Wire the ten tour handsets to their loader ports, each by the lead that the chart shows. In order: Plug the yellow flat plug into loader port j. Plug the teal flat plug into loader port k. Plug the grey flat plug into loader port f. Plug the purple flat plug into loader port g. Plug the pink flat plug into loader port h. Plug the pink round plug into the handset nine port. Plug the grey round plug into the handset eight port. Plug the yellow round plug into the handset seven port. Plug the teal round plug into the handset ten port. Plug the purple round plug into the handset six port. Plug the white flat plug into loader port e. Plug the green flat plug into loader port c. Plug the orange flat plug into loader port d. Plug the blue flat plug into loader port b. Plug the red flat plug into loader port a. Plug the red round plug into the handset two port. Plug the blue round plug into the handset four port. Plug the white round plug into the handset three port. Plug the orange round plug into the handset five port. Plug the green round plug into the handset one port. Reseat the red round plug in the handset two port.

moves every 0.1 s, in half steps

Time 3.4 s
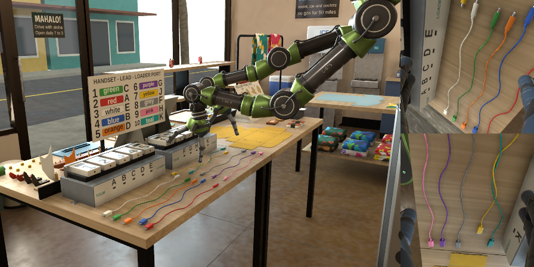C514 R526605676500600500406500534126t500425646i512574647m488574647e589518666 L485604601455588517582548470126t500575645i512426647m488426647e577552567

R510496499 L502498500
hold
hold
hold
hold
hold
hold
hold
L504498500
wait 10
R508490497 L502492500
R508478497e500482500 L502480500e494478503
R508460499e500468500 L502462500e494462503
R510444499e502456500 L502446500e494448503
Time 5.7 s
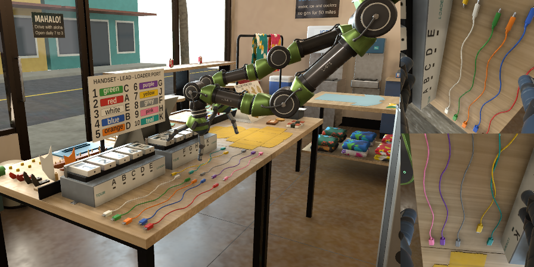C514 R525602676500600500406500534126t500425646i512574647m488574647e589515666 L484601601455588517582548470126t500575645i512426647m488426647e577550567

R512434499e500446502 L504438500e494442503
R512436499e498442500 L504438500e494440503
R512436499e498438500 L504440500e494440503
R512440499e498440500 L504442500e494440503
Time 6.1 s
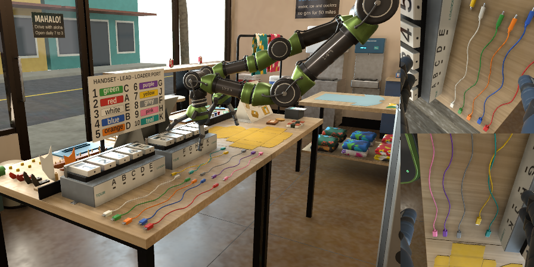C514 R526591676501600500406501534126t500425646i512574647m488574647e589506666 L485591601455588517582548470126t500575645i512426647m488426647e577540567

R510438497e498440500 L502442500e494440503
R510444497e502448500 L502448500e494440503
R510456497e500448500 L502460500e494446503
Re498466500 Le494464503
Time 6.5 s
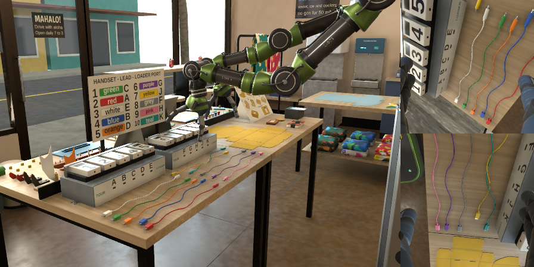C514 R525582676500600500406500534126t500425646i512574647m488574647e589497666 L485582601455588517582548470126t500575645i512426647m488426647e577530567

hold
hold
L502496500
hold
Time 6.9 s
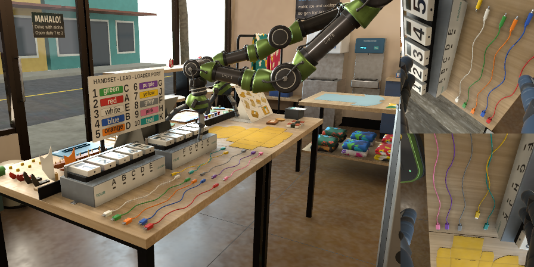C514 R526582676500600500406500534126t500425646i512574647m488574647e589495666 L485581601455588517582548470126t500575645i512426647m488426647e577529567

hold
hold
R510496499
R508498499500498502500
R504504498501496506500
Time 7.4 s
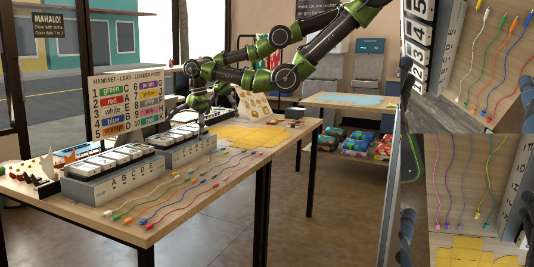C514 R526582676500600500406500534126t500425646i512574647m488574647e589495666 L485581601455588517582548470126t500575645i512426647m488426647e577529567

R498512496501492510500
R493520495502488514500
R489526495502482518500
R485530494502478522500
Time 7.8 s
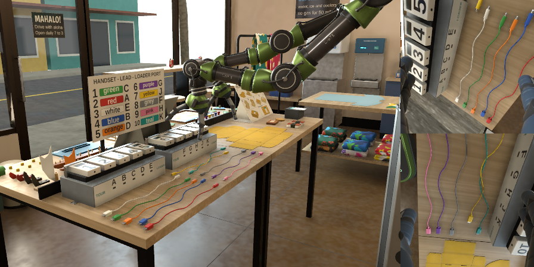C514 R523585675493600500404493528126t500425646i512574647m488574647e591501665 L485581601455588517582548470126t500575645i512426647m488426647e577529567

R483534494503474524500
R483536490503470528500
R481536488505466530500
R482536486508462533500
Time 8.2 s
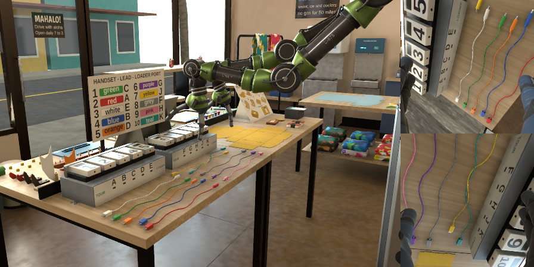C514 R518592674478597500403478511126t500425646i512574647m488574647e597511662 L485581601455588517582548470126t500575645i512426647m488426647e577529567

R484534484510456533500
R492534483512452535500
R500532484518452534500
R515532486524460534500
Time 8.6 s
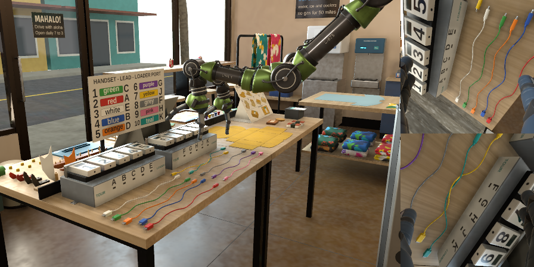C514 R515598671459591497411459482126t500425646i512574647m488574647e608525658 L485581601455588517582548470126t500575645i512426647m488426647e577529567

R529534493530470531500
R544534501536480530500
R557530506538488530500
R565520507540492532500
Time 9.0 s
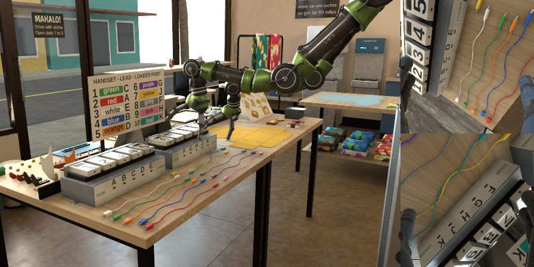C514 R521604671443582507423450460126t500425646i512574647m488574647e626540653 L485581601455588517582548470126t500575645i512426647m488426647e577529567

R571506506538492534500
R579492507538490532500
R594484512535486526500
R617486523532482513500
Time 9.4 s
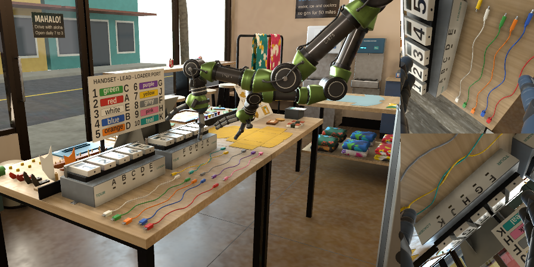C514 R534604673428567520436448444126t500425646i512574647m488574647e649550650 L485581601455588517582548470126t500575645i512426647m488426647e577529567

R645494538529476493500
R671504551525472473500
R689508553520470460500
R699506548517472452500
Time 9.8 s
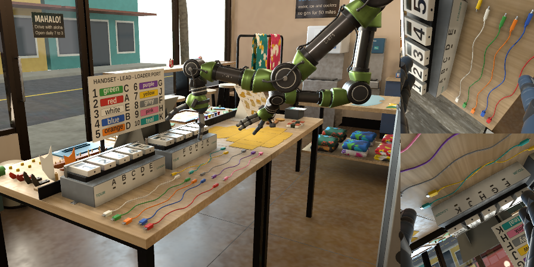C514 R562604680433572518442464427126t500425646i512574647m488574647e675553649 L485581601455588517582548470126t500575645i512426647m488426647e577528567

R699498538513472450500
R698490526511474451500
R691482517507476451500
R684476507505478451500
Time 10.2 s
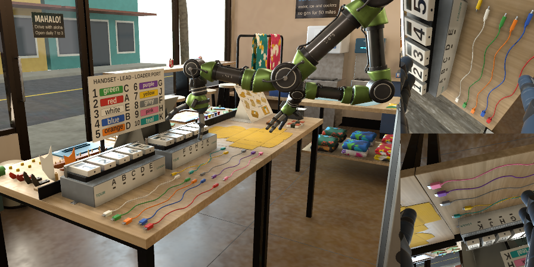C514 R596603686453587514448486416126t500425646i512574647m488574647e698550644 L485581601455588517582548470126t500575645i512426647m488426647e576528567

R671472501501478452500
R658472492497480454500
R640472488493482457500
R621474484492486461500
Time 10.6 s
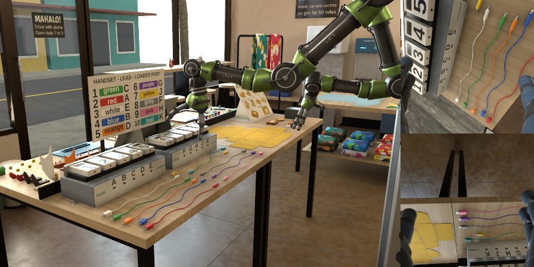C514 R625598685477597509457498410126t500425646i512574647m488574647e712545636 L485581601455588517582548470126t500575645i512426647m488426647e576528567

R603476484490488467500
R587478484491490473500
R571480484491492477500
R555484486492492481500
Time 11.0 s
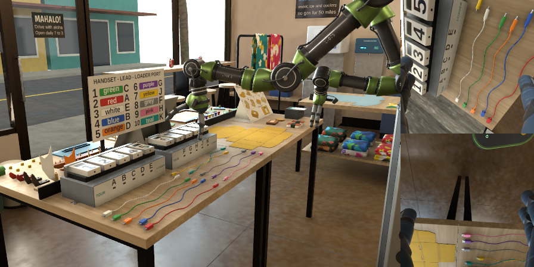C514 R641594682494600503463500407126t500425646i512574647m488574647e718541630 L485581601455588517582548470126t500575645i512426647m488426647e576528567

R537488490494494487500
R523494493
hold
hold
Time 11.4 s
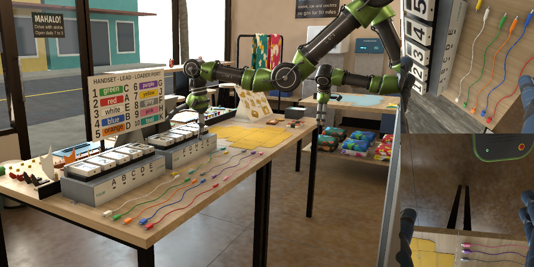C514 R646593681500600500466500406126t500425646i512574647m488574647e719540629 L485581601455588517582548470126t500575645i512426647m488426647e576528567

hold
hold
hold
R502498500
R504498500
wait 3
R502510498t500506500i500494500m500494500 L513500492498504500500t500494500i500506500m500506500
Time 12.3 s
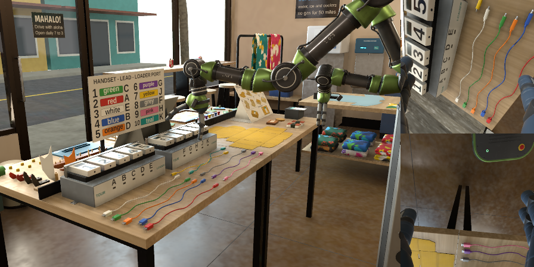C514 R647592681500600500466500406126t500425646i512574647m488574647e719540628 L485581601455588517582548470126t500575645i512426647m488426647e576528567

R502518498t500512500i500488500m500488500 L526502485498510500500t500488500i500512500m500512500
R502526498t500511500i500489500m500489500 L547506473497518506500t500488500i500512500m500512500
R504526498t500511499i500490499m500490499 L568510462495528513500t500489500i500511500m500511500
R504528498t500511500i500489500m500489500 L591514450494538517500t500489500i500511500m500511500
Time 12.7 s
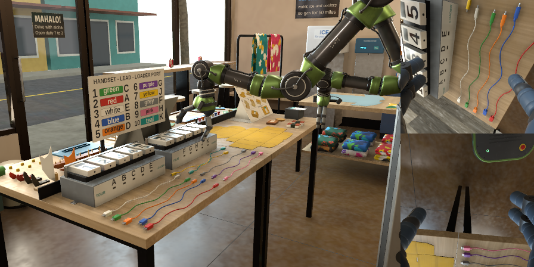C514 R646597681500600500466500406102t500440646i512559647m488559647e719540629 L493582596454586520576550459102t500560646i512441647m488441647e584535564

R504526500t500511500i500489500m500489500 L610518439490546517500t500489500i500511500m500511500
R502518500t500512500i500488500m500488500 L623520432485552514500t500489500i500511500m500511500
Rt500511498i500489498m500489498 L629522427481554508500t500489498i500511497m500511497
Rt500511493i500489493m500489493 L630522425476556503500t500489494i500511493m500511493
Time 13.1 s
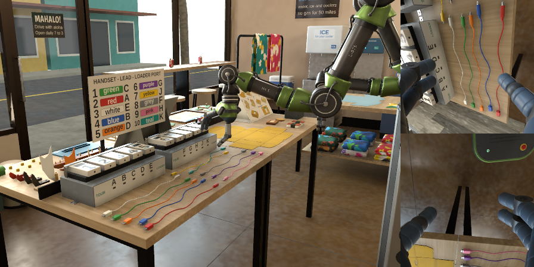C514 R647600681500600500466500406073t500454645i512545646m488545646e719540629 L514586585455585527555551434073t500546645i512456645m488456645e607548555

Rt500512487i500488487m500488487 L632522425473554497500t500488488i500513487m500513487
Rt500512486i500488486m500488486 L633522427471552491500t500488486i500512487m500512487
Rt500512490i500489490m500489490 L633520427470550487500t500489490i500511491m500511491
Rt500511496i500489496m500489496 L633520427470550481500t500489495i500510496m500510496
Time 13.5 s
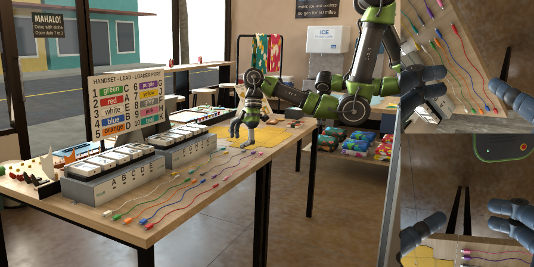C514 R647600681500600500466500406043t500469630i512529631m488529631e719540629 L537590572467591525532536412043t500531631i512471632m488471632e627553548

Rt500510499i500490499m500490499 L631522427471548477500t500490498i500509499m500509499
Rt500506500i500495500m500495500 L631522429471544475500t500494499i500506499m500506499
Rt500501499i500499499m500499499 L631522429471542473500t500498499i500501499m500501499
Rt500504498i500497499m500497499 L631522429473544477500t500495498i500503499m500503499
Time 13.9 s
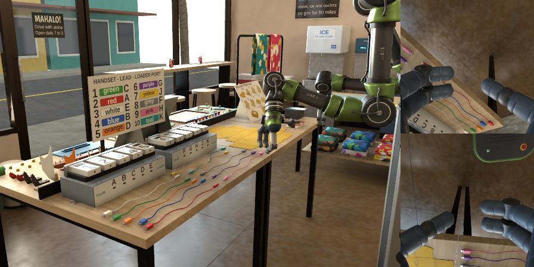C514 R647600681500600500466500406029t500476630i512523630m488523630e719540629 L561594559487598515510516402030t500524629i512477630m488477630e645553543

Rt500502500i500498500m500498500 L631522429476548485500t500498500i500502500m500502500
Rt500504499i500498500m500498500 L629522429481550490500t500496498i500503499m500503499
Rt500506497i500496498m500496498 L623520432483548492500t500501500i500500501m500500501
Rt500499500i500500501m500500501 L606516442485542494500t500500501i500500501m500500501
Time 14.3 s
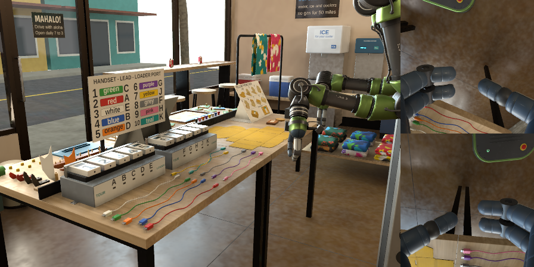C514 R647600681500600500466500406020t500482627i512519629m488519629e719540629 L583598547497600506481505402025t500521628i512479630m488479630e667548535

Ri500500501m500500501 L589514452487536495500
R500500500 L564512465490526497500t500500501i500501500m500501500
Rt500499501 L545508475494518497500
L525504487496510498500
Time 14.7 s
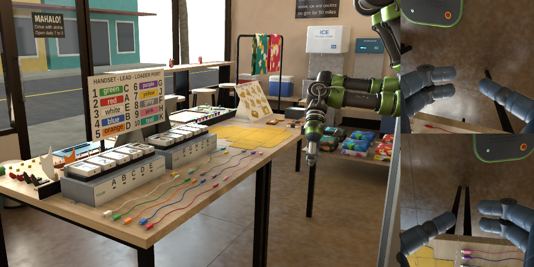C514 R647600681500600500466500406024t500478629i512520631m488520631e719540629 L594599541500600501466501406025t500521630i512479631m488479631e682541531

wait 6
R498500500
hold
hold
hold
hold
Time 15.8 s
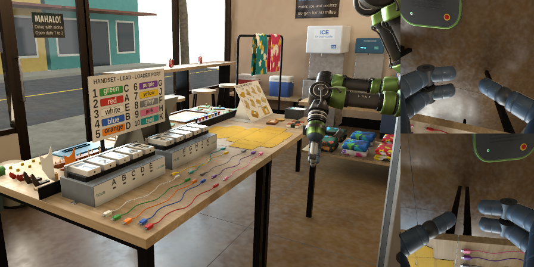C514 R647600681500600500466500406024t500479629i512520631m488520631e719540629 L595600540500600500466500406025t500521630i512480631m488480631e683540530

B504502499
B511507496
B519511494
B526515492
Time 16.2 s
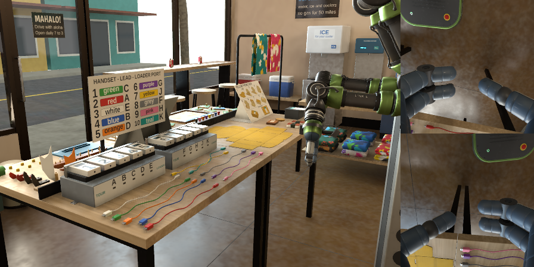C514 R644600680499600500465500406024t500479629i512520631m488520631e714540627 L591599540499600500465500406025t500521630i512480631m488480631e677540529

B533520490
B539524487
R496500498 B545526485
B550529484
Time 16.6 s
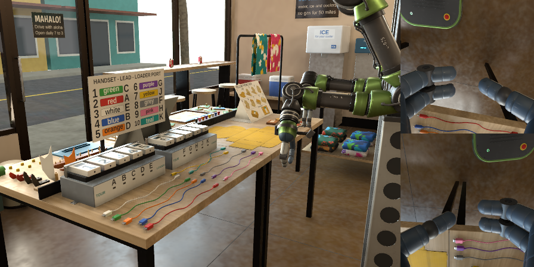C514 R627600678500600500461500408024t500479629i512520631m488520631e696540623 L569600540500600500461500408025t500521630i512480631m488480631e656540526

B553531483
B556533482
B558534481
B560534481
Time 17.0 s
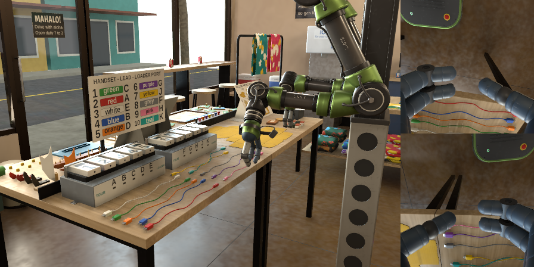C514 R604600676500600500456500410024t500479629i512520631m488520631e670540616 L538599541500600500456500410025t500521630i512480631m488480631e624540522

B560534481
B558534481
B555533482
B552531483
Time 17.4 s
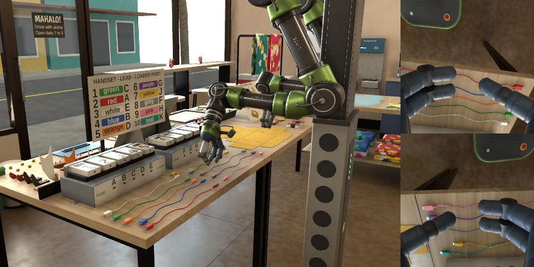C514 R579600675500600500451500413024t500479629i512520631m488520631e642540612 L505600544500600500451500413025t500521630i512480631m488480631e591540520

B548528485
B544525486
B538522488
B531519490
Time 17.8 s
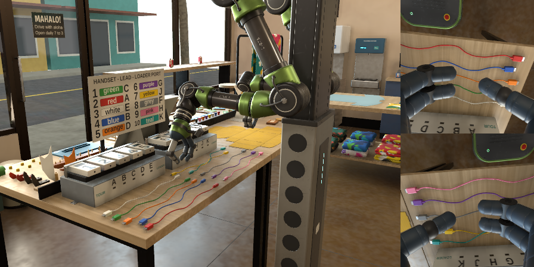C514 R560600675500600500447500415024t500479629i512520631m488520631e621540610 L481600548500600500447500415025t500521630i512480631m488480631e566540520

B524515492
B517510494
B509505497
hold
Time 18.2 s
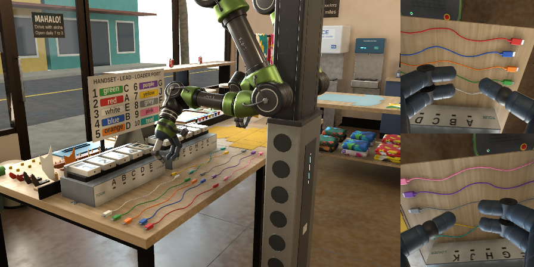C514 R552600676500600500446500416024t500479629i512520631m488520631e612540609 L471600550500600500446500416025t500521630i512480631m488480631e555540520

hold
hold
hold
hold
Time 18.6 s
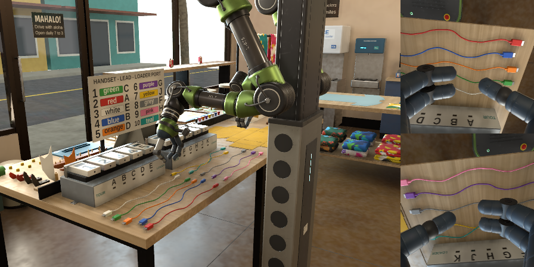C514 R554600676500600500446500416024t500479629i512520631m488520631e612540609 L472599550500600500446500416025t500521630i512480631m488480631e555540520

hold
R494504505500506500500
R495510513500516500500
R493520523500528500500
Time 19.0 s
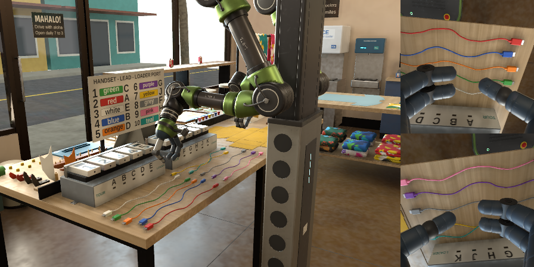C514 R552601676500600500443500418024t500479629i512520631m488520631e611541609 L472600550500600500446500416025t500521630i512480631m488480631e555540520

R487528532500540502500
R479538543500554502500
R475544549498564502500
R472548553498570500500
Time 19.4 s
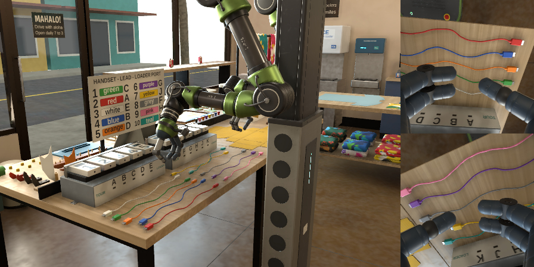C514 R550607683498600500421499438024t500479629i512520631m488520631e600546614 L472600550500600500446500416025t500521630i512480631m488480631e555540520

R474550555498572500500
R474550555500572500500
R474550555500572502500
R474548555500570502500
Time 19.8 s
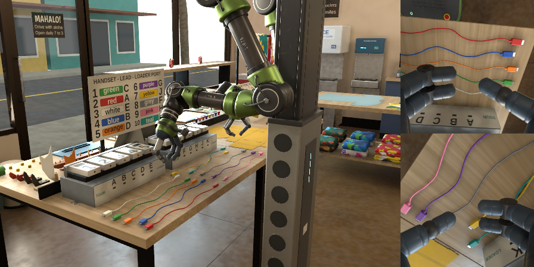C514 R545616693498600500403498478024t500479629i512520631m488520631e586552624 L472600550500600500446500416025t500521630i512480631m488480631e555540520

R474548555500570504500
R474548555503570506500
R474546557503568510500
R472544559505568509500
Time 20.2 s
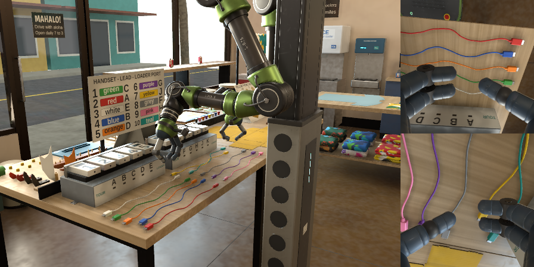C514 R540624703495600503402494520024t500479629i512520631m488520631e575553636 L472600550500600500446500416025t500521630i512480631m488480631e555540520

R473542561503568508500
R474538557503564506500
R476530551500556504500
R482522540498544502500
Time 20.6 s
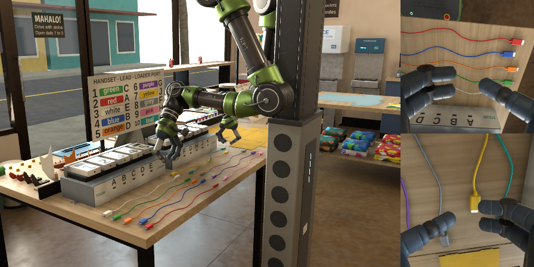C514 R535632713493600507417490555024t500479629i512520631m488520631e568553647 L472600550500600500446500416025t500521630i512480631m488480631e555540520

R487514528498530500500
R494506515498518500500
hold
R500498500500502500500
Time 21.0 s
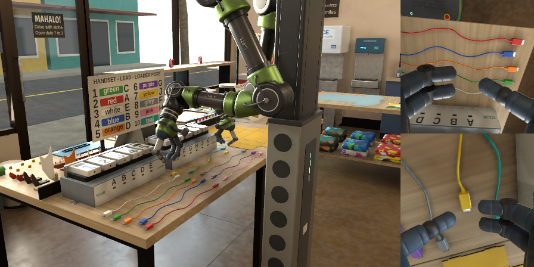C514 R533633717494600506426491567024t500479629i512520631m488520631e565552653 L472600550500600500446500416025t500521630i512480631m488480631e555540520

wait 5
R502500498
hold
hold
R500508498500496500500
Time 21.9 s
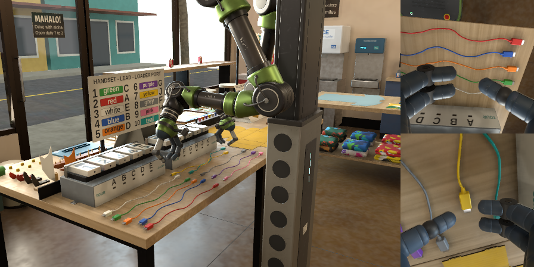C514 R533634717494600507426491567024t500479629i512520631m488520631e565552653 L472600550500600500446500416025t500521630i512480631m488480631e555540520

R500520498498494498500
R500536498496492496500
R500546500496490496500
R500552498498490496500
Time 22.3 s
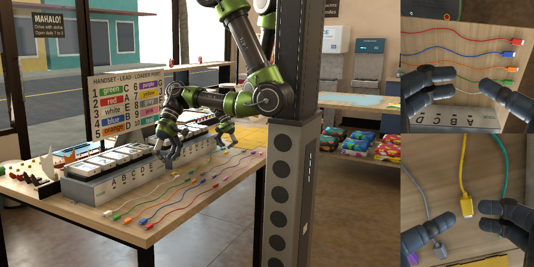C514 R533639716495600504423494563024t500479629i512520631m488520631e563551656 L472600550500600500446500416025t500521630i512480631m488480631e555540520

R500548498498492498500
R502538498
R502524500
R502512498
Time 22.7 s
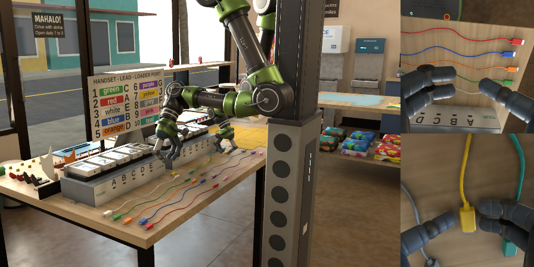C514 R533646716496600503421495561024t500479629i512520631m488520631e561550660 L472600550500600500446500416025t500521630i512480631m488480631e555540520

hold
R500504500
Rt500499502
Rt500498502
hold
Rt500503502i500495500m500495500
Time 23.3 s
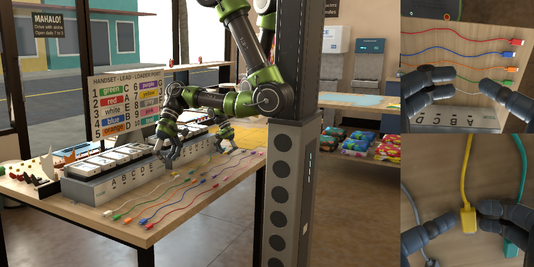C514 R533646716497600503421496561024t500479628i512520631m488520631e560550660 L472600550500600500446500416025t500521630i512480631m488480631e555540520

Rt500504501
Ri500495500m500495500
Rt500504501i500495500m500495500
Rt500504501i500495500m500495500
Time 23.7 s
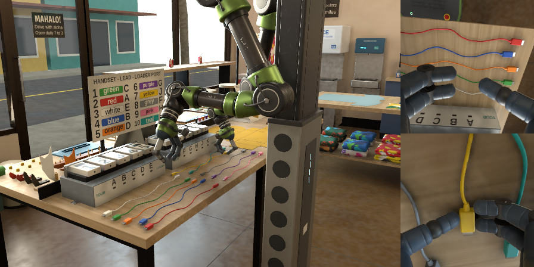C514 R533646716496600503421496561013t500484629i512514631m488514631e560550660 L472600550500600500446500416025t500521630i512480631m488480631e555540520

Rt500499501i500499500m500499500
Rt500505497i500495497m500495497
Rt500512492i500490494m500490494
Rt500516489i500487492m500487492
hold
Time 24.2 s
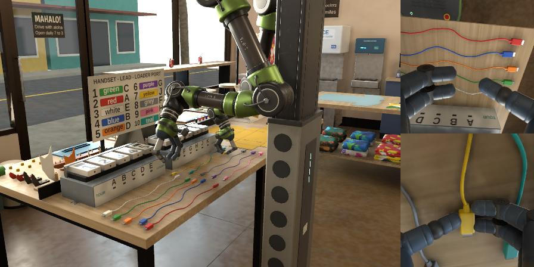C514 R533647716496600503421495561010t500486626i512513630m488513630e560550660 L472600550500600500446500416025t500521630i512480631m488480631e555540520

Rt500514492i500487493m500487493
hold
R500498498t500513494
R500490498
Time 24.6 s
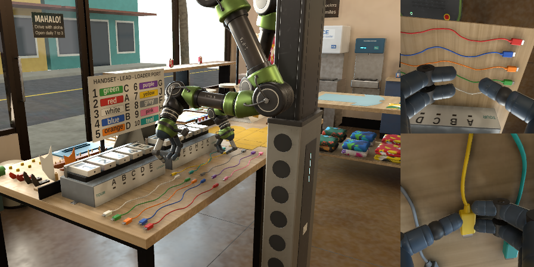C514 R533647716496600503421495561009t500487626i512513630m488513630e560550660 L472600550500600500446500416025t500521630i512480631m488480631e555540520

R500480498500498500500
R500468498500494500500t500509496i500488493m500489493
R499460494500486500500t500507497i500489494m500490494
R497452490500476500500
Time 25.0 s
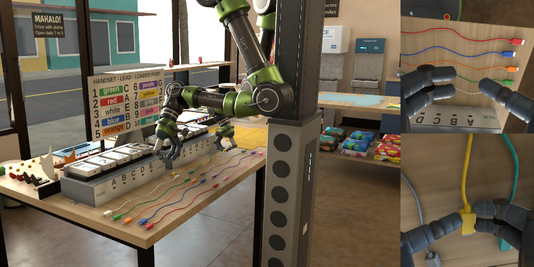C514 R533642716496600503419495558010t500486627i512514631m488513631e562551657 L472600550500600500446500416025t500521630i512480631m488480631e555540520

R493450489500464500500
R488454485500454502500
R486458481500444502500
R486464479500434502500
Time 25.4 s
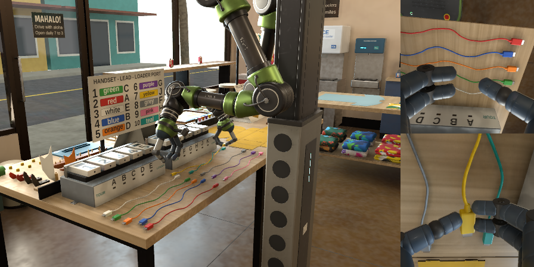C514 R531634714495600502407494535010t500486627i512513631m488513631e564552651 L472600550500600500446500416025t500521630i512480631m488480631e555540520

R484466480500430502500
R483470478500428502500t500508497
R481472476500428502500
R481478476500428502500
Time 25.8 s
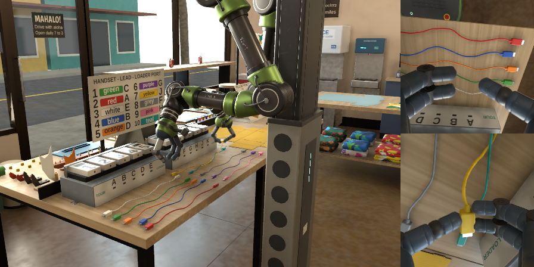C514 R528629710493600499400493493010t500486627i512513631m488513631e568553645 L472600550500600500446500416025t500521630i512480631m488480631e555540520

R479484476500428502500
R475490475500428502500
R471496475500428502500
R469500473500428502500
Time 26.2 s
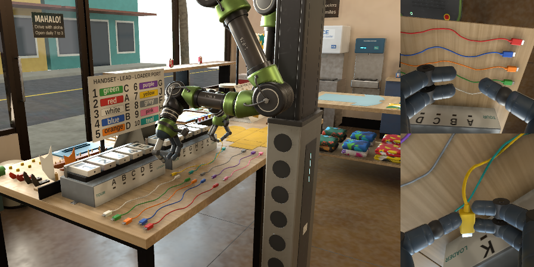C514 R523627706494600496413492451010t500486627i512513631m488513630e572553640 L472600550500600500446500416025t500521630i512480631m488480631e555540520

R467508476498432502500
R468514480498438504500
R468522485498448502500
R469530491500458502500
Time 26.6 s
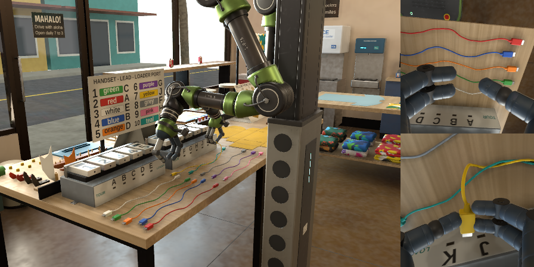C514 R518629702495600492438491422010t500486627i512513631m488513630e574553638 L472600550500600500446500416025t500521630i512480631m488480631e555540520

R470534499500470502500
R474536503500482502500
R481530506500490502500i500489493
R487524506
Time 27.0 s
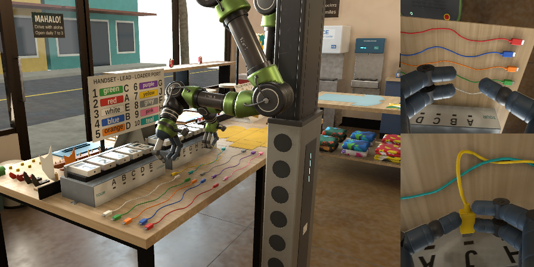C514 R513635703496600492450490414010t500486628i512513631m488513630e571553640 L472600550500600500446500416025t500521630i512480631m488480631e555540520

R492516505
hold
hold
hold
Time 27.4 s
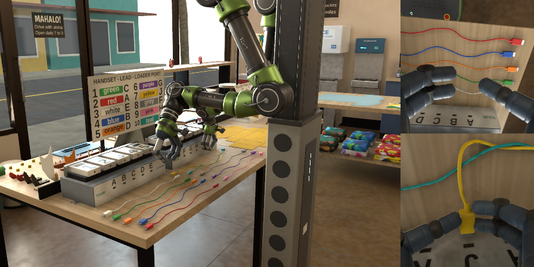C514 R512637703495600492451490413010t500486628i512513631m488513630e570553641 L472600550500600500446500416025t500521630i512480631m488480631e555540520

hold
hold
hold
R494498503496496502500
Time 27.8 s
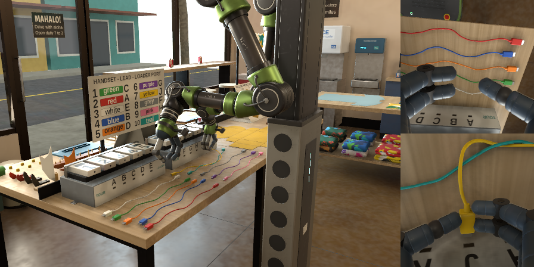C514 R512637703495600492451490413010t500486628i512513631m488513630e570553641 L472600550500600500446500416025t500521630i512480631m488480631e555540520

R489498507495490507500
R487498510
R487498510
R489498507
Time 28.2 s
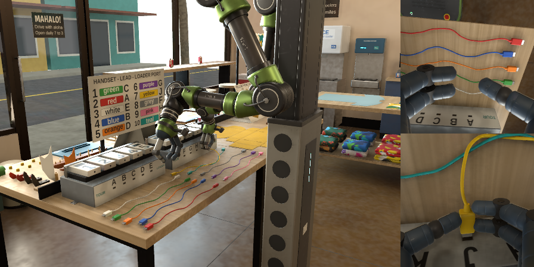C514 R509637705493599489455487412010t500486628i512513631m488513630e568553642 L472600550500600500446500416025t500521630i512480631m488480631e555540520

R489498507
R489500507
R487498508
R485498510i500488492m500489493
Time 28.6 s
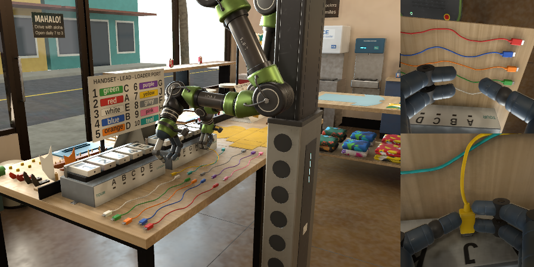C514 R508637706493599489455487412010t500486628i512513631m488513630e567553644 L472600550500600500446500416025t500521630i512480631m488480631e555540520

R481496512t500510495i500487491m500488493
R479496514t500512494i500486490m500487492
R477496515t500513493i500485490m500486492
R483496512
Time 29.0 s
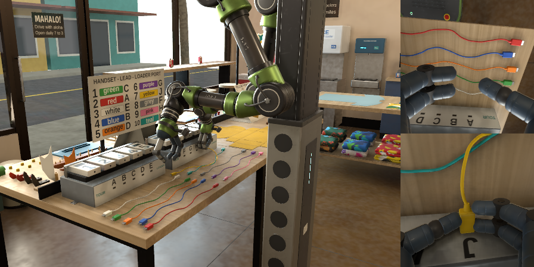C514 R506637707493599489455487412010t500486627i512513630m488513630e565553645 L472600550500600500446500416025t500521630i512480631m488480631e555540520

R494498505
R502498502
R508498497
hold
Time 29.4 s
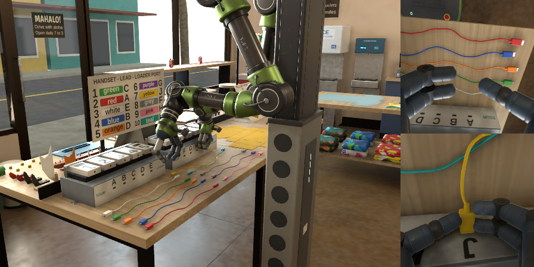C514 R506637707492599489455487412010t500486627i512513630m488513630e566553645 L472600550500600500446500416025t500521630i512480631m488480631e555540520

hold
hold
hold
Rt500510496i500488493m500490494
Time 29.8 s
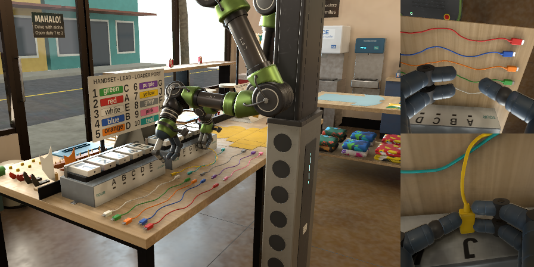C514 R506637707493599489455487412010t500486627i512513630m488513631e566553644 L471600550500600500446500416025t500521630i512480631m488480631e555540520

Rt500503499i500496498m500496498
Rt500499500i500501500m500501500
Rt500498500i500502500m500502500
Rt500497500i500503500m500503500
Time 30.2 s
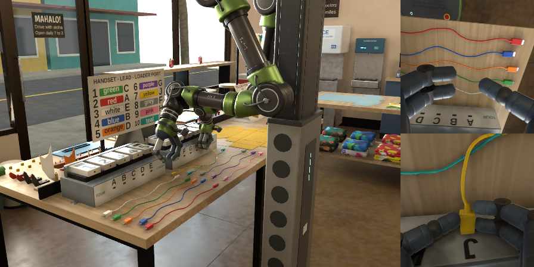C514 R507637706493599489455487412014t500484628i512515631m488515631e566553644 L472600550500600500446500416025t500521630i512480631m488480631e555540520

Rt500496500i500504500m500503500
Rt500495500i500505499m500506499
Rt500497501i500504500m500504500
Rm500503500
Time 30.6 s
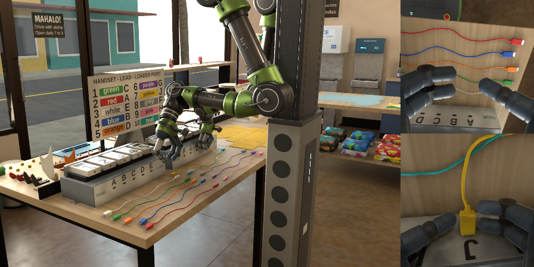C514 R507637706493599489455487412024t500479629i512520631m488520631e566553644 L472600550500600500446500416025t500521630i512480631m488480631e555540520

Rt500499501
R502498498
R504494498
R506486495
R513476494
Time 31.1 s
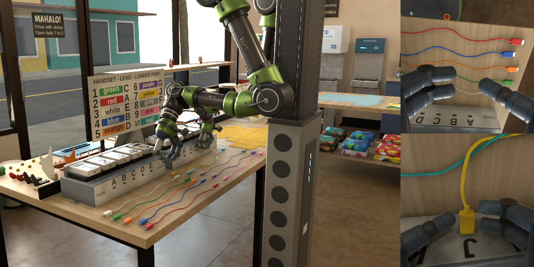C514 R508636706493599489455487412024t500479629i512520631m488521631e567553644 L472600550500600500446500416025t500521630i512480631m488480631e555540520

R521466494500500502500
R532462500501498506500
R542460511501498510500
R550466533504496514500
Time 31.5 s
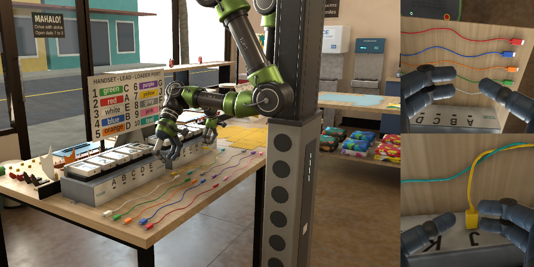C514 R513629707489599489456486411024t500479629i512520631m488521631e572553640 L472600550500600500446500416025t500521630i512480631m488480631e555540520

R556474554506496517500
R557488574509494523500
R552498589509494525500
R544506590509496525500
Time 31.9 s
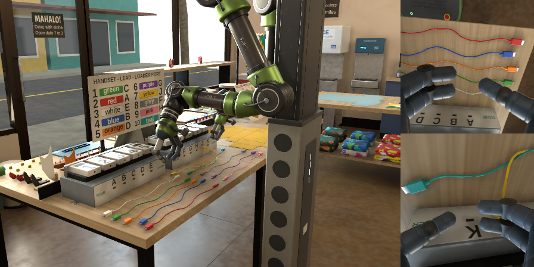C514 R522627720476597492461483409024t500479629i512520631m488521631e574553637 L472600550500600500446500416025t500521630i512480631m488480631e555540520

R535510583508496521500
R525510564506498515500
R517508544505498509500
R511504525
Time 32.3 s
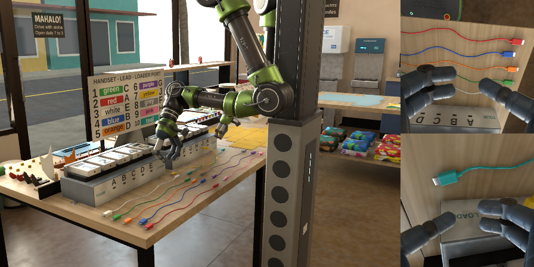C514 R526629731467594495465482408024t500479629i512520631m488521631e572553640 L472600550500600500446500416025t500521630i512480631m488480631e555540520

R505500509502500504500
hold
hold
hold
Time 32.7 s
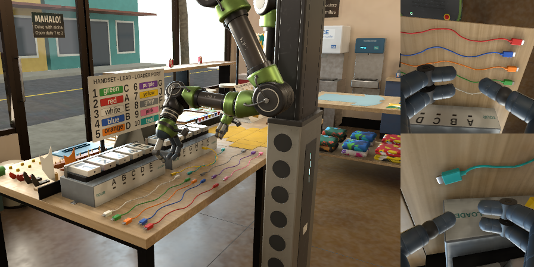C514 R526629732466594495465483408024t500479629i512520631m488521631e572553641 L472600550500600500446500416025t500521630i512480631m488480631e555540520

R495520492
R489544489
R487564487
R488572487
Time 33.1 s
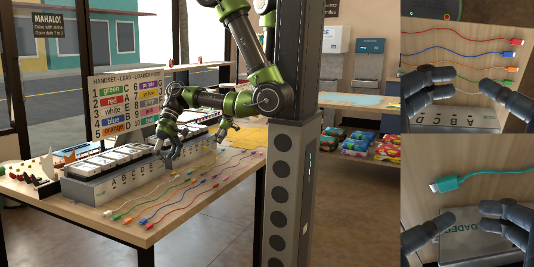C514 R525637730466594495465483408024t500479629i512520631m488521631e572553642 L472600550500600500446500416025t500521630i512480631m488480631e555540520

R493562491
R497546494
R506526495
R511512493
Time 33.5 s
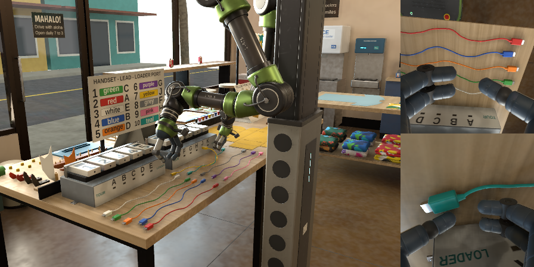C514 R524645729466594495465483408024t500479629i512520631m488521631e570553645 L472600550500600500446500416025t500521630i512480631m488480631e555540520

R521502488
R526498481
R532498478
R532498478
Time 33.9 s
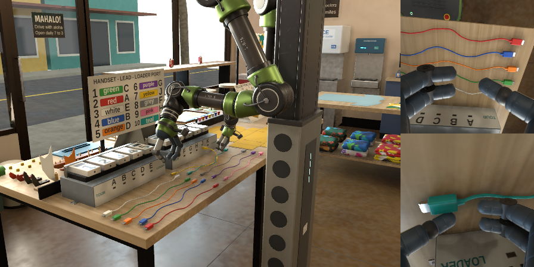C514 R529645726466594495465483408025t500479629i512520631m488521631e572553641 L472600550500600500446500416025t500521630i512480631m488480631e555540520

R528500481
R519498488
R509492493
R504482498
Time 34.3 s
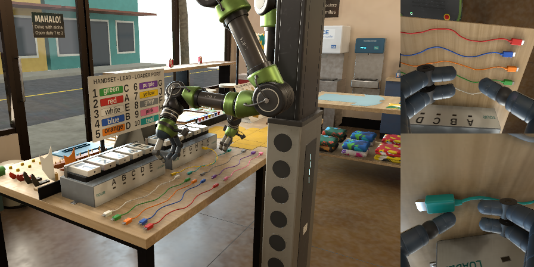C514 R532644724466594496465483408025t500479629i512520631m488521631e574553638 L472600550500600500446500416025t500521630i512480631m488480631e555540520

R500472500500504498500
R500466500498512496500
R502464502495524494500
R504466502495536492500
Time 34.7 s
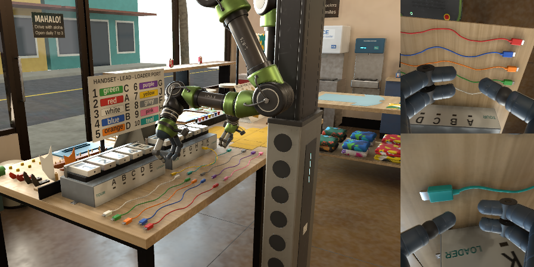C514 R532638725468595497456482412025t500479629i512520631m488521631e574553636 L472600550500600500446500416025t500521630i512480631m488480631e555540520

R506474501493548489500
R508482501492558487500
R508488503490564485500
R510492503490568485500
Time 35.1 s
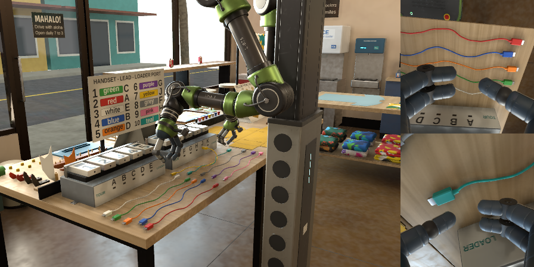C514 R533636725475597502427483434025t500479629i512520631m488521631e573553638 L472600550500600500446500416025t500521630i512480631m488480631e555540520

R510492503490570483500
R510492501488570483500
R510492503488570483500
R510492503488570485500
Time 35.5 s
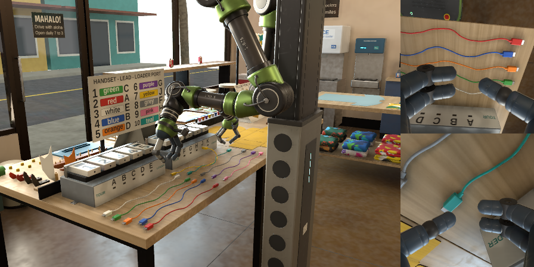C514 R536634726486599505405488471025t500479629i512520631m488521631e569553645 L472600550500600500446500416025t500521630i512480631m488480631e555540520

R512494503490568485500
R512494501490566485500
R510494501490560485500
R508494501490552487500
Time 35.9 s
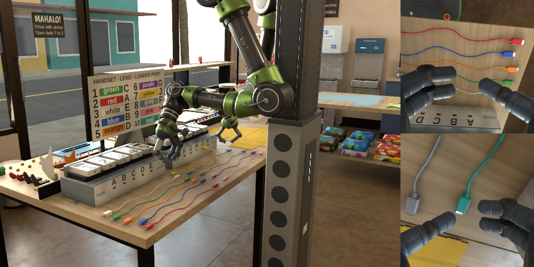C514 R538634726496600503401496510025t500479629i512520631m488521631e564552654 L472600550500600500446500416025t500521630i512480631m488480631e555540520

R506494501493540491500
R504496500493528495500
R504498500496516496500
hold
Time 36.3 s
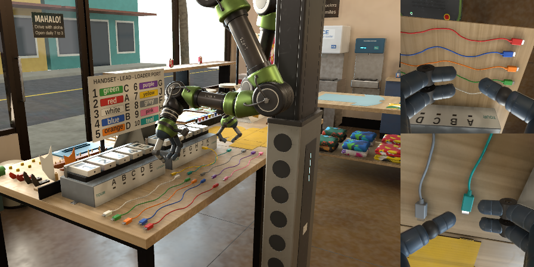C514 R538633726500600500404500526025t500479629i512520631m488521631e561550659 L472600550500600500446500416025t500521630i512480631m488480631e555540520

hold
hold
R500504500502506502500
R500510500502512502500
R500520502502522504500
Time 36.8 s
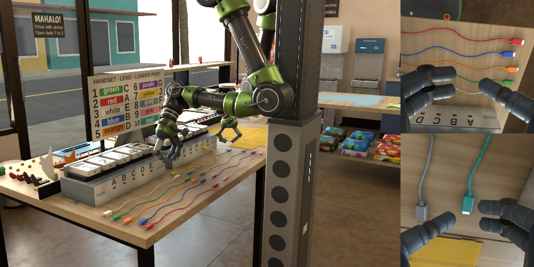C514 R538634726500600500405500530025t500479629i512520631m488521631e561550660 L472600550500600500446500416025t500521630i512480631m488480631e555540520

R500528504503526506500
R500538504503530506500
R500544502503530506500
R500544502500524504500
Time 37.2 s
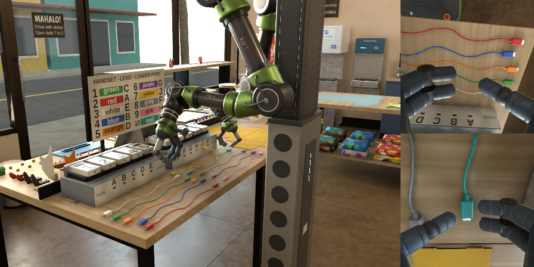C514 R538640727497600502411496545025t500479629i512520631m488521631e560549664 L472600550500600500446500416025t500521630i512480631m488480631e555540520

R500538502500516502500
R502528500500508502500
R502518498
R502510498
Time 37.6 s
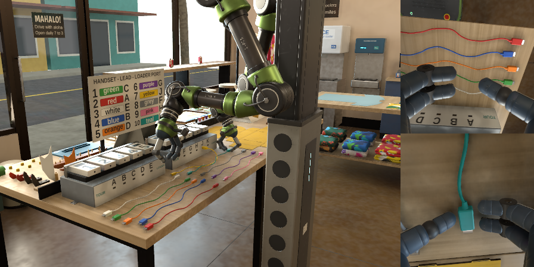C514 R538646728496600502415495552024t500479629i512520631m488521631e559547668 L472600550500600500446500416025t500521630i512480631m488480631e555540520

hold
Rt500499501
hold
Rt500499502
hold
Rt500503501i500495500m500495500
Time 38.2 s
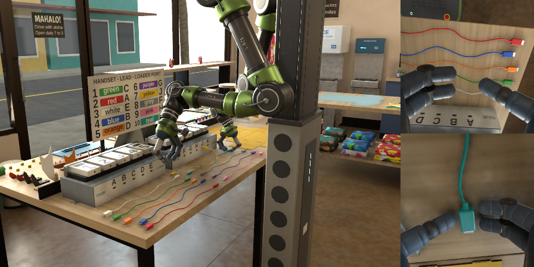C514 R538646728496600502415495552024t500479629i512520631m488521631e559547668 L472600550500600500446500416025t500521630i512480631m488480631e555540520

Rt500504501
Rt500504501i500495500m500495500
Rt500504501i500495500m500495500
Rt500504501i500495500m500495500
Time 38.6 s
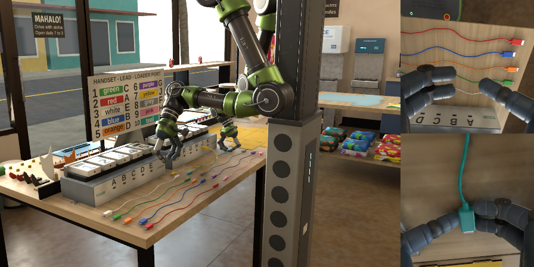C514 R538646728496600502415495552013t500484629i512514631m488515631e559547668 L472600550500600500446500416025t500521630i512480631m488480631e555540520

Rt500499500i500499499m500499499
Rt500506497i500495497m500495497
R500504498t500512492i500490494m500490494
Rt500517489i500487492m500487492
Rt500515490
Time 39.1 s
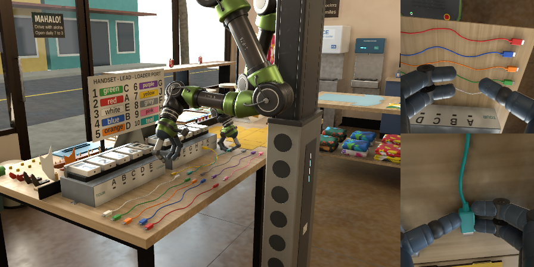C514 R538647728496600502415495552011t500486627i512513630m488513630e559547668 L472600550500600500446500416025t500521630i512480631m488480631e555540520

Ri500487493m500487493
Rt500514492
R500496498t500513493i500488494m500488494
R500490498t500509496i500491496m500491496
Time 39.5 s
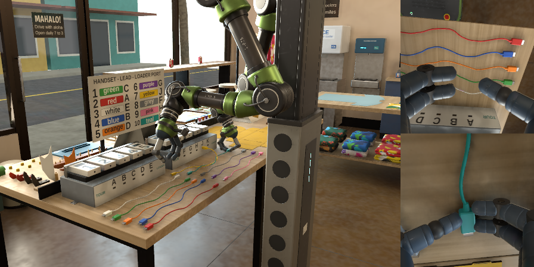C514 R538647728496600502414495552010t500486627i512513630m488513630e559547668 L472600550500600500446500416025t500521630i512480631m488480631e555540520

R500482498
R500472498500496500500i500490495
R499466494500488500500
R497458492500478500500
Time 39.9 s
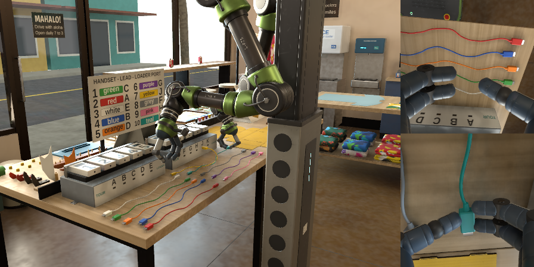C514 R538642727496600502412495548011t500485627i512513630m488513630e560548665 L472600550500600500446500416025t500521630i512480631m488480631e555540520

R495454489500468500500
R494452485500460502500
R492454481500450502500
R490458479500440502500t500511494m500490495
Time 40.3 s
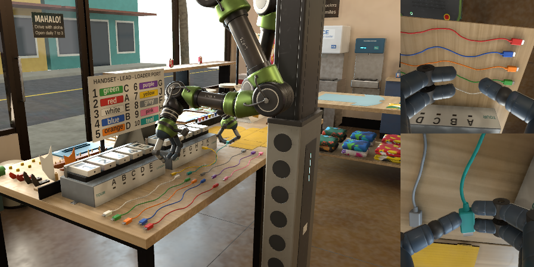C514 R536634725494600501403494524011t500485627i512513630m488513630e562551658 L472600550500600500446500416025t500521630i512480631m488480631e555540520

R489464477502434502500
R487468475500430502500t500510495m500491495
R485472474500428502500
R481476474500428502500
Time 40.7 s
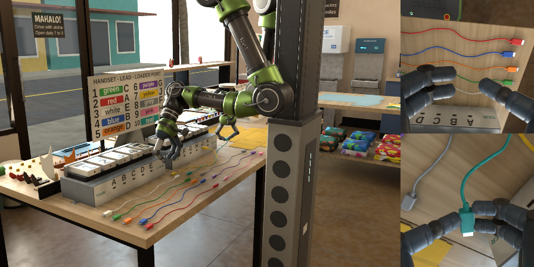C514 R534628721493600498402493482011t500485627i512513630m488513630e566553649 L472600550500600500446500416025t500521630i512480631m488480631e555540520

R479484474500428502500
R475490475500428502500
R473496475500430502500
R471502477498432504500
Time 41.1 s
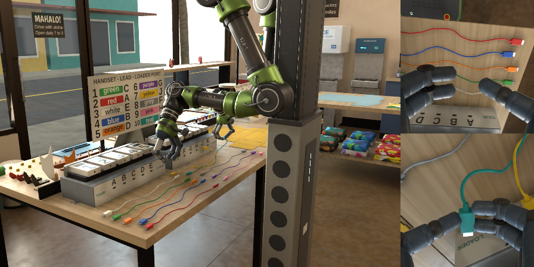C514 R529627716494600495419492442011t500485627i512513630m488513630e570553643 L472600550500600500446500416025t500521630i512480631m488480631e555540520

R469512479498436502500
R466518484498444502500
R466526488500454502500
R469530493500464502500
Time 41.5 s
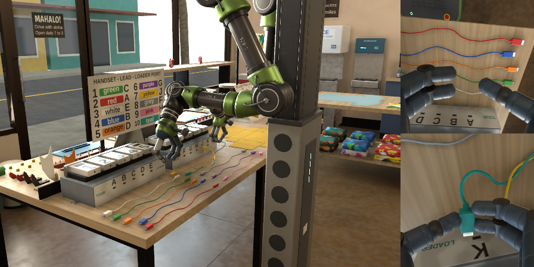C514 R523630714495600492442491419011t500485627i512513630m488513630e571553641 L472600550500600500446500416025t500521630i512480631m488480631e555540520

R474530499500474502500
R478530504500484502500
R485526506500492502500
R489522505
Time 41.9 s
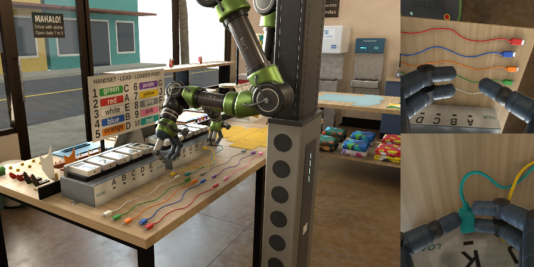C514 R520636714495600491450490414011t500485627i512513630m488513630e569553643 L472600550500600500446500416025t500521630i512480631m488480631e555540520

R492514503
hold
hold
hold
R494498505500500502500
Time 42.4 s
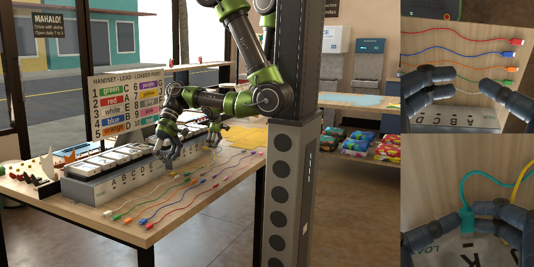C514 R519637715495600491450490414011t500485627i512513630m488513630e568553644 L472600550500600500446500416025t500521630i512480631m488480631e555540520

R489498509498502504500
R485498512
R487498510
R489498507
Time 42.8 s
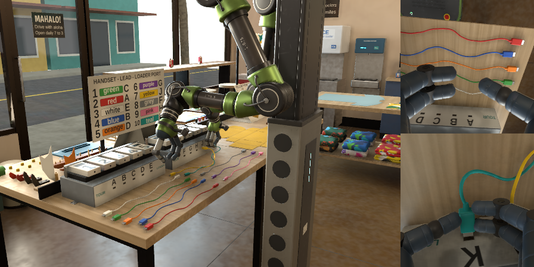C514 R517637717493599491450489414011t500485627i512513630m488513630e567553646 L472600550500600500446500416025t500521630i512480631m488480631e555540520

R489498505
R487498508
R487498508
R485498510i500489494m500490495
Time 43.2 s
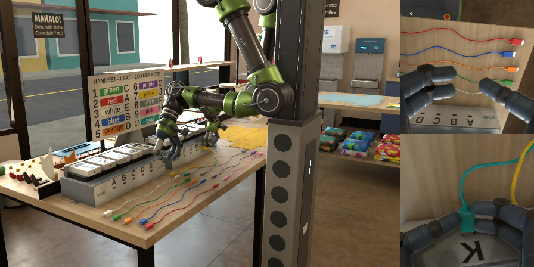C514 R515637718494599491450489414011t500485627i512513630m488513630e565553647 L472600550500600500446500416025t500521630i512480631m488480631e555540520

R483496512t500512494i500488493m500489494
R479496514t500513493i500487492m500488493
R477496515t500514492i500486492m500487493
R483498512
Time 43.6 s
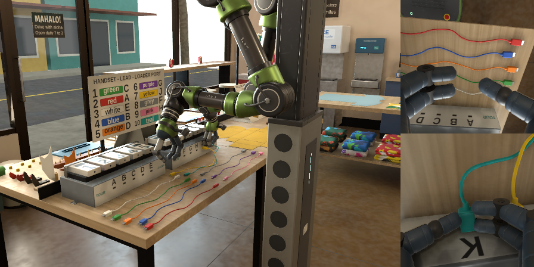C514 R513637718494599491450489414010t500486627i512513630m488513630e563552649 L472600550500600500446500416025t500521630i512480631m488480631e555540520

R494498505
R502498500
R506498497
R508498495
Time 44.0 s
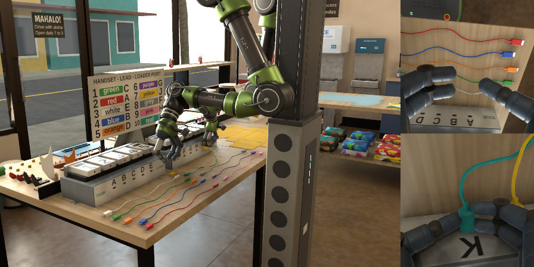C514 R513637718493599491450489414010t500486627i512513630m488513630e564553648 L472600550500600500446500416025t500521630i512480631m488480631e555540520

Rt500512493i500487492m500488493
Rt500509496i500490494m500491495
Rt500511495i500488493m500490494
R504498498t500512493i500487492m500488493
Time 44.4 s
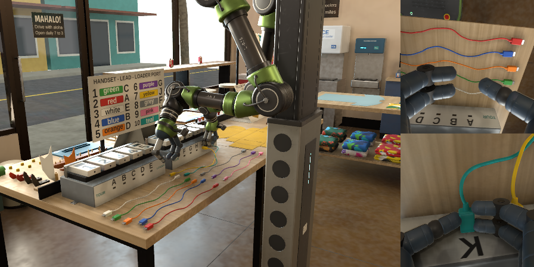C514 R514637718493599491450489414011t500485628i512513630m488513630e564553648 L471600550500600500446500416025t500521630i512480631m488480631e555540520

Rt500514491i500486491m500487492
R502498498
Rt500514492
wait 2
R502498498
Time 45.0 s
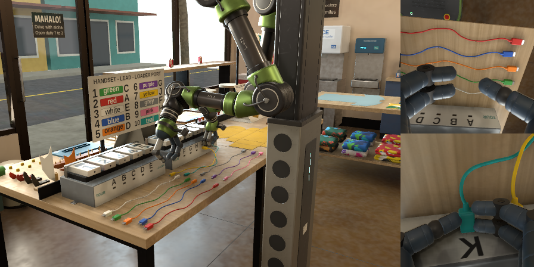C514 R514637718493599491450489414010t500486627i512513630m488513630e564553648 L472600550500600500446500416025t500521630i512480631m488480631e555540520

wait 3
Rt500510495i500490494m500491495
Rt500503499i500497499m500497499
Rt500499500i500501500m500501500
Rt500498500i500502500m500502500
Rt500497500i500503500m500503500
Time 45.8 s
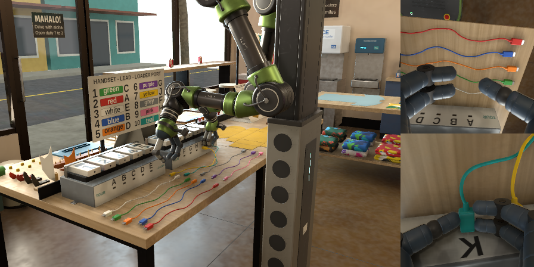C514 R514637718493599491450489414014t500483628i512515631m488515631e564553648 L472600550500600500446500416025t500521630i512480631m488480631e555540520

Rt500496500i500504500m500504500
hold
Ri500503500m500504500
R502498500t500499501i500502500
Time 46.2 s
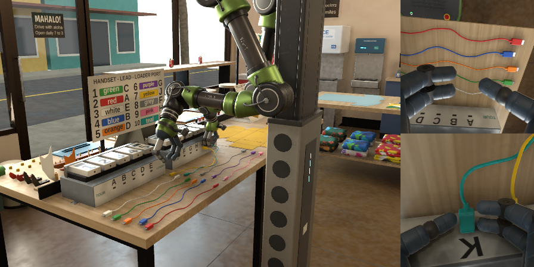C514 R514637718493599491450489414022t500480628i512519631m488519631e564553648 L472600550500600500446500416025t500521630i512480631m488480631e555540520

R504494498
R509486495t500499501i500501500
R517476490
R525466487500502500500
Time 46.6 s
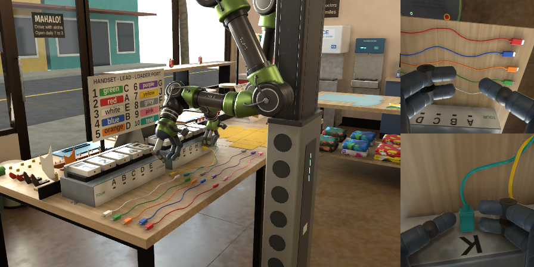C514 R515635718493599491450489414024t500479629i512520631m488520631e566553646 L472600550500600500446500416025t500521630i512480631m488480631e555540520

R534460484500508500500
R540458483500516498500
R549460486500528498500
R555466490500538498500
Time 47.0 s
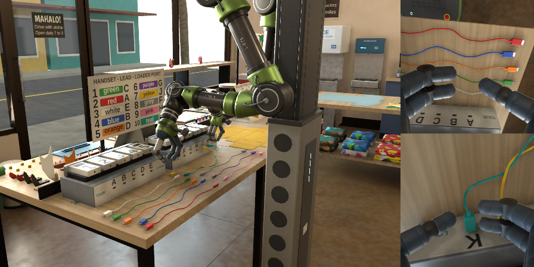C514 R521628715493599492443489419024t500479629i512520631m488520631e571553641 L472600550500600500446500416025t500521630i512480631m488480631e555540520

R558476495502548496500
R557488502501556494500
R553496508501564494500
R552502512501568494500
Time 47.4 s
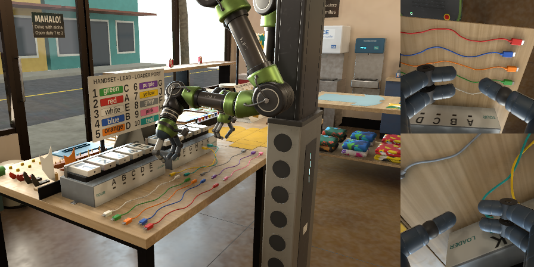C514 R531625715493600495419491441024t500479629i512520631m488520631e572553640 L472600550500600500446500416025t500521630i512480631m488480631e555540520

R552504514501572494500
R552506516501572494500
R552508516501572494500
R552512516501572494500
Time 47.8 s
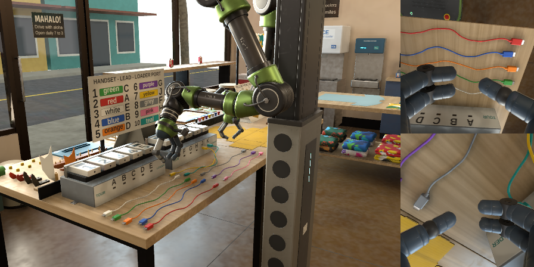C514 R540626718494600499402494481024t500479629i512520631m488520631e570553643 L472600550500600500446500416025t500521630i512480631m488480631e555540520

R554514518501572494500
R556518518499570494500
R554518518499566494500
R550520514499560494500
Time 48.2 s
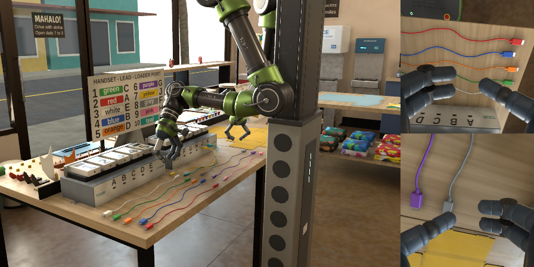C514 R550629721497600501403497524024t500479629i512520631m488520631e569553649 L472600550500600500446500416025t500521630i512480631m488480631e555540520

R544518513500552496500
R537518510498542496500
R527512509498532498500
R519508504500522498500
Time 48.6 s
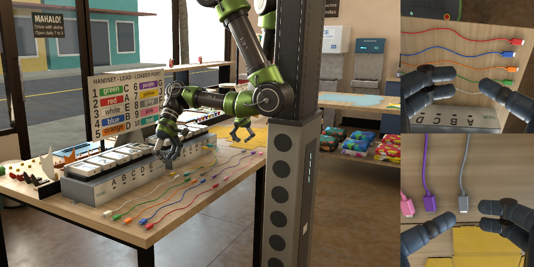C514 R557633724500600500413500549024t500479629i512520631m488520631e568552654 L472600550500600500446500416025t500521630i512480631m488480631e555540520

R510504503
hold
hold
R502498498500500500500
hold
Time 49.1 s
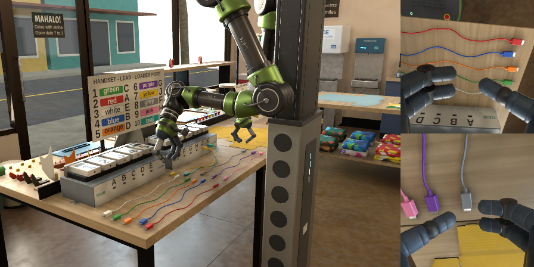C514 R558633724500600500416500554024t500479629i512520631m488520631e568552655 L472600550500600500446500416025t500521630i512480631m488480631e555540520

hold
hold
R500510498
R500522498500502500500
R500536500
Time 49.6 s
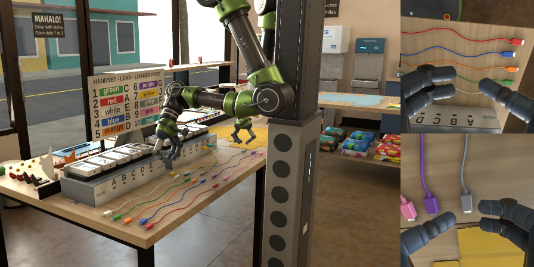C514 R558636724500600500416500554024t500479629i512520631m488520631e568552656 L472600550500600500446500416025t500521630i512480631m488480631e555540520

R500546498500504500500
R500552500
R500550500
R500538498
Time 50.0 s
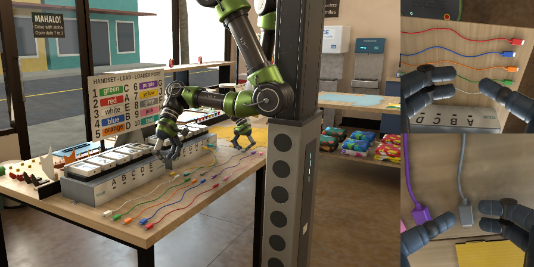C514 R558644724500600500417500556024t500479629i512520631m488520631e567551660 L472600550500600500446500416025t500521630i512480631m488480631e555540520

R500524498
R502512498
hold
hold
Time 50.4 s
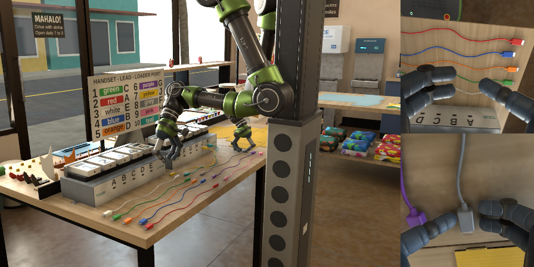C514 R558647724500600500417500556024t500479629i512520631m488520631e566550661 L472600550500600500446500416025t500521630i512480631m488480631e555540520

Rt500499501
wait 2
Rt500504501i500495500m500495500
R500502498
Rt500504501i500495500m500495500
Rt500504501i500495500m500495500
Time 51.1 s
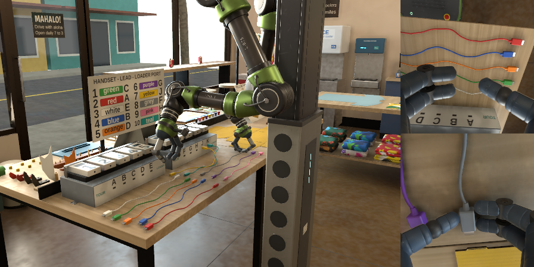C514 R558646724500600500417500556016t500483629i512516631m488516631e566550661 L472600550500600500446500416025t500521630i512480631m488480631e555540520

Rt500504501i500495500m500495500
R500504500t500500501i500499499m500499499
Rt500506496i500495497m500495497
Rt500513491i500490494m500490494
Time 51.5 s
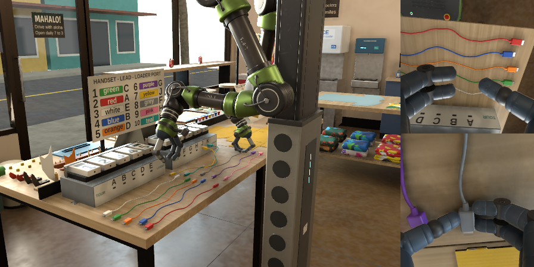C514 R558647724500600500417500556012t500484628i512514630m488514631e566550661 L472600550500600500446500416025t500521630i512480631m488480631e555540520

Rt500517488i500487492m500487492
Rt500515490
Ri500487493m500487493
Rt500514492
R500496498
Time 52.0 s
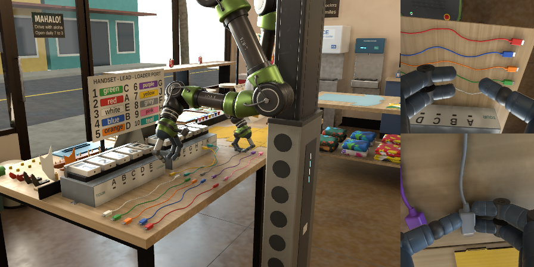C514 R558647724500600500417500555010t500486626i512514630m488513630e566550661 L472600550500600500446500416025t500521630i512480631m488480631e555540520

R500490498
R498480496t500512494i500488494m500488494
R495468492500496500500t500509496i500490495m500491495
R486460485500486502500
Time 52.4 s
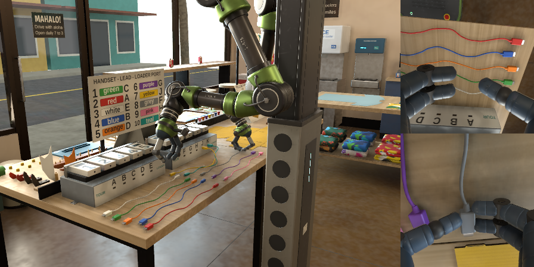C514 R557644724500600500416500555010t500486627i512514630m488514630e567551659 L472600550500600500446500416025t500521630i512480631m488480631e555540520

R475454477500476502500
R462452464500466502500
R448452451500454502500
R437456441500444504500t500511494i500489494m500490494
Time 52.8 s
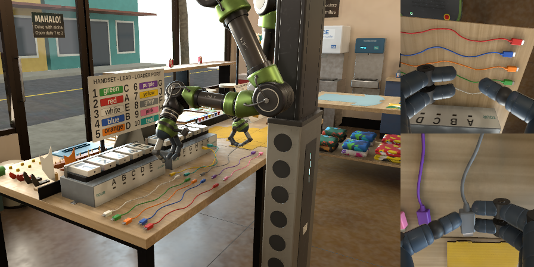C514 R551636719499600500408499538011t500486627i512514630m488514630e568553650 L472600550500600500446500416025t500521630i512480631m488480631e555540520

R428462434500436504500t500513493i500488493m500488494
R422466430500432504500t500514492i500486492m500487493
R417470427501430506500
R415474423499428506500
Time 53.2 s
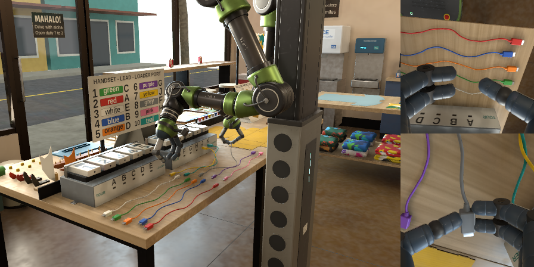C514 R538630707497600500400497499010t500486627i512514630m488513630e572553640 L472600550500600500446500416025t500521630i512480631m488480631e555540520

R412478417499428506500
R408484414498430504500
R401492408498430504500
R396498403496430504500
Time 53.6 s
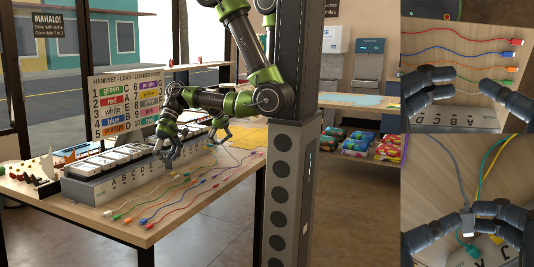C514 R522627692496600498410495457010t500486627i512514630m488513630e577553636 L472600550500600500446500416025t500521630i512480631m488480631e555540520

R394504399497432506500
R394510403495436507500
R400516413494442505500
R412524429496450504500
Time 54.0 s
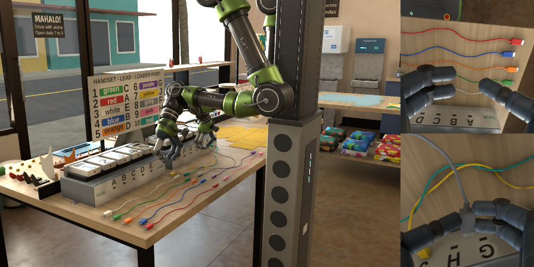C514 R503628675495600494433492426010t500486627i512514630m488513630e574553638 L472600550500600500446500416025t500521630i512480631m488480631e555540520

R423530446496460504500
R440534467496472502500
R454534483498484502500
R471530495498492502500
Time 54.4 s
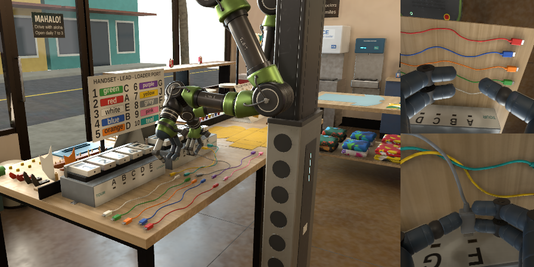C514 R492634668495600492449491414010t500486627i512514630m488513630e566553640 L472600550500600500446500416025t500521630i512480631m488480631e555540520

R482524502
R491514505t500510495i500488493m500489494
Rt500508497i500490494m500491495
hold
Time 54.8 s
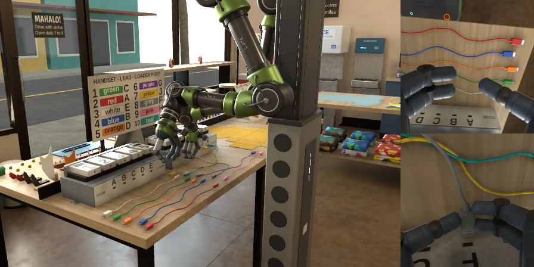C514 R489637668495599491451490414011t500486628i512514630m488513630e563553640 L472600550500600500446500416025t500521630i512480631m488480631e555540520

Rt500509496
hold
hold
R494500505504500500500
R489500509506500497500
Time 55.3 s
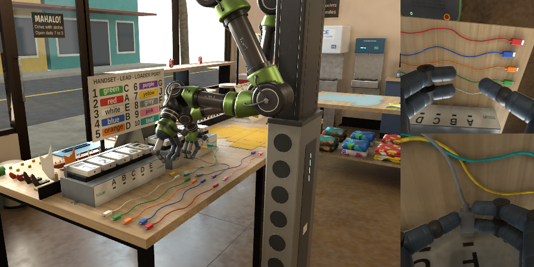C514 R489637669495600492450490414011t500485628i512514630m488513630e563553640 L472600550500600500446500416025t500521630i512480631m488480631e555540520

R485500510
R487500510504500500500
R489500507
R491498507
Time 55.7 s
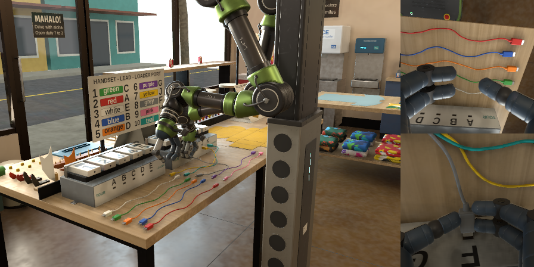C514 R486637670496600494450493413011t500485628i512514630m488513630e560552641 L471600550500600500446500416025t500521630i512480631m488480631e555540520

R489498507
R489498509
R485498510t500511494i500488493m500490494
R481498512t500513492i500487492m500488493
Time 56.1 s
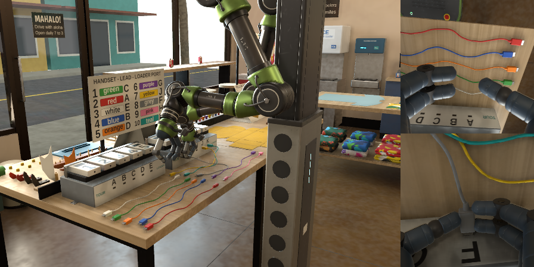C514 R485637671496600495450493413011t500485628i512514630m488513630e558552642 L472600550500600500446500416025t500521630i512480631m488480631e555540520

R479498512t500514491i500486491m500487492
R477496515t500514492m500487493
R483496510
R494498505
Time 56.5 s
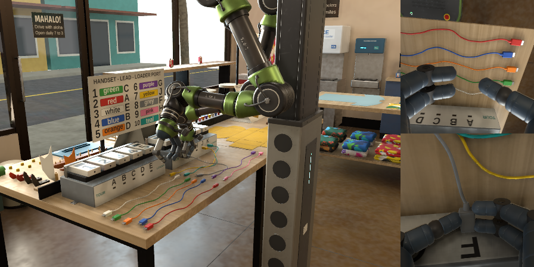C514 R484637672496600494450493413010t500486627i512514630m488513630e556552642 L472600549500600500446500416025t500521630i512480631m488480631e555540520

R500498500t500515490i500487493
R506498495
R506498495
hold
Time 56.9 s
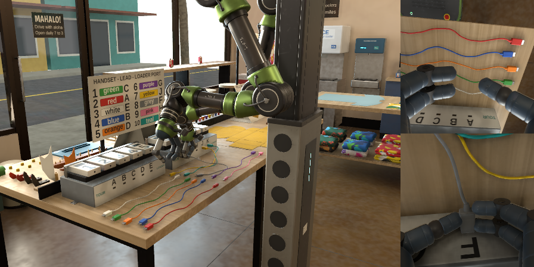C514 R484637672495600495450493413010t500486627i512514630m488513630e558552642 L471600550500600500446500416025t500521630i512480631m488480631e555540520

hold
hold
Rt500511494i500490495m500490495
Rt500504498i500496498m500496498
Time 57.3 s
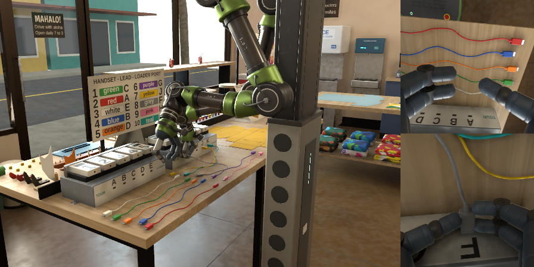C514 R484637672495600495450493413010t500486627i512514630m488513630e558552642 L471600550500600500446500416025t500521630i512480631m488480631e555540520

Rt500499500i500501500m500501500
Rt500498500i500502500m500502500
Rt500497500i500503500m500503500
Rt500497500i500504500m500504500
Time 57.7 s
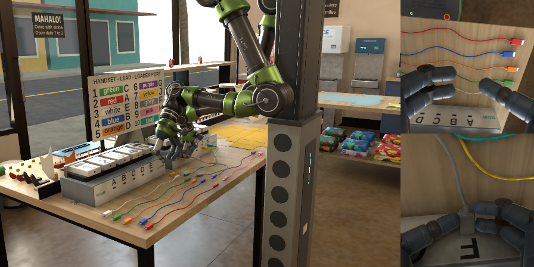C514 R484637672496600495450493413015t500483628i512516630m488516631e558552642 L472600550500600500446500416025t500521630i512480631m488480631e555540520

hold
R502500500i500503500m500503500
R502498500t500498501m500502500
R504494500
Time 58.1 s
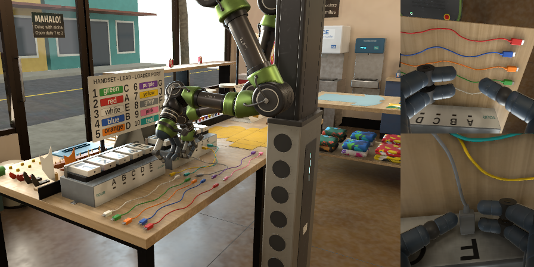C514 R485637672495600495450493413022t500480628i512520630m488520631e558552642 L472600550500600500446500416025t500521630i512480631m488480631e555540520

R506486497t500498501i500501500m500501500
R515474492500502500500
R527462489500504500500t500499501
R543454491500510500500
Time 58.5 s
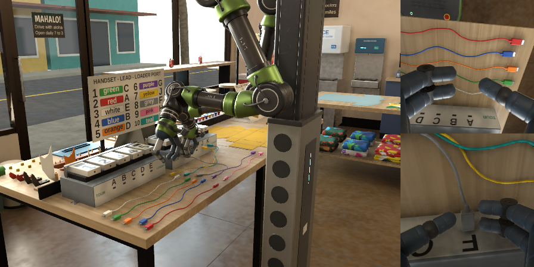C514 R487632670495600495449493414024t500479629i512520631m488520631e561553641 L471600550500600500446500416025t500521630i512480631m488480631e555540520

R560452497500518498500
R580458509500528498500
R593466522500540498500
R605480540500552498500
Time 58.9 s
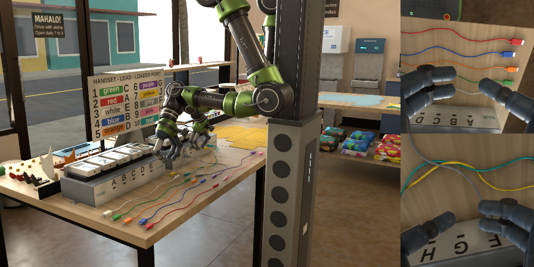C514 R501625673495600495434493425024t500479629i512520631m488520631e572553638 L472600550500600500446500416025t500521630i512480631m488480631e555540520

R609492556500562496500
R612500566502568496500
R613504570502572496500
R613504572501572494500
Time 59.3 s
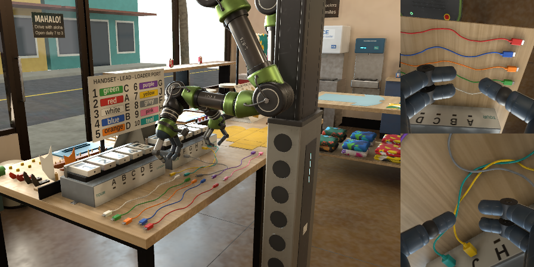C514 R521625684495600497410494458024t500479629i512520631m488520631e580553635 L472600550500600500446500416025t500521630i512480631m488480631e555540520

R613506572501572494500
R611506572501572494500
R613506572501572494500
R613508574502572496500
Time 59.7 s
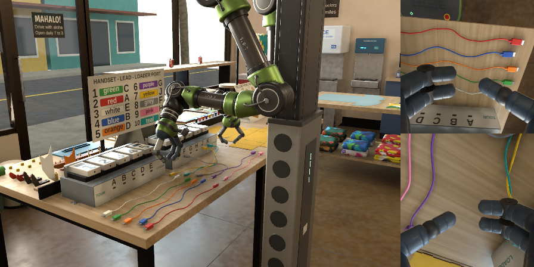C514 R540626697497600499400497500024t500479629i512520631m488520631e579553632 L472600550500600500446500416025t500521630i512480631m488480631e555540520

R613510574501570494500
R611516572501566494500
R605520571501560494500
R594524562502550496500
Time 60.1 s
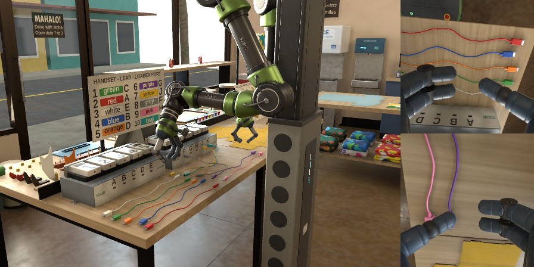C514 R559629709499600500408499538024t500479629i512520631m488520631e574553637 L472600550500600500446500416025t500521630i512480631m488480631e555540520

R578524552502540496500
R559522540502528498500
R541518528502520498500
R524512515
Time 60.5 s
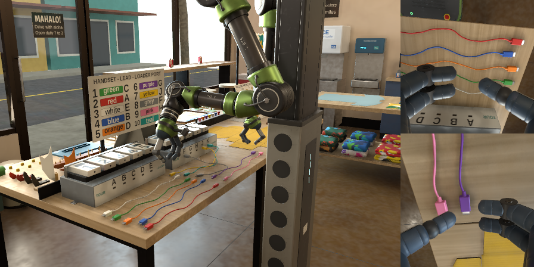C514 R569633716499600500415499553024t500479629i512520631m488520631e572553644 L472600550500600500446500416025t500521630i512480631m488480631e555540520

hold
hold
hold
R500510498
R502522498
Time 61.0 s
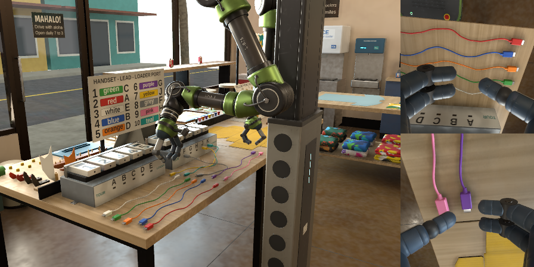C514 R570634716500600500416500554024t500479629i512520631m488520631e572553645 L472600550500600500446500416025t500521630i512480631m488480631e555540520

R502536498
R502546500
R500552500
R500550500
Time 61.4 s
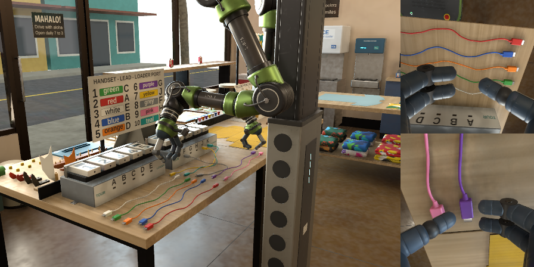C514 R570641717500600500416500554024t500479629i512520631m488520631e571553648 L472600550500600500446500416025t500521630i512480631m488480631e555540520

R500538498
R500524498
R500512498
hold
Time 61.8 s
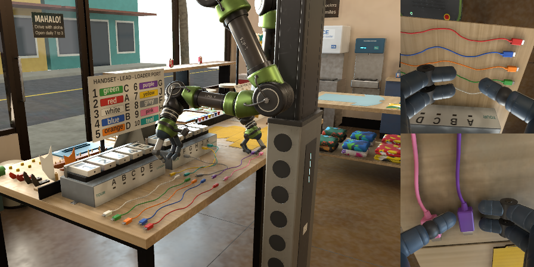C514 R570646716500600500416500554024t500479629i512520631m488520631e571553650 L472600550500600500446500416025t500521630i512480631m488480631e555540520

hold
Rt500499501
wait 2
Rt500504501i500495500m500495500
hold
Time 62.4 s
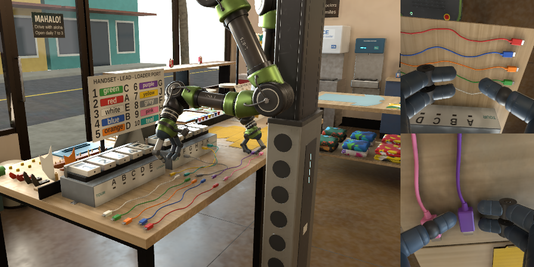C514 R570646716500600500416500554021t500480629i512518631m488518631e571553650 L472600550500600500446500416025t500521630i512480631m488480631e555540520

Ri500495500m500495500
Rt500504501i500495500m500495500
Rt500504500i500495500m500495500
R500504500t500499500i500495500m500500499
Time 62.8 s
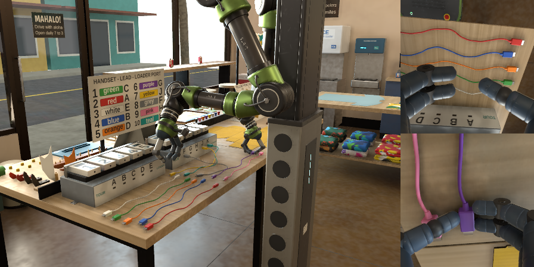C514 R570646716500600500416500554013t500483629i512514631m488514632e571553650 L472600550500600500446500416025t500521630i512480631m488480631e555540520

R500504500t500506497i500496498m500495497
Rt500513492i500492494m500490494
Rt500518488i500488492m500486492
Rm500487493
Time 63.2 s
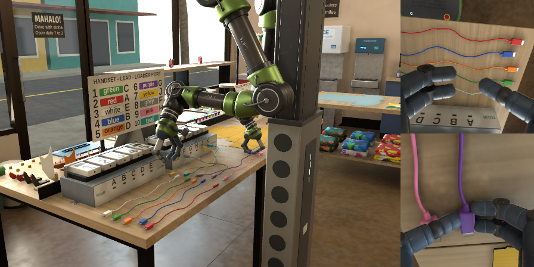C514 R570647716500600500416500554010t500486627i512513630m488513630e571553650 L472600550500600500446500416025t500521630i512480631m488480631e555540520

Rt500515491i500487493
hold
R500496500m500486493
R500490500
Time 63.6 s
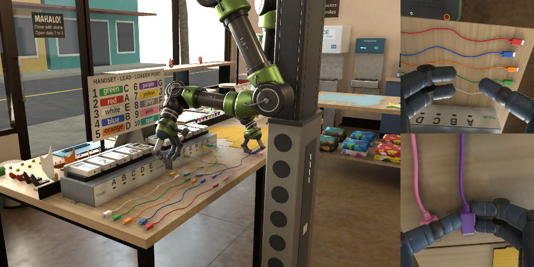C514 R570647716500600501416500554010t500486626i512513630m488513630e571553650 L472600550500600500446500416025t500521630i512480631m488480631e555540520

R498482498500498500500t500512494m500487493
R493472495500494500500t500509497i500490495m500490495
R485464490500488500500
R474458485500478502500
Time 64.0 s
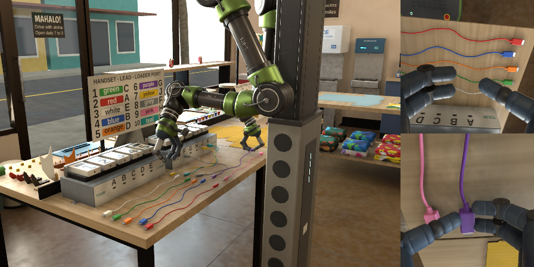C514 R568642716500600501413500550011t500485628i512513630m488513630e571553647 L472600550500600500446500416025t500521630i512480631m488480631e555540520

R461454476500468502500t500510495i500490494
R446454470500458502500
R433456463500448504500t500511494i500489494
R423460458500438504500t500513493i500488493m500488494
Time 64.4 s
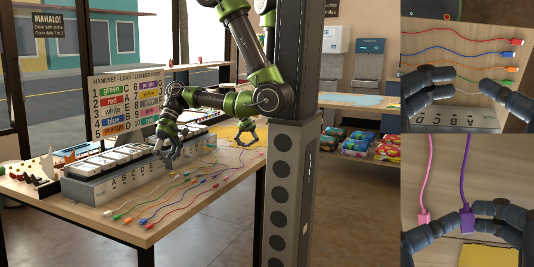C514 R558634711498600501403498526011t500485628i512513630m488513630e573553639 L472600550500600500446500416025t500521630i512480631m488480631e555540520

R416464455498432504500t500514492i500487492m500487493
R412468452498430504500t500515491i500486491m500486492
R406474448499428506500t500514491
R401478445499428506500
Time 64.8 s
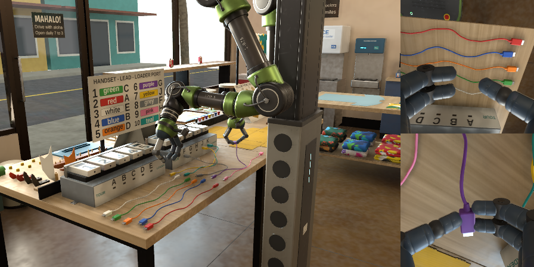C514 R542629702496600499402496483010t500486628i512514630m488513630e577553633 L472600550500600500446500416025t500521630i512480631m488480631e555540520

R397484439499428506500
R392490436499428506500
R388498432497430506500
R383504431497430506500
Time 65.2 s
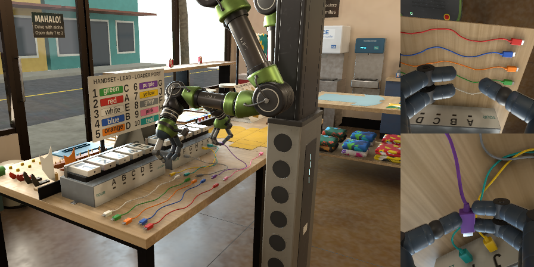C514 R523627691495600496418494443010t500486627i512514630m488513630e580553633 L472600550500600500446500416025t500521630i512480631m488480631e555540520

R386510434496434504500
R393518442496442504500
R406526454496452504500
R422530467496462504500
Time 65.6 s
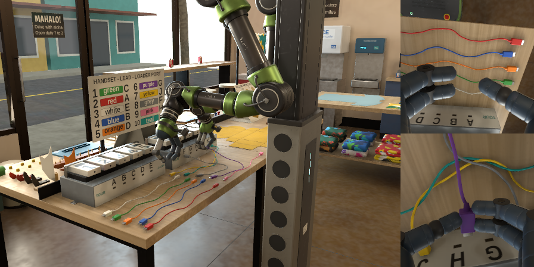C514 R505630681496600493442492419010t500486627i512514630m488513630e576553637 L472600550500600500446500416025t500521630i512480631m488480631e555540520

R437532481496472504500
R455532493498484502500
R472528499500492502500
R484522504t500512494m500487493
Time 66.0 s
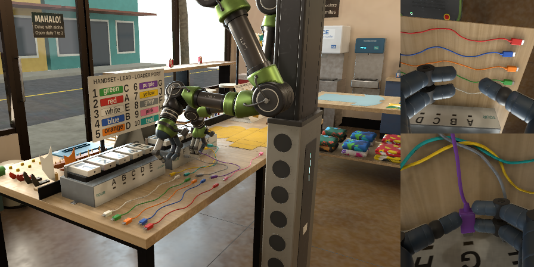C514 R497636680496600492451491414010t500486627i512514630m488513630e569553640 L472600550500600500446500416025t500521630i512480631m488480631e555540520

R492514503t500508496i500489493m500490494
hold
R500502500
Rt500509496
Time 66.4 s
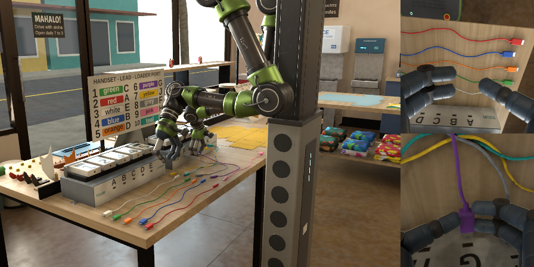C514 R497637680495600492451491413011t500485628i512513630m488513630e568553640 L472600550500600500446500416025t500521630i512480631m488480631e555540520

hold
hold
R494498505504500498500
R489498509510502497500
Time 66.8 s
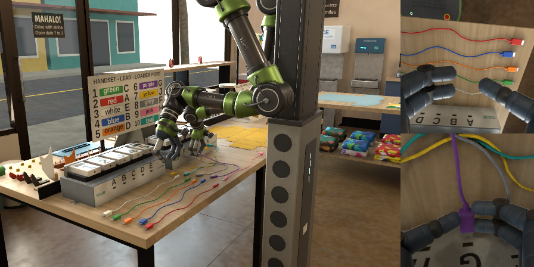C514 R496637680496600493451492413011t500485628i512513630m488513630e567553641 L472600550500600500446500416025t500521630i512480631m488480631e555540520

R485498512510502497500
R487498510
R489498507
R491498507
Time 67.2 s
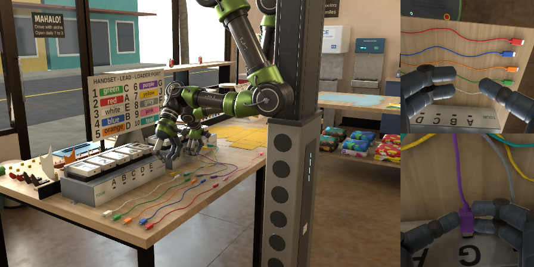C514 R494637682497600497450496414011t500485628i512513630m488513630e564553641 L472600550500600500446500416025t500521630i512480631m488480631e555540520

R489498507
R487498510
R485498510500500500500t500511494i500488492m500489494
R481498512t500513493i500487492m500488494
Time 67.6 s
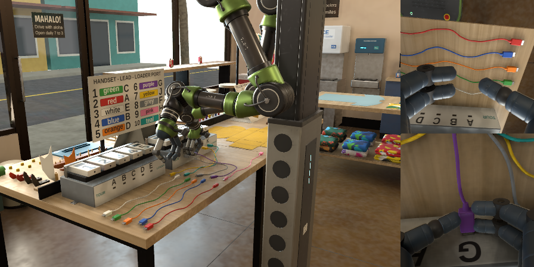C514 R492637683497600497450496414011t500485628i512513630m488513630e562553642 L472600550500600500446500416025t500521630i512480631m488480631e555540520

R479498514t500515492i500486491m500487493
R477498515
R483498512
R494498505t500514492
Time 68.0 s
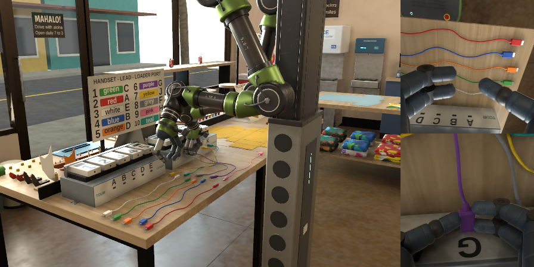C514 R491637684497600497450496414010t500486628i512514630m488513630e560552643 L472600550500600500446500416025t500521630i512480631m488480631e555540520

R500498500t500515489i500487493
R506498497
R506500497
hold
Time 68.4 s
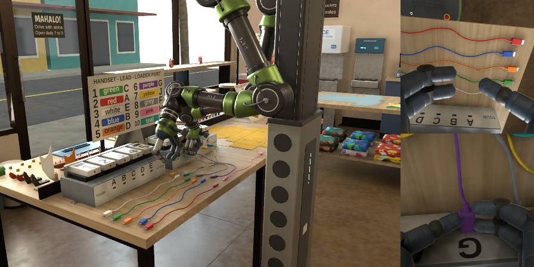C514 R492637684497600497450495414010t500486627i512514630m488513630e562553642 L471600550500600500446500416025t500521630i512480631m488480631e555540520

hold
R504498498
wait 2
Rt500508496i500493497m500493497
Rt500499500i500499500m500499500
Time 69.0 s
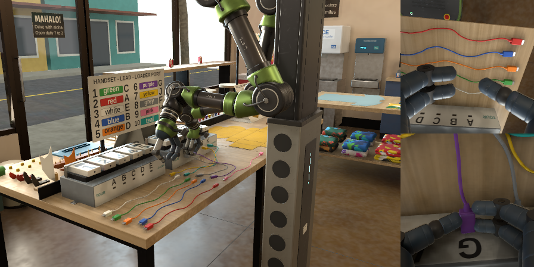C514 R492637684497600496450495414010t500486627i512514630m488513631e562553642 L471600550500600500446500416025t500521630i512480631m488480631e555540520

Rt500498500i500501500m500501500
Rt500498500i500503500m500502500
Rt500497499i500504499m500504499
Rt500497500i500504500
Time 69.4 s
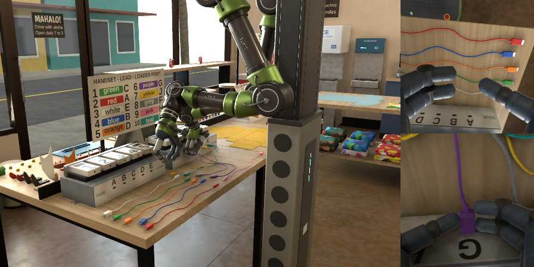C514 R492637683497600497450496414016t500483628i512516630m488516631e562553642 L472600550500600500446500416025t500521630i512480631m488480631e555540520

Rt500497500i500503500m500503500
Rt500498501i500503500m500503500
R502496498t500499501m500503500
R504490498m500503500
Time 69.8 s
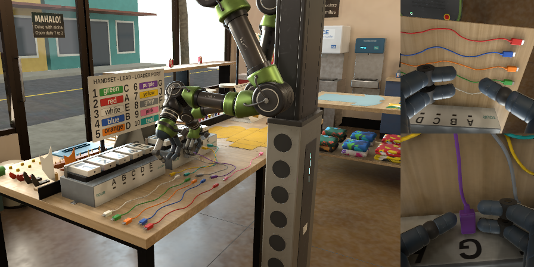C514 R492637683497600497450495414022t500480628i512520630m488519630e562553642 L472600550500600500446500416025t500521630i512480631m488480631e555540520

R509482493
R519470490
R533462488500506500500
R549456490500512500500t500499501
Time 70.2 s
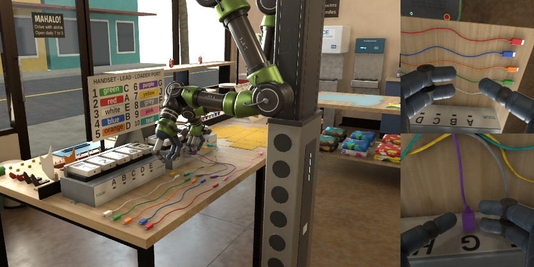C514 R496632682497600497448496415024t500480628i512520630m488521630e566553641 L471600550500600500446500416025t500521630i512480631m488480631e555540520

R566458497500522500500
R585460503500532498500
R598470513500544498500
R610482526500554498500
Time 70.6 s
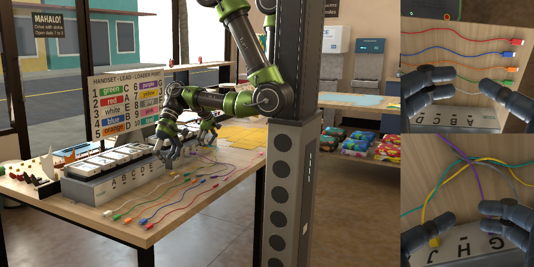C514 R510625683496600497432496427024t500479629i512520630m488521630e576553637 L472600550500600500446500416025t500521630i512480631m488480631e555540520

R615494537500562498500
R618500545500568496500
R618504549502570496500
R618506551502572496500
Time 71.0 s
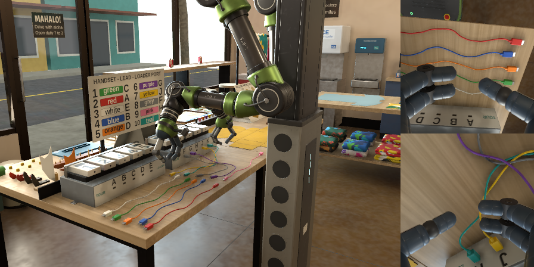C514 R531625691496600498408496460024t500479629i512520630m488521630e582553632 L472600550500600500446500416025t500521630i512480631m488480631e555540520

R618506551502572496500
R618506551502572496500
R618508551502572496500
R621510553500572496500
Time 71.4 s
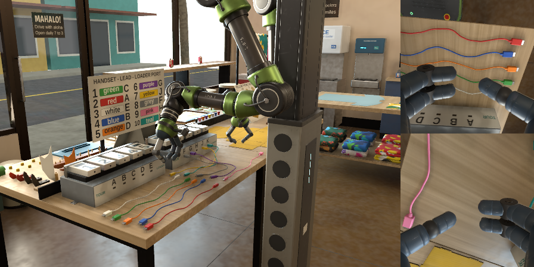C514 R551626700497600500400497503024t500479629i512520630m488521630e580553628 L472600550500600500446500416025t500521630i512480631m488480631e555540520

R618514551500568496500
R612520550500562496500
R602524545502552496500
R587524539502544496500
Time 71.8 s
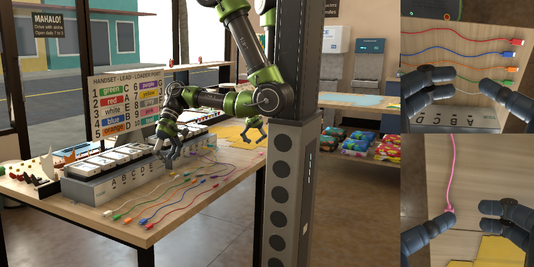C514 R570630708498600500407498538024t500479629i512520630m488521630e575553633 L472600550500600500446500416025t500521630i512480631m488480631e555540520

R568522531500532496500
R551520522500522496500
R532514515500512498500
R517508508502506498500
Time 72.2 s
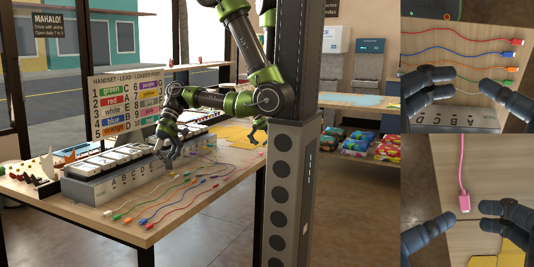C514 R579633712499600500413500550024t500479629i512520630m488521630e573553638 L472600550500600500446500416025t500521630i512480631m488480631e555540520

hold
hold
R500498498
hold
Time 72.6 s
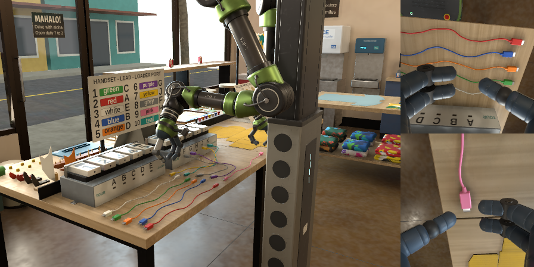C514 R579633712500600500413500550024t500479629i512520630m488521630e573553639 L472600550500600500446500416025t500521630i512480631m488480631e555540520

R500500498
R500508498
R500516498
R500526498
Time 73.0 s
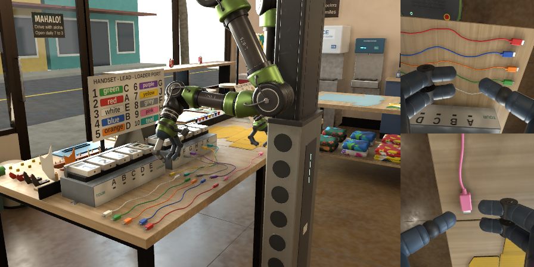C514 R579635712500600500413500550024t500479629i512520630m488521630e573553639 L472600550500600500446500416025t500521630i512480631m488480631e555540520

R502532498
R502538498
R502540498
R500540498
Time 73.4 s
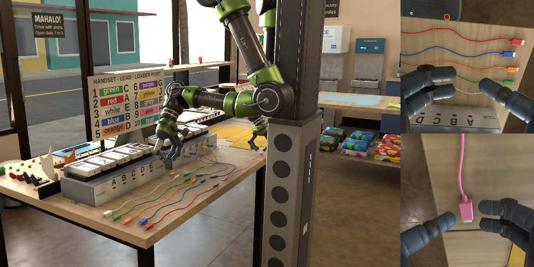C514 R579642712500600500413500550024t500479629i512520630m488521630e573553641 L472600550500600500446500416025t500521630i512480631m488480631e555540520

R500536498500498500500
R502528498
R502518498
R502510498
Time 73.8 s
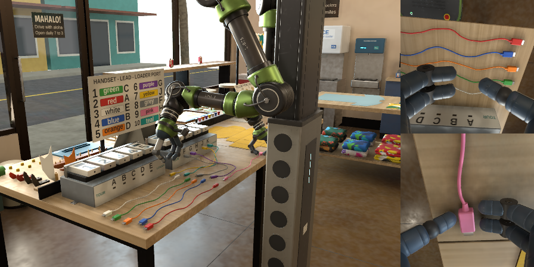C514 R580646712500600500413500549024t500479629i512520630m488521630e573553643 L472600550500600500446500416025t500521630i512480631m488480631e555540520

R500504500
Rt500499501
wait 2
Rt500504501i500495500m500495500
hold
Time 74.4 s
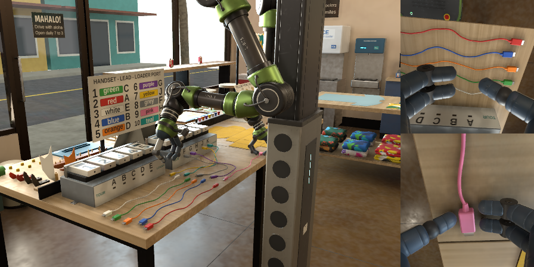C514 R580646712501600500413500549023t500480629i512520630m488520630e573553643 L472600550500600500446500416025t500521630i512480631m488480631e555540520

Ri500495500
Rt500504500i500495500m500495500
Rt500504500i500495500m500495500
Rt500499500i500498500m500498500
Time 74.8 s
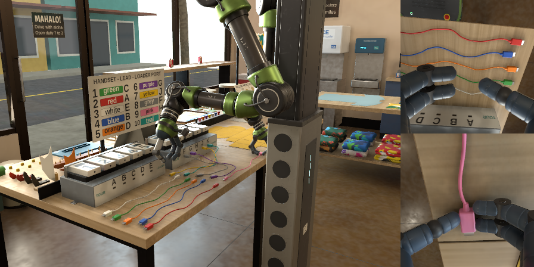C514 R580647712500600500413500549013t500484629i512514631m488515631e573553643 L472600550500600500446500416025t500521630i512480631m488480631e555540520

Rt500505497i500496498m500496498
Rt500512493i500491495m500492495
Rt500517489i500488493m500488493
Ri500488493
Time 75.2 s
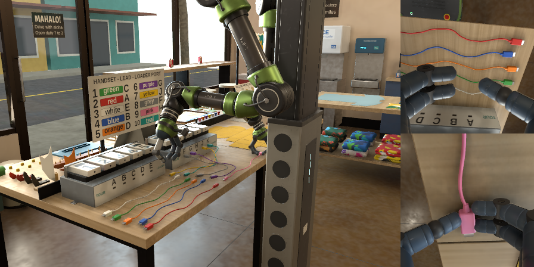C514 R580647712500600500413500549011t500486627i512513630m488514630e573553643 L472600550500600500446500416025t500521630i512480631m488480631e555540520

Rt500515491i500487492m500487493
Rt500513493
R500496500
R500488500
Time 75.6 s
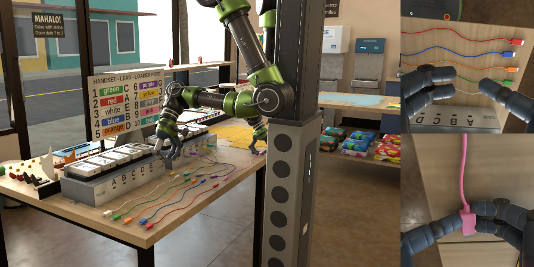C514 R579647712500600500413500549010t500487626i512514630m488514630e573553643 L472600550500600500446500416025t500521630i512480631m488480631e555540520

R496476498500498500500t500512494i500488493m500488494
R492462497500494500500t500508497i500490495m500491496
R479454492500486502500m500491495
R464448488500474502500
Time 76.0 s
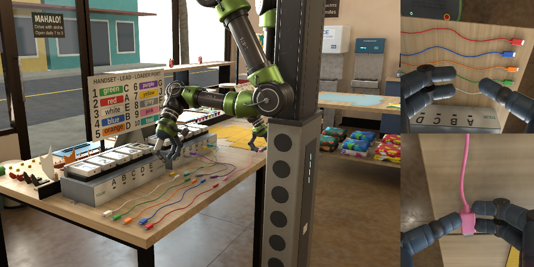C514 R578641712500600500411500546011t500486627i512513630m488514630e573553640 L472600550500600500446500416025t500521630i512480631m488480631e555540520

R446450482500460502500t500509496
R427454478500446504500t500510495i500490494m500490495
R413460476500436504500t500512494i500488493m500489494
R407464474501430506500t500513493i500487492m500488493
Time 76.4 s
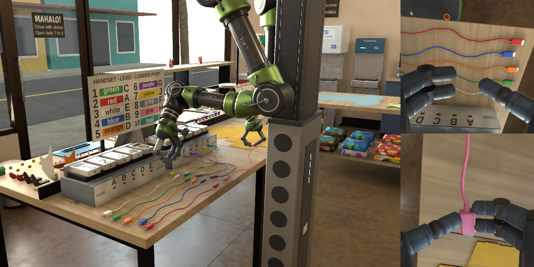C514 R566633708498600500402498519010t500486627i512514630m488514630e575553632 L472600550500600500446500416025t500521630i512480631m488480631e555540520

R402466471499428506500t500514492i500486491m500487492
R400470471499428506500
R396476467499428506500
R389484464499428506500
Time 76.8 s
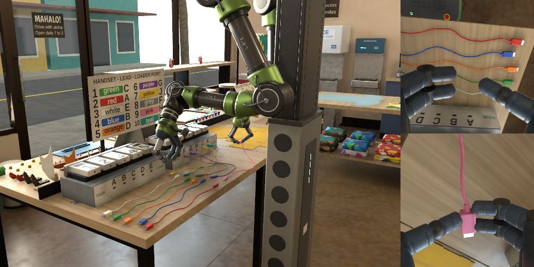C514 R549628703496600499403496475010t500486627i512514630m488514630e579553629 L472600550500600500446500416025t500521630i512480631m488480631e555540520

R383492459499428506500
R376498456497428506500
R374504456497430506500
R376510456496432504500
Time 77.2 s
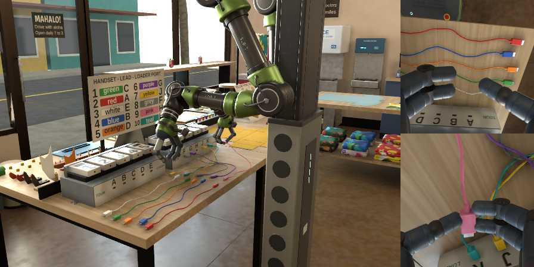C514 R528627696495600495423493437010t500486627i512514630m488514630e581553632 L472600550500600500446500416025t500521630i512480631m488480631e555540520

R385518463496440504500
R400528473496450504500
R420534487496464504500
R441540499498478504500
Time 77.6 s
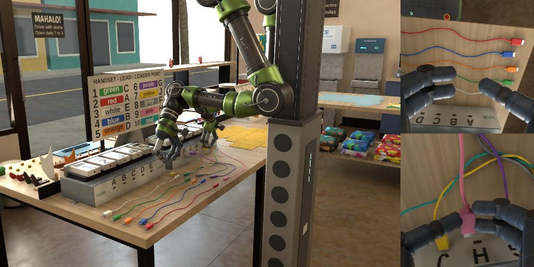C514 R510631691496600492447491416010t500486627i512514630m488514630e575553637 L472600550500600500446500416025t500521630i512480631m488480631e555540520

R462536504t500513493
R479528506
R489518505
hold
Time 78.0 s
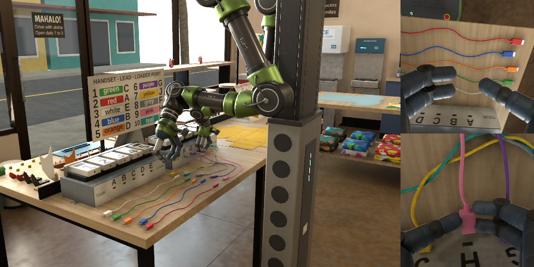C514 R504637691495600492451490414010t500486627i512514630m488514630e570553640 L472600550500600500446500416025t500521630i512480631m488480631e555540520

hold
hold
hold
R496500504498502502500
R491500509496504504500
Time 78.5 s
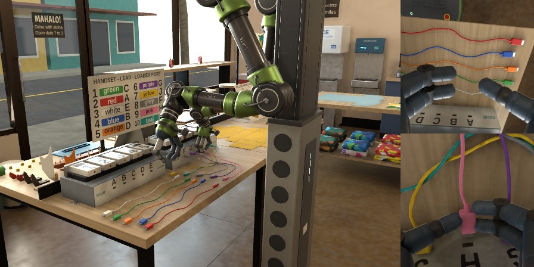C514 R504637692495599491450490414010t500486627i512514630m488514630e569553641 L472600550500600500446500416025t500521630i512480631m488480631e555540520

R487498512
R487498510
R489498507498500500500
R491500507t500512494i500485490
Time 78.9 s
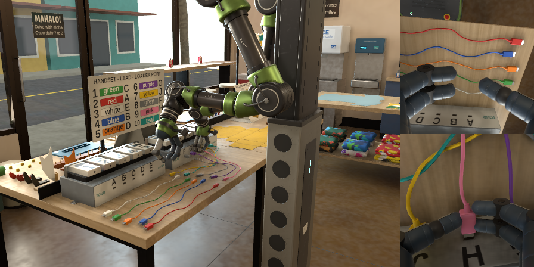C514 R501637693493599490449488415010t500486627i512514630m488514630e567553642 L472600550500600500446500416025t500521630i512480631m488480631e555540520

R489498507
R487498510
R485498510
R481498512
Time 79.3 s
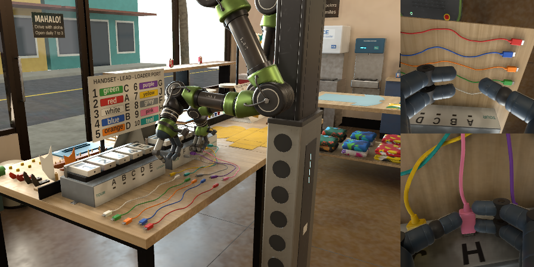C514 R500637694493599489449487415010t500486627i512514630m488514630e565553643 L472600550500600500446500416025t500521630i512480631m488480631e555540520

R479496514
R477496515
R483496512
R494498505
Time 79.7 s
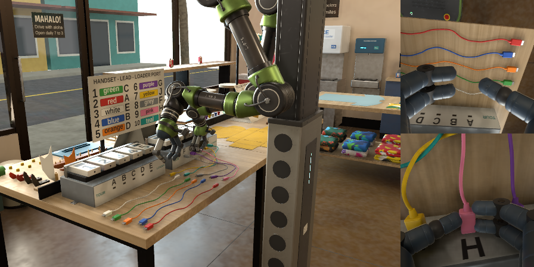C514 R499637695493599489449487415010t500486627i512514630m488514630e563553644 L472600550500600500446500416025t500521630i512480631m488480631e555540520

R500498500
R506498497
R506498497
R506498497
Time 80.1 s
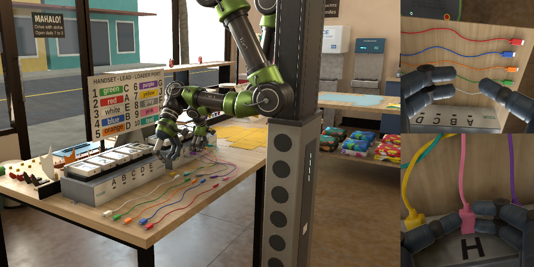C514 R499637695493599489450487415010t500486628i512513630m488514630e565553643 L471600550500600500446500416025t500521630i512480631m488480631e555540520

hold
hold
Rt500509496i500488493m500490494
Rt500503499i500496498m500496498
Rt500499500i500501500m500501500
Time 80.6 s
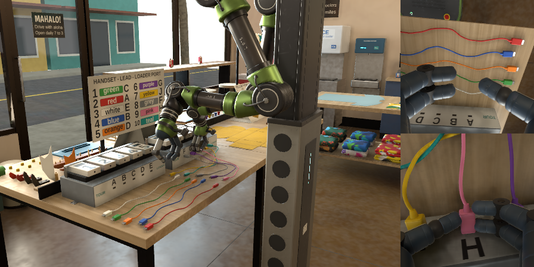C514 R499637695493599489450487415011t500485628i512514630m488514630e565553643 L471600550500600500446500416025t500521630i512480631m488480631e555540520

Rt500498500i500502500m500502500
R504500498t500498500i500503500m500502500
hold
hold
R502494498
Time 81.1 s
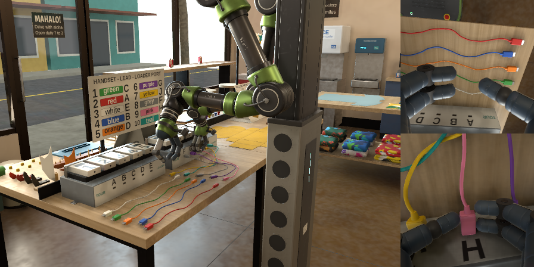C514 R500637695493599489449487415016t500483628i512517631m488517631e565553643 L472600550500600500446500416025t500521630i512480631m488480631e555540520

R506488495i500501500
R513476490m500501500
R520468484500498500500
R529462471502492500500t500499500
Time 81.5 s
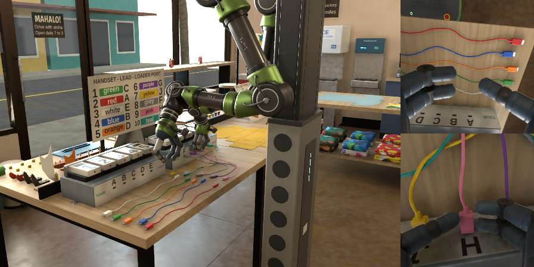C514 R501634693493599489450487414017t500483628i512517631m488517631e568553642 L472600550500600500446500416025t500521630i512480631m488480631e555540520

R535460458502484500500t500499501
R542460441502474500500t500498501
R544464427504466500500
R546474412504454500500
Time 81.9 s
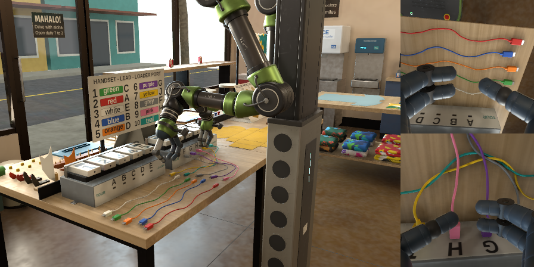C514 R508627684495599490462489408019t500481629i512517631m488518631e580553635 L472600550500600500446500416025t500521630i512480631m488480631e555540520

R547484400504446500500
R544494392504438500500
R542500387506432501500
R539506385506428501500
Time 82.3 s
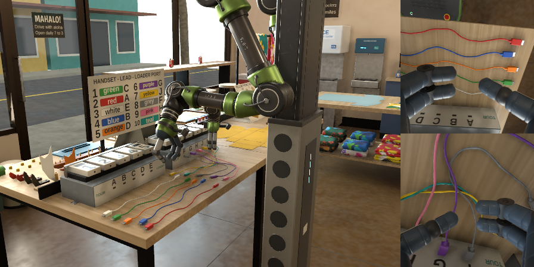C514 R515625666498600493496493400019t500481629i512517631m488518631e598550632 L472600550500600500446500416025t500521630i512480631m488480631e555540520

R539508383506428501500
R537512383504430502500
R537518383504432500500
R536522389504436500500
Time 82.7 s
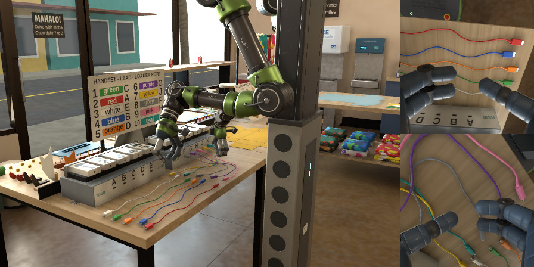C514 R522627646500600497538497408019t500481629i512518631m488518631e610546644 L472600550500600500446500416025t500521630i512480631m488480631e555540520

R535524397504442502500
R528524412502452502500
R524524427500462500500
R518522444498474500500
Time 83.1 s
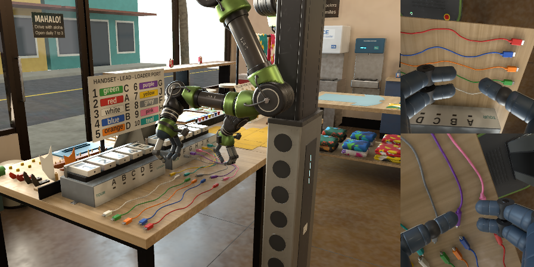C514 R528631630500600501565500424019t500481629i512518631m488518631e607545660 L472600550500600500446500416025t500521630i512480631m488480631e555540520

R513518458498482500500
hold
R503504490
hold
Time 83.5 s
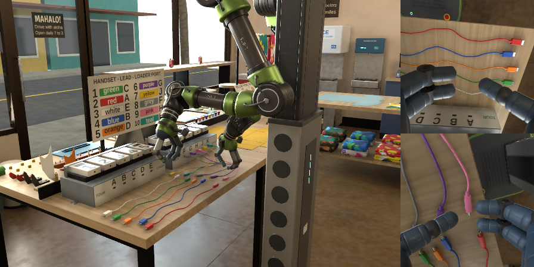C514 R529633625500600500571500429019t500481629i512518631m488518631e603545663 L472600550500600500446500416025t500521630i512480631m488480631e555540520

R500500498
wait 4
R498500500
hold
hold
hold
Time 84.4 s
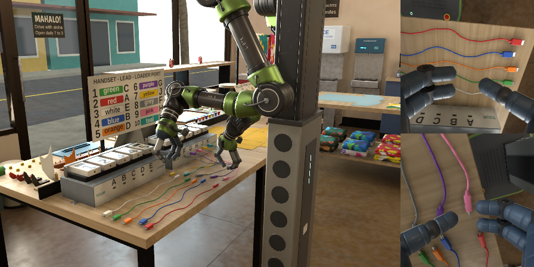C514 R529633625500600500570500429019t500481629i512518631m488518631e603545663 L472600550500600500446500416025t500521630i512480631m488480631e555540520

R500508498
R500516498
R500526498
R498534498
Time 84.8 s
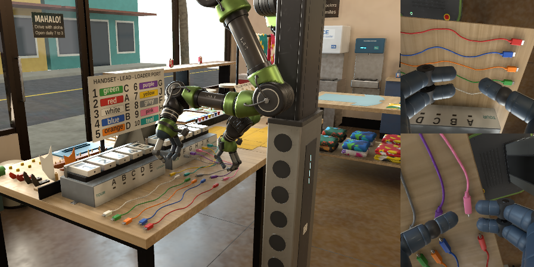C514 R529636624500600500570500429019t500481629i512518631m488518631e602546662 L472600550500600500446500416025t500521630i512480631m488480631e555540520

R498540496
R500542498
R500540498
R500536498
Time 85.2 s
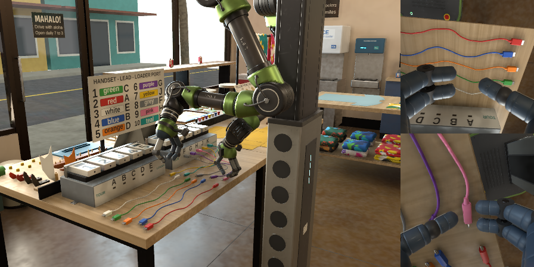C514 R529643624500600500570500429019t500481629i512518631m488518631e600547660 L472600550500600500446500416025t500521630i512480631m488480631e555540520

R500528498
R500520500
R500510500
hold
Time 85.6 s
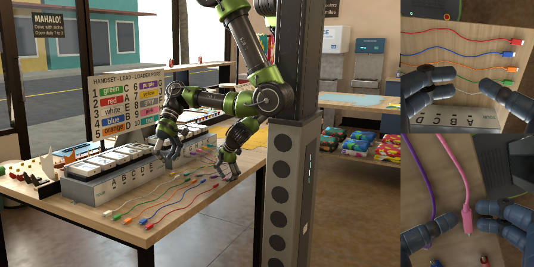C514 R529647624500600500571500429019t500482629i512518631m488518631e598548659 L472600550500600500446500416025t500521630i512480631m488480631e555540520

Rt500499501
hold
Rt500499502
hold
Rt500504501i500495500m500495500
hold
Rt500504501i500495500m500495500
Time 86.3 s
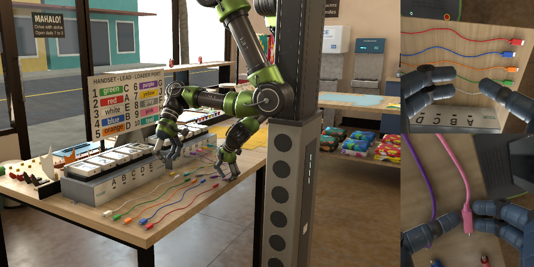C514 R528647624500600500570500429012t500485629i512514631m488514631e598548659 L472600550500600500446500416025t500521630i512480631m488480631e555540520

Rt500504501i500495500m500495500
Rt500504501i500495500m500495500
Rt500499501i500495500m500499500
Rt500503498i500498498m500497498
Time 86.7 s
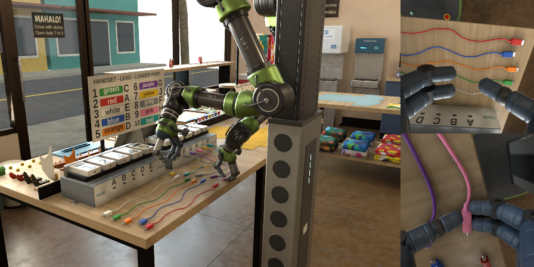C514 R528646624500600500570500429007t500486629i512510631m488511631e598548659 L472600550500600500446500416025t500521630i512480631m488480631e555540520

Rt500509494i500493495m500492495
Rt500516489i500489492m500488492
Rt500516489i500487492m500487492
hold
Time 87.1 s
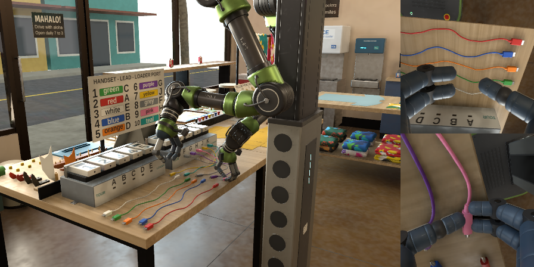C514 R529647624500600500571500429004t500489626i512510630m488511630e598548659 L472600550500600500446500416025t500521630i512480631m488480631e555540520

Rt500514491
R500496500
R500490500
R500476500500502500500
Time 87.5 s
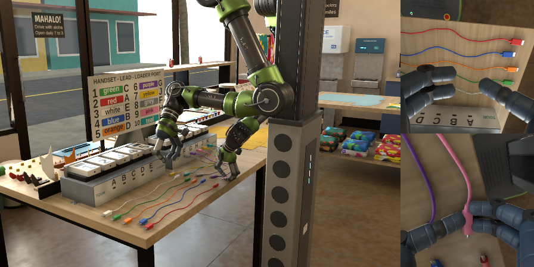C514 R529646624500600500570500429003t500490626i512510630m488511630e599548659 L472600550500600500446500416025t500521630i512480631m488480631e555540520

R500460504500506500500
R499440510500514500500
R496420519502524500500
R493404531502534500500
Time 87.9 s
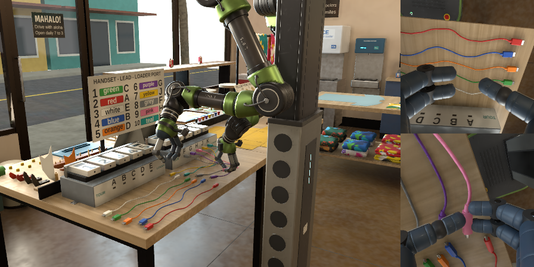C514 R528635626500600500563500422003t500490626i512510630m488511630e602546661 L472600550500600500446500416025t500521630i512480631m488480631e555540520

R491394543500544500500
R487398564500552498500
R483408582500556498500
R479428601502556498500
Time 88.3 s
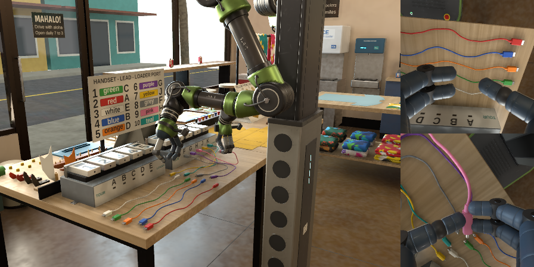C514 R526618638500600499537499407003t500490626i512510630m488511630e609545655 L472600550500600500446500416025t500521630i512480631m488480631e555540520

R475450618502554500500
R473470632502550500500
R470484644502548500500
R469494650504546500500
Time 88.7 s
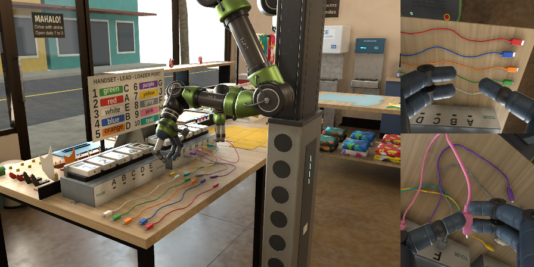C514 R521612660500600498507498400003t500490626i512510630m488511630e608547637 L472600550500600500446500416025t500521630i512480631m488480631e555540520

R469498654504546500500
R469498654504544500500
R467496657504544500500
R469498650502544500500
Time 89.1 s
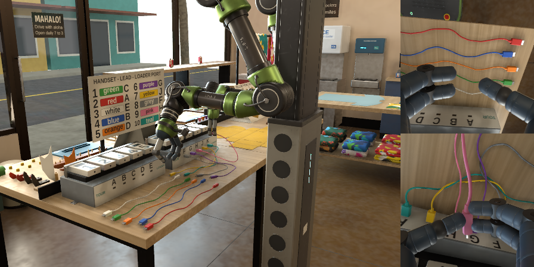C514 R515612687500600499480499402003t500490626i512510630m488511630e591552630 L472600550500600500446500416025t500521630i512480631m488480631e555540520

R468504643502542498500
R468510626502536498500
R468518608504528500500
R469522584504520500500
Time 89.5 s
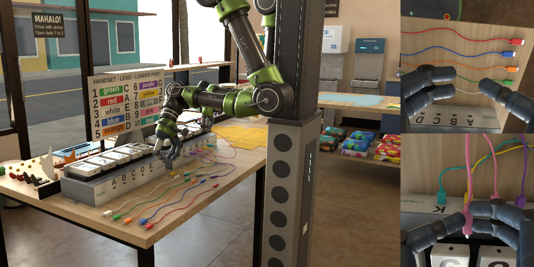C514 R509614708501600499461499408003t500490626i512510630m488511630e572553639 L472600550500600500446500416025t500521630i512480631m488480631e555540520

R474526559502514500500
R480524536
R486520520502504500500
R491514509
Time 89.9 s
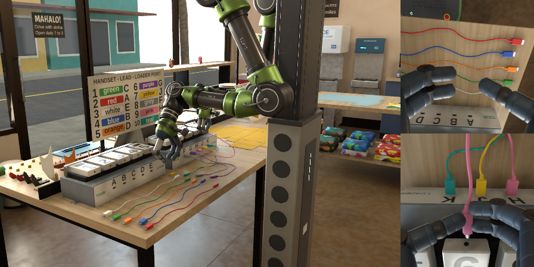C514 R506618715501600499456500410003t500490626i512510630m488511630e565553645 L472600550500600500446500416025t500521630i512480631m488480631e555540520

hold
hold
hold
hold
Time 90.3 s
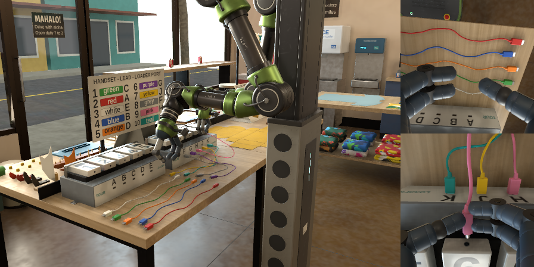C514 R505619715501600500456500410003t500490626i512510630m488511630e564553646 L472600550500600500446500416025t500521630i512480631m488480631e555540520

hold
R502498498
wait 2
R498498502500502500500
R494500505
R491500507
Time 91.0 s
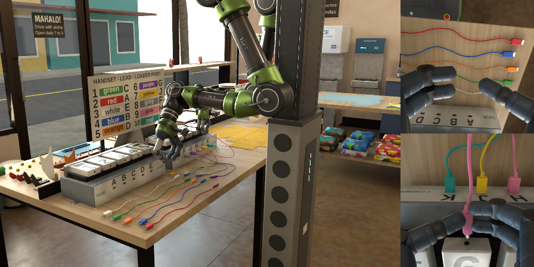C514 R505619715501600500455500411003t500490626i512510630m488511630e563553646 L472600550500600500446500416025t500521630i512480631m488480631e555540520

R491500507500502500500
R489498507
R489498507
R489498507
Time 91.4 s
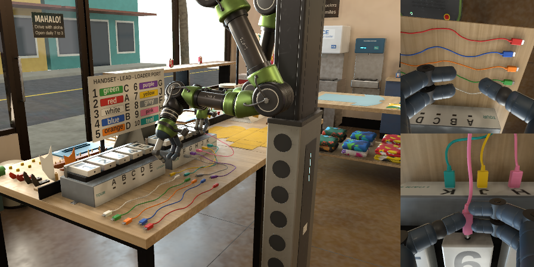C514 R503619717501600500454500411003t500490626i512510630m488511630e561552648 L472600550500600500446500416025t500521630i512480631m488480631e555540520

R489498507
R487496508
R483494510
R481494512
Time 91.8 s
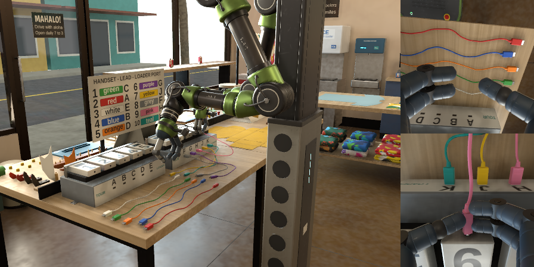C514 R502619717502600499454500411003t500490626i512510630m488511630e560552649 L472600550500600500446500416025t500521630i512480631m488480631e555540520

R481496514
R485496510
R492496505
R504496498
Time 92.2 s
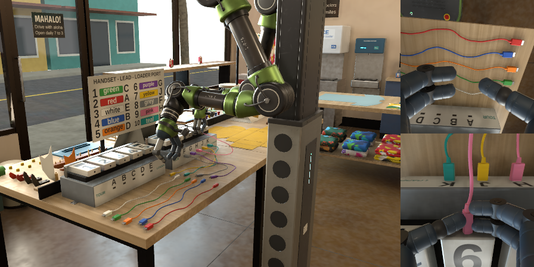C514 R500619718501600500455500411003t500490626i512510630m488511631e559552650 L472600550500600500446500416025t500521630i512480631m488480631e555540520

R508496495
R508496495
hold
hold
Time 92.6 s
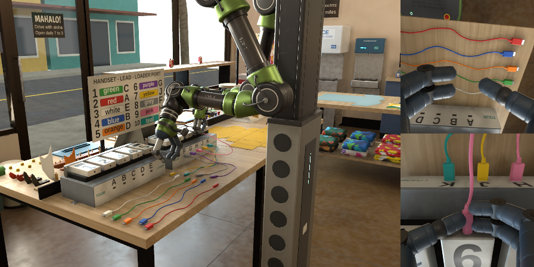C514 R501619718501600500455500411003t500490626i512510630m488511631e560552649 L471600550500600500446500416025t500521630i512480631m488480631e555540520

hold
R502498498
hold
hold
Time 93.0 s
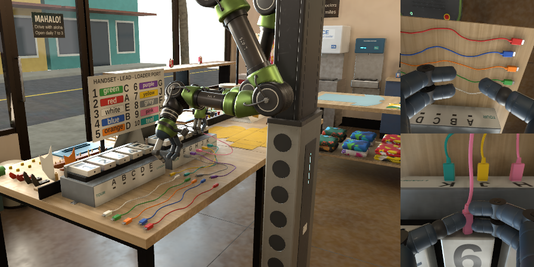C514 R501619718501600500454500411003t500490626i512510630m488511631e559552649 L472600550500600500446500416025t500521630i512480631m488480631e555540520

R504498498
Rt500512492i500488493m500487492
Rt500506497i500494496m500493495
Rt500496501i500503499m500502498
Rt500491503i500508500m500507500
Rt500491503i500508500m500507500
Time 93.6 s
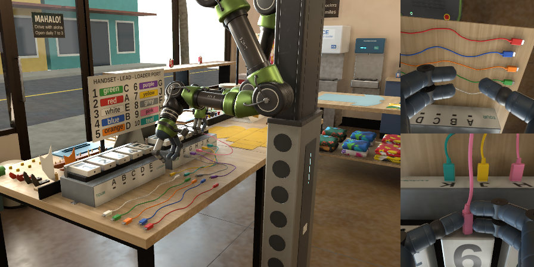C514 R501619718501600500454500411009t500486627i512513630m488513630e559552649 L472600550500600500446500416025t500521630i512480631m488480631e555540520

Rt500493503m500506501
Rt500497501m500502500
Rt500499500
R502496498t500501500i500499500
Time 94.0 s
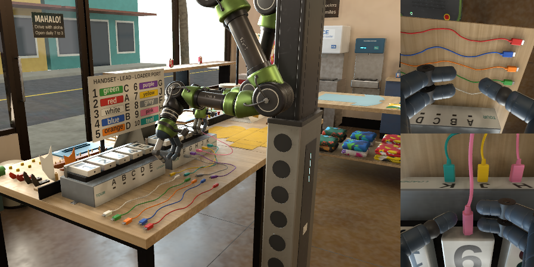C514 R501619718501600500454500411021t500480630i512519630m488518631e560552649 L472600550500600500446500416025t500521630i512480631m488480631e555540520

R506492497i500499500
R511484493
R521476486
R527472475500496500500
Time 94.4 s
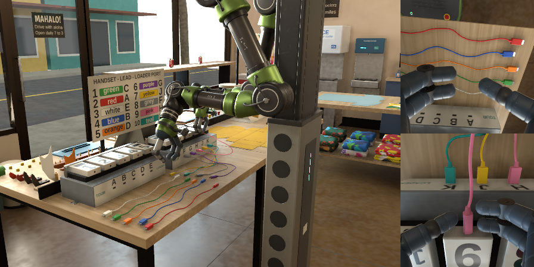C514 R502617717501600500455500411020t500481630i512518630m488518631e561552648 L472600550500600500446500416025t500521630i512480631m488480631e555540520

R535470456500490500500
R537472433500482500500
R536478409500472500500
R530484388500462500500
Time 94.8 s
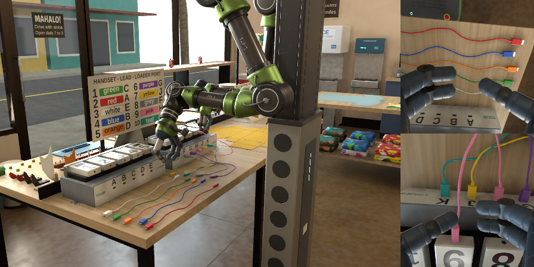C514 R508612707501600500463500407020t500481630i512518630m488518631e571553640 L472600550500600500446500416025t500521630i512480631m488480631e555540520

R516492371498450500500
R504500359498440500500
R493504352498434500500
R489508348498430502500
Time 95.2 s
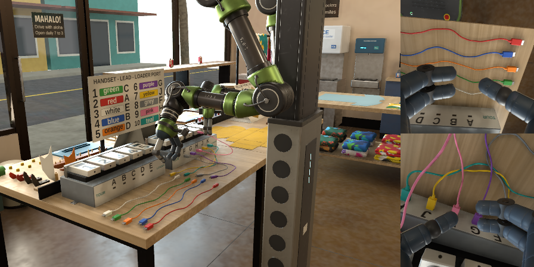C514 R510611683501600501496501400020t500481630i512518630m488518631e588552632 L472600550500600500446500416025t500521630i512480631m488480631e555540520

R485510349498430502500
R485516353498432502500
R486528359498438500500
R487544369496444500500
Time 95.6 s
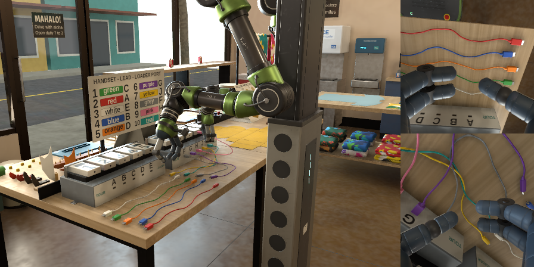C514 R507614657501600502536501407020t500481630i512518630m488518631e599550637 L472600550500600500446500416025t500521630i512480631m488480631e555540520

R489562383496452500500
R489572401496462500500
R491574421498472502500
R493568440498480500500
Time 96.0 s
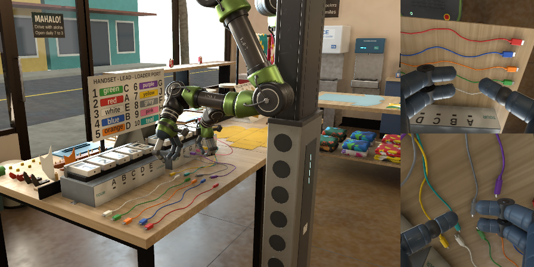C514 R505625639500600501558501419020t500481630i512518630m488518631e597550644 L472600550500600500446500416025t500521630i512480631m488480631e555540520

R495556458498488500500
R497538474498492500500
R499520488
R500508496
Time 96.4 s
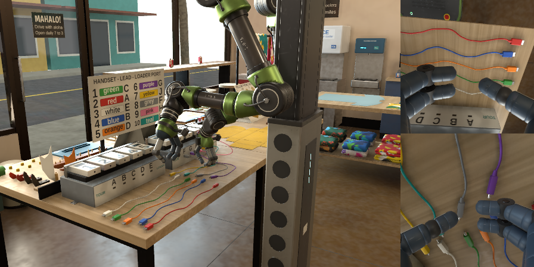C514 R505633634500600501563500422020t500481630i512518630m488518631e594551645 L472600550500600500446500416025t500521630i512480631m488480631e555540520

hold
hold
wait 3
R498500500
hold
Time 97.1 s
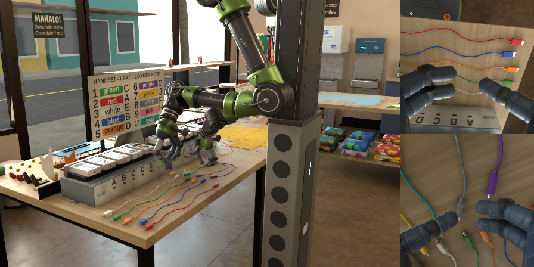C514 R505633633500600500563500422020t500481630i512518630m488518631e594551645 L472600550500600500446500416025t500521630i512480631m488480631e555540520

hold
hold
R496504500500506500500
R492512501500512500500
R488522501500520500500
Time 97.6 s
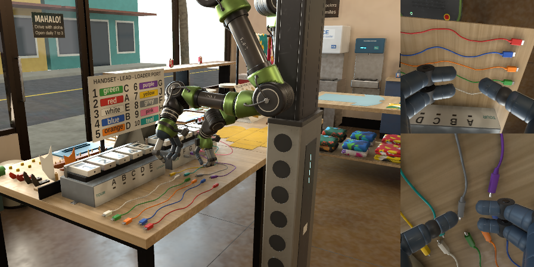C514 R504634634500600500561500421020t500481630i512518630m488518631e592551644 L472600550500600500446500416025t500521630i512480631m488480631e555540520

R486530502500524500500
R484540500500526500500
R484546500500524500500
R488544499500518500500
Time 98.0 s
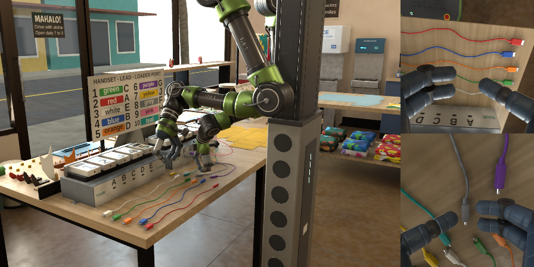C514 R501641634500600500548500413020t500481630i512518630m488518631e586553642 L472600550500600500446500416025t500521630i512480631m488480631e555540520

R494538501500512500500
R498528500
R500520500
R500510500
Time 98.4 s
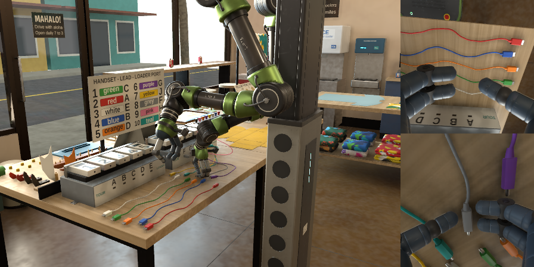C514 R500646634500600500544500410020t500481630i512518630m488518631e582553641 L472600550500600500446500416025t500521630i512480631m488480631e555540520

hold
hold
R500500498
R500498498t500499501
R498500498
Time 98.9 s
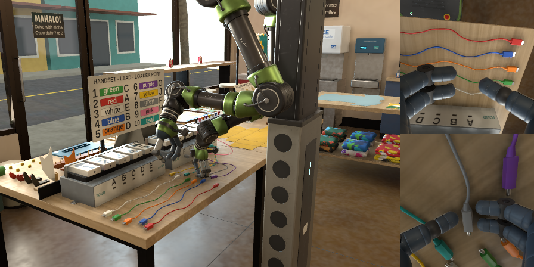C514 R500646634500600500544500410019t500481629i512518630m488518631e582553641 L472600550500600500446500416025t500521630i512480631m488480631e555540520

R500504498
hold
Rt500499501
R500504500
Rt500498501
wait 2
Rt500504501i500495500m500495500
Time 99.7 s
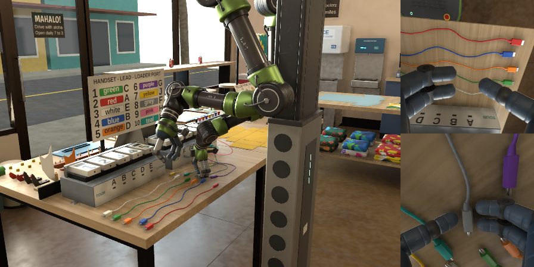C514 R500647634500600501544500410019t500481629i512518630m488518631e581553641 L472600550500600500446500416025t500521630i512480631m488480631e555540520

hold
Rm500495500
Rt500504500i500495500m500495500
Rt500504500i500495500m500495500
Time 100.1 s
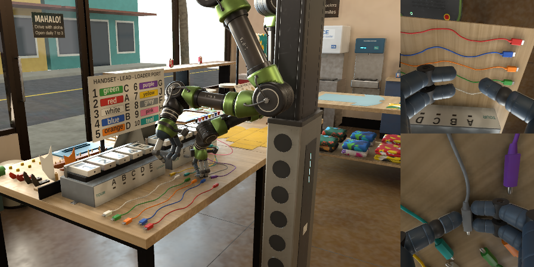C514 R499647634500600500544500410009t500486629i512512631m488512631e581553641 L472600550500600500446500416025t500521630i512480631m488480631e555540520

Rt500500501i500498500m500495500
Rt500505497i500496497m500496497
R504504500t500511492i500492494m500492494
Rt500517488i500488492m500488492
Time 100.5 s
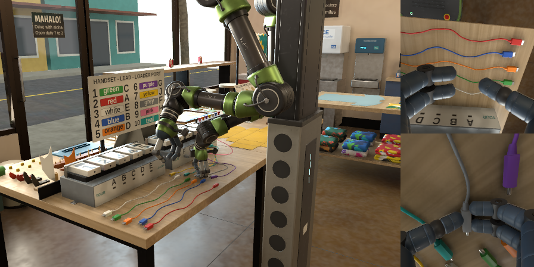C514 R500647634500600500544500410006t500488627i512511629m488510630e581553641 L472600550500600500446500416025t500521630i512480631m488480631e555540520

Rt500515490
Rt500513492i500489494m500489494
Rt500509496i500491496m500492496
R502496500
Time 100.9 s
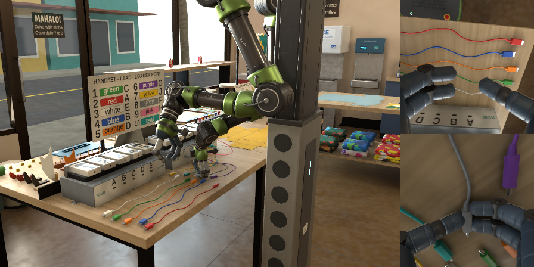C514 R500647634500600500544500410005t500488627i512511630m488511630e581553641 L472600550500600500446500416025t500521630i512480631m488480631e555540520

R502490500t500509496
R500478502500502502500t500509495
R500462504500504502500i500491495
R501442510500510500500
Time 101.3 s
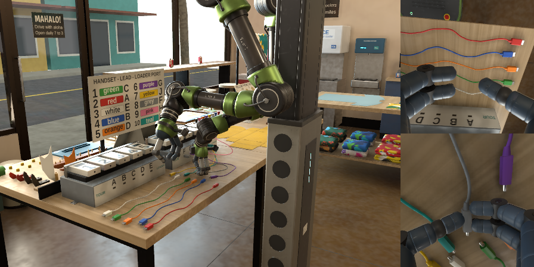C514 R500642634500600500542500409005t500488627i512511630m488511630e583553641 L472600550500600500446500416025t500521630i512480631m488480631e555540520

R500420518500516500500
R499404530500526500500
R501396544500534498500t500511494i500489494m500490494
R501398562500540498500t500512492i500488493m500489493
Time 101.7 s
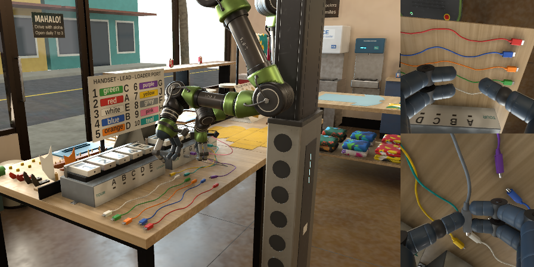C514 R500626640500600500527500404005t500489627i512511630m488511630e587552641 L472600550500600500446500416025t500521630i512480631m488480631e555540520

R501408582500546498500t500514491i500487492m500488492
R501426602502550500500
R499446619502552500500i500486492m500487493
R499466633502552498500
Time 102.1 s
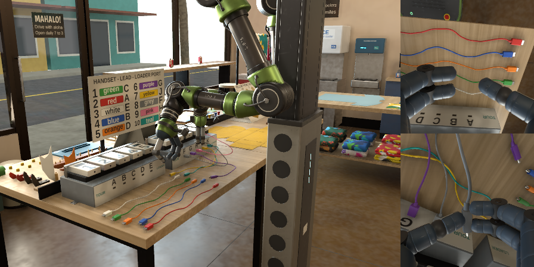C514 R500614658500600499498499400004t500489627i512511630m488510630e586553638 L472600550500600500446500416025t500521630i512480631m488480631e555540520

R498480645502552498500
R498494647502548498500
R496502641502544500500
R492510626502538500500
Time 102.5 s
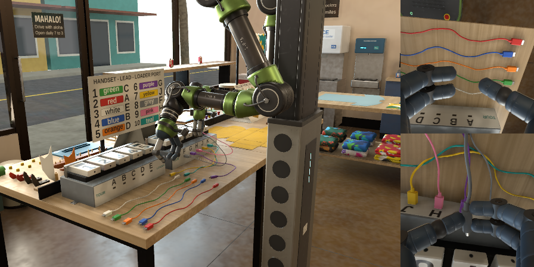C514 R499612682500600499470499405004t500489627i512511630m488510630e576553637 L472600550500600500446500416025t500521630i512480631m488480631e555540520

R488518606502532500500
R485524582502524500500
R484526558502516500500
R486524536502510500500
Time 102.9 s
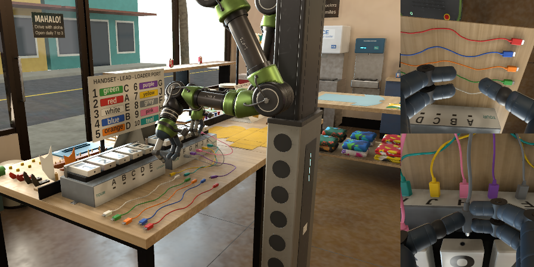C514 R496616696501600499457499410004t500489627i512511630m488510630e566553642 L472600550500600500446500416025t500521630i512480631m488480631e555540520

R488520519
R493514509t500510495i500489493m500490494
R496506504t500508497i500490494m500491495
Rt500508496
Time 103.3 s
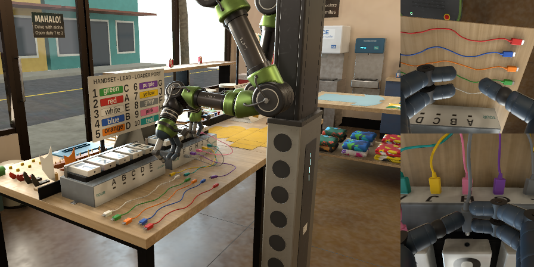C514 R495619698501600499456500410005t500488628i512511630m488510630e563553644 L472600550500600500446500416025t500521630i512480631m488480631e555540520

Rt500509495
hold
hold
R494498503502508500500
R487498506502516502500
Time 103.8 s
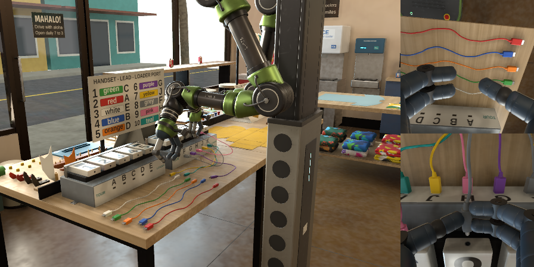C514 R494619698500600500453500412005t500488628i512511630m488510630e563553644 L472600550500600500446500416025t500521630i512480631m488480631e555540520

R483498508502516502500
R485500508
R487500508
R491500505
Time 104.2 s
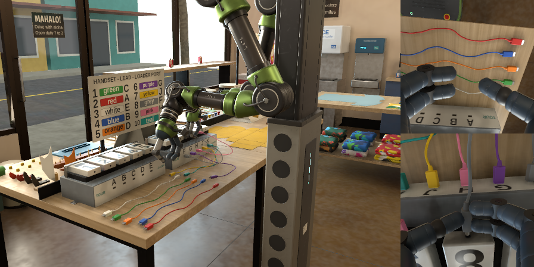C514 R491619700500600500448500414005t500488628i512511630m488510630e559552646 L471600550500600500446500416025t500521630i512480631m488480631e555540520

R489498507
R489496507
R485496510t500511494i500489493m500490494
R483498512t500513492i500487492m500488493
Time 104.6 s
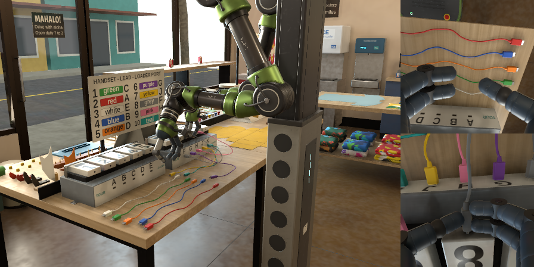C514 R490619701500600500448500414005t500488628i512511630m488510630e557552647 L472600550500600500446500416025t500521630i512480631m488480631e555540520

R479498514t500514491i500486491m500487492
R479498514
R483496510
R494498505
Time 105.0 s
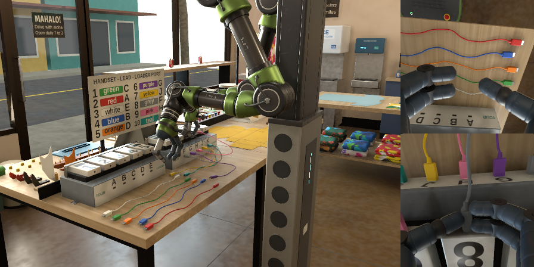C514 R489619701500600500449500414005t500488628i512511630m488510630e555551647 L472600550500600500446500416025t500521630i512480631m488480631e555540520

R500498500t500515490i500487493
R504498498
R506498497
R504498498
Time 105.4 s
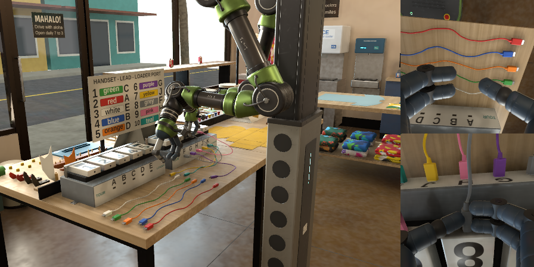C514 R489619701500600501449500414005t500489628i512511630m488510630e557552647 L471600550500600500446500416025t500521630i512480631m488480631e555540520

hold
hold
hold
Rt500511493i500490495m500490495
Rt500504498i500496499m500496499
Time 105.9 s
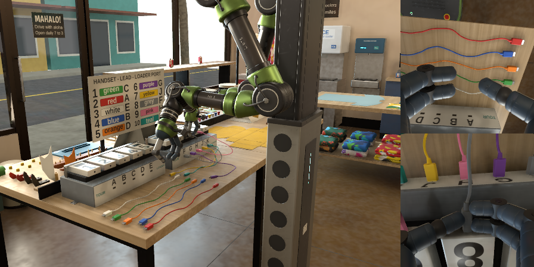C514 R489619701500600500449500414005t500489628i512511630m488510630e556552647 L471600550500600500446500416025t500521630i512480631m488480631e555540520

Rt500499500i500501500m500501500
Rt500498500i500502500m500502500
Rt500497499i500503499m500503499
Rt500496499i500504499m500504499
Rt500495501i500505500m500506500
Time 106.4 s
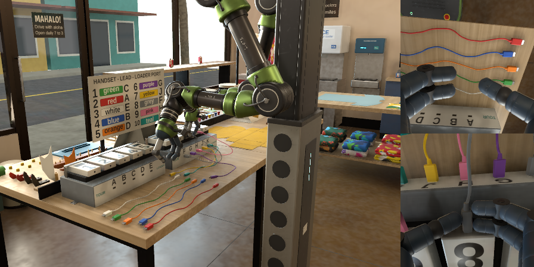C514 R489619701500600500448500414012t500485627i512514630m488514630e557552647 L472600550500600500446500416025t500521630i512480631m488480631e555540520

Rm500504500
hold
R502492498t500499501m500501500
R506484495
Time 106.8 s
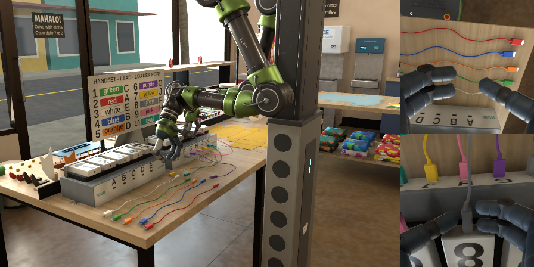C514 R489619701500600501448500414019t500481629i512518630m488518630e557552647 L472600550500600500446500416025t500521630i512480631m488480631e555540520

R517476488
R530470479500498500500
R540466461500492500500
R540468445500482500500
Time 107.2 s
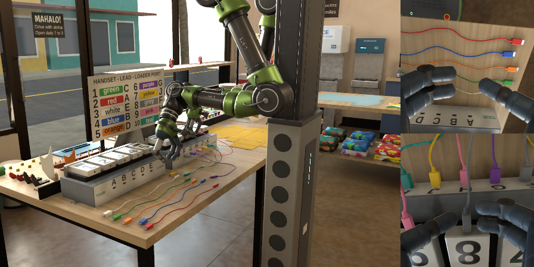C514 R493614698500600501450500414020t500481629i512518630m488518630e562553644 L471600550500600500446500416025t500521630i512480631m488480631e555540520

R526476429500468500500
R507488417500456500500
R482496409500444500500
R463502408498436500500
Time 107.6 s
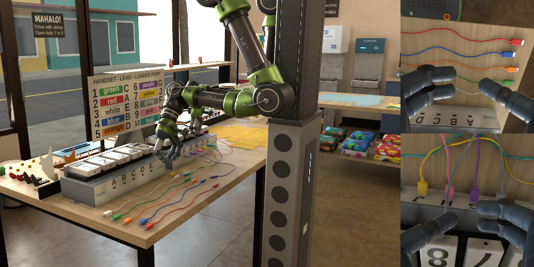C514 R495611684500600501472501404020t500481629i512518630m488518630e572553639 L472600550500600500446500416025t500521630i512480631m488480631e555540520

R451504407498430500500
R449508405498428500500
R447506405498428500500
R447508405498428500500
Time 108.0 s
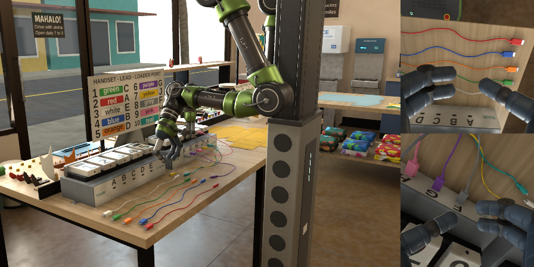C514 R487612668500600500514500401020t500481629i512518630m488518630e574553638 L472600550500600500446500416025t500521630i512480631m488480631e555540520

R447514407498430500500
R450524409498432502500
R452544413498438502500
R455562419498444502500
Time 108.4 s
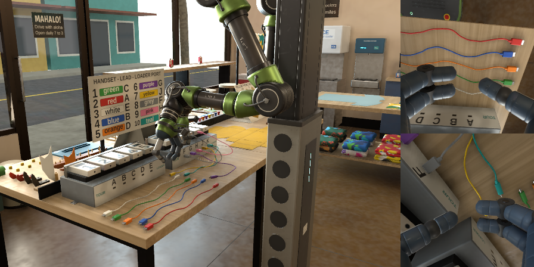C514 R478616652500600501553500415020t500481629i512518630m488518630e573553638 L472600550500600500446500416025t500521630i512480631m488480631e555540520

R460578428498454500500
R467582439498464500500
R475570457498476502500
R484552470498484502500
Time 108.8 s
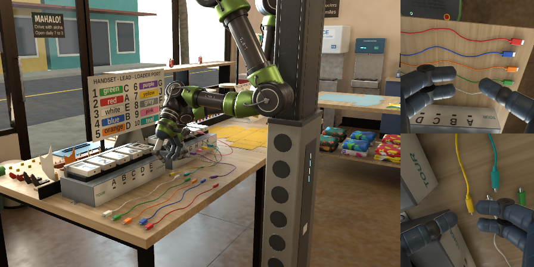C514 R471629641501600500571500430020t500481629i512518630m488518630e567553637 L472600550500600500446500416025t500521630i512480631m488480631e555540520

R492530485
hold
hold
R502500500
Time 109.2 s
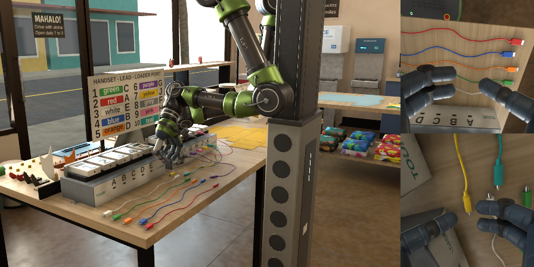C514 R470633639500600500574500433020t500481629i512518630m488518630e565553637 L472600550500600500446500416025t500521630i512480631m488480631e555540520

hold
hold
R500508498500502500500
R500518498500504500500
R498530498500506500500
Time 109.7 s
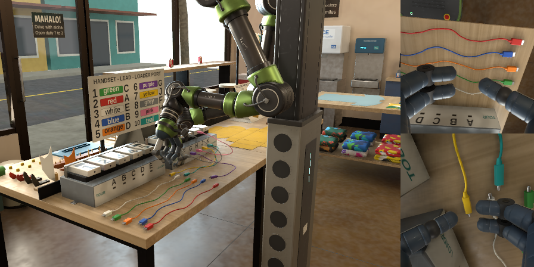C514 R470635638500600500573500432020t500481629i512518630m488518630e564553637 L472600550500600500446500416025t500521630i512480631m488480631e555540520

R498536498500506500500
R498542496500506500500
R498540496500506500500
R500532498
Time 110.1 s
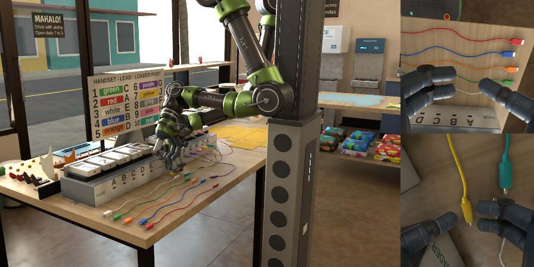C514 R469642638501600500570500429020t500481629i512518630m488518630e560553636 L472600550500600500446500416025t500521630i512480631m488480631e555540520

R500522500
R494512505
R491504511
R488500515
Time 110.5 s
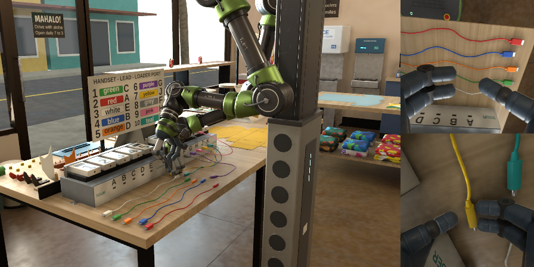C514 R468645639500600500570500429020t500481629i512518630m488518630e558552636 L472600550500600500446500416025t500521630i512480631m488480631e555540520

R488500515
R493506511
R498510504
R504512500
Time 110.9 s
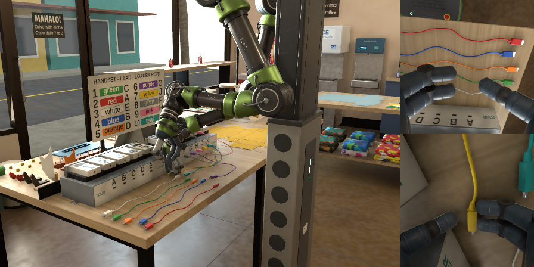C514 R467646641501600500570499429020t500481629i512518630m488518630e556552636 L471600550500600500446500416025t500521630i512480631m488480631e555540520

R504510498
hold
hold
hold
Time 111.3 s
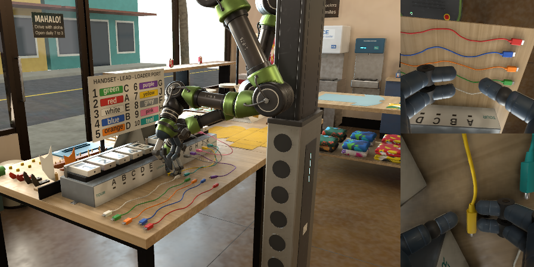C514 R467646640500600500570500429019t500481629i512518630m488518630e555552636 L472600550500600500446500416025t500521630i512480631m488480631e555540520

R502500496500500500500
R502498496
R502500496t500499501
R502504498
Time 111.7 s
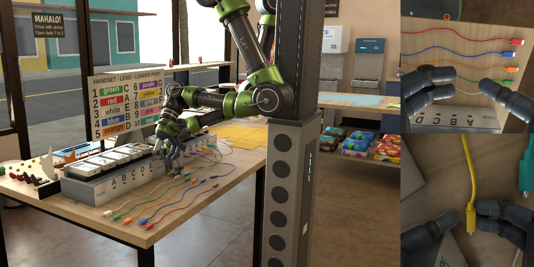C514 R466646640500600500570500429020t500481629i512518630m488518630e556552636 L472600550500600500446500416025t500521630i512480631m488480631e555540520

hold
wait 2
Rt500504501i500495500m500495500
hold
Rt500504500i500495500m500495500
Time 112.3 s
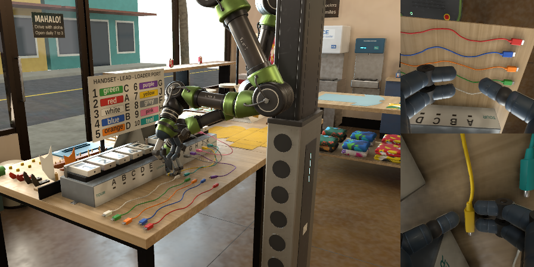C514 R466646640500600500570500429014t500484629i512515631m488515630e555552636 L472600550500600500446500416025t500521630i512480631m488480631e555540520

Rt500504500i500495500m500495500
Rt500504500i500495500m500495500
Rt500504501i500495500m500495500
Rt500502499i500498499m500498499
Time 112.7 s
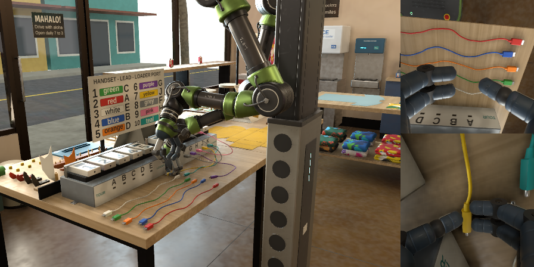C514 R466646640500600500570500429007t500487629i512511631m488511631e555552636 L472600550500600500446500416025t500521630i512480631m488480631e555540520

Rt500509494i500493495m500493495
Rt500515489i500489492m500489492
Rt500515489i500488492m500488492
Rt500515490i500487493m500487493
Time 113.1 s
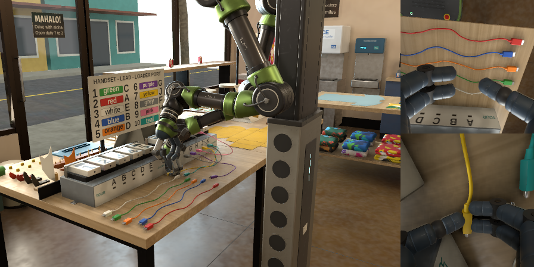C514 R466647640500600500570500429004t500489626i512510630m488510630e555552636 L472600550500600500446500416025t500521630i512480631m488480631e555540520

hold
R502498500
R502490500
R504478500500502500500
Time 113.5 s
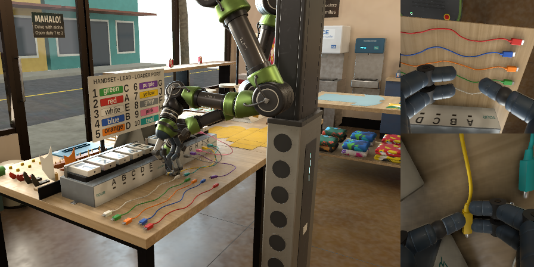C514 R467646640500600500570500429003t500490626i512510631m488510630e555552636 L472600550500600500446500416025t500521630i512480631m488480631e555540520

R506462501500506500500
R515444504500512500500
R523424505500520500500
R533408510500532500500
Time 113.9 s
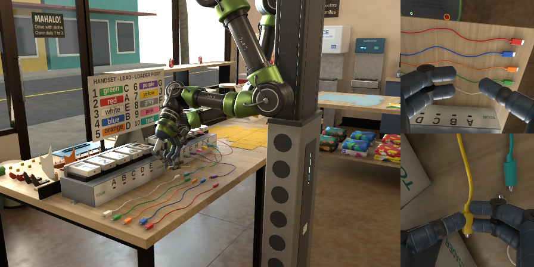C514 R469638640500600500565500424003t500490626i512510631m488511631e561553637 L471600550500600500446500416025t500521630i512480631m488480631e555540520

R542398517500542500500
R550400529500552500500
R553408542500560498500
R551422559502568498500
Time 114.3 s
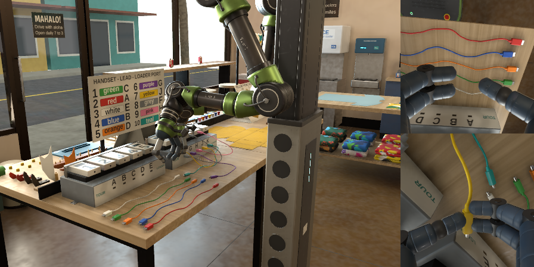C514 R476621645499600500541500409003t500490626i512510631m488511631e569553638 L472600550500600500446500416025t500521630i512480631m488480631e555540520

R546440571502570498500
R540460586502572498500
R535478597500572498500
R528492602500570498500
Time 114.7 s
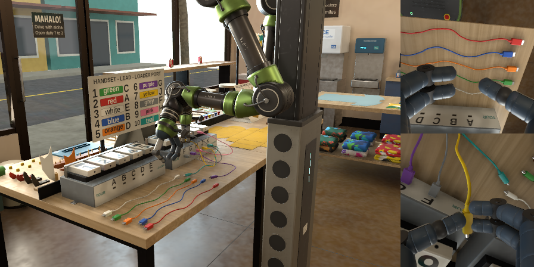C514 R483612659500600500500500400003t500490626i512510631m488511631e570553638 L472600550500600500446500416025t500521630i512480631m488480631e555540520

R521502600500564498500
R512510589502556498500
R505518576502546498500
R499522559502534500500
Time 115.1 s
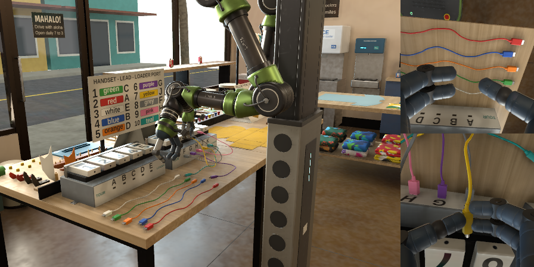C514 R486614674500600499465499406003t500490626i512510631m488511631e564553640 L472600550500600500446500416025t500521630i512480631m488480631e555540520

R495524543502522500500
R491522529
R492520517
R493514509
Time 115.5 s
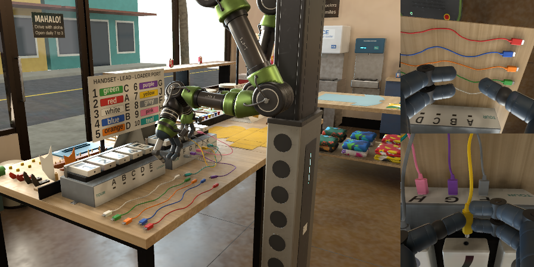C514 R484618681501600499456500410003t500490626i512510631m488511631e559552642 L472600550500600500446500416025t500521630i512480631m488480631e555540520

hold
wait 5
R502498498
hold
hold
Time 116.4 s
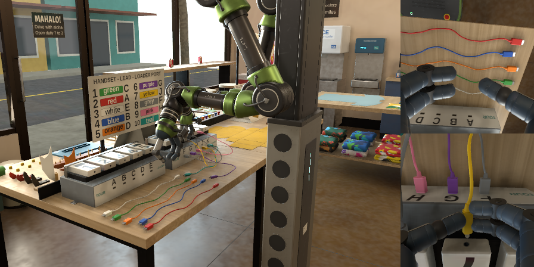C514 R484619681501600500456500410003t500490626i512510631m488511631e558552642 L472600550500600500446500416025t500521630i512480631m488480631e555540520

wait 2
R498500504
R493500507
R491500509500498498500
R489498509
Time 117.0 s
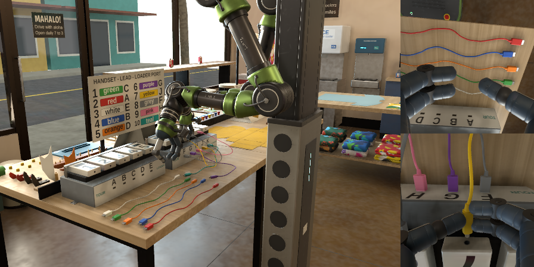C514 R483619682501600500457500410003t500490626i512510631m488511631e557552643 L472600550500600500446500416025t500521630i512480631m488480631e555540520

R489498507
R489498507
R489498507
R489498509
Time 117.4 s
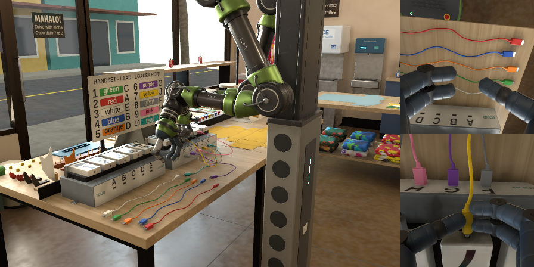C514 R481619683502600500457500410003t500490626i512510631m488511631e554551644 L471600550500600500446500416025t500521630i512480631m488480631e555540520

R487498510500500502500
R483496510
R481496512
R479496512
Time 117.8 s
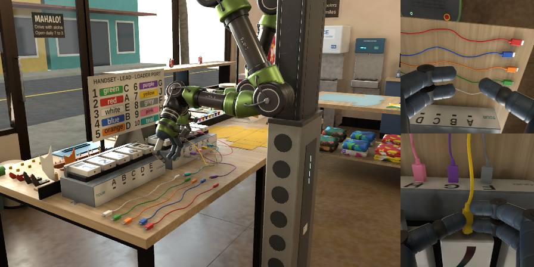C514 R480619684502600499457500410003t500490626i512511631m488511631e553551644 L472600550500600500446500416025t500521630i512480631m488480631e555540520

R485496510
R496498502
R502498500
R508498495
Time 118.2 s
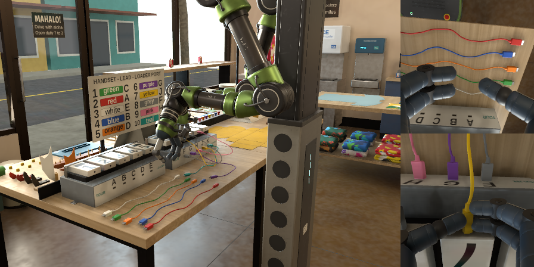C514 R479619684501600500457500410003t500490626i512511631m488511631e553551644 L472600550500600500446500416025t500521630i512480631m488480631e555540520

hold
hold
hold
hold
Rt500513492m500486491
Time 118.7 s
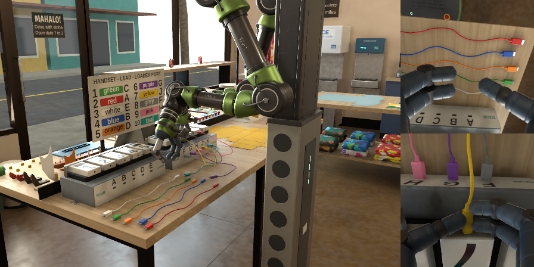C514 R479619684501600500457500410003t500490626i512510631m488511631e553551644 L471600550500600500446500416025t500521630i512480631m488480631e555540520

Rt500508496i500491494m500491494
Rt500498501i500500498m500500498
Rt500492503i500507499m500506499
Rt500491503i500508500m500507499
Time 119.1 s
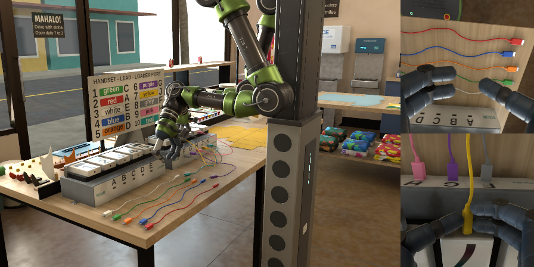C514 R479619684501600500457500410011t500486628i512514630m488514630e553551644 L471600550500600500446500416025t500521630i512480631m488480631e555540520

Rt500491503m500507500
Rt500496501m500503500
Rt500499500i500501500
R502498500t500501500
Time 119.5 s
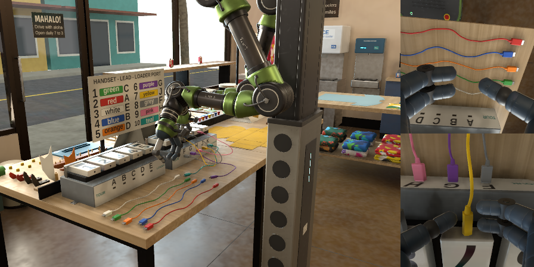C514 R480619684501600500457500410021t500480630i512518631m488518630e553551644 L472600550500600500446500416025t500521630i512480631m488480631e555540520

R502494500
R506488497
R515480490
R526474481500498500500
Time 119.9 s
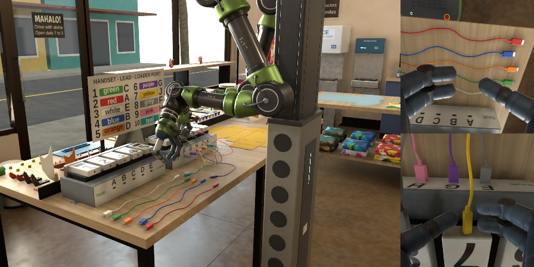C514 R481617683501600500457500410020t500481630i512518630m488518630e555551644 L471600550500600500446500416025t500521630i512480631m488480631e555540520

R535470470500492500500
R539470457500486500500
R540476443500474500500
R537482431500464500500
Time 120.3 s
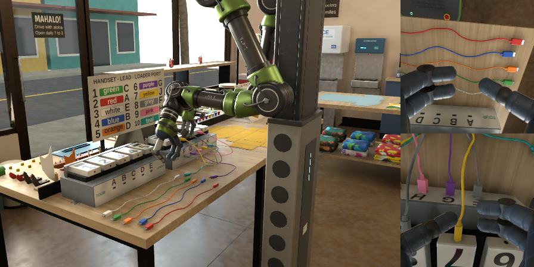C514 R487612675501600500467500406020t500481630i512518630m488518630e563553641 L472600550500600500446500416025t500521630i512480631m488480631e555540520

R526492425500452500500
R513500420500442500500
R501506419498434500500
R495512418498430502500
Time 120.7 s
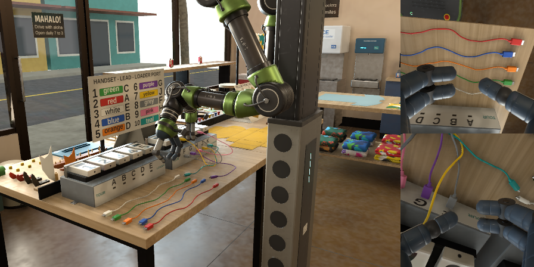C514 R489612662501600500502500400020t500481630i512518630m488518630e574553638 L472600550500600500446500416025t500521630i512480631m488480631e555540520

R495526418498430502500
R493540418498432502500
R493556420498438500500
R493568424498444500500
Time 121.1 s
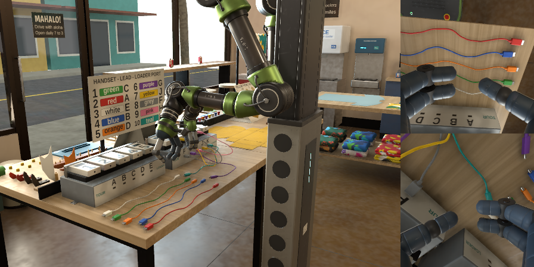C514 R488619647501600501541500409020t500481630i512518630m488518630e579553639 L472600550500600500446500416025t500521630i512480631m488480631e555540520

R495574434498452502500
R496572446498460502500
R498558460498472502500
R499542472498480502500
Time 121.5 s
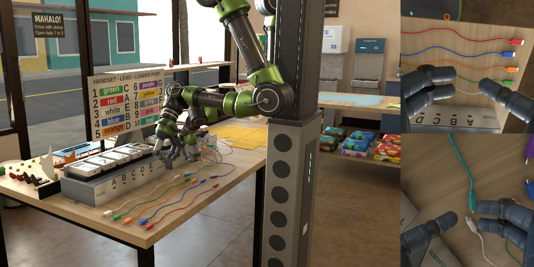C514 R487631638500600500561500420020t500481630i512518630m488518630e579553639 L472600550500600500446500416025t500521630i512480631m488480631e555540520

R500524484
hold
hold
R500500500500500500500
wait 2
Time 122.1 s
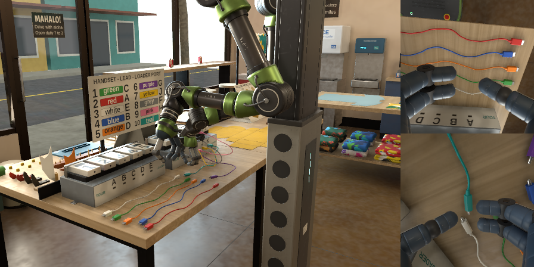C514 R487633637500600500563500422020t500481630i512518630m488518630e579553639 L472600550500600500446500416025t500521630i512480631m488480631e555540520

hold
R502508500500502500500
R502516498
R502526498500504500500
R500534496500504500500
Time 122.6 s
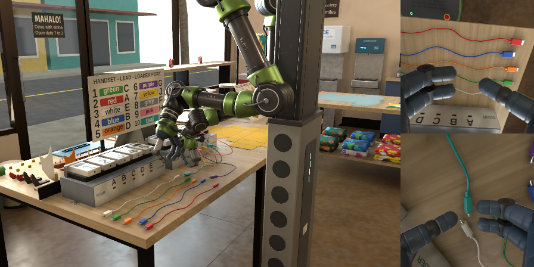C514 R487636637500600500562500422020t500481630i512518630m488518630e578553639 L472600550500600500446500416025t500521630i512480631m488480631e555540520

R500540496500504500500
R500542496500504500500
R500540498500504500500
R502536498
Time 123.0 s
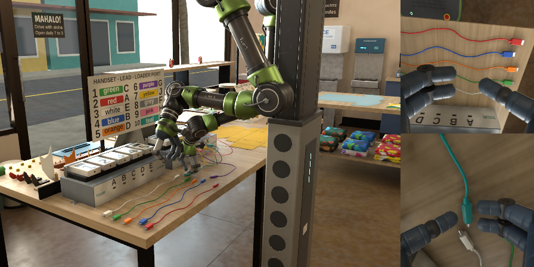C514 R486643636500600500560500420020t500481630i512518630m488518630e575553638 L472600550500600500446500416025t500521630i512480631m488480631e555540520

R502528498
R502518500
R502510500
hold
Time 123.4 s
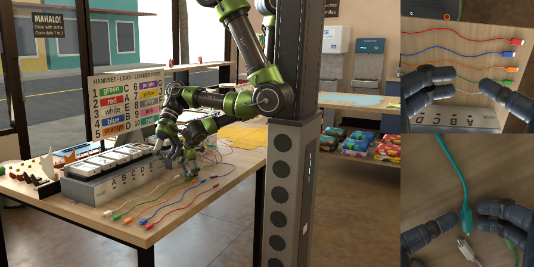C514 R486646636500600500560500420020t500481629i512518630m488518630e573553638 L472600550500600500446500416025t500521630i512480631m488480631e555540520

hold
R502504500
hold
Rt500499501
Rt500504501i500495500m500495500
hold
Rt500504501i500495500
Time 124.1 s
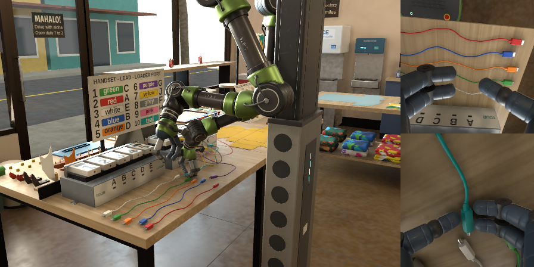C514 R486647636500600500560501420013t500485629i512515631m488514630e573553638 L472600550500600500446500416025t500521630i512480631m488480631e555540520

Rt500504500i500495500m500495500
Rt500504500i500495500m500495500
Rt500499501i500498500m500500501
Rt500505497i500496497m500496497
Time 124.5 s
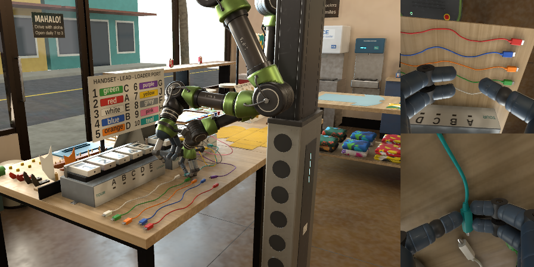C514 R486646636500600500560500420009t500486629i512512631m488512631e573553638 L472600550500600500446500416025t500521630i512480631m488480631e555540520

Rt500512492i500491494m500491494
Rt500517488i500488492m500487492
Rt500515490m500489494
Ri500488494m500488494
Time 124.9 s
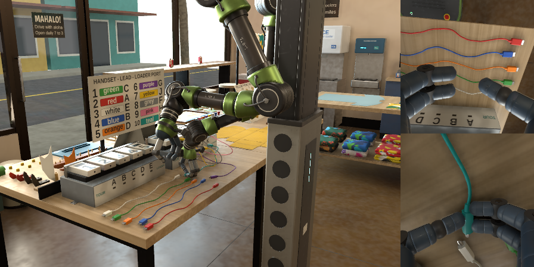C514 R486647636500600500560500420004t500489627i512511629m488511629e573554638 L472600550500600500446500416025t500521630i512480631m488480631e555540520

Rt500511494i500490496m500491496
R502496500t500509495i500492496m500492496
R502490500t500510495i500491496m500491496
R502478502500502500500m500492496
R502464504500506500500t500510494
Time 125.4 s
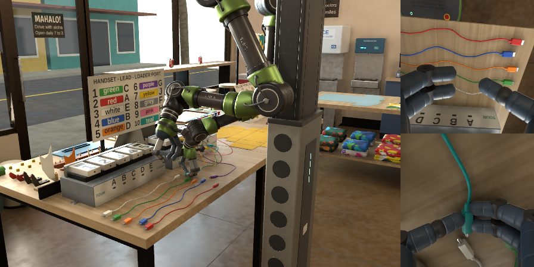C514 R487645636500600500560500420005t500489627i512511630m488511630e574554638 L472600550500600500446500416025t500521630i512480631m488480631e555540520

R505446509500512500500
R506426515500520500500
R511410527500528500500
R516400538500534500500t500511493i500491495m500491495
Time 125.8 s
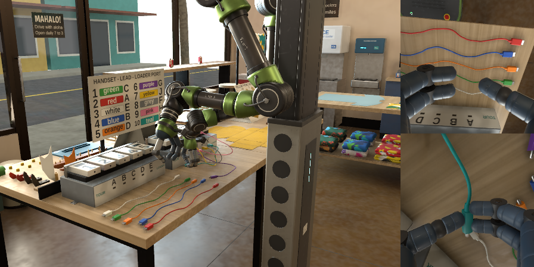C514 R487634638500600500551500414005t500489627i512511630m488511630e578553639 L472600550500600500446500416025t500521630i512480631m488480631e555540520

R522400556500540500500t500512492i500489494m500490495
R528408573500546498500t500514491i500488493m500489494
R534424591502548498500t500514490m500488493
R540442606502546498500t500515490i500487493
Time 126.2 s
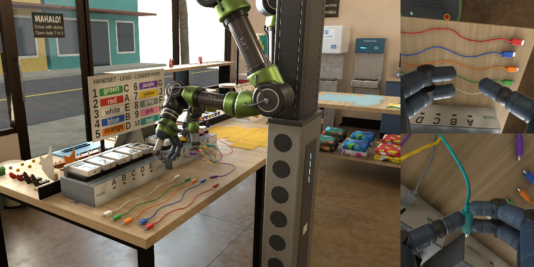C514 R492617650500600499527500404004t500489627i512511630m488511629e582553639 L472600550500600500446500416025t500521630i512480631m488480631e555540520

R546462620502542498500
R551478633502540500500
R554490641502538500500
R557496645502536500500
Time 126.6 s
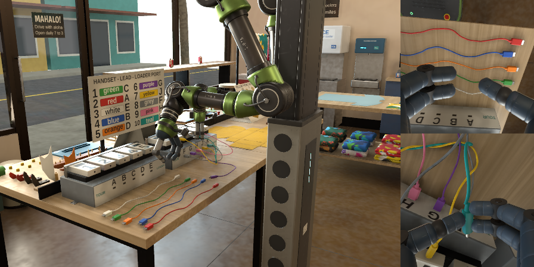C514 R500612672500600499502499400004t500489627i512511630m488511629e584553636 L472600550500600500446500416025t500521630i512480631m488480631e555540520

R557496645502536498500
R555498645502536498500
R555498645502536498500
R555500645504534500500
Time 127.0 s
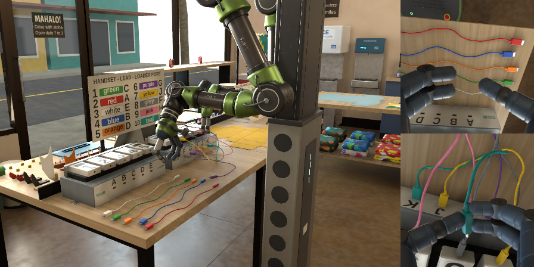C514 R509612697500600498481498402004t500489627i512511630m488511629e579553635 L472600550500600500446500416025t500521630i512480631m488480631e555540520

R550502639504532500500
R543508630504530498500
R531514613502526498500
R521518594502522498500
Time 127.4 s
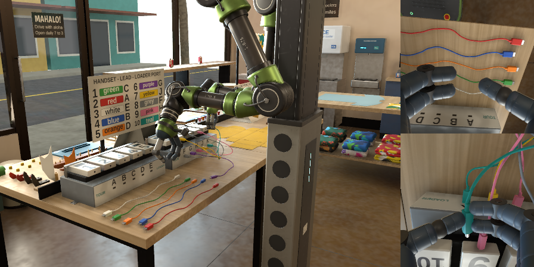C514 R517613720500600499463499407004t500490627i512511630m488511629e570553642 L472600550500600500446500416025t500521630i512480631m488480631e555540520

R510522573502516500500
R502524552502510500500
R496522533
R492518517t500513491i500488493m500489494
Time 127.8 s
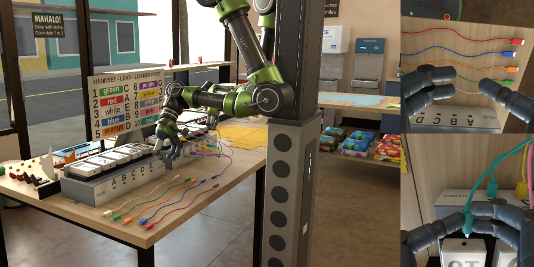C514 R517617730501600499456499410004t500490627i512511630m488511629e564552649 L472600550500600500446500416025t500521630i512480631m488480631e555540520

R493512509t500510494i500491495m500491496
hold
hold
hold
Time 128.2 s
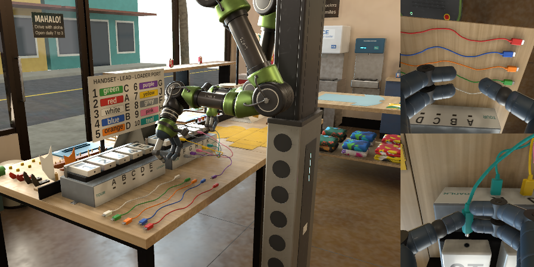C514 R516619732501600499456500410005t500489627i512511630m488511630e563552650 L472600550500600500446500416025t500521630i512480631m488480631e555540520

hold
R496498502
R491498507500498500500
R487498510
R487498510
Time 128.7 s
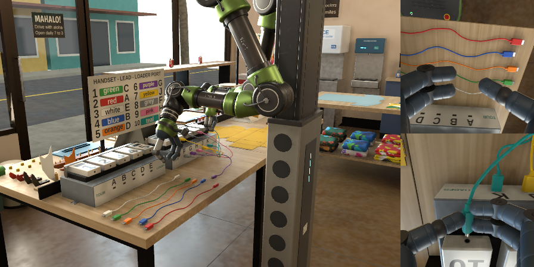C514 R515619733501600499457500410005t500489627i512511630m488511630e562552652 L472600550500600500446500416025t500521630i512480631m488480631e555540520

R487498508
R489498507
R489498507
R487498508
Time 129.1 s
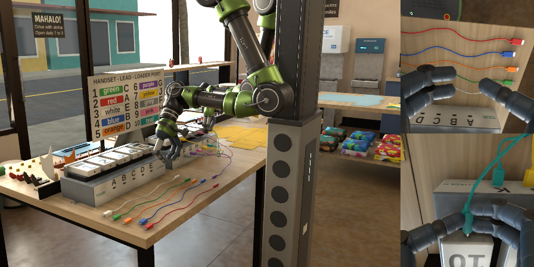C514 R513619734501600499457500410004t500489627i512511630m488511630e560551654 L472600550500600500446500416025t500521630i512480631m488480631e555540520

R485496510t500511492i500489494m500490494
R483496512t500513491i500488493m500488493
R481496512t500514490i500487492m500487492
R479496514m500487493
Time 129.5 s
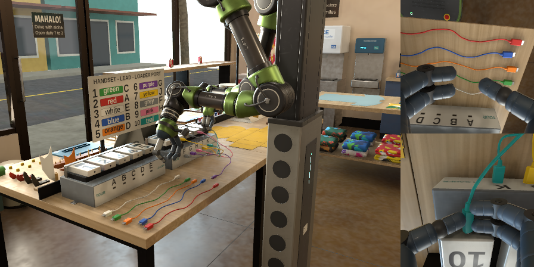C514 R512619735501600499457500410004t500490627i512511630m488511630e559551655 L472600550500600500446500416025t500521630i512480631m488480631e555540520

R485496510
R494498505
R502496500
R506496497
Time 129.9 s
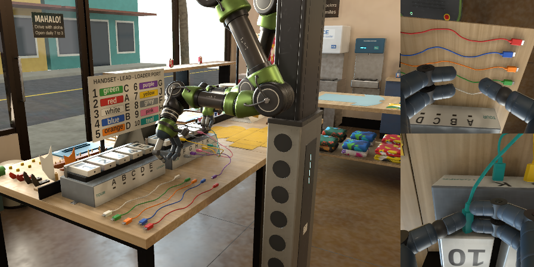C514 R511619735501600499457500410004t500490627i512511630m488511630e559551655 L472600550500600500446500416025t500521630i512480631m488480631e555540520

R506498497
hold
Rt500512492i500488493m500488493
Rt500509495i500490495m500491495
Rm500490495
Rt500512493i500488494m500489494
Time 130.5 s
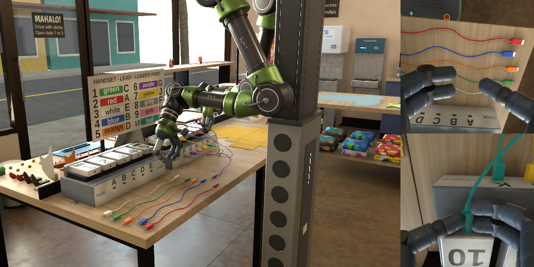C514 R511619735501600500457500410004t500490627i512511630m488511630e559551655 L471600550500600500446500416025t500521630i512480631m488480631e555540520

R504498498t500510493i500490494m500491494
Rt500503498i500497497m500497497
Rt500494501i500504499m500504499
Rt500491502i500507500m500507500
Rt500491503i500507501m500507501
Rt500495502i500505501
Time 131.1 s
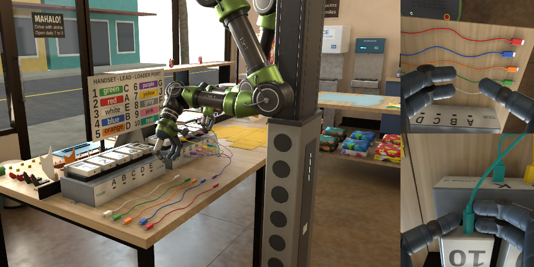C514 R512619735501600499457500410017t500482629i512516630m488517630e559551654 L472600550500600500446500416025t500521630i512480631m488480631e555540520

Rm500502501
Ri500501500
R502496498i500499500m500499500
R502490498i500499500
R509484493
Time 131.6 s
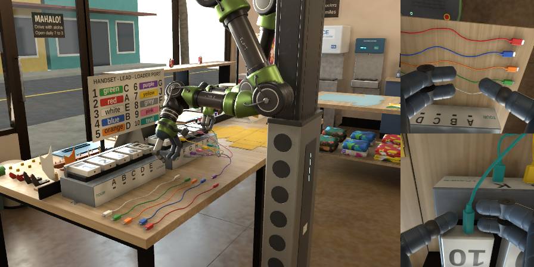C514 R512618735501600499457500410020t500480630i512518631m488518631e560551654 L472600550500600500446500416025t500521630i512480631m488480631e555540520

R519478486
R529474471500496500500
R535470454500490500500
R539472433500482500500
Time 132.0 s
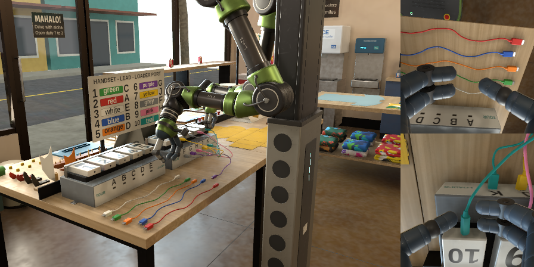C514 R515614731501600500459500409020t500480630i512518631m488518631e564552649 L472600550500600500446500416025t500521630i512480631m488480631e555540520

R538476411500474500500
R530484390500464500500
R520492371500454500500
R508498358500446500500
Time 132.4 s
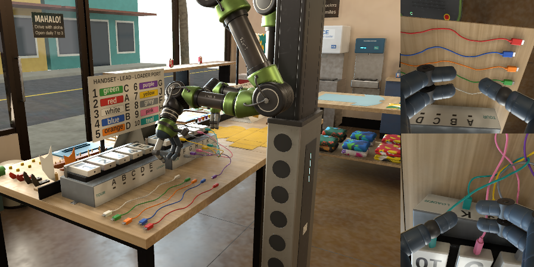C514 R521611713501600500478500402020t500480630i512518631m488518631e577553635 L472600550500600500446500416025t500521630i512480631m488480631e555540520

R499502351500440500500
R495504348498438500500
R493504348498436500500
R491506348498436502500
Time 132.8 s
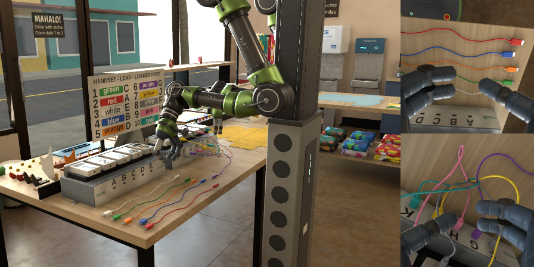C514 R520611687502600501514501401020t500480630i512518631m488518631e596550625 L472600550500600500446500416025t500521630i512480631m488480631e555540520

R489506346498434502500
R491508346496436502500
R489510348496436500500
R490518356496440500500
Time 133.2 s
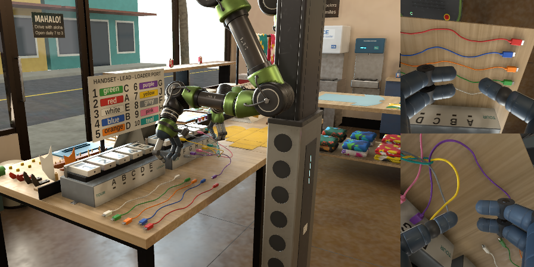C514 R519612660501600501551501414020t500480630i512518631m488518631e612545633 L472600550500600500446500416025t500521630i512480631m488480631e555540520

R491532366496446500500
R493548382496456500500
R493562400498464500500
R493570420498474500500
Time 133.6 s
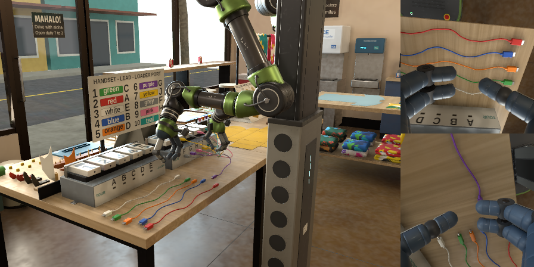C514 R517619639500600501574501432020t500480630i512518631m488518631e611545648 L472600550500600500446500416025t500521630i512480631m488480631e555540520

R494572442498484500500
R496564462
R500552478498496500500
R499536488
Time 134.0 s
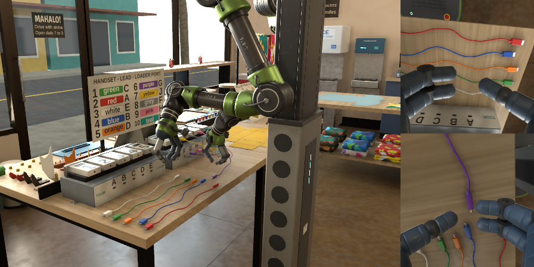C514 R516631631500600501578500438020t500480630i512518631m488518631e605547652 L472600550500600500446500416025t500521630i512480631m488480631e555540520

hold
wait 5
R500500500
hold
hold
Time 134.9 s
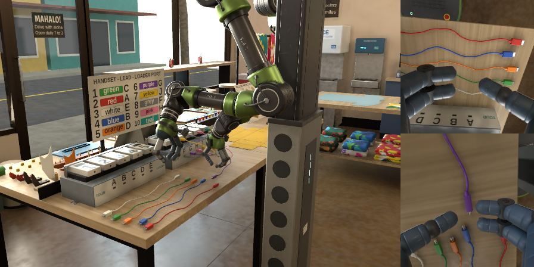C514 R516633631500600500579500438020t500480630i512518631m488518631e604547651 L472600550500600500446500416025t500521630i512480631m488480631e555540520

R500508498
R500516498500498500500
R498526498
R498534496500496500500
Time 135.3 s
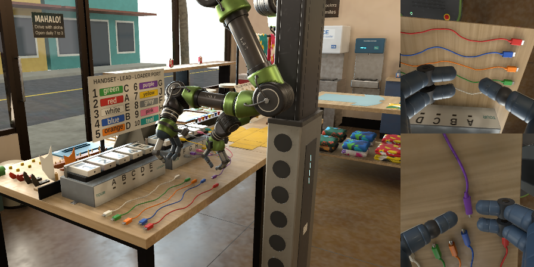C514 R516636630500600500579500439020t500480630i512518631m488518631e603548651 L472600550500600500446500416025t500521630i512480631m488480631e555540520

R498540496
R500542496500496500500
R502542498500496500500
R502538498
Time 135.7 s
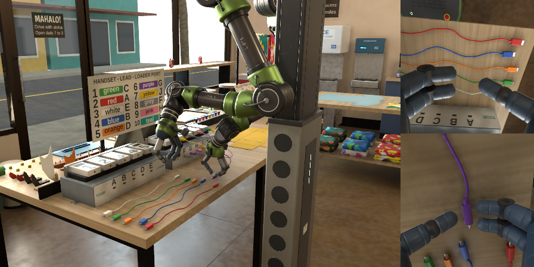C514 R516644630501600501581500441020t500480630i512518631m488518631e600549650 L472600550500600500446500416025t500521630i512480631m488480631e555540520

R500528498
R500518498
R500510500
hold
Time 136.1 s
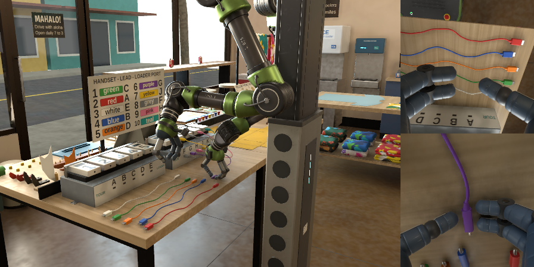C514 R516647630500600501581500441019t500481629i512518631m488518631e599549650 L472600550500600500446500416025t500521630i512480631m488480631e555540520

Rt500500501
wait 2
Rt500504501i500495500m500495500
hold
Rt500504501i500495500m500495500
Rt500504501i500495500m500495500
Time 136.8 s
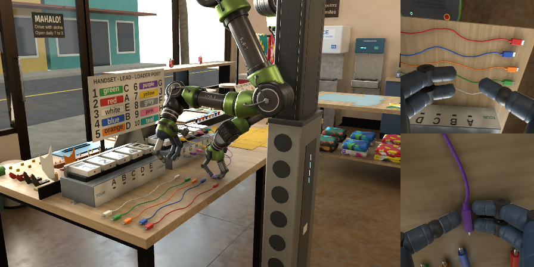C514 R515647630500600501581500441011t500485629i512513631m488514631e599549649 L472600550500600500446500416025t500521630i512480631m488480631e555540520

Rt500504501i500495500m500495500
Rt500499501i500499500m500499500
Rt500505497i500495497m500495497
Rt500512492i500491494m500491494
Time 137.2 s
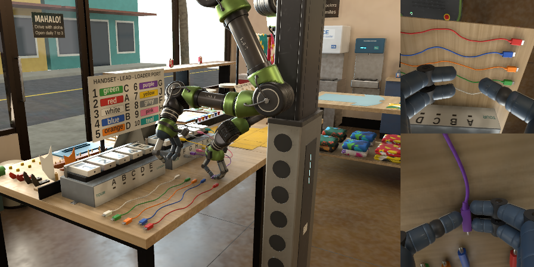C514 R516647630500600501581500441008t500486629i512511631m488511631e599549649 L472600550500600500446500416025t500521630i512480631m488480631e555540520

Rt500516488i500487491m500487491
Rt500515490i500488493m500488493
Ri500487493
Rt500513492
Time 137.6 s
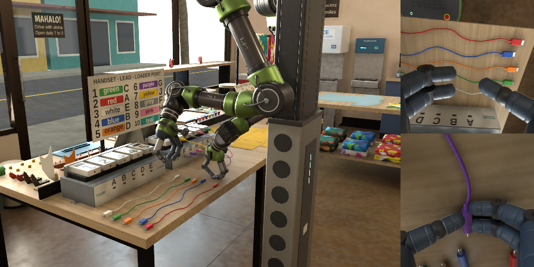C514 R516647630500600500581500441004t500489626i512511630m488511629e599549649 L472600550500600500446500416025t500521630i512480631m488480631e555540520

R502496500
R502488500
R500474500500502500500t500512493i500488493
R498454500500506500500t500508496i500491495m500491496
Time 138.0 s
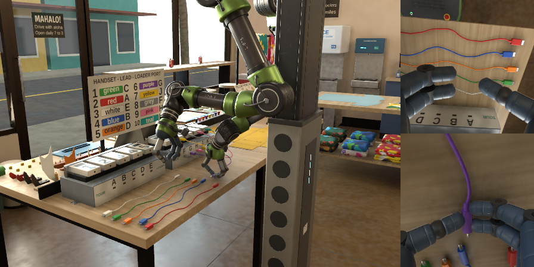C514 R516644630500600500581500441005t500489626i512511630m488510630e600549650 L472600550500600500446500416025t500521630i512480631m488480631e555540520

R498434502500516500500
R494412505500528500500
R489398507500542500500t500510495i500490495m500491495
R485392512500554500500t500512494i500489494m500489494
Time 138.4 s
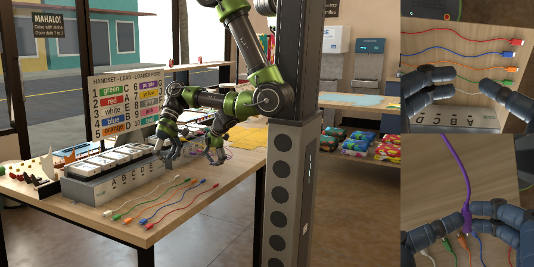C514 R515629631500600500568500427005t500488627i512511630m488510630e602548651 L472600550500600500446500416025t500521630i512480631m488480631e555540520

R474398521500564500500t500513492i500487493m500488493
R461412533500570500500t500514491i500487491m500487492
R445434546502572498500
R428456558502572498500t500513492
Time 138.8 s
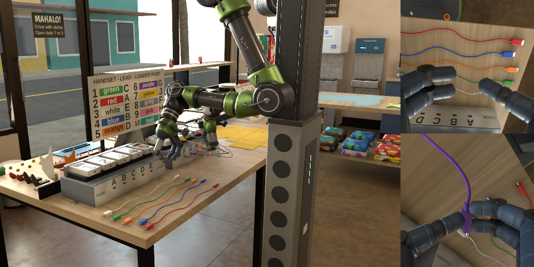C514 R508614637500600500533500406004t500489627i512511630m488510630e597550646 L472600550500600500446500416025t500521630i512480631m488480631e555540520

R415476570502572498500
R406488577502572498500
R404494581502572498500
R403496581502570500500
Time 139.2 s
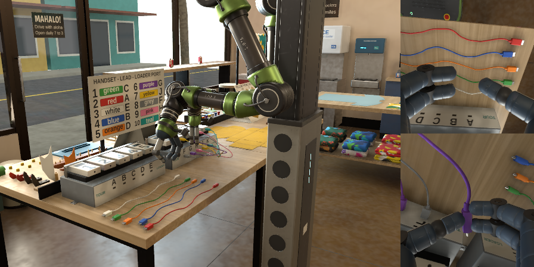C514 R492612650501600499490500400004t500489627i512511630m488510630e578553639 L472600550500600500446500416025t500521630i512480631m488480631e555540520

R410502577502564500500
R417510570502554500500
R432520556500542500500
R448528542500528500500
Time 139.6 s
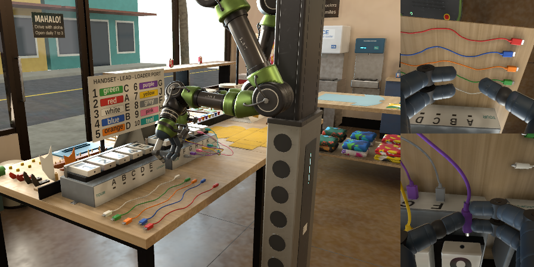C514 R477615661501600499460500408004t500489627i512511630m488510630e557552639 L471600550500600500446500416025t500521630i512480631m488480631e555540520

R465528528
R478524517502506500500
R489516509
Rt500510495i500489494m500490494
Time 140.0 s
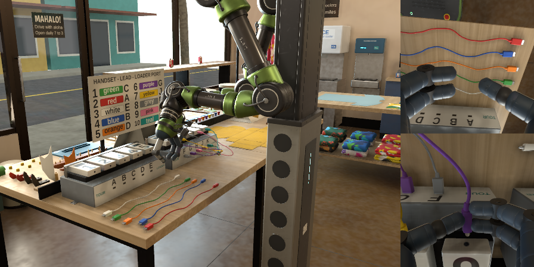C514 R473619664501600500456500410004t500489627i512511630m488510630e550550640 L471600550500600500446500416025t500521630i512480631m488480631e555540520

R500502500500500502500t500508496i500490494m500491494
hold
hold
hold
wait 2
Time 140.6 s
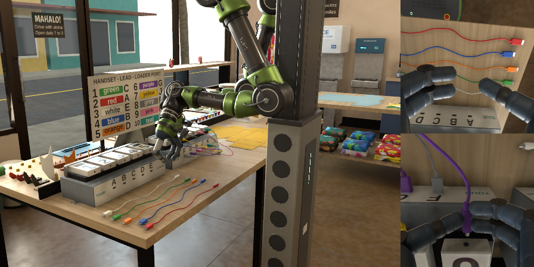C514 R473619664501600500456500410005t500488628i512511630m488510630e550550640 L471600550500600500446500416025t500521630i512480631m488480631e555540520

hold
R504498500
hold
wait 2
R494500505500504500500
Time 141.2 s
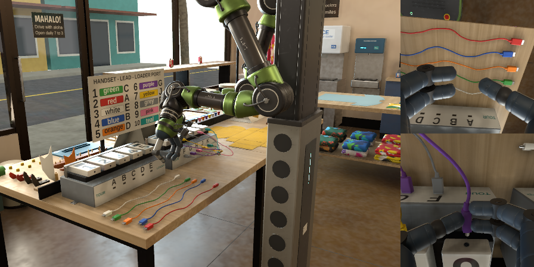C514 R473619664501600500456500410005t500488628i512511630m488510630e550551640 L472600550500600500446500416025t500521630i512480631m488480631e555540520

R489500507500506500500
R487498510500506500500
R489498509
R489498507
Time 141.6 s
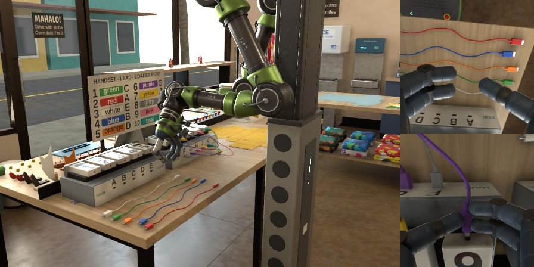C514 R471619666501600500453500412005t500488628i512511630m488510630e547550641 L471600550500600500446500416025t500521630i512480631m488480631e555540520

R489498507
R489498507
R489498507
R487498510t500510495
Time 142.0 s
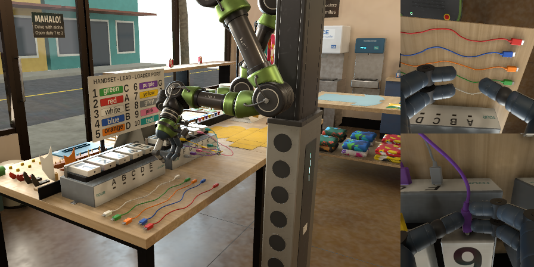C514 R469619667501600500453500412005t500488628i512511630m488510630e545549642 L472600550500600500446500416025t500521630i512480631m488480631e555540520

R483498512t500511494i500488493m500489494
R481498512t500513492i500487492m500488493
R479498512t500514491i500486491m500487492
R485498510
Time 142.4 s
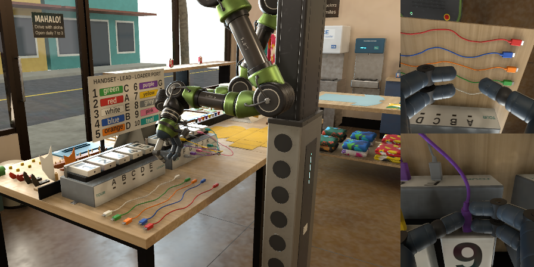C514 R468619668501600500453500412005t500489627i512511630m488510630e543548642 L472600549500600500446500416025t500521630i512480631m488480631e555540520

R494498505
R502498500
R506498497
R506498497
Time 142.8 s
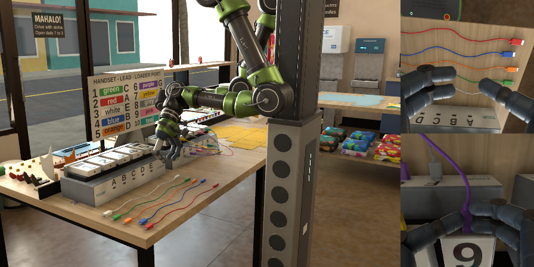C514 R468619668501600500453500412004t500489627i512511630m488510630e544549642 L471600550500600500446500416025t500521630i512480631m488480631e555540520

R506498497t500512493i500487492m500489493
Rt500508496i500490494m500491495
hold
Rt500509495
Rt500511493i500488492m500489493
R502498500t500512493
Ri500487492m500488493
hold
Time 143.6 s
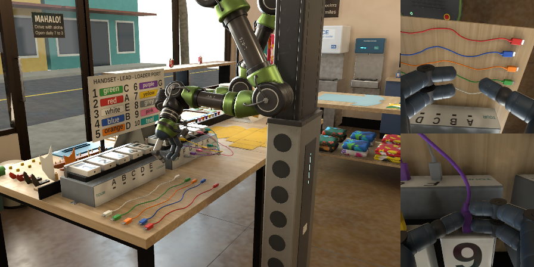C514 R468619667501600500453500412005t500488628i512510630m488510630e544549642 L471600550500600500446500416025t500521630i512480631m488480631e555540520

hold
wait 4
Rt500509495i500491494m500492495 L496504498500494500500
Rt500503499i500497499m500497499 L490508497500488500500
R504494498t500499500i500501500m500501500 L477516497500478500500
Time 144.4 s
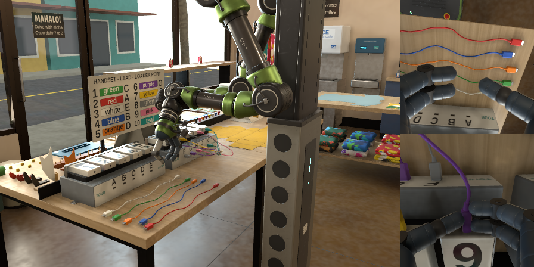C514 R468619667501600500453500412005t500488628i512511630m488510630e544549642 L471600550500600500448500414025t500521630i512480631m488480631e555541522

R508488495t500498500i500502500m500502500 L467522494502468500500
R517482490t500497499i500503499m500503499 L453530493502456500500
R527478487t500496500i500505500m500505500 L443538490502448500500
R543474489500500502500t500494501i500508500m500508500 L432544490502438500500
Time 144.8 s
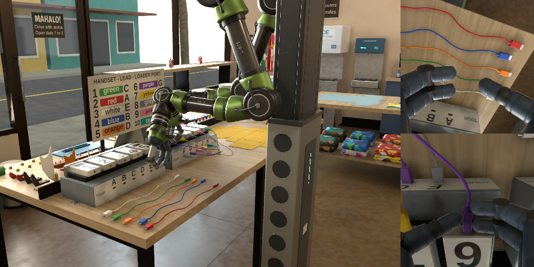C514 R470616666501600500453500412012t500485628i512514630m488514630e547550641 L463606549500600501470501405025t500521630i512480631m488480631e548546531

R558470494t500494501 L426548488502432500500
R579468503502502502500t500496501 L422550489500430500500
R594470516 L422550487500428500500
R610474532502504502500 L422552487502428500500
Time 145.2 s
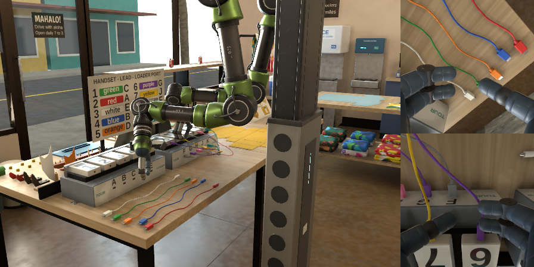C514 R482611666499600501453500412023t500479629i512520630m488520630e560553640 L449615547500600502511502401025t500521630i512480631m488480631e531552541

R618478549502504504500 L420550487502428502500
R624482565502504504500 L418550487502428502500
R625486576502504504500 L416550487500430500500
R626486584502504504500 L418548487502432500500
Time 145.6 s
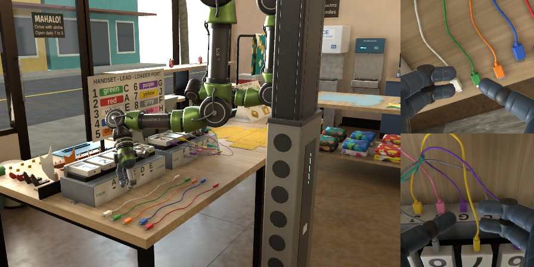C514 R503608677497600501450500413024t500479629i512520630m488520630e579553637 L435624545498600503552504415025t500521630i512480631m488480631e511553546

R627486588504504504500 L422546487502438500500
R627486588504504504500 L430538488502446502500
R626486586506504503500 L441532491500456502500
R618488581506504503500 L455522493500466502500
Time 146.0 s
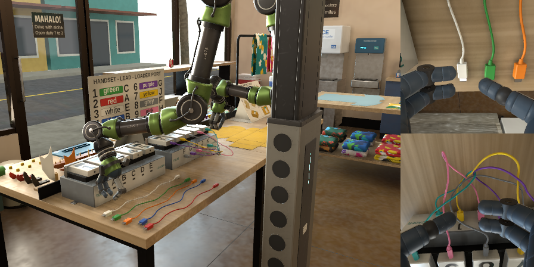C514 R524605692494600502448499414024t500479629i512520630m488520630e590551627 L422632543497600503578504438025t500521630i512480631m488480631e493551547

R609488576506504503500 L469514495500476500500
R592490566 L483506496
R577492554504502502500 L494502499
R557494540
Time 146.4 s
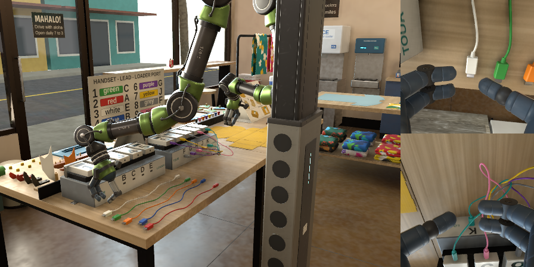C514 R541604704492600504447500415024t500479629i512520630m488520630e588550618 L417634542497600503584504446025t500521630i512480631m488480631e486549547

R539496528502502502500
R524498515
R511500507
hold
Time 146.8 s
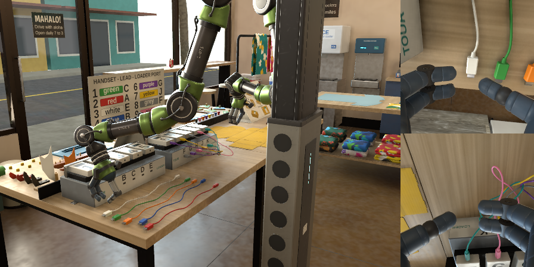C514 R546603708491599505446500416024t500479629i512520630m488520630e587550617 L417634542497600503584504446025t500521630i512480631m488480631e486550547

hold
hold
L502506500
L504514500498500498500
L506526501
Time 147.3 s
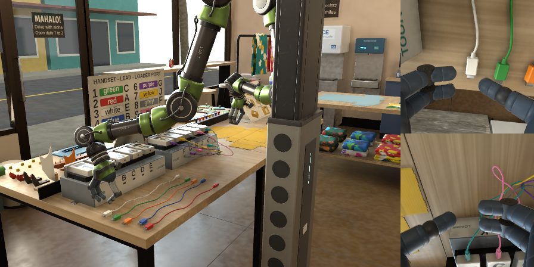C514 R546603708492599505446500416024t500479629i512520630m488520630e587550617 L417635542497600503584504446025t500521630i512480631m488480631e486549547

L506532501498500496500
L506538501
L506538501498498496500
L508538501
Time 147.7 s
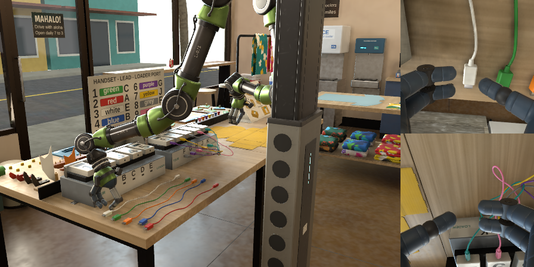C514 R546603708492599505446500416024t500479629i512520630m488520630e587550617 L418641542499600501584501446025t500521630i512480631m488480631e482548547

L504534500498500498500
L504526500
L504518500
hold
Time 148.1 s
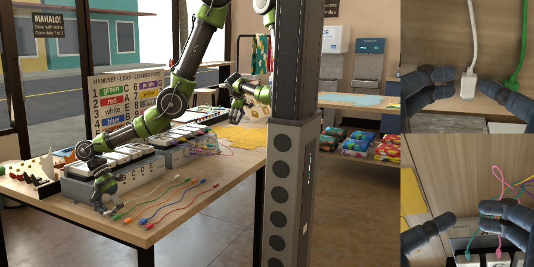C514 R546603708492599505446500416024t500479629i512520630m488520630e587550617 L419646542500600500584500446024t500521629i512480631m488480631e478547547

hold
L502504500
Lt500501501
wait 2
Lt500496501i500505500m500505500
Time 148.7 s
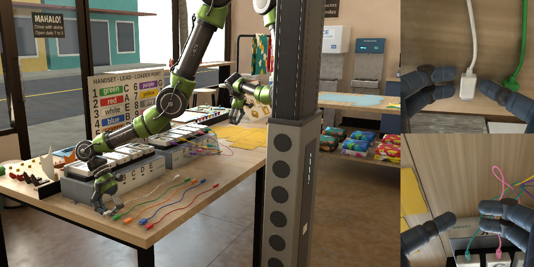C514 R546603708492599505446500416024t500479629i512520630m488520630e587550617 L419647542500600500584500446024t500521629i512480631m488480631e478546548

hold
Li500505500m500505500
Lt500496501i500505500m500505500
Lt500496501i500505500m500505500
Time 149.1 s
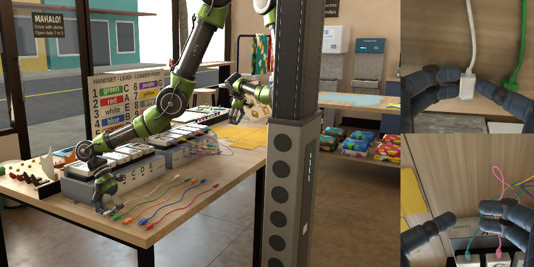C514 R546603708492599505446500416024t500479629i512520630m488520630e587550617 L419647542500600500584500446015t500517629i512485631m488485631e478547547

Lt500501500i500501499m500501499
Lt500495497i500505497m500505497
Lt500488492i500510494m500510494
Lt500483489i500513492m500513492
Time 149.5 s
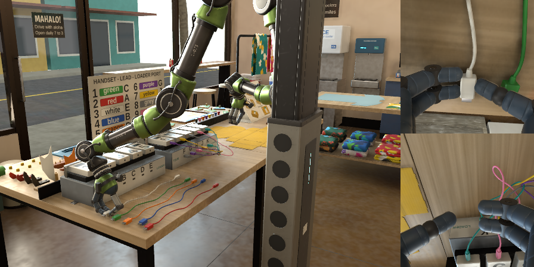C514 R546603708492599505446500416024t500479629i512520630m488520630e587550617 L419647542500600500584500446012t500516628i512487630m488487630e478547548

Lt500485490m500512493
Lt500485491
Lt500486492
L502496500
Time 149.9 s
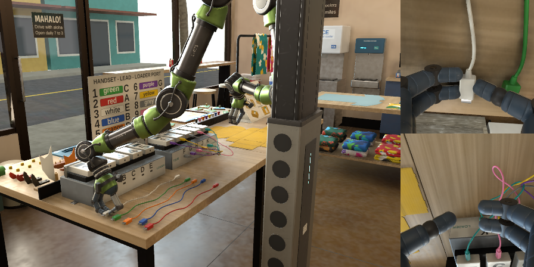C514 R546603708492599505446500416024t500479629i512520630m488520630e587550617 L419647542500600500584500446010t500514626i512487630m488487630e478547548

L502490500
L504480502
L507472505500504500500
L512464515500512500500
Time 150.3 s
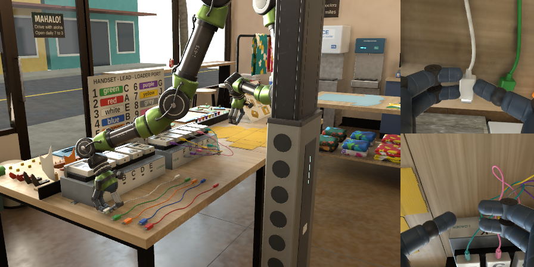C514 R546603708492599505446500416024t500479629i512520630m488520630e587550617 L419644543500600500584500445010t500514626i512487630m488487630e480548547

L519458526500522502500
L529454539502532502500
L538452550502544502500
L547454563502554502500
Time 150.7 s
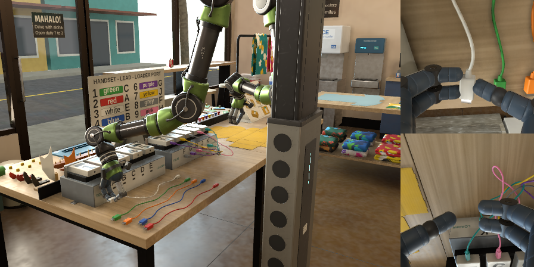C514 R546603708492599505446500416024t500479629i512520630m488520630e587550617 L424636550499600501570501429010t500514626i512487630m488487630e491551549

L555458574504562502500
L560464582504568502500
L560468588504570502500
L563474592504572502500
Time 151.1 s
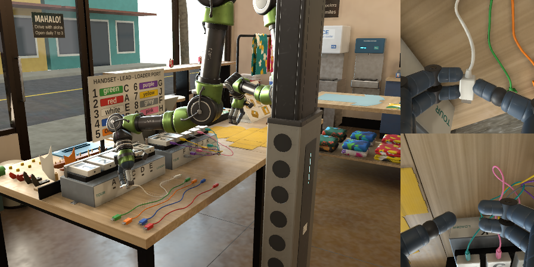C514 R546603708492599505446500416024t500479629i512520630m488520630e587550617 L434629565499600503536504407010t500514626i512487630m488487630e505553549

L563478598504572502500
L564484605506572501500
L565490613506572499500t500487493i500513493m500513493
L568496619506570499500
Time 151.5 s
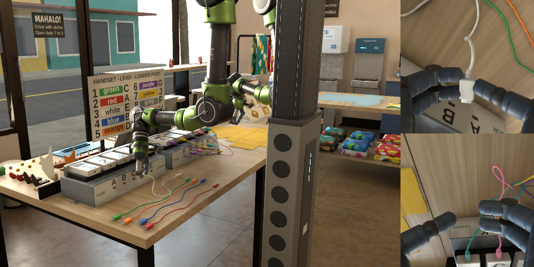C514 R546603708492600505446500416024t500479629i512520630m488520630e587550617 L445627584501600506493506400010t500514626i512487630m488487630e512553546

L568504625506568499500
L562510622506564499500
L551518613506558497500
L537524598506548497500
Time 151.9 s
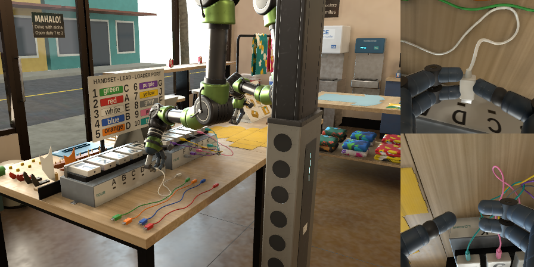C514 R546603708492599505446500416024t500479629i512520630m488520630e587550617 L455629604504600507457508410010t500515626i512487630m488487630e511553548

L525530582506538497500
L513532561504526500500
L501532542504516500500
L495526525502508500500
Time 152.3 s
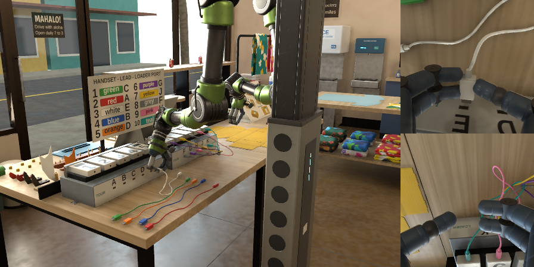C514 R546603708492599505446500416024t500479629i512520630m488520630e587550617 L457635615505600508443510418010t500515626i512487630m488487630e508553554

L493522513
L494514505
hold
hold
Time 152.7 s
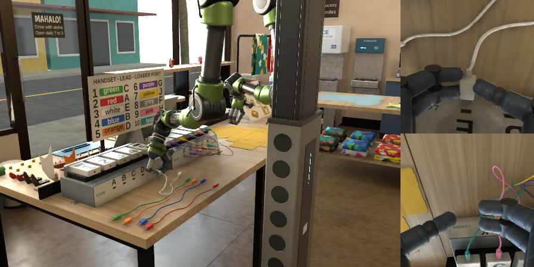C514 R546603708492599505446500416024t500479629i512520630m488520630e587550617 L456637616506600508443510419010t500515626i512487630m488487630e506553557

hold
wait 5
L496498502
L489498505500498502500
L487498508t500487494i500514492
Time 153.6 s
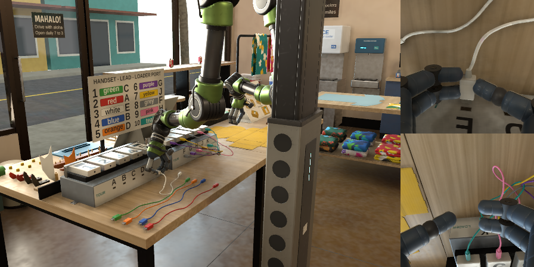C514 R546603708492599505446500416024t500479629i512520630m488520630e587550617 L455637617505600508443510418010t500515627i512487630m488487630e506552557

L487498508
L489498507
L489498507
L489500507
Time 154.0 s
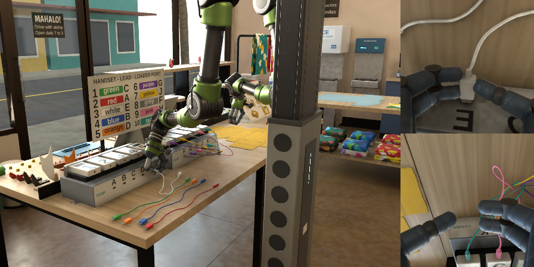C514 R546603708492599505446500416024t500479629i512520630m488520630e587550617 L453637619505600508443509418011t500515627i512487630m488487630e504552559

L487498508
L485498510
L483496510
L481496512
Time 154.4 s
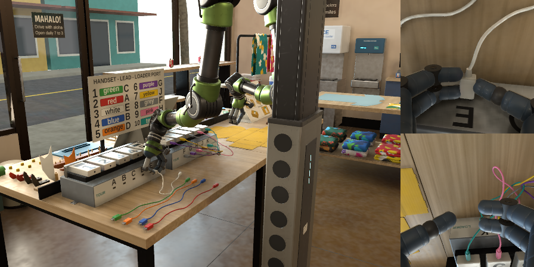C514 R546603708491599505446500416024t500479629i512520630m488520630e587550617 L451637619505600508443509418011t500515627i512487630m488487630e503552561

L479496512
L485498510
L494498503
L502498500
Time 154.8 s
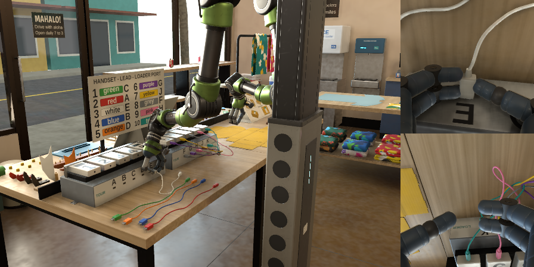C514 R546603708491599505446500416024t500479629i512520630m488520630e587550617 L451637620505600508443509418011t500515627i512487630m488487630e503551562

L508498495
L508498495
hold
hold
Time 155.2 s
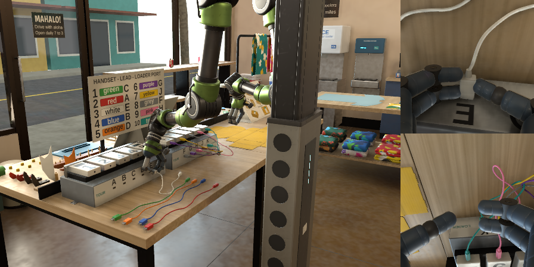C514 R546603708492600505446500416024t500479629i512520630m488520630e586550617 L451637620505600508443509418010t500515627i512487630m488487630e503552561

hold
L502498498
hold
hold
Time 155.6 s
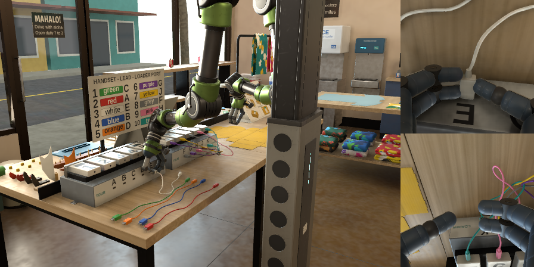C514 R546603708492599505446500416024t500479629i512520630m488520630e587550617 L451637620505600508443509418010t500515628i512487630m488487630e503552561

hold
Lt500489494i500512493m500511493
Lt500495498i500505498m500505498
Lt500501500i500499500m500499500
Lt500502500i500498500m500498500
Lt500503500i500497500m500497500
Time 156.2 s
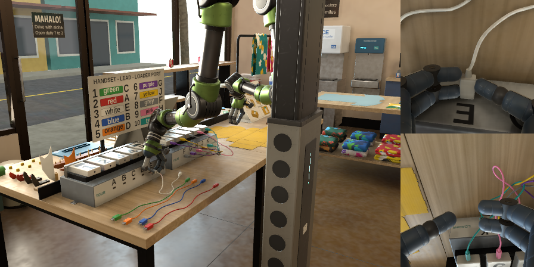C514 R546603708492599505446500416024t500479629i512520630m488520630e587550617 L451637620505600508443509418014t500517628i512485631m488485631e503552561

Lt500504500i500496500m500497500
Li500497500m500497500
Li500497500m500496500
Lt500501501i500498500
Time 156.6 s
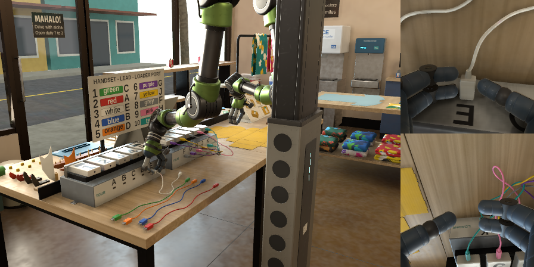C514 R546603708492599505446500416024t500479629i512520630m488520630e587550617 L451637619505600508443509418021t500520628i512482631m488482631e503552561

L504494498i500498500
L508488495t500501501
L515478488
L520466482500498500500
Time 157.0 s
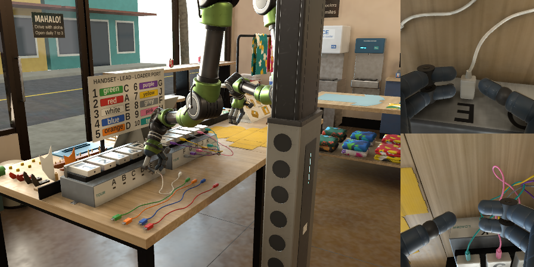C514 R546603708492599505446500416024t500479629i512520630m488520630e587550617 L452635619505600508443509418024t500521629i512480631m488480631e504552559

L523458469500492500500
L521454457498486500500
L515458438498474500500
L507462423498464498500
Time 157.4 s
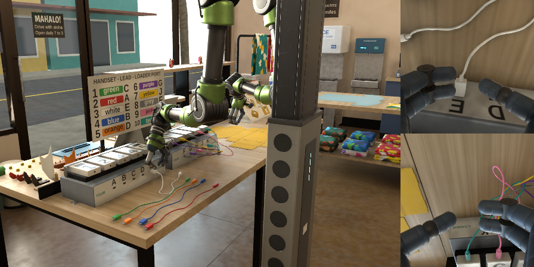C514 R546603708492599505446500416024t500479629i512520630m488520630e587550617 L455628612504600508450509414024t500521629i512480631m488480631e509553552

L493474404498452498500
L478486394496442498500
L467498387494434499500
L461502384494430499500
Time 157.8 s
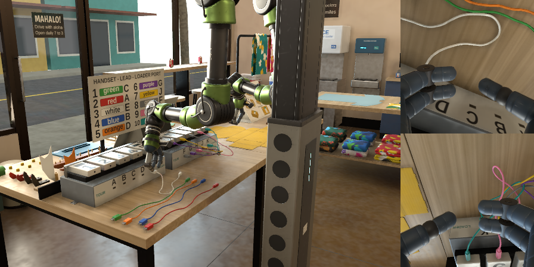C514 R546603708491599505446500416024t500479629i512520630m488520630e586550617 L452625595502600508481508402024t500521629i512480631m488480631e513553546

L457504382494430499500
L455504382494428501500
L455506382496430500500
L455506382496430502500
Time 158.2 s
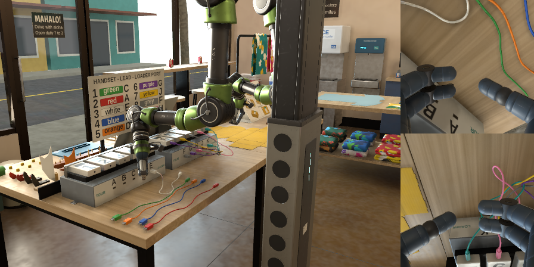C514 R546603708491599505446500416024t500479629i512520630m488520630e586550617 L445626574500600506523506403024t500521629i512480631m488480631e514553545

L454508380496432504500
L454510380496432504500
L457516382496436502500
L457520388496440498500
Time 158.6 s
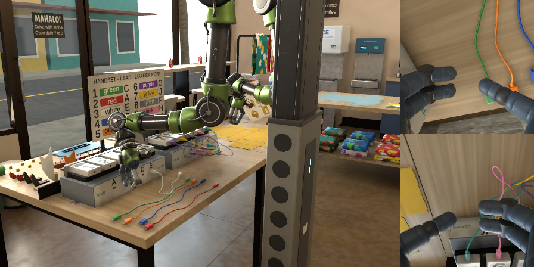C514 R546603708491599505446500416024t500479629i512520630m488520630e586550617 L437627554497600504560505420024t500521629i512480631m488480631e510553546

L461522402496448496500
L466524415493456495500
L475522436493466495500
L483518454496478496500
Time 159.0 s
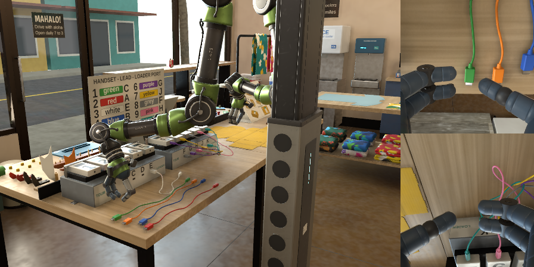C514 R546603708492599505446500416024t500479629i512520630m488520630e587550617 L430632538499600501580501440024t500521629i512480631m488480631e500553546

L491510473498488498500
hold
hold
hold
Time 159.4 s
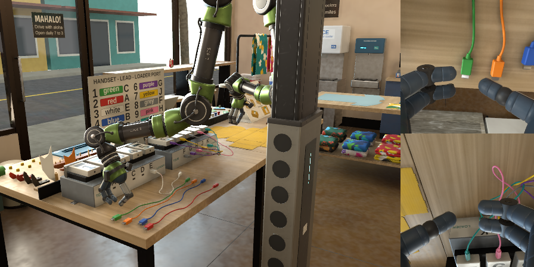C514 R546603708492599505446500416024t500479629i512520630m488520630e587550617 L429633535500600500583500445024t500521629i512480631m488480631e497552545

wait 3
L500500500
hold
hold
L502498500
hold
hold
L504506500
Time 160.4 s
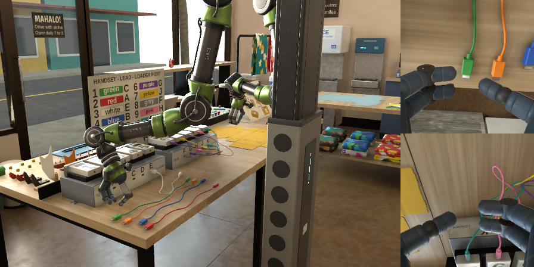C514 R546603708492599505446500416024t500479629i512520630m488520630e586550617 L429633535500600500583500445024t500521629i512480631m488480631e497552545

L504514502500502500500
L502526502500504500500
L502532500500506500500
L504538500500506500500
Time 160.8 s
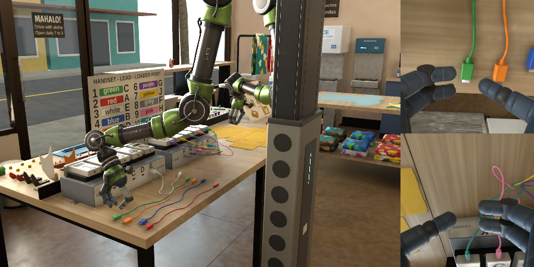C514 R546603708492599505446500416024t500479629i512520630m488520630e586550617 L429637535500600500582500443024t500521629i512480631m488480631e495552545

L504542500500506500500
L504540502500506500500
L502536502
L502526500
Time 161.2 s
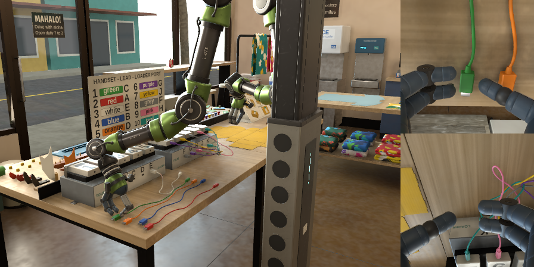C514 R546603708492599505446500416024t500479629i512520630m488520630e587550617 L429644535500600500580500440024t500521629i512480631m488480631e493551546

L502518500
hold
hold
L502502500
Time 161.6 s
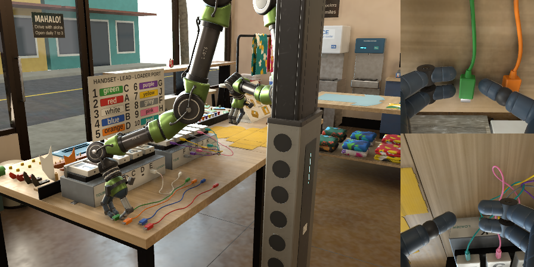C514 R546603708492599505446500416024t500479629i512520630m488520630e587550617 L429647535500600500580500440024t500521629i512480631m488480631e491551546

hold
Lt500501501
hold
Lt500496501i500505500m500505500
hold
L502504500i500505500m500505500
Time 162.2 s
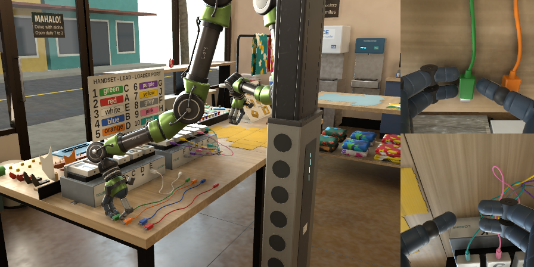C514 R546603708492599505446500416024t500479629i512520630m488520630e587550617 L429646535500600500580499440017t500518629i512484631m488484631e491551546

Lt500496501i500505500m500505500
Lt500496501i500505500m500505500
Lt500501501i500505500m500501500
Lt500497498i500502498m500503498
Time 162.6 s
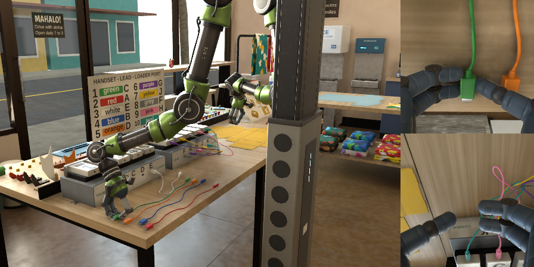C514 R546603708491599505446500416024t500479629i512520630m488520630e587550617 L429646535500600500580500440013t500517629i512487631m488486631e491551546

Lt500490494i500507495m500508495
Lt500484490i500511493m500512493
Lt500484490i500512493m500513493
hold
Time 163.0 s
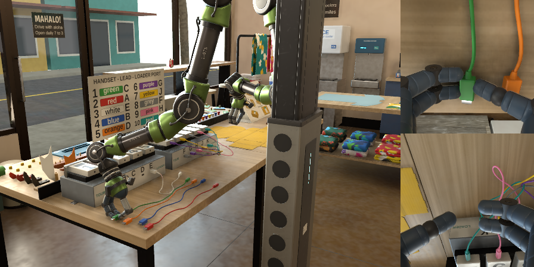C514 R546603708492599505446500416024t500479629i512520630m488520630e587550617 L429647535500600500580500440010t500514626i512487630m488487630e491551546

Lt500486492i500513493
L502496500m500513493
L502488500
L502478502500504500500
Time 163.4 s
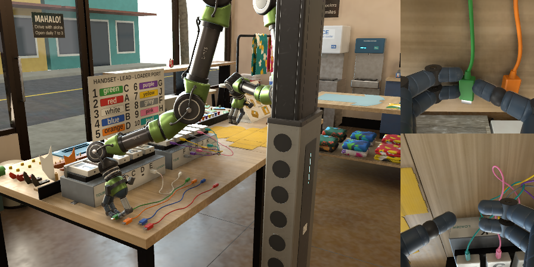C514 R546603708492600505446500416024t500479629i512520630m488520630e587550617 L429646535500600500580500440010t500514626i512487630m488487631e492551546

L505466506500508500500t500489494i500512493m500513493
L508456515500516502500t500492497i500510494m500510494
L511448525502524502500
L514448539502538502500
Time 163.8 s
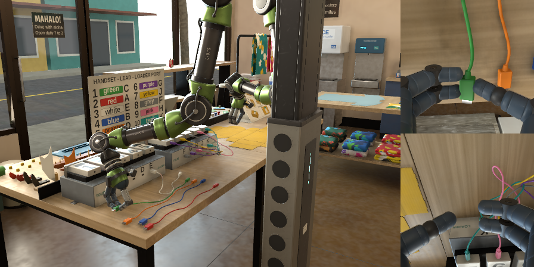C514 R546603708492599505446500416024t500479629i512520630m488520630e587550617 L430638538499600501573501432010t500514627i512487630m488487631e497552546

L516452553504552502500t500490495i500511494m500511494
L519458562504562502500t500488493i500512492m500512492
L520462570504568502500t500490495i500511494m500511494
L522466574504570502500t500488494i500512493m500512493
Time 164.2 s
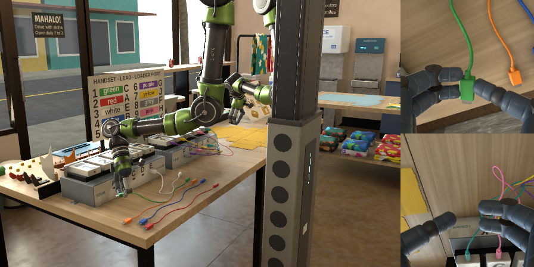C514 R546603708492600505446500416024t500479629i512520630m488520630e587550617 L433631550499600503543503410010t500514627i512487630m488487630e507553547

L525468576504572502500t500488493i500513492m500513492
L527474581504572502500t500487493i500514491m500514492
L530482585506572501500
L531490593506572501500
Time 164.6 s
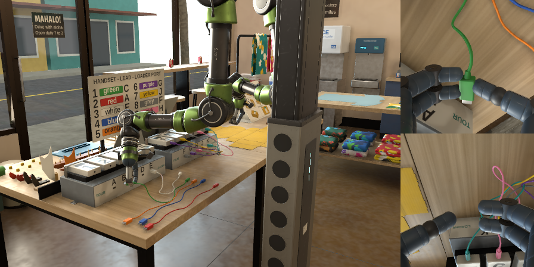C514 R546603708492599505446500416024t500479629i512520630m488520630e587550617 L438627564501600505500505400010t500514627i512487630m488487630e514553545

L533498599506572499500
L534506601506568499500
L531512597506564499500
L522520588506556499500
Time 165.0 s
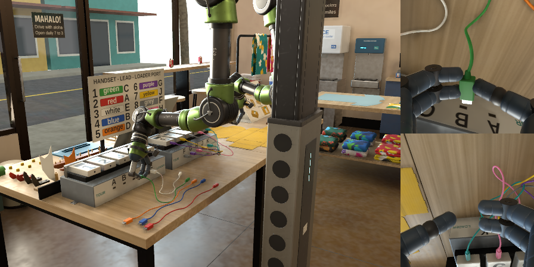C514 R546603708492599505446500416024t500479629i512520630m488520630e587550617 L443628582504600507460508409010t500514627i512487630m488487630e516553544

L512528575506546499500
L501534558504534500500
L493536541504520500500
L489532525502510500500
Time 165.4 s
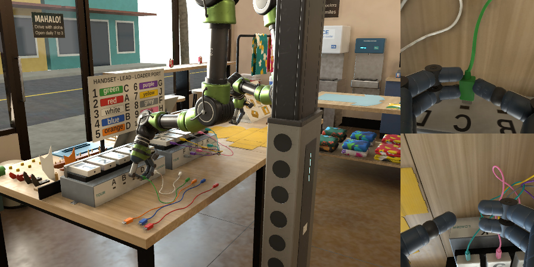C514 R546603708492599505446500416024t500479629i512520630m488520630e587550617 L443634592505600508443509418010t500514627i512487630m488487630e512553546

L489526513502504500500
L493518507
hold
hold
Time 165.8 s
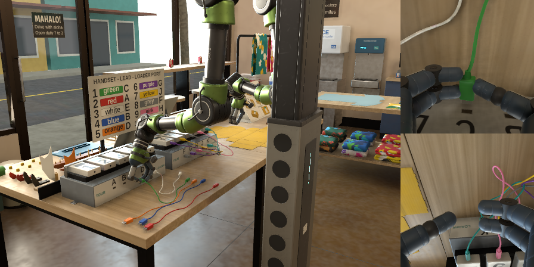C514 R546603708492599505446500416024t500479629i512520630m488520630e587550617 L441637593506600508442510419010t500514627i512487630m488487630e510553548

Lt500488494i500514490m500514491
hold
hold
L494498501506502495500
L489498505509506493500
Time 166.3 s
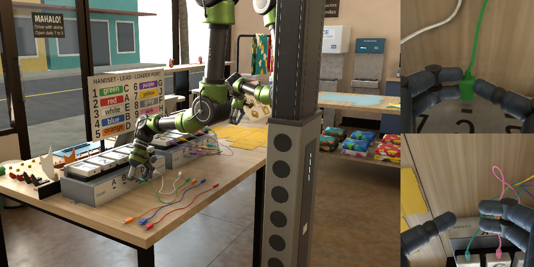C514 R546603708492599505446500416024t500479629i512520630m488520630e587550617 L441637594507599510442512419010t500514627i512487630m488487630e510553549

L487498506509506493500
L487498508
L489498507
L489498507
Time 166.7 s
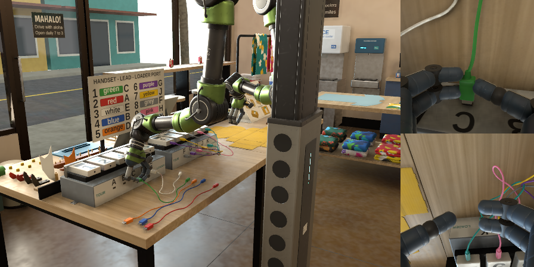C514 R546603708492599505446500416024t500479629i512520630m488520630e586550617 L438637595510599513441516421010t500514627i512487630m488487630e508553550

L489498505
L487498508
L485498510
L481496512
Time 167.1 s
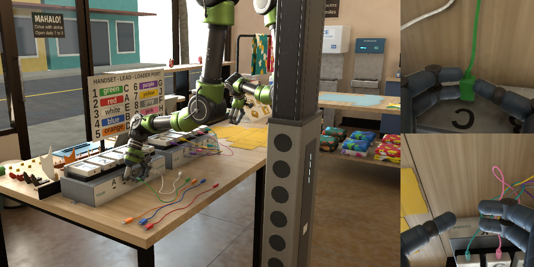C514 R546603708491599505446500416024t500479629i512520630m488520630e587550617 L437637596510599512441516421010t500514627i512487630m488487630e506553551

L479496512
L477496515t500488495i500515490
L485498510
L494496503
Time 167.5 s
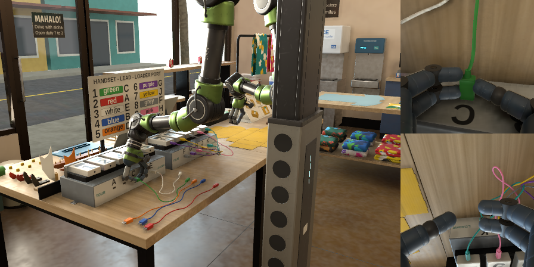C514 R546603708491599505446500416024t500479629i512520630m488520630e587550617 L436637596510599512441516421010t500514627i512487630m488487630e505553552

L500496500t500486491i500513493m500513493
L506498495
L506498495
hold
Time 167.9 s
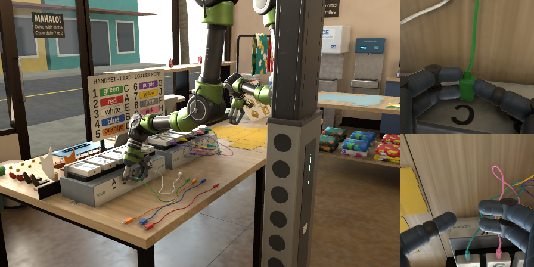C514 R546603708492600505446500416024t500479629i512520630m488520630e586550617 L436637596510599513441516421010t500514627i512487631m488487631e506553551

L506498497
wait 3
L502498498
hold
hold
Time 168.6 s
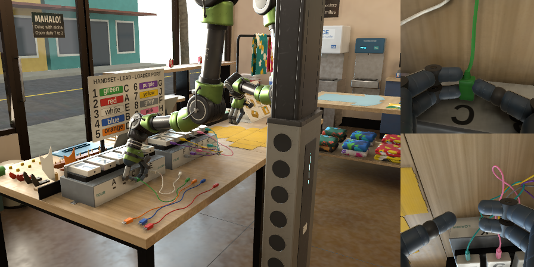C514 R546603708492599505446500416024t500479629i512520630m488520630e587550617 L436637596510599513441516421010t500514627i512487631m488487631e506553551

hold
Li500513492m500514491
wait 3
Lt500491495i500510495m500510494
Lt500497499i500503499m500503499
Lt500501500i500499500m500499500
Lt500502500i500498500m500498500
L502500500t500503500i500496500m500497500
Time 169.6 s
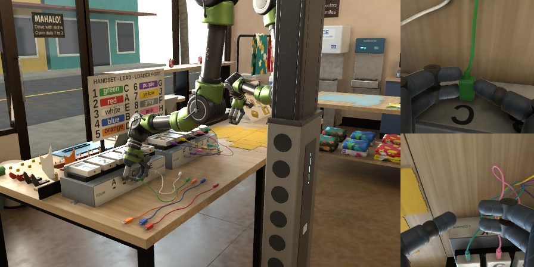C514 R546603708492599505446500416024t500479629i512520630m488520630e587550617 L437637596510599513441516421013t500516627i512485631m488485632e506553551

Lt500504500i500495500m500495500
Lt500506501i500495499m500495499
Lt500504502i500497500
L502496498t500502502i500498500
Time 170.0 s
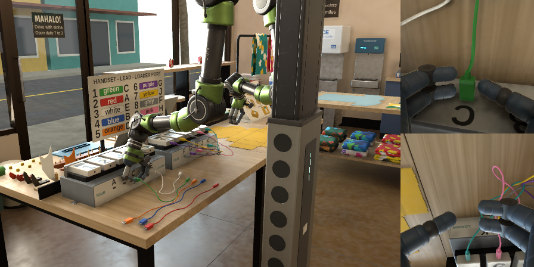C514 R546603708492599505446500416024t500479629i512520630m488520630e587550617 L437637596510599513441516421023t500521628i512480631m488480631e506553552

L504492498
L509484495
L515474488
L522462481500496500500
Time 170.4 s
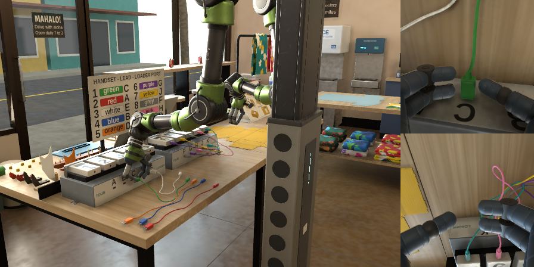C514 R546603708492599505446500416024t500479629i512520630m488520630e587550617 L438635595510599513441516421025t500521629i512480631m488479631e508553550

L527456471500490500500
L530454458498482500500
L528460443496470500500
L525466433496460500500
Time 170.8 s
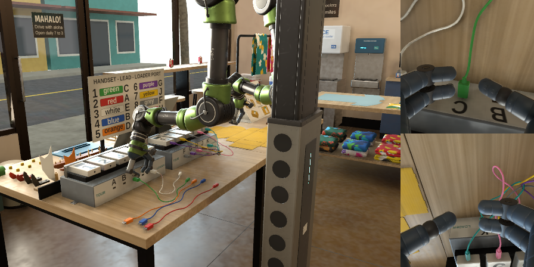C514 R546603708492599505446500416024t500479629i512520630m488520630e587550617 L442627589508599513449515416025t500521629i512480631m488479631e514553545

L516480424494448499500
L507490417494440499500
L498500414492432499500
L496504412492430499500
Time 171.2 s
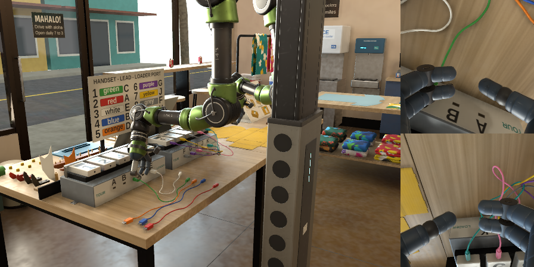C514 R546603708492599505446500416024t500479629i512520630m488520630e586550617 L444625575504599512481512403025t500521629i512480631m488479631e518553543

L494506412492428499500
L494504412492428499500
L494504412492428499500
L494504412490430499500
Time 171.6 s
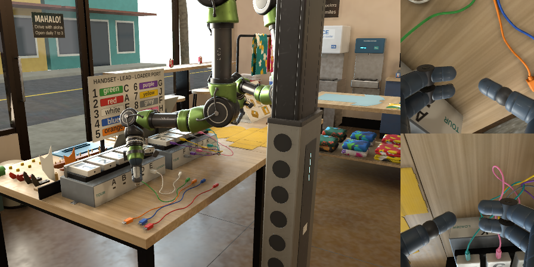C514 R546603708492599505446500416024t500479629i512520630m488520630e586550617 L442626560500600509524508403025t500521629i512480631m488479631e518553544

L494508410490430499500
L494512410492430499500
L494518410494432497500
L492522410494436497500
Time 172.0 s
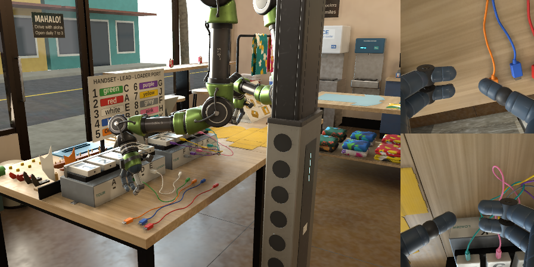C514 R546603708492599505446500416024t500479629i512520630m488520630e586550617 L441628544498600504562504422025t500521629i512480631m488479631e515553545

L493524418494444497500
L494522430494454499500
L498518446496466498500
L500514462498476498500
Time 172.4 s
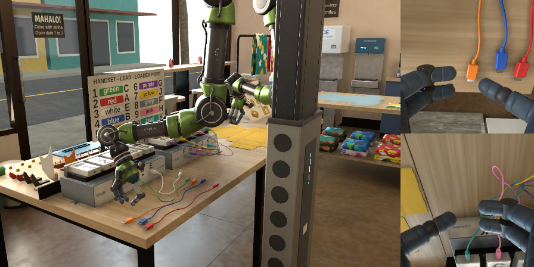C514 R546603708492599505446500416024t500479629i512520630m488520630e586550617 L440632531499600501582501443025t500521629i512480631m488479631e509553545

L500508478
hold
L502500498
hold
hold
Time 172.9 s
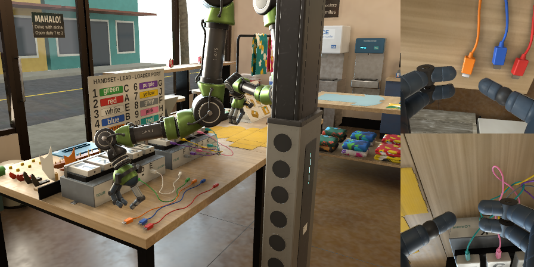C514 R546603708492599505446500416024t500479629i512520630m488520630e587550617 L439633528500600500586500448025t500521629i512480631m488479631e507553545

L504508500500502500500
L504516502500506500500
L504526502500510500500
L504532502500512500500
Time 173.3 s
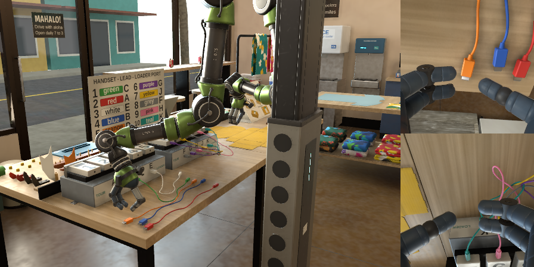C514 R546603708492599505446500416024t500479629i512520630m488520630e587550617 L440636529500600500584500446025t500521629i512480631m488479631e507553545

L506540501500512500500
L506542501500510500500
L504540502500510502500
L502536500500508502500
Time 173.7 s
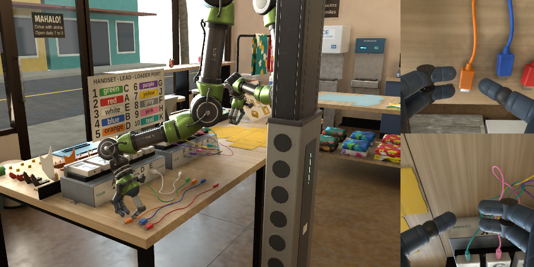C514 R546603708492599505446500416024t500479629i512520630m488520630e586550617 L440643529501600500580500440025t500521629i512480631m488479631e505553545

L502526500
L502518500
hold
L502504500
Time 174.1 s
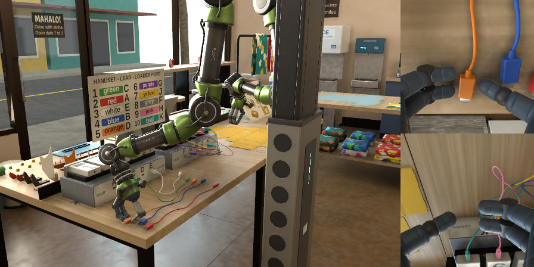C514 R546603708492599505446500416024t500479629i512520630m488520630e586550617 L440647529500600500579500439024t500521629i512480631m488479631e504553545

hold
Lt500501501
hold
Lt500501502
Lt500496501i500505500m500505500
hold
Li500505500m500505500
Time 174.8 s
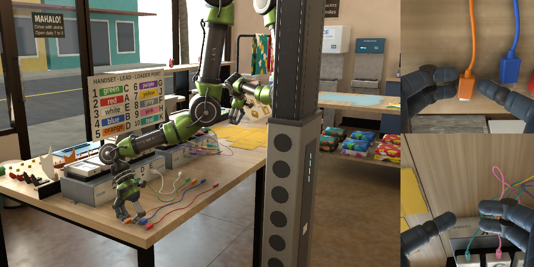C514 R546603708492599505446500416024t500479629i512520630m488520630e587550617 L441647529500600500579500438019t500519629i512483631m488482631e504553545

Lt500496501i500505500m500505500
Lt500496501i500505500m500505500
Lt500501501i500505500m500501500
Lt500497498i500503498m500503498
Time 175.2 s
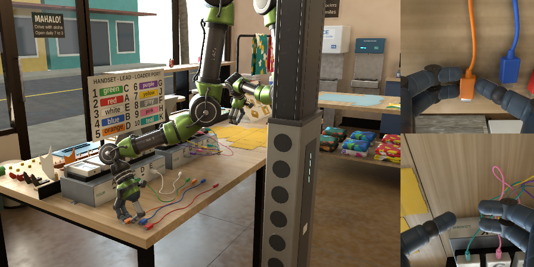C514 R546603708491599505446500416024t500479629i512520630m488520630e587550617 L441646529500600500579500438013t500516629i512486632m488486631e504553545

Lt500490494i500507495m500508495
Lt500484490i500511493m500512493
Lt500484490i500512493m500512493
Li500513493m500513494
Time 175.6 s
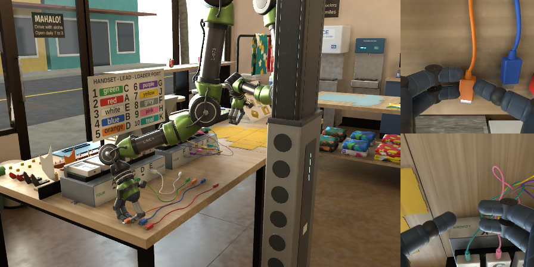C514 R546603708492599505446500416024t500479629i512520630m488520630e587550617 L440647529500600500579500438010t500514627i512487630m488486630e504553545

Lm500513493
L502496500t500486492
L502490500
L502478502500502500500
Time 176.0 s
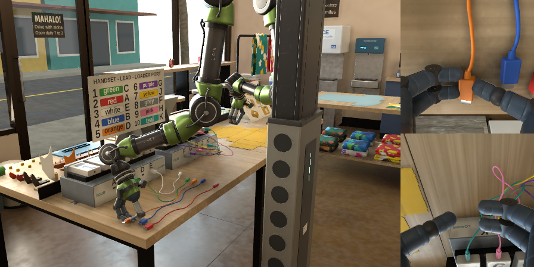C514 R546603708492599505446500416024t500479629i512520630m488520630e587550617 L441646529500600500579500438010t500513626i512487631m488486630e504553545

L503466508500506500500t500490495i500511493m500511494
L504456520500514500500t500492497i500510494m500510495
L506450536502526500500
L510450553502538502500
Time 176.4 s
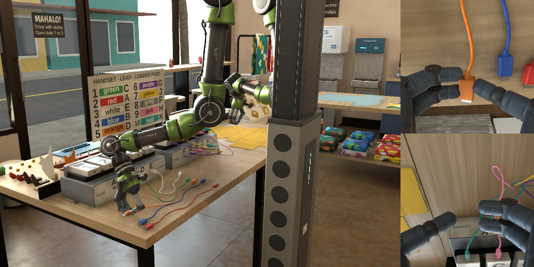C514 R546603708492599505446500416024t500479629i512520630m488520630e587550617 L441640532500600500574500433010t500514627i512487631m488486630e509553545

L512452569502550502500t500490495i500511493m500510494
L515458583504560502500t500488494i500512493m500512494
L515462593504566502500t500487493i500513492m500513493
L515466599506570503500t500486492i500514491m500513492
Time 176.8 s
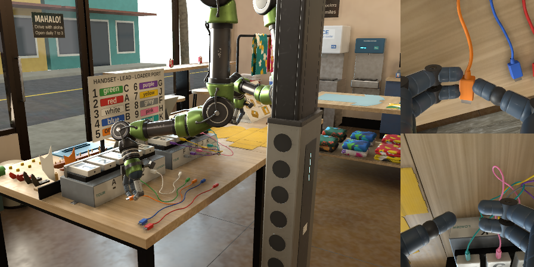C514 R546603708492599505446500416024t500479629i512520630m488520630e587550617 L443632546499600502547502412010t500514627i512487631m488487631e517553545

L518468605506572503500
L520474608506572501500
L521482616506572501500
L524490624506572499500
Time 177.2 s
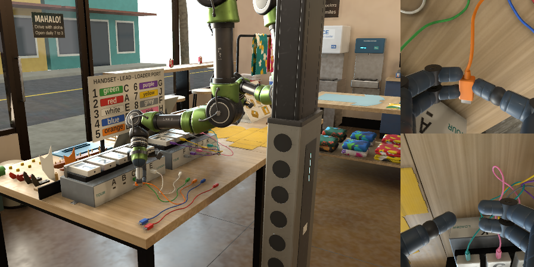C514 R546603708492599505446500416024t500479629i512520630m488520630e587550617 L446627565500600505506505400010t500514627i512487631m488487630e520553542

L529498632506572499500
L527506634506570499500
L525514630508566497500
L515520617506556497500
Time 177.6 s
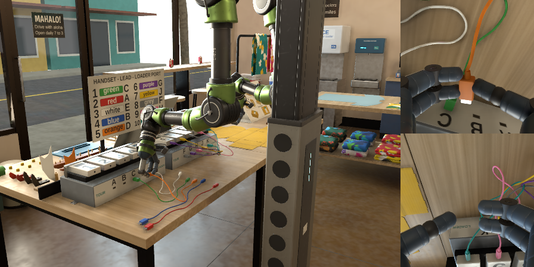C514 R546603708492599505446500416024t500479629i512520630m488520630e587550617 L450628588503600507464507407010t500514627i512487631m488487630e516553543

L507528598506544497500
L498534575504532500500
L492536551504520500500
L487532530t500487493m500514491
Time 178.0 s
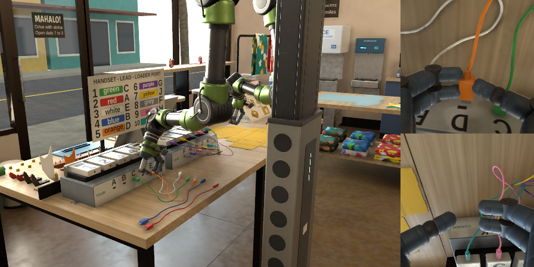C514 R546603708492599505446500416024t500479629i512520630m488520630e587550617 L450633603505600507444509418010t500514627i512487631m488487630e510553549

L488526515
L493518507
hold
hold
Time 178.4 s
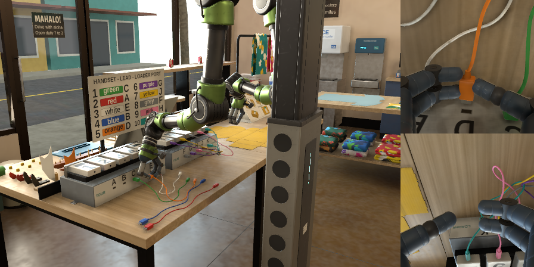C514 R546603708492599505446500416024t500479629i512520630m488520630e587550617 L449637605506600508443510418010t500514627i512487631m488487630e508553552

hold
L494498501504502500500
L487498506508502497500
L485498506
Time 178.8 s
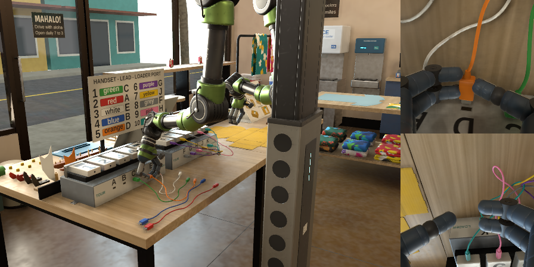C514 R546603708492599505446500416024t500479629i512520630m488520630e587550617 L447637606507599511442513419010t500514627i512487631m488487630e508553552

L487498508504500498500
L489498507
L489498507t500488494i500515490
L489498505
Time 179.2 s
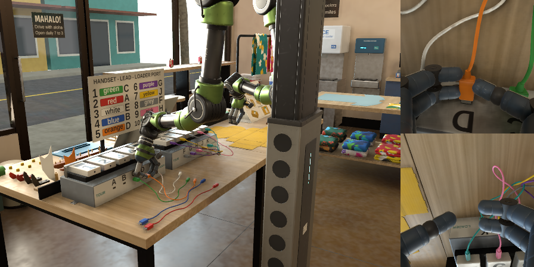C514 R546603708492599505446500416024t500479629i512520630m488520630e587550617 L445637607508599511443514419010t500514627i512487631m488487630e506553554

L487498508
L485498510
L481496512
L477496513
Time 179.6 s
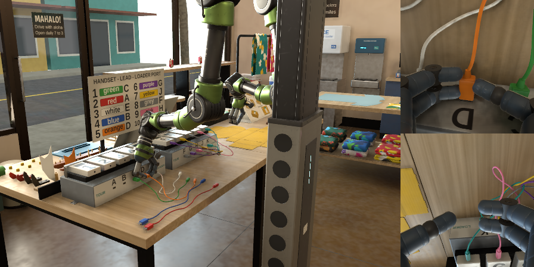C514 R546603708491599505446500416024t500479629i512520630m488520630e587550617 L444637607508599511443514419010t500514627i512487631m488487630e505553555

L477496515
L485498510
L492496505t500486490i500513492m500513493
L498498500
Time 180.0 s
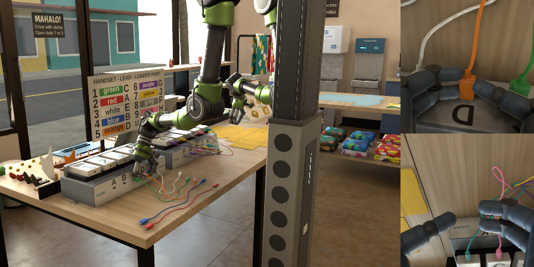C514 R546603708491599505446500416024t500479629i512520630m488520630e587550617 L444637608508599511443514419010t500514627i512487631m488487630e504552556

L504498498
L506498497
hold
hold
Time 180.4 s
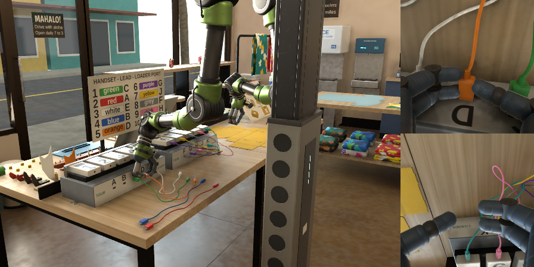C514 R546603708492600505446500416024t500479629i512520630m488520630e586550617 L444637608507599512443514419010t500513626i512487631m488486631e505553555

Lt500490495i500511494m500511494
hold
Lt500488494i500512493m500512493
Lt500494497i500507497m500507497
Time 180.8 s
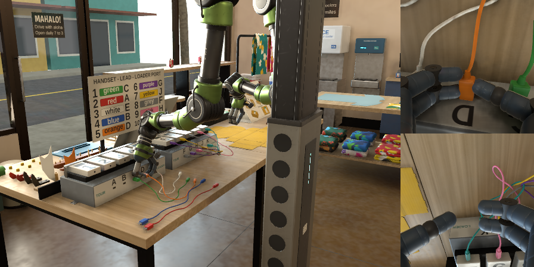C514 R546603708492599505446500416024t500479629i512520630m488520630e586550617 L444637608507599512443514419010t500514627i512487631m488486631e505553555

Lt500500499i500501500m500501500
Lt500501500i500499500m500499500
Lt500502500i500497500m500497500
Lt500503499i500496499m500496499
Lt500503499i500496499m500496499
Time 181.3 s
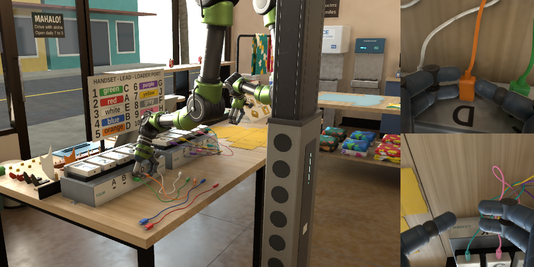C514 R546603708492599505446500416024t500479629i512520630m488520630e587550617 L444637608508599512443514419016t500517627i512484631m488484631e505553555

Lt500503500i500497500
Lt500501501i500497500m500497500
L502496498t500502502
L504490498t500502502i500498500
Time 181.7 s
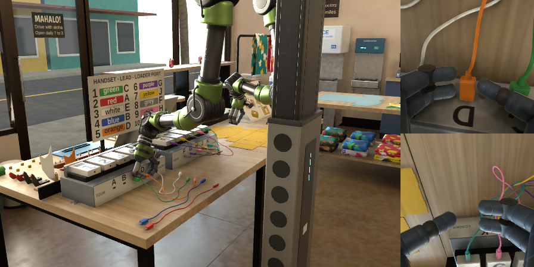C514 R546603708492599505446500416024t500479629i512520630m488520630e587550617 L444637608507599511443514419023t500520628i512480631m488480631e505553555

L509480493
L517466486t500501501
L525456473500494500500
L532452460500486500500
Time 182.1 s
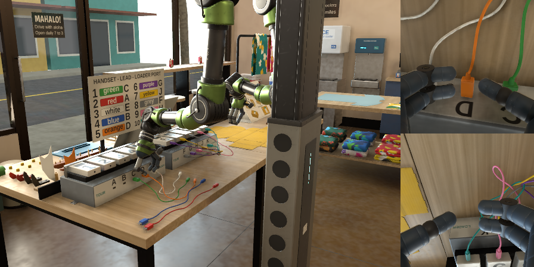C514 R546603708492599505446500416024t500479629i512520630m488520630e587550617 L447631605507599512444514418024t500521629i512480631m488480631e508553551

L534454444498476498500
L532462426496464498500
L526474412496452498500
L517488403494442499500
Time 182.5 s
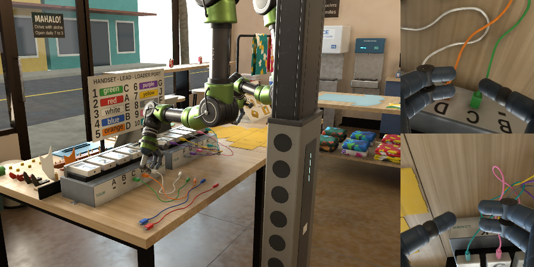C514 R546603708492599505446500416024t500479629i512520630m488520630e587550617 L452625592505599511464512407024t500521629i512479631m488480631e516553543

L509498398494434499500
L504502397494430499500
L502504397492428499500
L502504395492428499500
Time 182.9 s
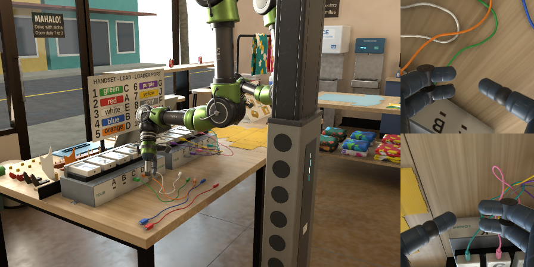C514 R546603708492599505446500416024t500479629i512520630m488520630e586550617 L453625574501600509506509401024t500521629i512479631m488480631e521553540

L500504395492428499500
L502506395492428499500
L502506395492430499500
L502508395494430501500
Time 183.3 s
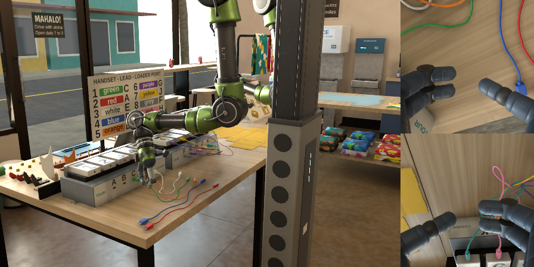C514 R546603708491599505446500416024t500479629i512520630m488520630e586550617 L453626556499600506547506412024t500521629i512479631m488480631e525553541

L502512393494432501500
L502518393494434501500
L501524397494440499500
L500526407494446497500
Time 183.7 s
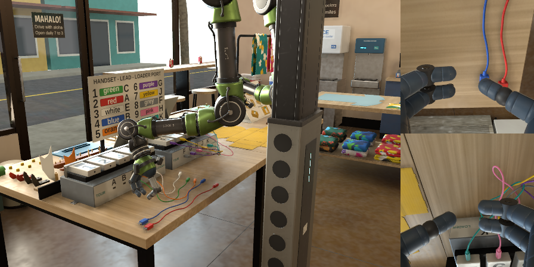C514 R546603708491599505446500416024t500479629i512520630m488520630e586550617 L453630537498600503577503437024t500521629i512479631m488480631e525553545

L499524424496458496500
L500522444496470496500
L500516464498482496500
L502508482
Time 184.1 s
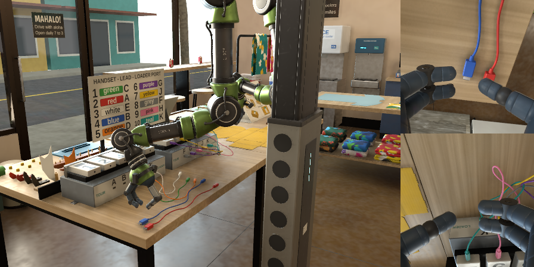C514 R546603708492599505446500416024t500479629i512520630m488520630e587550617 L453633528500600501587501452024t500521629i512479631m488480631e520553546

hold
L502500498498500500500
hold
hold
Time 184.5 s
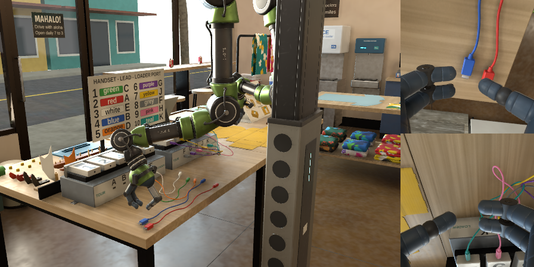C514 R546603708492599505446500416024t500479629i512520630m488520630e587550617 L453633527500600500588500452024t500521629i512479631m488480631e519553546

L502506500500504500500
L502514500500506500500
L502526500500510500500
L502534500500512500500
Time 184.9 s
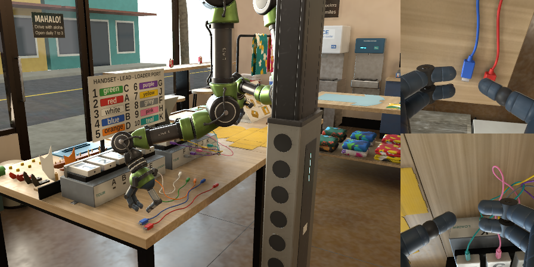C514 R546603708492599505446500416024t500479629i512520630m488520630e586550617 L453637527500600500586500448024t500521629i512479631m488480631e519553546

L502540500500514500500
L502540500500512500500
L502540500500512502500
L502536500500510502500
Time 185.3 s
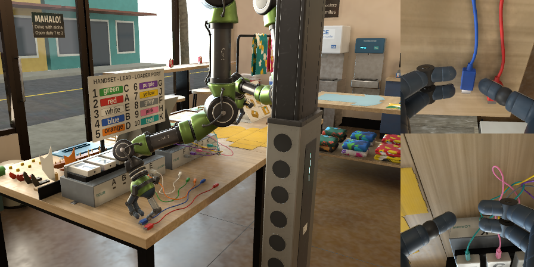C514 R546603708492599505446500416024t500479629i512520630m488520630e586550617 L453644528500600500581500442024t500521629i512479631m488480631e517553546

L502528500
L502518498
hold
hold
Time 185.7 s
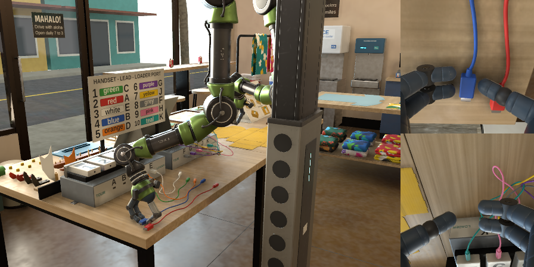C514 R546603708492599505446500416024t500479629i512520630m488520630e586550617 L453647527500600500580500440024t500521628i512479631m488480631e516553546

Lt500501501
hold
Lt500502502
hold
Lt500497501i500505500m500505500
Lt500496501
L500504500i500505500m500505500
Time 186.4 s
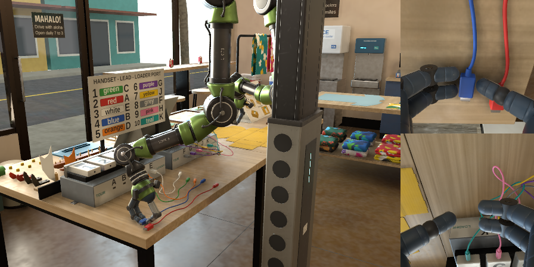C514 R546603708491599505446500416024t500479629i512520630m488520630e587550617 L453646527500600500580500440017t500518629i512483631m488483631e516553546

Lt500496501i500505500m500505500
Lt500496501i500505500m500505500
Lt500501501i500501500m500501500
Lt500494497i500504497m500504497
Lt500488492i500509494m500509494
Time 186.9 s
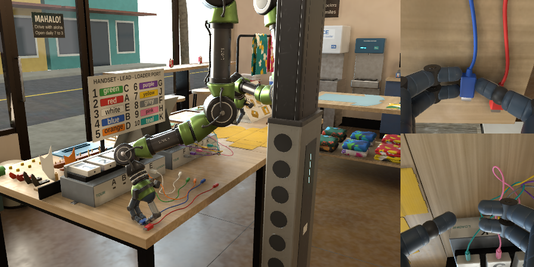C514 R546603708491599505446500416024t500479629i512520630m488520630e587550617 L453646527500600500580500440014t500517629i512486631m488486631e516553546

Lt500483488i500513492m500513492
Lt500485490
hold
hold
L502496500
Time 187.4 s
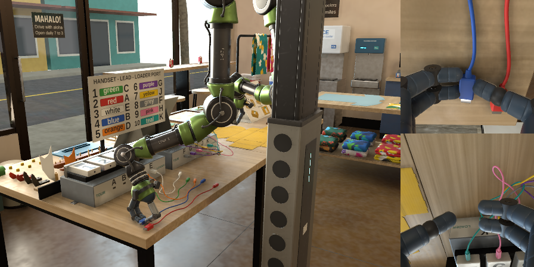C514 R546603708492599505446500416024t500479629i512520630m488520630e587550617 L453647527500600500580500440010t500514626i512486630m488487630e516553546

L502488500t500486493
L500476502500502500500
L499464506500506500500
L498456514500514500500
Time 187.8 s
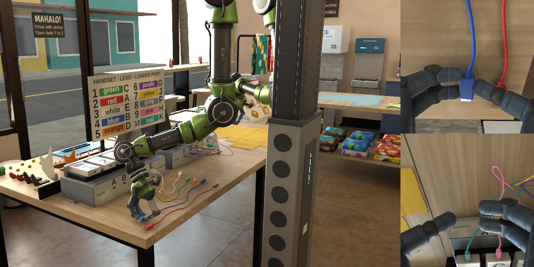C514 R546603708492599505446500416024t500479629i512520630m488520630e586550617 L453644528500600500580500439010t500514627i512486630m488486630e518553546

L495450525502526500500
L490450537502540500500
L484454550504552502500
L481458561504562502500
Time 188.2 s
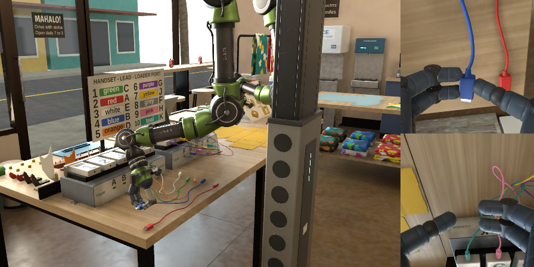C514 R546603708492599505446500416024t500479629i512520630m488520630e587550617 L451635534500600501565501424010t500514627i512486630m488486630e522553545

L477462567504568504500
L476466571504572504500
L478470573504572504500
L478476577506572501500
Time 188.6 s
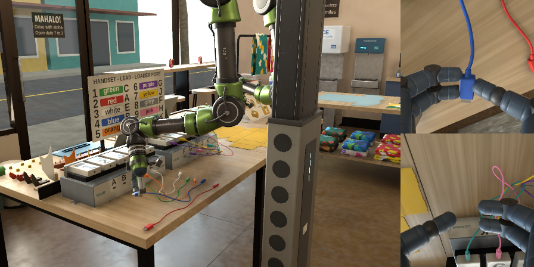C514 R546603708492599505446500416024t500479629i512520630m488520630e587550617 L447629546499600504528504404010t500514627i512486630m488486630e524553543

L479482579506572501500
L477490585506572499500
L478498589506572499500
L478504591506570499500
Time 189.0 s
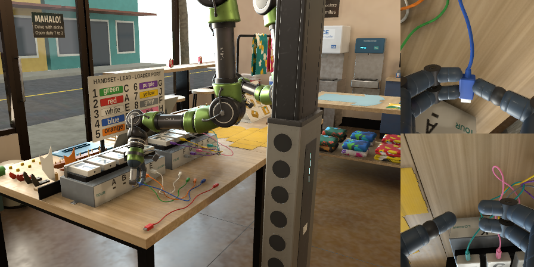C514 R546603708492599505446500416024t500479629i512520630m488520630e587550617 L443627561502600506484506401010t500514627i512486630m488486630e522553542

L478510589506566499500
L477518581506556499500
L476526569504546500500
L474532555504534502500
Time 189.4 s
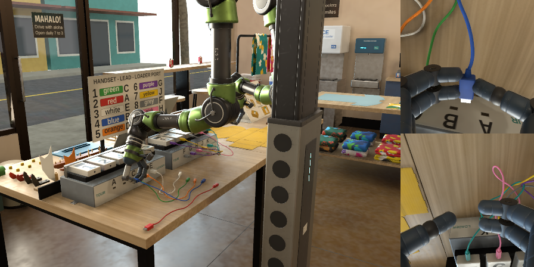C514 R546603708492599505446500416024t500479629i512520630m488520630e587550617 L438630576505600507451509413010t500514627i512486630m488486630e516553544

L476536539502520502500t500487492i500514492m500513493
L481534524502510502500
L485528514
L491518507
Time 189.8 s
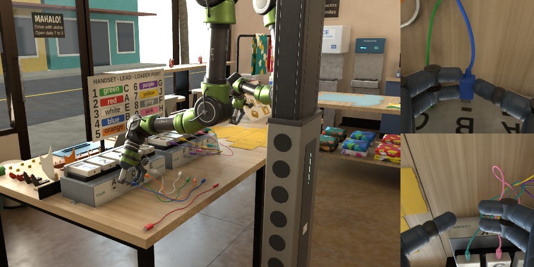C514 R546603708492599505446500416024t500479629i512520630m488520630e587550617 L434636581505600508443510419010t500514627i512486630m488486630e511553547

L496508502
hold
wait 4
L502498498
hold
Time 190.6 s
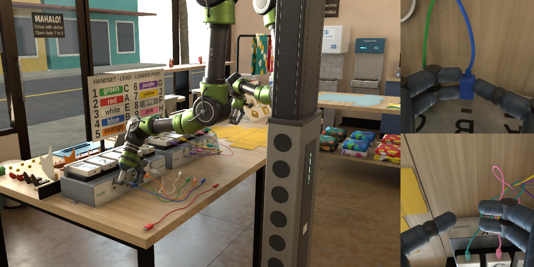C514 R546603708492599505446500416024t500479629i512520630m488520630e587550617 L434637582505600508443510419010t500514627i512486630m488486630e510553547

hold
L496500502498498502500
L489498505496496502500
L485498508
L487498508498498502500
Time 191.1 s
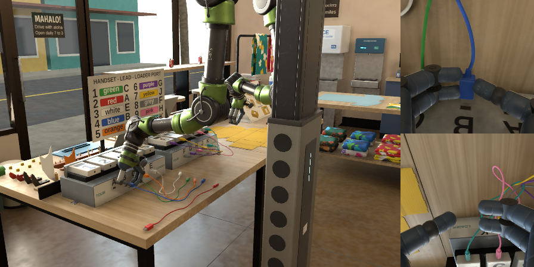C514 R546603708492599505446500416024t500479629i512520630m488520630e586550617 L432637582504600507444508418010t500514627i512486630m488486630e509553549

L489498507
L491498507
L489498507
L487498508
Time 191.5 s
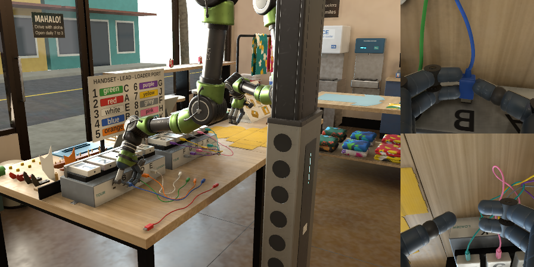C514 R546603708492599505446500416024t500479629i512520630m488520630e587550617 L430637584504600506444507417010t500514627i512486630m488486630e507553550

L485498508
L483496510
L479496512
L479496512t500487493
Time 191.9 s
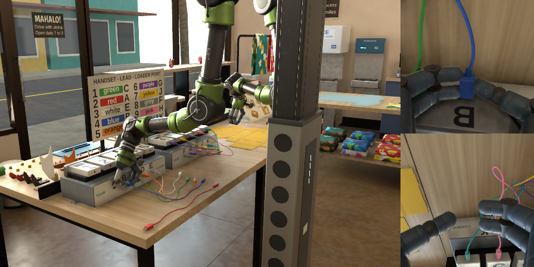C514 R546603708491599505446500416024t500479629i512520630m488520630e587550617 L429637584504600506444507417010t500514627i512486630m488486630e505553551

L485496510
L494498503
L502498500
L508498495
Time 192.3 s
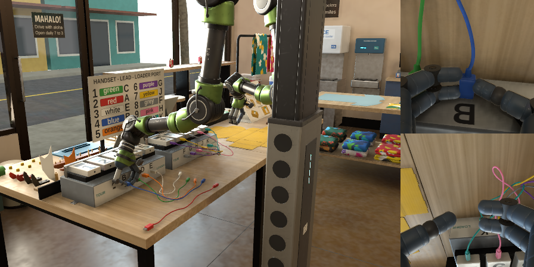C514 R546603708491599505446500416024t500479629i512520630m488520630e587550617 L428637585503600507444507418011t500514627i512486630m488486630e505553551

L508498495
hold
hold
hold
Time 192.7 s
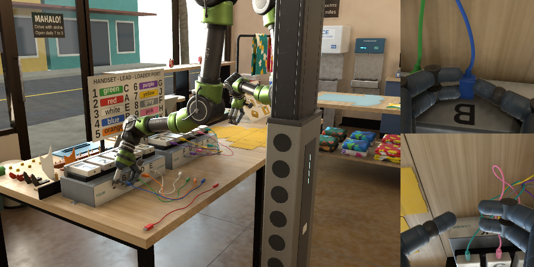C514 R546603708492600505446500416024t500479629i512520630m488520630e586550617 L429637585503600507444507418010t500514627i512486630m488487630e506553551

L504498498
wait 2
L504498498
Lt500489495i500512493m500512494
Lt500495498i500505498m500505498
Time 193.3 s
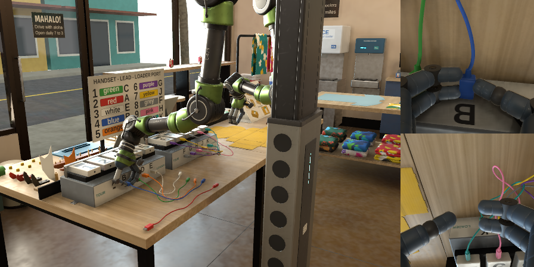C514 R546603708492599505446500416024t500479629i512520630m488520630e587550617 L429637585503600506444507417011t500514627i512486630m488487630e505553551

Lt500501500i500499500m500499500
Lt500502500i500498500m500498500
Lt500503499i500497499m500497499
Lt500503499i500496499m500496499
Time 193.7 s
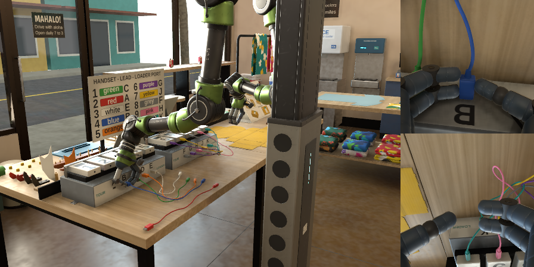C514 R546603708492599505446500416024t500479629i512520630m488520630e587550617 L429637585503600506444507417016t500517628i512484630m488484630e506553551

Li500497500
Lt500502501i500497501m500497501
Lm500498501
L502496498t500502502
L508490495t500501501i500499500m500498500
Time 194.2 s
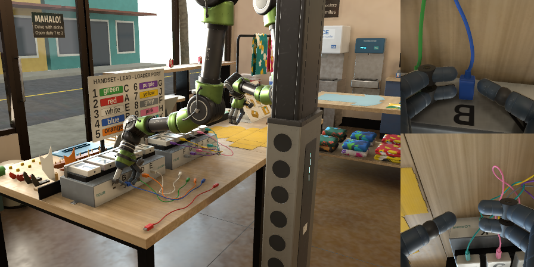C514 R546603708492600505446500416024t500479629i512520630m488520630e587550617 L429637584503600506444507417022t500520629i512481630m488481630e506553551

L515480490500498500500
L521470486t500501500
L527462475500492500500
L534458464500486500500
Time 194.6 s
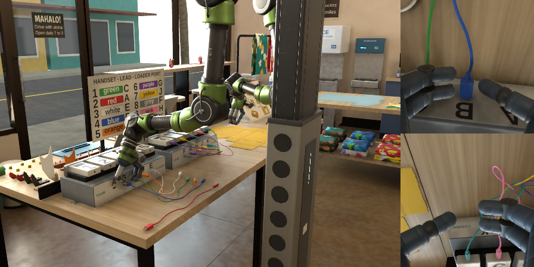C514 R546603708492599505446500416024t500479629i512520630m488520630e587550617 L432632582503600506446507416024t500521629i512480630m488479630e510553548

L541460451500476500500
L544462443498468498500
L545472431498456498500
L544480423496446498500
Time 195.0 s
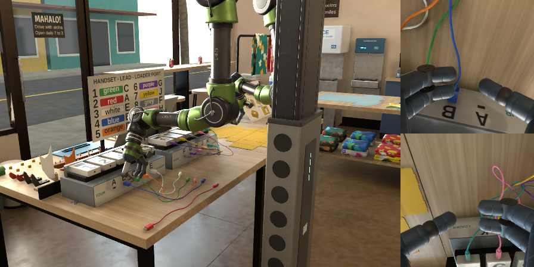C514 R546603708492599505446500416024t500479629i512520630m488520630e586550617 L439626573502600507462507408025t500521629i512480630m488479630e518553543

L541492415496438498500
L537498413496434498500
L532504412496430498500
L530506412496428498500
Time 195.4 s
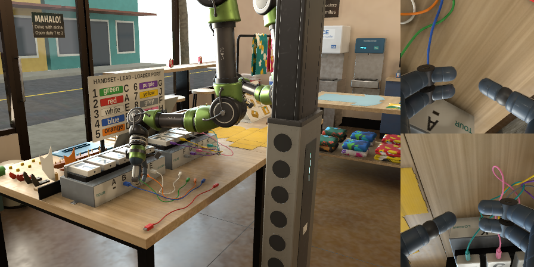C514 R546603708492599505446500416024t500479629i512520630m488520630e586550617 L445625558501600506500506400025t500521629i512480630m488479630e524553541

L532506412496428498500
L532506412494428499500
L532508410494428499500
L534514408494428499500
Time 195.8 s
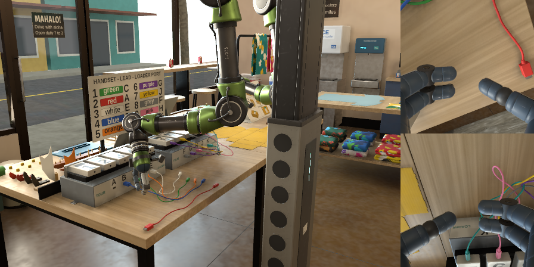C514 R546603708492599505446500416024t500479629i512520630m488520630e586550617 L451626542499600503543503410025t500521629i512480630m488479630e527552543

L534518408496432498500
L532522412496438498500
L527522422496448498500
L525522435498456498500
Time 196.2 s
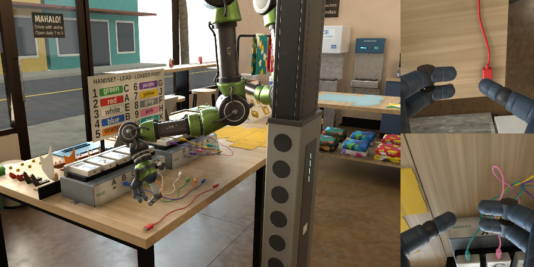C514 R546603708491599505446500416024t500479629i512520630m488520630e586550617 L456630527499600501574501433025t500521629i512480630m488479630e526553547

L518520450498466498500
L514516460498476498500
L507510475
L505504487498494500500
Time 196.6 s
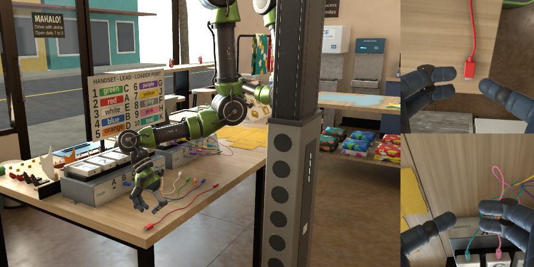C514 R546603708492599505446500416024t500479629i512520630m488520630e587550617 L459633519500600501584500446025t500521629i512480630m488479630e524553548

hold
hold
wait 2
L502500500
L500500502
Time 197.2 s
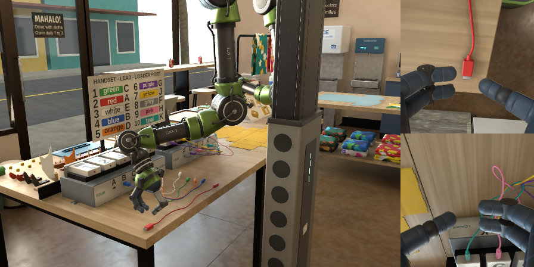C514 R546603708492599505446500416024t500479629i512520630m488520630e587550617 L459633519500600500585500447025t500521629i512480630m488479630e524553548

hold
hold
hold
L502508498
L502516498500502500500
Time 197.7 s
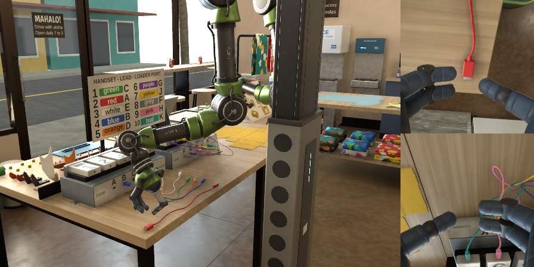C514 R546603708492599505446500416024t500479629i512520630m488520630e587550617 L459634519500600500584500446025t500521629i512480630m488479630e524553548

L502526498500504500500
L502534498
L502540498500504500500
L504542498500504500500
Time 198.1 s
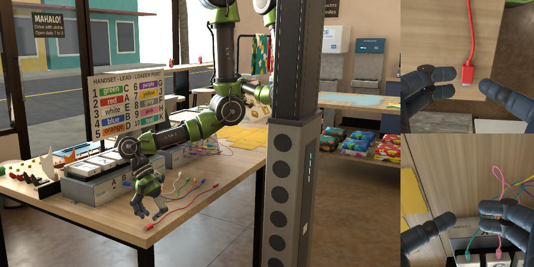C514 R546603708492599505446500416024t500479629i512520630m488520630e586550617 L459639519500600500583500445025t500521629i512480630m488479630e522553548

L502540498
L502536498500502500500
L502528500
L502518500
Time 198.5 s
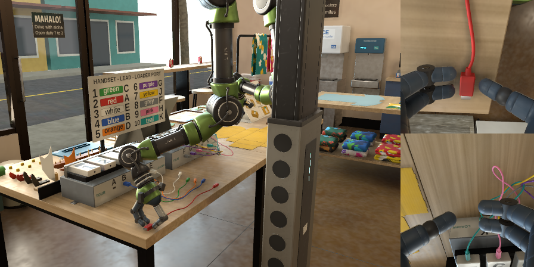C514 R546603708492599505446500416024t500479629i512520630m488520630e586550617 L459646519501600500583500444025t500521629i512480630m488479630e520553547

hold
Lt500500501
hold
hold
L500504500t500496501i500505500m500505500
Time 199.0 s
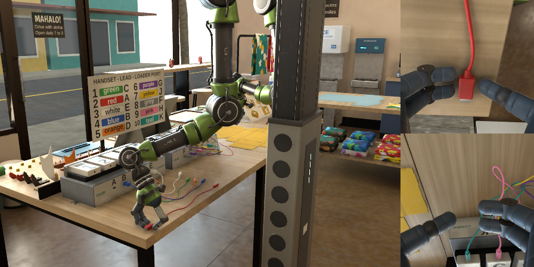C514 R546603708491599505446500416024t500479629i512520630m488520630e587550617 L459647518501600500582499443024t500521629i512480630m488479630e519553547

hold
Lt500496501
Lt500496501i500505500m500505500
Lt500496501i500505500m500505500
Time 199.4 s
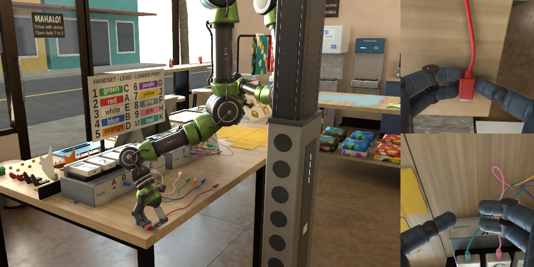C514 R546603708491599505446500416024t500479629i512520630m488520630e587550617 L459647518501600500582499443015t500517629i512485630m488484630e519553547

Lt500501501i500505500m500505500
Lt500495497i500504498m500504498
Lt500488492i500508494m500508494
Lt500482488i500512492m500511492
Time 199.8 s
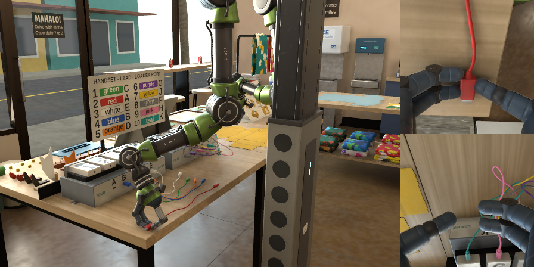C514 R546603708492599505446500416024t500479629i512520630m488520630e587550617 L459647519500600500582499443011t500516628i512487630m488487630e519553547

Lt500484490
Lm500512494
Lt500487493i500513493
L500496500
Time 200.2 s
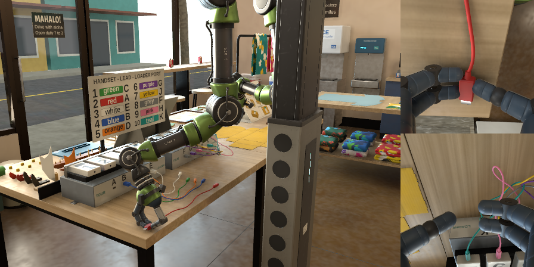C514 R546603708491599505446500416024t500479629i512520630m488520630e586550617 L459647519500600500582500443010t500514626i512487630m488486630e520553547

L500488500
L500476502500504500500
L498464504500508500500t500489495i500512493m500512493
L493454513502516502500t500493498i500510495m500509495
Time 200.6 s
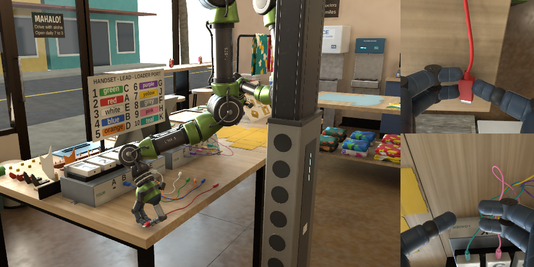C514 R546603708492599505446500416024t500479629i512520630m488520630e586550617 L459644519500600500581500442010t500513626i512487630m488486630e521553547

L487448526502526502500i500510494
L476450539502542502500t500492497
L469454550502554502500
L464460558504564502500
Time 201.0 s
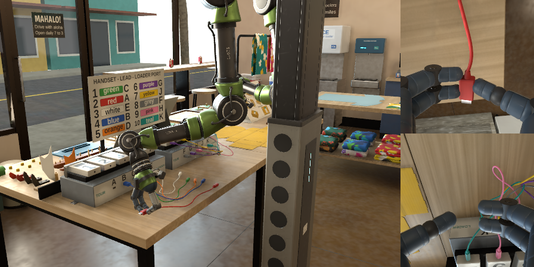C514 R546603708492599505446500416024t500479629i512520630m488520630e587550617 L455635525499600501567501425010t500514627i512487631m488486630e525553547

L461464563504570502500
L459466567504572504500
L459470569506572503500t500490495i500511493m500511494
L458476571506572501500m500510494
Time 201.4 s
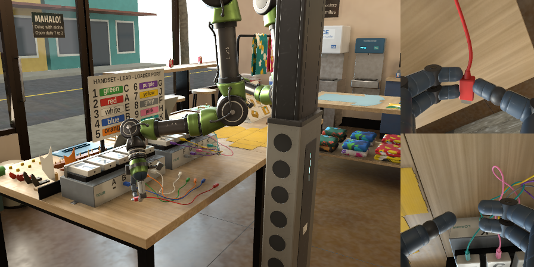C514 R546603708492599505446500416024t500479629i512520630m488520630e587550617 L448629536499600504529504405010t500514627i512487631m488486630e527553545

L458482573506572501500t500491496
L456490577506572501500t500490495m500511494
L455498584506572501500t500489494i500512492m500511493
L455504586506570499500t500488493i500513491m500512492
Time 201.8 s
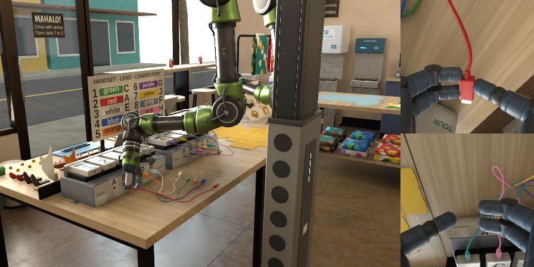C514 R546603708492599505446500416024t500479629i512520630m488520630e587550617 L440627550502600507486507401010t500514627i512487631m488486630e523553543

L455510584506566499500t500487493i500514491m500513492
L456516577506558499500
L459526567504548502500
L464532552504536502500
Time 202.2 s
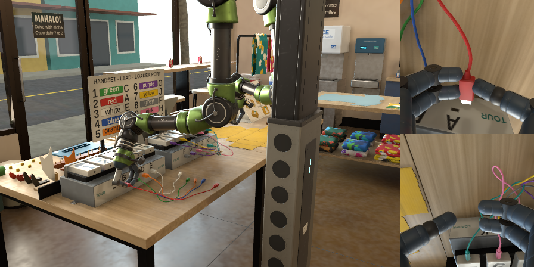C514 R546603708492599505446500416024t500479629i512520630m488520630e587550617 L432630564505600508451509413010t500514627i512487630m488487630e516553544

L468536538502522502500
L477534525502512500500
L483528514
L491518507
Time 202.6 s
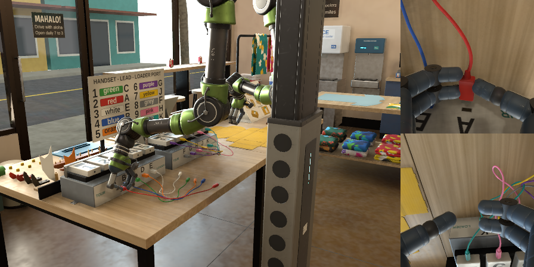C514 R546603708492599505446500416024t500479629i512520630m488520630e587550617 L427636570506599508442510419010t500514627i512487630m488487630e510553547

L496510502
hold
hold
hold
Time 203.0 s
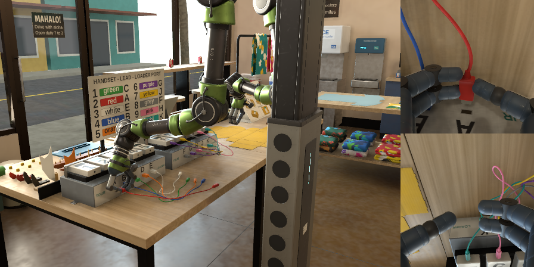C514 R546603708492599505446500416024t500479629i512520630m488520630e587550617 L427637570506599508442510419010t500514627i512487630m488487630e509553547

L494498501502502500500
L488496503504504498500
L487496506t500488494i500515490m500513491
L489498507
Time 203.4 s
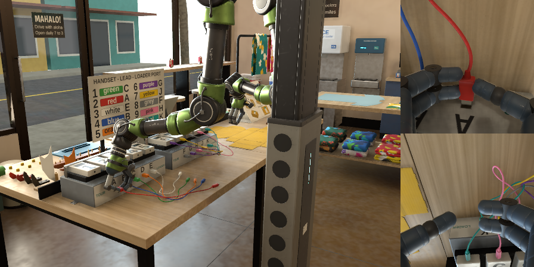C514 R546603708492599505446500416024t500479629i512520630m488520630e587550617 L424637571507599510441512420010t500514627i512487630m488487630e507553548

L491500507502500498500
L491500507
L489498507
L487498508
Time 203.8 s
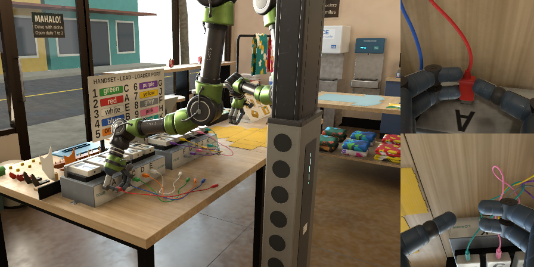C514 R546603708492599505446500416024t500479629i512520630m488520630e587550617 L423637572508599510441513420010t500514627i512487630m488487630e505553549

L485496510
L481496512
L477496513
L475496513500500502500
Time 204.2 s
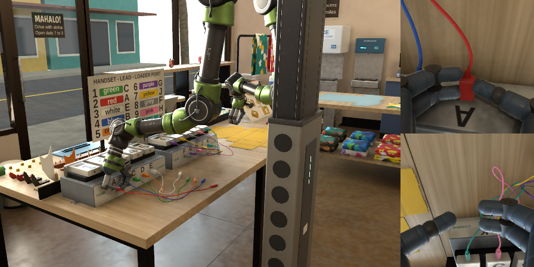C514 R546603708491599506446500416024t500479629i512520630m488520630e587550617 L421637573508599510442513420010t500514627i512487630m488487630e503553550

L485496510
L492496503t500486491i500513493m500512494
L500498500
L506498495
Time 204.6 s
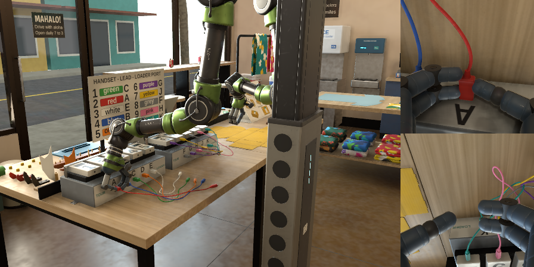C514 R546603708491599505446500416024t500479629i512520630m488520630e587550617 L421637573508599510441513420010t500514627i512486631m488486630e503553550

hold
L506498497
hold
hold
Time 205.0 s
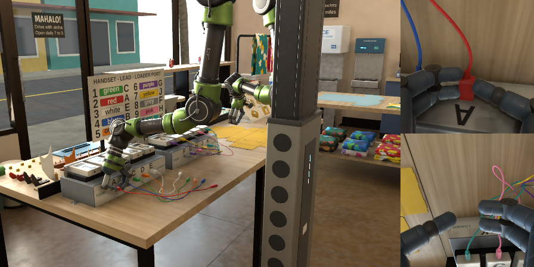C514 R546603708492600505446500416024t500479629i512520630m488520630e586550617 L422637573508599510441513420010t500513627i512486631m488486630e504553550

Lt500490494i500510494m500510494
Lt500496498i500504498m500504498
Lt500501500i500499500m500499500
Lt500502500i500498500m500498500
Lt500502500i500497500m500498500
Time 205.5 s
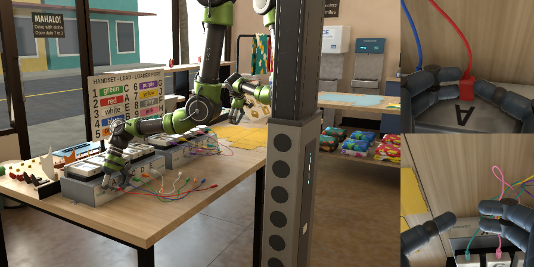C514 R546603708492599505446500416024t500479629i512520630m488520630e587550617 L422637573508599510441513420013t500515627i512485631m488485631e504553550

hold
hold
L502494498
L506486497
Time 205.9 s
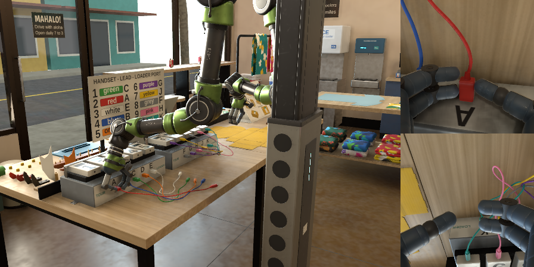C514 R546603708492599505446500416024t500479629i512520630m488520630e587550617 L422637573508599510441513420016t500517627i512483631m488484631e504553549

L513474492
L527464489500502500500
L541456487500510500500i500499500m500499500
L557452490500518502500t500501502
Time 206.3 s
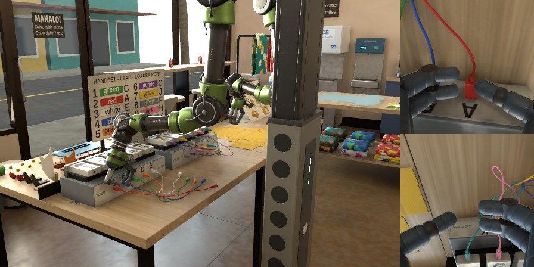C514 R546603708492599505446500416024t500479629i512520630m488520630e587550617 L427630571508599510439513422016t500517627i512483631m488483631e509553547

L574456498500528502500t500502502m500499500
L589464506500538502500m500499500
L599478519498552504500
L604490529500562504500t500501501
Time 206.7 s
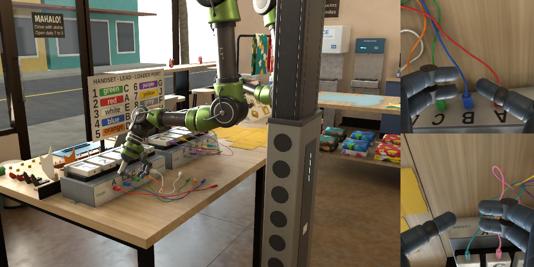C514 R546603708492599505446500416024t500479629i512520630m488520630e587550617 L442625573508599507421511439019t500518629i512482631m488482631e524553540

L609498536501568506500
L609502540501570506500
L609504542501572506500
L608504544500572504500
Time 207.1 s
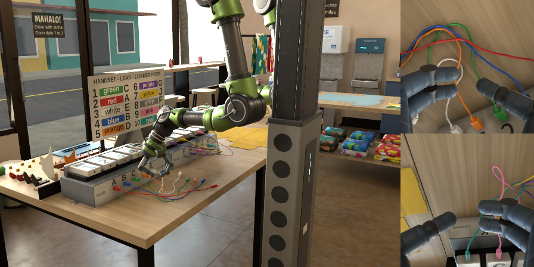C514 R546603708492599505446500416024t500479629i512520630m488520630e587550617 L461625580506600503403507478019t500519630i512482631m488482631e535549526

L610506544502572504500
L610506544502572504500
L610506544502572504500
L610506544500572504500
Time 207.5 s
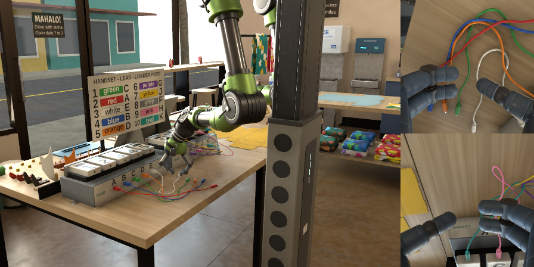C514 R546603708492599505446500416024t500479629i512520630m488520630e586550617 L480626588504600500402504521019t500519630i512482631m488482631e532545511

L610508546500572504500
L610512546500570504500
L610518544502566502500
L605522542502560502500
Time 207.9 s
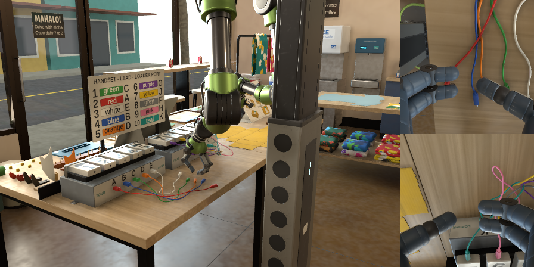C514 R546603708492599505446500416024t500479629i512520630m488520630e587550617 L498628595500600499419501559019t500519630i512482631m488482631e516544504

L595524538502550500500
L582524533502540500500
L563524525502530500500
L544520519502520500500
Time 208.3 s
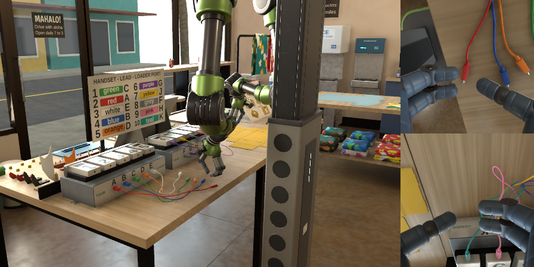C514 R546603708492599505446500416024t500479629i512520630m488520630e587550617 L512632601499600500435499576019t500519630i512482631m488482631e505545509

L525512509500510498500
L513506505500504498500
hold
L502500500
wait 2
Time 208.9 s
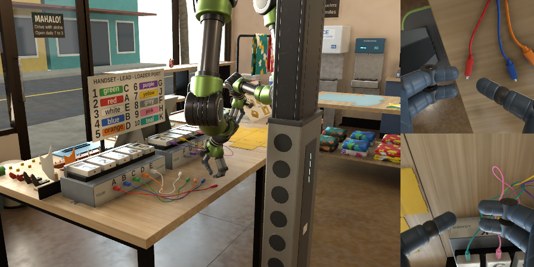C514 R546603708492599505446500416024t500479629i512520630m488520630e587550617 L514633602500600500437500578019t500519630i512482631m488482631e503546511

L500508500500502500500
L500516500
L500526502500504500500
L500534502500504500500
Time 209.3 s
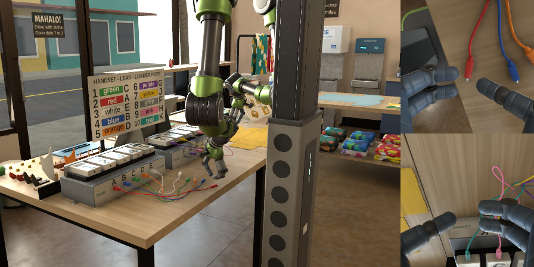C514 R546603708492599505446500416024t500479629i512520630m488520630e587550617 L514636602500600500438500579019t500519630i512482631m488482631e504547511

L500540502500506500500
L500542500
L500540500500504500500
L500536500500504500500
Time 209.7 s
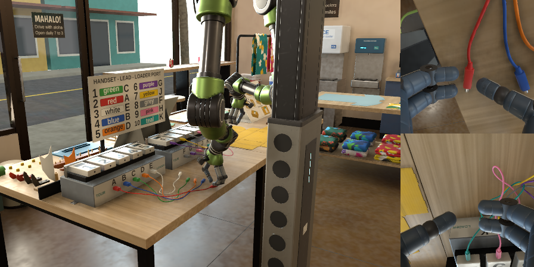C514 R546603708492599505446500416024t500479629i512520630m488520630e587550617 L514643602500600500441500580019t500519630i512482631m488482631e505548514

L502528500
L502518500
hold
hold
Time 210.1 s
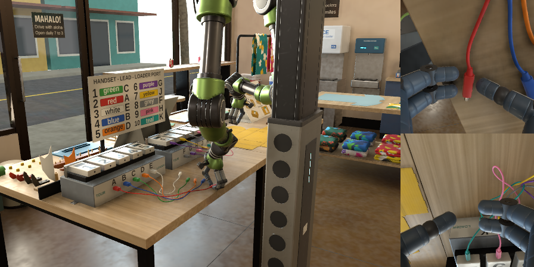C514 R546603708492599505446500416024t500479629i512520630m488520630e586550617 L514646602500600500442500581019t500518629i512482631m488482631e506548515

L500504498
Lt500501501
L502504498500500500500
hold
Lt500502502
hold
Lt500496501i500505500m500505500
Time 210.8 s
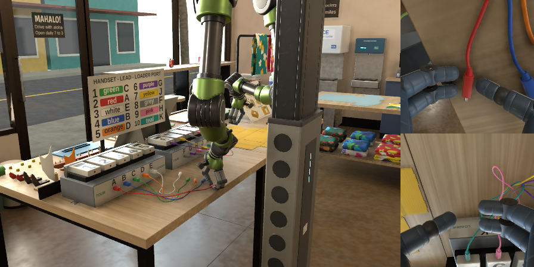C514 R546603708492599505446500416024t500479629i512520630m488520630e586550617 L514647602500600500442500581019t500518629i512482631m488482631e505548515

hold
Lt500496501i500505500m500505500
Lt500496501i500506500m500505500
Lt500496501i500506500m500505500
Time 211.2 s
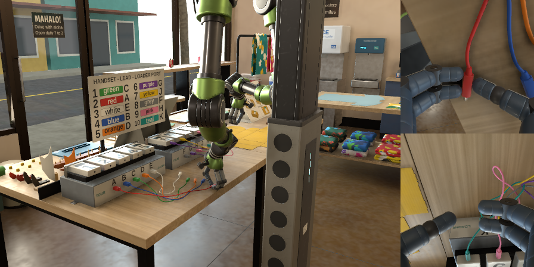C514 R546603708492599505446500416024t500479629i512520630m488520630e586550617 L514646603500600500442500581009t500514629i512488631m488487631e505548515

Lt500501500i500501499m500501499
Lt500494496i500505496m500505496
Lt500487491i500510493m500510493
Lt500483488i500513492m500513492
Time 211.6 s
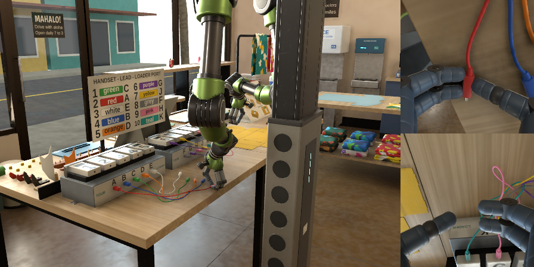C514 R546603708492599505446500416024t500479629i512520630m488520630e587550617 L514647602500600500442500581006t500512628i512489630m488489630e505548515

Lt500485490
hold
L500500498
L500496498
L500490498
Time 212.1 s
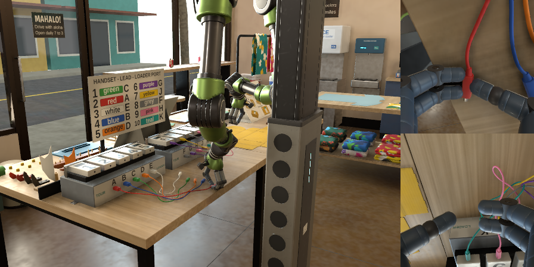C514 R546603708492599505446500416024t500479629i512520630m488520630e587550617 L514647602500600500442500581005t500511627i512489630m488489630e505548515

L500476500500498500500
L498462500500494500500
L494446499500486500500
L490430497500476500500
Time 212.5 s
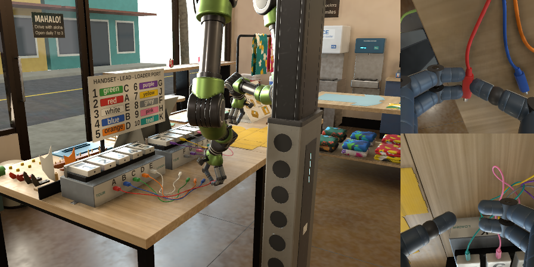C514 R546603708492599505446500416024t500479629i512520630m488520630e587550617 L513641602500600500439500579005t500511627i512489630m488489630e505547513

L485418496500462500500
L479410494500450500500
L471410491500440500500
L460414488498434502500
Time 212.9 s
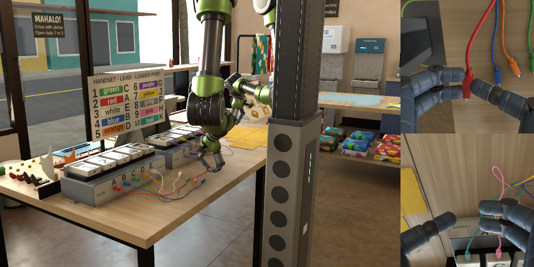C514 R546603708492599505446500416024t500479629i512520630m488520630e586550617 L510626601501600501420500560005t500511627i512489630m488489630e505546510

L444424484498432502500
L427438480498432500500
L405454475498432500500
L386470469498432500500
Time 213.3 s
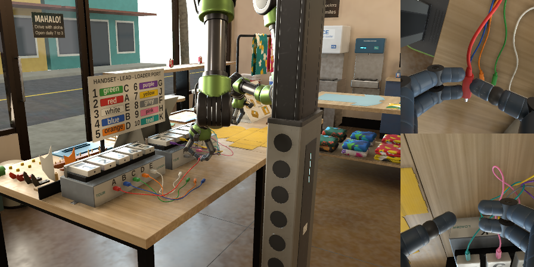C514 R546603708492599505446500416024t500479629i512520630m488520630e586550617 L498614598501600500403501523005t500511627i512489630m488489630e512546509

L369484464498434502500t500487492i500513492
L359492462498434502500
L353496462498436502500
L349498461498436502500
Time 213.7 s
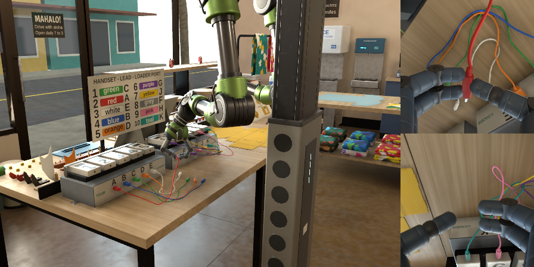C514 R546603708491599505446500416024t500479629i512520630m488520630e587550617 L474612592502600500401502483005t500511627i512489630m488489630e526548517

L348498459498436502500
L346498459498434502500
L351498460498436502500
L355502464496440502500
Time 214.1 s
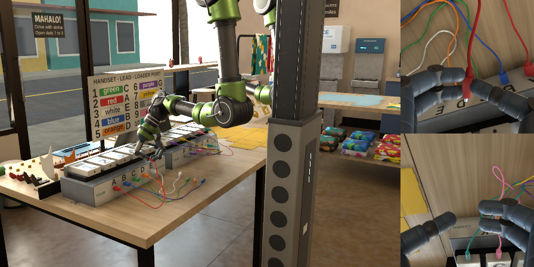C514 R546603708491599505446500416024t500479629i512520630m488520630e587550617 L448612585502600501415502447005t500511627i512489630m488489630e525552535

L368508471496448502500
L385516479496456502500
L408522488498468502500
L433526495498478502500
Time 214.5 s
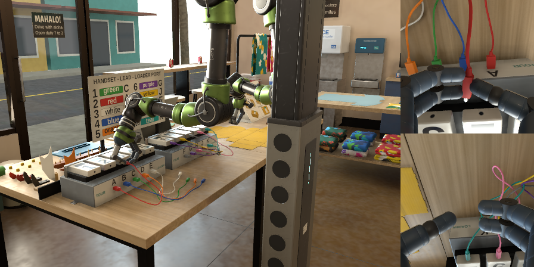C514 R546603708492599505446500416024t500479629i512520630m488520630e587550617 L427614581502600500434501425005t500511627i512489630m488489630e511553547

L456526501
L474522505
L488514503500498502500
L494506503
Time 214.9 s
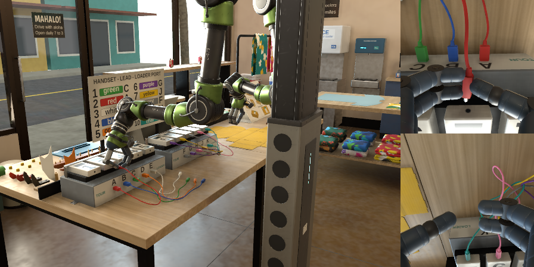C514 R546603708492599505446500416024t500479629i512520630m488520630e587550617 L421618582501600499437500422005t500511627i512489630m488489630e505553551

L500502500
hold
hold
hold
L496500502500488502500
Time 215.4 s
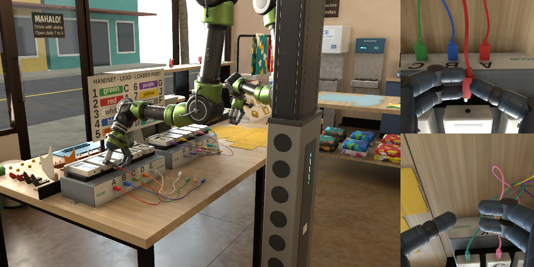C514 R546603708492599505446500416024t500479629i512520630m488520630e587550617 L421619582501600500438500422005t500511627i512489630m488489630e505553551

L492500505500478502500
L491500507502480502500t500487493i500514491m500513492
L491498507
L491500505
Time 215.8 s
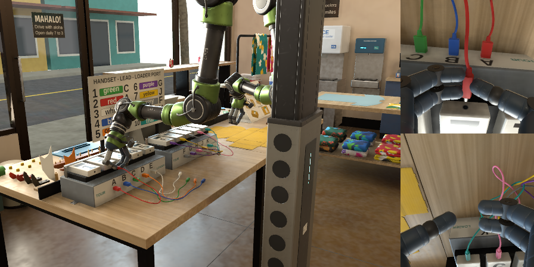C514 R546603708492599505446500416024t500479629i512520630m488520630e587550617 L419619583500600500446500416005t500512627i512489630m488489630e502553553

L491498505
L489498507
L489498507
L489498507
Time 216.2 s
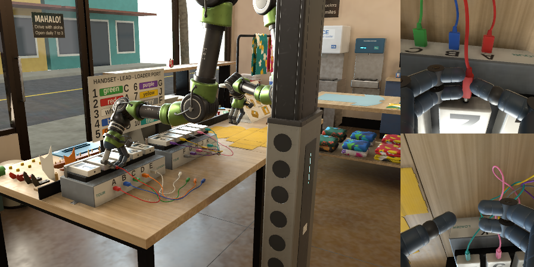C514 R546603708492599505446500416024t500479629i512520630m488520630e587550617 L417619585500600501446500416005t500512627i512489630m488489630e500552554

L489498507
L485498510
L483498512
L479496512
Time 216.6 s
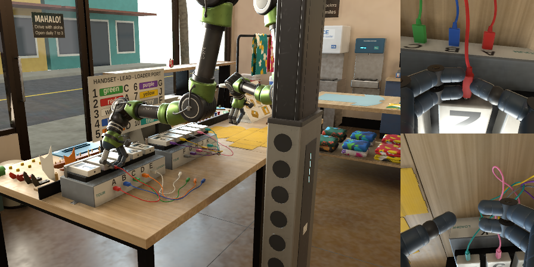C514 R546603708491599505446500416024t500479629i512520630m488520630e587550617 L416619585500600500446500416005t500512627i512489630m488489630e498552555

L479496512
L485496510
L492498505t500486490i500513493m500512493
L494498505
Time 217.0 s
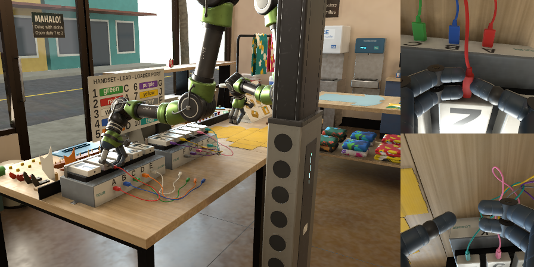C514 R546603708491599506446500416024t500479629i512520630m488520630e587550617 L416619586500600500446500416005t500512627i512489630m488489630e497552555

L494498503
hold
hold
L500500500500500500500
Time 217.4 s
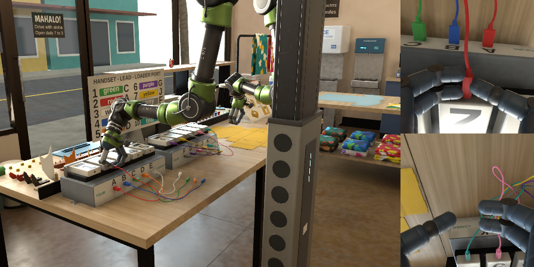C514 R546603708491599505446500416024t500479629i512520630m488520630e586550617 L416619586500600501446500416005t500511627i512489630m488489630e498552555

hold
hold
hold
L502500500500500500500
hold
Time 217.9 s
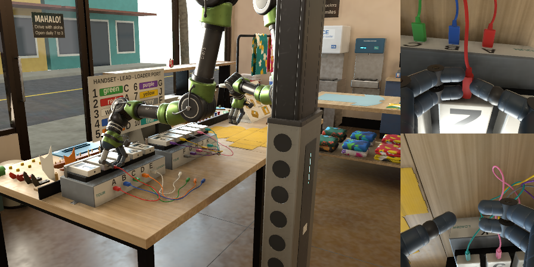C514 R546603708492599505446500416024t500479629i512520630m488520630e586550617 L416619586500600501445501416005t500511627i512489630m488489630e498552555

hold
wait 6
Lt500492496i500508496m500507497
Lt500499500i500501500m500501500
Lt500501500i500499500m500499500
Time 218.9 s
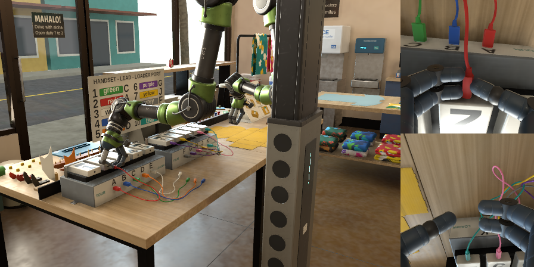C514 R546603708492599505446500416024t500479629i512520630m488520630e587550617 L416619586500600501445501416006t500512627i512489631m488489630e498552555

Lt500502500i500498500m500498500
Lt500503499i500497499m500496499
Lt500503499i500497499
Lt500503500m500496500
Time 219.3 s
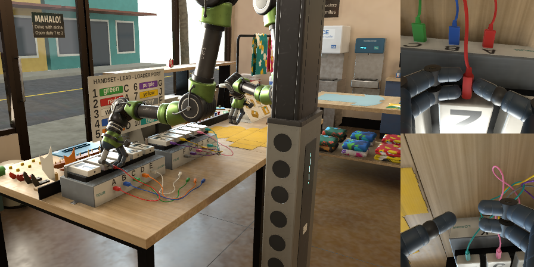C514 R546603708492599505446500416024t500479629i512520630m488520630e587550617 L416619586500600501446501416012t500515627i512486630m488486629e498552555

Lt500501500i500498500
L500494500
L496488502t500499500m500498500
L502480500500498500500
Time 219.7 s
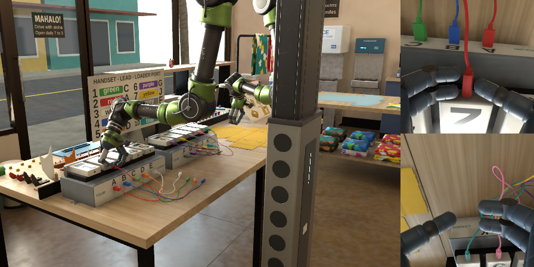C514 R546603708492599505446500416024t500479629i512520630m488520630e587550617 L416618586500600501446500416015t500516627i512484630m488483630e498552555

L513472492m500499500
L534468484500502500500
L560468479500508500500t500501500i500498500
L585472482500518500500t500502501
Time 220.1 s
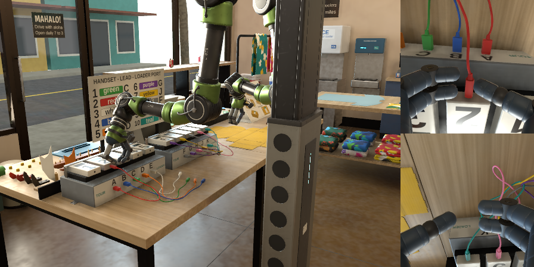C514 R546603708492600505446500416024t500479629i512520630m488520630e587550617 L422613583500600501444500417016t500516627i512483630m488482630e503553552

L608478494500528500500t500503502m500500501
L622486510500540500500
L630494532500554500500
L632500549500564500500t500501501
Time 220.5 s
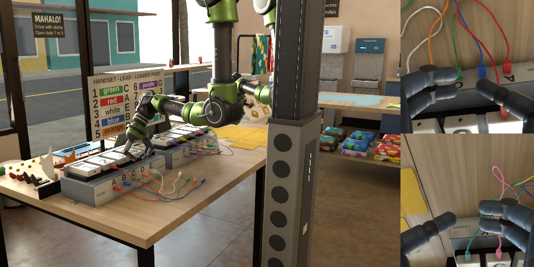C514 R546603708492599505446500416024t500479629i512520630m488520630e587550617 L443611586499600500424500435019t500518629i512482630m488482631e519553541

L633504559500570500500
L634506565500570498500
L634506565500572498500
L634506567502572498500
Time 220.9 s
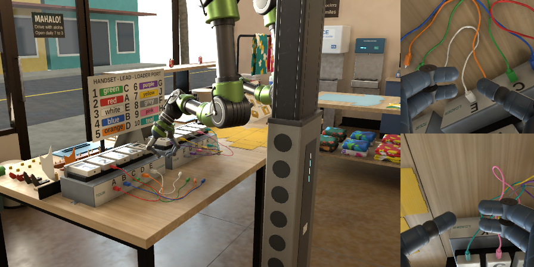C514 R546603708492599505446500416024t500479629i512520630m488520630e587550617 L466612598499600499404499472020t500519629i512482630m488482631e523551528

L634506567502574498500
L632510566502570498500
L626520562502566498500
L613536558502558498500
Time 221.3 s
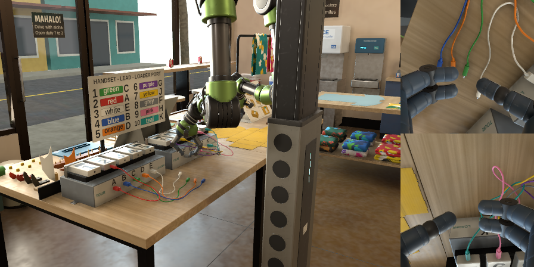C514 R546603708492599505446500416024t500479629i512520630m488520630e587550617 L488614609499600500401499513020t500519629i512482630m488482631e517550521

L598554551502548496500
L577570540500534496500
L555580528500522498500
L536576518
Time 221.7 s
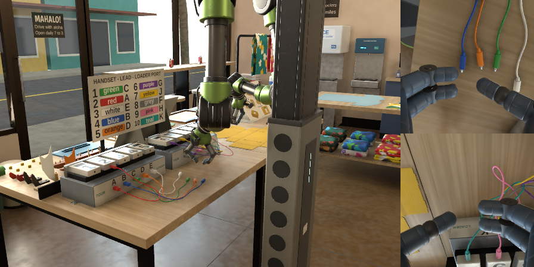C514 R546603708492599505446500416024t500479629i512520630m488520630e587550617 L501626616499600499406499533020t500519629i512482630m488482631e512551526

L521562512
L513542505502502498500
L506522501
hold
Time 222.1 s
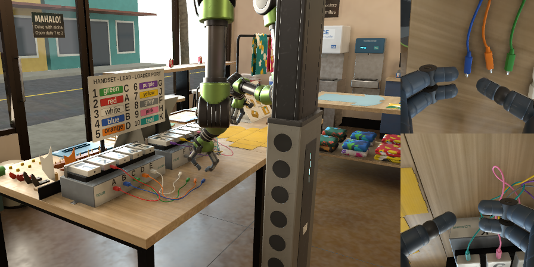C514 R546603708492599505446500416024t500479629i512520630m488520630e587550617 L503633617500600500406500534020t500519629i512482630m488482631e512552529

hold
hold
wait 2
L500508498
L500516498
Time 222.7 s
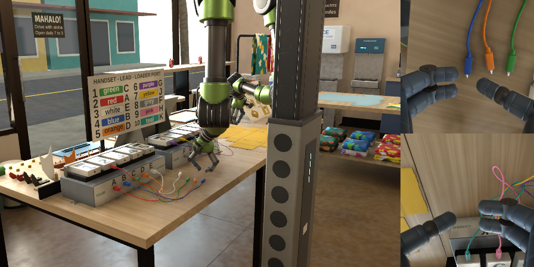C514 R546603708492599505446500416024t500479629i512520630m488520630e587550617 L503634617500600500406500534020t500519629i512482630m488482631e512552529

L500526498
L500534498
L502540496
L502542496
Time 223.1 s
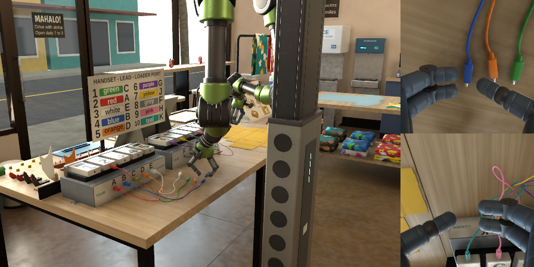C514 R546603708492599505446500416024t500479629i512520630m488520630e587550617 L503640616500600500406500534020t500519629i512482630m488482631e512552530

L500540496
L500536496
L500528496
L502518498
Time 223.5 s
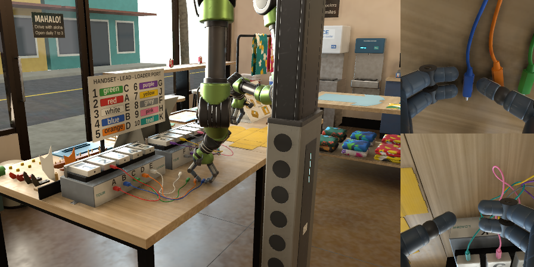C514 R546603708492599505446500416024t500479629i512520630m488520630e587550617 L503646616500600500406500534020t500519629i512482630m488482631e512553533

L502510500
hold
hold
hold
Lt500496501i500505500m500505500
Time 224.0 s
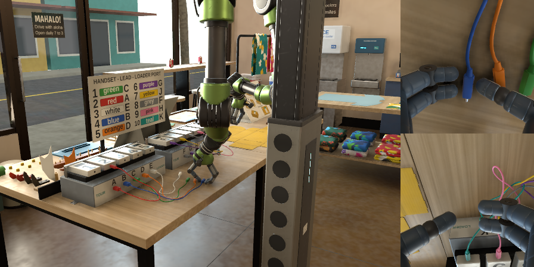C514 R546603708492599505446500416024t500479629i512520630m488520630e586550617 L503647616500600500406500534019t500518628i512482630m488482631e512553533

hold
Lm500505500
Lt500496501i500505500m500505500
Li500505500m500505500
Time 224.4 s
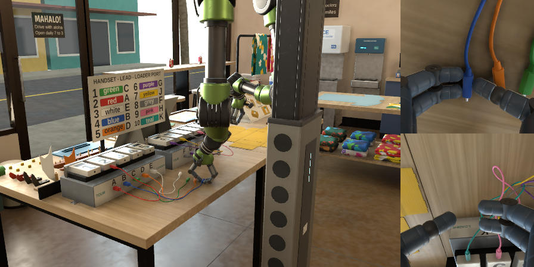C514 R546603708492599505446500416024t500479629i512520630m488520630e586550617 L503647616500600500406500534009t500514629i512487631m488488631e512553533

Lt500501501i500502500m500501500
Lt500495497i500504497m500505497
Lt500489492i500508494m500509494
Lt500484488i500512492m500513491
L500502498t500485490m500512493
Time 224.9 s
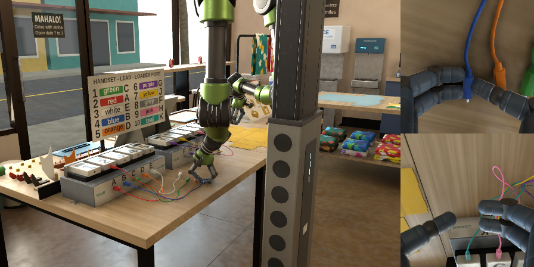C514 R546603708492599505446500416024t500479629i512520630m488520630e587550617 L503647616500600500406500534005t500512627i512489629m488490629e512553533

L500500498i500512494
Lt500487492
L500496498t500488494i500511495m500511495
L500490498t500492496i500508496m500508496
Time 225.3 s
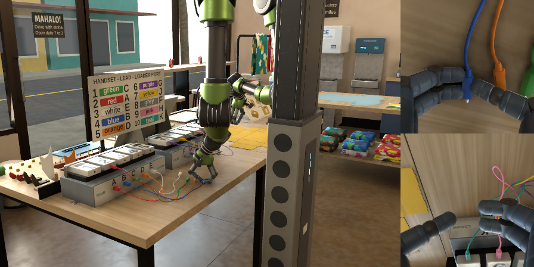C514 R546603708492599505446500416024t500479629i512520630m488520630e587550617 L503647616500600500406500534005t500512626i512489630m488490630e512553533

L500476498500498500500
L500460500500494500500
L498438498500486500500t500491495
L496418498500476500500
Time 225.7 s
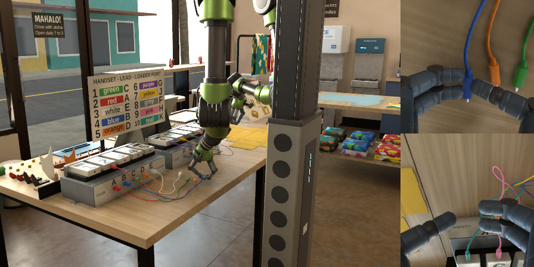C514 R546603708492599505446500416024t500479629i512520630m488520630e587550617 L503641616500600500405500531005t500512627i512489630m488490630e512552531

L490402497500464500500
L480392498500452500500t500489494i500510494m500510494
L461396496498444500500t500488493i500511494m500511494
L439408497498436500500t500486492i500512493m500512493
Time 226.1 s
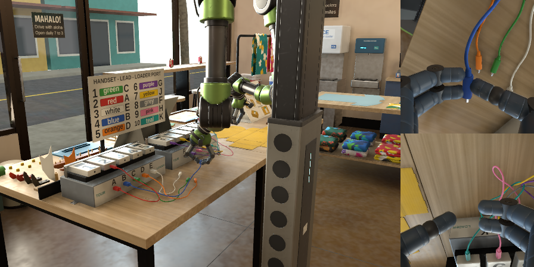C514 R546603708492599505446500416024t500479629i512520630m488520630e586550617 L499623616500600501400500505005t500512627i512489630m488490630e512552530

L415430495498432500500
L391450496498430500500i500513493m500513493
L372470492498432500500i500513492
L358484492498432500500
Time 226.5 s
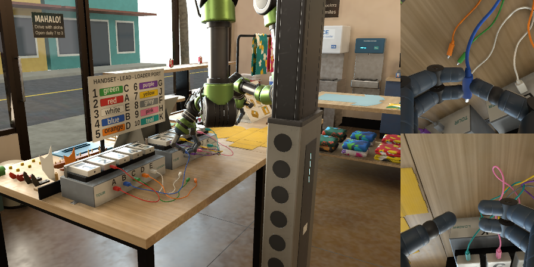C514 R546603708491599505446500416024t500479629i512520630m488520630e587550617 L482613615501600500406501465005t500511627i512489630m488490630e515553536

L352494493498434502500
L354500494498438502500
L367508497498446502500
L385516501498456502500
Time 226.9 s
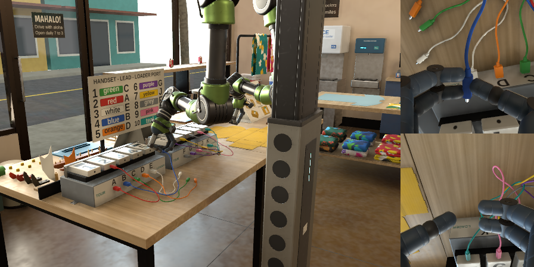C514 R546603708491599505446500416024t500479629i512520630m488520630e587550617 L458613614502600500426501433005t500511627i512489630m488490630e511553550

L410524504498468502500
L434526505498480502500
L456524505500488502500
L474520505500494502500
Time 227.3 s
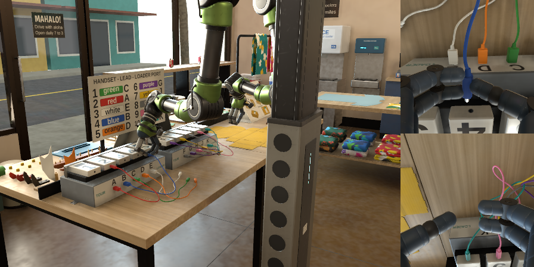C514 R546603708492599505446500416024t500479629i512520630m488520630e587550617 L444617615501600500437501423005t500511627i512489630m488490630e504552559

L486514504t500488493i500512493m500512493
Lt500492496i500510495m500509495
hold
hold
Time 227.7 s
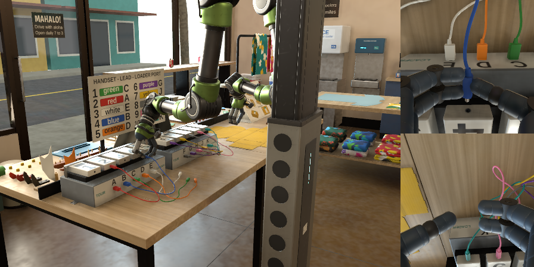C514 R546603708492599505446500416024t500479629i512520630m488520630e587550617 L442619616501600500438500422005t500512628i512489630m488490630e503552560

Lt500491495i500510494
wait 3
L502500498
hold
hold
L496498502500496500500
L489498507500492502500
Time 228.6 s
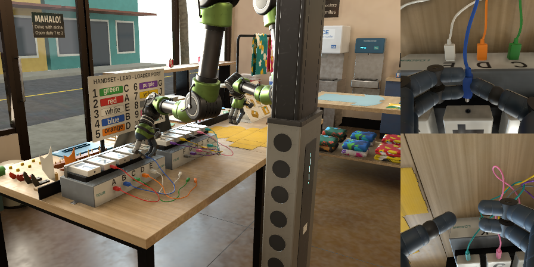C514 R546603708492599505446500416024t500479629i512520630m488520630e587550617 L442619616501600500438500422005t500512628i512489630m488490630e503552560

L485498510500492502500
L487500508
L489498507
L489498505
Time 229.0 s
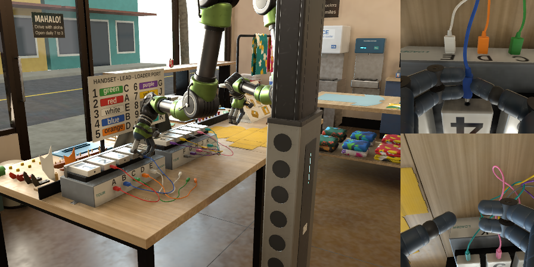C514 R546603708492599505446500416024t500479629i512520630m488520630e587550617 L440619618500600500441500419005t500512628i512489630m488490630e501551563

L489498505
L489498505
L487498510t500489494i500511493m500510494
L483498510t500488492i500512492m500512493
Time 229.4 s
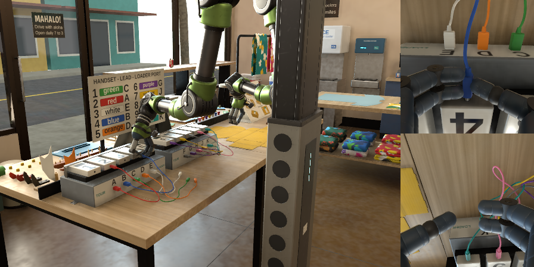C514 R546603708491599505446500416024t500479629i512520630m488520630e587550617 L438619619500600499441500419005t500512628i512489630m488490630e499550565

L481498512t500486491i500514491m500513492
L479496512
L485496510
L494498503
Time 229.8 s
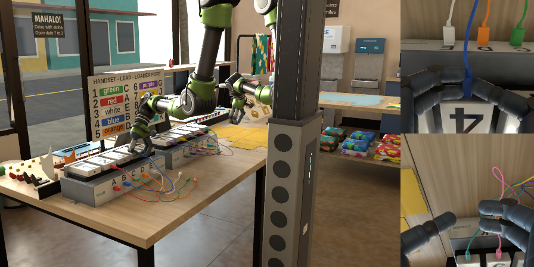C514 R546603708491599505446500416024t500479629i512520630m488520630e587550617 L437619619500600499441500420005t500512627i512489630m488490630e498550566

L502498500
L506498495
L508498495
hold
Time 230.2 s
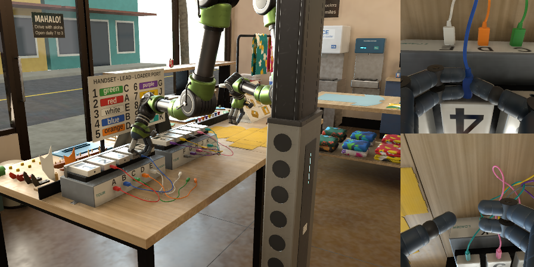C514 R546603708492600505446500416024t500479629i512520630m488520630e586550617 L437619619500600500441500420005t500512627i512489630m488490630e499550565

Lt500490494i500511493m500510494
hold
Lt500488493i500512492m500511493
Lt500486491i500513491m500512492
L502498498i500513492
hold
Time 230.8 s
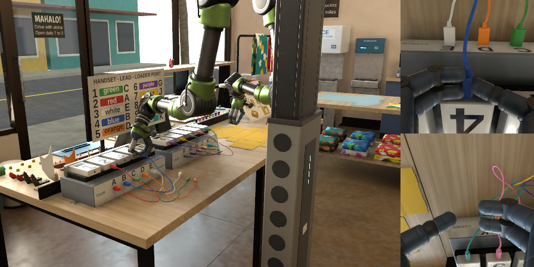C514 R546603708492599505446500416024t500479629i512520630m488520630e587550617 L437619619500600500441500419005t500512627i512489630m488490630e499550565

hold
hold
L502498498
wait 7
Lt500489493i500511493m500510494
Lt500496498i500504498m500504498
Lt500501500i500499500m500499500
Lt500502500i500498500m500498500
Lt500503500i500497500m500497500
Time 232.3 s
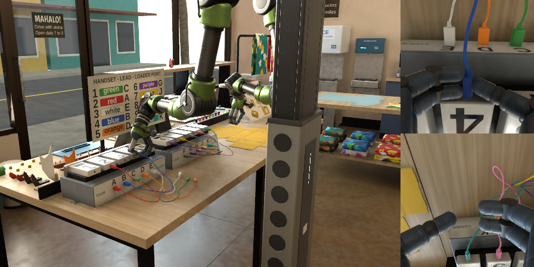C514 R546603708492599505446500416024t500479629i512520630m488520630e587550617 L437619619500600500441500419009t500514628i512487630m488488631e499550565

Lt500504500i500496500m500496500
Lt500505501i500496500m500494500
Lt500503501
Li500498500
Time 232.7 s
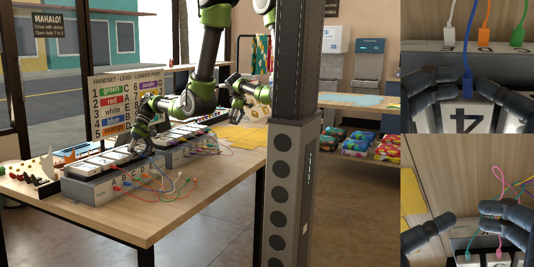C514 R546603708492599505446500416024t500479629i512520630m488520630e587550617 L437619619500600500441500419018t500518629i512483630m488483631e499550565

L502494498
L508490495
L517482490
L526476485
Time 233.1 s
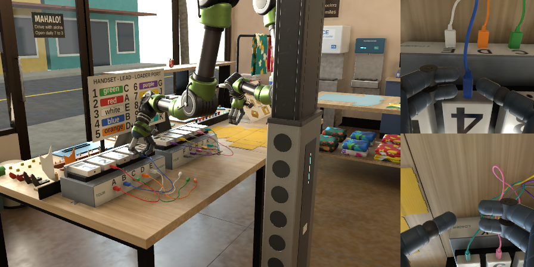C514 R546603708492599505446500416024t500479629i512520630m488520630e587550617 L439617618500600500441500419019t500519629i512482630m488482631e500551564

L538472482500504500500
L549472484500512500500
L559476489500522498500
L568480498500532498500
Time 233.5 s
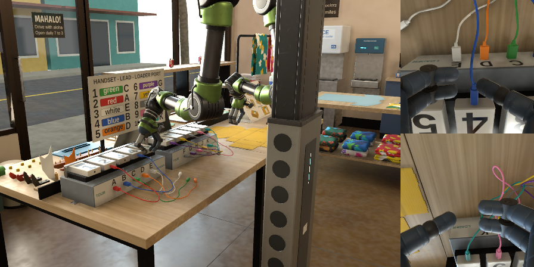C514 R546603708492599505446500416024t500479629i512520630m488520630e587550617 L447612616500600500434500425019t500519629i512482630m488482631e505552558

L572488510500544500500
L573494522500554500500
L571500536500562500500
L565504545502568500500
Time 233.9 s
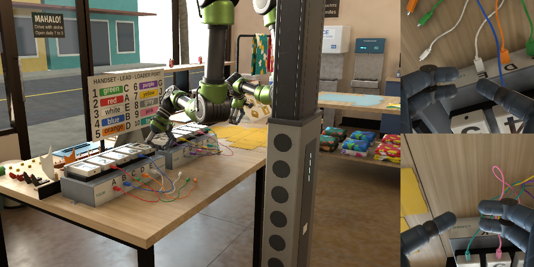C514 R546603708492599505446500416024t500479629i512520630m488520630e587550617 L460612621500600499413499450019t500519629i512482630m488482631e510553552

L562508549502570500500
L562512549502570498500
L558524548502564500500
L553538544502556500500
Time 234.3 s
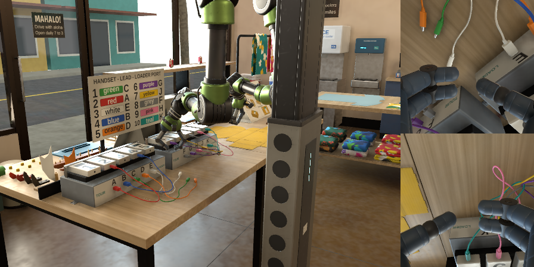C514 R546603708492599505446500416024t500479629i512520630m488520630e587550617 L470615630500600500401500489019t500519629i512482630m488482631e512553550

L546554537500546500500
L540562530502538500500
L529568521502526498500
L520568514502518498500
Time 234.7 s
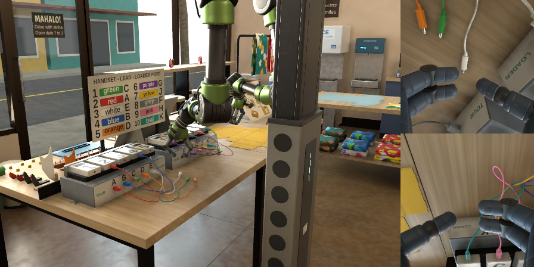C514 R546603708492599505446500416024t500479629i512520630m488520630e587550617 L476626635500600499401500511019t500519629i512482630m488482631e512553551

L513558509
L509544505
L506526501502502500500
hold
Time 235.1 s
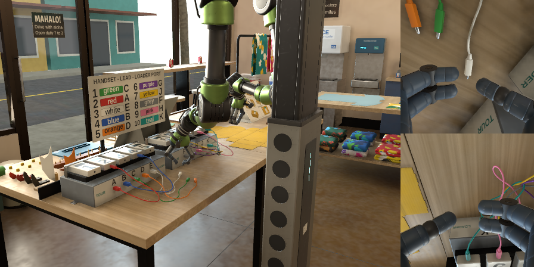C514 R546603708492599505446500416024t500479629i512520630m488520630e587550617 L478633636500600500401500514019t500519629i512482630m488482631e512553553

hold
hold
L500506498
L500516498
L500526498
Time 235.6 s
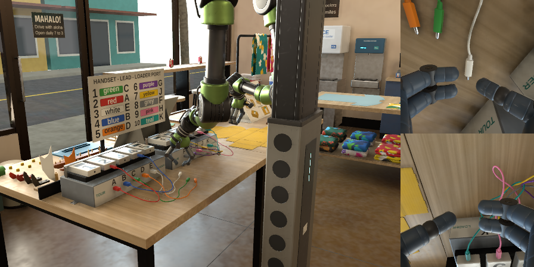C514 R546603708492599505446500416024t500479629i512520630m488520630e587550617 L478634636500600500401500514019t500519629i512482630m488482631e512553553

L500534498
L500538498
L500540496
L502540496
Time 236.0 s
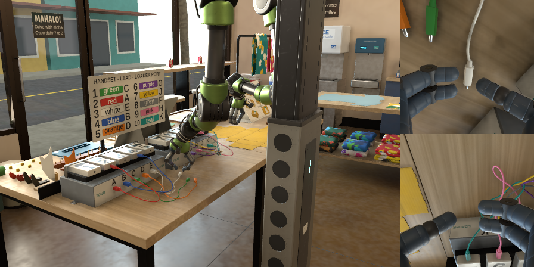C514 R546603708492599505446500416024t500479629i512520630m488520630e587550617 L477641636500600500401500514019t500519629i512482630m488482631e511553555

L502536496
L502528498
L500518500
hold
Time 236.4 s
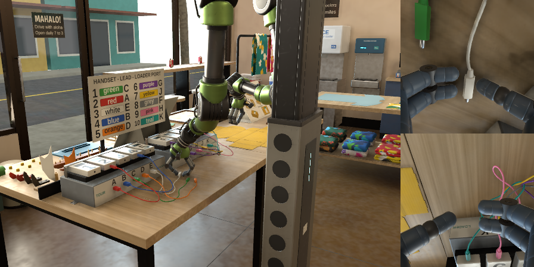C514 R546603708492599505446500416024t500479629i512520630m488520630e587550617 L477647636500600500401500514019t500518629i512482630m488482631e511553558

L502504498t500501501
hold
hold
Lt500497501i500504500m500505500
hold
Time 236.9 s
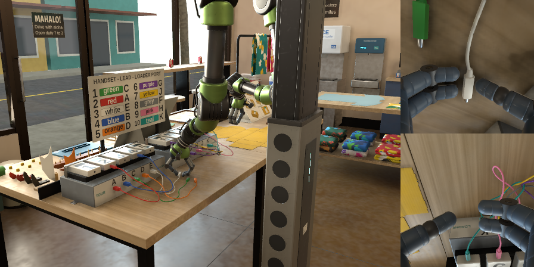C514 R546603708492599505446500416024t500479629i512520630m488520630e586550617 L477647636500600500401500514016t500517629i512484630m488484631e511553558

Lt500496501i500504500m500505500
Lt500496501i500504500m500505500
Lt500496501i500504500m500505500
Lt500501501i500505500m500505500
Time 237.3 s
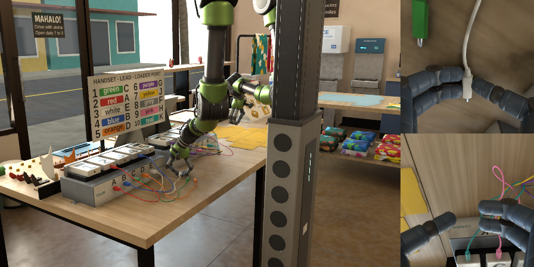C514 R546603708492599505446500416024t500479629i512520630m488520630e586550617 L477646637500600501401500514008t500513629i512488631m488488631e511553558

Lt500498499i500502499m500502498
Lt500491494i500506496m500507495
Lt500485489i500510493m500511492
Lt500484489i500511493m500512493
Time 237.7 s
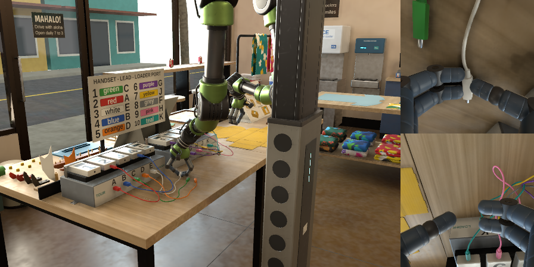C514 R546603708492599505446500416024t500479629i512520630m488520630e587550617 L477647636500600500401500514005t500511626i512489630m488490630e511553558

Lt500486491i500512493
Lt500488493i500511494m500511494
L502496498t500487492i500512493m500512493
L502490498
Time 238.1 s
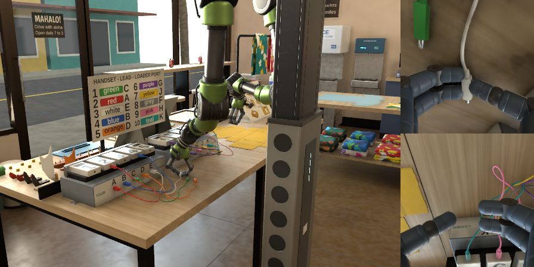C514 R546603708492599505446500416024t500479629i512520630m488520630e587550617 L477647636500600500401500514004t500510626i512489630m488490630e511553558

L500476498t500488493i500511494m500511494
L500458498500496502500t500491496i500508496m500509496
L498436496500488502500
L497414494500478500500
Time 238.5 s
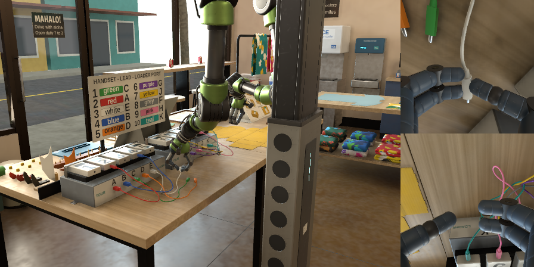C514 R546603708492599505446500416024t500479629i512520630m488520630e587550617 L477639636500600500400500510005t500511627i512489630m488489630e511553555

L491398489500468500500t500490494i500510495m500510494
L484390482500458500500t500488493i500511494m500511494
L470396469498452500500t500487491i500512493m500513492
L454408453498446498500t500486490i500513492
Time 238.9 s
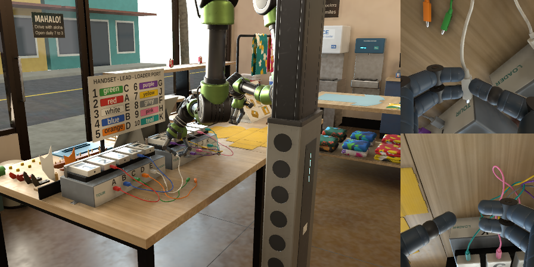C514 R546603708492599505446500416024t500479629i512520630m488520630e586550617 L473621633500600501401500485004t500510626i512488630m488489630e512553552

L436430435498444498500t500486491
L420452418498442500500
L407472404498442500500
L398484395498444500500
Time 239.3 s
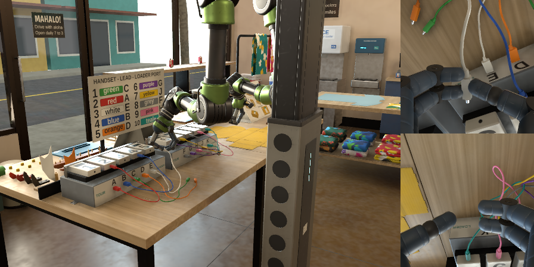C514 R546603708491599505446500416024t500479629i512520630m488520630e586550617 L459612619501600500412501452004t500510626i512488630m488489630e512553549

L394494395498446500500
L396502403498450500500
L406510416498456502500
L416518435498464502500
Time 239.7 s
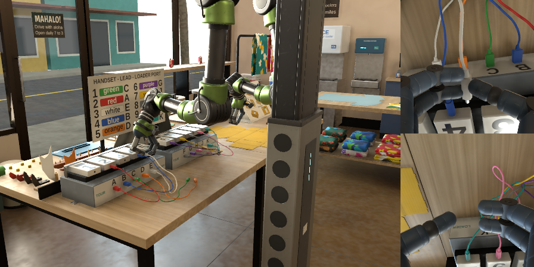C514 R546603708491599505446500416024t500479629i512520630m488520630e587550617 L442613603501600500430501429004t500510626i512488630m488489630e510553549

L431524455498474502500
L447526476498482502500
L465524490
L480520498
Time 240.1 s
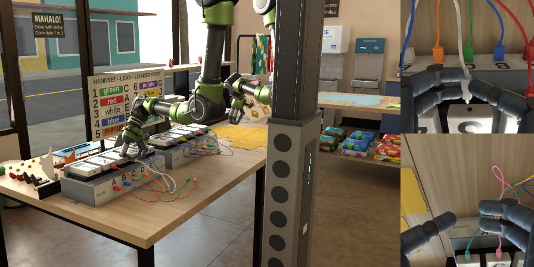C514 R546603708492599505446500416024t500479629i512520630m488520630e587550617 L433617599501600500437500422004t500510626i512488630m488489630e506553553

L490514501t500490494i500511494m500511494
L496508500t500491496i500509495m500510495
hold
Lt500491495
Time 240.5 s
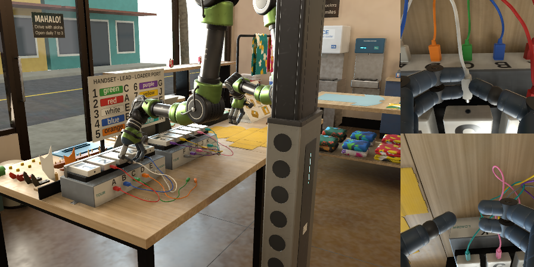C514 R546603708492599505446500416024t500479629i512520630m488520630e587550617 L432619599500600500437500422004t500510627i512488630m488489631e505553554

hold
hold
L494498503500502500500
L489498505500506498500
L485498508
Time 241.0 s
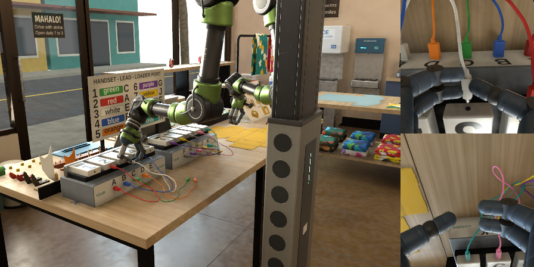C514 R546603708492599505446500416024t500479629i512520630m488520630e587550617 L430619599501600499436500423004t500510627i512488630m488489631e504553554

L487500508
L489498507
L489498507
L489498505
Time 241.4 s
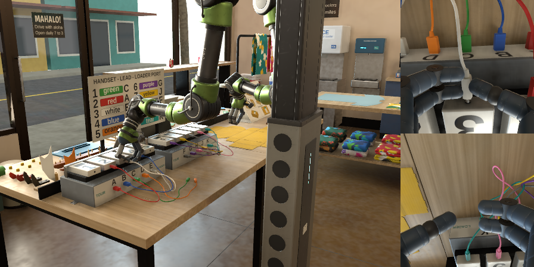C514 R546603708492599505446500416024t500479629i512520630m488520630e587550617 L428619601501600499435500424004t500510627i512488631m488489631e502552556

L487498508
L485498508t500490494i500511494m500511494
L483498510t500488493i500512494m500512493
L479498512t500487491i500513492m500513492
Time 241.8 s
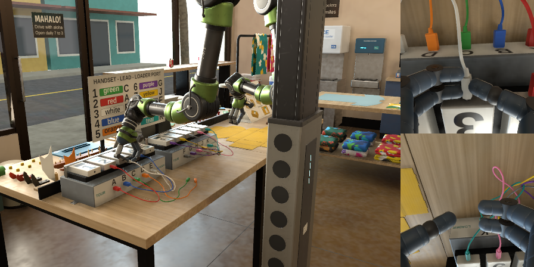C514 R546603708491599505446500416024t500479629i512520630m488520630e587550617 L427619602502600499435500424004t500510627i512488631m488489631e500552558

L479496512t500486491i500514492m500514492
L485496510
L494498503
L500498500
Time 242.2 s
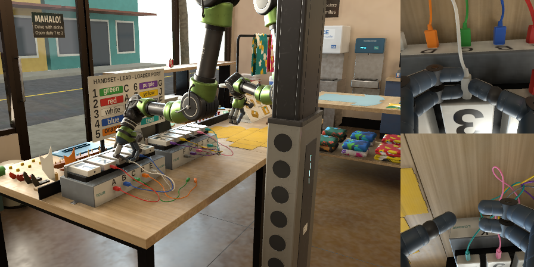C514 R546603708491599505446500416024t500479629i512520630m488520630e587550617 L426619602501600499435500424004t500510626i512488631m488489631e499552558

L506498497
L506498495
hold
Lt500489494i500511494m500512494
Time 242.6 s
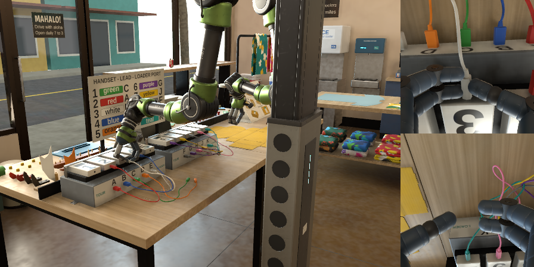C514 R546603708492600505446500416024t500479629i512520630m488520630e586550617 L426619602501600500435500424004t500510627i512488631m488489631e500552558

Lt500491495i500510494m500510494
L504498498t500490494i500511494m500511493
Lt500488492i500512493m500512492
Lt500490494i500511494m500511494
Lt500497498i500504497m500504497
Lt500506502i500496499m500496499
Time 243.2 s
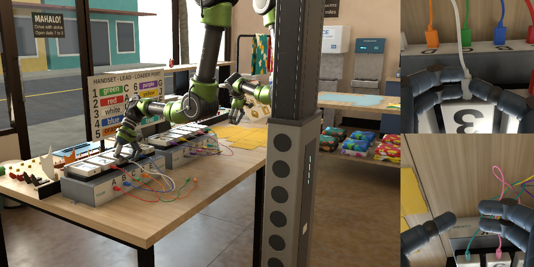C514 R546603708492599505446500416024t500479629i512520630m488520630e587550617 L426619602501600499435500424005t500511627i512488631m488489631e500552558

Lt500509503i500494500m500493500
Lt500509503i500494500m500493500
Lt500506501m500495500
Lt500502500m500498500
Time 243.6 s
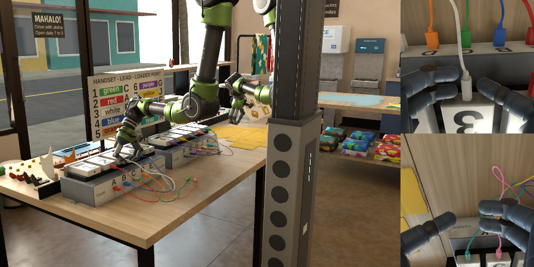C514 R546603708492599505446500416024t500479629i512520630m488520630e587550617 L427619602501600499435500424021t500520630i512482631m488482631e501552557

hold
L502496500t500499500
L504490498
L511484493
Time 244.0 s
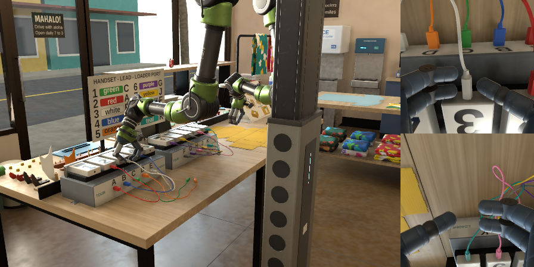C514 R546603708492599505446500416024t500479629i512520630m488520630e587550617 L427618602501600499435500424020t500519630i512482631m488482631e501552557

L521476488
L538472484500504500500
L559472483500510500500
L581474487500520500500
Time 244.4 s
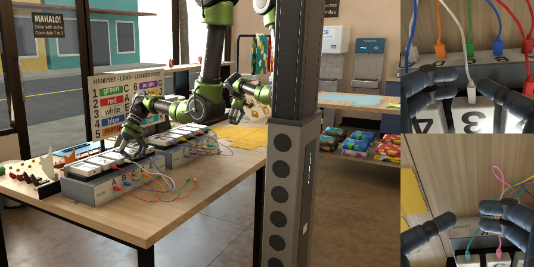C514 R546603708492599505446500416024t500479629i512520630m488520630e587550617 L434614599501600499432500426020t500519630i512482631m488482631e506553553

L602480495500530500500
L621488506500540500500
L633496523500552500500
L639502535502560500500
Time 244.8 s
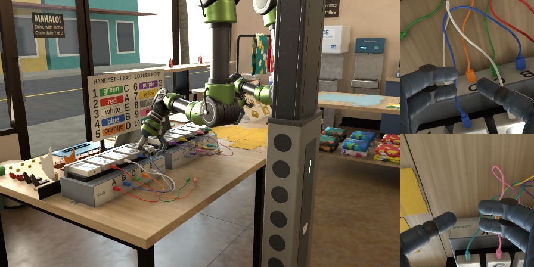C514 R546603708492599505446500416024t500479629i512520630m488520630e587550617 L455612602500600499416499446020t500519630i512481631m488482631e516553541

L642508544502566500500
L638518547502566500500
L630530548502562498500
L618548543502554498500
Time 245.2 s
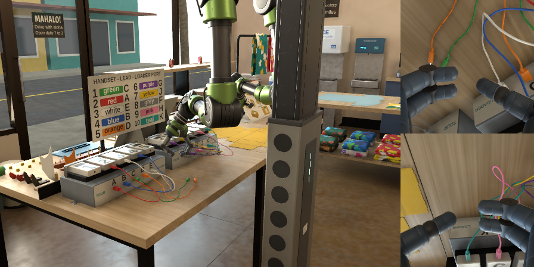C514 R546603708492599505446500416024t500479629i512520630m488520630e587550617 L478615610499600499402499481020t500519630i512481631m488482631e518552531

L601562539502544498500
L582572529502534498500
L561574523502524498500
L542568515502516498500
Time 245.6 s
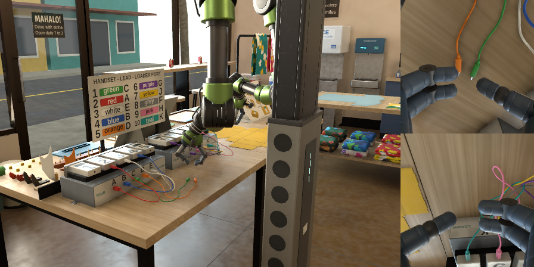C514 R546603708492599505446500416024t500479629i512520630m488520630e587550617 L492627615499600499400499501020t500519630i512481631m488482631e514552531

L527554511502510498500
L517536504
hold
L504506500
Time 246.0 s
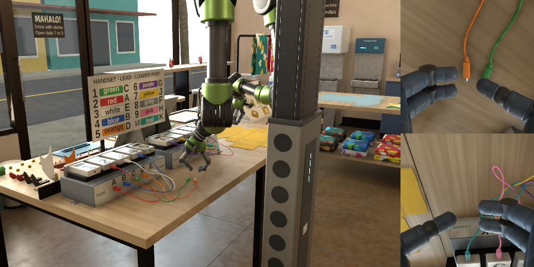C514 R546603708492599505446500416024t500479629i512520630m488520630e586550617 L495633616500600500400500504020t500519630i512481631m488482631e513553533

hold
hold
hold
L500506500500498500500
L502516500500496500500
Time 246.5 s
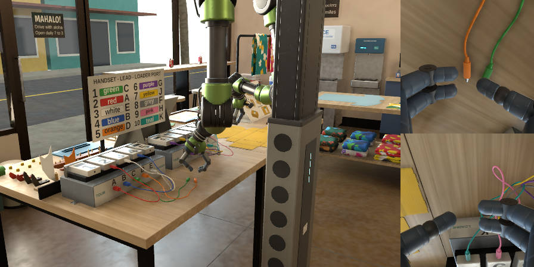C514 R546603708492599505446500416024t500479629i512520630m488520630e587550617 L495634616500600500400500504020t500519630i512481631m488482631e513553533

L502526502500492500500
L502534502500492500500
L502540502500492500500
L502542500500492500500
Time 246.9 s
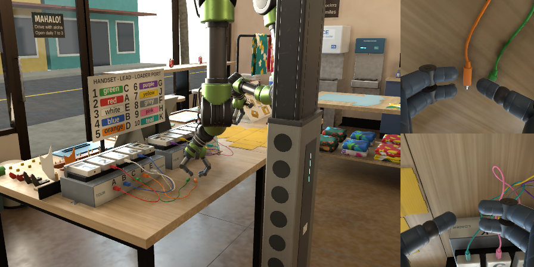C514 R546603708492599505446500416024t500479629i512520630m488520630e587550617 L495640616500600500400500499020t500519630i512481631m488482631e513553536

L502540502500492500500
L502536502500494500500
L502528500
L502518500
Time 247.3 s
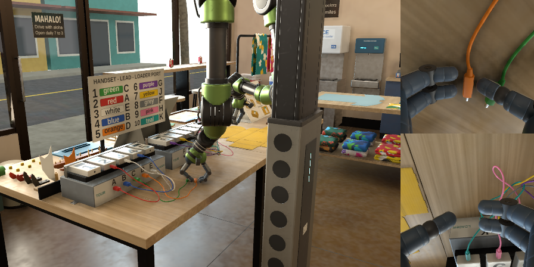C514 R546603708492599505446500416024t500479629i512520630m488520630e587550617 L495646617500600500400500496020t500519630i512481631m488482631e513553540

hold
L502504498
hold
L502504498t500501501
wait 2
Lt500496501i500505500m500505500
hold
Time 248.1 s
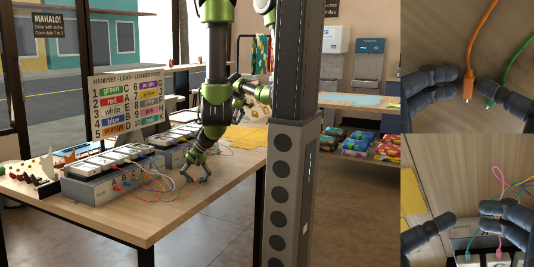C514 R546603708492599505446500416024t500479629i512520630m488520630e586550617 L495647617500600500400500496019t500518629i512482631m488482631e513553540

Li500505500m500505500
Lt500496501i500505500m500505500
Lt500496501i500505500m500505500
Lt500498501i500505500m500505500
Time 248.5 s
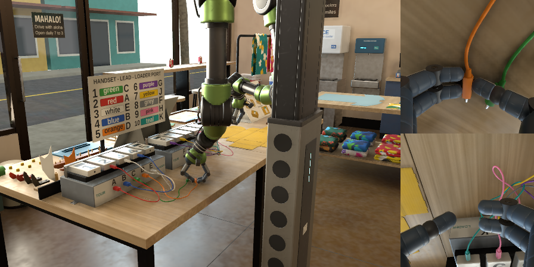C514 R546603708492599505446500416024t500479629i512520630m488520630e586550617 L495646617500600500400500496008t500513629i512488631m488488631e513553540

Lt500498498i500502498m500503498
Lt500491494i500507495m500507495
Lt500485489i500511492m500511492
Lt500484489i500512492m500512492
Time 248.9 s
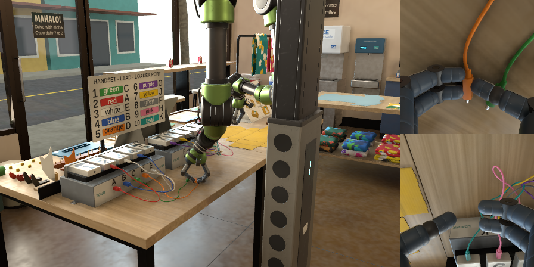C514 R546603708492599505446500416024t500479629i512520630m488520630e587550617 L495647617500600500400500496005t500512627i512489630m488490630e513553540

Li500512493m500512493
Lt500490494i500510495m500510495
L500496498t500491496i500509496m500508496
L500488498
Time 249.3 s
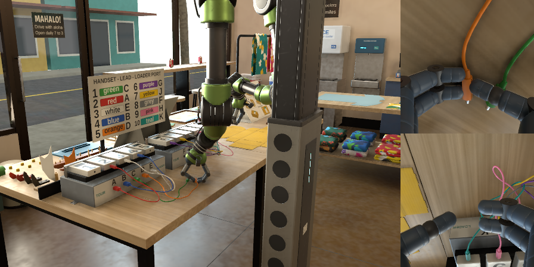C514 R546603708492599505446500416024t500479629i512520630m488520630e587550617 L495647617500600500400500496005t500511627i512489630m488490630e513553540

L500472498500498500500t500491495
L498452500500494500500m500509495
L494428501500488500500
L488402503500480500500
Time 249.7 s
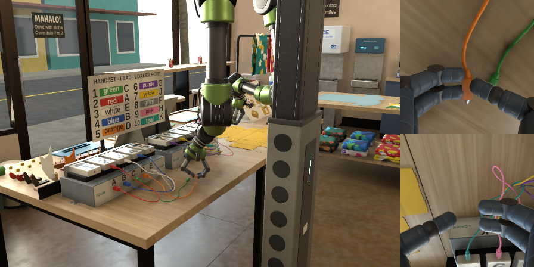C514 R546603708492599505446500416024t500479629i512520630m488520630e587550617 L495640617500600500400500492005t500511627i512489630m488490630e513553538

L477388507500470500500t500490494i500510495
L461384512500458500500t500488492i500511494m500511494
L442394521500448500500t500486491i500512493m500512493
L421414529498442500500t500486490i500513492m500513492
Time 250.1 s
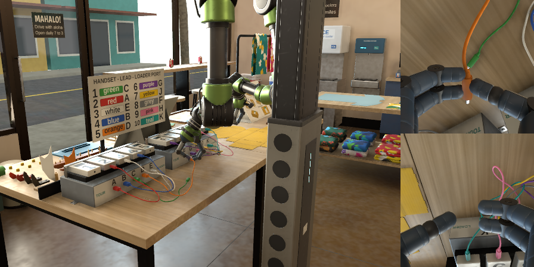C514 R546603708491599505446500416024t500479629i512520630m488520630e586550617 L489620619500600501405501470004t500511627i512489630m488490630e514553539

L399440535498436500500t500486491
L380466542498434500500
L376488544498438500500
L382504543498446500500
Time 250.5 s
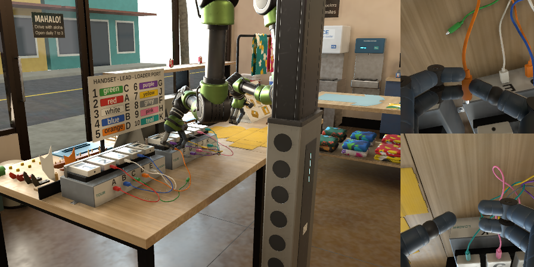C514 R546603708491599505446500416024t500479629i512520630m488520630e587550617 L470613626501600500423501437004t500511626i512489630m488490630e510553555

L404516537498458502500
L427526528500472502500
L452528518500484502500
L471524511
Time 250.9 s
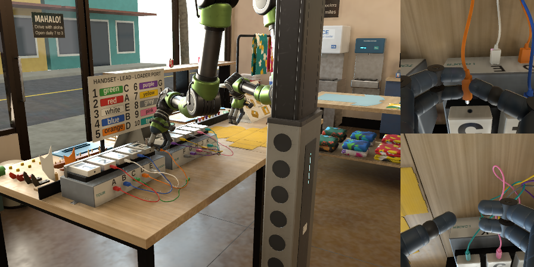C514 R546603708492600505446500416024t500479629i512520630m488520630e587550617 L455617632501600499437500422004t500511626i512489630m488490630e503550568

L487516506
Lt500489494i500511494m500510494
Lt500491495i500509495m500509495
hold
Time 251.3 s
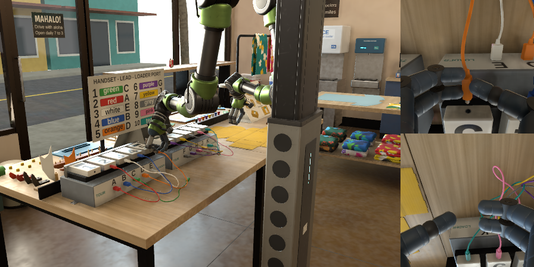C514 R546603708492599505446500416024t500479629i512520630m488520630e587550617 L453619633501600499438500422004t500511627i512489630m488490630e501549570

hold
L494500501
L490500503500502500500
L487500506
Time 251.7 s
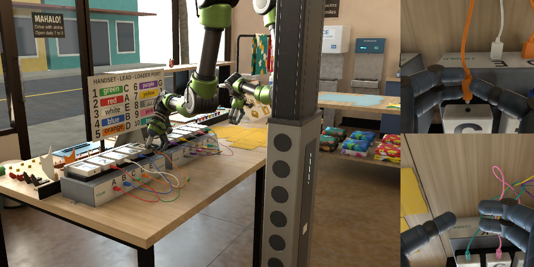C514 R546603708492599505446500416024t500479629i512520630m488520630e587550617 L452619633501600499438500422004t500511627i512489630m488490630e501549571

L487498508
L489498507
L489498505
L489498505
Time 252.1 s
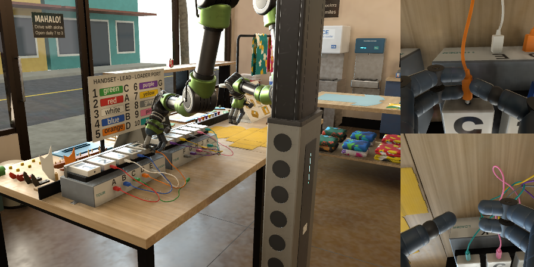C514 R546603708492599505446500416024t500479629i512520630m488520630e587550617 L450619635501600499437500422004t500511627i512489630m488490630e499548573

L489498505
L485498510t500490494i500510495m500510495
L483496510t500488493i500511494m500511494
L479496512t500487492i500513493m500513493
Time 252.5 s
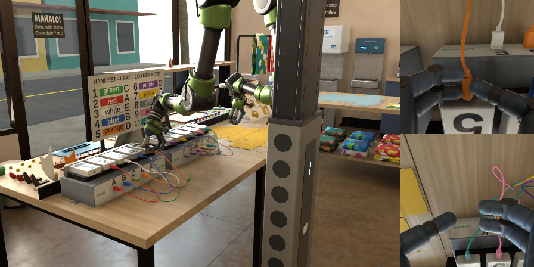C514 R546603708491599505446500416024t500479629i512520630m488520630e587550617 L449619635501600499437500422004t500511627i512489631m488490630e498548575

L479496512t500486491i500514492m500513492
L485498510
L496498502
L502498498
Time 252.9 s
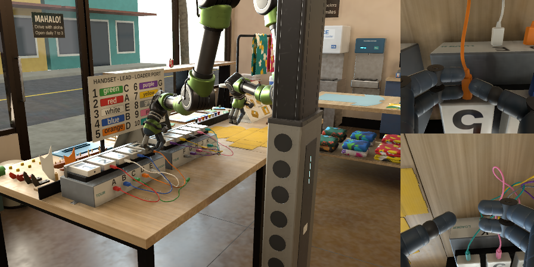C514 R546603708491599505446500416024t500479629i512520630m488520630e587550617 L448619636501600499437500422004t500510627i512489631m488490630e498547575

L506498495
L506498495
hold
Lt500489494i500511494m500511494
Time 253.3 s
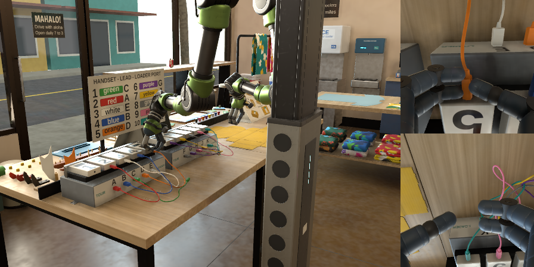C514 R546603708492600505446500416024t500479629i512520630m488520630e586550617 L448619636501600499437500422004t500510627i512489631m488490630e498548574

Lt500491495i500510495m500510495
Lt500489494i500511494m500511494
Lt500487492i500512493m500513493
L502498498t500486491i500513492m500513492
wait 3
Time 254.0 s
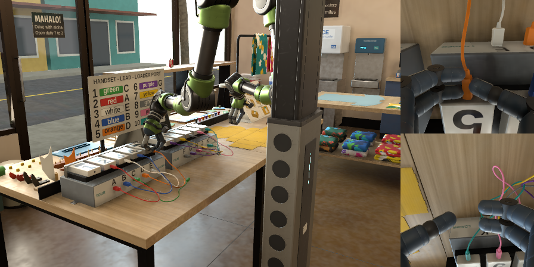C514 R546603708492599505446500416024t500479629i512520630m488520630e587550617 L448619636501600499437500422004t500511627i512489631m488490631e498548574

Lt500487492i500512493m500512493
Lt500494496i500506496m500506496
Lt500503501i500497499m500497499
Lt500508502i500493500m500493500
Lt500509502i500493500m500492500
Lt500508502i500494500
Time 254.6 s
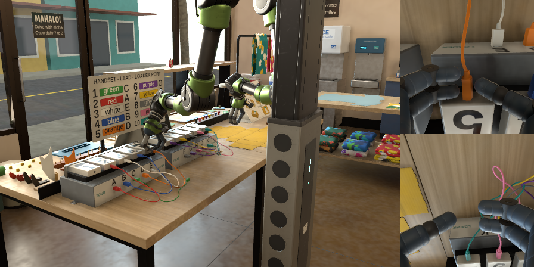C514 R546603708492599505446500416024t500479629i512520630m488520630e587550617 L448619636501600499437500422018t500518629i512483631m488483631e498548574

Lt500503501i500498500m500497500
Lm500499500
L502498498t500499500m500501500
L504492496
R502498498 L509486493
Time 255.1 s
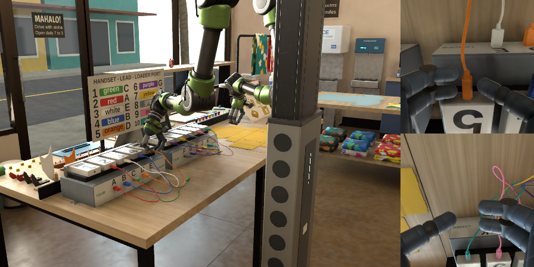C514 R546603708492599505446500416024t500479629i512520630m488520630e587550617 L448618636501600499437500422021t500520630i512482630m488482631e498548574

L519478486
L532474480500502500500
L543472475500508500500
L553472472500518500500
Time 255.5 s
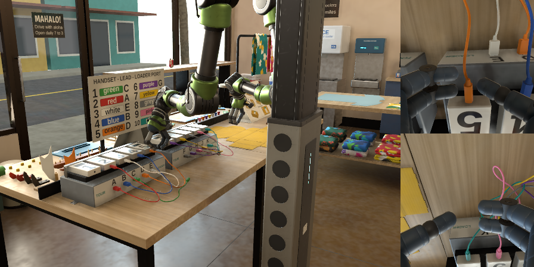C514 R546603708492599505446500416024t500479629i512520630m488520630e587550617 L454614632501600499435500424020t500520630i512482630m488482631e502550570

L563476471500528500500
L569484472500540500500
L570492476500550500500
L568500480500560500500
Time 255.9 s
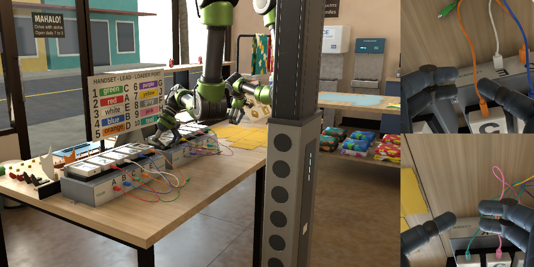C514 R546603708492599505446500416024t500479629i512520630m488520630e587550617 L466611628500600499418500443020t500520630i512482630m488482631e508552559

L565504487500566500500
L561506489502570500500
L559508491502570500500
L557514492502568500500
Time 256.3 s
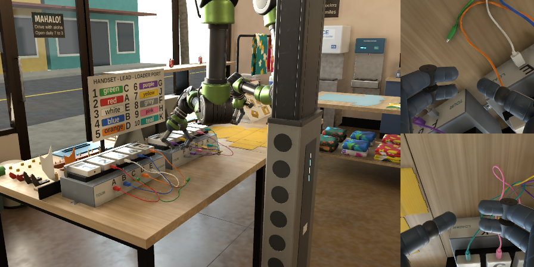C514 R546603708492599505446500416024t500479629i512520630m488520630e586550617 L476613627500600499402500481020t500520630i512482630m488482631e513553548

L555526492500564500500
L549540492500558500500
L543556493502548498500
L536568494502538498500
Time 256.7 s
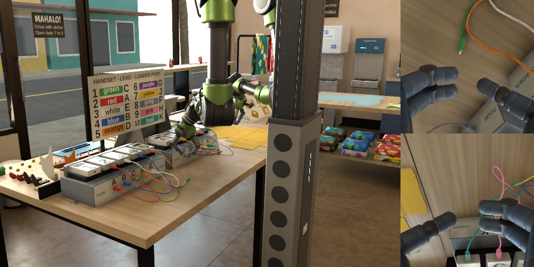C514 R546603708492599505446500416024t500479629i512520630m488520630e586550617 L485620626500600499401500515020t500520630i512482630m488482631e514553540

L528572495502526500500
L520568496502516500500
L514556496502510500500
L508540497
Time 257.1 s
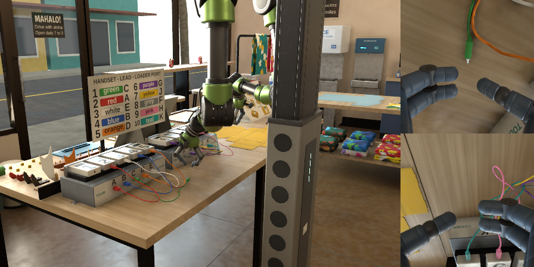C514 R546603708492599505446500416024t500479629i512520630m488520630e587550617 L488632625500600500403500525020t500520630i512482630m488482631e514553538

hold
L502508500
hold
hold
hold
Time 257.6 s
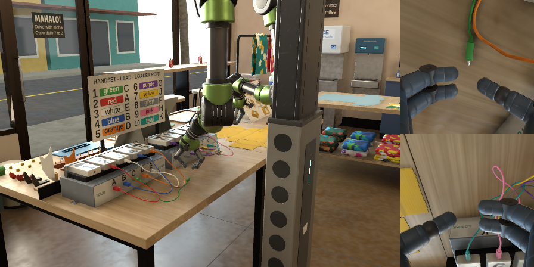C514 R546603708492599505446500416024t500479629i512520630m488520630e587550617 L488634625500600500403500525020t500520630i512482630m488482631e514553539

L500514498
L500530498
L500550496
L502558498
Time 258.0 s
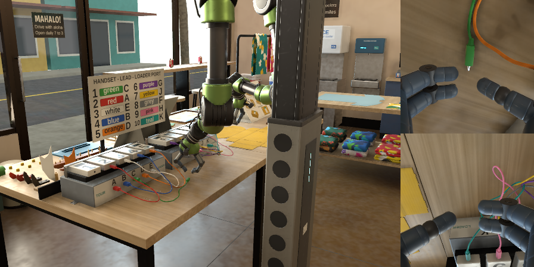C514 R546603708492599505446500416024t500479629i512520630m488520630e587550617 L488639625500600500403500525020t500520630i512482630m488482631e514553540

L502552498
L502536496
L499518492
L496508484
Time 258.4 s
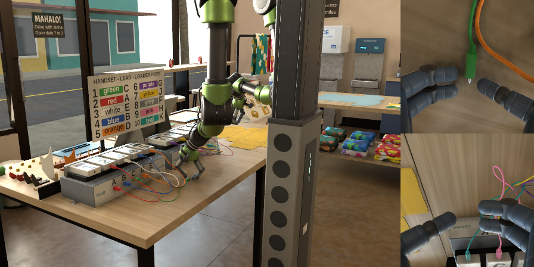C514 R546603708492599505446500416024t500479629i512520630m488520630e587550617 L488646625500600500403500525020t500520630i512482630m488482631e514553542

L495504472
L492502467
L494504468
L496508478
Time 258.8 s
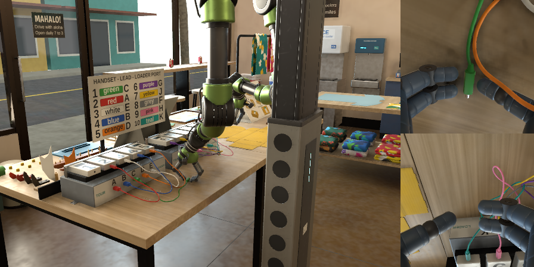C514 R546603708492599505446500416024t500479629i512520630m488520630e587550617 L487646620500600500403500525020t500519629i512482630m488482631e514553538

L499506488
hold
hold
hold
Lt500497501i500504500m500504500
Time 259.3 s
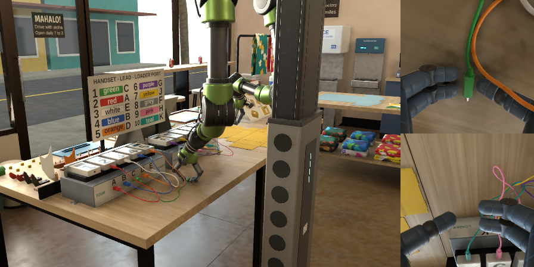C514 R546603708491599505446500416024t500479629i512520630m488520630e587550617 L487647619500600501403499525019t500519629i512482630m488482631e514553538

Lt500496501i500505500m500505500
L502504496t500496501i500505500m500505500
Lt500496501i500505500m500505500
Lt500496501i500505500m500505500
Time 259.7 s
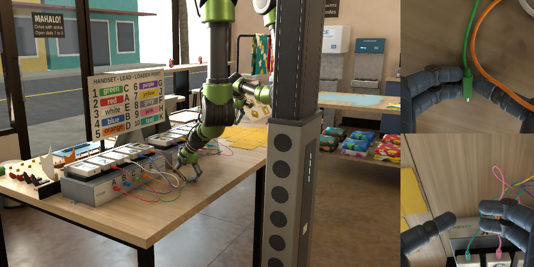C514 R546603708492599505446500416024t500479629i512520630m488520630e586550617 L486646619500600501403499525010t500514629i512487631m488488631e514553538

Lt500498501i500505500m500505500
Lt500497498i500503498m500503498
Lt500490494i500508495m500508495
Lt500483489i500513492m500513492
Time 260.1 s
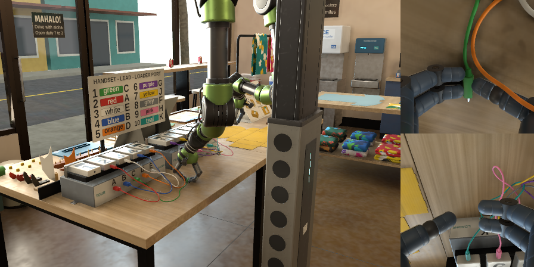C514 R546603708492599505446500416024t500479629i512520630m488520630e587550617 L487647619500600500403499525006t500513628i512489630m488490631e514553538

Lt500483488i500514492m500514492
hold
Lt500485490
hold
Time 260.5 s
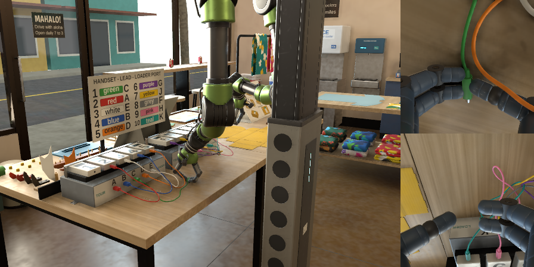C514 R546603708492599505446500416024t500479629i512520630m488520630e587550617 L487647619500600500403500525004t500511627i512489630m488490630e514553538

L502496498
L500488498500498500500
L500472498500496500500t500487492i500513493m500512493
L500456498500492500500t500490495i500510495m500510495
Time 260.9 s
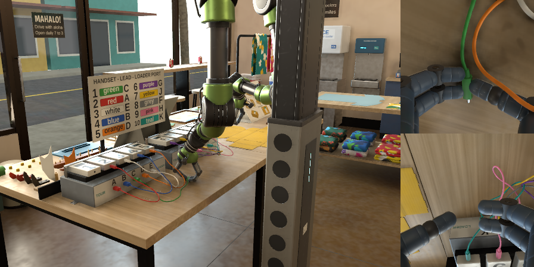C514 R546603708492599505446500416024t500479629i512520630m488520630e587550617 L487645619500600500403500524004t500511627i512489630m488490631e514553537

L498436496500484500500
L495418494500476500500
L488404487498466500500t500488493i500511494m500510494
L480400480498460500500t500487492i500512493m500512493
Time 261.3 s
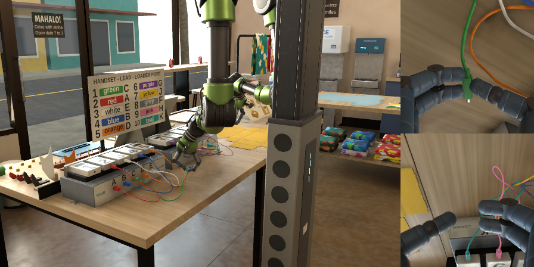C514 R546603708492599505446500416024t500479629i512520630m488520630e587550617 L486632618500600500401500511004t500511627i512489631m488490631e515553534

L462404470498454500500t500486490i500513492m500513492
L447414458498450500500t500485490i500514492
L429430444498450500500
L416448431498452500500
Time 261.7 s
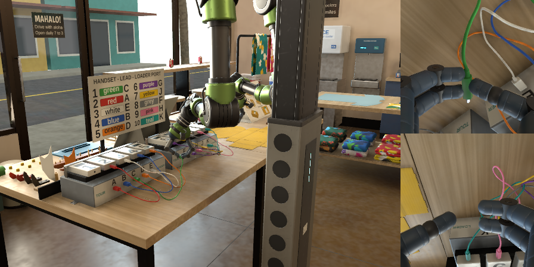C514 R546603708491599505446500416024t500479629i512520630m488520630e587550617 L477616612500600500402500483004t500510627i512489631m488490631e517552532

L402468418498456500500
L389484412500460500500
L383494407500462500500
L380496403498462502500
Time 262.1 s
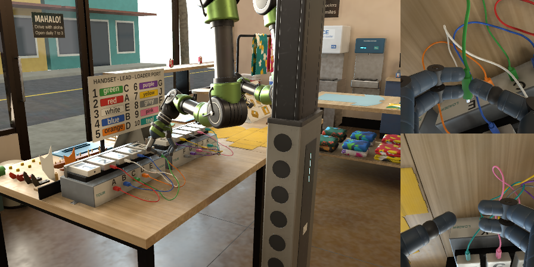C514 R546603708491599505446500416024t500479629i512520630m488520630e587550617 L459612597502600501409502459004t500510627i512489631m488490631e522552533

L378498401498462502500
L378498403498464502500
L378500403498464502500
L381500407496464502500
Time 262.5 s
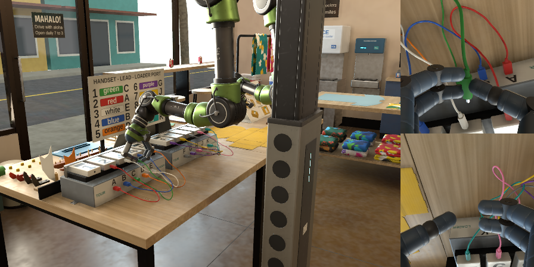C514 R546603708491599505446500416024t500479629i512520630m488520630e587550617 L438612581502600501421502439004t500510627i512489631m488490631e521553540

L388506416496468502500
L397512429498472502500
L411518446498478502500
L427520460498482502500
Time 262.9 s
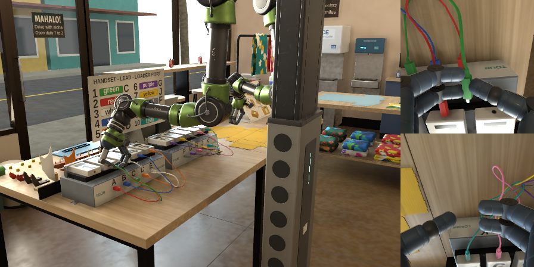C514 R546603708492599505446500416024t500479629i512520630m488520630e587550617 L420614568502600500433501426004t500510627i512489631m488490631e510553547

L445522476498488502500
L460522488498492502500
L475520497t500487491i500513492
L486516502t500490494i500510494m500510494
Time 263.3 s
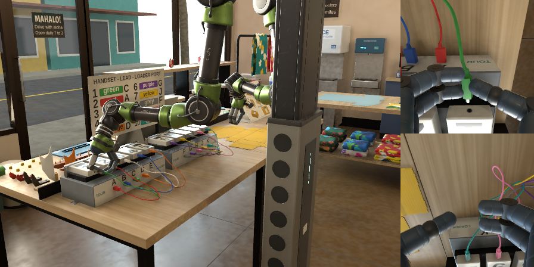C514 R546603708492599505446500416024t500479629i512520630m488520630e587550617 L411618565501600500437500422004t500510627i512489631m488490631e503553549

hold
L498502502
L500500500
hold
hold
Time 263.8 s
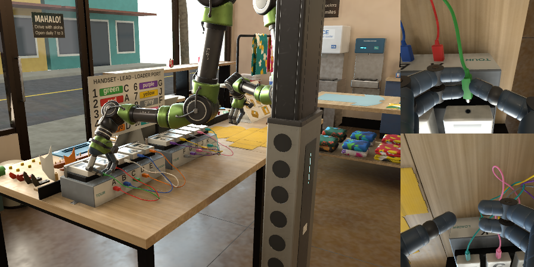C514 R546603708492599505446500416024t500479629i512520630m488520630e587550617 L410619565501600499437500422004t500511627i512489631m488490631e502553550

L494498503500502500500
L489498507500504500500
L485498508500506500500
L487498508
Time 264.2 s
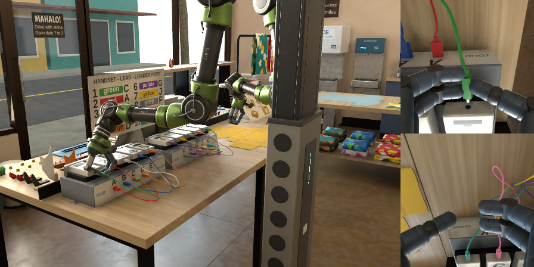C514 R546603708492599505446500416024t500479629i512520630m488520630e587550617 L408619566501600499435500424004t500511627i512489631m488490631e500552550

L489498507
L489498507500500500500
L489498507
L487498508
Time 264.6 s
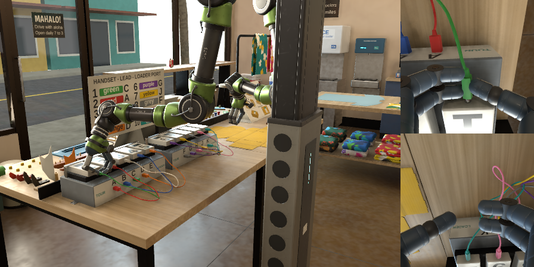C514 R546603708492599505446500416024t500479629i512520630m488520630e587550617 L406619567501600499435500424004t500511627i512489631m488490631e498552551

L485498510t500488493i500512493m500511493
L483498510t500487491i500513492m500513492
L479496512t500485490i500515491m500514491
L477496513
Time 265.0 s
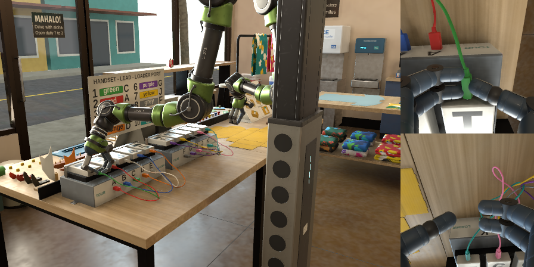C514 R546603708491599506446500416024t500479629i512520630m488520630e587550617 L405619568501600499435500424004t500510627i512488631m488490631e496552552

L483496510t500486491
L494498503
L500498500
L504498496
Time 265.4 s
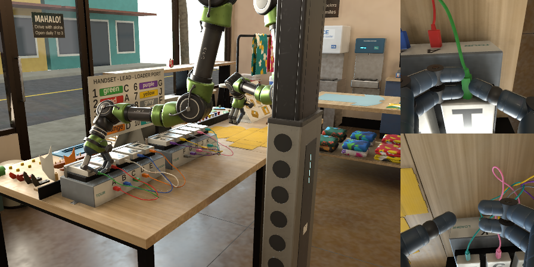C514 R546603708491599505446500416024t500479629i512520630m488520630e587550617 L405619568501600499435500424004t500510627i512489631m488490631e496552552

L506498497
L504498498
Lt500487492i500513493m500513493
Lt500490495i500510495m500510495
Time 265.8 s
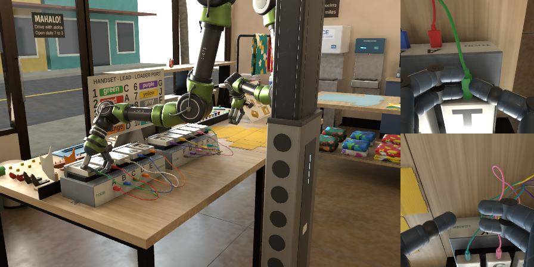C514 R546603708492600505446500416024t500479629i512520630m488520630e586550617 L405619568501600499435500424004t500510627i512489631m488490631e496552552

Lm500510494
Li500510494
Lt500490494
Lm500510494
Lt500495497i500506496m500505496
Lt500504500i500497498m500497498
Lt500510502i500492500m500491500
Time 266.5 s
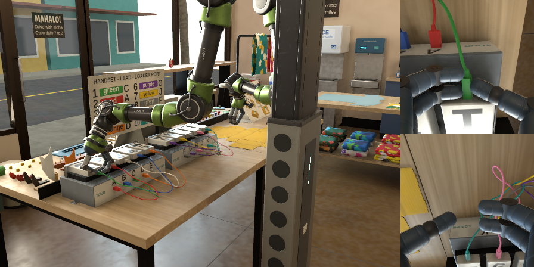C514 R546603708492599505446500416024t500479629i512520630m488520630e587550617 L405619568501600499435500424008t500513627i512487630m488488630e496552552

Lt500511502i500491500m500490500
hold
Lt500503501
Li500499500m500499500
L502498500
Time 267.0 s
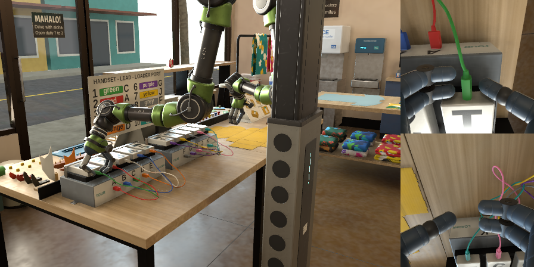C514 R546603708492599505446500416024t500479629i512520630m488520630e587550617 L405619568501600499435500424025t500522630i512479631m488479631e496552552

L504494500
L506488497
L515480490
L526474481
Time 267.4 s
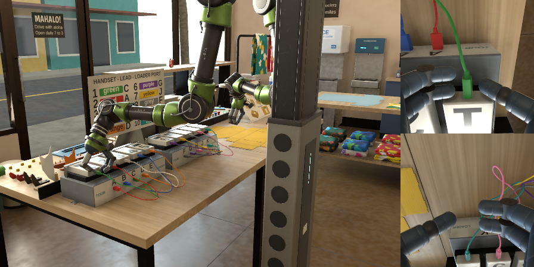C514 R546603708492599505446500416024t500479629i512520630m488520630e587550617 L406617567501600499435500424025t500522630i512479631m488479631e498552551

L545468469500498500500
L561464455502496502500
L578462439502494504500
L590462425505490506500
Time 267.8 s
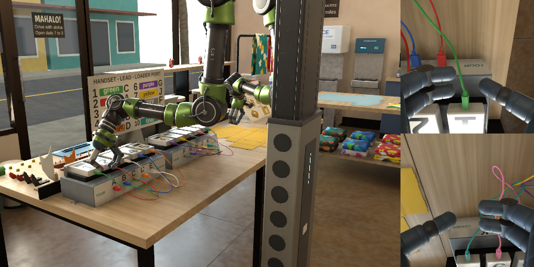C514 R546603708492599505446500416024t500479629i512520630m488520630e587550617 L417611559499600501437500422025t500522630i512479631m488479631e509553547

L597464417505488508500
L597468415507488507500
L586472424505488508500
L571478436505488508500
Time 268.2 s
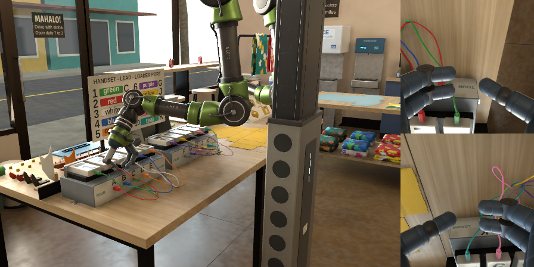C514 R546603708492599505446500416024t500479629i512520630m488520630e587550617 L433605545494600504443500418025t500522630i512479631m488479631e529552543

L553484452503490506500
L536488466502494504500
L520494482
L509498491
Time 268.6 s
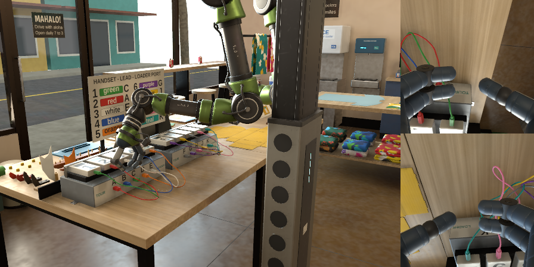C514 R546603708492599505446500416024t500479629i512520630m488520630e587550617 L439603540492599506446500416025t500522630i512479631m488479631e538550543

hold
hold
hold
L495500513t500498499i500501500m500501500
L487502528498500498500t500493497i500505498m500505498
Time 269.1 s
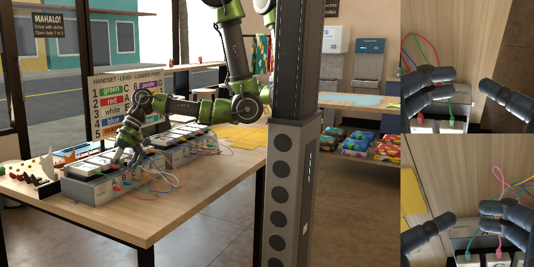C514 R546603708492599505446500416024t500479629i512520630m488520630e586550617 L439603541492600505446500416024t500521629i512480631m488480631e539550543

L476504553t500498499i500501499m500501499
L466506576498500496500t500494497i500505498m500505498
L453508602497500494500t500501501i500501501m500501501
L445510619495500492500t500497500i500502500m500502500
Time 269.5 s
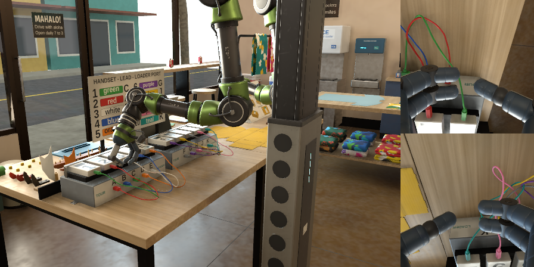C514 R546603708492599505446500416024t500479629i512520630m488520630e587550617 L432605554494600503446500416016t500517628i512483630m488483630e529552541

L440512630495500492500t500502502i500499501m500499501
L440516630497500492500i500500501m500500501
L445516619497500494500
L453516600499500494500
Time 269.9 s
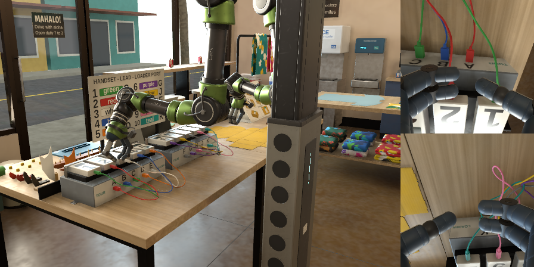C514 R546603708492600505446500416024t500479629i512520630m488520630e587550617 L422608576499600500446499416017t500518629i512483631m488483631e509553548

L464514572
L475512547
L487508524500500500500
hold
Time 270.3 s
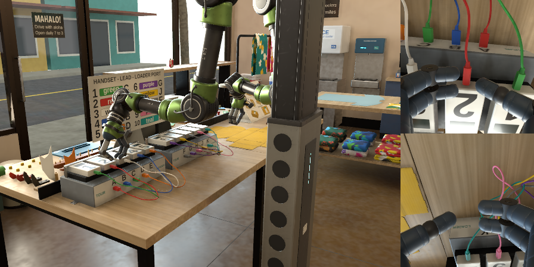C514 R546603708492599505446500416024t500479629i512520630m488520630e587550617 L417610585500600500446500416017t500518629i512483631m488483631e500552554

hold
hold
L500504500
L500512500
L500520500
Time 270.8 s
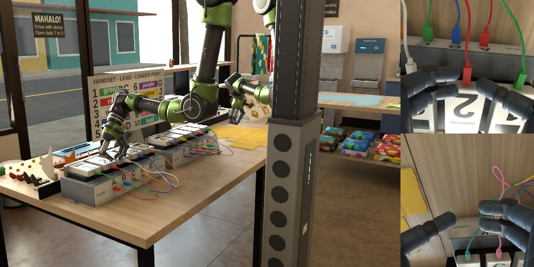C514 R546603708492599505446500416024t500479629i512520630m488520630e587550617 L417611585500600500446500416017t500518629i512483631m488483631e500552554

L500526500
L500530500
L500532500
L500528500
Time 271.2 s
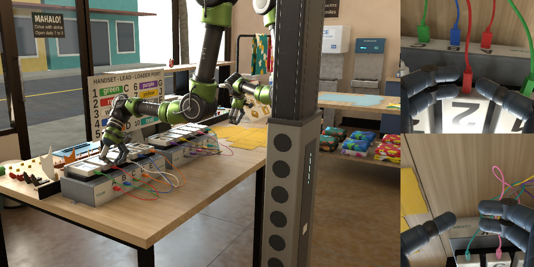C514 R546603708492599505446500416024t500479629i512520630m488520630e587550617 L417616585500600500446500416017t500518629i512483631m488483631e499552554

L500520500
hold
hold
hold
Lt500496500i500504500m500504500
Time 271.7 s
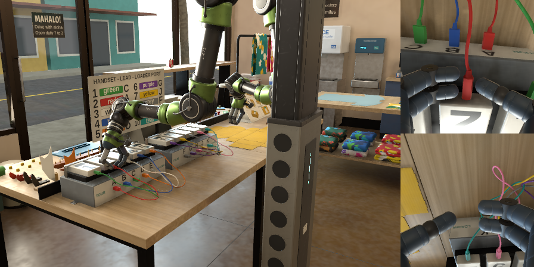C514 R546603708492599505446500416024t500479629i512520630m488520630e587550617 L416619585500600500446500416017t500518629i512483631m488483631e499552555

Li500505500m500505500
Lt500495500i500505500m500505500
Lt500495500i500505500m500505500
Lt500501500i500505500m500505500
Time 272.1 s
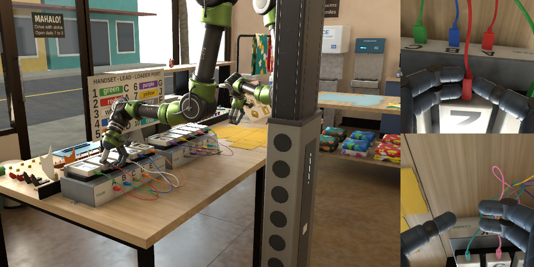C514 R546603708492599505446500416024t500479629i512520630m488520630e587550617 L416619585500600500446500416008t500513629i512488631m488488631e499552555

Lt500501500i500505500m500500499
Lt500496498i500502498m500503498
Lt500488493i500505496m500507495
Lt500483488i500509493m500512493
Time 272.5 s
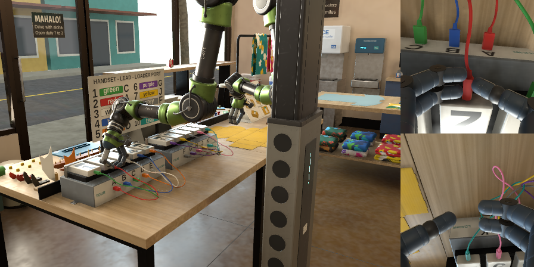C514 R546603708492599505446500416024t500479629i512520630m488520630e587550617 L417619585500600500446500416005t500512629i512491630m488489630e499552555

Lt500488492i500508495m500510495
Lt500489493m500510495
hold
Lt500489493i500509495m500511494
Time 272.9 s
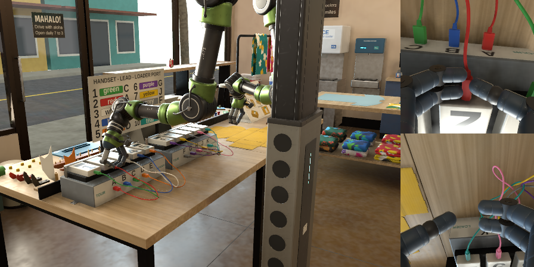C514 R546603708492599505446500416024t500479629i512520630m488520630e587550617 L417619585500600500446500416004t500511627i512491630m488489630e499552555

Lt500488493
hold
Lt500488492
Lt500487492m500512494
Li500510494
Lt500487491m500512493
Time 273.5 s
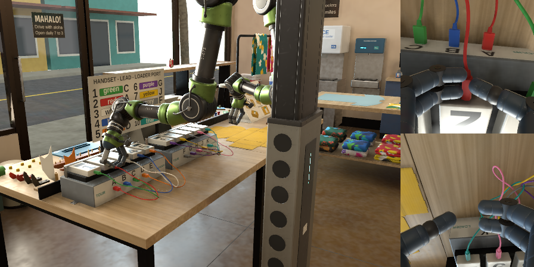C514 R546603708492599505446500416024t500479629i512520630m488520630e587550617 L417619585500600500446500416003t500510628i512491630m488489630e499552555

L498500502t500486491i500511494m500513493
L496498502
L492498505t500485490i500512493m500514492
L489498507
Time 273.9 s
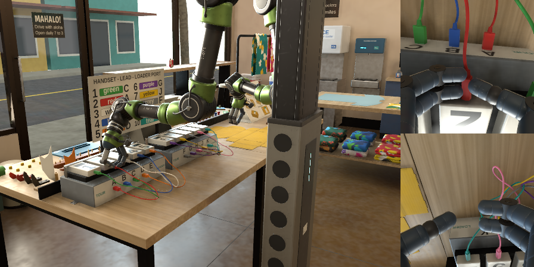C514 R546603708491599505446500416024t500479629i512520630m488520630e587550617 L416619585500600500446500416003t500510627i512491630m488489631e498552555

L485498510
L483498512
L483498510
L489498507
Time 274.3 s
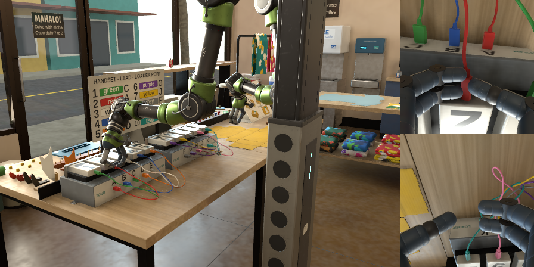C514 R547603708491599506446500416024t500479629i512520630m488520630e587550617 L416619585500600499446500416002t500509627i512491630m488489631e497552556

L494498503
L500498500
L502498498
hold
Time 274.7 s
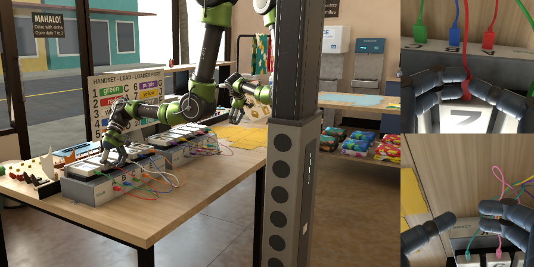C514 R546603708492599505446500416024t500479629i512520630m488520630e586550617 L416619585500600500446500416002t500509627i512491630m488489631e498552555

hold
hold
L504500498
L506500497
hold
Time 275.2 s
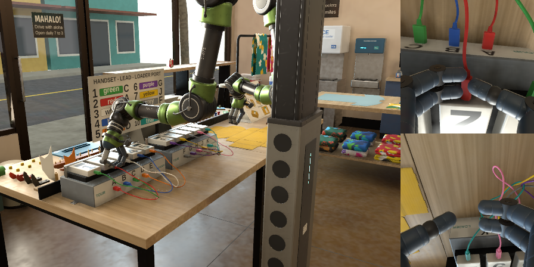C514 R546603708492599505446500416024t500479629i512520630m488520630e586550617 L416619585500600500446500416002t500509627i512491630m488489631e499552555

hold
hold
L508500495
L511500495
L513500492
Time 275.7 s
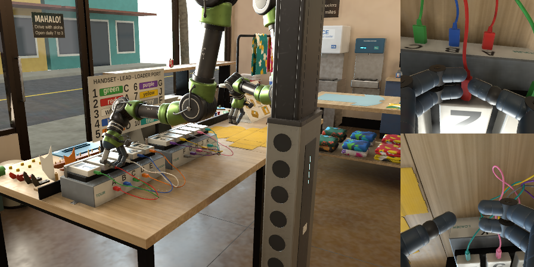C514 R546603708492600505446500416024t500479629i512520630m488520630e587550617 L416619585500600500446500416002t500509627i512491630m488489631e499552554

L515500490
L519500488
L523500485
L524500485
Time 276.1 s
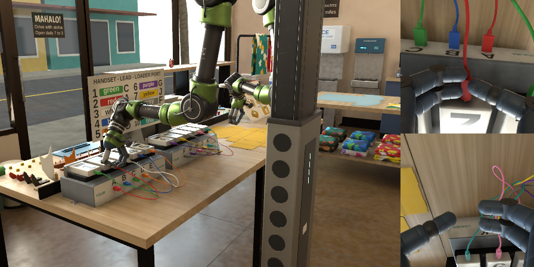C514 R546603708492600505446500416024t500479629i512520630m488520630e587550616 L418619584500600500446500416002t500509627i512491630m488489631e501552553

L521498488
L513498490
L511500493
hold
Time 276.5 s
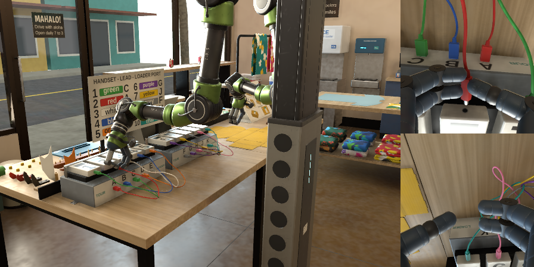C514 R546603708492599505446500416024t500479629i512520630m488520630e587550617 L421619582500600500446500416002t500509627i512491630m488489631e503553552

hold
hold
hold
L494498501500508500500
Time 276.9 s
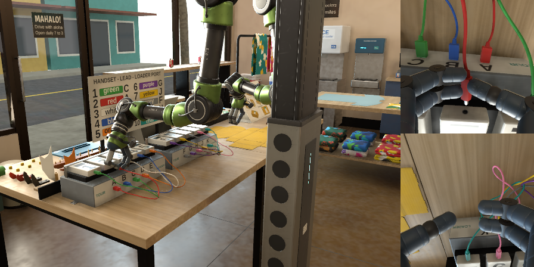C514 R546603708492599505446500416024t500479629i512520630m488520630e587550617 L421619582500600500446500416002t500509627i512491630m488489631e504553552

L486500504500514498500
L483500506
L485500508500508500500
L489500507
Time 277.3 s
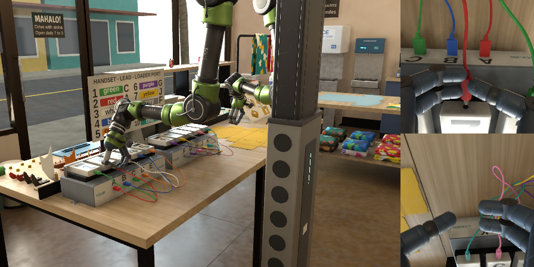C514 R546603708492599505446500416024t500479629i512520630m488520630e587550617 L419619583501600499441500419002t500509627i512491630m488489631e502553553

L491498507
L491498507
L487496508
L485496510
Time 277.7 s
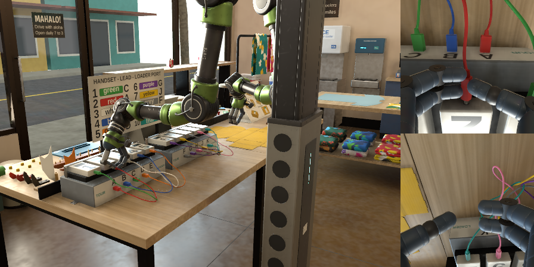C514 R546603708491599505446500416024t500479629i512520630m488520630e587550617 L417619584501600499440500420002t500509627i512491631m488489631e500552554

L481496512
L479496514
L476496515
L481496512
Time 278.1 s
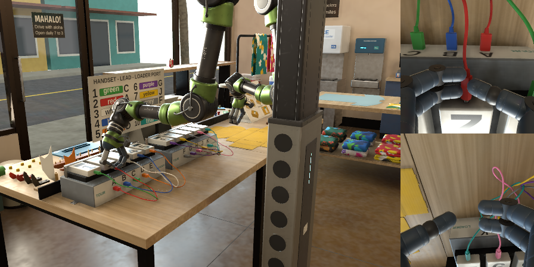C514 R547603708491599506446500416024t500479629i512520630m488520630e587550617 L417619584501600499440500420002t500509626i512490631m488489631e499552555

L487494508
L492496505
L496496502
L496496502
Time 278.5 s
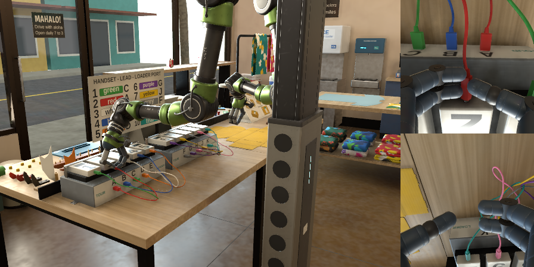C514 R546603708491599505446500416024t500479629i512520630m488520630e587550617 L417619584501600499440500420002t500509627i512490631m488489631e500552554

L496496502
hold
hold
L500500500
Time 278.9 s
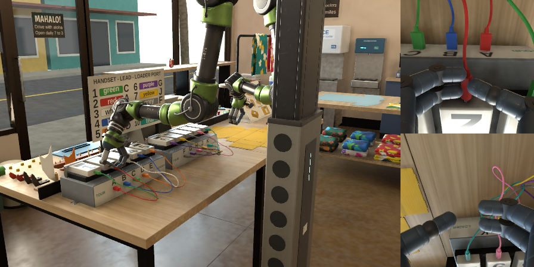C514 R546603708491599505446500416024t500479629i512520630m488520630e586550617 L417619584501600499440500420002t500509627i512490631m488489631e500552554

L506502497
L511504493
L517504488
L521502486
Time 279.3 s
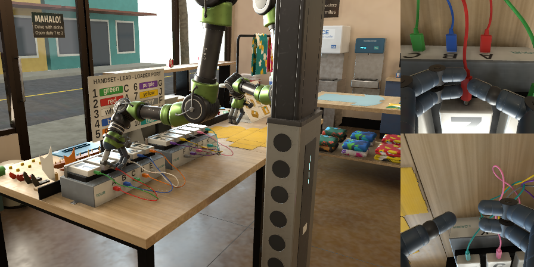C514 R546603708492600505446500416024t500479629i512520630m488520630e586550617 L418620583500600500440500420002t500509627i512490631m488489631e501552553

L523500487
L513498492
hold
hold
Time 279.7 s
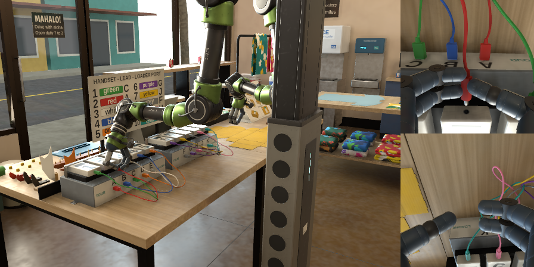C514 R546603708491599505446500416024t500479629i512520630m488520630e587550617 L420620582500600500440500420002t500509627i512490631m488489631e504553552

hold
hold
hold
L498498500
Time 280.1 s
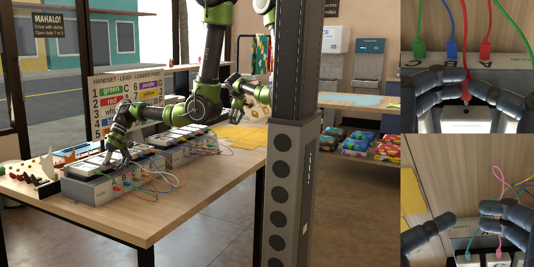C514 R546603708492600505446500416024t500479629i512520630m488520630e587550617 L420620582500600500440500420002t500509627i512490631m488489631e503553552

L492498505
L489498507
L489498507
L489500507
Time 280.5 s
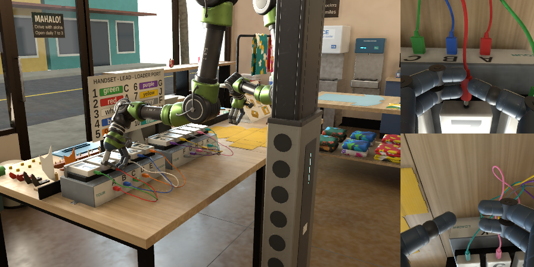C514 R546603708492599505446500416024t500479629i512520630m488520630e587550617 L418620584500600500440500420002t500509627i512490631m488489631e502552553

L489498507
L489498507
L485498510
L481498512
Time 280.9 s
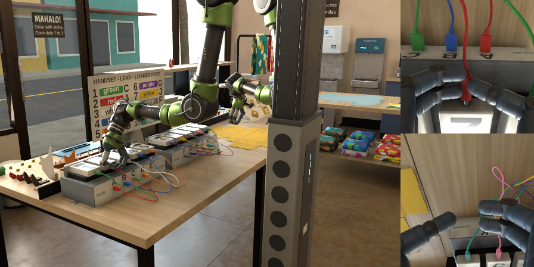C514 R546603708491599505446500416024t500479629i512520630m488520630e587550617 L417620584501600499440500420002t500509627i512490631m488489631e500552554

L477496515
L474496517i500514491
L472494517
L476494515
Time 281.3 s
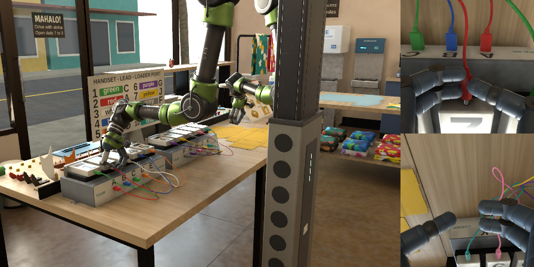C514 R547603708491599506446500416024t500479629i512520630m488520630e587550617 L417620584501600499440500420002t500509627i512490632m488489631e499552555

L481494510
L487494508
L491494505
L492494505
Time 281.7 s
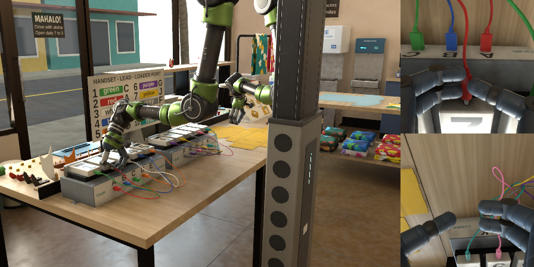C514 R546603708491599506446500416024t500479629i512520630m488520630e587550617 L417620584501600499440500420002t500509627i512490632m488489631e499552554

hold
hold
hold
L498496500
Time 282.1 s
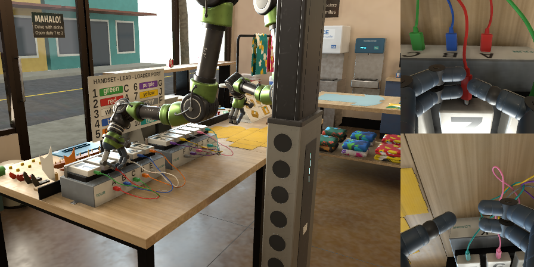C514 R546603708491599505446500416024t500479629i512520630m488520630e586550617 L417620584501600499440500420002t500509627i512490632m488489631e500552554

L508496495
L513498490
L519498488
L519498488
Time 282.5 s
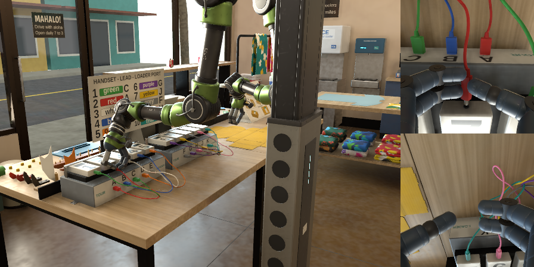C514 R546603708492600505446500416024t500479629i512520630m488520630e586550617 L419620583500600500440500420002t500509627i512490631m488489631e502553553

L519498490
hold
L506500495
hold
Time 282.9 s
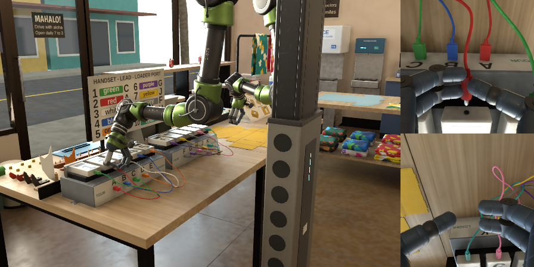C514 R546603708492599505446500416024t500479629i512520630m488520630e587550617 L421620582500600500440500420002t500509627i512490631m488489631e504553551

hold
hold
hold
L502496500495500491500
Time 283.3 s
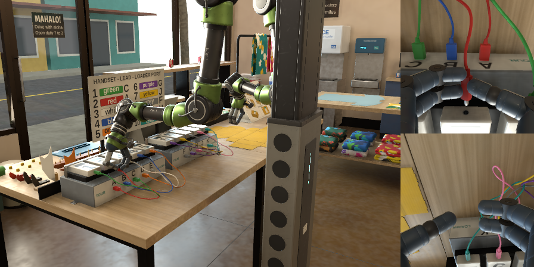C514 R546603708492599505446500416024t500479629i512520630m488520630e587550617 L421620582501600499440500420002t500509626i512490631m488489631e504553551

L502494500488500481500
L500492502483500474500
L500492502483500474500
L500492500488498481500
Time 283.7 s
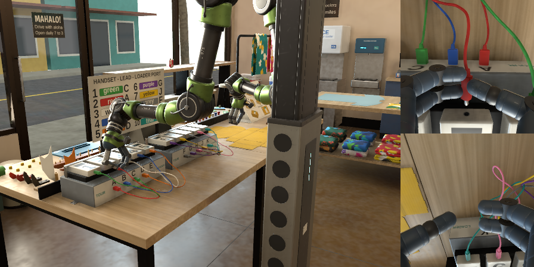C514 R546603708492600505446500416024t500479629i512520630m488520630e587550617 L421619582515598490440501420002t500508626i512490631m488489631e497551556

hold
hold
L504498498500500500500
hold
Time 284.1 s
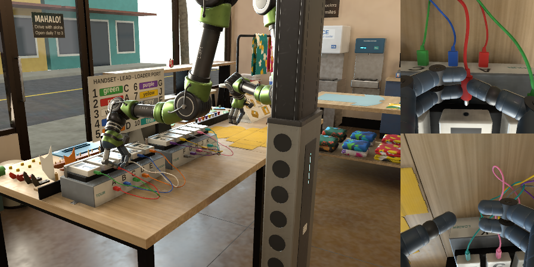C514 R546603708492599505446500416024t500479629i512520630m488520630e587550617 L421618582517598489441501419001t500508626i512490631m488489631e494551557

Lm500515491
hold
hold
L500500500
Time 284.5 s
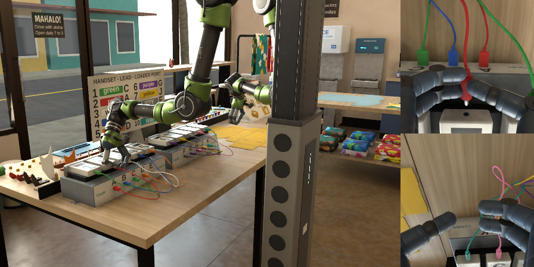C514 R546603708492600505446500416024t500479629i512520630m488520630e587550617 L421618582517598489441501419001t500508626i512490631m488489631e494551557

hold
hold
hold
L496500502
L492500505t500488493i500513492m500516490
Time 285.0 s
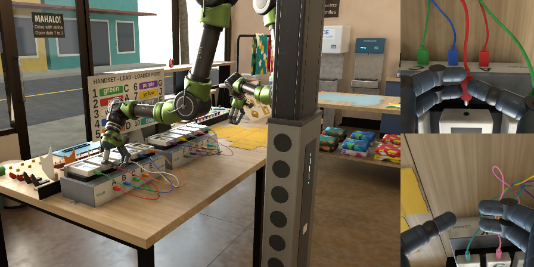C514 R546603708492599505446500416024t500479629i512520630m488520630e587550617 L420619582517598489441501419001t500508626i512490631m488489631e494551558

L489498507
L489498507
L491498507
L491500505
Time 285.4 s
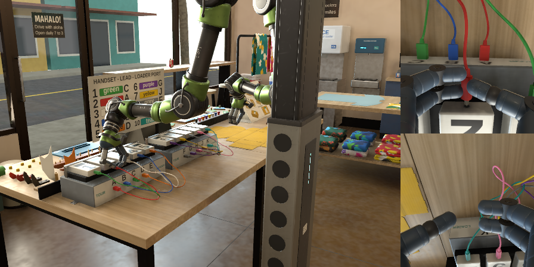C514 R546603708492599505446500416024t500479629i512520630m488520630e587550617 L418619584517598489441501419001t500508626i512490631m488489631e492550559

L489498507
L487498508
L485498510
L481498512
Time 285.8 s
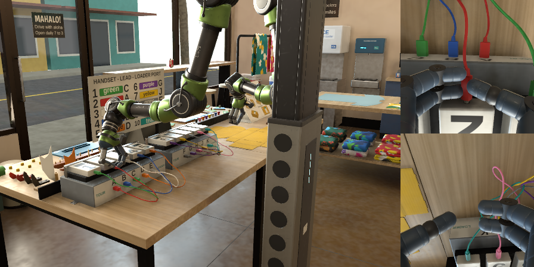C514 R546603708491599505446500416024t500479629i512520630m488520630e587550617 L417619584518598489441501419002t500508626i512490632m488489631e490549560

L479498512
L477496515
L481496510502502502500t500487491i500514490m500514491
L487496508
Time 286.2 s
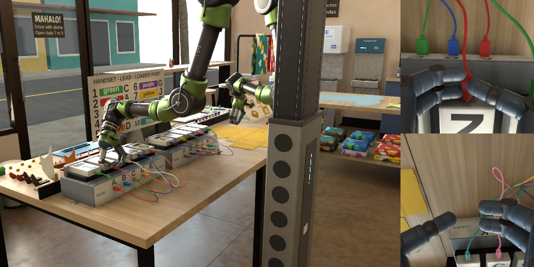C514 R547603708491599506446500416024t500479629i512520630m488520630e587550617 L417619585518598489441501419002t500508627i512490632m488489631e489549561

L492498503
L496498500
L498498500
hold
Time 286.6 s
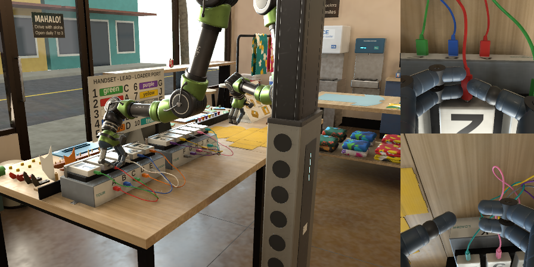C514 R546603708492599505446500416024t500479629i512520630m488520630e586550617 L417619585517598489440502420002t500509627i512490632m488489631e490549560

hold
hold
L496498502500504500500
L494498503500506502500
L494500503503506506500
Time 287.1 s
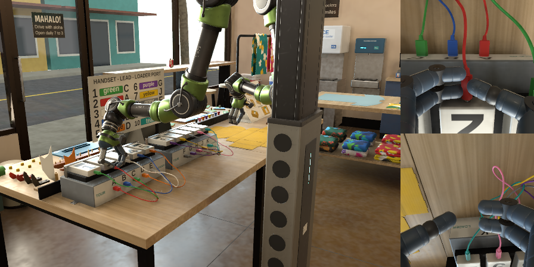C514 R546603708492599505446500416024t500479629i512520630m488520630e586550617 L417619584517598489439501421002t500509627i512490632m488489631e490550560

L494500503505504509500
L494500503505502508500
hold
L492496503497500492500
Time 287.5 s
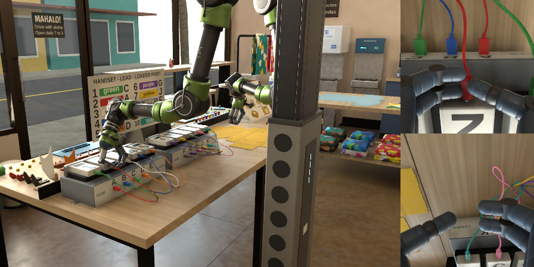C514 R546603708491599505446500416024t500479629i512520630m488520630e587550617 L417619584513599491438501422002t500509627i512490632m488489631e492550559

L492494503490500485500
L492494505490500485500
hold
L494498503502500502500
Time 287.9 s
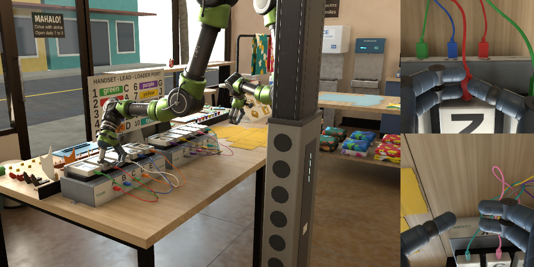C514 R546603708491599505446500416024t500479629i512520630m488520630e587550617 L417618584521597486438502421002t500509627i512490632m488489631e488549561

L494500503505500509500
hold
hold
L494498503502500502500
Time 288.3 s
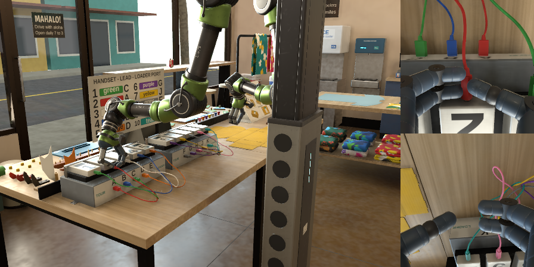C514 R546603708491599505446500416024t500479629i512520630m488520630e587550617 L417619584517598488438501422002t500509627i512490632m488489631e490549560

hold
hold
hold
L494498503498500496500
L492496503493500491500
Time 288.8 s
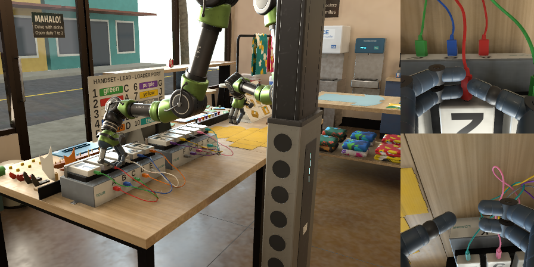C514 R546603708491599505446500416024t500479629i512520630m488520630e587550617 L417619585518598488438502422002t500509627i512490632m488489631e490549560

L492496505490500487500
L492494505492500487500
hold
L496496502498500496500
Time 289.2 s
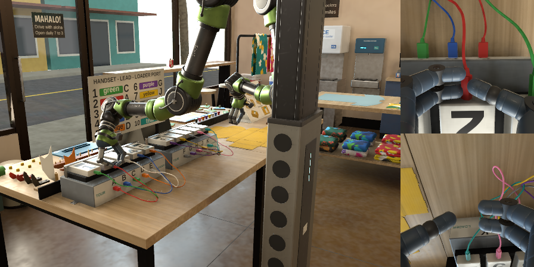C514 R546603708491599505446500416024t500479629i512520630m488520630e587550617 L416618585525596484438503421002t500509627i512490632m488489631e485548563

L496498502
hold
hold
L500498500
L502500498
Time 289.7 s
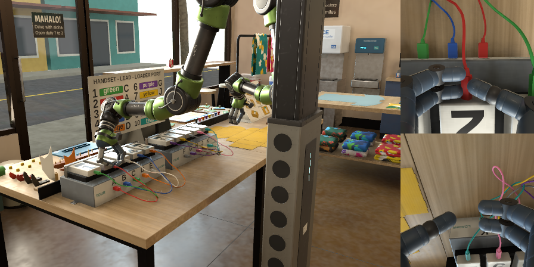C514 R546603708492599505446500416024t500479629i512520630m488520630e587550617 L416618585525595483438502421002t500509627i512490632m488489631e485547563

L504500498
hold
hold
Lt500486489i500513491
hold
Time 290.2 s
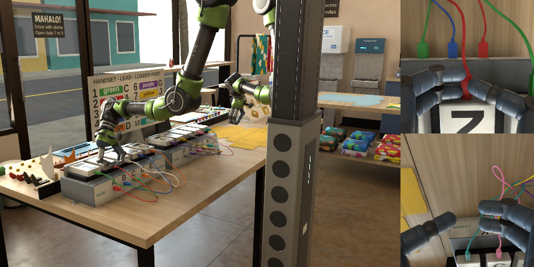C514 R546603708492599505446500416024t500479629i512520630m488520630e587550617 L416618585525595483438502421002t500509627i512490632m488489631e486548563

hold
Lt500492495i500507496m500508496
Lt500500501i500501500m500501500
Lt500502500i500499500m500499500
Lt500503500i500497500m500498500
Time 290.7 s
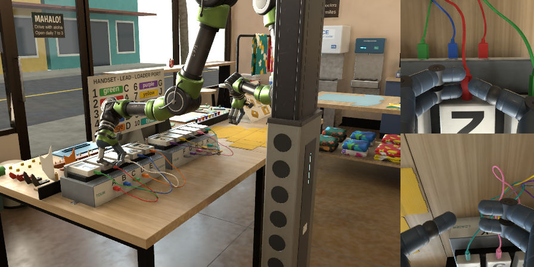C514 R546603708492599505446500416024t500479629i512520630m488520630e587550617 L417618585525595483438502421004t500510627i512490632m488488632e486548563

Lt500504500i500495500m500497499
Lt500509501i500490500m500492499
L500498498t500509501i500492499m500492499
Lt500507502m500495500
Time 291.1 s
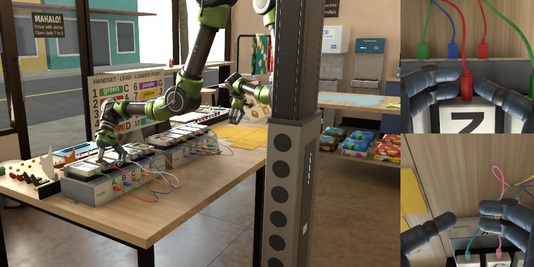C514 R546603708492599505446500416024t500479629i512520630m488520630e587550617 L417618585525595483438502421019t500518628i512482631m488481631e486548563

Lm500498500
hold
L502496500
L504490498
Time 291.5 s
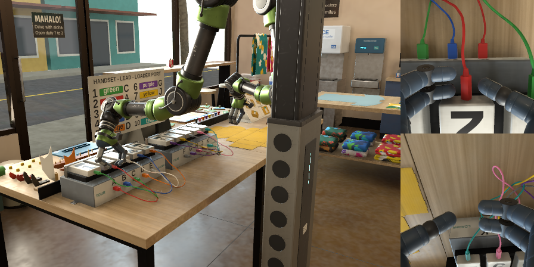C514 R546603708492599505446500416024t500479629i512520630m488520630e587550617 L416618585525595483438502421024t500521629i512479631m488480631e486548563

L511482493
L522474483
L537468468502500502500
L550466446505498506500
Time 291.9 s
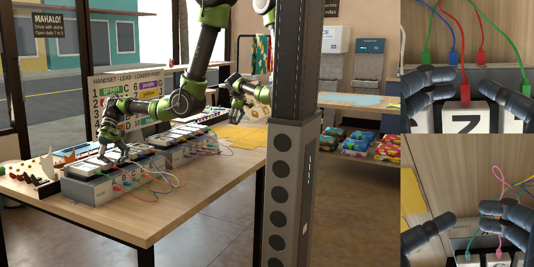C514 R546603708492600505446500416024t500479629i512520630m488520630e587550617 L420613581524596484438502422024t500521629i512479631m488480631e490549560

L561466421508496513500
L569468396512494519500
L567470378515492526500
L561472364519490530500
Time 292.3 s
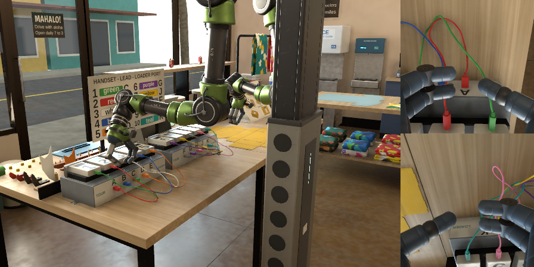C514 R546603708492599505446500416024t500479629i512520630m488520630e587550617 L431608563512599493441501419024t500521629i512479631m488480631e510553547

L551474365520490532500
L543476380517490530500
L533480404513492525500
L524486431510494519500
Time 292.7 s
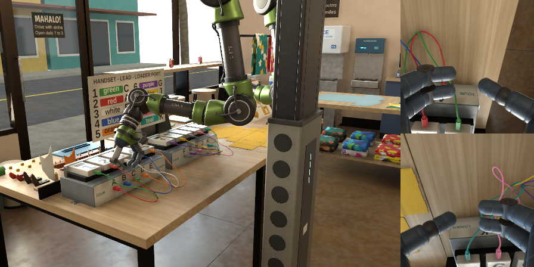C514 R546603708491599505446500416024t500479629i512520630m488520630e587550617 L438604544496600504445501416024t500521629i512479631m488480631e533551542

L515492456506496513500
hold
hold
hold
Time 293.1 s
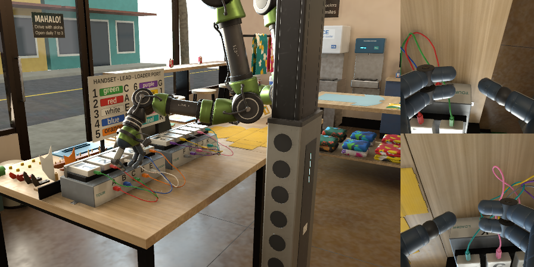C514 R546603708492599505446500416024t500479629i512520630m488520630e587550617 L439603540491599505447500415024t500521629i512479631m488480631e539550543

hold
hold
hold
hold
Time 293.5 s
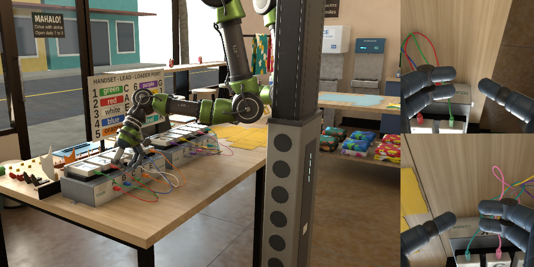C514 R546603708492599505446500416024t500479629i512520630m488520630e586550617 L439604540491599505447500415024t500521629i512479631m488480631e539550543

hold
hold
hold
hold
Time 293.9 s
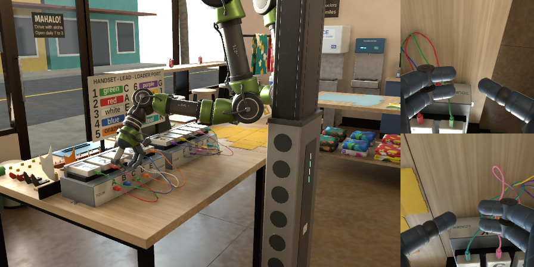C514 R546603708492599505446500416024t500479629i512520630m488520630e587550617 L439604540491599505447500415024t500521629i512479631m488480631e539550543

done
